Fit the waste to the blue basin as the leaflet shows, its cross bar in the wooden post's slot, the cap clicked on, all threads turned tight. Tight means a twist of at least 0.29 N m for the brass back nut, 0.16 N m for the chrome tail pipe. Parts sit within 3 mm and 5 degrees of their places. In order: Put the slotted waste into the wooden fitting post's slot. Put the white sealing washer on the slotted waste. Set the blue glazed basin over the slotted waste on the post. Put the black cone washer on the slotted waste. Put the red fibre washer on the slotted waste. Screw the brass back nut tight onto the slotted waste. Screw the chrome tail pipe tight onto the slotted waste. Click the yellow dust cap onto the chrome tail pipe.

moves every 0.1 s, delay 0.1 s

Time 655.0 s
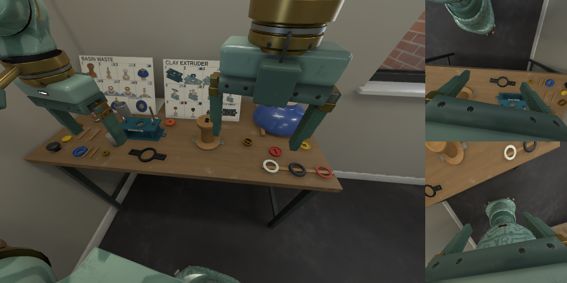C546 R515538292501600500596499474110e584491271 L436554308499600500403499526110e387479258

hold
R507503498
R519508496
R531514494
R539518493 L501499499
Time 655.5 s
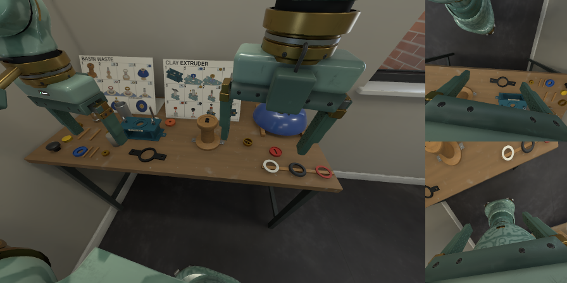C546 R518540292501600500596499474110e588492270 L436554308499600500403499526110e388479258

R543520492
R544520492500500500500
R540519492
R534516493500500500500
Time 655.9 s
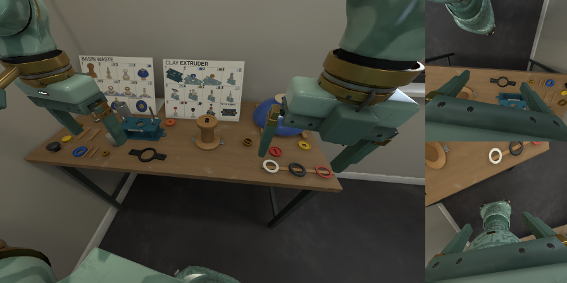C546 R538549288500600500596500474110e604499264 L436554308499600500403499526110e387479258

R522510496
R510504498
hold
hold
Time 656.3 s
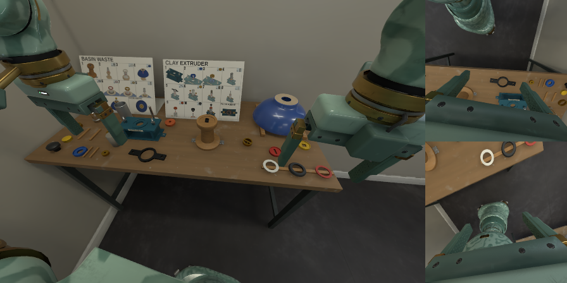C546 R545553287500600500597500474110e612503257 L436554308499600500403499526110e387479258

hold
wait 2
L498499500
L496498500501499499500
L492497500501498498500
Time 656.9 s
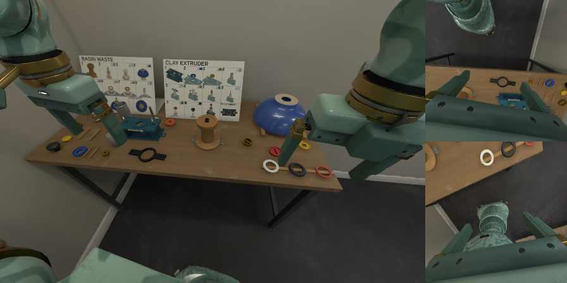C546 R545553287500600500596500474110e612503257 L435554308499600500403499526110e387479258

L488497500501497498500
L485496500501496497500e486512488
L482496499501496496500e482517486
L479497499501496495500e480521485
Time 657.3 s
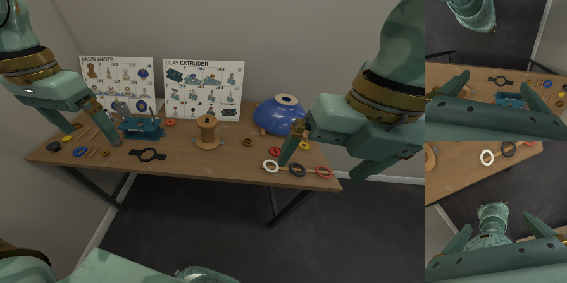C546 R545553287500600500596500474110e612503257 L432553308502600501403502523110e383483254

L478499498501496495500e480524485
L478501498501496494500e479528485
L479504498500497493500e479533487
L481507498499499493500e480536491
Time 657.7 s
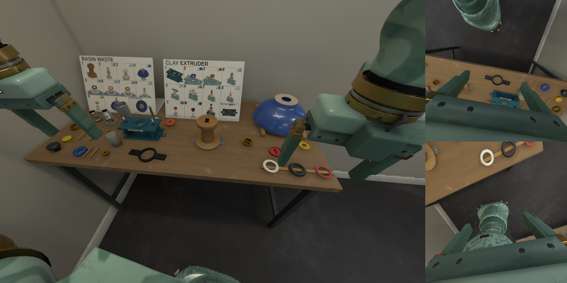C546 R545553287500600500596500474110e612503258 L422552308511599503402510516110e374493247

L484510498499501493500e481539496
L488512499499503493500e482541500
L492514501499505493500e485542506
L496515503499508494500e489541512
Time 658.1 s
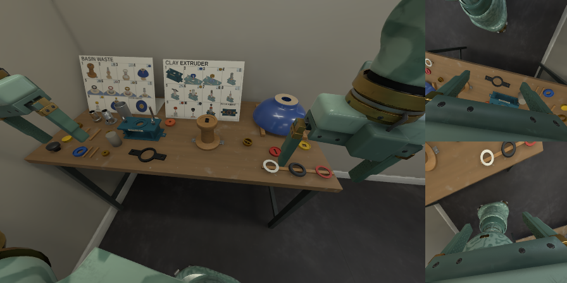C546 R545553287500600500596500474110e612503257 L416556307523597502404522517110e366510245

R500500500 L501515506499510496500e492538518
L505514508500511498500e495535523
L506512510500512499500e498529526
L508509511501514501500e501524529
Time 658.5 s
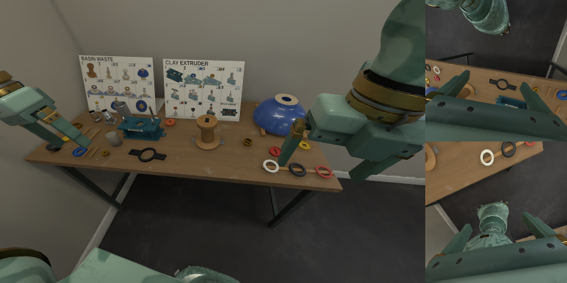C546 R545553287500600500596500474110e612503257 L416562310530596498409529529110e362526251

L509507512501514503500e503519531
L509504513502514505500e505512531
L508501514503514506500e506505529
L507499514503513507500
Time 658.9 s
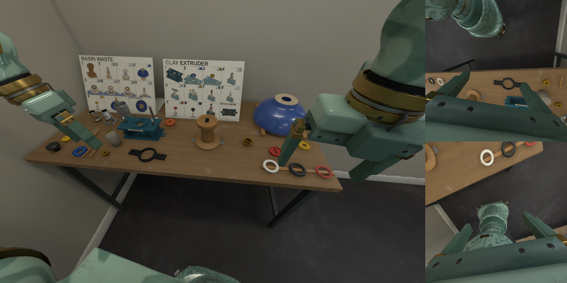C546 R545553287500600500596500474110e612503257 L419565315525596494416525547110e364533263

L506497514504511508500
L504495513504510508500e508496523
L502493512504509508500
L501493510503508508500
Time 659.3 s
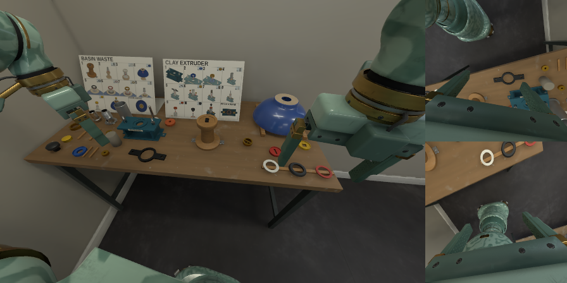C546 R545553287500600500596500474110e612502257 L421564320515599495422515561110e367533274

Re500501499 L500494509503506507500e506488511
L499494508503505506500e505487506
Re500500499 L498493506503504505500e503487504
L499495503502502504500
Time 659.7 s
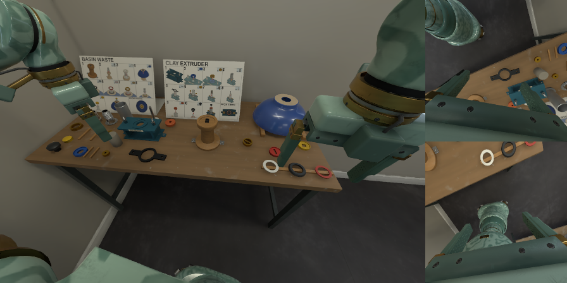C546 R545554287500600500596500474110e612503258 L422563325505600498428505569110e370531280

hold
L500499500
hold
hold
hold
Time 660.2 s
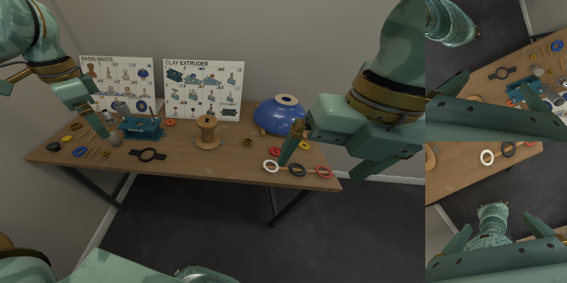C546 R545553287500600500596500474110e612502257 L421560326500600500430500571110e370528281

R500501500 L500500500
Re500499500 L500501500e500497499
Re500497500 Le499493498
Re500494499 Le499489497
Re500492499 Le499487496
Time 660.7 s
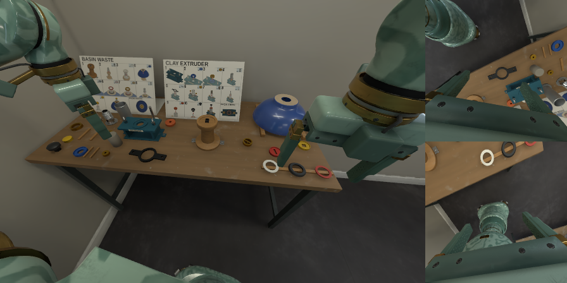C546 R545554288500600500596500474110e612503258 L421562327500600500430500571110e370528281

Re500491499 Le499486496
Re500489498 Le499484495
Re500489498 Le499483496
R500500499e500491499 Le499485496
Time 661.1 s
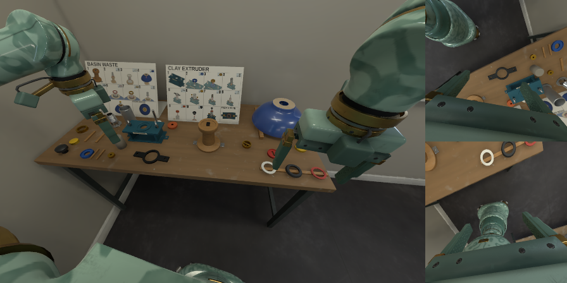C546 R546562291500600500596500474110e613507261 L422570330500600500430500571110e371530282

R500499499e500493499 L500499499e499489497
Re500495499 Le500492498
hold
hold
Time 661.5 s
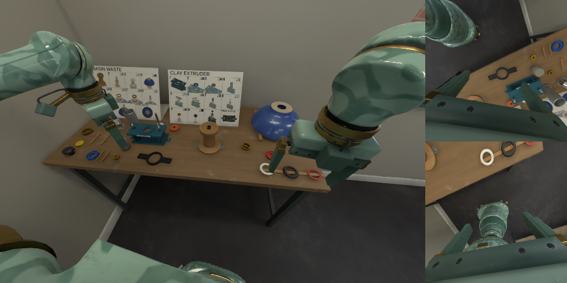C546 R547568293500600500597500474110e613510263 L423576332500600500430500571110e371531283

hold
hold
hold
hold
B502503500
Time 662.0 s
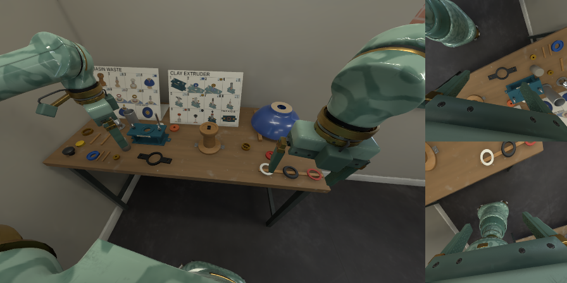C546 R547568293500600500597500474110e613510263 L423576332500600500430500571110e371531283

B505509499
B510516498
B515523497
B519530497
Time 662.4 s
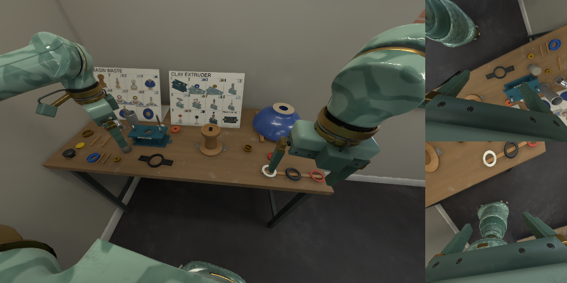C546 R547568293500600500597500474110e614510262 L423576332500600500430500571110e372531283

L499500501 B522536496
B525540496
B527543496
B528546495
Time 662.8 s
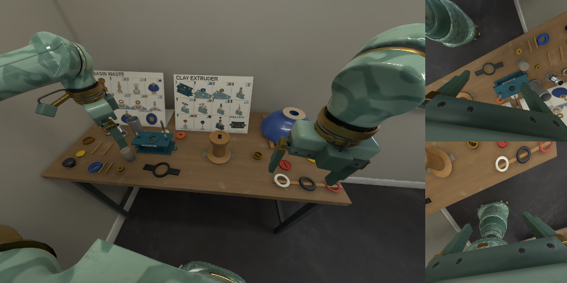C546 R547568293500600500596500474110e615510261 L423576332500600500430500571110e373531281

B529547495
B529546495
B527543496
B525540496
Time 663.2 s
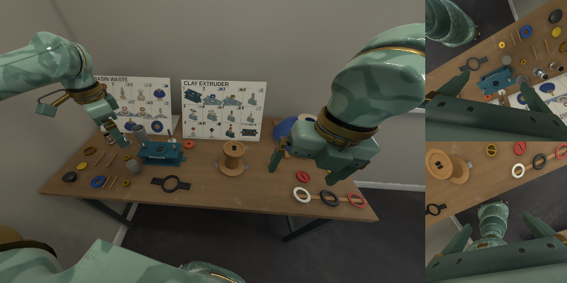C546 R547568293500600500596500474110e615510261 L423576332500600500430500571110e373531281

B522536496
B519531496
B515524497
B511517498
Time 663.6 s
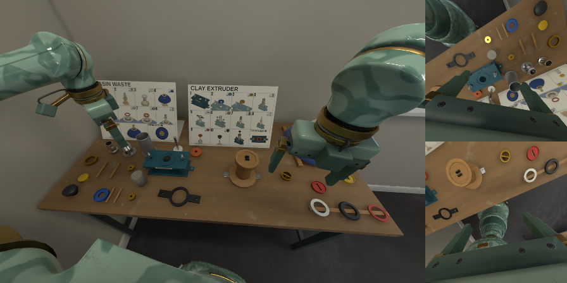C546 R547568293500600500596500474110e615510261 L423576332501600500430500571110e372531282

B506510499
hold
hold
hold
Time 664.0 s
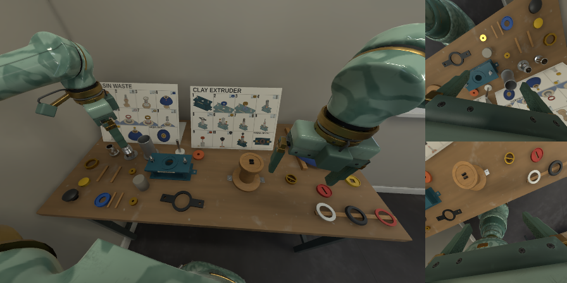C546 R547568293500600500596500474110e613510262 L423576332500600500430500571110e371531283

hold
hold
hold
hold
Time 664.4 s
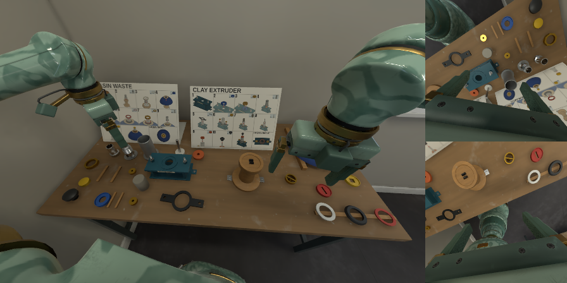C546 R547568293500600500596500474110e613510262 L423576332500600500430500571110e371531283

R514502499500507500500 L496506509499502501494
R528505500500514500500 L491513520498504502485
R540507500500519500500 L488519527498505503500
R546508500500523500500 L487521530498506503492
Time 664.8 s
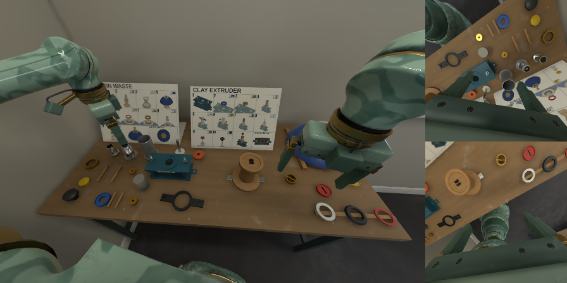C546 R554570293500600500592500461110e617511259 L421579338499600498432501574095e372531285

R549508499500525500500 L485522532498506504500
R549508499500525499500 L485522533498506504491
R550508499500524499500 L485522533498507504500
R550509500500524499500 L485522533498507504492
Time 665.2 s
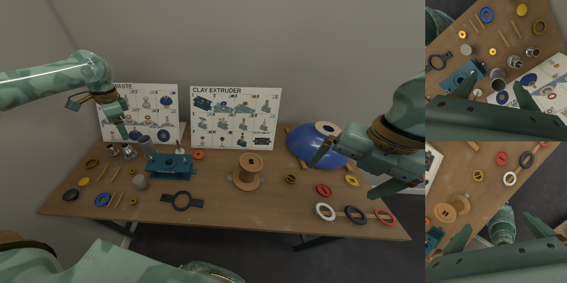C546 R575573293500600500573500432110e627517245 L414589351493600494439501579078e377532293

R550509500500525499500 L485522533498506504500
R548508500500524499500 L485521533499506504494
R543507499499521500500 L486519530499506503500
R535506499500517500500 L489516524499505503500
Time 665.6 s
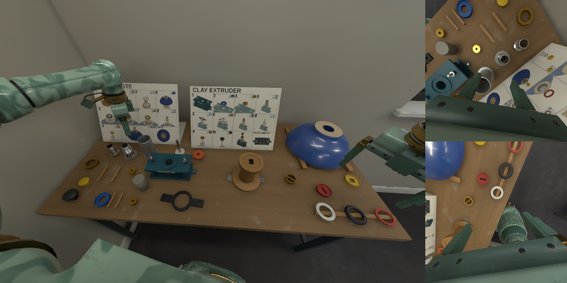C546 R593576294500600500549500413110e632522232 L409597363488599491446501584064e385534303

R520503499500510499500 L493510514500503502500
R507501499500504499500
R500499500
hold
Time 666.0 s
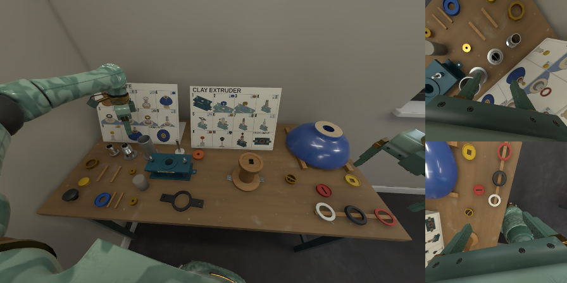C546 R602578293500600500534500406110e633524227 L406601370485598491450501586064e391537308

hold
hold
L494507496502500498500
L489516491503500495500
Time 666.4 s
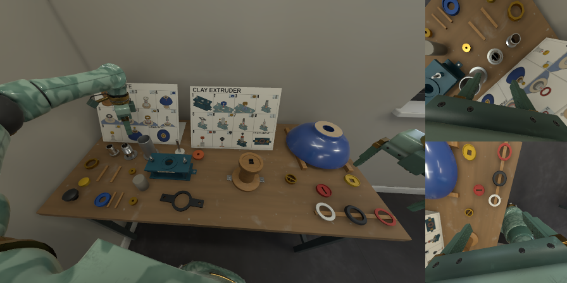C546 R602578294500600500534500406110e633524228 L406602370485599492450500586064e390537307

L484523486504500493500
L483525485505500492500
L484524486505500493500
L487519488504500494500
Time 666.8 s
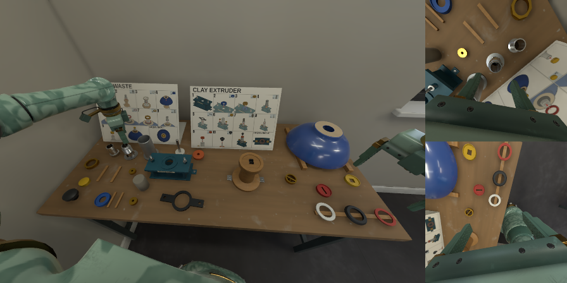C546 R602578294500600500534500406110e633524228 L400611365495600498450500586064e383540300

L492511492502500496500
hold
hold
hold
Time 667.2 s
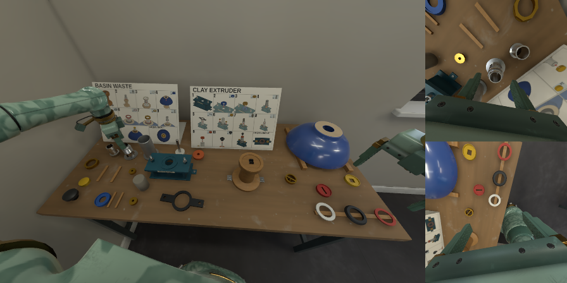C546 R602578294500600500534500406110e633524228 L397615362500600500450500586064e378542295

hold
L500510500
L501521500
L501526499e505505506
L500524499
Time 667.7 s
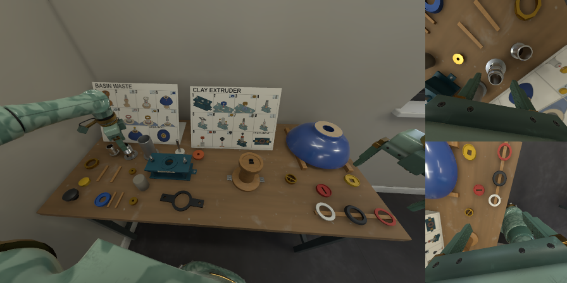C546 R602578294500600500534500406110e633524228 L397620362500600500450500586064e379543296

L500518500
L500513499
L500506499
hold
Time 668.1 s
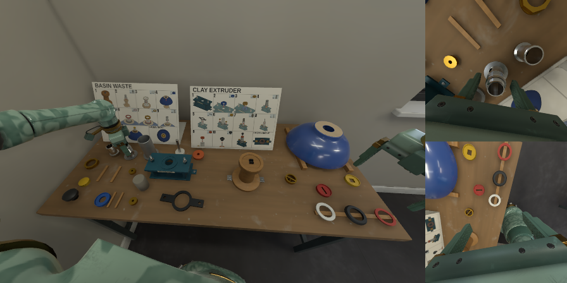C546 R602578294500600500534500406110e633524228 L397628362500600500450500586064e381545298

hold
L500500500500500500464
hold
hold
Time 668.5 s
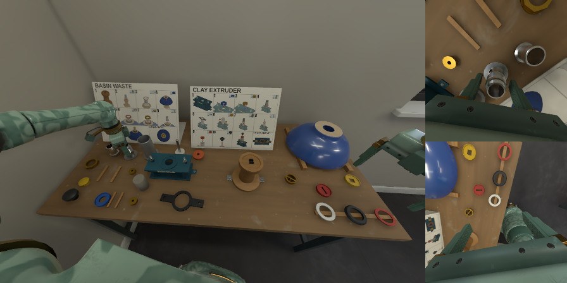C546 R602578294500600500534500406110e633524228 L397628362500600500450500586043e381545298

hold
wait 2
L500484500500504500500
L500468500500507500500
L500453499500510500500
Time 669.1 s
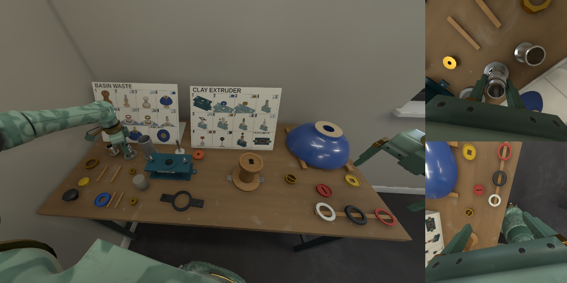C546 R602578293500600500534500406110e633524227 L397627362500600500451500587039e381545297

L502446499500513500500
L507444498500515500500
L514445497500515499500
L524451494500516499500
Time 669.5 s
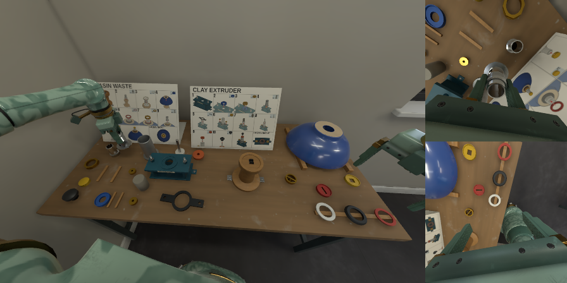C546 R602578294500600500534500406110e633524228 L398606362500600500467500595039e377539294

L534458492500517500500
L544469490500517500500
L551478488499517500500e509490511
L553487487499515500500e511491513
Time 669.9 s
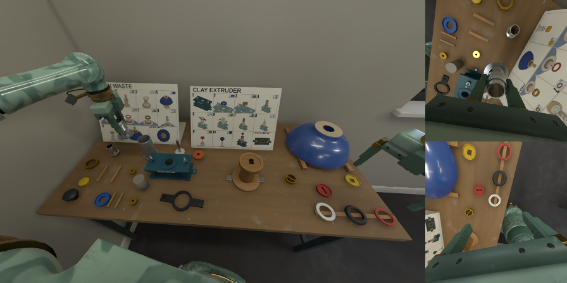C546 R602578294500600500534500406110e633524228 L411589359500600501490499600039e378535294

L554491487500514500500e514493516
L555494486500513499500
L555495486500513499500
L555495486500513500500
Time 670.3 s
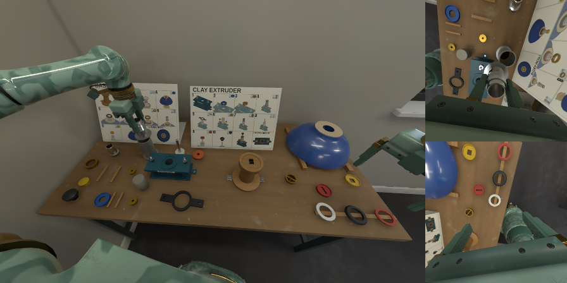C546 R602578293500600500534500406110e633524228 L433585353500600500511500599039e384532301

L554494487500513500500
L554494487500513499500
L554494486500513499500
L554495486500513500500
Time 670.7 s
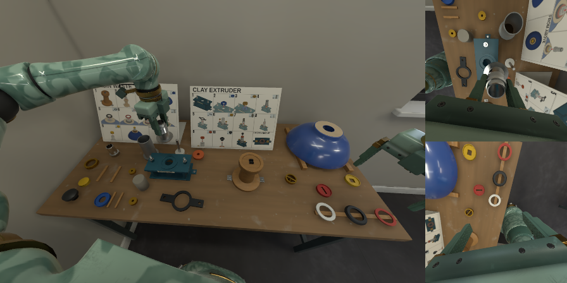C546 R602578293500600500534500406110e633524227 L456584348500600500530500596039e394530310

L554494486500513500500
L554494486500513499500
L553494486500513499500
L553495487500513500500
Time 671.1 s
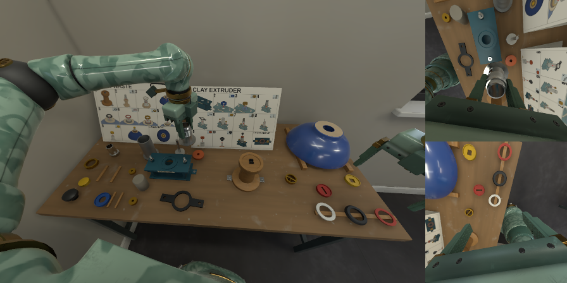C546 R602578293500600500534500406110e633524227 L478582342500600500547500588039e410528319

L553495487500513500500
L554495486500513499500
L553497486500514499500
L553500486500514499500
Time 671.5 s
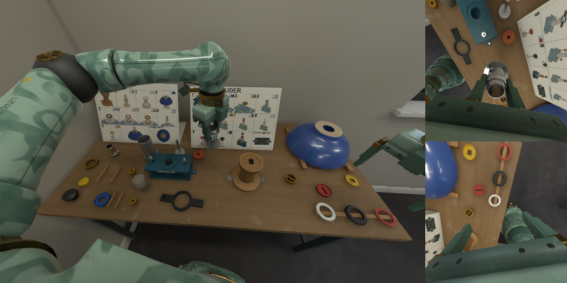C546 R602578293500600500534500406110e633524227 L498581338499600500561500579039e430527324

L552505487500514499500
L548511488500513499500
L544516489501512500500
L537519490501510500500
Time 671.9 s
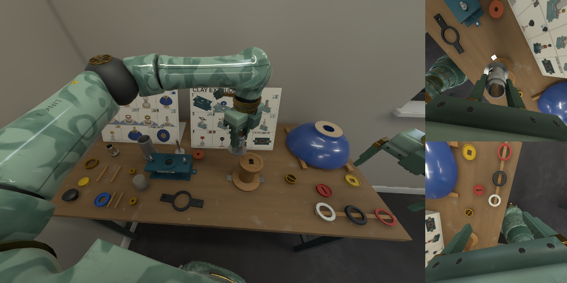C546 R602578293500600500534500406110e633524228 L522583331500600499577500563039e450529324

L529518492500508499500
L516512496500505499500
L505504499
hold
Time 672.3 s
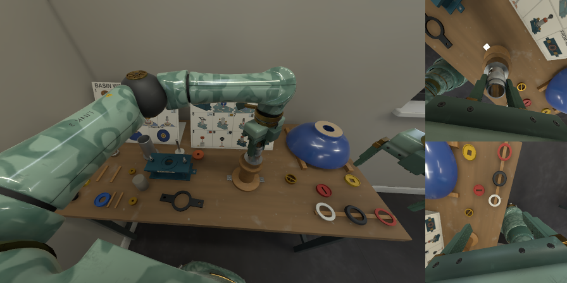C546 R602578293500600500534500406110e633524228 L535590328500600500584500554039e463535322

hold
hold
hold
L498503502
L497507504
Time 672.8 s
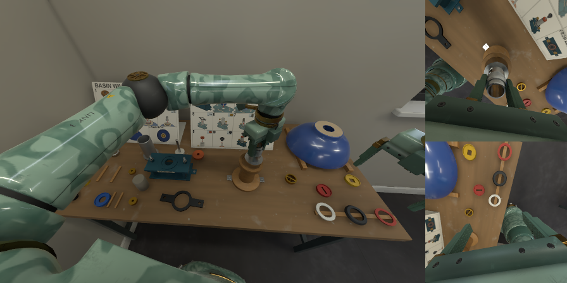C546 R602578293500600500534500406110e633524227 L535590328500600500584500554039e463535322

L497508503
L498507501
L499507500
L500507500
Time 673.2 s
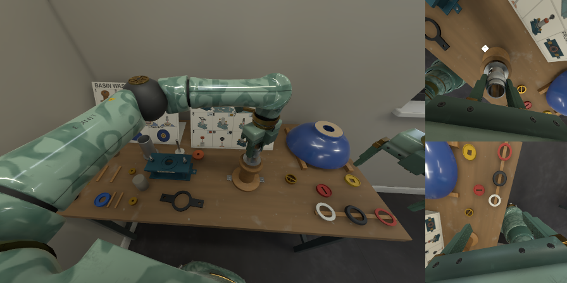C546 R602578293500600500534500406110e633524227 L534593330500600500584500554039e462537322

L500506499
L500506500
L500504500
hold
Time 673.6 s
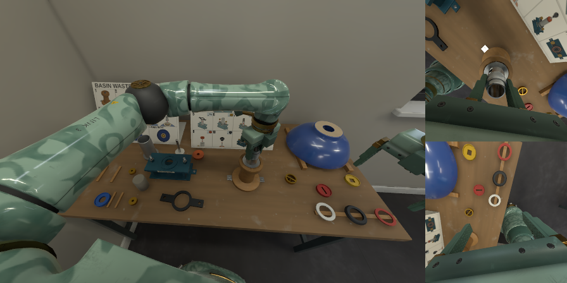C546 R602578293500600500534500406110e633524228 L534597330500600500584500554039e462540322

hold
L499500500500500500524
hold
hold
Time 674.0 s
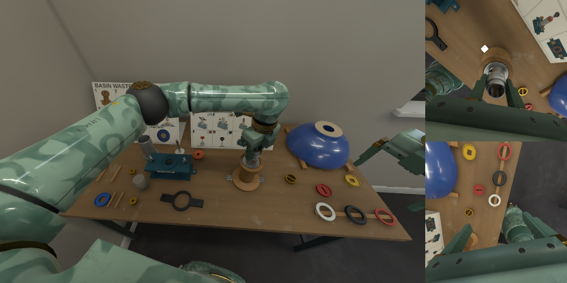C546 R602578293500600500534500406110e633524228 L534597330500600500584500554048e462540322

L500499499
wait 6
L499499499
hold
hold
hold
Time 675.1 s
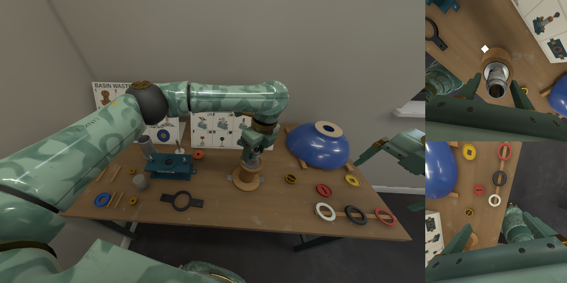C546 R602578293500600500534500406110e633524228 L534597329500600500584500554063e462540322

R500507499 L500484500
R500515499500500500495 L498468500
R500522499 L491456501
R499525499500500500496 L481453502
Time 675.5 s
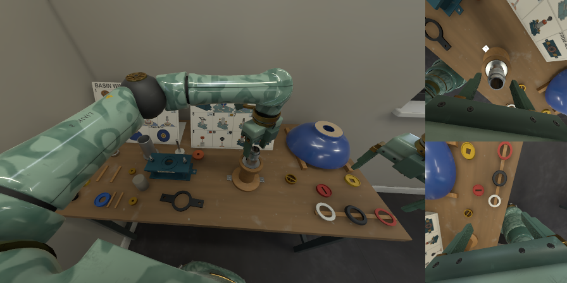C546 R602581293500600500534500406105e633525227 L534590330500600500584500554063e462536322

R499526500 L468458504
R499525500500500500497 L456468505
R499525499 L448480507
R500526499501500500497e500505502 L444489507
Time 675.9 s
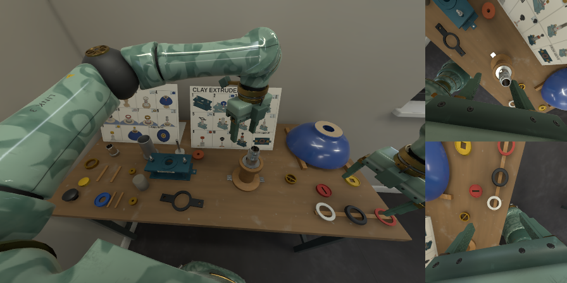C546 R602593294500600499534500406098e633529228 L519573331500600500584499554063e450525324

R500526499 L443496507
R500526500500500499497 L443499507
R500526500 L443499507
R500526500500500500497 L442499507
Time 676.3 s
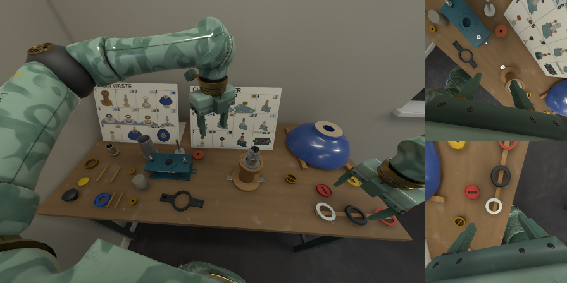C546 R602603293500600500534500406092e633532230 L499571334501600500584499554063e428524323

R500525499 L442499507
R500526499501500500496 L442499507
R500526499 L442500507
R500526500500500500497 L442500507
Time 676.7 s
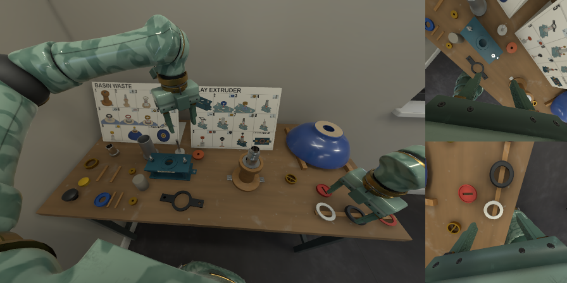C546 R602614293500600500534500406085e633536232 L475570337501600500584500554063e407525317

R500526500 L442500507
R500525499 L443499506
R500522499 L448499506500500500500
R500518499 L457499505
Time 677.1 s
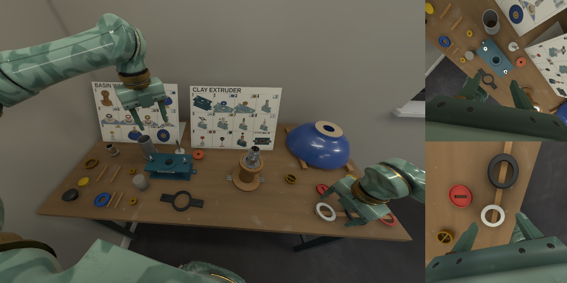C546 R602627293500600500534500406082e632540235 L449570340501600500584500554063e389528306

R500511500 L474500503
R500504500500500500497
hold
hold
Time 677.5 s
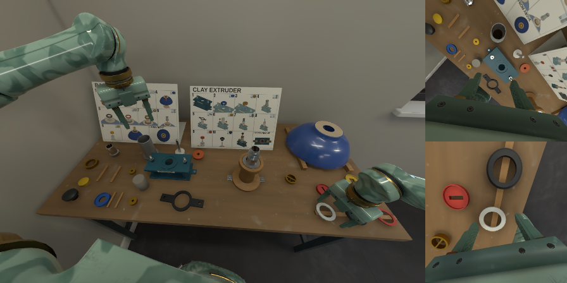C546 R602631293500600500534500406079e632542236 L440570341501600500584499554063e383530300

hold
hold
hold
R499505503
R498510506
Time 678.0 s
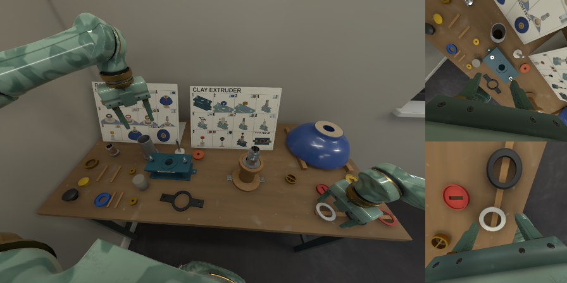C546 R602631294500600500534500406079e632542236 L440570341500600500584500554063e383530300

R498511505
R499508502
hold
hold
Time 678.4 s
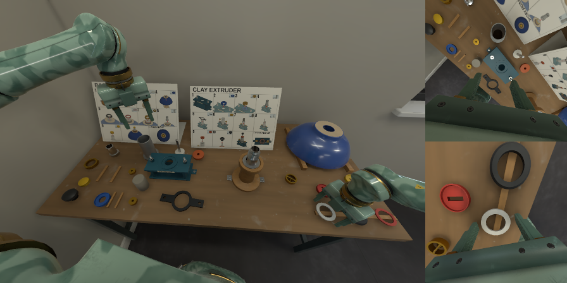C546 R601635295500600499534499406079e631544239 L440570341500600500584500554063e383530300

hold
R500500500501500500476
hold
hold
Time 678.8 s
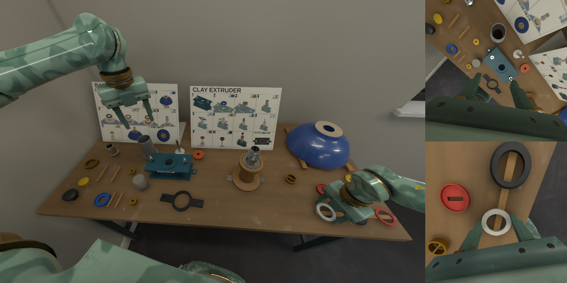C546 R601635295500600500534500406061e631544239 L440570341500600500584500554063e383530300

hold
hold
R500500499500500500490
hold
hold
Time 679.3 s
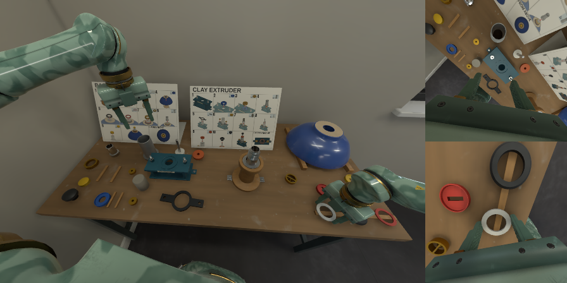C546 R601635295500600500534500406061e631544239 L440570341500600500584500554063e383530300

R499485500500497500500
R498469501500493500500
R495456503500490500500
R489451505499489500500
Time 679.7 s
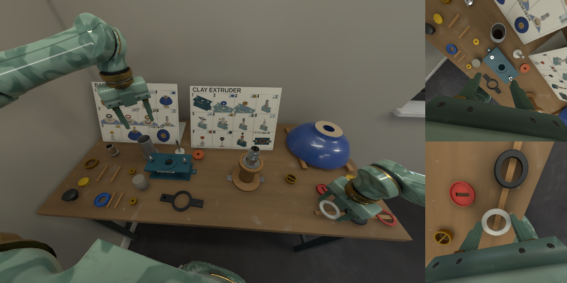C546 R601627295500600501540501408061e632542237 L440570341500600500584500554063e383530300

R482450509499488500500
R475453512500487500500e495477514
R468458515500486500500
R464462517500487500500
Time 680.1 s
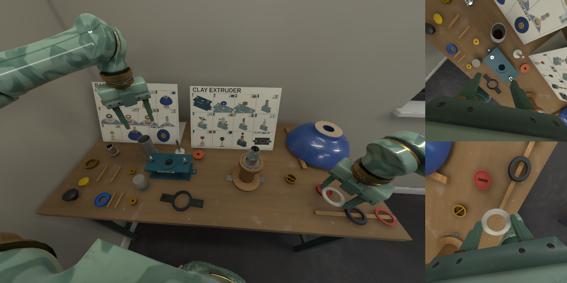C546 R594609299500600500554500416061e631533239 L440570341500600500584500554063e383530300

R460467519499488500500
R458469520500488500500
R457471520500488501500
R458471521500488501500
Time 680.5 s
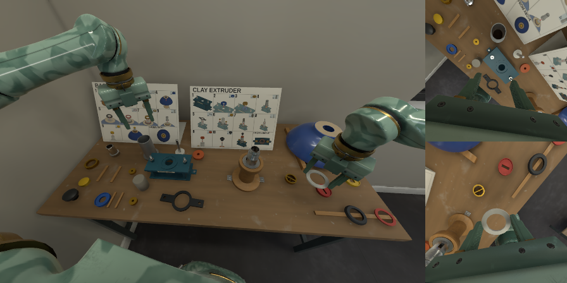C546 R576593307501600500570500429060e625525252 L440571341500600500584500554063e383530300

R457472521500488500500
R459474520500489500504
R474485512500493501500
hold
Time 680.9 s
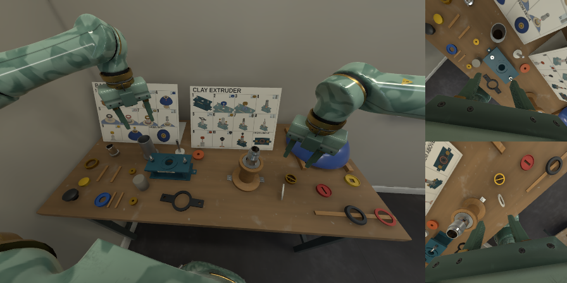C546 R561583315501600500580499440051e613519266 L440570341500600500584500554063e383530300

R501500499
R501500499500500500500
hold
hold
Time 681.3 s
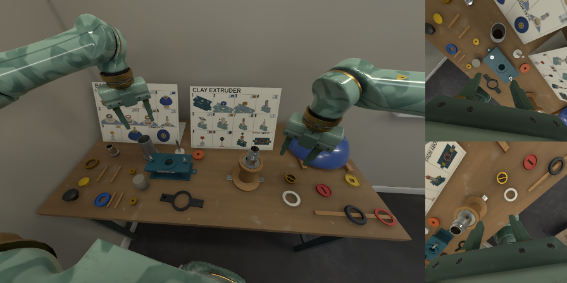C546 R558582316500600499581499442055e612518268 L440570341500600500584500554063e383530300

hold
hold
R505514497500505500504
R510528494500510500508
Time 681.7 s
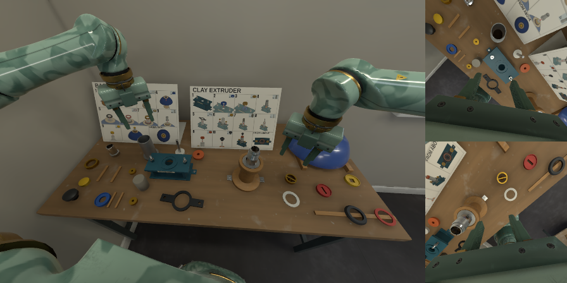C546 R558583316500600499581499441056e612518268 L440570341500600500584500554063e383530300

R513538492500513500500
R515541492501515500505
R515543491500515500500
R515542492500515500504
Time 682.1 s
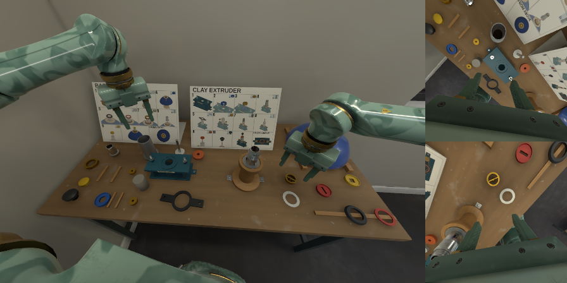C546 R564599313500600500568500426068e616526266 L440570341501600500584500554063e383530300

R515542492500515500500
R515542492501515500505
R515542491501515500500
R515541491501515500503
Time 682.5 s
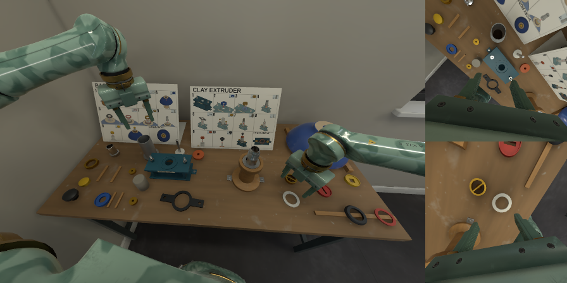C546 R570617310500600500550500413077e619537262 L440570341501600500584500554063e383530300

R514539492500514500500
R512534493500512500500
R507520496
R503507498
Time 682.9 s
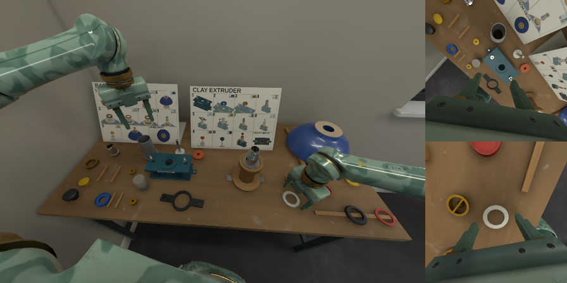C546 R576632307500600499533500406080e621546259 L440570341500600500584500554063e383530300

hold
R500499500500501500500
hold
hold
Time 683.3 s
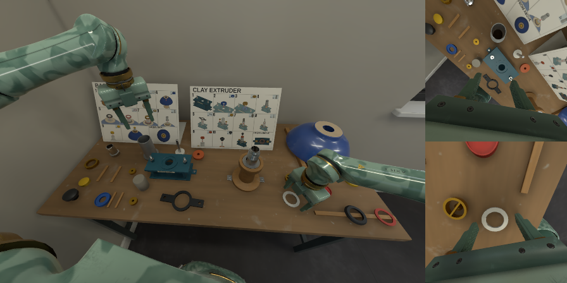C546 R576633307500600500532500405080e621547258 L440570341500600500584500554063e383530300

hold
hold
R499499500
hold
hold
R500499499
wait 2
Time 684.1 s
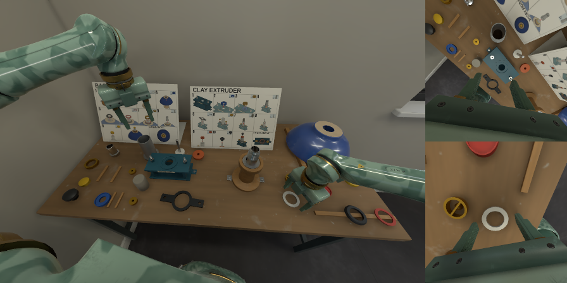C546 R576633307499600500532500405080e621547258 L440570341500600500584500554063e383530300

R500506501
R499511501
R499512500
R499508500
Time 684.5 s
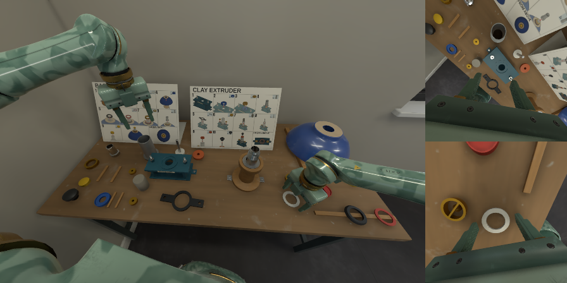C546 R575636307499600500532500405080e620549259 L440570341500600500584500554063e383530300

R500504500
hold
hold
R500500499500500500475
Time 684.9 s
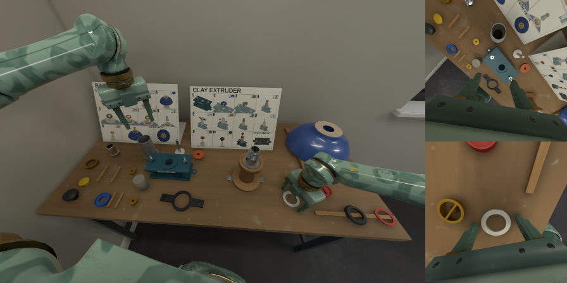C546 R576637307500600500532500405080e620550259 L440570341500600500584500554063e383530300

hold
hold
hold
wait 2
R500485500500496500490
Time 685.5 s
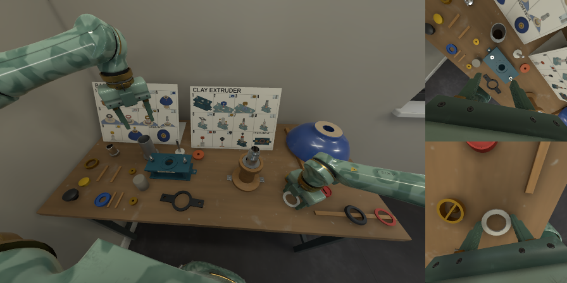C546 R576637307500600500532500405061e620550259 L440570341500600500584500554063e383530300

R499468500500491500500
R496454502500488500500
R492448504500486500500
R487446507500485500500
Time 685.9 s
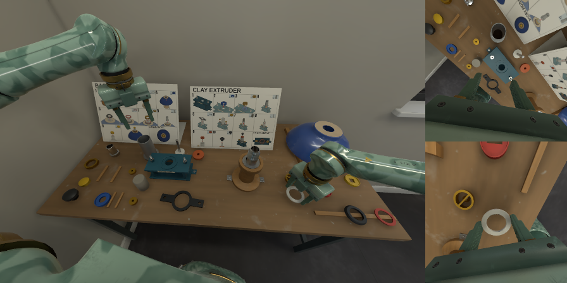C546 R574623308500600500544500410060e621543259 L440570341500600500584500554063e383530300

R482447509500485500500
R477449510500484500500
R474451512500484500500
R472454514499484500500
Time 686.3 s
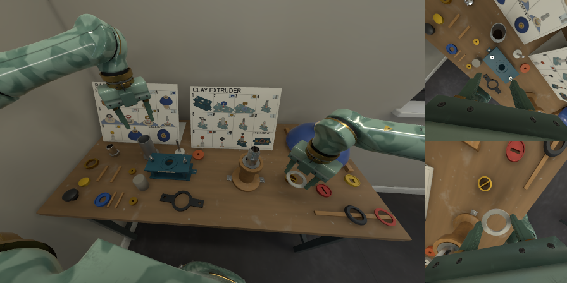C546 R567602312500600501563501423060e619531262 L440570341500600500584500554063e383530300

R469456516499485500500
R465460518500484500500
R461466519501482500500
R458480520501482500500
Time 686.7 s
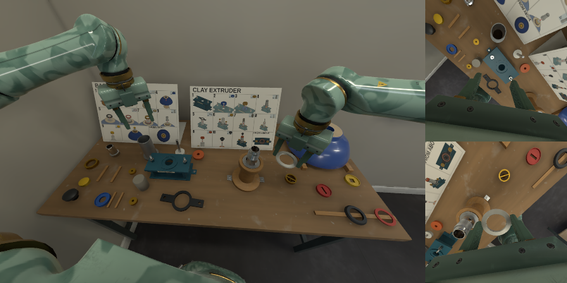C546 R553584319500600500579500439060e610520270 L440570341500600500584500554063e383530300

R458494521500483500500
R463508519500486501500
R470516515501489501500
R483513508501494500500
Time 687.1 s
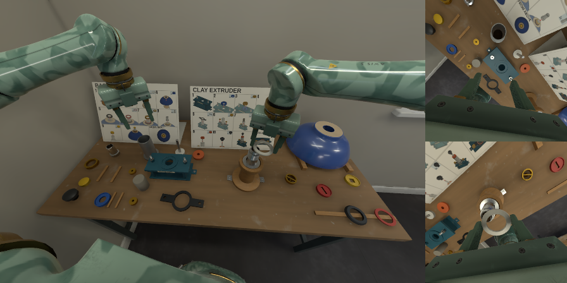C546 R537583327500600499591500459060e595518281 L440571341500600500584500554063e383530300

hold
hold
hold
hold
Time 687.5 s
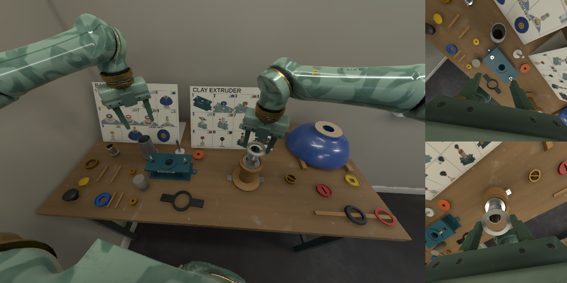C546 R534585328500600500593500462060e591520284 L440570341500600500584500554063e383530300

hold
R501500500
hold
hold
hold
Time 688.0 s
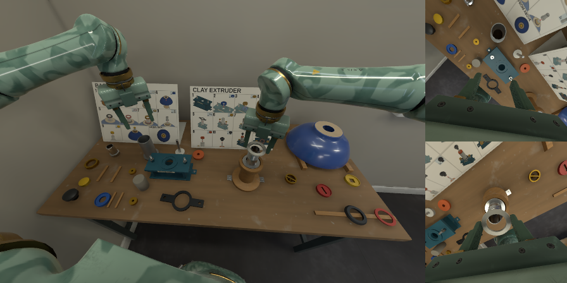C546 R534585328500600500593500462060e591520284 L440570341500600500584500554063e383530300

R500504502
R501508504
R501511504
R500511502
R500510500
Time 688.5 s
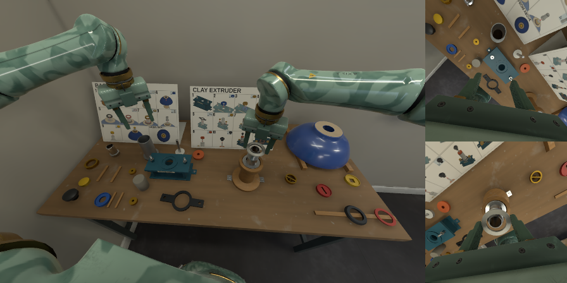C546 R534588330500600500593500462060e590521284 L440570341500600500584500554063e383530300

R500508499
hold
hold
hold
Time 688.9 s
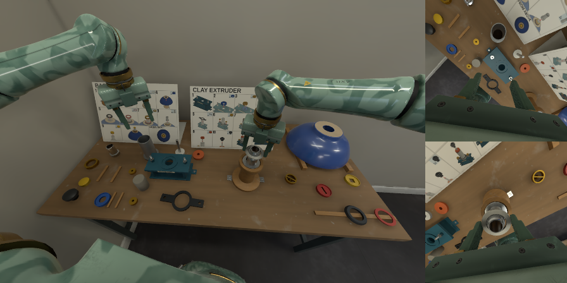C546 R534592330500600500593500462060e590524285 L440570341500600500584500554063e383530300

R500505500
R500510500
R500516500
R500518500
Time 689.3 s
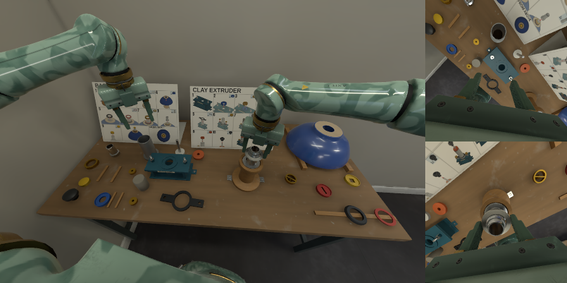C546 R534595330500600500593500462060e590525285 L440570341500600500584500554063e383530300

R500520499
R500519499
R500515500
R500511500
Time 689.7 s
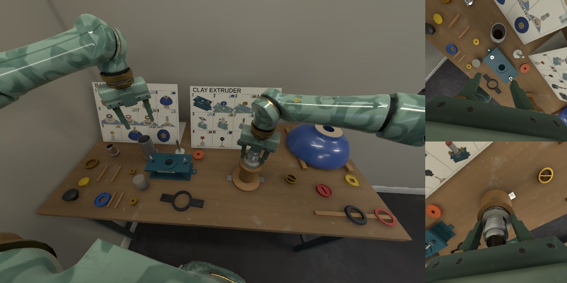C546 R534602330500600500593500462060e590529286 L440570341500600500584500554063e383530300

R499505499
hold
R500500499
hold
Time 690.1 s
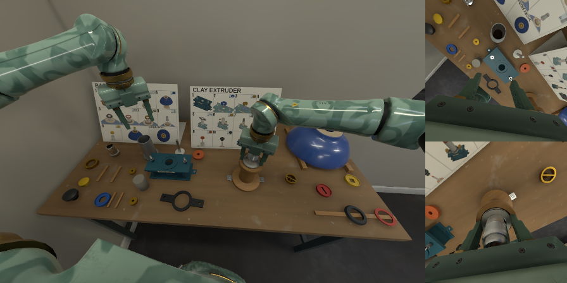C546 R534605330500600500593500462060e589531286 L440570341500600500584500554063e383530300

R500500500500500500520
hold
hold
R500499499
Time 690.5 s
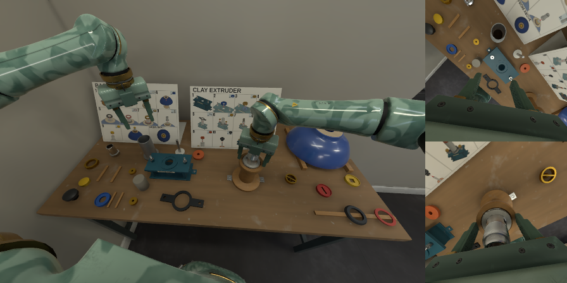C546 R534605330500600500593500462080e589531286 L440570341500600500584500554063e383530300

hold
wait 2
R501485499500503500500
R503469498500506500500
R512458493500509500500
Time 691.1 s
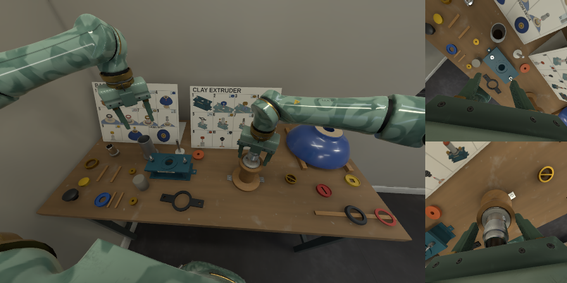C546 R534601330500600500591500460080e590530286 L440570341500600500584500554063e383530300

R523457487500512500500
R533462482500514501500
R540470478500515500500
R544477475499514500500
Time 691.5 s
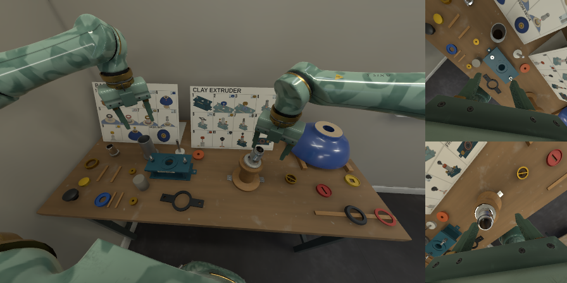C546 R543586325500600501584501446081e599520279 L440570341501600500584500554063e383530300

R546482474499512500500
R547485473499512500500
R548486472499512500500
R548486472499512499500
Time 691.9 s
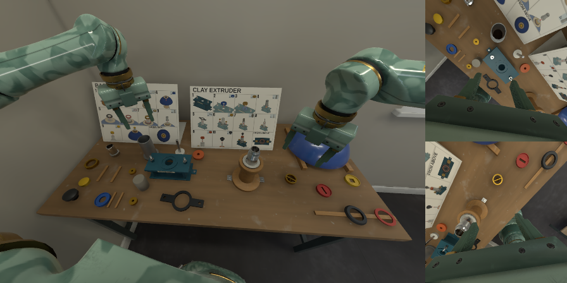C546 R561578315499600501573501432080e614516264 L440570341501600500584500554063e383530300

R547486474500511499500
R542487476499510500500
R535490480499509500500
R521494488
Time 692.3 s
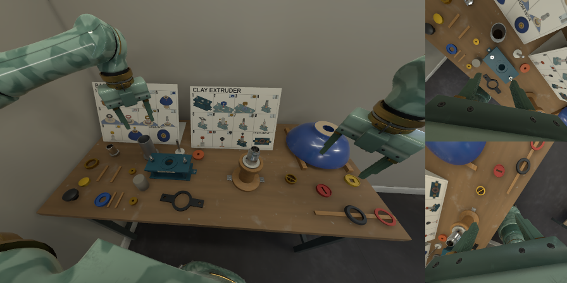C546 R582572303499600500560501420080e625515247 L440570341501600500584500554063e383530300

hold
hold
hold
hold
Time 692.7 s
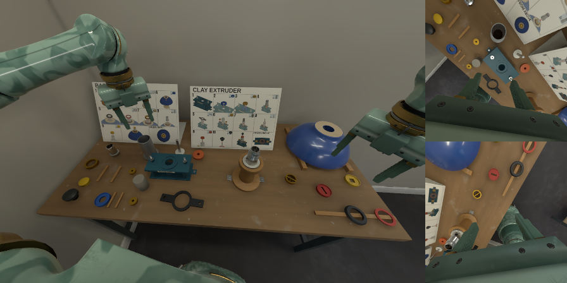C546 R586571301499600500557500418080e628516241 L440570341501600500584500554063e383530300

B502495500
B506486500
B511476500
B515467500
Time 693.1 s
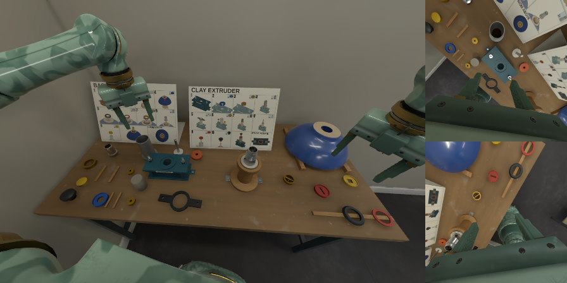C546 R586570302500600500557500418080e627516242 L441571341501600500584499554063e383530300

B519459500
B522452501
B524446501
B526442500
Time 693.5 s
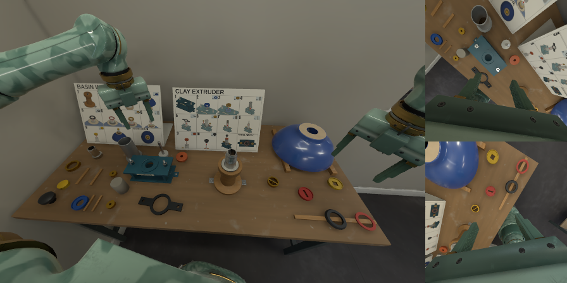C546 R586571302500600500557500418080e625516241 L441571341501600500584500554063e380530300

B527440500
B527440500
B526441501
B525444501
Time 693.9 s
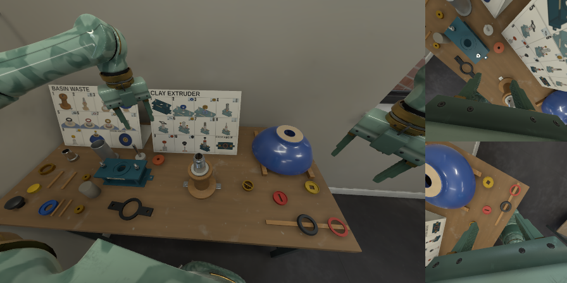C546 R585571302500600500557500418080e624516241 L440570341500600500584500554063e379530299

B523449501
B521455500
B517463500
B513472500
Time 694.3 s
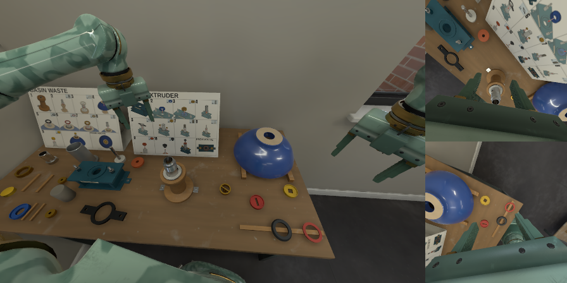C546 R585571302499600500558500418080e627516242 L440570341500600500584500554063e383530300

B509481500
B504491500
hold
hold
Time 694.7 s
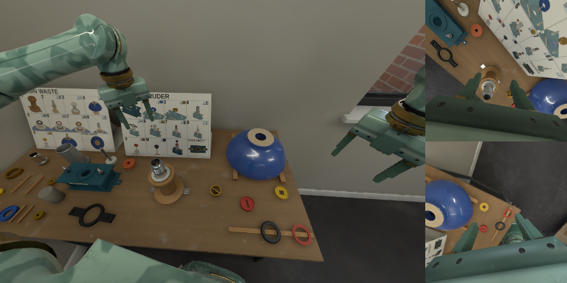C546 R585571302499600500558500418080e627516242 L440570341500600500584500554063e382530300

hold
hold
hold
hold
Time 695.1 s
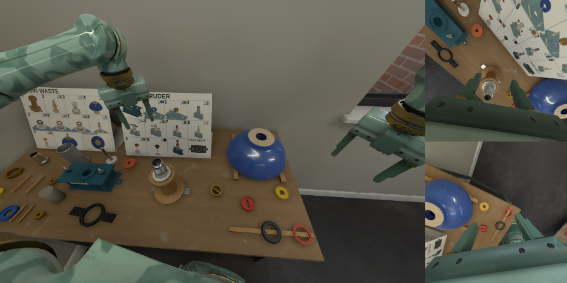C546 R585571302500600500557500418080e627516242 L440570341500600500584500554063e383530300

hold
R497503505499503501500 L513504503500485500504
R495506510498505503503 L527508506500469500507
R494509515497507505500 L533510508500462500500
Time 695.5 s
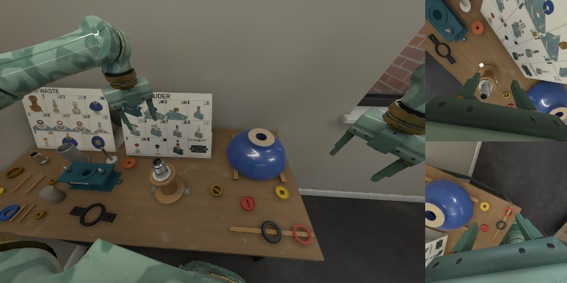C546 R585571302499600500556500417080e627516243 L442571342501600500580500560067e384530302

R493510517497508505503 L533510508500461500504
R492510517497509505500 L533510507500460500500
R491510517498509505500 L533510507500460500503
R492510518498509506500 L534510507500460500500
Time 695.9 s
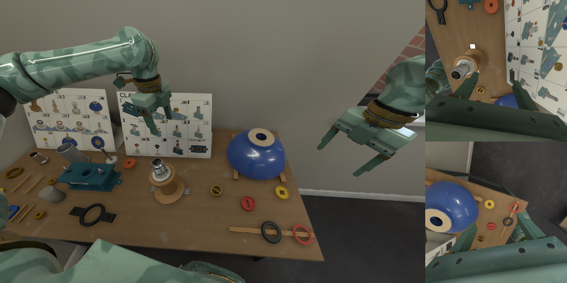C546 R582576310491599495545500411086e625518249 L458576346500600500529500596077e394528309

R492511518498509506504 L534510507501460500503
R492510518498509506500 L533510507501461500500
R491510518499509506500 L533510507500461500504
R491510518499509506500 L533510507500461499500
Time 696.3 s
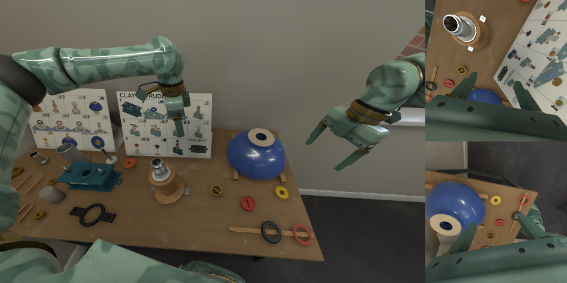C546 R578580318482598493533500406090e622522256 L472581349500600500472500596084e405525316

R491510519499509506505 L533510507501460499503
R492510519499509506500 L533510507501460500500
R492510519499509506500 L534509507500461500504
R492510518499509506500 L534509507500461499500
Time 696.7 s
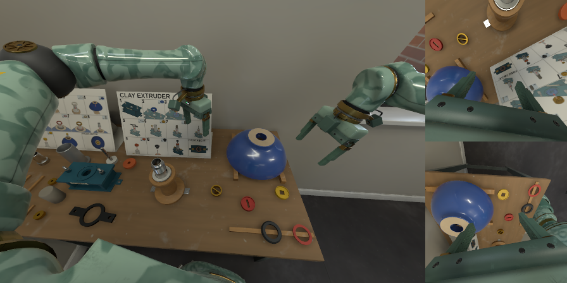C546 R574585326472596494520500402095e619526262 L486585352499600500424499565091e419522321

R491510519500509506504 L533510507500461499503
R491510519500509506500 L532510506498461500500
R491509519500509507500 L533510505496461501503
R492510519500509506500 L533509504491462500500
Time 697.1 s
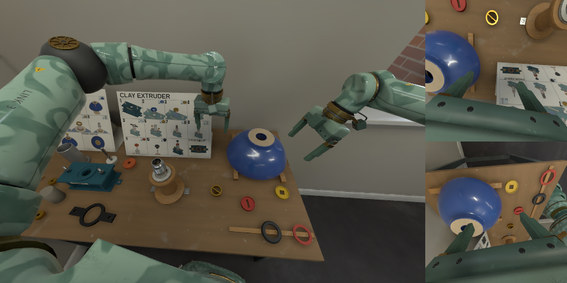C546 R571589334463593497507500400099e616532266 L500590355499600498401500514097e435521323

R492510519501509506505 L532509503487464498503
R492510519501509506500 L532509503485465496500e532524499
R491509519501509506500 L533508503486464494503e525534500
R491509520501509506500 L534509504486464492500e519538498
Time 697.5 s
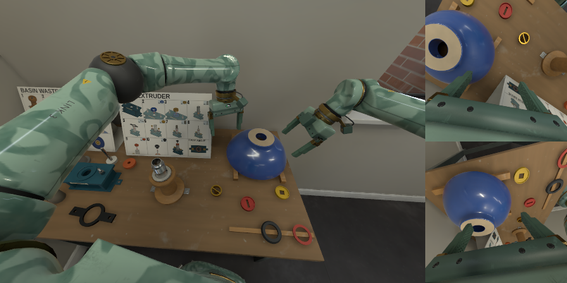C546 R567593342455589503494500400104e612537270 L513593357507598481408499462103e451527324

R492509520501509506504 L533509505487464491504e515535497
R492509519501509506500 L534509506489464489500
R492509519502509506500 L535508507491464488503
R493508517502508506500 L535507509492464486500
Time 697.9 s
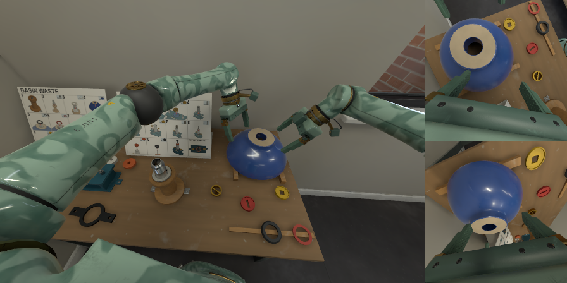C546 R564597351448585510481500402108e608542274 L528597359533591474439499420110e458541323

R495507514501507504500 L532506510494466486500
R497503508501504502500 L520503508497478490500
R498501502
hold
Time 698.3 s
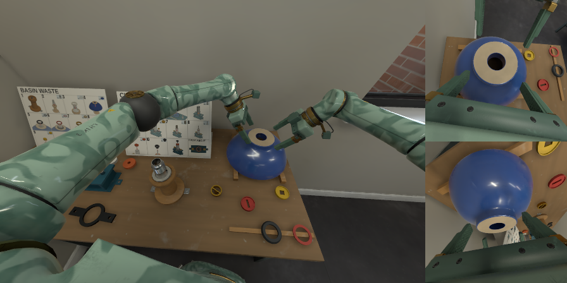C546 R562600356445582515474500403108e605546276 L539600362555582484474498403110e456546323

L500499499
R499500500 L500501499
R497506502 L502507500
R495513503 L503513501
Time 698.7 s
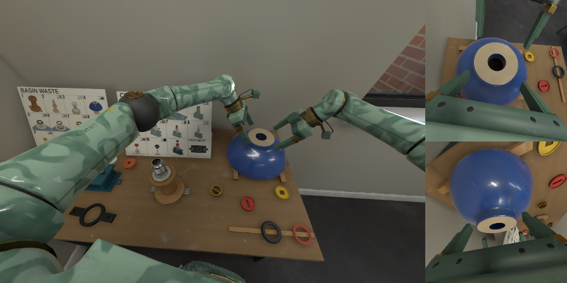C546 R562600356445582515474500403108e605546276 L539600362555582484474499404110e455546323

R493515504 L505516500
R492512504 L506514500
R491507503 L508509498
R491504502500500500488 L508504498501500500486
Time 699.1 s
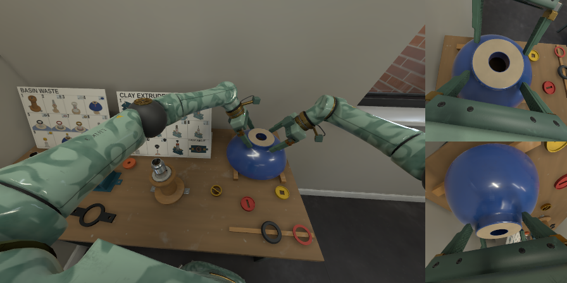C546 R559605357445582515474500403108e601549278 L541606362555582484473499404110e459550321

R493501501 L507501498
R494501501 L504501499
R491501501 L504500498
R490501502 L505500497
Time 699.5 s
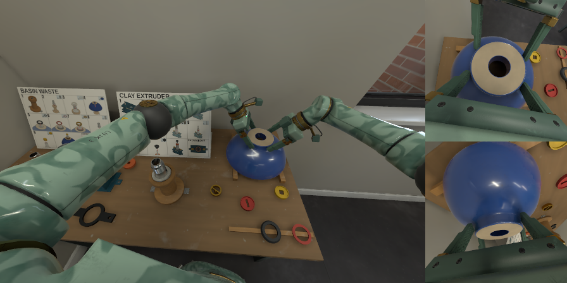C546 R557606358445582515474500403102e599550279 L543607362555582485473500404109e462550321

hold
R490501502501500501490
hold
hold
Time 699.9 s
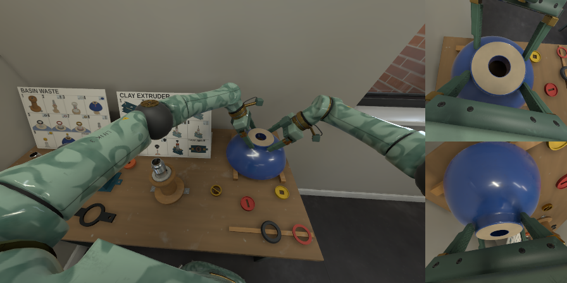C546 R558606358446583515474500403101e599549279 L543607362554583485473500404109e463550321

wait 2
R489488502 L505487497
R489474502 L506473497
R489460502 L507459496
R489455498501500503504 L509453492
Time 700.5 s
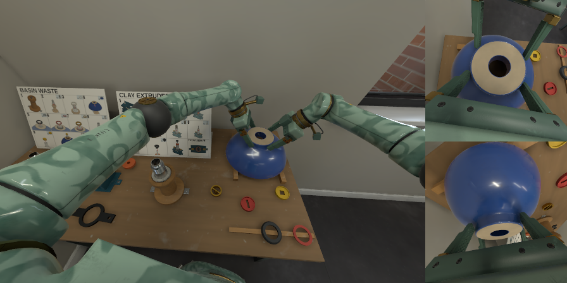C546 R557605358447583515474500404100e600547279 L543606362552584485474499404109e461548320

R488455495 L508454489
R487457495 L507455488e490477505
R484459492 L505457486e486476504
R482459488 L503457482
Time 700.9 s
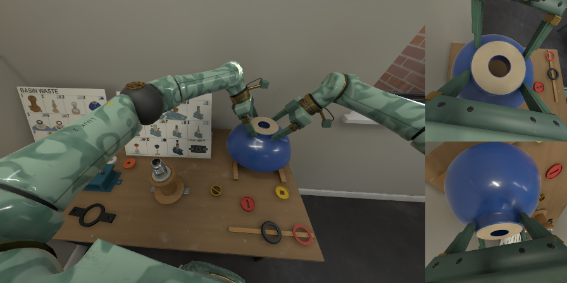C546 R557588357447584515473500404100e603539278 L542589361552584485474499404108e458539322

R481460483 L501458477
R479462481 L500460474
R478466478 L499464472
R476469476 L498467469
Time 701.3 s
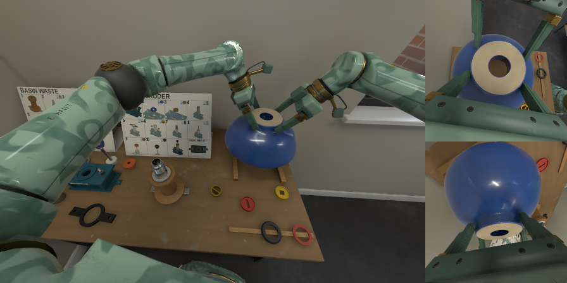C546 R554574351447584515473501404100e607532274 L539575355552584486474500404108e449530324

R475471473 L496469466
R474473471 L496470465
R473475470 L495472464
R473476470 L495474464
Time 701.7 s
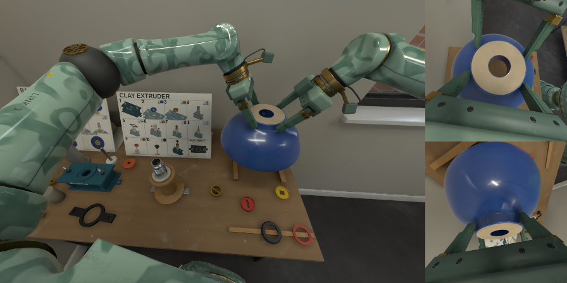C546 R549565342448584515473501404100e612527269 L534567346552584486474500403108e439523323

R474477471 L496475465
R475479474 L498476468e484485495
R480486483501499505500 L502482477e491488497
Le498495498
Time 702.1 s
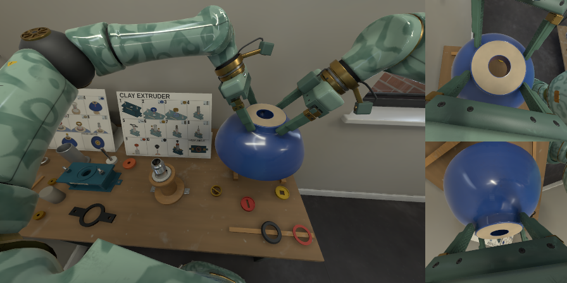C546 R542557330448584515473500404100e616524265 L527558334551585485474500404108e430517322

hold
L511493494
hold
B498504500
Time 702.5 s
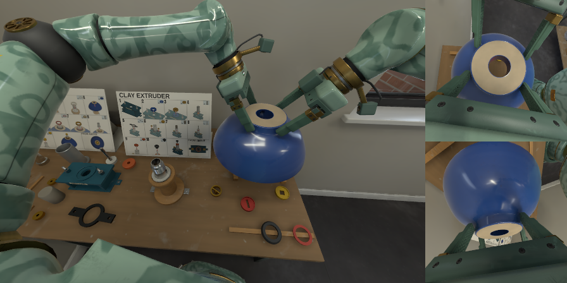C546 R542556328447583515473500404100e616524264 L526557332551585485474499404108e429515321

B496510500
B493517499
B489524499
B486531499
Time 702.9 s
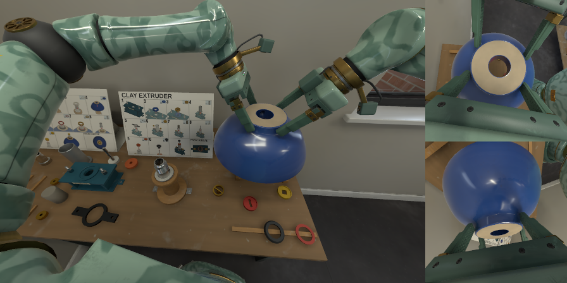C546 R542556328447583515473500404100e616524264 L526557332551585485474499404108e428515321

B484536500
B482541499
R487496500501499503500 B480545499
B479548499
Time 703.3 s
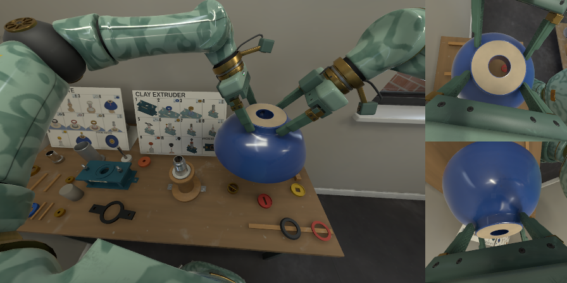C546 R542556328447583515473500404100e616524264 L526557332551585485474499404108e428515321

B478550499
B477552499
B477552499
B478550499
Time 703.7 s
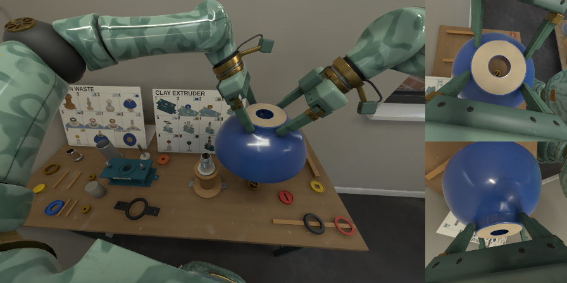C546 R542556328447584515473500404100e616524264 L526557332551585485474499403108e429515321

B479547499
B481545499
B483540499
B485535499
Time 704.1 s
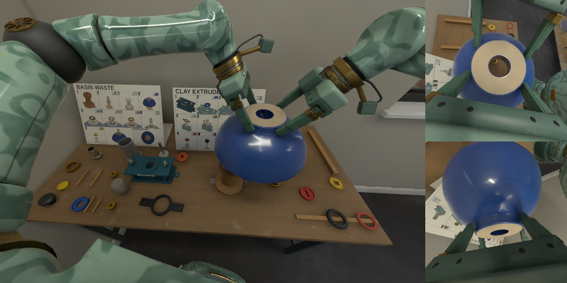C546 R542556328447584515473500404100e616524264 L526557332551585485474499403108e429515321

B487529499
B490523499
B493516500
B496509500
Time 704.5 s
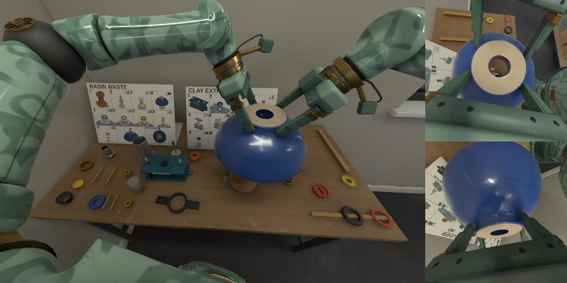C546 R542556328447584515473500404100e616524264 L526557332551585485474499403108e429515321

hold
hold
hold
hold
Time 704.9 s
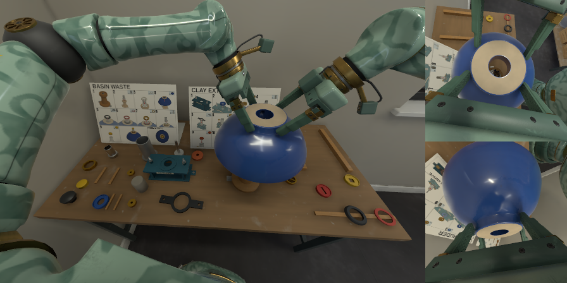C546 R542556328447584515473500404100e616524264 L526557332551585485474499403108e429515321

hold
hold
hold
R489506496502499503500 L511502490
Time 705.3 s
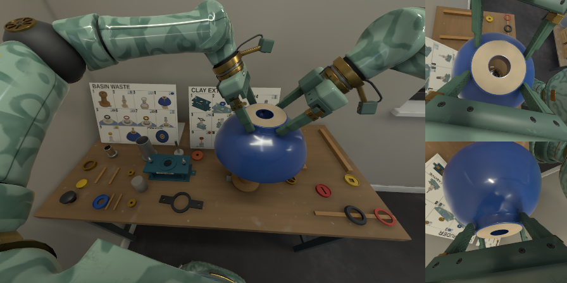C546 R542556328447584515473500404100e616524264 L526557332551585485474499403108e429515321

R490516494 L510511489500500495500
R490523494502499503500 L510518488500500495500
R491524495503499503500 L510518490500500495500
R491525496 L509519492500500495500
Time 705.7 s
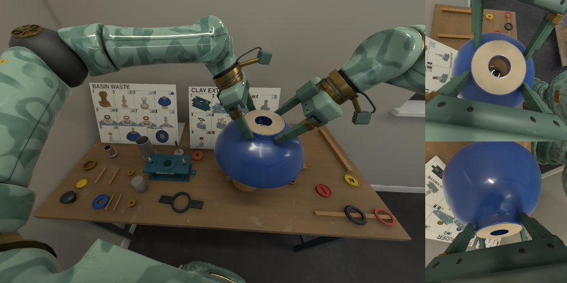C546 R542562327447584516473502404100e618527263 L527564331552585487474501404108e428518322

R490524497 L509519493
R490523498 L508518494
R490520499 L508515494
R490511499 L508506494
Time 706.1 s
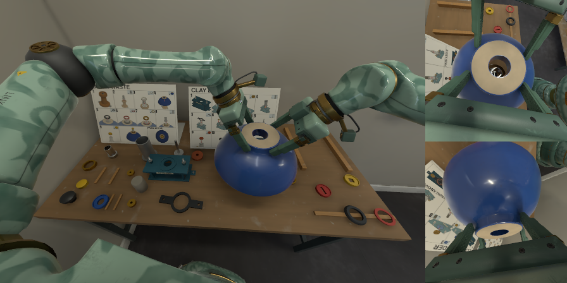C546 R542574326447583517473503404100e619533262 L527575330552585487473502404108e428524323

hold
L509492494
hold
R490497499 L509493495
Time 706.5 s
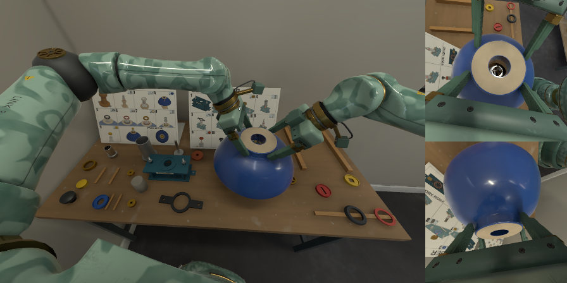C546 R542578326447583517473502404100e619535262 L527579330552585487474502404108e428526323

R489502499501499503500 L508498494
R489508498 L507504493
R489513498 L507508493
R490515498 L508510494
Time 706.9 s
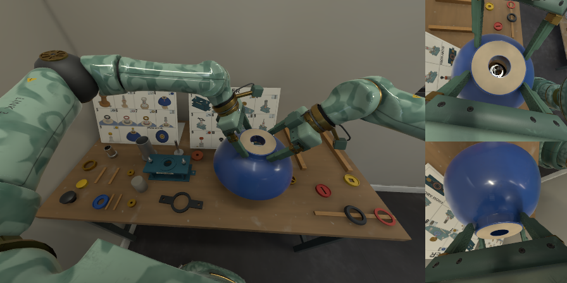C546 R542580326447583517473502404100e619536262 L527581330552584487474502404108e427527323

R490516499 L509511495
R490516499 L509511495
R490515499 L508511495
R490515499 L508511494
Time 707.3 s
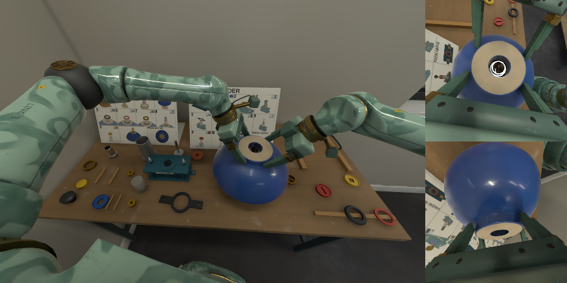C546 R542588326447583517473502404100e619540262 L526589330552585487473501404108e428531324

R490515499 L508511495
R491514499 L509509495
R491507499 L509503495
hold
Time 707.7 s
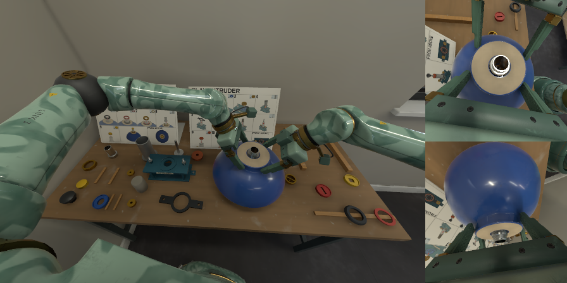C546 R542595326447583517473502404100e619544262 L526596330552584487473501404108e428536324

hold
hold
R490498499 L508494495
R490501500 L508497496
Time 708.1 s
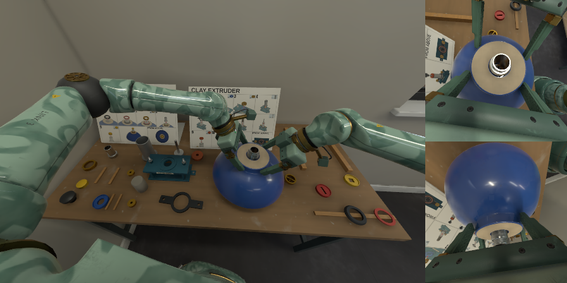C546 R542597326447583517473502404100e619545262 L526598330552584487473501404108e428537324

R490503499 L508499496
R491502499 L509499496
R491500499 L509497495
hold
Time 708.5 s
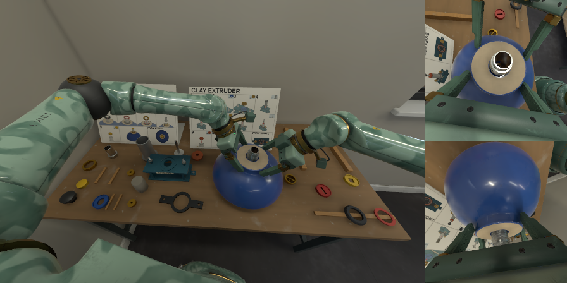C546 R542599326447583517473502404100e619546262 L527600330553584486473501404108e429538324

hold
R495500499 L507497497
R499499499501499502510 L506497499500500497510
R502499499 L505498500
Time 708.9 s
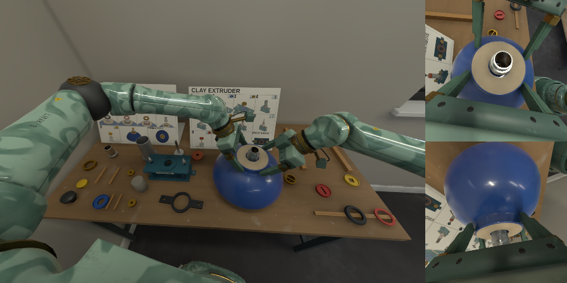C546 R542599326446582517473502404101e619546262 L527600330553583486473501404109e428538324

R506499499 L501499501
R507498499 L497497502
R507495498 L494494502
R507486498 L493486502
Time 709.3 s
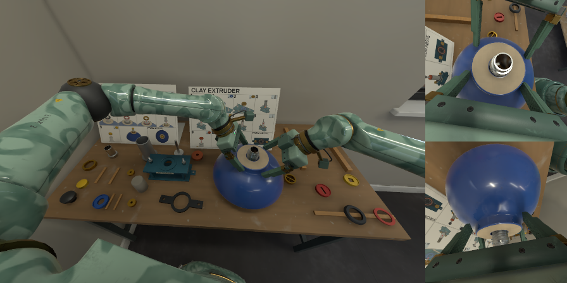C546 R543599326445582517474502404110e619547261 L527599331555582486473501404110e428539324

R507479498 L493480501
R504484498 L496484501
L498493500
hold
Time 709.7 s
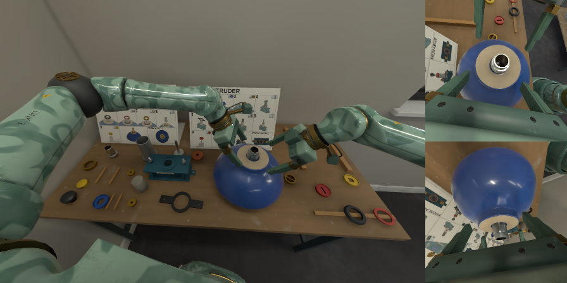C546 R546593325445582517474502404110e621544259 L525594331555582486473502404110e425536324

hold
R502492498500500498500 L482498501501500501500
R506487497500500497500 L463496503501500503500
R514489493499500496500 L450495504501500505500
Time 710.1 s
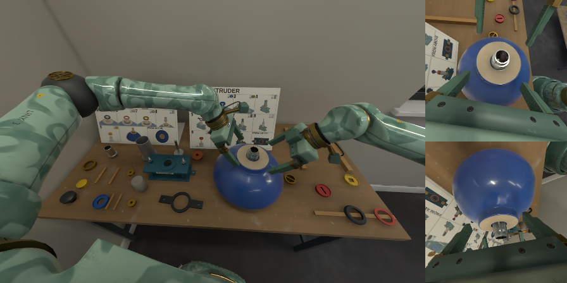C546 R546591325446582517474503404110e621543259 L520593332554583487474502404110e422536323

R524496489498500495496 L446495504501500506500
R531502487498500494500 L445495505501500506500
R533506486498499493500 L444495505501500506500
R532509485498499492500e509492484 L443495505501500506500
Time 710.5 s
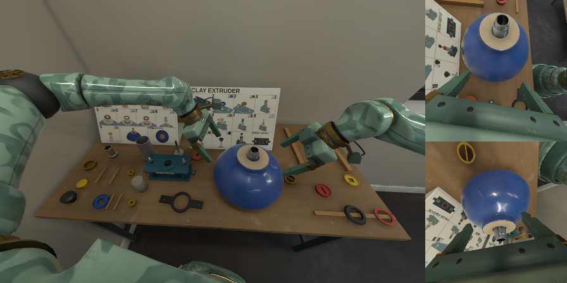C546 R557591321452587515474502404106e624540254 L498591334548587489474502403110e406533317

R532510486498500492496e508492484 L443495505501501506500
R532511486498500493500 L443495504501501506500
R532511486498500494500 L443495504501500507500
R532512486498500494500 L443495505501500507500
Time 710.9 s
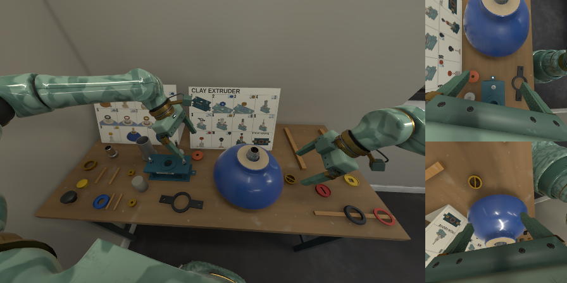C546 R571595315461591513475503403102e628537247 L474589336541591490473502404110e391531308

R531511486498500494496 L444495505501500506500
R532511486498500494500 L443495505501500506500
R532511486498500494500 L443495505501500506500
R532511487498500494500 L443494505501500507500
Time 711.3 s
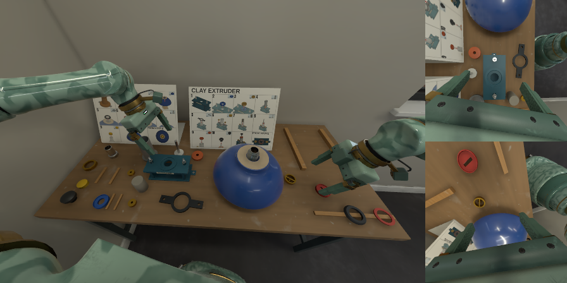C546 R584600310469595510475502403098e631538239 L451587338533594492474501404110e380532297

R531511487498500494496 L443494505501500507500
R532512486498500494500 L443495505501501506500
R532512486498500494500 L443495505501500506500
R531512486498500494500 L443494505501500506500
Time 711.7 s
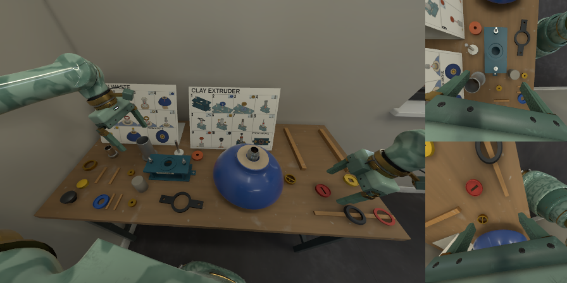C546 R597605304477597508475502403094e633538233 L428585341526596494473501404110e373533286

R531513486498500494496 L443494505501500507500
R530515487498500494500 L443495505501500507500
R529517488498500494500 L443495505501500506500
R526518489498500494500 L443494505501500506500
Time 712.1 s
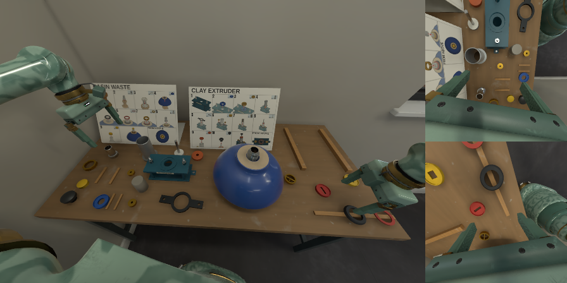C546 R610611299485599505475501403090e634539228 L404583343517598495473500404110e369534279

R524518490498500494497 L443494505501500506500
R521519490499500495500 L443495505501500507500
R519520491499500495500 L443495505502500507500
R518521492499500495500 L443494505502500507500
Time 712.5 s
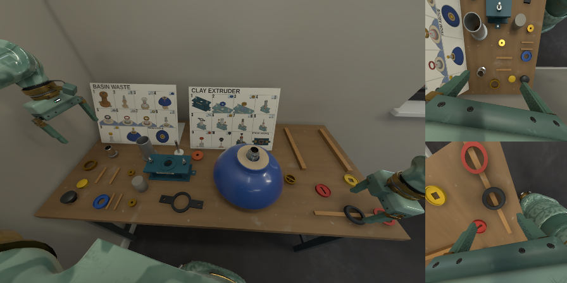C546 R620619295492600503475501403087e634540225 L381581345509600497473499404110e367535276

R516521494499500495497 L444494504501500506500
R513520494499500496500 L448495504501500506500
R510517496499500497500 L456496504501500505500
R506510497499500498500 L473497502501500504500
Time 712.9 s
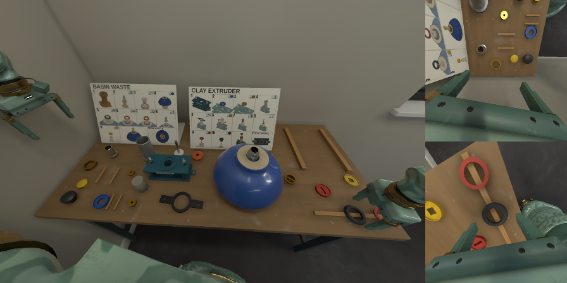C546 R626627292498600501475501403084e634543225 L361579347503600499473499404110e368535277

Re500497503
hold
hold
hold
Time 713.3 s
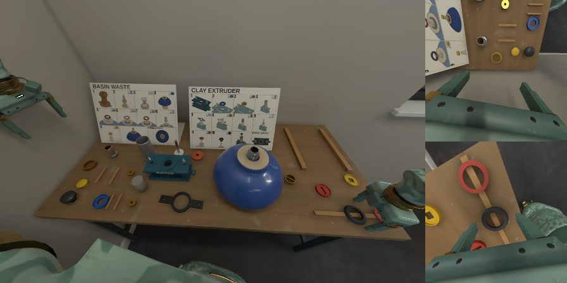C546 R627630292500600500475500403084e634542227 L354578348499600499473499404110e368534278

hold
hold
L500500501
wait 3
R499507502
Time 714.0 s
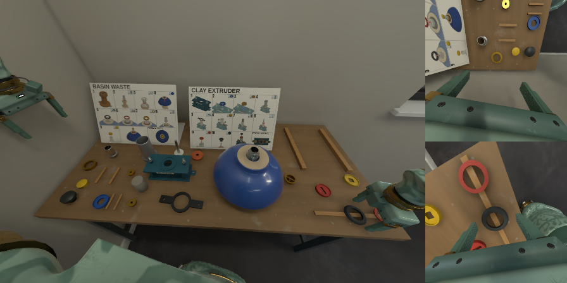C546 R627630292500600500475500403084e634542227 L354578348499600499473499404110e368534278

R498514504
R498515503
R499511501
hold
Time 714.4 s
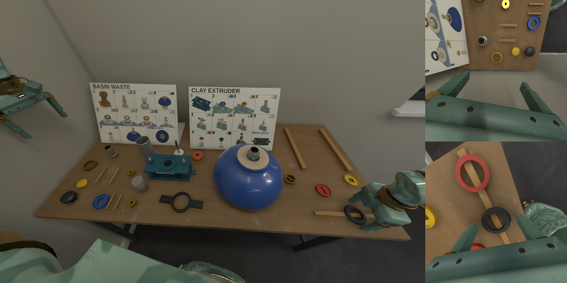C546 R627634293500600500475500403084e633544229 L354578348499600499473499404110e368534278

hold
hold
R500500500500500500475
hold
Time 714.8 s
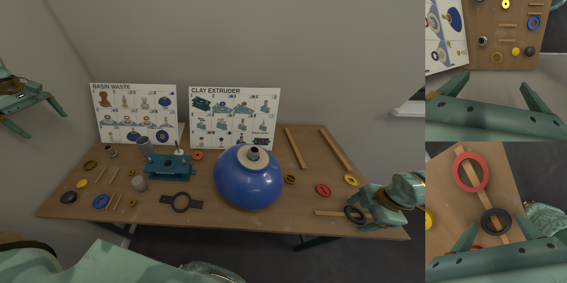C546 R627636293500600500475500403084e633545230 L354578348499600499473499404110e368534278

hold
R500500499500500500492
hold
hold
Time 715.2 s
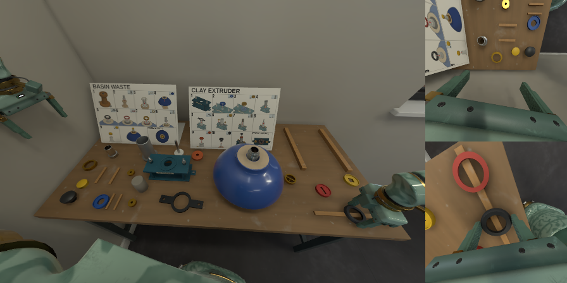C546 R627636293500600500475500403064e633545230 L354578348499600499473499404110e368534278

hold
R499485500
R498469500
R494456502
R487451505
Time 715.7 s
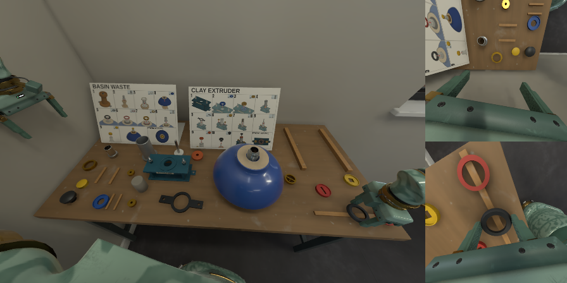C546 R626630293500600500475500403064e634542227 L354578348499600499473499404110e368534278

R478452509500500500500
R470457512
R462463515
R458468516
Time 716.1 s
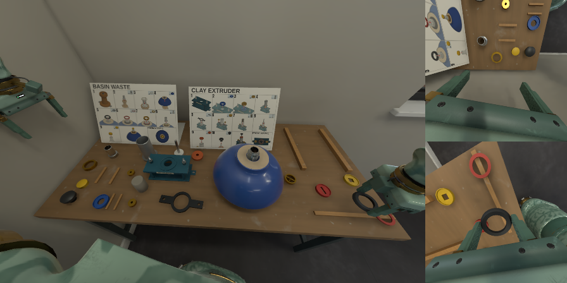C546 R618610296500600501475501403064e634537227 L354578348499600499473499404110e368534278

R455473517e493487529
R453477518
R452478519
R452479518
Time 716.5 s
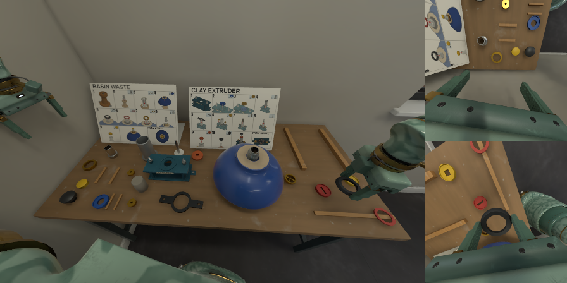C546 R602599302501600501475501403064e631532238 L354578348499600499473499404110e368534278

R452478518
R452478518
R452478519
R452479518500500501500
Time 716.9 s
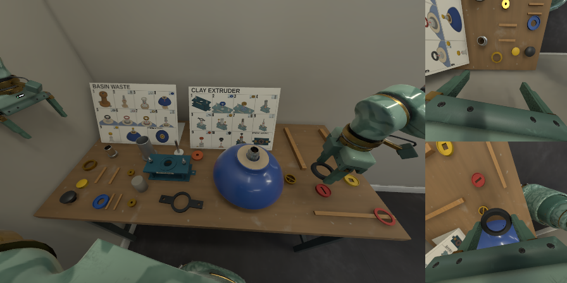C546 R580589311501600500475501403064e624528254 L354578348499600500473499404110e368534278

R452479518
R452480518
R451485519
R451491519
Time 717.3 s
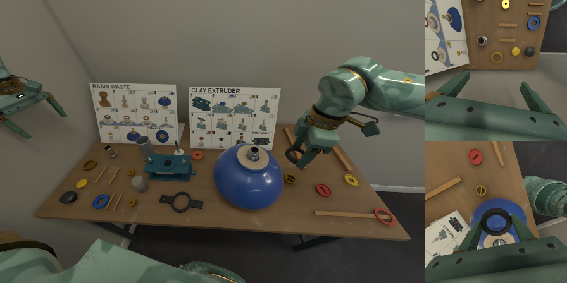C546 R559581318500600500475500403064e612523268 L354578348499600499473499404110e368534278

R452501518
R456509517
R463516515
R471518511
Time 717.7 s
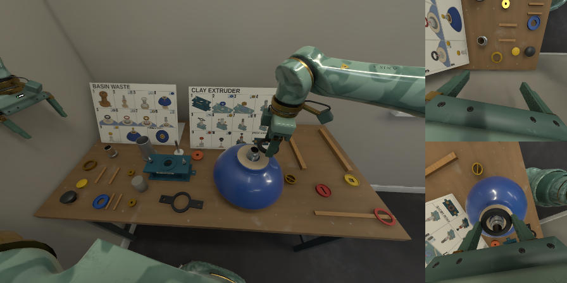C546 R539580326500600500475500403064e597523281 L354578348499600499473499404110e368534278

R484512506
R495505502
hold
hold
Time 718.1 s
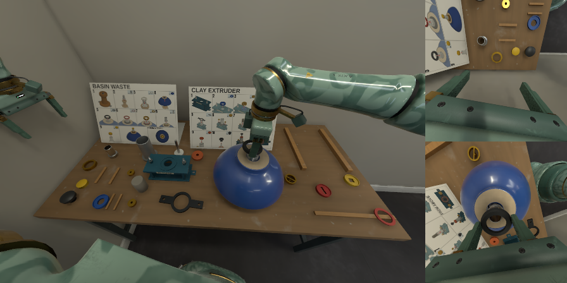C546 R531585329500600500475500403064e590526285 L354578348499600499473499404110e368534278

R504503499
R507507498
R507510497
R504511498
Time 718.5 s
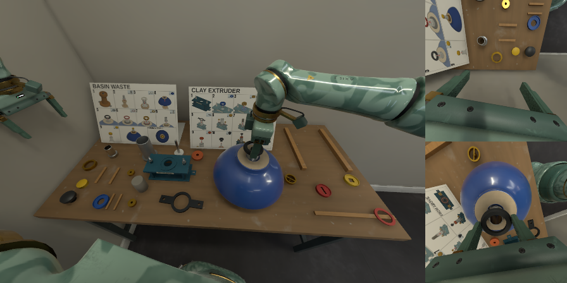C546 R532586329500600500475500403064e591527285 L354578348499600499473499404110e368534278

R501511499
R500509500
R500505499
hold
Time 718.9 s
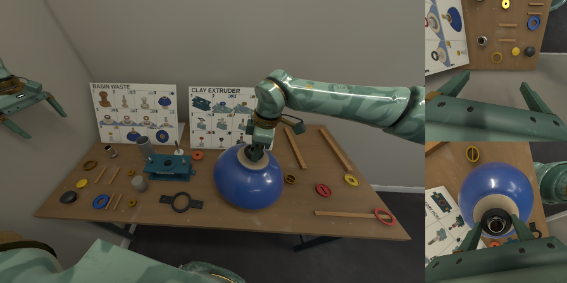C546 R534591329500600500475500403064e592529285 L354578348499600499473499404110e368534278

hold
hold
R500506500
R501511500
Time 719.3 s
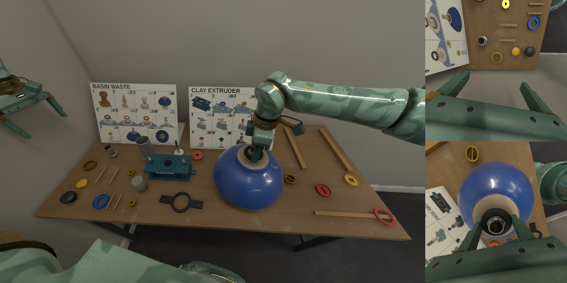C546 R534592329500600500475500403064e592530285 L354578348499600499473499404110e368534278

R501511500
R500507500
R500504499
hold
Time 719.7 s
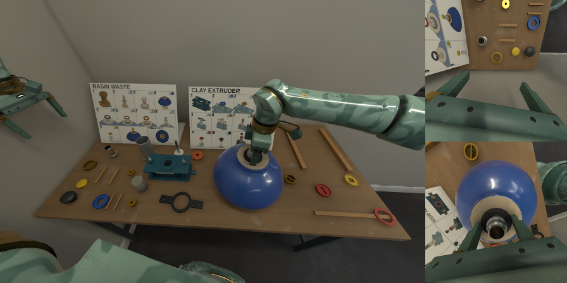C546 R534596329500600500475500403064e592532285 L354578348499600499473499404110e368534278

hold
hold
R500500500
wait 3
R500500499500500500520
hold
hold
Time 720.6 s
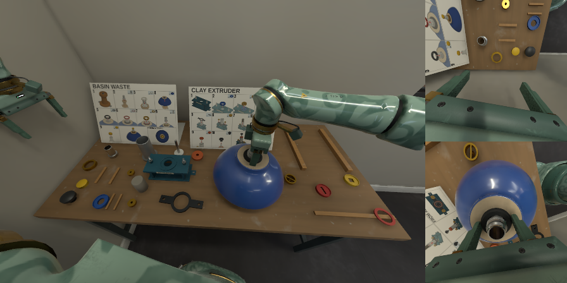C546 R534596329500600500475500403065e592532285 L354578348499600499473499404110e368534278

hold
hold
R500500500
hold
R500500500501500500500
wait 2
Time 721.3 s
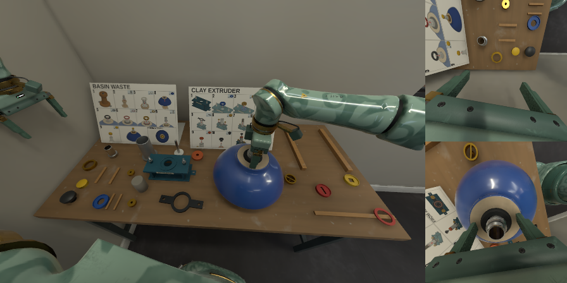C546 R534596329500600500475500403084e592532285 L354578348499600499473499404110e368534278

R509491497
R520483493
R535485488
R547495484 L501499499
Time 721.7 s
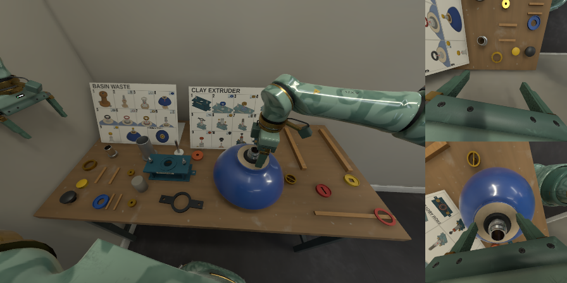C546 R538593327500600501475501403084e595530283 L354578348499600499473499404110e369534278

R554502482
R555506482499500500497
R554507482
R553508482
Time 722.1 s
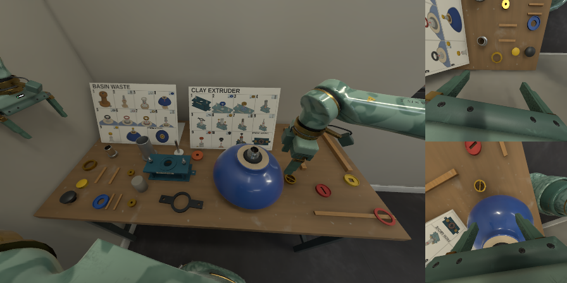C546 R561593320499600501475501403081e611529271 L354578348499600499473499404110e368534278

R554508481
R554508481
R554508482
R554508482
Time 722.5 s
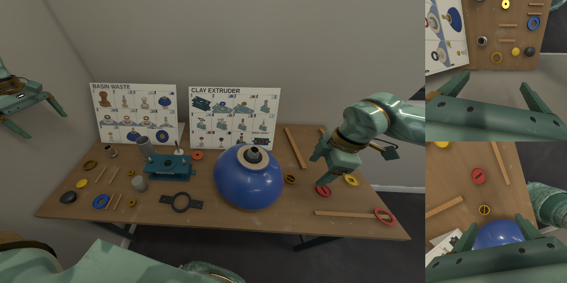C546 R583596312499600500475500403081e624530255 L354578348499600499473499404110e368534278

R554508482
R554507482
R554508482
R554508482500500499497
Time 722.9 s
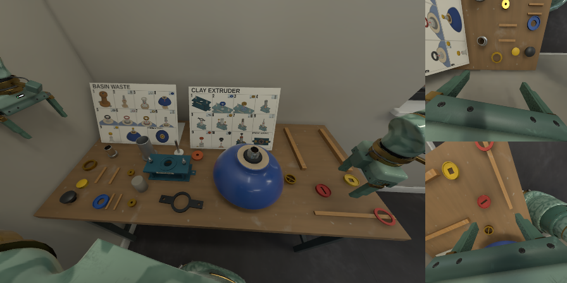C546 R606600305499600500475500403081e631532239 L354578348499600499473499404110e368534278

R553508481
R553509482
R552513482
R550518483
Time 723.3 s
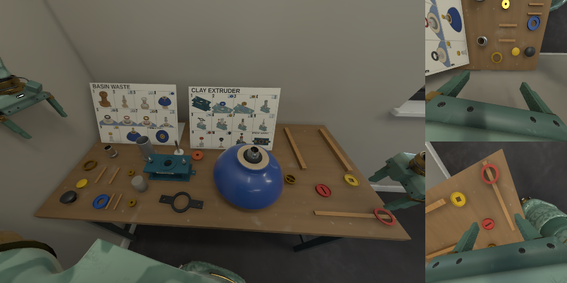C546 R629604298499600501476501403078e634534227 L355578348499600500473499404110e368534278

R544525485
R537531488
R528536490
R522538493
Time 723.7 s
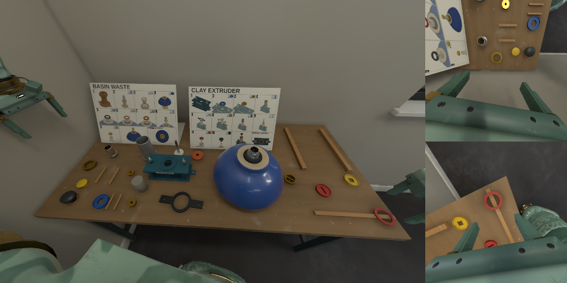C546 R646615292499600500475500403078e635538223 L354578348499600500473499404110e368534278

R516538495
R511534496
R505521498
R502507499
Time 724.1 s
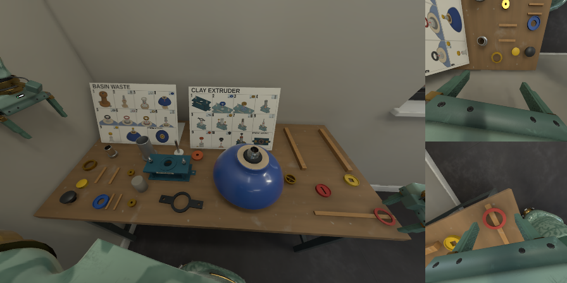C546 R652630290499600500475500403078e634543227 L354578348499600499473499404110e368534278

hold
hold
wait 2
R498505503
R497510505
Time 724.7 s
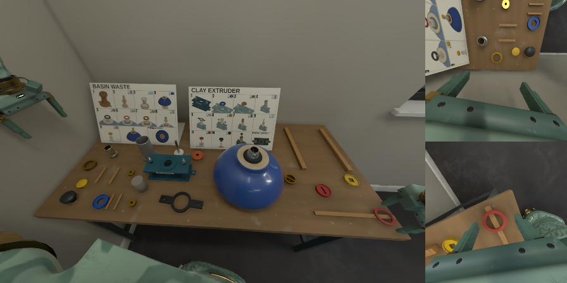C546 R653631290500600501475501403078e634544227 L354578348499600499473499404110e368534278

R497511504
R499508502
hold
hold
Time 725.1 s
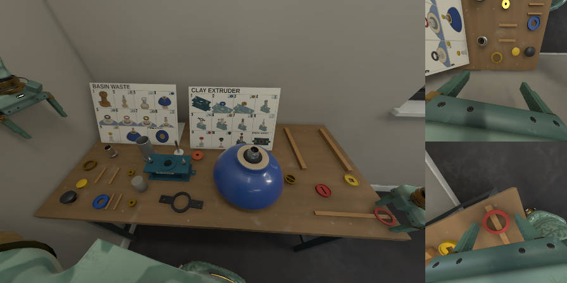C546 R652635292500600501475500403078e633546230 L354578348499600499473499404110e368534278

hold
R500500500500500500473
hold
hold
hold
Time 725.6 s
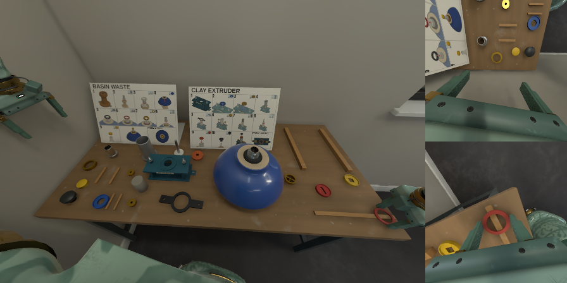C546 R652635292500600501475500403056e633546230 L355578348499600499473499404110e368534278

hold
R500500499500500500492
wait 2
R500484500
R499468500
R496454501e503480486
R492449502e503480489
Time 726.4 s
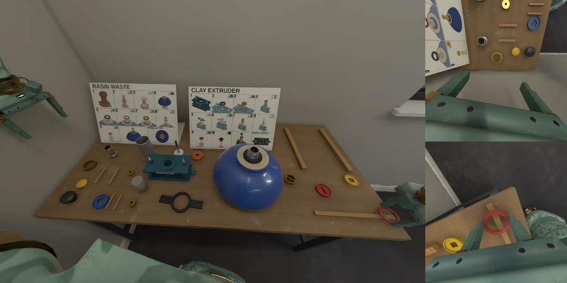C546 R651629292500600501475501403056e634543227 L354578348499600499473499404110e368534278

R484448505e502481490
R476452507
R467457511
R459464513
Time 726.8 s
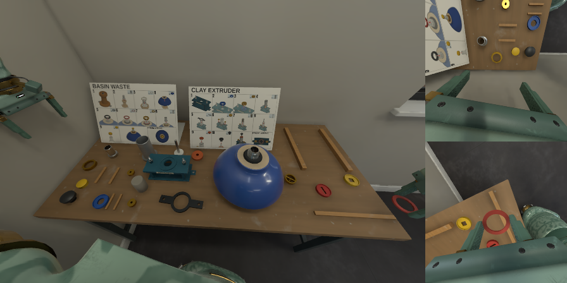C546 R646608293500600501475501403056e635535223 L354578348499600499473499404110e368534278

R453473515
R449480516
R448484516
R448485516
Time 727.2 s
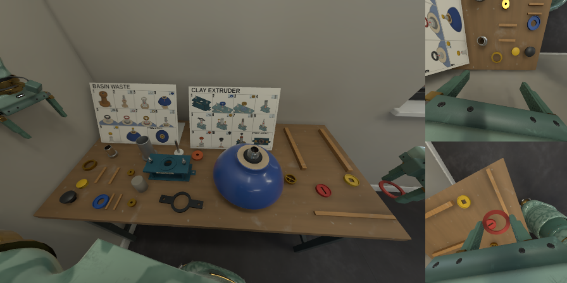C546 R627596299501600500475501403056e634532227 L354578348499600499473499404110e368534278

R448486517
R447486517
R448486516
R448485516e487490532
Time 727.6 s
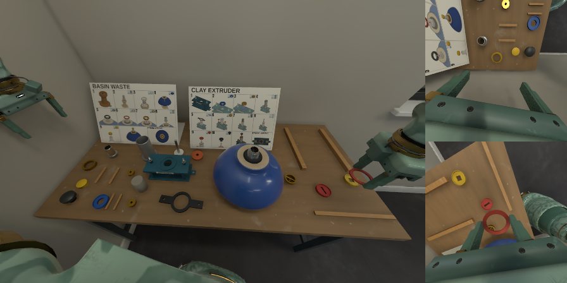C546 R608591305501600500475500403056e631529238 L354578348499600499473499404110e368534278

R448485516e483489535
R447485517e481490535
R448486516501500501500e479491534
R448487516
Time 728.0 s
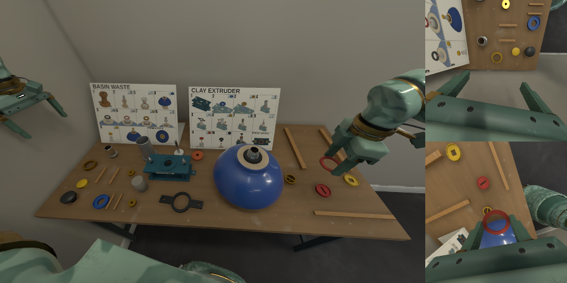C546 R586585312501600500475500403056e624525253 L355578348499600500473499404110e368534278

R448486517
R448487516
R447491516
R448497516
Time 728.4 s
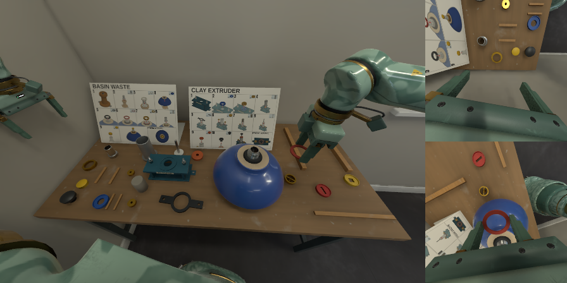C546 R561579320500600500475500403056e613521268 L355578348499600499473499404110e368534278

R451505515
R455512514
R461517512
R470519510
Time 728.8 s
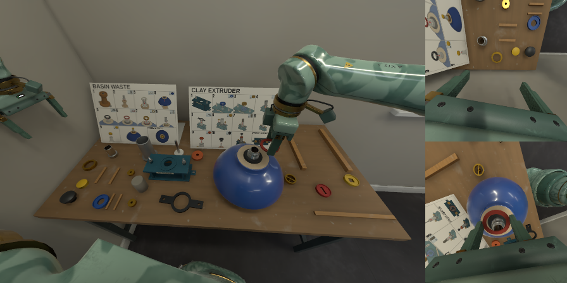C546 R540580326500600500475500403056e597522280 L355578348499600499473499404110e368534278

R483513505
hold
hold
hold
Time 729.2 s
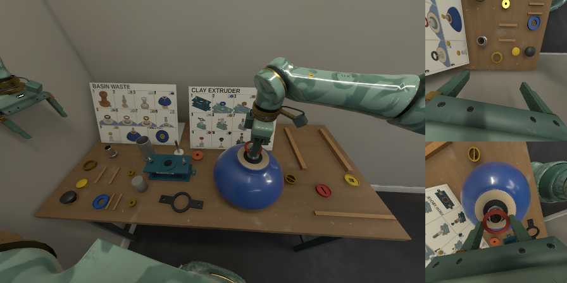C546 R532585329500600501475501403056e590525285 L355578348499600499473499404110e368534278

R504504499
R506509499
R505511499
R503511499
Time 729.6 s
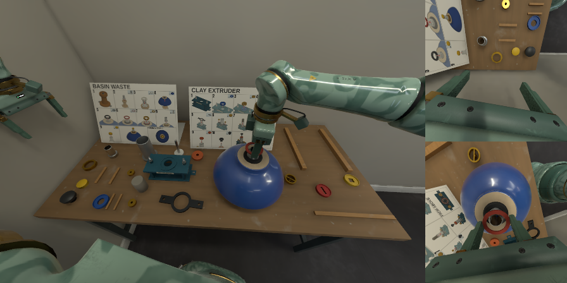C546 R533587329500600501475501403056e592526284 L355578348499600499473499404110e368534278

R501510499
R500508500
R500504500
hold
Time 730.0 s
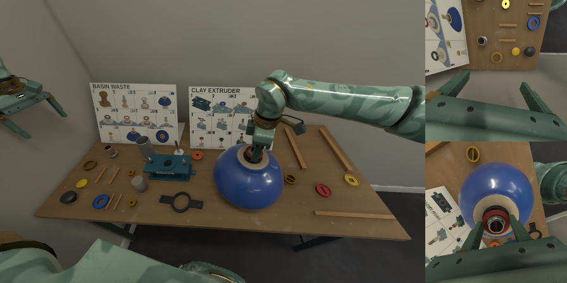C546 R534591328500600501475501403056e592529285 L355578348499600499473499404110e368534278

hold
R500504499
R499508499
R500507499
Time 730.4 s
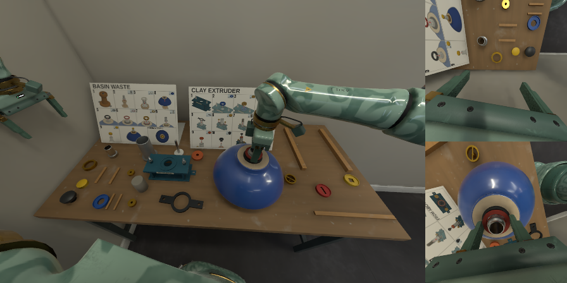C546 R534593329500600501475501403056e592530285 L355578348499600499473499404110e368534278

hold
R500500500
hold
R500500500500500500520
hold
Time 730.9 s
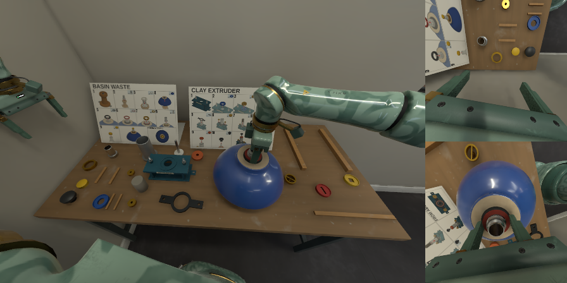C546 R534594329500600501475501403056e592531285 L355578348499600499473499404110e368534278

hold
hold
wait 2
R506488497 L500510499500500500497
R514477493 L500521499500500500492
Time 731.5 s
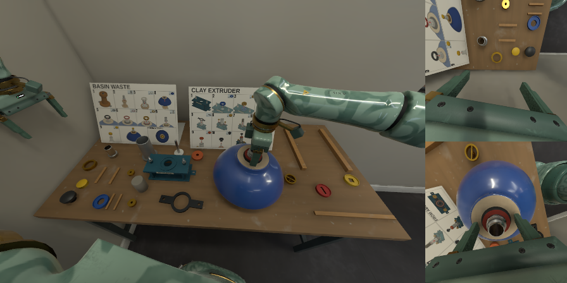C546 R534594329500600501475501403076e592531285 L355578348499600499473499404110e368534278

R527474487 L500528498
R539478482 L501531498500500500496
R546482479 L501532499
R548486477 L501532499501500500495
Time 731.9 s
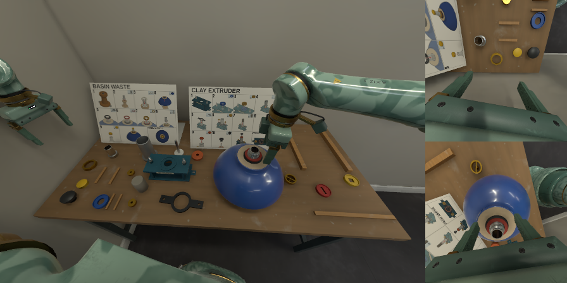C546 R544585324500600501475501403076e601525278 L355589348499600499473499404098e368536277

R548488477 L500533499
R548488477 L500533498500500500495
R548489477 L500532499
R549489478 L500532499501500500496
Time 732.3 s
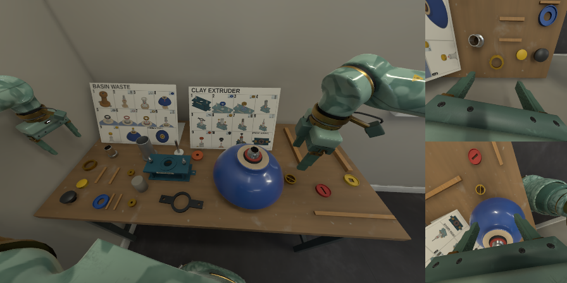C546 R564580315500600501475501403076e616522264 L355603347499600499473499404088e368538278

R549489478 L501533499
R549489477 L501533499500500500495
R549489477 L501532499
R548489478 L501532499500500500497
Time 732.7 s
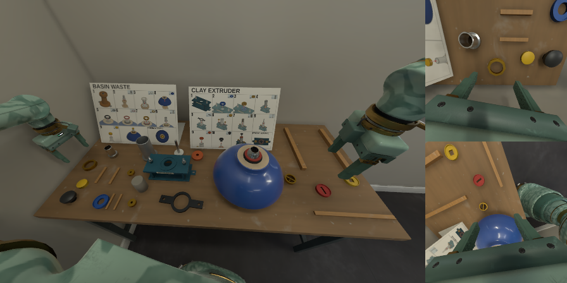C546 R584575306499600501475501403076e627521246 L355617347500600499473499404079e369540280

R543491480 L500529499
R536492483 L500525500501500501500
R521495490 L500514500
R508498497
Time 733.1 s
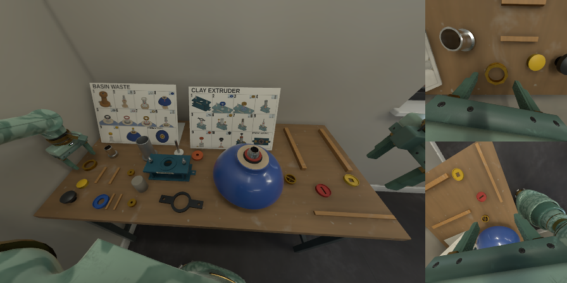C546 R600571298499600501475501403076e632522231 L355629347500600499473499404076e372543284

hold
R500500500
L500501499
L500507499
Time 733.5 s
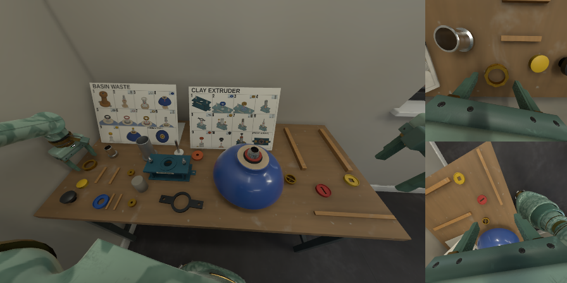C546 R603571297500600501475501403076e632522230 L355631347499600500473499404076e372544284

L500513499
L500513499
L500510499e503502506
L500505500e503499505
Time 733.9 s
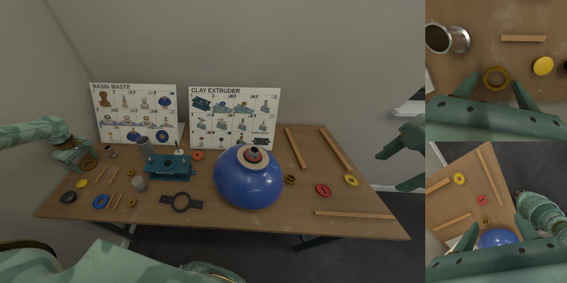C546 R603571297500600501475501403076e632522230 L355635346499600499473499404076e373545286

hold
hold
L500500499500500500475
hold
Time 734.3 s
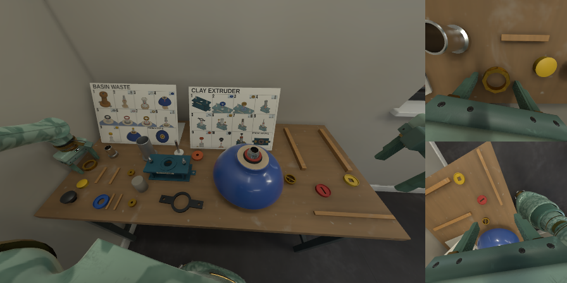C546 R603571297500600501475501403076e632522230 L355637347499600499473499404076e374545287

hold
hold
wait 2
L500483500500501500490
L501466500500502500500
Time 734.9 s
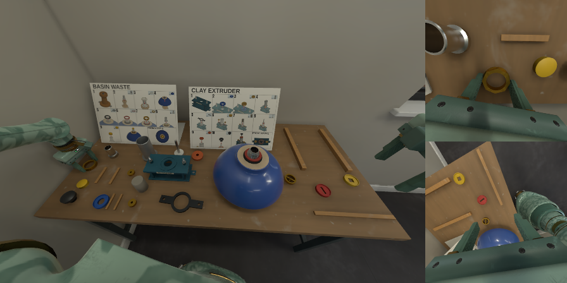C546 R603571297500600501475501403076e632522230 L355637346499600499473499404057e373545287

L504452499500503499500
L509446498500505499500
L519446497499505500500
L529451496499505500500
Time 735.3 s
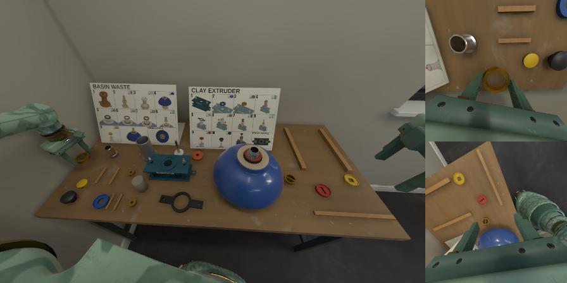C546 R603571297500600501475501403076e632522230 L357619346500600500469500405056e369540279

L540460496499505500500
L548469495500506499500
L554479494500505499500
L557485494499505499500
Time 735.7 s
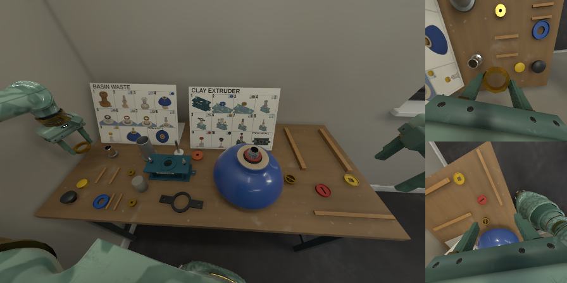C546 R603571297500600501475501403076e632522230 L370604345499600500463499407056e366537274

L558488494499504500500
L559489494499504500500
L559489493499505499500
L559490493499505499500
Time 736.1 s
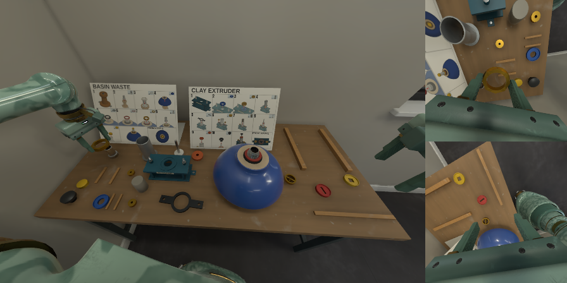C546 R603571297500600501475501403076e632522230 L393597343498600500457499410056e368537276

L559490494500504499500
L559489494500504499500e514495527
L559488493500504499500e518492530
L558489493500504500500e521490532
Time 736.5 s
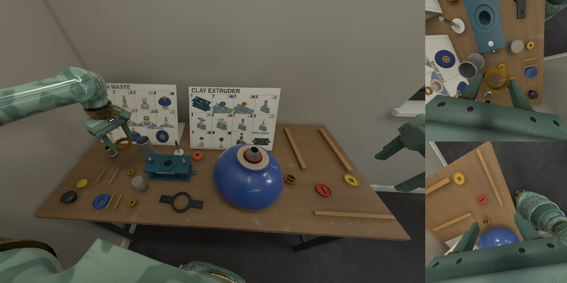C546 R603571297500600501475501403076e632522230 L417593340499600500451499413056e372536286

L557489493500505500500
L558489493499505499500
L558489494500504499500
L558489493500504499500
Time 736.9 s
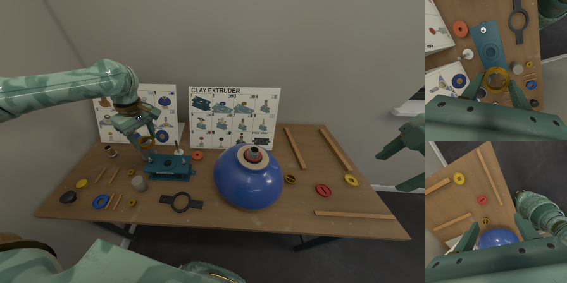C546 R603571297500600501475501403076e632522230 L444588337499600500445499416056e382532300

L557488493500504499500
L557488493500504499500
L558489494500504499500
L558489493500505499500
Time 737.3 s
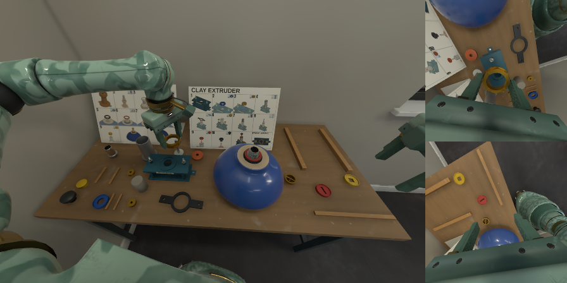C546 R603571297500600501475501403076e632522230 L467583334499600500440499420056e399527313

L557488493500505499500e552482518
L557488493500504499500e553474512
L557489493500504499500e555476508
L558489493500505499500
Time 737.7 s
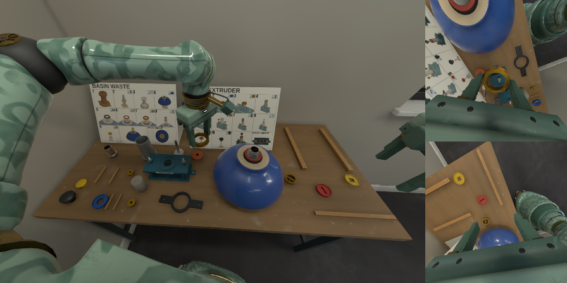C546 R603570297500600501475501403076e632522230 L488579331499600499436499423056e421518320

L558494493500505499500
L557499494501505499500
L554507494501504499500
L550513494500504499500
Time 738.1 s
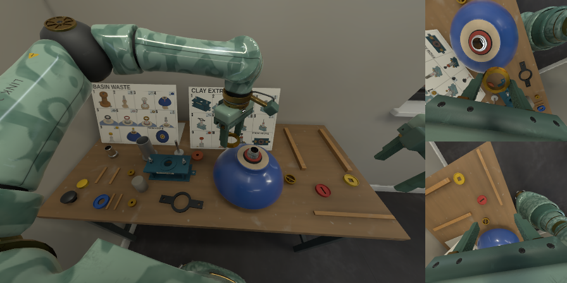C546 R603571297500600501475501403076e632522230 L515577329498600499430499428056e445515322

L542518495500504499500
L533519497
L519513499
L506505500500501499500
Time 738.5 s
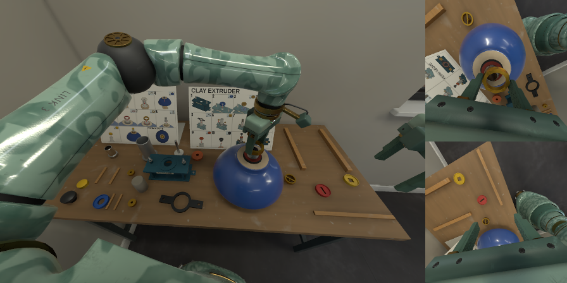C546 R603571297500600501475501403076e632522230 L533584327499600500427499432056e462520320

hold
hold
hold
hold
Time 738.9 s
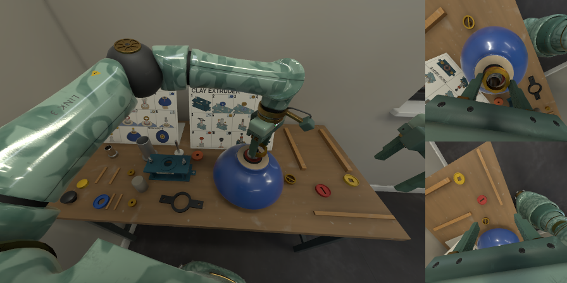C546 R603571297500600501475501403076e632522230 L535585327499600500426499432056e464522320

L497503504
L494506507
L495509507
L497510503
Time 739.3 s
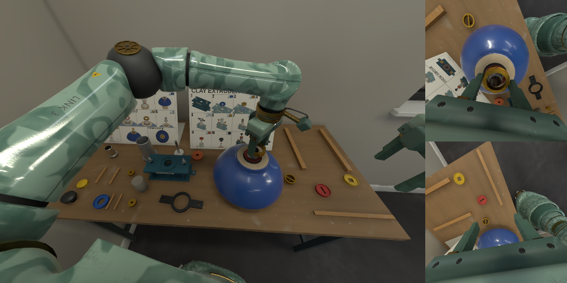C546 R603571297500600501475501403076e632522230 L534586328499600499426499432056e463523320

L499509500
L500506500
L500503500
hold
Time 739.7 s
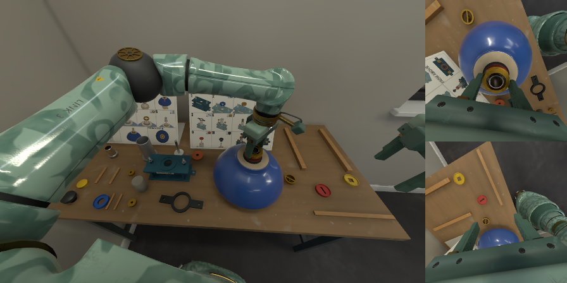C546 R603571297500600501475501403076e632522230 L533590329499600500426499432056e463525321

hold
L500501500500524500500
L500502500500549500500
L500502500500561500500e498524503
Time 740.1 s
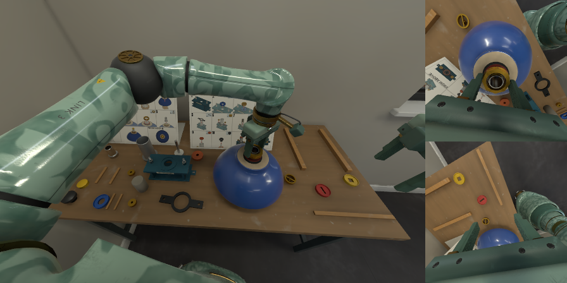C546 R603571297500600501475501403076e632522230 L533590329499600500413499450056e463526321

L500502500500562500500
L499502500500562500500
L499502500500562499500
L499502500500563499500
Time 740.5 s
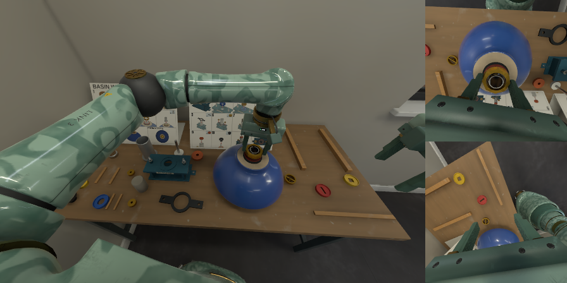C546 R603571297500600501475501403076e632522230 L533590329499600501407499536056e462534322

L499502500500563499500
L499503500500562500500e500523499
L499503500500562500500
L498503500499562500500
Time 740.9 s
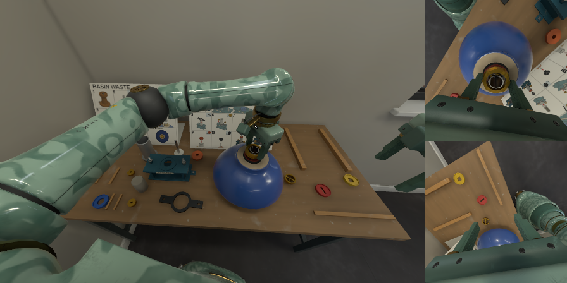C546 R603571297500600501475501403076e632522230 L534590329500600501469499595056e462542322

L498503500499563500500
L498503500499562500500e503524495
L498503500499562500500
L498503500499562499500
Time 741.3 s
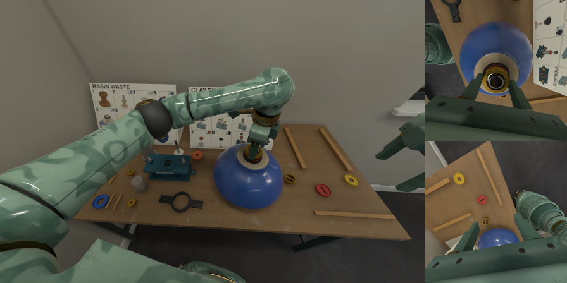C546 R603571297500600501475501403076e632522230 L533590329501600501545499589056e463550321

L498504500500563500500
L498504500500563500500
L498504500500563500500e502507497
L498504500500562499500e499501500
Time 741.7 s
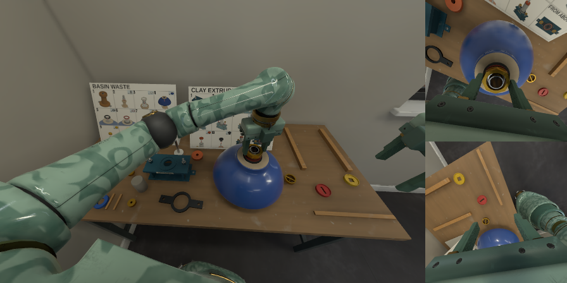C546 R603570297500600501475501403076e632522230 L534590329501600500598499521056e465556318

L498504500500562499500e499502500
L498504500500562499500e500504499
L499504500500563499500e500503499
L499504500499562499500e499502500
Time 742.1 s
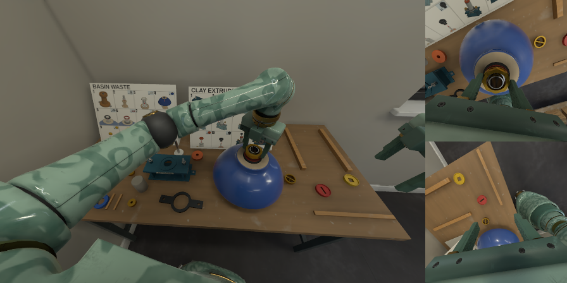C546 R603571297500600501475501403076e632522230 L533590329500600500571500429056e465556318

L499504500499562499500e499502500
L499504500499562500500e501507498
L499504500499563500500
L499504500499563500500
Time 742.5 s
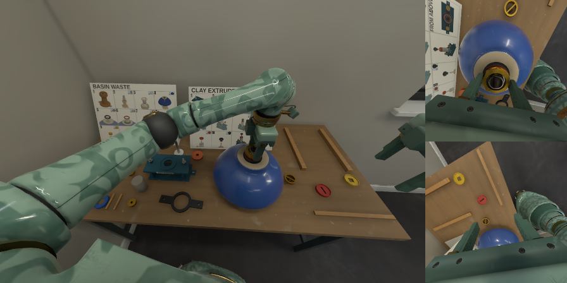C546 R603571297500600501475501403076e632522230 L534590329499600500490500401056e466556318

L499504500499558499500
L499504500499537500500
L499504500499515500500
hold
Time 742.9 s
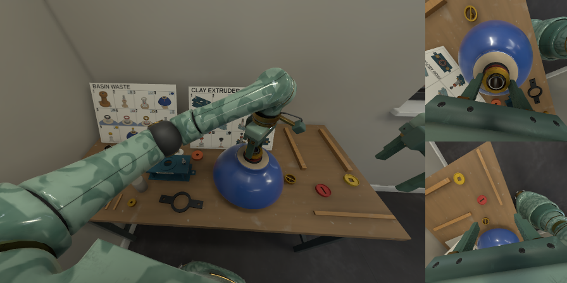C546 R603570297500600501475501403076e632522230 L534590329500600501431500428056e468561316

hold
L500500500500500500500
hold
hold
hold
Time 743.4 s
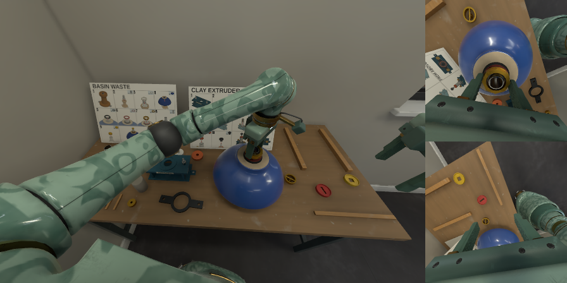C546 R603570297500600501475501403076e632522230 L534590329500600501430500428056e468561316

L500499500
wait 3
L500500500500499500511
L499502500500496500500
L499504500499490501500
L499503499499471501500
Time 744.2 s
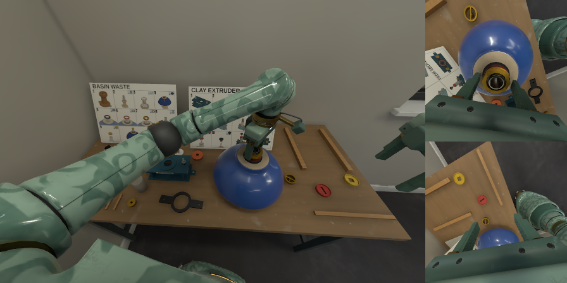C546 R603571297500600501475501403076e632522230 L533590329500600500433500425067e468561316

L499500499500452501500
L499498500501442500500
L500499500500440500500e493484507
L500499499500439500500
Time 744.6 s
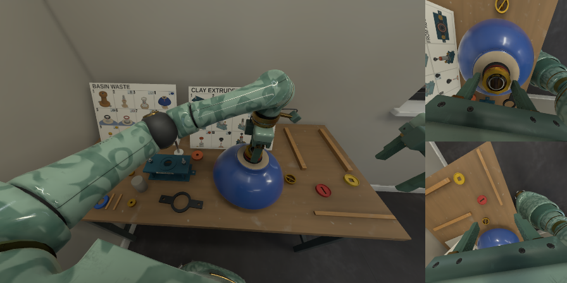C546 R603571297500600501475501403076e632522230 L533591329499600500495500400067e465556318

L500499500500439500500
L500498500500440500500e496484505
L500499499500440500500
L500499499500440501500
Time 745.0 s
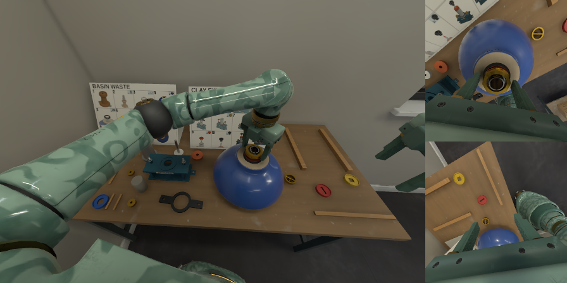C546 R603570297500600501475501403076e632522230 L533591329500600499574499432067e463549321

L500499500500440501500
L500499500500440500500
L500499500500440500500
L500499500500440500500
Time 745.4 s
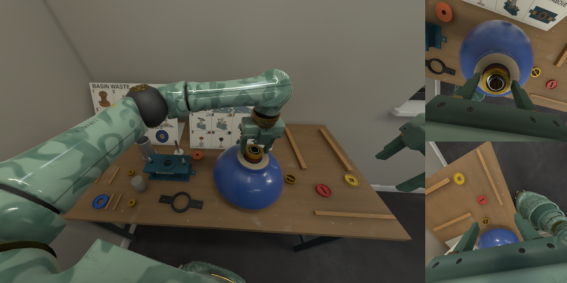C546 R603570297500600501475501403076e632522230 L533591329501600500599499513067e462542322

L500499500500440500500
L500499499500440500500
L499499499500440500500
L500499500500440501500
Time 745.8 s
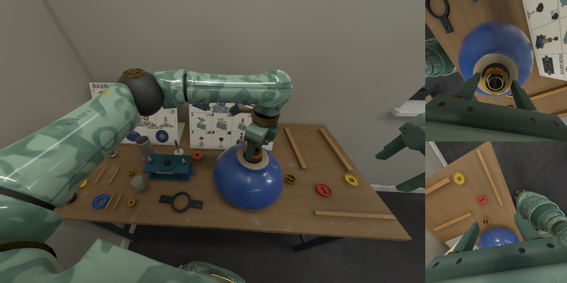C546 R603570297500600501475501403076e632522230 L533591329501600501554499584067e461534322

L500499500500440500500
L500498500500440500500
L500498499500440500500
L500499499499440500500
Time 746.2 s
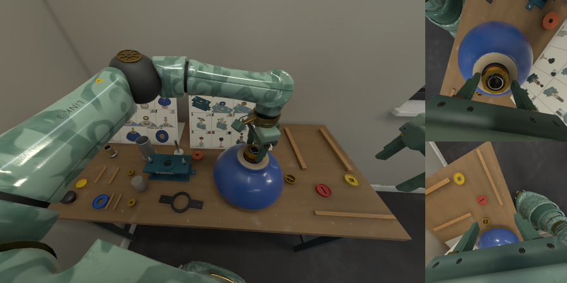C546 R603570297500600501475501403076e632522230 L533590329500600501470499596067e462526321

L500499499500440500500
L500499500500440500500
L500499499500444500484
L500499499500464500500
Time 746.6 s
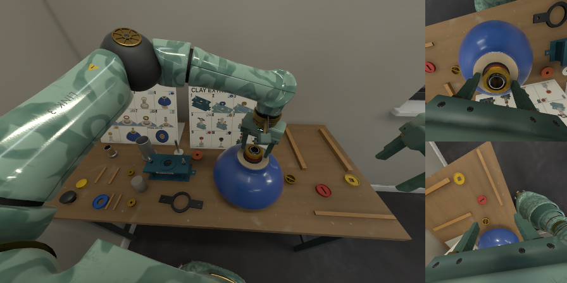C546 R603570297500600501475501403076e632522230 L533591329499600501408499539067e464518319

L499499500500486500500
hold
L500499499500504499500
L500499499500525499500
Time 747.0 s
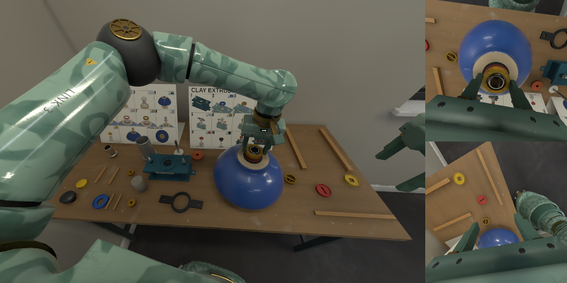C546 R603570297500600501475501403076e632522230 L533591329499600501402499519057e465515318

L500500499500547500490
L500500499500559500500
L499500499500561500500
L499500500500561500500
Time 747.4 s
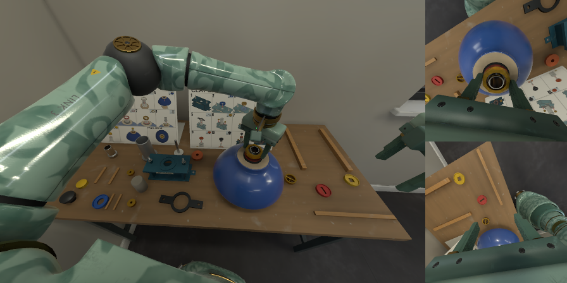C546 R603570297500600501475501403076e632522230 L533590329500600501435499576057e463521320

L499500500500561500500
L499500500500561500500
L499500500500561500500
L499500501500561500500
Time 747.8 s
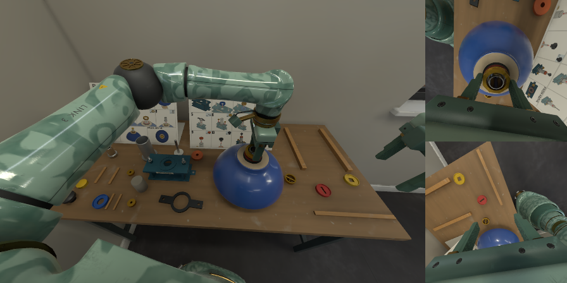C546 R603570297500600501475501403076e632522230 L534590329501600501517499599057e462529322

L498501501500561500500
L498501501500561500500
L499501501500561500500
L499501501500561500500
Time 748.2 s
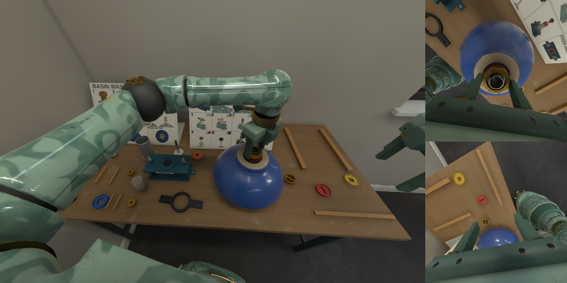C546 R603570297500600501475501403076e632522230 L533590329501600500587499549057e461538322

L499501501500560500500
L499501501500561500500
L499501501500561499500
L499501501500561499500
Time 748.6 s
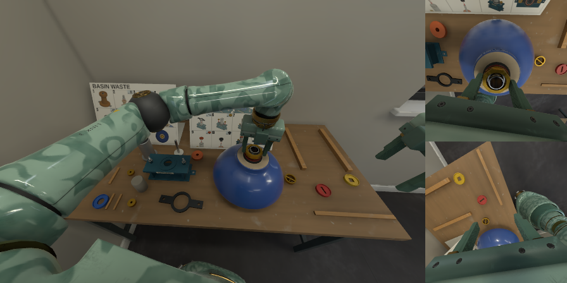C546 R603570297500600501475501403076e632522230 L533590329500600499597500475057e462545322

L500502501500561499500
L500502501499561499500
L500502501499561499500
L500502500499561499500
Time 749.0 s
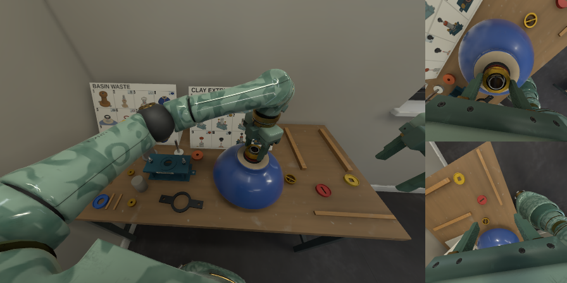C546 R603570297500600501475501403076e632522230 L533590329499600500532500405057e464551320

L500502500499561499500e506521492
L500502500499562499500
L500502499499558499500
L500502499499537500500
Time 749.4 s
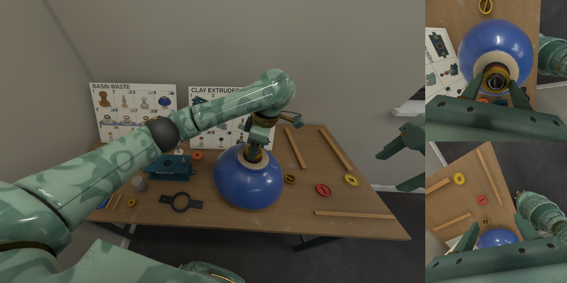C546 R603570297500600501475501403076e632522230 L533590329499600501447500415057e466559317

L500502499499514500500
hold
hold
L500500500500500500500
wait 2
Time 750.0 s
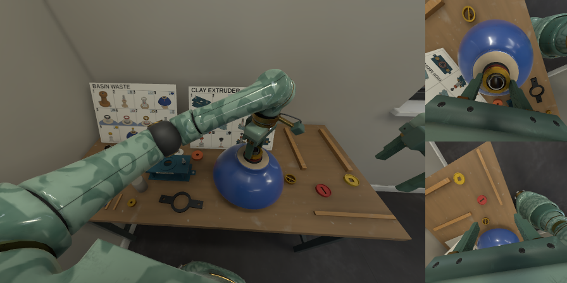C546 R603570297500600501475501403076e632522230 L533590329500600501430500429057e467561316

hold
L500501499500495500510
L499502499499488501500
L499502499499470501500
L500500499500451500500
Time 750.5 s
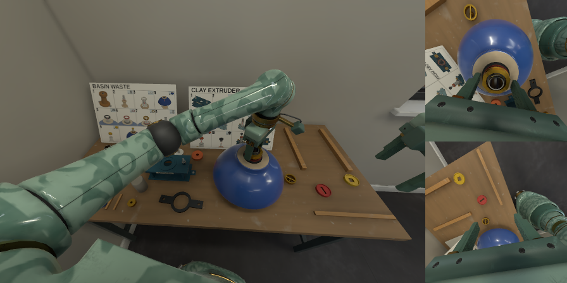C546 R603570297500600501475501403076e632522230 L533591329499600500435500424067e467561316

L500499499500441500500
L500498499500440500500e494485506
L500499499500440500500
L500499499500440500500
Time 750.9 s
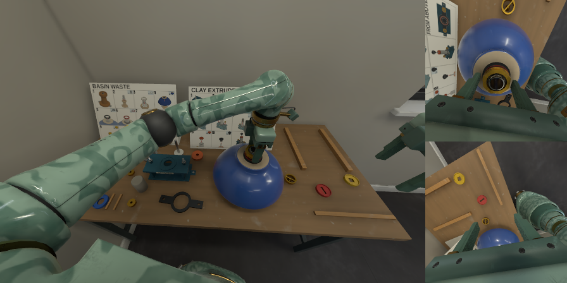C546 R603570297500600501475501403076e632522230 L533591329500600499506499400067e464554319

L500499500500440501500
L500499500500440501500
L500499500500440500500
L500499500500440500500
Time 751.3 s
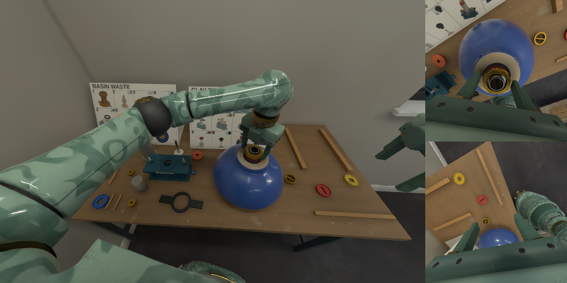C546 R603571297500600501475501403076e632522230 L533591329500600499573500432067e463547321

L500499499500440500500e498485502
L500499499500440501500
L500499500500440501500
L500499500500440500500
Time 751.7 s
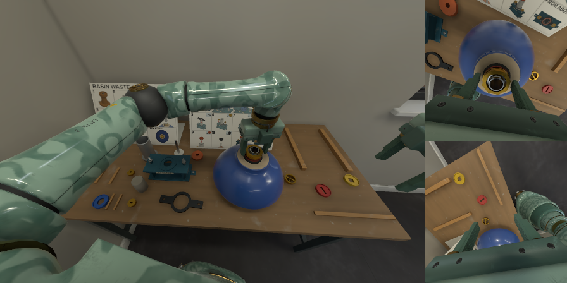C546 R603571297500600501475501403076e632522230 L533591329501600500597499523067e461540322

L500499500500440500500
L500499500500440500500
L500499499500440500500
L500499499500440500500
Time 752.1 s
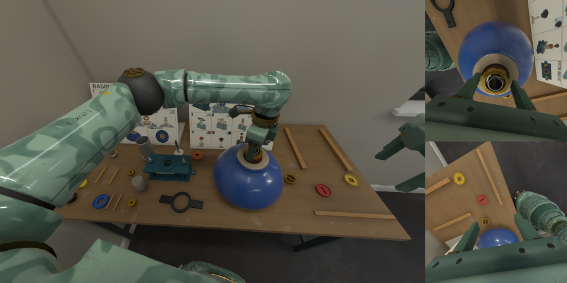C546 R603571297500600501475501403076e632522230 L533591329501600500554499584067e461533322

L500499500500440501500
L500499500500440500500
L500499499500440500500
L499499499499440500500
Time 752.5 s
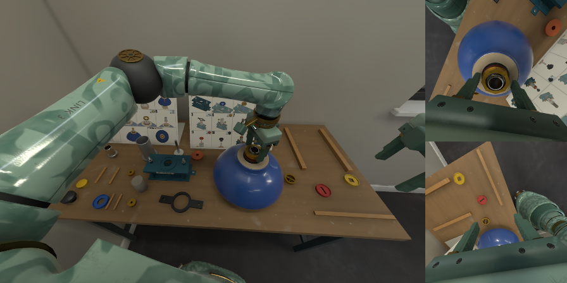C546 R603571297500600501475501403076e632522230 L533591329500600501460499592067e463525321

L500499499499440500500
L500499500500444500484
L500499500500464500500
hold
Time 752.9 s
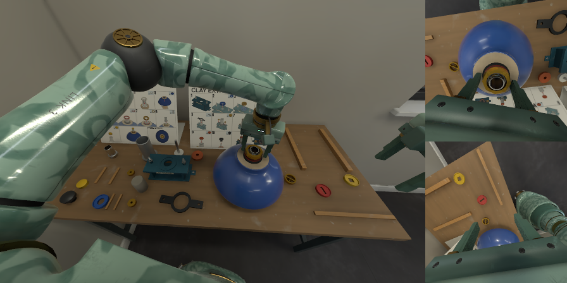C546 R603571297500600501475501403076e632522230 L533591329499600500408499539064e465517318

L500499499500498500500
L500499499500504500500
L500499499500525500490
L500499499500547500500
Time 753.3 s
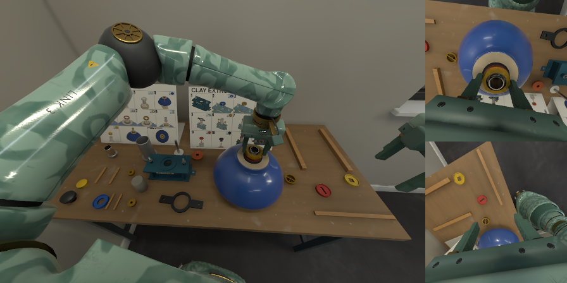C546 R603571297500600501475501403076e632522230 L533591329499600500402499520057e465516318

L500499499500559500500
L500499499500561499500
L499500500500561499500e495517505
L499500500500561499500
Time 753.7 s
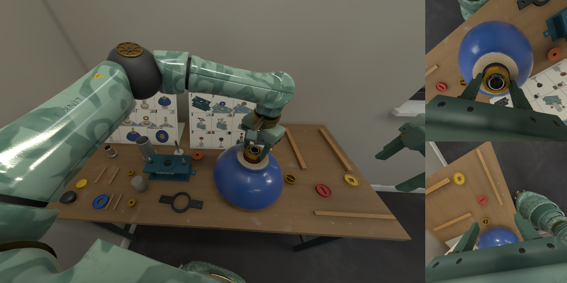C546 R603571297500600501475501403076e632522230 L533591329500600501443499582057e463524320

L499500500500561500500
L499500500500561500500
L499500500500561500500
L499500501500561500500
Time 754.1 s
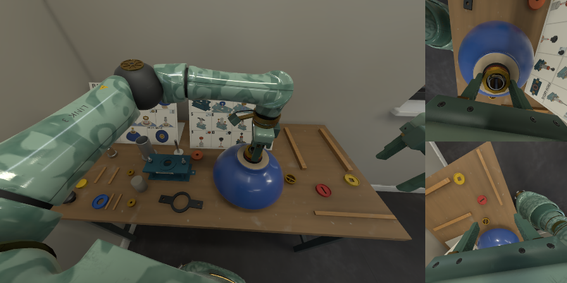C546 R603570297500600501475501403076e632522230 L534591329500600501528499596057e462531322

L498500501500561499500
L498500501500561499500
L499501501500561500500
L499501501500561500500
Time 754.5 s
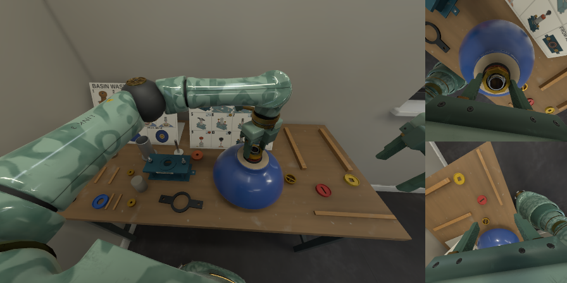C546 R603570297500600501475501403076e632522230 L533591328501600500592499540057e461539322

L499501501500561499500
L499501501500561499500
L499501501500561499500
L499501501500561499500
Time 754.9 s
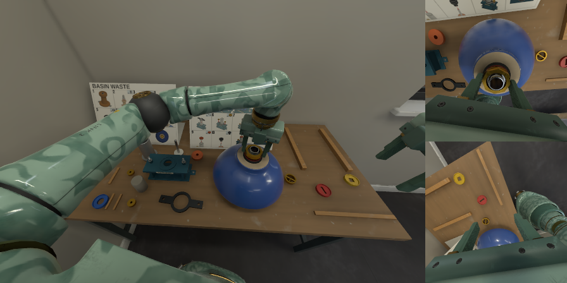C546 R603570297500600501475501403076e632522230 L533591329500600499589500454057e462546321

L500501501500561499500
L500501500499561499500
L500502500499561499500
L500502500499561499500e506522492
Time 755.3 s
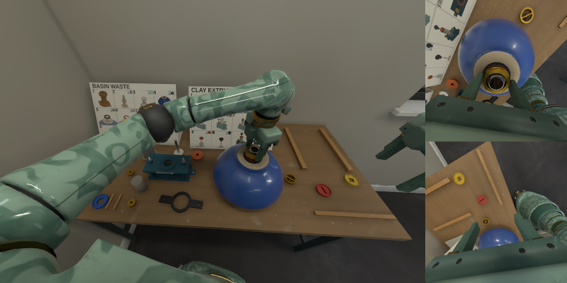C546 R603570297500600501475501403076e632522230 L533591329499600500521500402057e464552320

L500502500498561499500
L500502499498557499500
L500502499498537499500
L499502499499515500500
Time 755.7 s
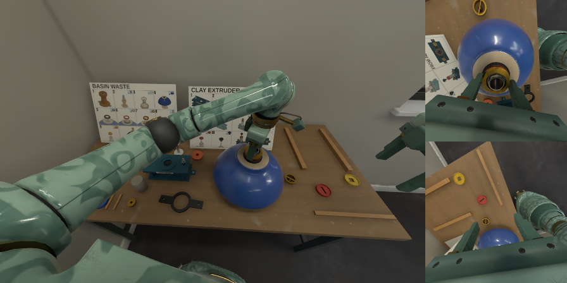C546 R603570297500600501475501403076e632522230 L533591329499600501440500420057e467560317

hold
hold
L499500500500500500500
hold
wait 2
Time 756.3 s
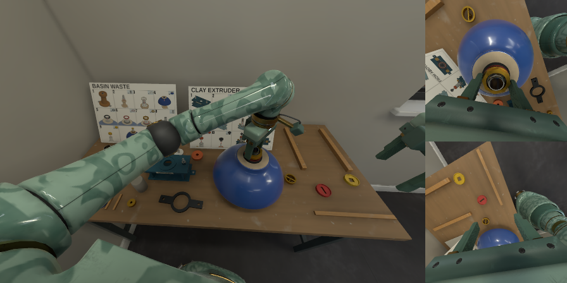C546 R603570297500600501475501403076e632522230 L533591329500600501429500430057e467561316

L499500500500500500500
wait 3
L499500500500499500510
L499501499500495500500
L499501499499487501500
L500501498499469501500
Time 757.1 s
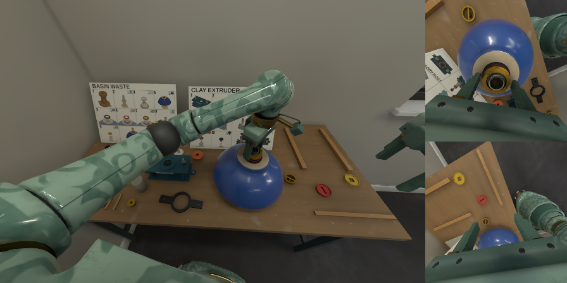C546 R603570297500600501475501403076e632522230 L533591329500600501430500428067e467561316

L500500499500451501500
L500499499500442500500
L500499499500440500500e495485506
L500499500500440500500
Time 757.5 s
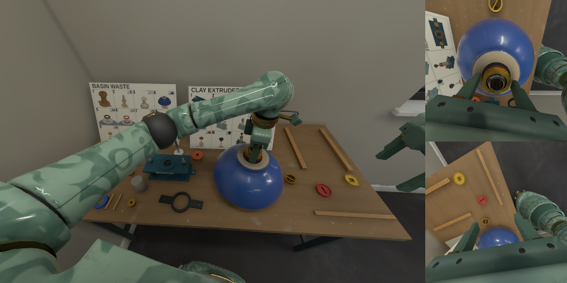C546 R603570297500600501475501403076e632522230 L533592329499600499484499401067e465556319

L500499500500440501500
L500499499500440501500
L500499499500440500500
L500499500501440500500
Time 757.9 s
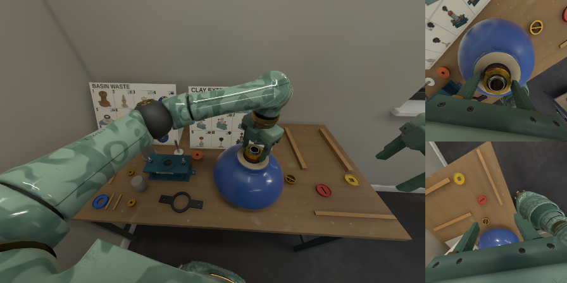C546 R603570297500600501475501403076e632522230 L533592329500600499557499418067e463549321

L500499500500440500500
L500499500500440500500e498486502
L500499500500440500500
L500499499500440500500
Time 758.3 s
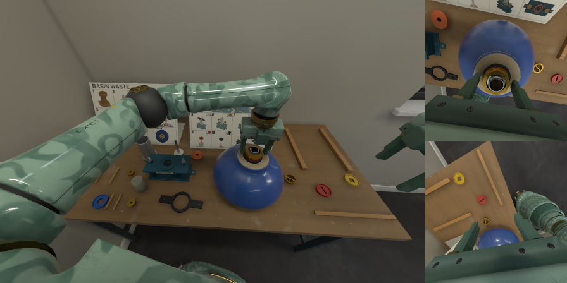C546 R603570297500600501475501403076e632522230 L533592329501600500600499501067e461542322

L500499499500440501500
L500499500500440501500
L500499500500440500500
L500499500500440500500
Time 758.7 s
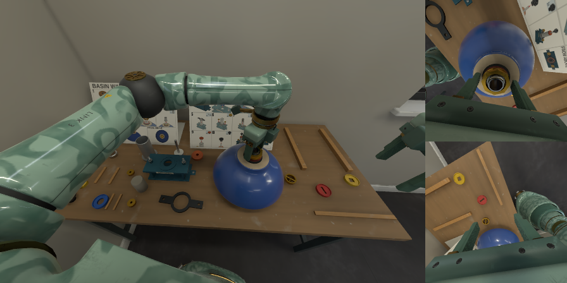C546 R603570297500600501475501403076e632522230 L533592329500600501564499577067e461534322

L500498500500440500500
L500498500500440500500
L500499499500440500500
L500500499500440500500
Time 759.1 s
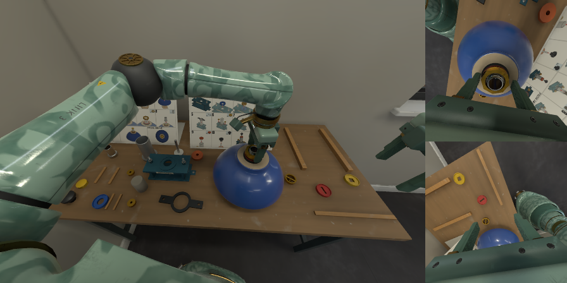C546 R603570297500600501475501403076e632522230 L533591329500600501493499600067e462526321

L500499499500440500500
L500499499500440500500
L500499499500444500484
L499499500500464500500
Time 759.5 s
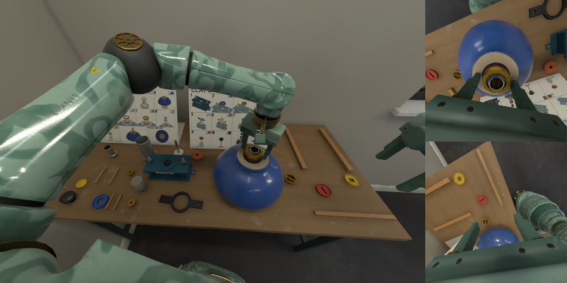C546 R603570297500600501475501403076e632522230 L533592329499600501419499559067e465518319

hold
L500499500500498499500
L500499500500504499500
L500499499500525500500
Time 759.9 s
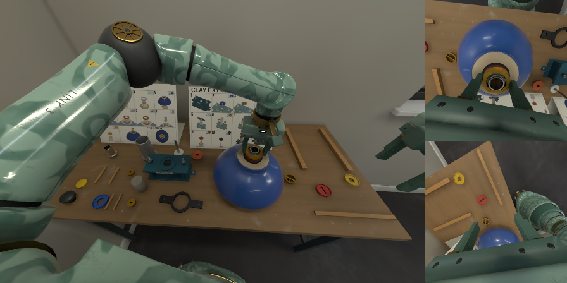C546 R603570297500600501475501403076e632522230 L533592329499600501402499519057e465516318

L500499499500547500490e495513505
L500500500499559500500
L499500500500561500500
L499500500500561499500
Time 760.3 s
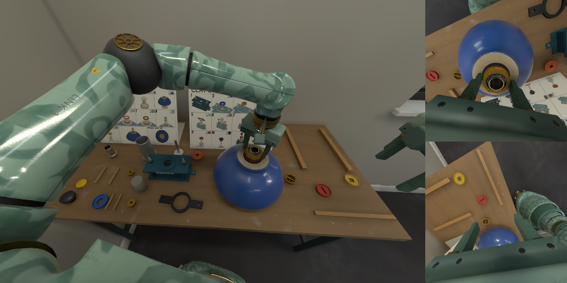C546 R603570297500600501475501403076e632522230 L533592329499600501427499569057e464521320

L499500500500561499500
L499500500500561500500
L498500500499560500500
L498500501499561500500
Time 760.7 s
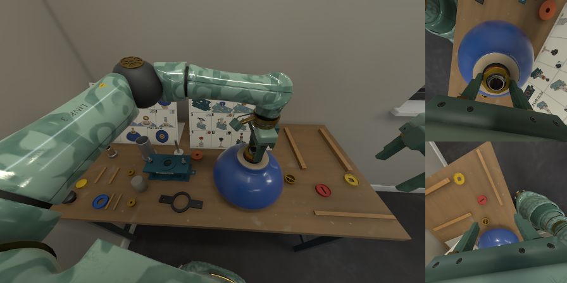C546 R603570297500600501475501403076e632522230 L534592329501600501507499600057e462530322

L498500501500561500500
L499501501500561500500
L499501501500561500500
L499501501500561500500
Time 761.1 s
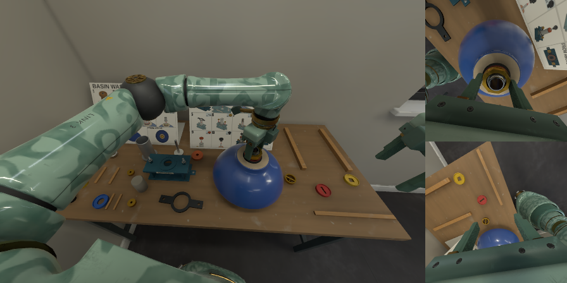C546 R603570297500600501475501403076e632522230 L533592329501600500581499558057e461538322

L499501501500561500500
L499501501500561500500
L499501501500561500500
L500501501500561499500
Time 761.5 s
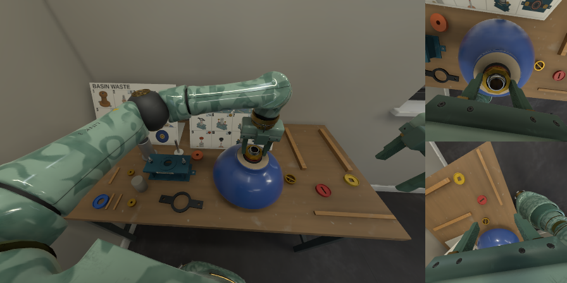C546 R603570297500600501475501403076e632522230 L533592329501600499599499485057e462545322

L500501501500561499500
L500502501500561499500
L500502500499561499500
L500502500499561499500
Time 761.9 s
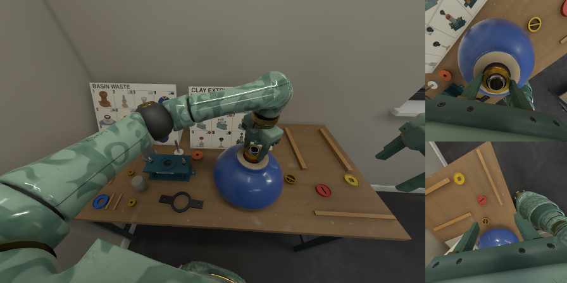C546 R603570297500600501475501403076e632522230 L533592329499600500551500414057e464552320

L500502500499561499500
L500502499499561499500
L500502499499557499500e507519492
L500502499499537500500
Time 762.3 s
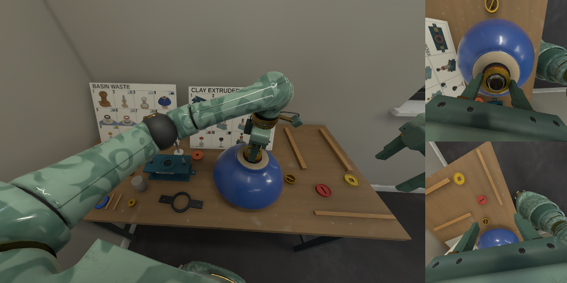C546 R603570297500600501475501403076e632522230 L533592329499600501457500410057e465558318

hold
L500502499499503500500
hold
hold
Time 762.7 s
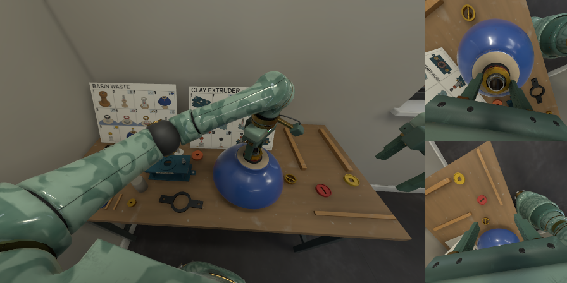C546 R603570297500600501475501403076e632522230 L533592329500600501430500429057e467561316

L500500500500500500500
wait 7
L500500500500499500510
L500501499500496500500
L500502499499488501500
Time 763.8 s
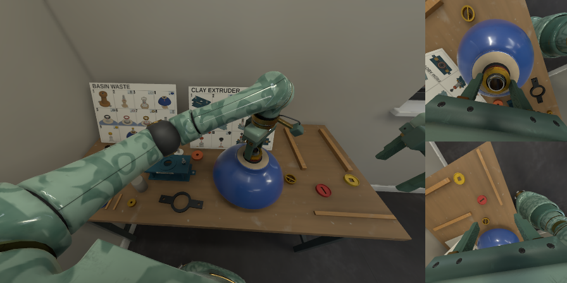C546 R603570297500600501475501403076e632522230 L533592329500600501429500429057e467561316

L500501498499469501500
L500499499500451500500
L500499499501442500500
L500499499500440500500e494486506
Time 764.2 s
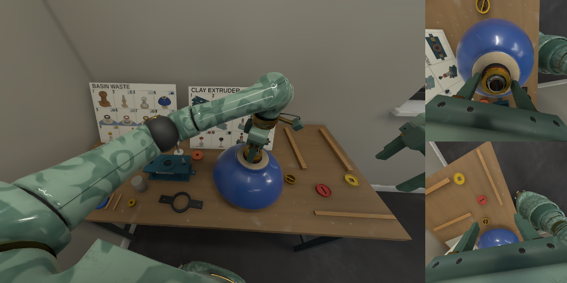C546 R603570297500600501475501403076e632522230 L533592329499600500463499407067e465558318

L500499500500440500500
L500499500500440500500
L500499499500440500500
L500499499500440500500
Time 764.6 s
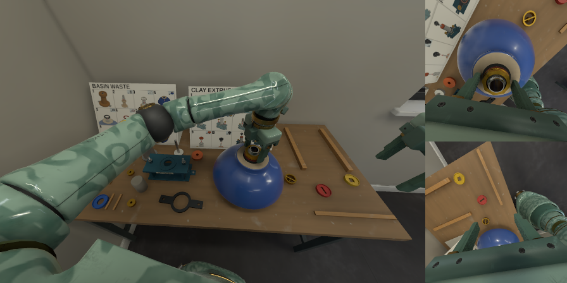C546 R603570297500600501475501403076e632522230 L533592329500600499538499407067e463551320

L500499500500441501500
L500499500500441501500
L500499500500440500500
L500499500500440500500
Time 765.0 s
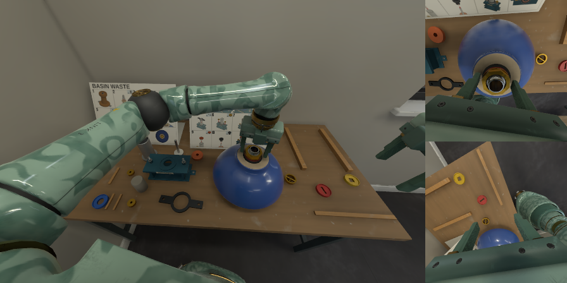C546 R603570297500600501475501403076e632522230 L533592329500600499595500468067e462543322

L500499500500440500500
L500499499500440500500
L500499499500440500500
L499499500500440500500
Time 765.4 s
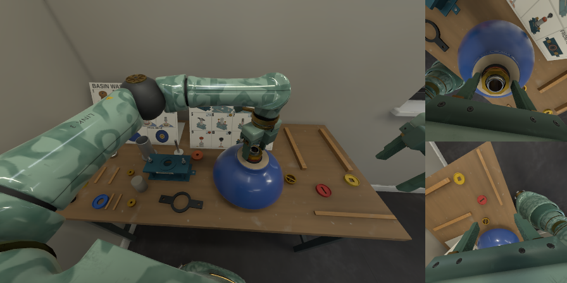C546 R603570297500600501475501403076e632522230 L534592329501600500585499552067e461536322

L500499500500441500500
L500499499499440500500
L500499499499440500500
L500499500500440500500
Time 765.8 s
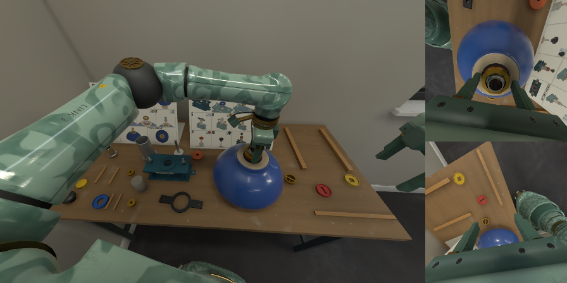C546 R603570297500600501475501403076e632522230 L533592329501600501515499599067e462528321

L500499500500441501500
L500499499500440500500
L500499499500440500500
L500499499500444500484
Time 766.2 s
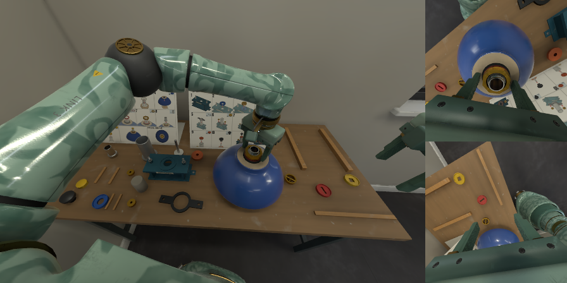C546 R603570297500600501475501403076e632522230 L533592329500600501426499568067e464520319

L500499500500465500500
L500499499500486500500
L500499499
L500499499500504499500
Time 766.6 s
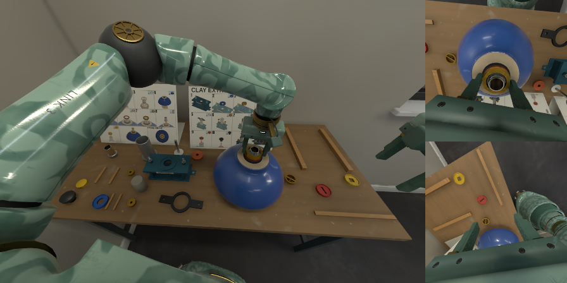C546 R603570297500600501475501403076e632522230 L533592329499600501402499520057e466515318

L500499499500525500500
L500499499499547500490
L499500499499559500500
L499500499500561500500
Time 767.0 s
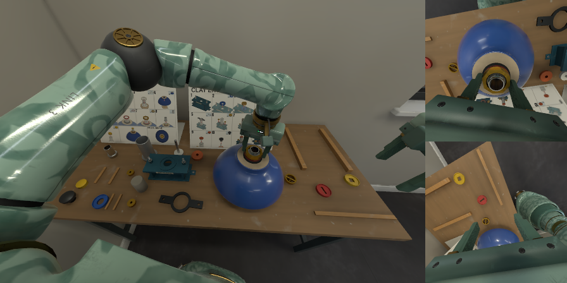C546 R603570297500600501475501403076e632522230 L533592329499600501414499551057e465519319

L499500500500561499500
L499500500500561499500
L498500500500561500500
L498500500500561500500
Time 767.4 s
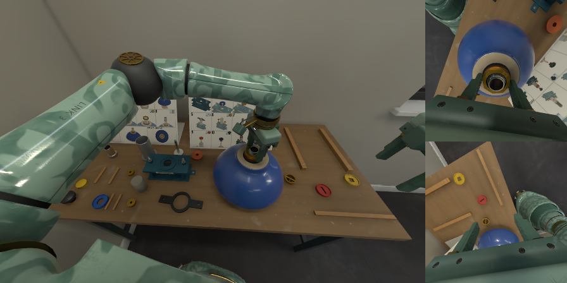C546 R603570297500600501475501403076e632522230 L534592329501600501485499599057e462528321

L498500501500561500500
L498500501500561500500
L498501501500561500500
L498501502500561500500
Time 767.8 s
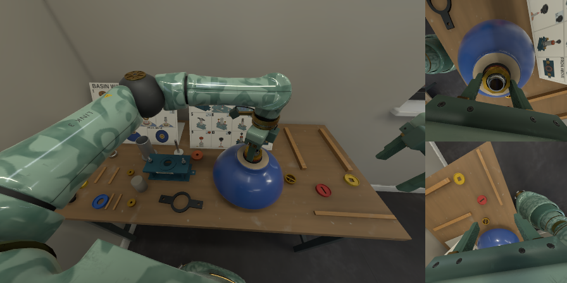C546 R603570297500600501475501403076e632522230 L534592328501600500558499581057e461536322

L498501502500561500500
L498501502500560500500
L499501502500561500500
L499501502500561499500
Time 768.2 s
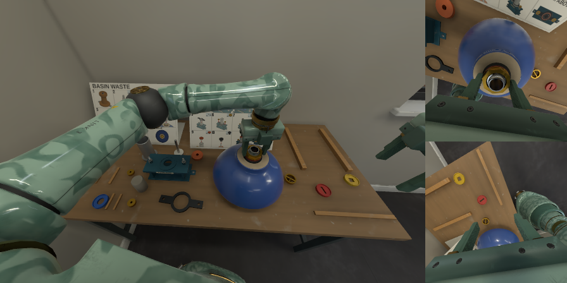C546 R603570297500600501475501403076e632522230 L533592328501600499600499507057e462543322

L499501502500561499500
L500501502500561499500
L500502501500561498500
L500502501499561498500
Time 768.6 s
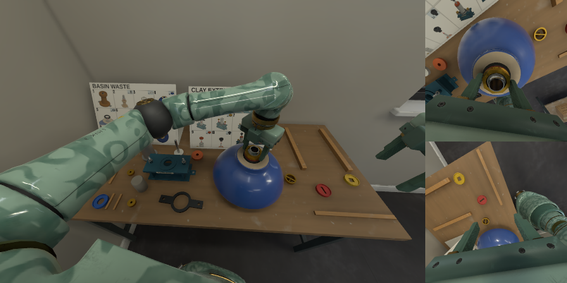C546 R603570297500600501475501403076e632522230 L533592329499600499560500420057e463550320

L500502501499561499500
L500502500499561499500
L500502500499561499500
L500502499499557500500
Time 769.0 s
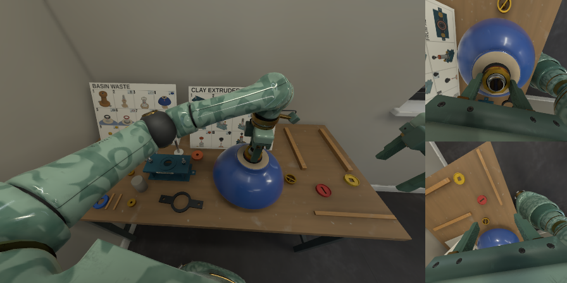C546 R603570297500600501475501403076e632522230 L533592329499600501477500403057e465557318

L500502499499537500500
hold
hold
hold
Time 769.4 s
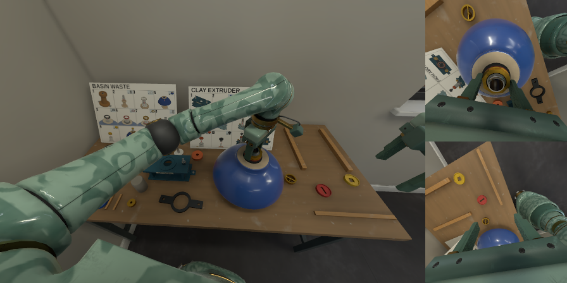C546 R603570297500600501475501403076e632522230 L533592329499600501430500429057e466561316

L500500500500500500500
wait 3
L500501499500496500510
L500502499499488500500
L500501499499469500500
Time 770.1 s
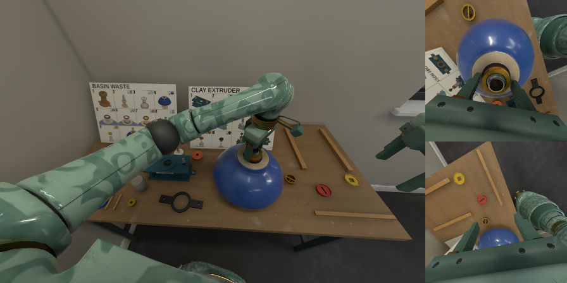C546 R603570297500600501475501403076e632522230 L533592329499600501432500427067e466560316

L499500499500452501500
L499499499500442501500
L500499499500440500500
L500499500500440500500e495486505
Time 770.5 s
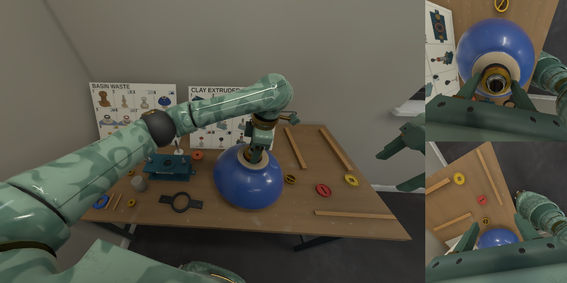C546 R603570297500600501475501403076e632522230 L533593329499600499495499400067e464555319

L500499500500441500500
L500499500500440500500
L500499499500440501500
L500499499500440501500
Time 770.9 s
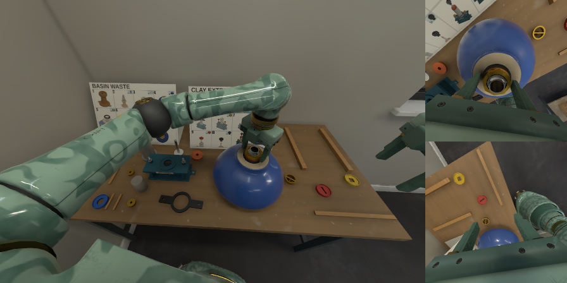C546 R603570297500600501475501403076e632522230 L533593329500600499573499431067e462549321

L500499500500441500500
L500499500500441500500
L500499500500440500500
L500499500500440501500
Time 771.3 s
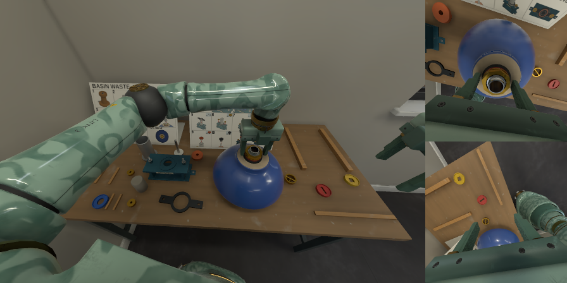C546 R603570297500600501475501403076e632522230 L533593329501600499599499510067e461541322

L500499499500440501500
L500499499500441500500
L500499500500441500500
L499499500500440500500
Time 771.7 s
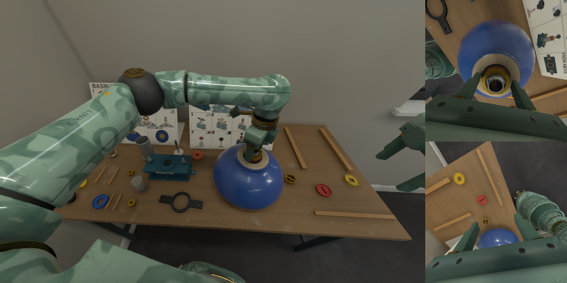C546 R603570297500600501475501403076e632522230 L533593329501600500565499576067e461534322

L500499500500440500500
L500499499500440500500
L500499499500441500500
L500499499500440500500
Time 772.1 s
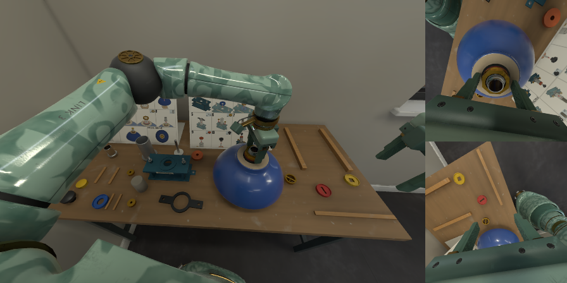C546 R603570297500600501475501403076e632522230 L533593329501600501484499599067e462526321

L500499500499440500500
L500499500499440500500
L500499499500445500478
L500499499500465500500
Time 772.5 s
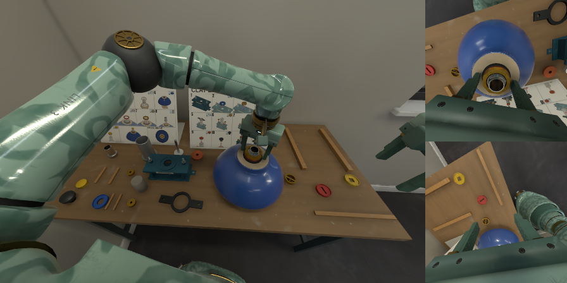C546 R603570297500600501475501403076e632522230 L533593329500600500409499543067e465518319

L500499499500486500500
L500499499
L500499499500504500500
L500499499500525500500
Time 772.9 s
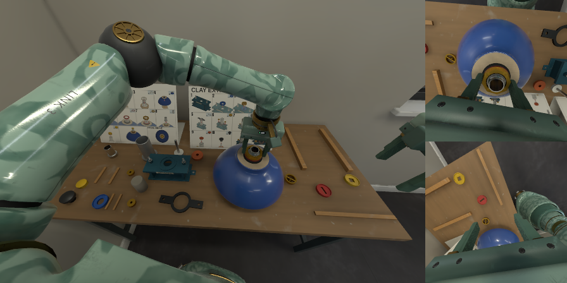C546 R603570297500600501475501403076e632522230 L533593329499600501402499522056e466516318

L500499499500547500500
L500499499500558500500
L499500499500560500500
L499500499500560500500
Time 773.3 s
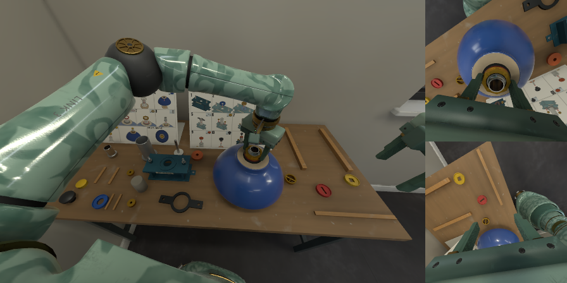C546 R603570297500600501475501403076e632522230 L533593329500600501428499570056e464521320

L499500500500560500500e495518504
L499500500500560500500
L498500500500560500500
L498500501500559500500
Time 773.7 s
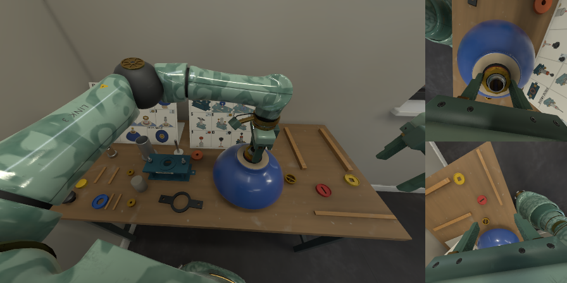C546 R603570297500600501475501403076e632522230 L534593329500600501507499600056e462529322

L498500501500559500500
L498500501500560500500
L498500501500560500500
L498501501499560500500
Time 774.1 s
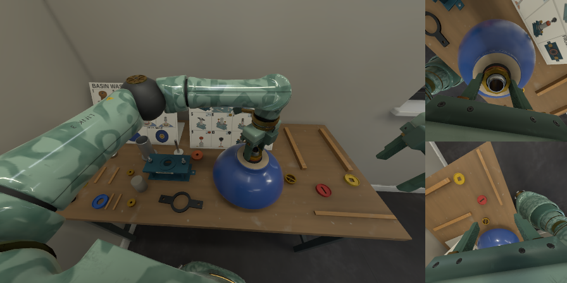C546 R603570297500600501475501403076e632522230 L533593328501600500587499550056e461537322

L499501502500560500500
L499501502500560499500
L499501502500560499500
L499501501500560499500
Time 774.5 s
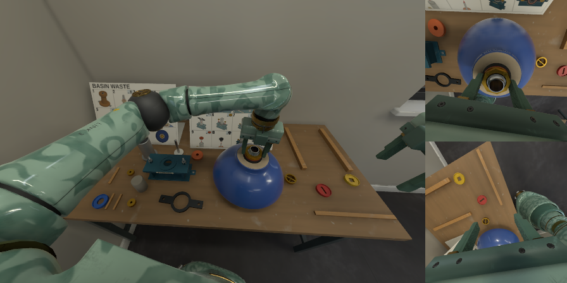C546 R603570297500600501475501403076e632522230 L533593328500600499594500466056e462544322

L500501501500557499500
L500501501500546499500
L500501501499532499500
L500501501499525499500
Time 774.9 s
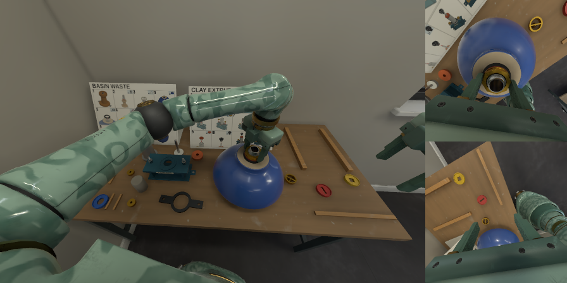C546 R603570297500600501475501403076e632522230 L533593329499600500547500412056e463550320

L500501500499524499500
L500501500499524499500
L500502500499524499500
L500502500499524499500
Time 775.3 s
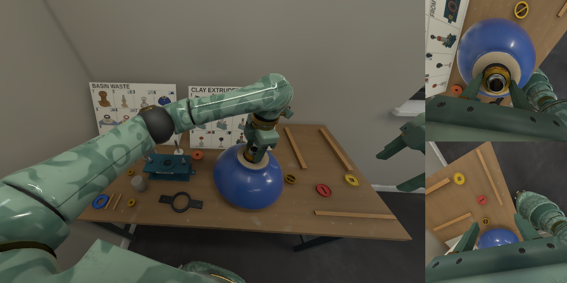C546 R603570297500600501475501403076e632522230 L533593329499600500518500402056e464553320

L500502500499524500500
L500502500499524500500
L500502499499524500500
L500502499499524500500
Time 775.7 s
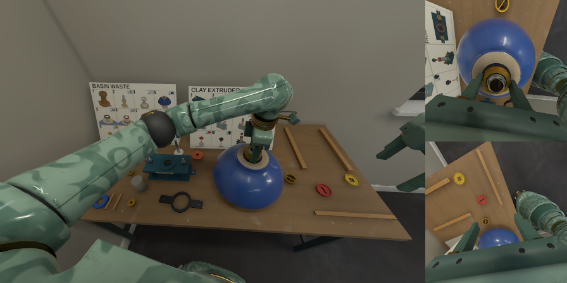C546 R603570297500600501475501403076e632522230 L533593329500600501484500401056e464556319

L500502499499524500500
L500502499499525500500
L500502499499524500500
L500502499499525500500
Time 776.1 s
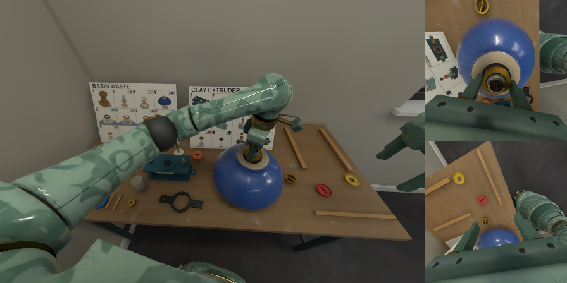C546 R603570297500600501475501403076e632522230 L533593329500600501451500413056e465558318

L500502499499525500500e506511494
L500500500500494500500
hold
hold
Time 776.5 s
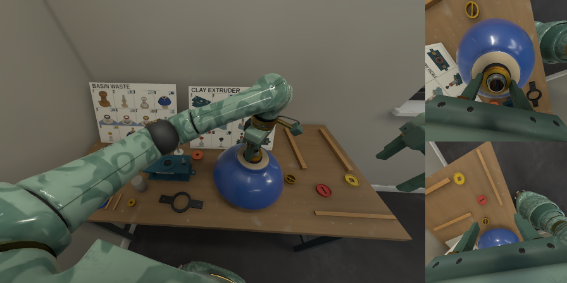C546 R603570297500600501475501403076e632522230 L533593329500600500436500423057e466561317

hold
hold
L500500499500501500519
L500499499
L500499499500500500500
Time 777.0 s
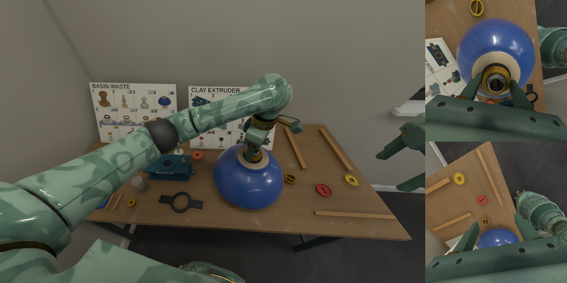C546 R603570297500600501475501403076e632522230 L533593329500600501443500418074e466560317

hold
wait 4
L499499499
hold
hold
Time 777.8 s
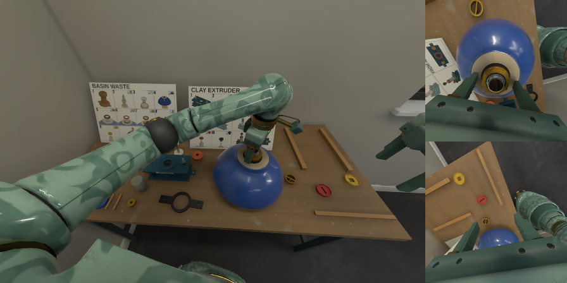C546 R603570297500600501475501403076e632522230 L533592329500600501443500418076e465560317

L492490502500494500500
L482481504500487500500
L468483507500478500500
L457492508500472500500
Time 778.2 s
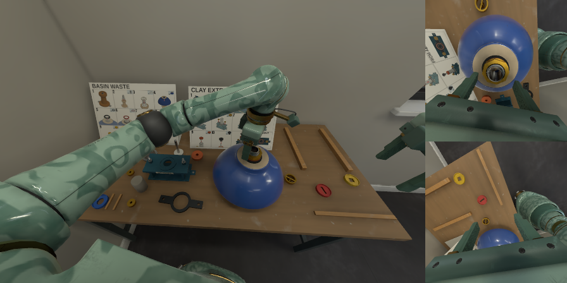C546 R603570297500600501475501403076e632522230 L528588330500600501453501412076e462556319

L449499510500469500500
L446503511499470500497
L445505511499471501500
L445505511499472501500
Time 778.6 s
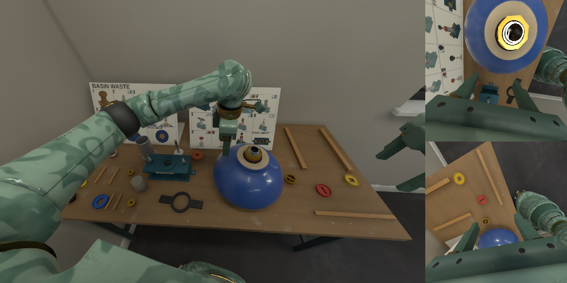C546 R603570297500600501475501403076e632522230 L507588334500600500494501400073e441552323

L445505511500473501500
L445506511500474501500
L445506511500474501500
L445506511500473500500
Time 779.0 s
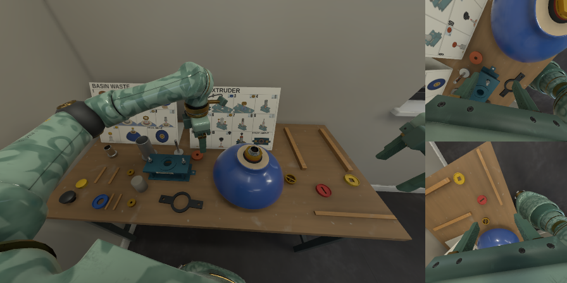C546 R603570297500600501475501403076e632522230 L485590339500600501532501405073e419550321

L446506511500473500500
L446505511499474500497
L446505511499474501497
L446506510500474501500
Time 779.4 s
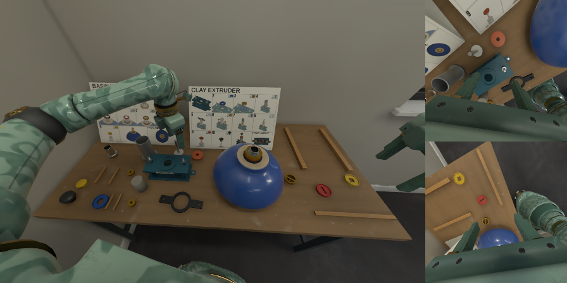C546 R603570297500600501475501403076e632522230 L462593344500600500566500425070e400549313

L446506510500474500500
L446505511500474500500
L446505511500474501500
L446505510500474501500
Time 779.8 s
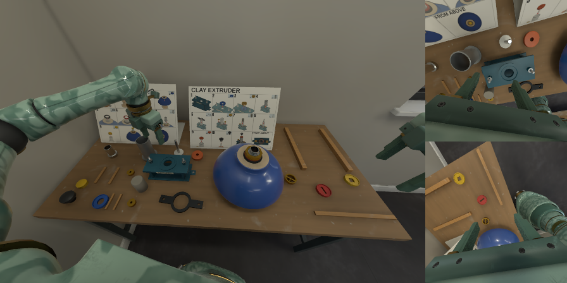C546 R603570297500600501475501403076e632522230 L440595348500600500589499455070e386548303

L446505510500474500500
L446505510500474500500
L446506510500474501500
L446506511501474501497
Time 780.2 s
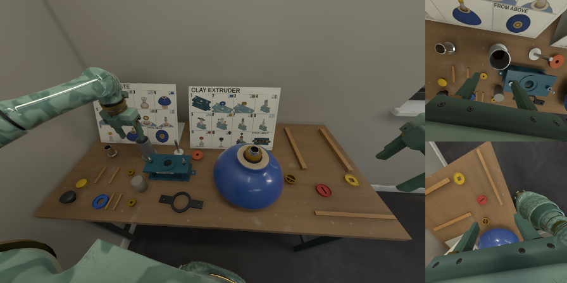C546 R603570297500600501475501403076e632522230 L417598353501600499600499492070e378545294

L446507511501473501500
L448509510500473500500
L451515509500473500500
L454520509500473501500
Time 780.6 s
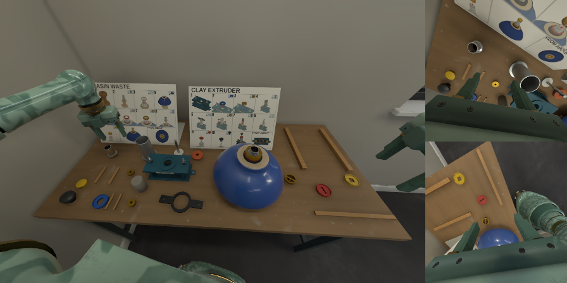C546 R603570297500600501475501403076e632522230 L395601357501600499595499530067e374544289

L461526508500474501500
L468529506500477501500
L474531504501480501500
L481529504501483501500
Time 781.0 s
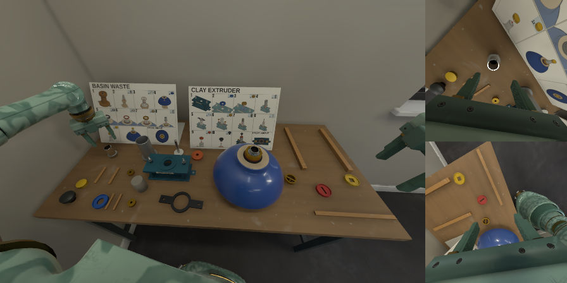C546 R603570297500600501475501403076e632522230 L379612360500600499578500562067e375547289

L490518502501490500500
L498507501500497500500
L500500500
hold
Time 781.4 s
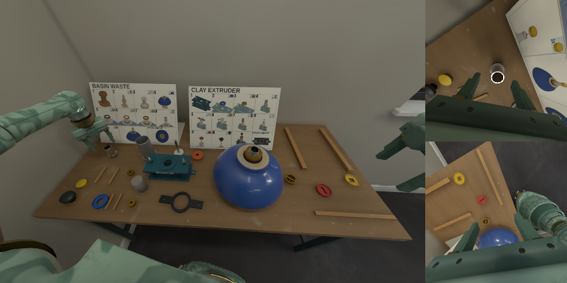C546 R603570297500600501475501403076e632522230 L375619361501600500570500571067e376550291

L500501500
L501509500
L501518500
L501523500
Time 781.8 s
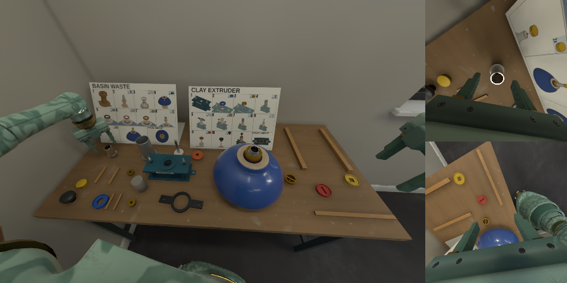C546 R603570297500600501475501403076e632522230 L375620362500600500570500571067e377550291

L501525500
L501524501
L501522501
L500517500
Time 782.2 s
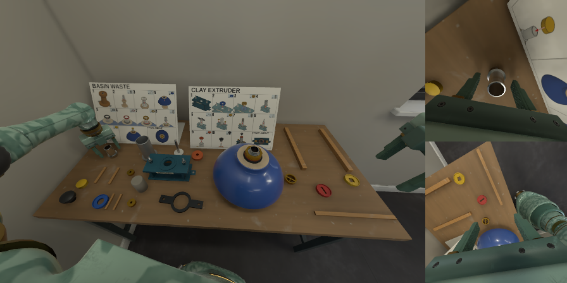C546 R603570297500600501475501403076e632522230 L376631362501600500570500571067e379555293

L500512499
hold
L500501500
hold
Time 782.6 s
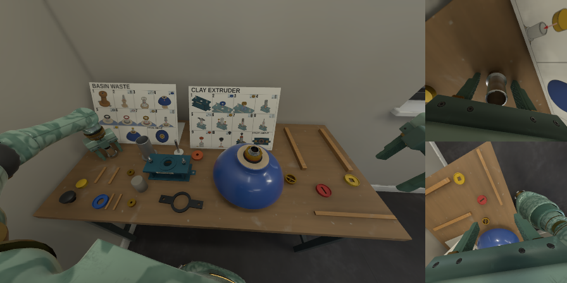C546 R603570297500600501475501403076e632522230 L376636362500600500570500571067e381557294

L500500500500500500468
hold
hold
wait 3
L500484499500493500490
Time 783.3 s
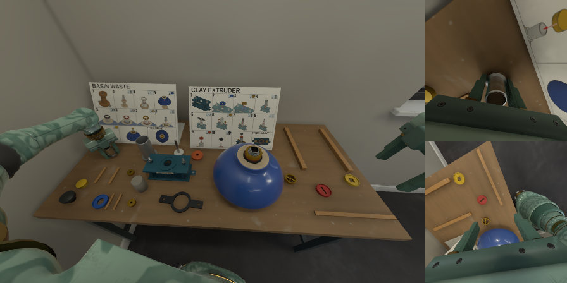C546 R603570297500600501475501403076e632522230 L376636362500600500570500571041e381557294

L501468499500486500500
L503454499500479500500
L507448498500475500500
L516447497500471500500
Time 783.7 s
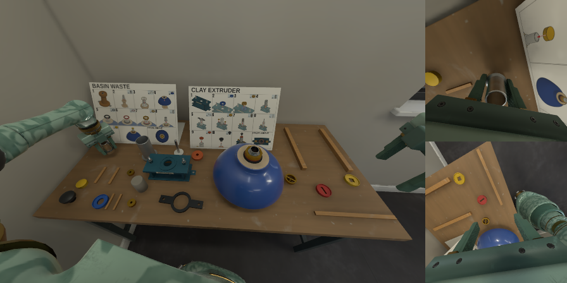C546 R603570297500600501475501403076e632522230 L376625362500600500557500582040e378552292

L525451495499470500500
L535459493499469500500
L543467491499470500500
L548476490499471499500
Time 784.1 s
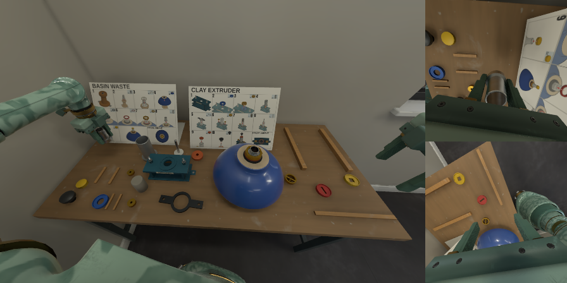C546 R603570297500600501475501403076e632522230 L386605360500600501517499598040e374545289

L552482489500473499500e503494506
L554486488500475500500e505494509
L554487488499475500500
L555489489499475499500
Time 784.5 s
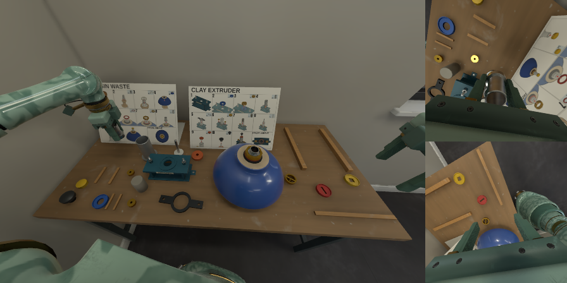C546 R603570297500600501475501403076e632522230 L407597355499600501478499598040e375542290

L556489489499475499500
L555488488500475500500
L554488488500475500500
L554488488500475499500
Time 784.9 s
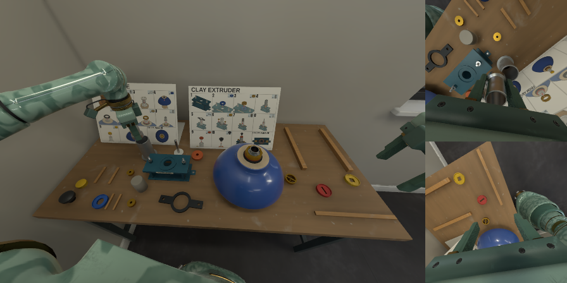C546 R603570297500600501475501403076e632522230 L429592350499600500445499583040e381542297

L554488489499476499500
L554488489499475500500
L554489488500475500500
L553488488500475500500
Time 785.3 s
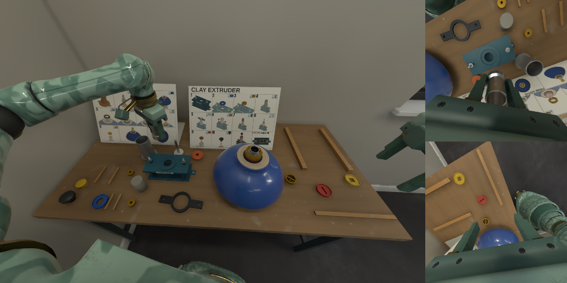C546 R603570297500600501475501403076e632522230 L452587346500600500419500559040e391539308

L553488488500475499500
L554488488500475499500
L554488488500475499500
L554488488500475500500
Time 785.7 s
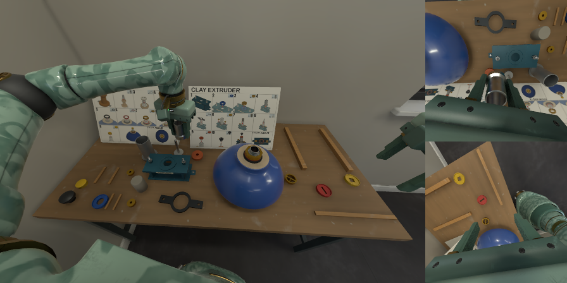C546 R603570297500600501475501403076e632522230 L474583341499600500404500527040e406533317

L553488488500475500500
L554489488500475499500e546483509
L554490488501475499500e548486506
L553493488501475499500
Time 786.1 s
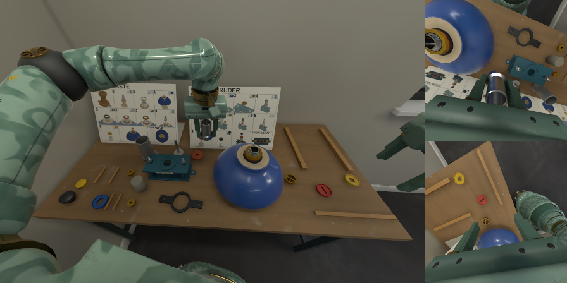C546 R603570297500600501475501403076e632522230 L496579336499600500400499491040e426524323

L553497488500475499500
L552500489500476499500
L549503490500478499500
L543506490500481499500
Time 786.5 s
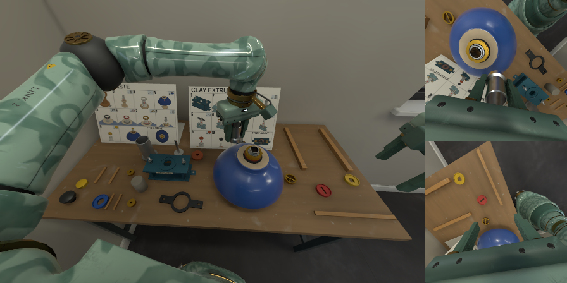C546 R603570297500600501475501403076e632522230 L518578332499600500410499456040e447519323

L535507492500484499500
L520504495501490499500
hold
L500499500
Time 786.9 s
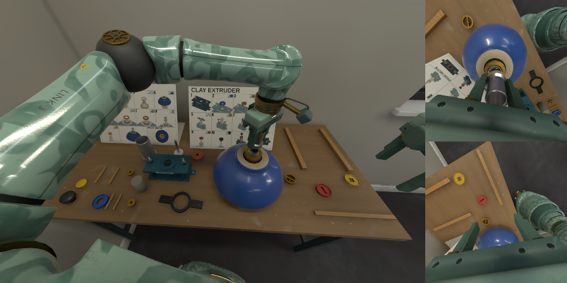C546 R603570297500600501475501403076e632522230 L532580329499600500422499438040e462519320

L499500500499500500500
hold
hold
L500504500
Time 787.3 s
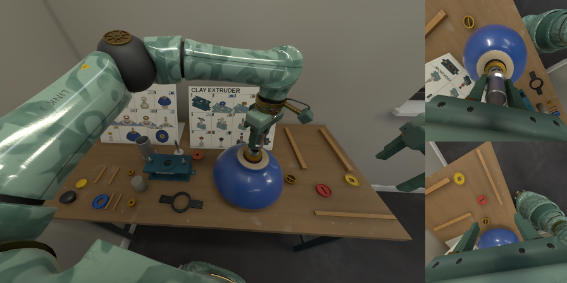C546 R603570297500600501475501403076e632522230 L533580328500600500423500437040e462519320

L500510500
L500513500
L500512500
L500509500
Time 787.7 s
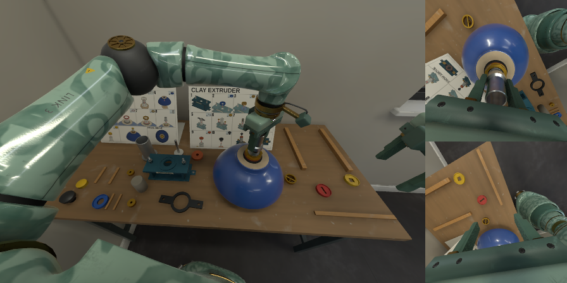C546 R603570297500600501475501403076e632522230 L533583329500600500423500437040e462521320

L500506500
hold
hold
hold
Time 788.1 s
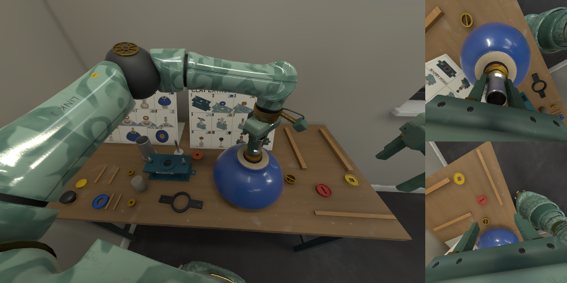C546 R603570297500600501475501403076e632522230 L533587329500600500423500437040e462523321

L499499499500525500500
L499499499500549500500e499520504
L499500499500560500500
L499500499500561499500
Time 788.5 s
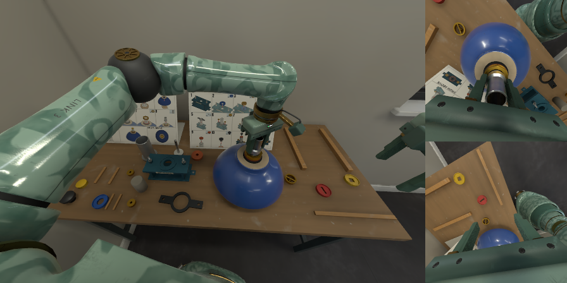C546 R603570297500600501475501403076e632522230 L533587329500600500406500466040e462526321

L499500499500562499500
L499500499500562499500
L498500499500562500500
L498500499499561500500
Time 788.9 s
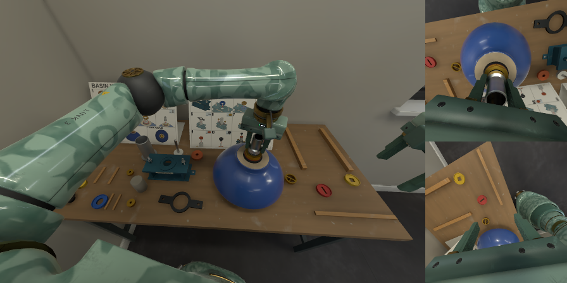C546 R603570297500600501475501403076e632521229 L533586328500600500414500552040e461534322

L498500499499562500500e502523498
L498501499499562500500
L498501499499561499500
L498501499499561500500
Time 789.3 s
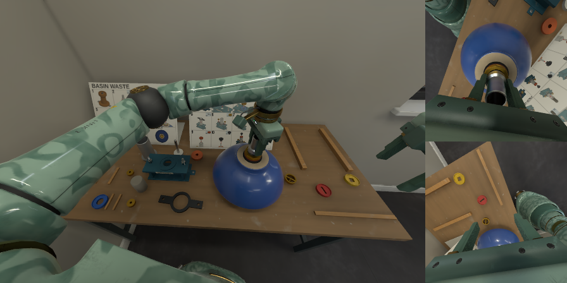C546 R603570297500600501475501403076e632522230 L533587329500600501486499599040e462543321

L498501499499562500500e505521495
L498501499500562500500
L498501499500561500500
L498501499500561500500e501506498
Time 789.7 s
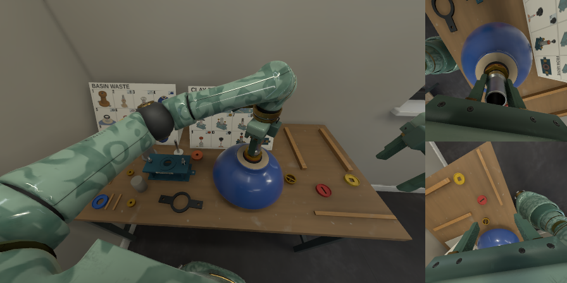C546 R603570297500600501475501403076e632522230 L533587329500600500568500573040e464551320

L498501499500562500500e500503499
L498501499500562500500e500504499
L498501500499562499500e499503500
L498501499499562499500e498500501
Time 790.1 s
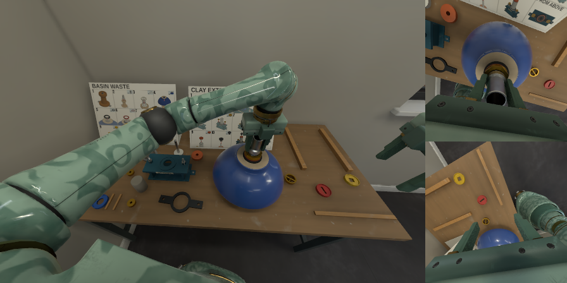C546 R603570297500600501475501403076e632522230 L533587329500600500600500504040e465554319

L498501499500561499500e498500501
L498501499500561499500e499500500
L498501499499562499500e499501500
L498501499499562500500e500501500
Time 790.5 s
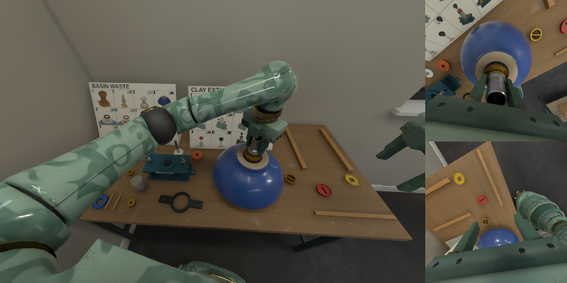C546 R603570297500600501475501403076e632522230 L533587329500600500558500418040e465553319

L498502499499561500500e500502500
L498502499499561500500
L498502499499562500500
L498502499499558500500
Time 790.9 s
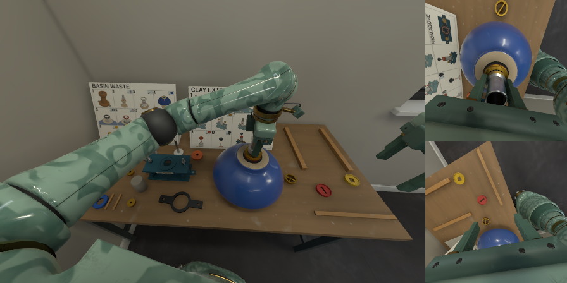C546 R603570297500600501475501403076e632522230 L533587329500600500484500401040e465555318

L498502499499537500500
L498502499499515500500
hold
hold
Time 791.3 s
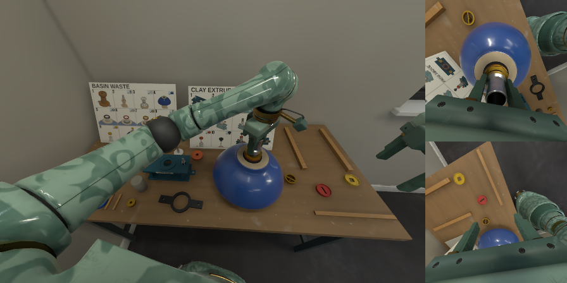C546 R603570297500600501475501403076e632522230 L533587329500600500426500433040e467559317

L499499500500500500500
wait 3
L499499500500500500500
hold
hold
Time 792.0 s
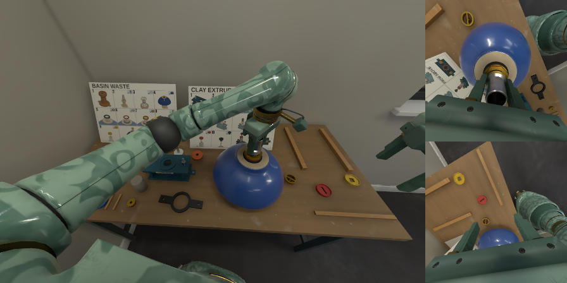C546 R603570297500600501475501403076e632522230 L533587329500600500425500434040e467559317

hold
L499499500500499500511
L499501499500495500500
L499502499500487501500
L498502499500470501500
L499501499500453501500
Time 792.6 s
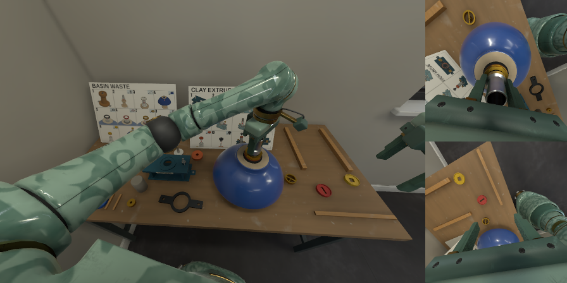C546 R603570297500600501475501403076e632522230 L534587329500600500430500429045e467558317

L500499500500444500500
L500498500500443500500e494485506
L499499500500443500500
L500499499500443501500
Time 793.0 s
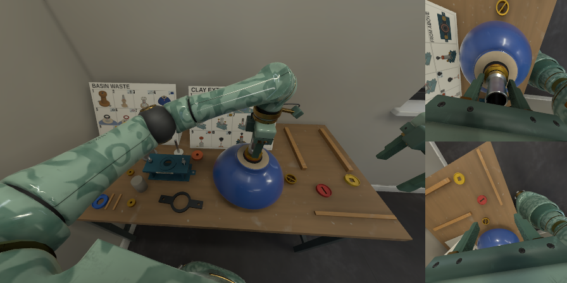C546 R603570297500600501475501403076e632522230 L533587329500600500496500400051e464552320

L500498499500443501500
L500498500500443500500
L500499500500443500500
L500499499500443500500
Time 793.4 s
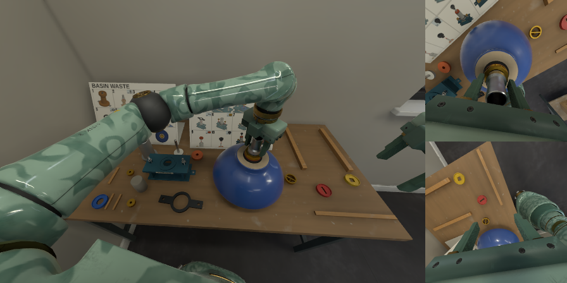C546 R603570297500600501475501403076e632522230 L533587329500600500571500429051e462544321

L500499499500444501500
L500499499500444501500
L500499500500443500500e499485500
L500498500500443500500
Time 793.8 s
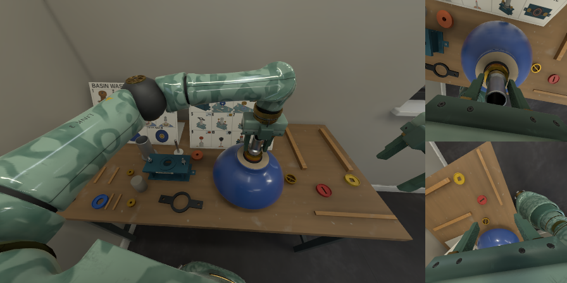C546 R603570297500600501475501403076e632521230 L533587328500600500600500503051e462536322

L499498500500443500500
L500499499500443500500
L500499500500444500500
L500499500500444501500
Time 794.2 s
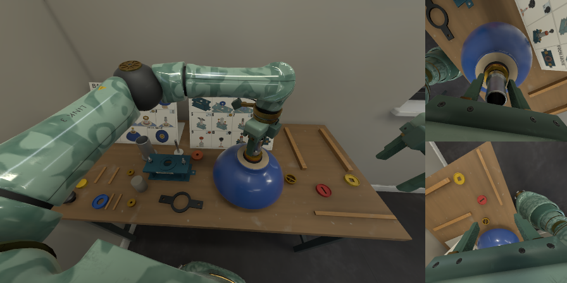C546 R603570297500600501475501403076e632522230 L533587329500600500565500576051e461529322

L500499500500443501500
L500499499500443500500
L500498499500443500500
L500498499500444500500
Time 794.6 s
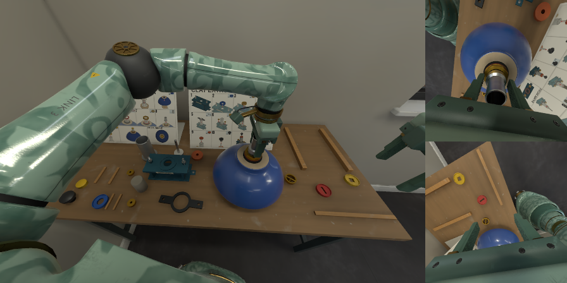C546 R603570297500600501475501403076e632522230 L533587329500600500499500600051e463522320

L500499500500444500500
L500499500500447500484
L500499499500466500500
L500499499500487499500
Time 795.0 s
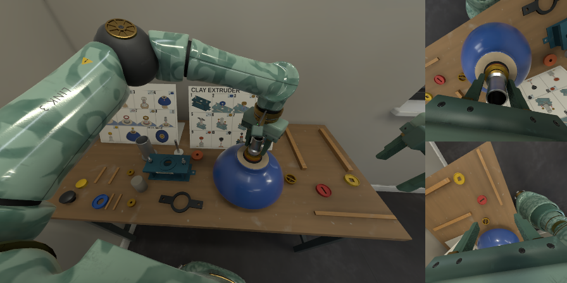C546 R603570297500600501475501403076e632522230 L533587329500600500426500568048e464514318

hold
L500499499500504500500
L500499499500523500490
L500499499500544500500e497513505
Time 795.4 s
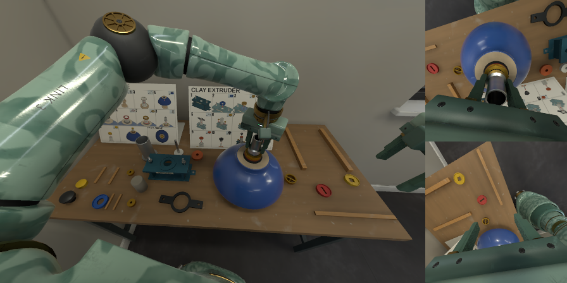C546 R603570297500600501475501403076e632522230 L533587329500600500415500553040e465513317

L500499499500556500500
L500500499500558500500
L499500499499558500500
L499500499499558500500
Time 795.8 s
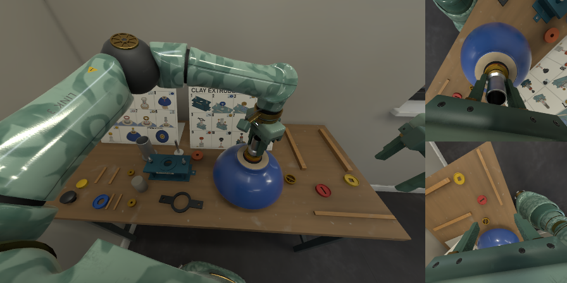C546 R603571297500600501475501403076e632522230 L533588329500600501470499596040e463521320

L499500499500558500500
L499500500500558499500
L499500500499557499500
L499500500500557500500
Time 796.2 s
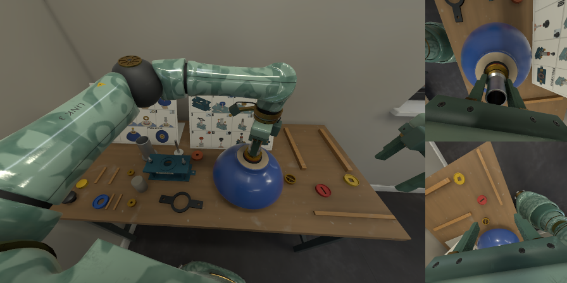C546 R603571297500600501475501403076e632522230 L533587329500600500552500586040e462529322

L499500500500558500500
L499500500500558500500
L499500500500557500500
L499500500500557499500
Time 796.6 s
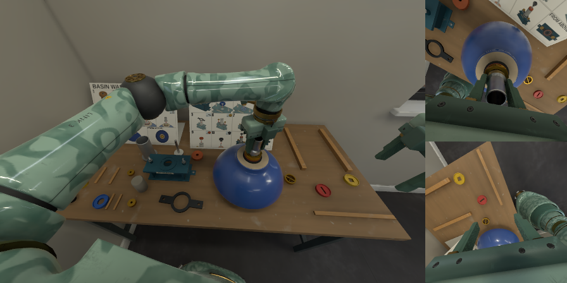C546 R603571297500600501475501403076e632522230 L533587329500600500598500520040e462537322

L499501500500558499500
L499501500500558499500
L499501500500558499500
L499501500500558499500
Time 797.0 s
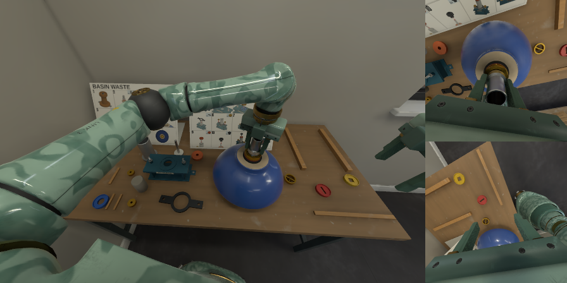C546 R603571297500600501475501403076e632522230 L533587329500600500581500441040e463544321

L499501500499557499500
L499501499499558499500
L499501499499558499500
L499501499499558499500
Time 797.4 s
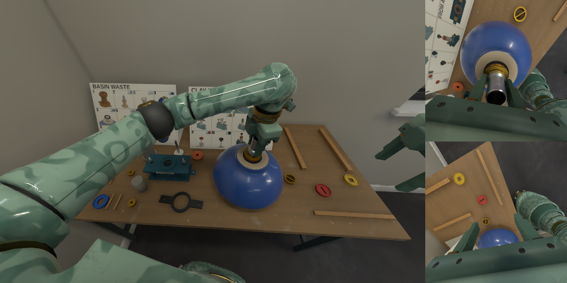C546 R603571297500600501475501403076e632522230 L533587329500600500521500402040e464551320

L499501499499558500500e507520494
L499501499499554500500
L499501499499534500500
L499501499499513500500
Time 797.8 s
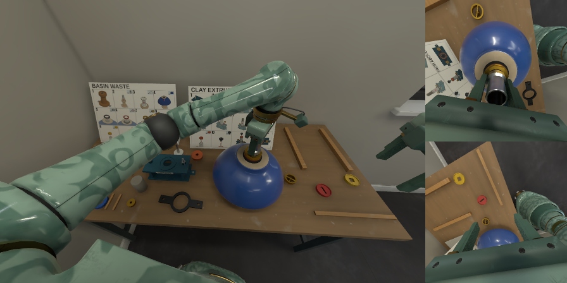C546 R603570297500600501475501403076e632522230 L533586329500600501434500425040e467557317

hold
hold
L499500500500500500500
hold
hold
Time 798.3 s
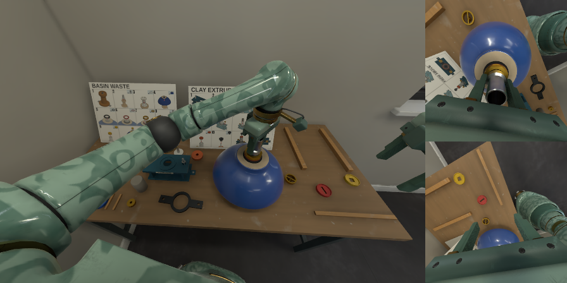C546 R603570297500600501475501403076e632522230 L533586329500600500426500433040e467558317

hold
L499500499500495500511
L499501499500488500500
L500501498500469500500
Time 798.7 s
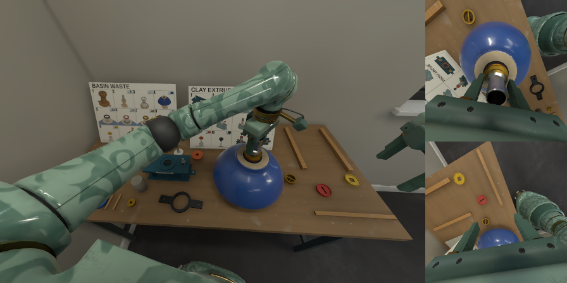C546 R603570297500600501475501403076e632522230 L533587329500600500429500430051e467558317

L500500498500450501500
L500499499500440501500
L500498500500438500500e494483506
L500499500500438500500
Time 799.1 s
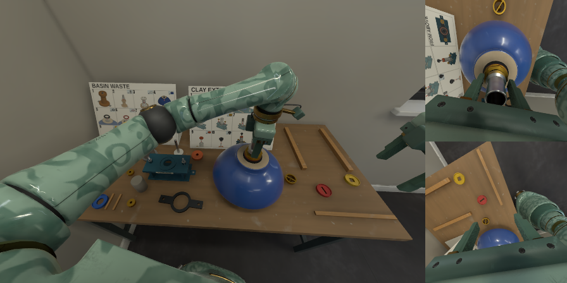C546 R603570297500600501475501403076e632522230 L533587328499600500480500402051e465552319

L500499499500438500500
L500499499500438500500
L500499500500438500500
L500499500500438500500
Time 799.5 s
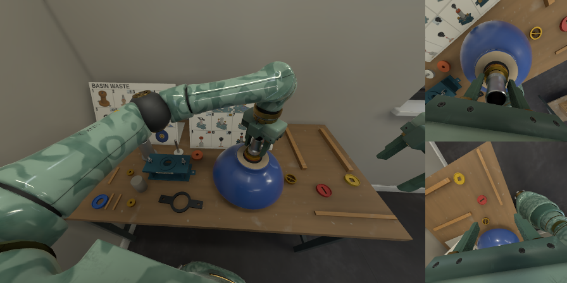C546 R603570297500600501475501403076e632521230 L533587328500600500573500431051e463545321

L500498500500438500500
L500499499500438500500
L500499499500438501500
L500499500500439501500
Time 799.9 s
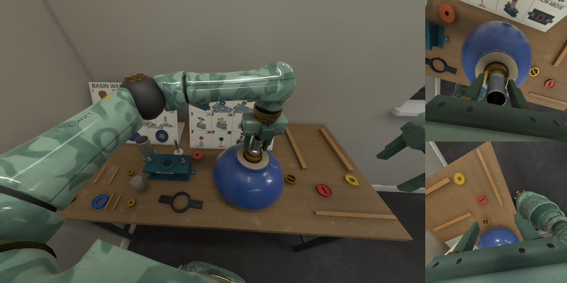C546 R603570297500600501475501403076e632521230 L533587328500600500599500514051e461536322

L500498500500438500500
L500499500500438500500
L499499499500438500500
L500499499500438500500
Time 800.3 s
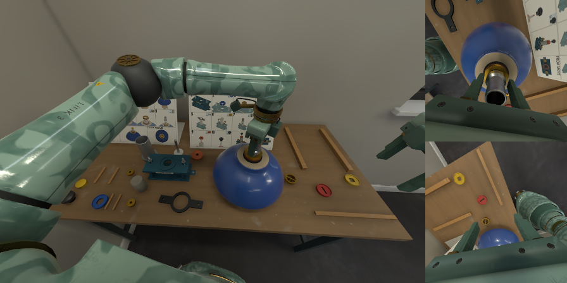C546 R603570297500600501475501403076e632521230 L533587329500600500551500586051e462528321

L500499499500439500500
L500499500500439500500
L500499499500438500500
L500499500500438500500
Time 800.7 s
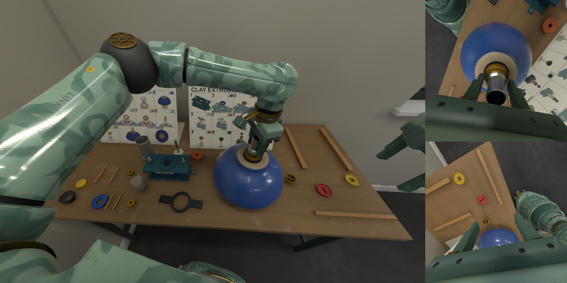C546 R603570297500600501475501403076e632521230 L533587328500600500476500597051e463519320

L500499499499442500484
L500499499499463500500
L500499500500486500500
L500499499
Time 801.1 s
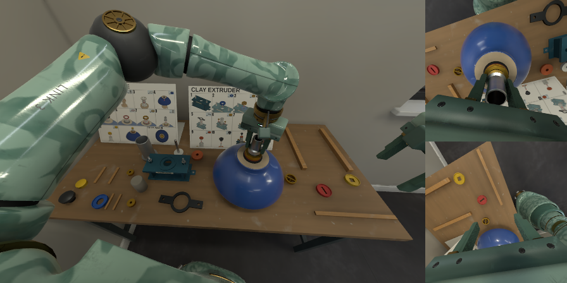C546 R603570297500600501475501403076e632521230 L533587329500600500415500553041e465513317

L500499499500504500500
L500499499500524500500
L500499499500545499490
L500499499500556500500
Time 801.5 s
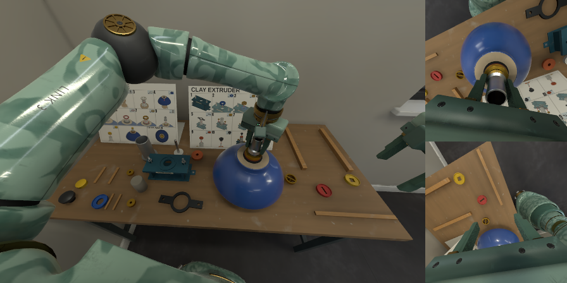C546 R603570297500600501475501403076e632521229 L533587329500600500421500562041e464514318

L500499499500558500500
L500500499500558499500
L499500499500558499500
L499500500500558500500
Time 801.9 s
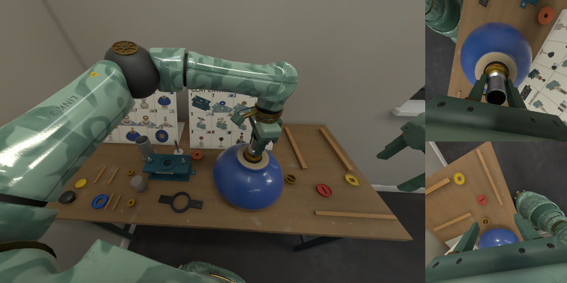C546 R603570297500600501475501403076e632521230 L533587328500600500502500600041e462522320

L499500500500557500500
L499500500500557500500e499516502
L499500500500558500500
L499500500500558500500
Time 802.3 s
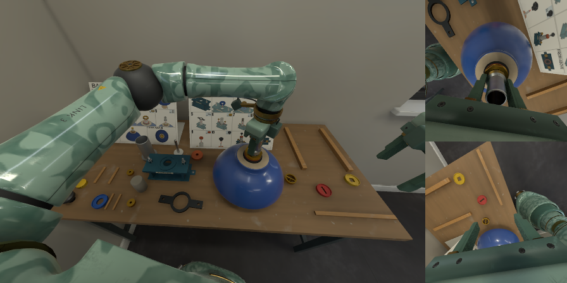C546 R603570297500600501475501403076e632522230 L533587328500600500568500573041e461530322

L499500500500557500500
L499500500500557500500
L499500500500558500500
L499500500500558500500
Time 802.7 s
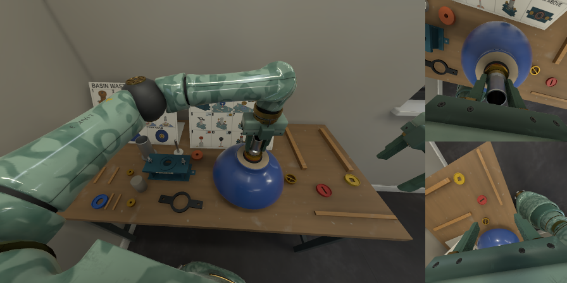C546 R603570297500600501475501403076e632521230 L533587328500600500599500489041e461537322

L499500500499558499500
L499501500499558499500
L500501500500557499500
L500501500500557499500
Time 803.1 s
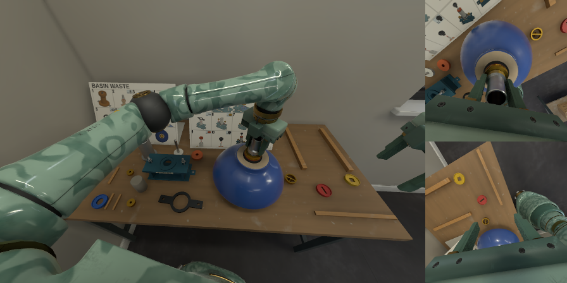C546 R603570297500600501475501403076e632521230 L533587328500600500558500419041e463545321

L500501500499558499500
L499501499499558499500
L499501499499558499500e506520493
L499501499499558500500
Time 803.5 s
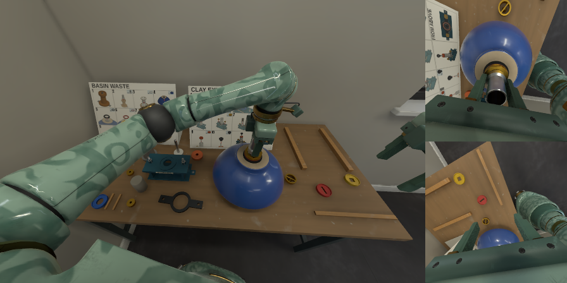C546 R603570297500600501475501403076e632521230 L533587329500600501479501402041e464552320

L499501499499554500500
L500501499499534500500
L499501499499514500500
hold
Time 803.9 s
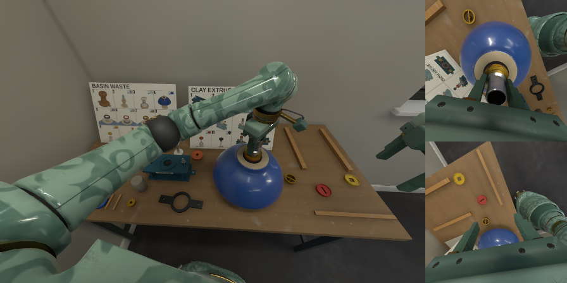C546 R603570297500600501475501403076e632522230 L533587329500600501426501432041e467558317

hold
L499500500500500500500
hold
hold
hold
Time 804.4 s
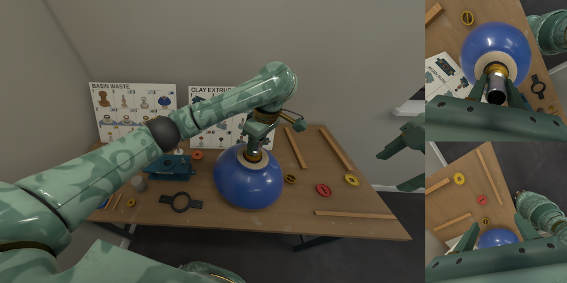C546 R603570297500600501475501403076e632522230 L533587329500600501425501434041e467558317

L499500499500495500510
L499501499499487501500
L499501498499468501500
L500500498500450500500
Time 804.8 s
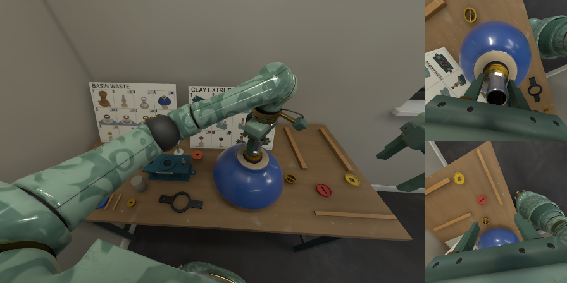C546 R603570297500600501475501403076e632522230 L533587329500600500434499425051e467558317

L500499499501440500500
L500499500500438500500e495483506
L500499500500438500500
L500499499500438500500
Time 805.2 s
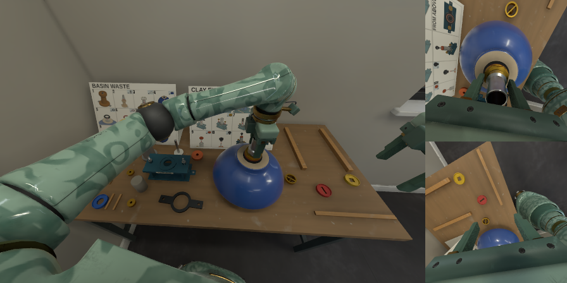C546 R603570297500600501475501403076e632522230 L533587329500600500514500401051e464551320

L500498499500438500500
L500498499500438500500
L500499500500439501500
L500499500500439501500
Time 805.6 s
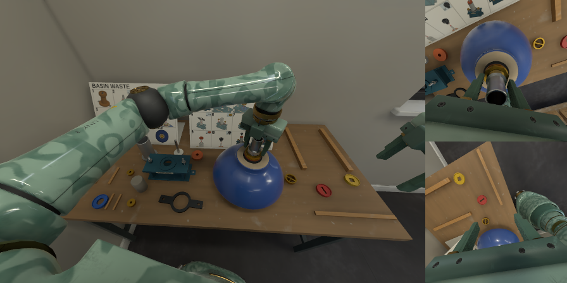C546 R603570297500600501475501403076e632522230 L533587328500600500586500449051e462542322

L500499500500438500500
L500499500500438500500
L500499500500438500500
L500499499500438500500
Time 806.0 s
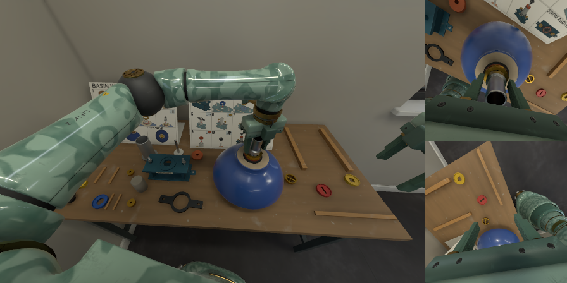C546 R603570297500600501475501403076e632522230 L533587329500600500594500535051e461534322

L500499499500438500500
L500499499500438500500
L500499500500438500500
L500499500500439500500
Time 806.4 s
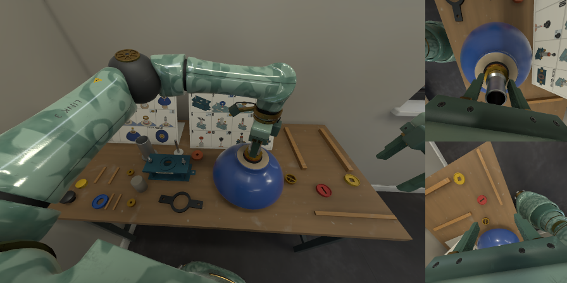C546 R603570297500600501475501403076e632522230 L533587329500600500531500595051e462526321

L500498499499439500500
L500498499499439500500
L500499500500438500500
L500499500500442500484
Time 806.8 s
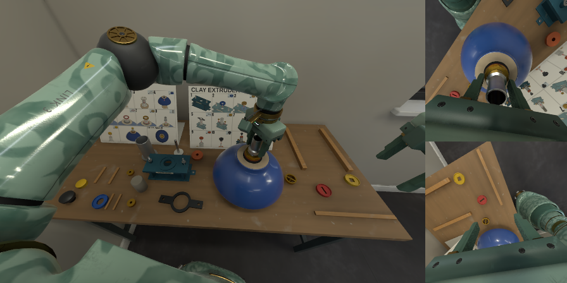C546 R603570297500600501475501403076e632522230 L533587329500600500445500584051e463517319

L500499499500463500500
L499499499500486500500
hold
L500499499500504500500
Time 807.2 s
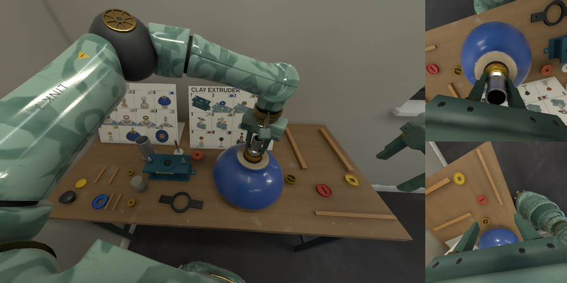C546 R603570297500600501475501403076e632522229 L533587329500600500414500552041e465512317

L500500499500524500500
L500500499500545500490
L500500499500556500500
L499500499500558500500
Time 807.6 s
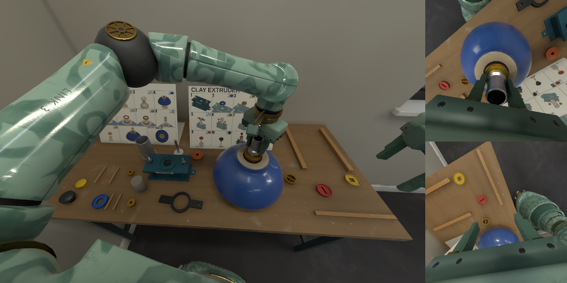C546 R603570297500600501475501403076e632522230 L533587329500600500443500582041e464516318

L499500499500558500500
L499500499500558500500
L499500500500558500500
L499500500500557500500e498515502
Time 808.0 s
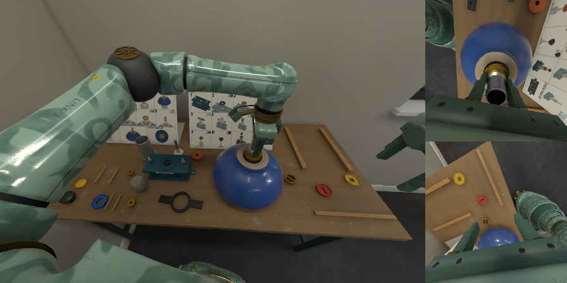C546 R603570297500600501475501403076e632522230 L533587328500600500524500597040e462524321

L499500500500557500500
L499500500500558500500
L499500500500558500500
L499500501500557499500
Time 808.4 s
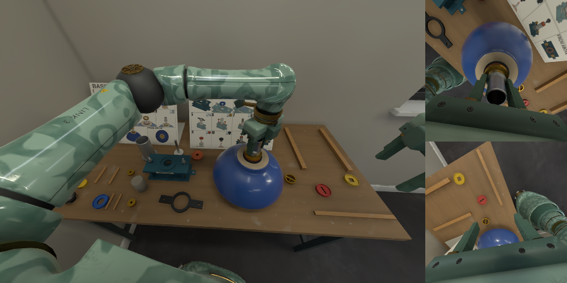C546 R603570297500600501475501403076e632522230 L533588328500600500588500548040e462532322

L499501501500557499500
L499501501500558499500
L499501501500558499500
L500501501500557499500
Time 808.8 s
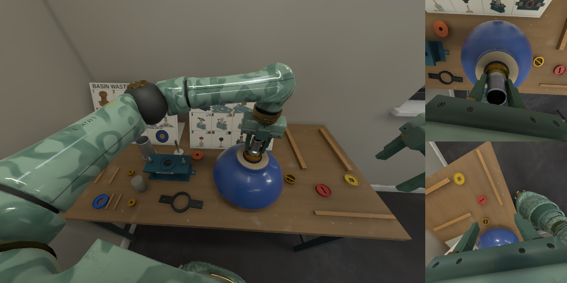C546 R603570297500600501475501403076e632522230 L533588329500600500595500468040e462540322

L500501501500557499500
L500501500500558499500
L500501500499558499500
L500501500499558499500
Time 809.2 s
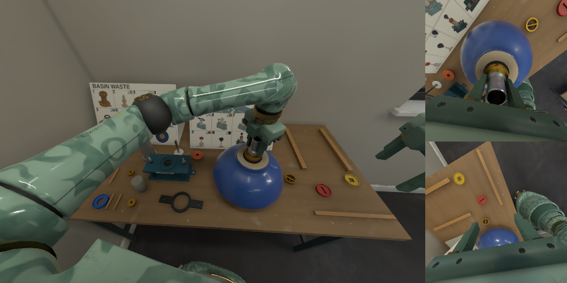C546 R603570297500600501475501403076e632522230 L533588329499600500549501413040e463546321

L500501500499557499500e505522495
L500501499499558499500
L500502499499558499500
L500502499499554500500
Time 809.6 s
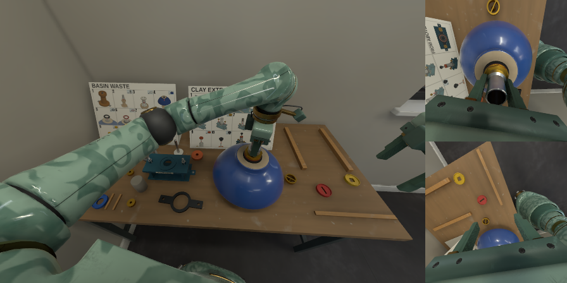C546 R603570297500600501475501403076e632522229 L533587329500600501459501409040e465554319

L500502499499534500500
L500502498499514500500
hold
hold
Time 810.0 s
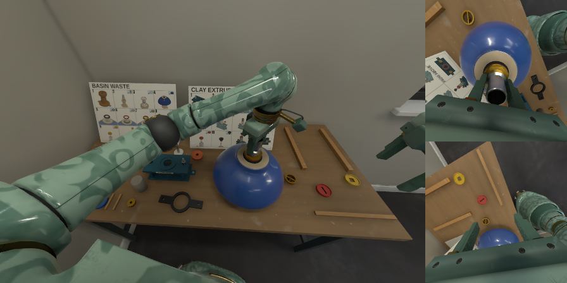C546 R603570297500600501475501403076e632522230 L533587329500600500426501433040e467558317

L500500500500500500500
hold
hold
hold
L500500500500500500500
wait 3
L500500500500499500510
L500501499500495500500
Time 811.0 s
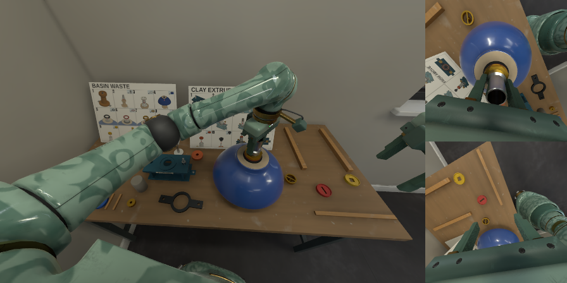C546 R603570297500600501475501403076e632522230 L533587329500600500425500434040e467558317

L500501498500488500500
L499500498500469501500
L499499499500450501500
L500499500500441500500
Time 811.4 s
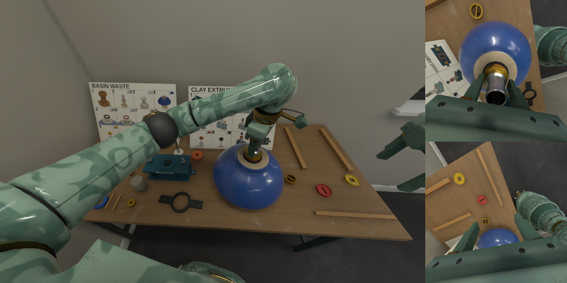C546 R603570297500600501475501403076e632522230 L533587329499600500450500414050e466556318

L500499500500439500500e494484505
L500499500500438500500
L500499499500438500500
L500499500500439500500
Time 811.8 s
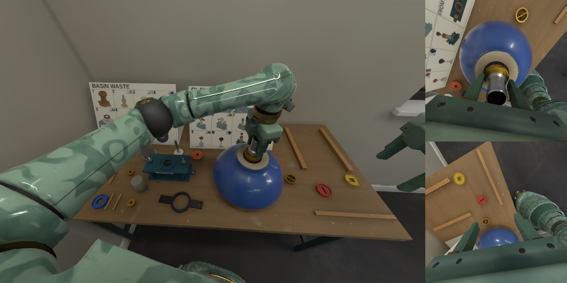C546 R603570297500600501475501403076e632522230 L533588329500600500535500406050e463549320

L500499500500439500500
L500499499500438500500
L500499499500438500500
L500499500500439501500
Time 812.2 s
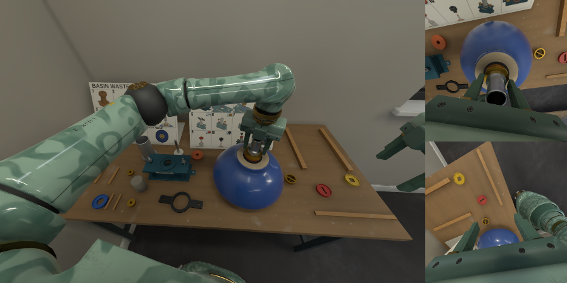C546 R603570297500600501475501403076e632522230 L533588329500600500591500458050e462540322

L500499500500439501500
L500499499500438500500
L500498499500438500500
L499498500500438500500
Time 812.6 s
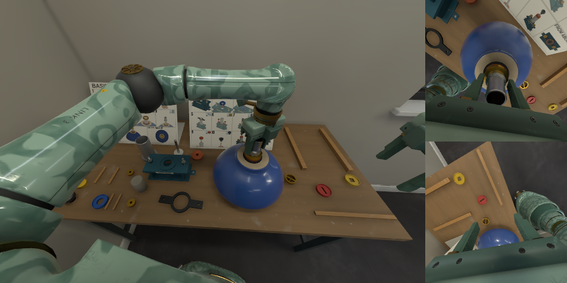C546 R603570297500600501475501403076e632522230 L533588328500600500584500554050e461532322

L500499500500439500500
L500499499500439500500
L500499499500439500500
L500499499500438500500
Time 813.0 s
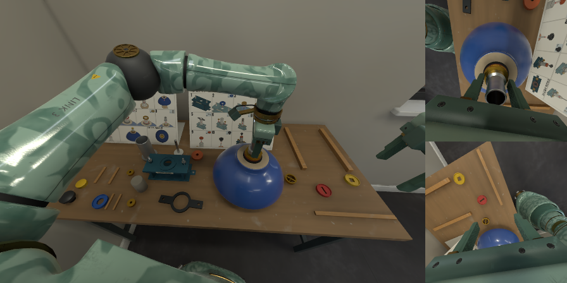C546 R603570297500600501475501403076e632522230 L533588329500600500511500599050e462524321

L500499500500438500500
L500499500500439500500
L500499500499443500478
L500499499499463500500
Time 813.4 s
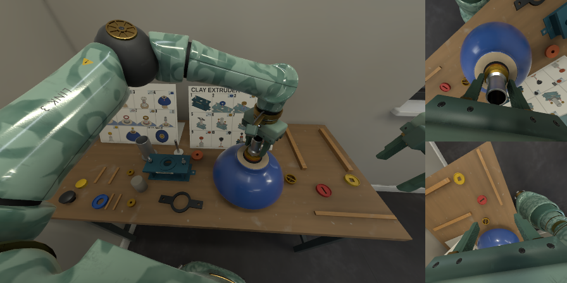C546 R603570297500600501475501403076e632522230 L533588329500600501438499578050e464515318

hold
L500499499500498500500
L500499499500504499500
L500499499500523499500
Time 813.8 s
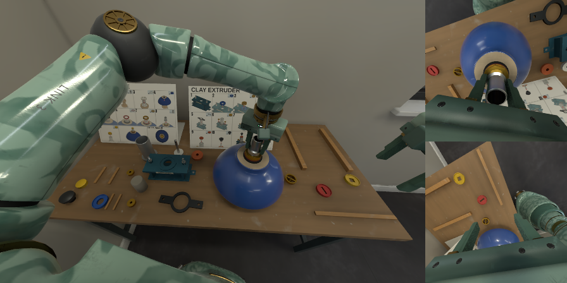C546 R603570297500600501475501403076e632522230 L533588329499600500416499554040e465513317

L500499499500543500500
L500499499500553500500e495516506
L500499499500555500500
L499498499500556500500
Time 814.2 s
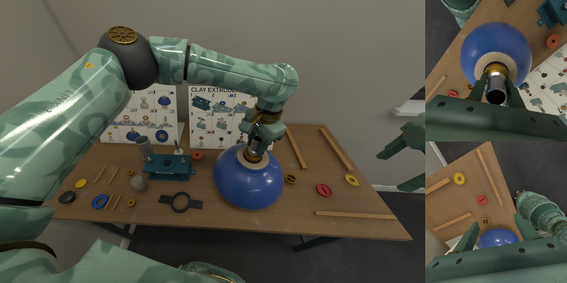C546 R603570297500600501475501403076e632521229 L533587328500600500461500592040e463517319

L499498500500556500500
L499498500500555500500
L499498500500555499500
L499498500500555499500
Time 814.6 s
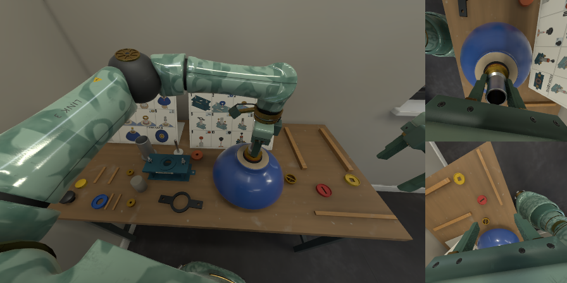C546 R603570297500600501475501403076e632521230 L533587328500600500540500592040e462525321

L499498500500556500500
L499497500500556500500
L499497501500555500500
L499497501500555500500
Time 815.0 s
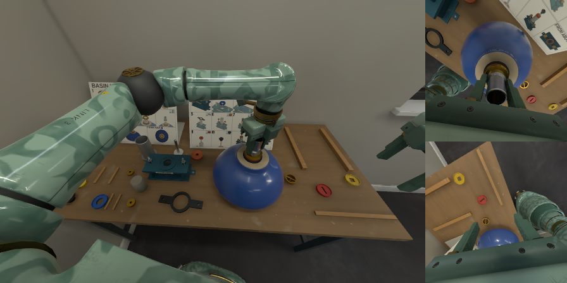C546 R603570297500600501475501403076e632521229 L533587328500600500594500535040e461533322

L499497500500556499500
L499497500500556499500
L500497500500555499500
L500497500500555499500
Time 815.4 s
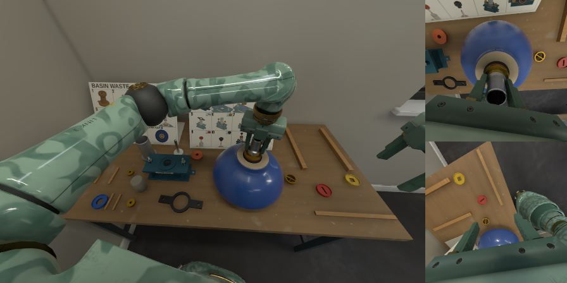C546 R603570297500600501475501403076e632521229 L533587328500600500590500457040e462541322

L500496500500554499500
L500496500500543499500
L500497500500532499500
L500497500499526499500
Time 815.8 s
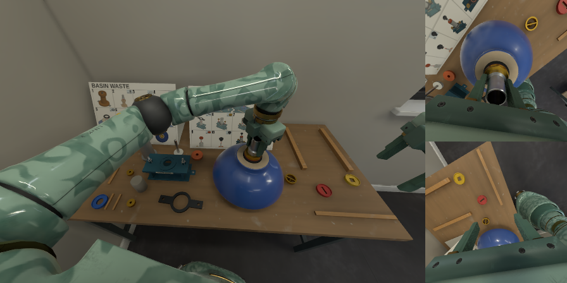C546 R603570297500600501475501403076e632521229 L533587328499600500547501412040e463547321

L500497500499524499500
L500497499499523499500
L500497499500524499500
L500497499500524499500
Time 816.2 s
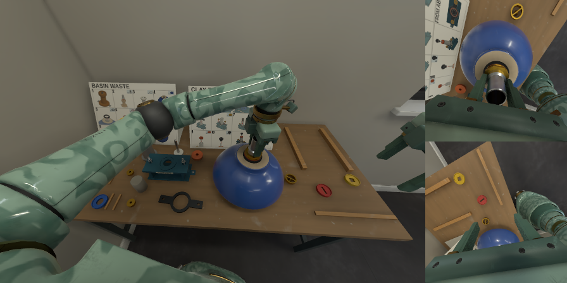C546 R603570297500600501475501403076e632521229 L533587329500600500509500400040e464550320

L500497499499524500500
L500497499499524500500
L500497499499524500500
L500497499499518500500
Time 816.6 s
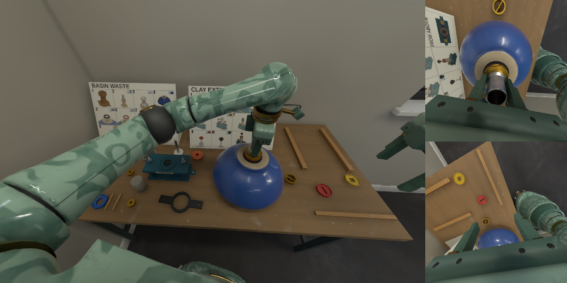C546 R603570297500600501475501403076e632521229 L533587329500600500479500402040e465553319

L500497499499512499500
L500497499500509499500
L500497499500509500500
L500497499500509500500
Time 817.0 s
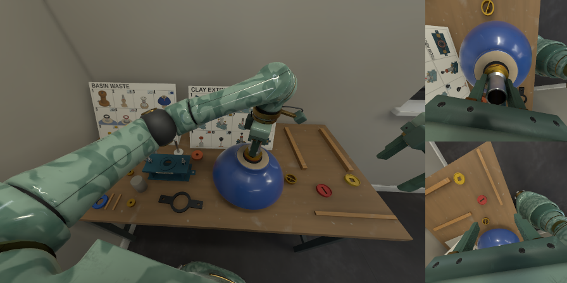C546 R603570297500600501475501403076e632521229 L533587328500600500458500409040e465554319

L500497499500509500500
L500499499500499500500
hold
hold
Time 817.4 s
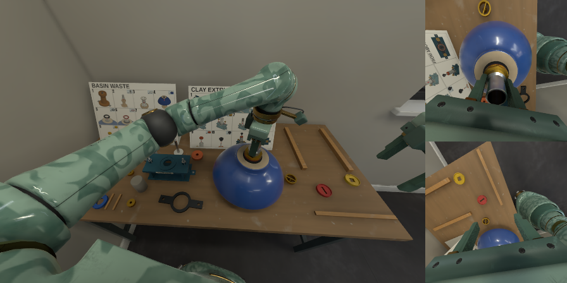C546 R603570297500600501475501403076e632521229 L533587328500600500456500410040e465555318

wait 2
L500498501500498500500
L500497502500497500500
L500496503500494500500
L500496503500491500500
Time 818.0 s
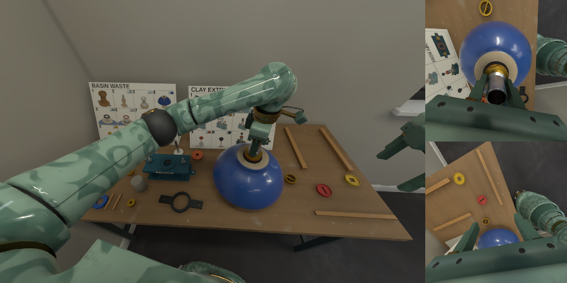C546 R603570297500600501475501403076e632522230 L533587329500600500457500410040e465554319

L499496502501493500500
hold
hold
L499499499500500500500
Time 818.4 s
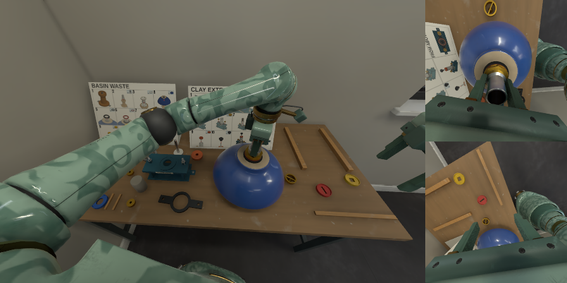C546 R603570297500600501475501403076e632521230 L533587329500600500464500407040e465554319

hold
hold
hold
L499499499
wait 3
L499499499500500500526
L499498500
L498497502
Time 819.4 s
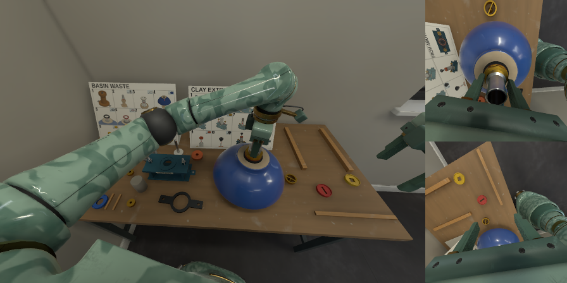C546 R603570297500600501475501403076e632521229 L534587328500600500464500407063e465554319

L498497503500499501500
L499498501
hold
hold
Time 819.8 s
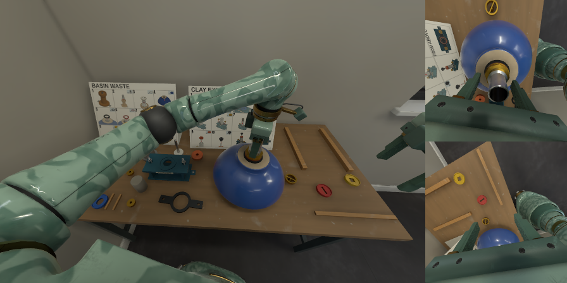C546 R603570297500600501475501403076e632521229 L533586329500600500465500406066e465553319

hold
L500503499500500500485
L501506497500500500463
hold
hold
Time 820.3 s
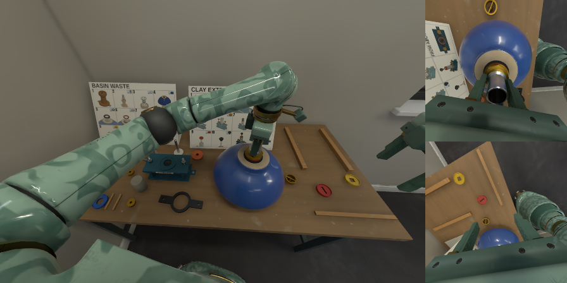C546 R603570297500600501475501403076e632522230 L533587329500600500465500406040e466553319

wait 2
L501500499
L500498499
L500495499
L499493500
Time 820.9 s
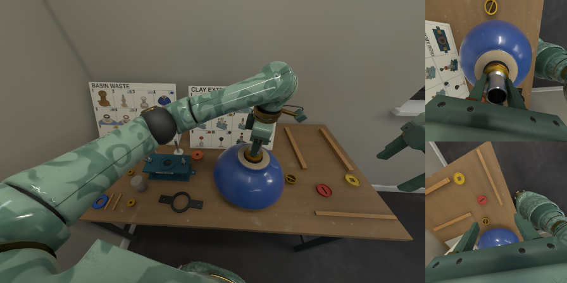C546 R603570297500600501475501403076e632521229 L533587329499600500465500406040e465553319

hold
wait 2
L499490499
L498489498
L498488498
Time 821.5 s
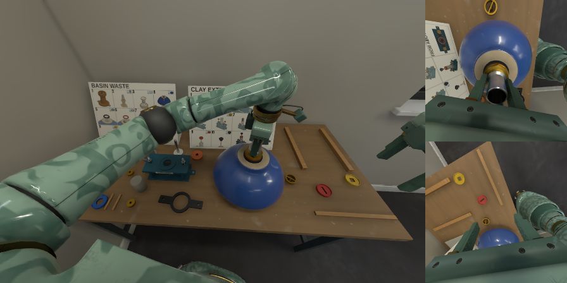C546 R603570297500600501475501403076e632521229 L533587328499600500465499406040e465553319

hold
hold
hold
L500500500500500500500
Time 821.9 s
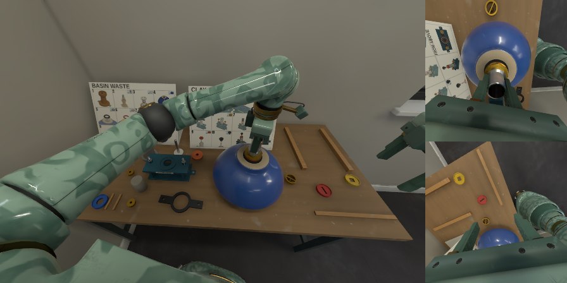C546 R603570297500600501475501403076e632521230 L533584329500600501465501406031e465551320

L500500500500500500497
hold
hold
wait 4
L500500500500500500535
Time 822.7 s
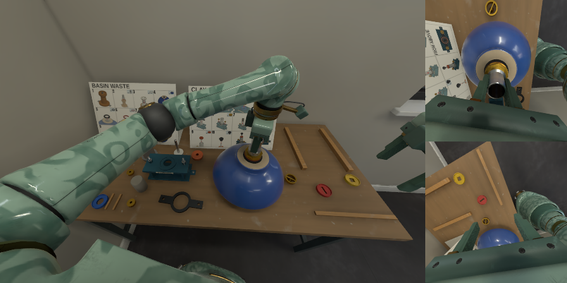C546 R603570297500600501475501403076e632521230 L533584329500600501465501406031e465551320

hold
hold
hold
hold
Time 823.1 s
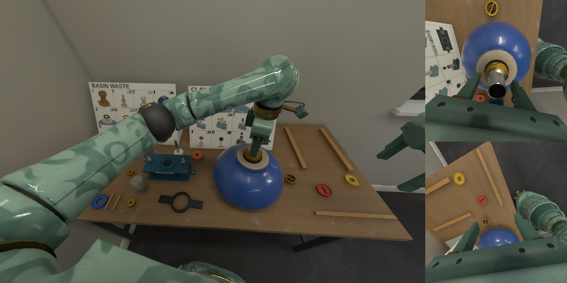C546 R603570297500600501475501403076e632521230 L533584329500600501465501406066e465551320

hold
L499484499499496500500
L497468499499491500500
L489456499500486500500
L478456498500482500500
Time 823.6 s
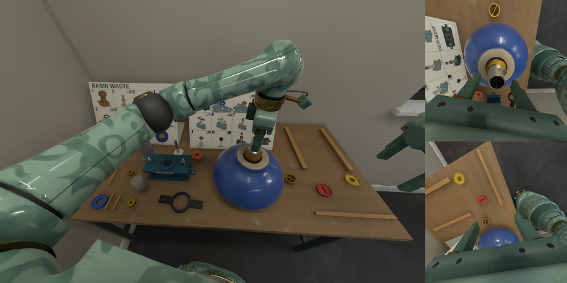C546 R603570297500600501475501403076e632521229 L532576329500600500473500404066e464545321

L463468498500479500500
L450486498500478500500
L445502499499480500500
L444511498499483500500
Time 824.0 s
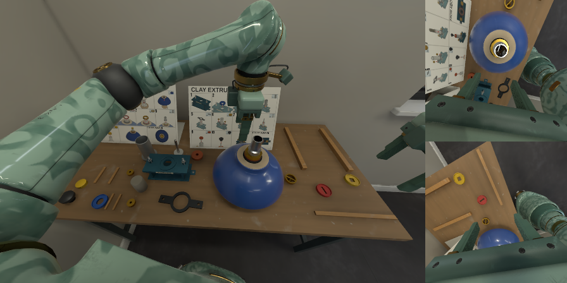C546 R603570297500600501475501403076e632522230 L519565328500600501499501400066e449532324

L445516498499484501500
L445518498500485501497
L445518498500485501500
L445518498499485501500e445514485
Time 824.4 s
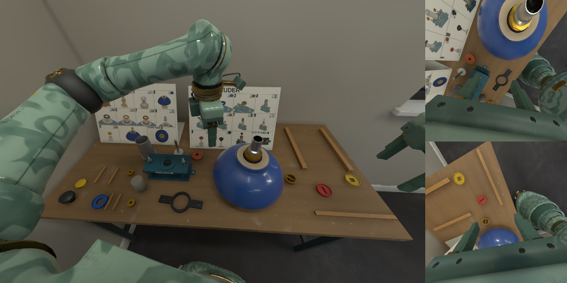C546 R603570297500600501475501403076e632521229 L493572327501600501525501403063e426534324

L445518498499485501500e447515481
L445518498500485501500
L445519497500485501500
L445518498500485501500
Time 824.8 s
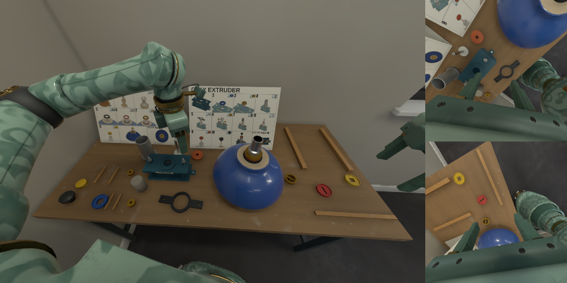C546 R603570297500600501475501403076e632522229 L471579327500600501545500411063e404539316

L445518498500485500500
L445518498500485500500
L445518498500486501500
L445517497499486501497
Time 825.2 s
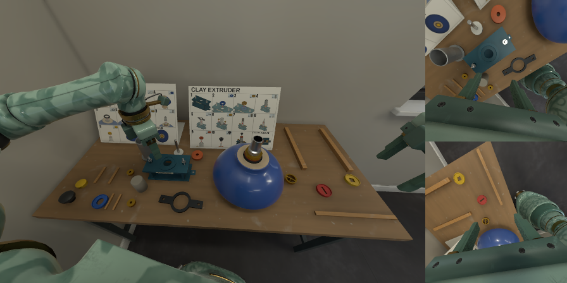C546 R603570297500600501475501403076e632522229 L451586326501600501562500421063e384543301

L446517498500485500500
L446517498500485500500
L446517498500485501500
L446517497500485501500
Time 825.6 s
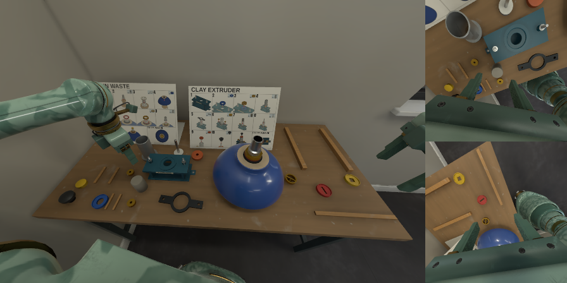C546 R603570297500600501475501403076e632522230 L428594325501600500577500436060e370540282

L446517497500486501500
L446517498500486500500
L446517498500485500500
L446517498501485500500e495492476
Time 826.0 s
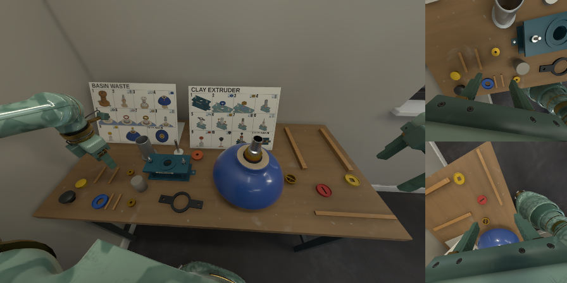C546 R603570297500600501475501403076e632522230 L403602324500600499590499456060e364533267

L447518498501485501500
L448520497500485501497
L451524497500485501500
L456527498500485500500
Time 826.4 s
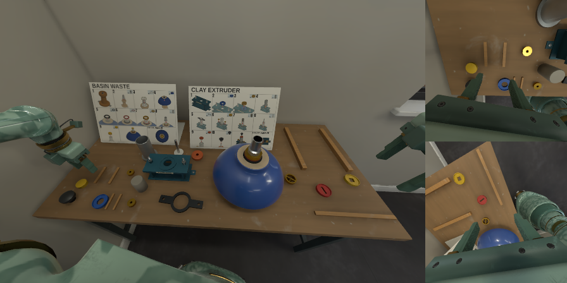C546 R603570297500600501475501403076e632522230 L381610324500600499597500477057e363531259

L462530499501486500500
L468532499501487501500
L474532499500489501500
L480529499500491501500
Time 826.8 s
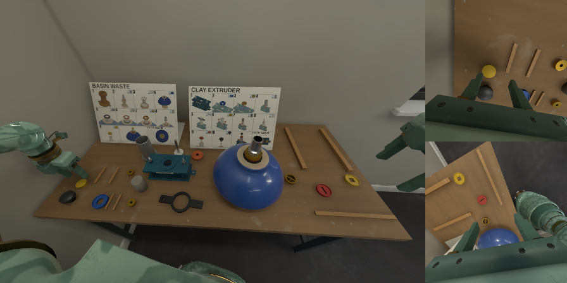C546 R603570297500600501475501403076e632522230 L366623323500600500600500496057e363532260

L489518500501495500500
L497507500501498500500
hold
hold
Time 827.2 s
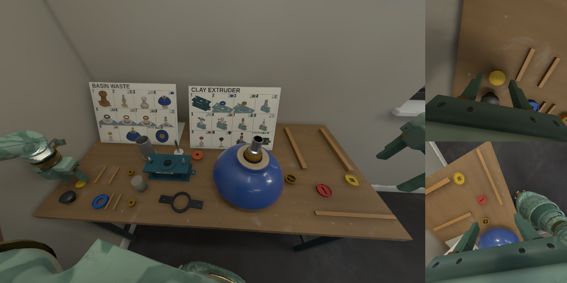C546 R603570297500600501475501403076e632522230 L362630323500600500600500503057e364534263

L500499500
hold
L501504499
L502512498
L501516498
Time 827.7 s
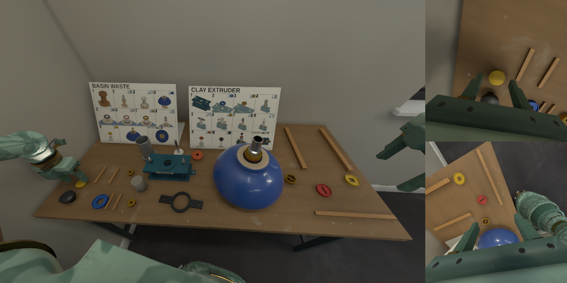C546 R603570297500600501475501403076e632522230 L362631323500600500600500503057e364534264

L500513498
L501508499
L501503499
hold
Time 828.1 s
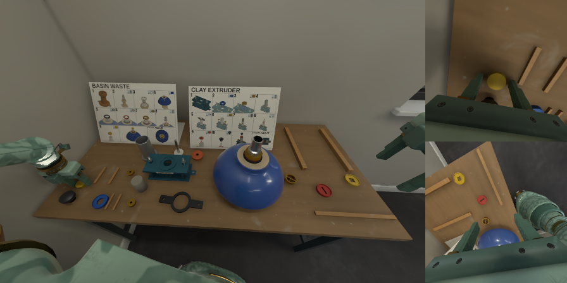C546 R603570297500600501475501403076e632522230 L362636322500600500600500503057e364536266

hold
L500500500500500500475
hold
L500500500
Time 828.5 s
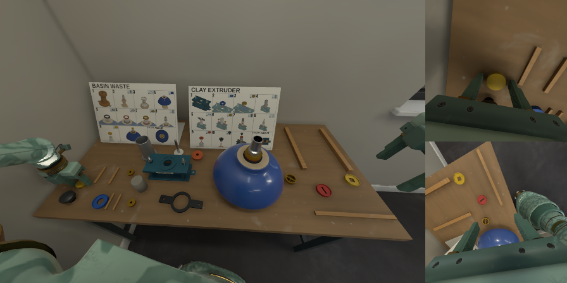C546 R603570297500600501475501403076e632522230 L362636322500600500600500503042e364536266

hold
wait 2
L500485500500500500490
L500468500
L503454499
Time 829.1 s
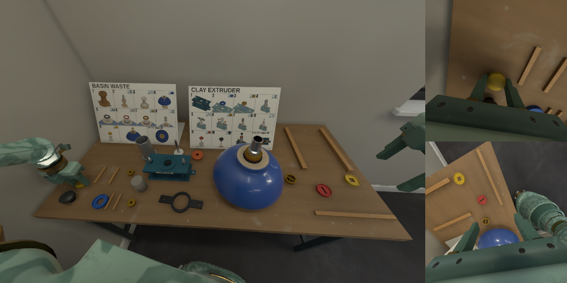C546 R603570297500600501475501403076e632522230 L362636322500600500600500503037e364535265

L508449499
L516448500499501500500e498490481
L525451501
L535458501499501499500
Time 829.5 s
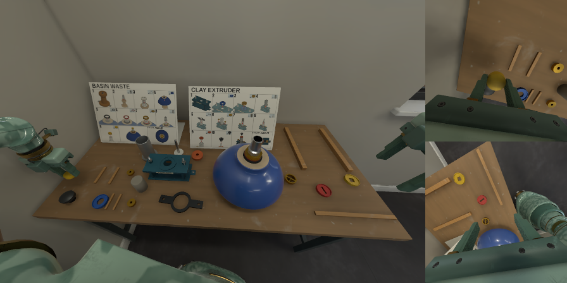C546 R603570297500600501475501403076e632522230 L364617322500600501600500503037e363529257

L542466500
L549474501500501499500
L553480501
L555484501499501500500
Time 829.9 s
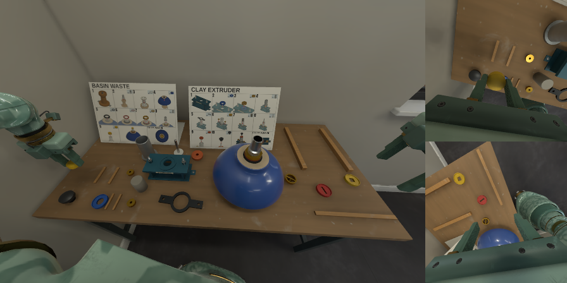C546 R603570297500600501475501403076e632521230 L379600323500600500600500502037e363527255

L555486501499501500500
L555487501
L554487501500501499500
L555486501
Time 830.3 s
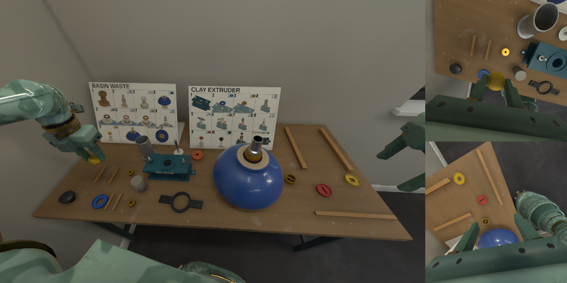C546 R603570297500600501475501403076e632521230 L405593323499600500600501500037e364530264

L555486501
L555486501
L555486501500501500500e525519548
L555486501
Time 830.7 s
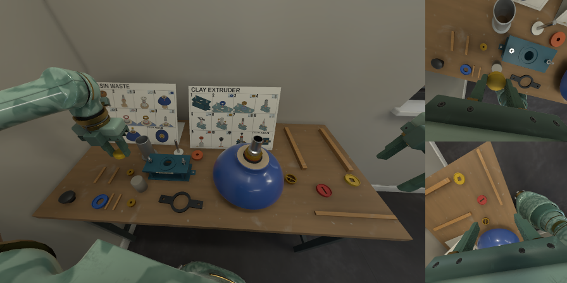C546 R603570297500600501475501403076e632521230 L425588323500600500600500499037e370540281

L555486501
L554486500499500499500
L554486500
L554486500500501499500
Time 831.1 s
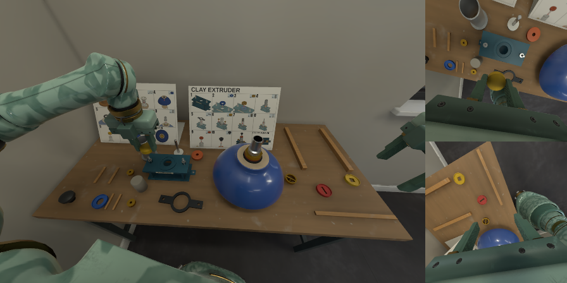C546 R603570297500600501475501403076e632521230 L450581324499600500600501498037e384543301

L555486501
L555486501
L554486500
L554486500500501499500
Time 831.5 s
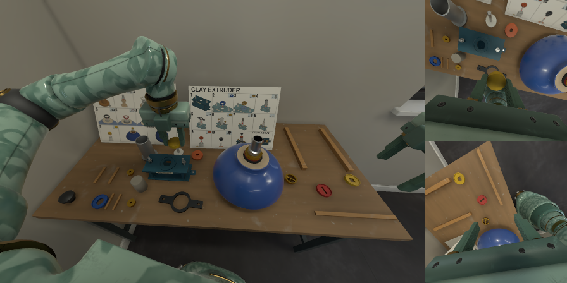C546 R603570297500600501475501403076e632521230 L470576324499600500600501497037e404539316

L554486500
L554487501e553491513
L554488501e554494509
L554491501500501499500
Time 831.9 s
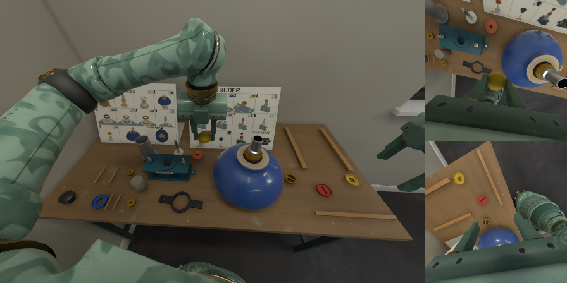C546 R603570297500600501475501403076e632522230 L492570325499600500600501496037e426534324

L554495501
L552500501
L550503501
L544507501500501499500
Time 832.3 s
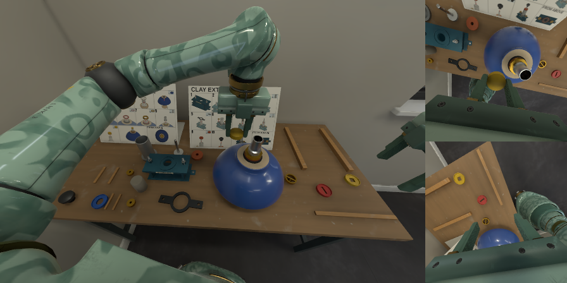C546 R603569297500600501475501403076e632521230 L515567325499600500600501495037e449531324

L536508500
L520506500
L507502501
hold
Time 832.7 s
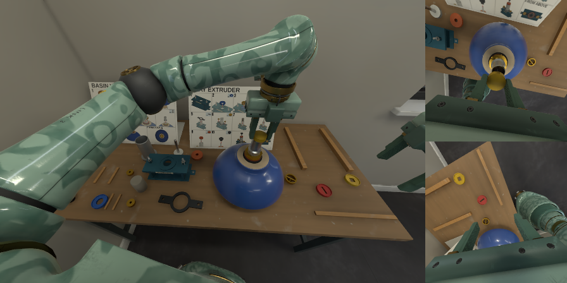C546 R603570297500600501475501403076e632521230 L533570325499600500600501494037e463532321

hold
L499500500
hold
L499502502
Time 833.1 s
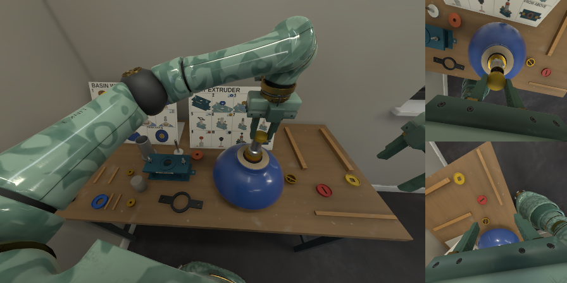C546 R603570297500600501475501403076e632521229 L533570325500600500600500494037e463533321

L500505507
L500508508
L500509505
L500509502e501513499
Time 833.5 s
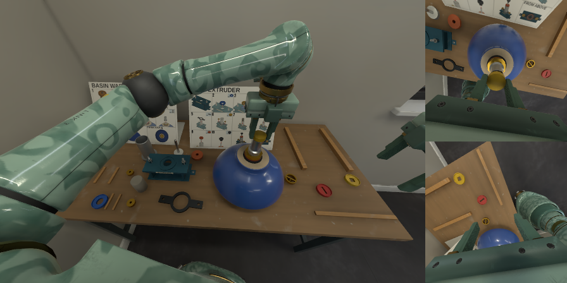C546 R603570297500600501475501403076e632521229 L533572328500600500600500494037e464535321

L500508500e501511499
L500508499
L500507500
L500508500
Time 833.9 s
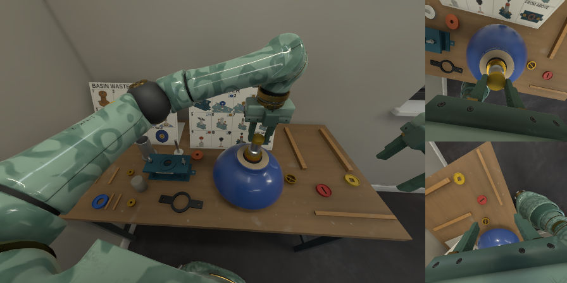C546 R603570297500600501475501403076e632522230 L533576328500600500600500494037e464539321

L500510500
L500512500
hold
hold
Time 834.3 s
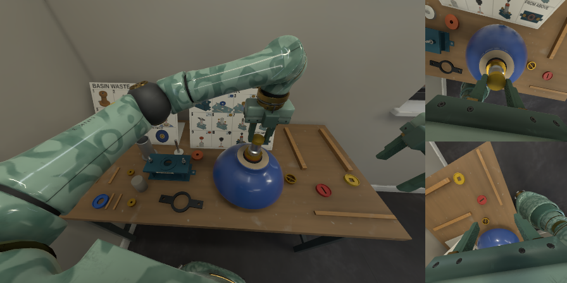C546 R603570297500600501475501403076e632522230 L534576329500600501600500494037e464540322

hold
L500508500
L500504500
L500501500
L500498500
hold
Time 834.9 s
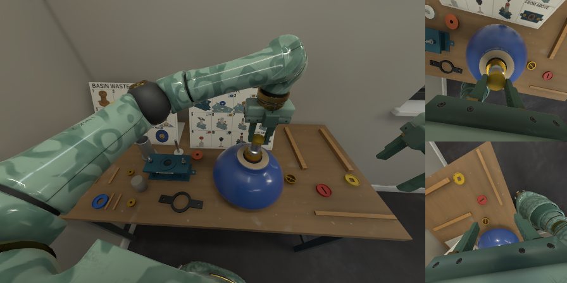C546 R603570297500600501475501403076e632522230 L533576328500600500600500494037e464539321

hold
L500499499
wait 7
L500499499500500500520
hold
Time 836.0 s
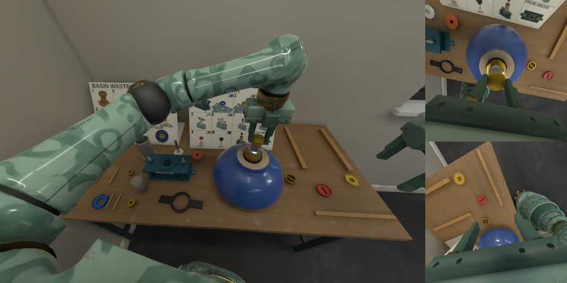C546 R603570297500600501475501403076e632522230 L533576328500600500600500494037e464539321

L499498500
L499498501
hold
hold
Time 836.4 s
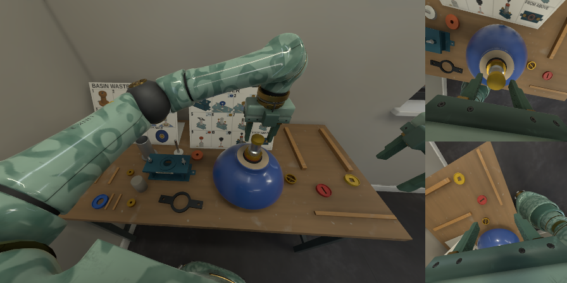C546 R603570297500600501475501403076e632522230 L533575329500600500600500494057e464539321

L499498499
L495488499
L488477501500500500512
L475472503
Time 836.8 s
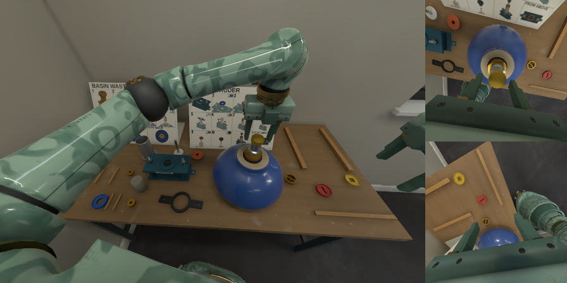C546 R603570297500600501475501403076e632522230 L533574328500600500600500494057e463537321

L463474505500500500514
L454479506
L451483506500500500512
L450487506
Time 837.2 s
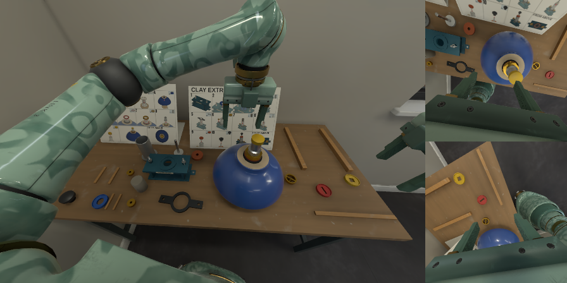C546 R603570297500600501475501403076e632522230 L516563331500600500600500495091e450529324

L449491506500500500511
L448497506
L450502506499500501507
L456506506
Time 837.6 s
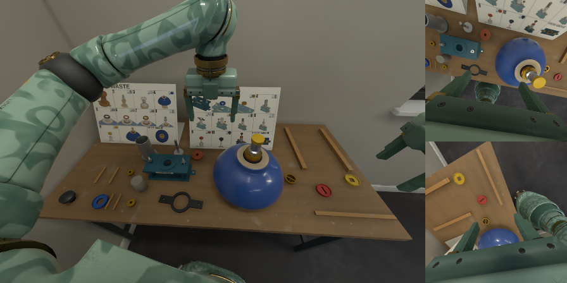C546 R603570297500600501475501403076e632522230 L498560333501600501600499495103e429527324

L465507504
L480505502
hold
hold
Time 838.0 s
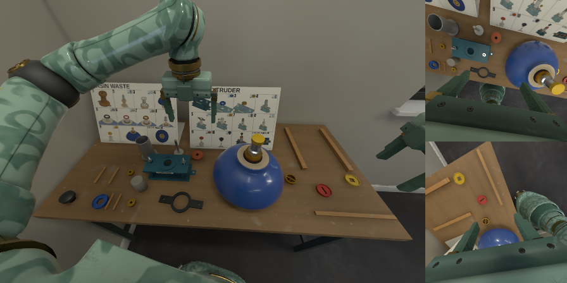C546 R603570297500600501475501403076e632522230 L484562335500600500600500495110e417529321

hold
hold
hold
hold
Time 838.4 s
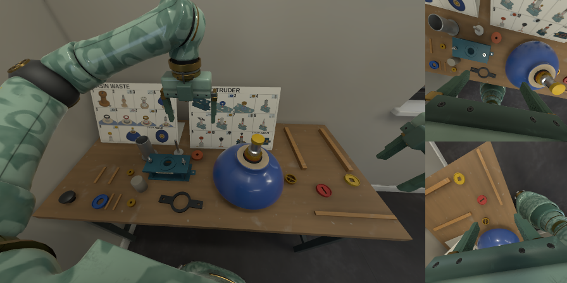C546 R603570297500600501475501403076e632522230 L484562335500600500600500495110e417529321

hold
hold
hold
hold
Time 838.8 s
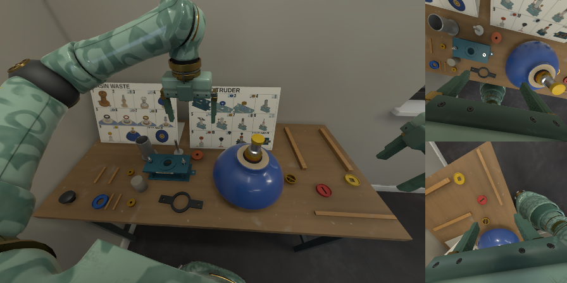C546 R603570297500600501475501403076e632522230 L484562335500600500600500495110e417529321

hold
hold
hold
hold
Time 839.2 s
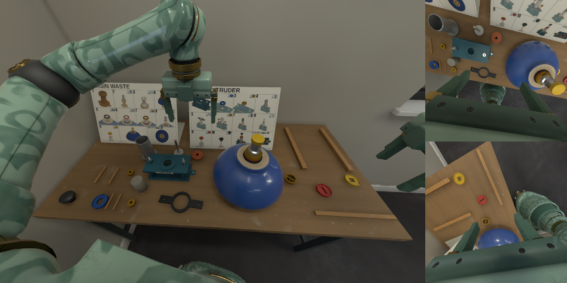C546 R603570297500600501475501403076e632522230 L484562335500600500600500495110e417529321

done
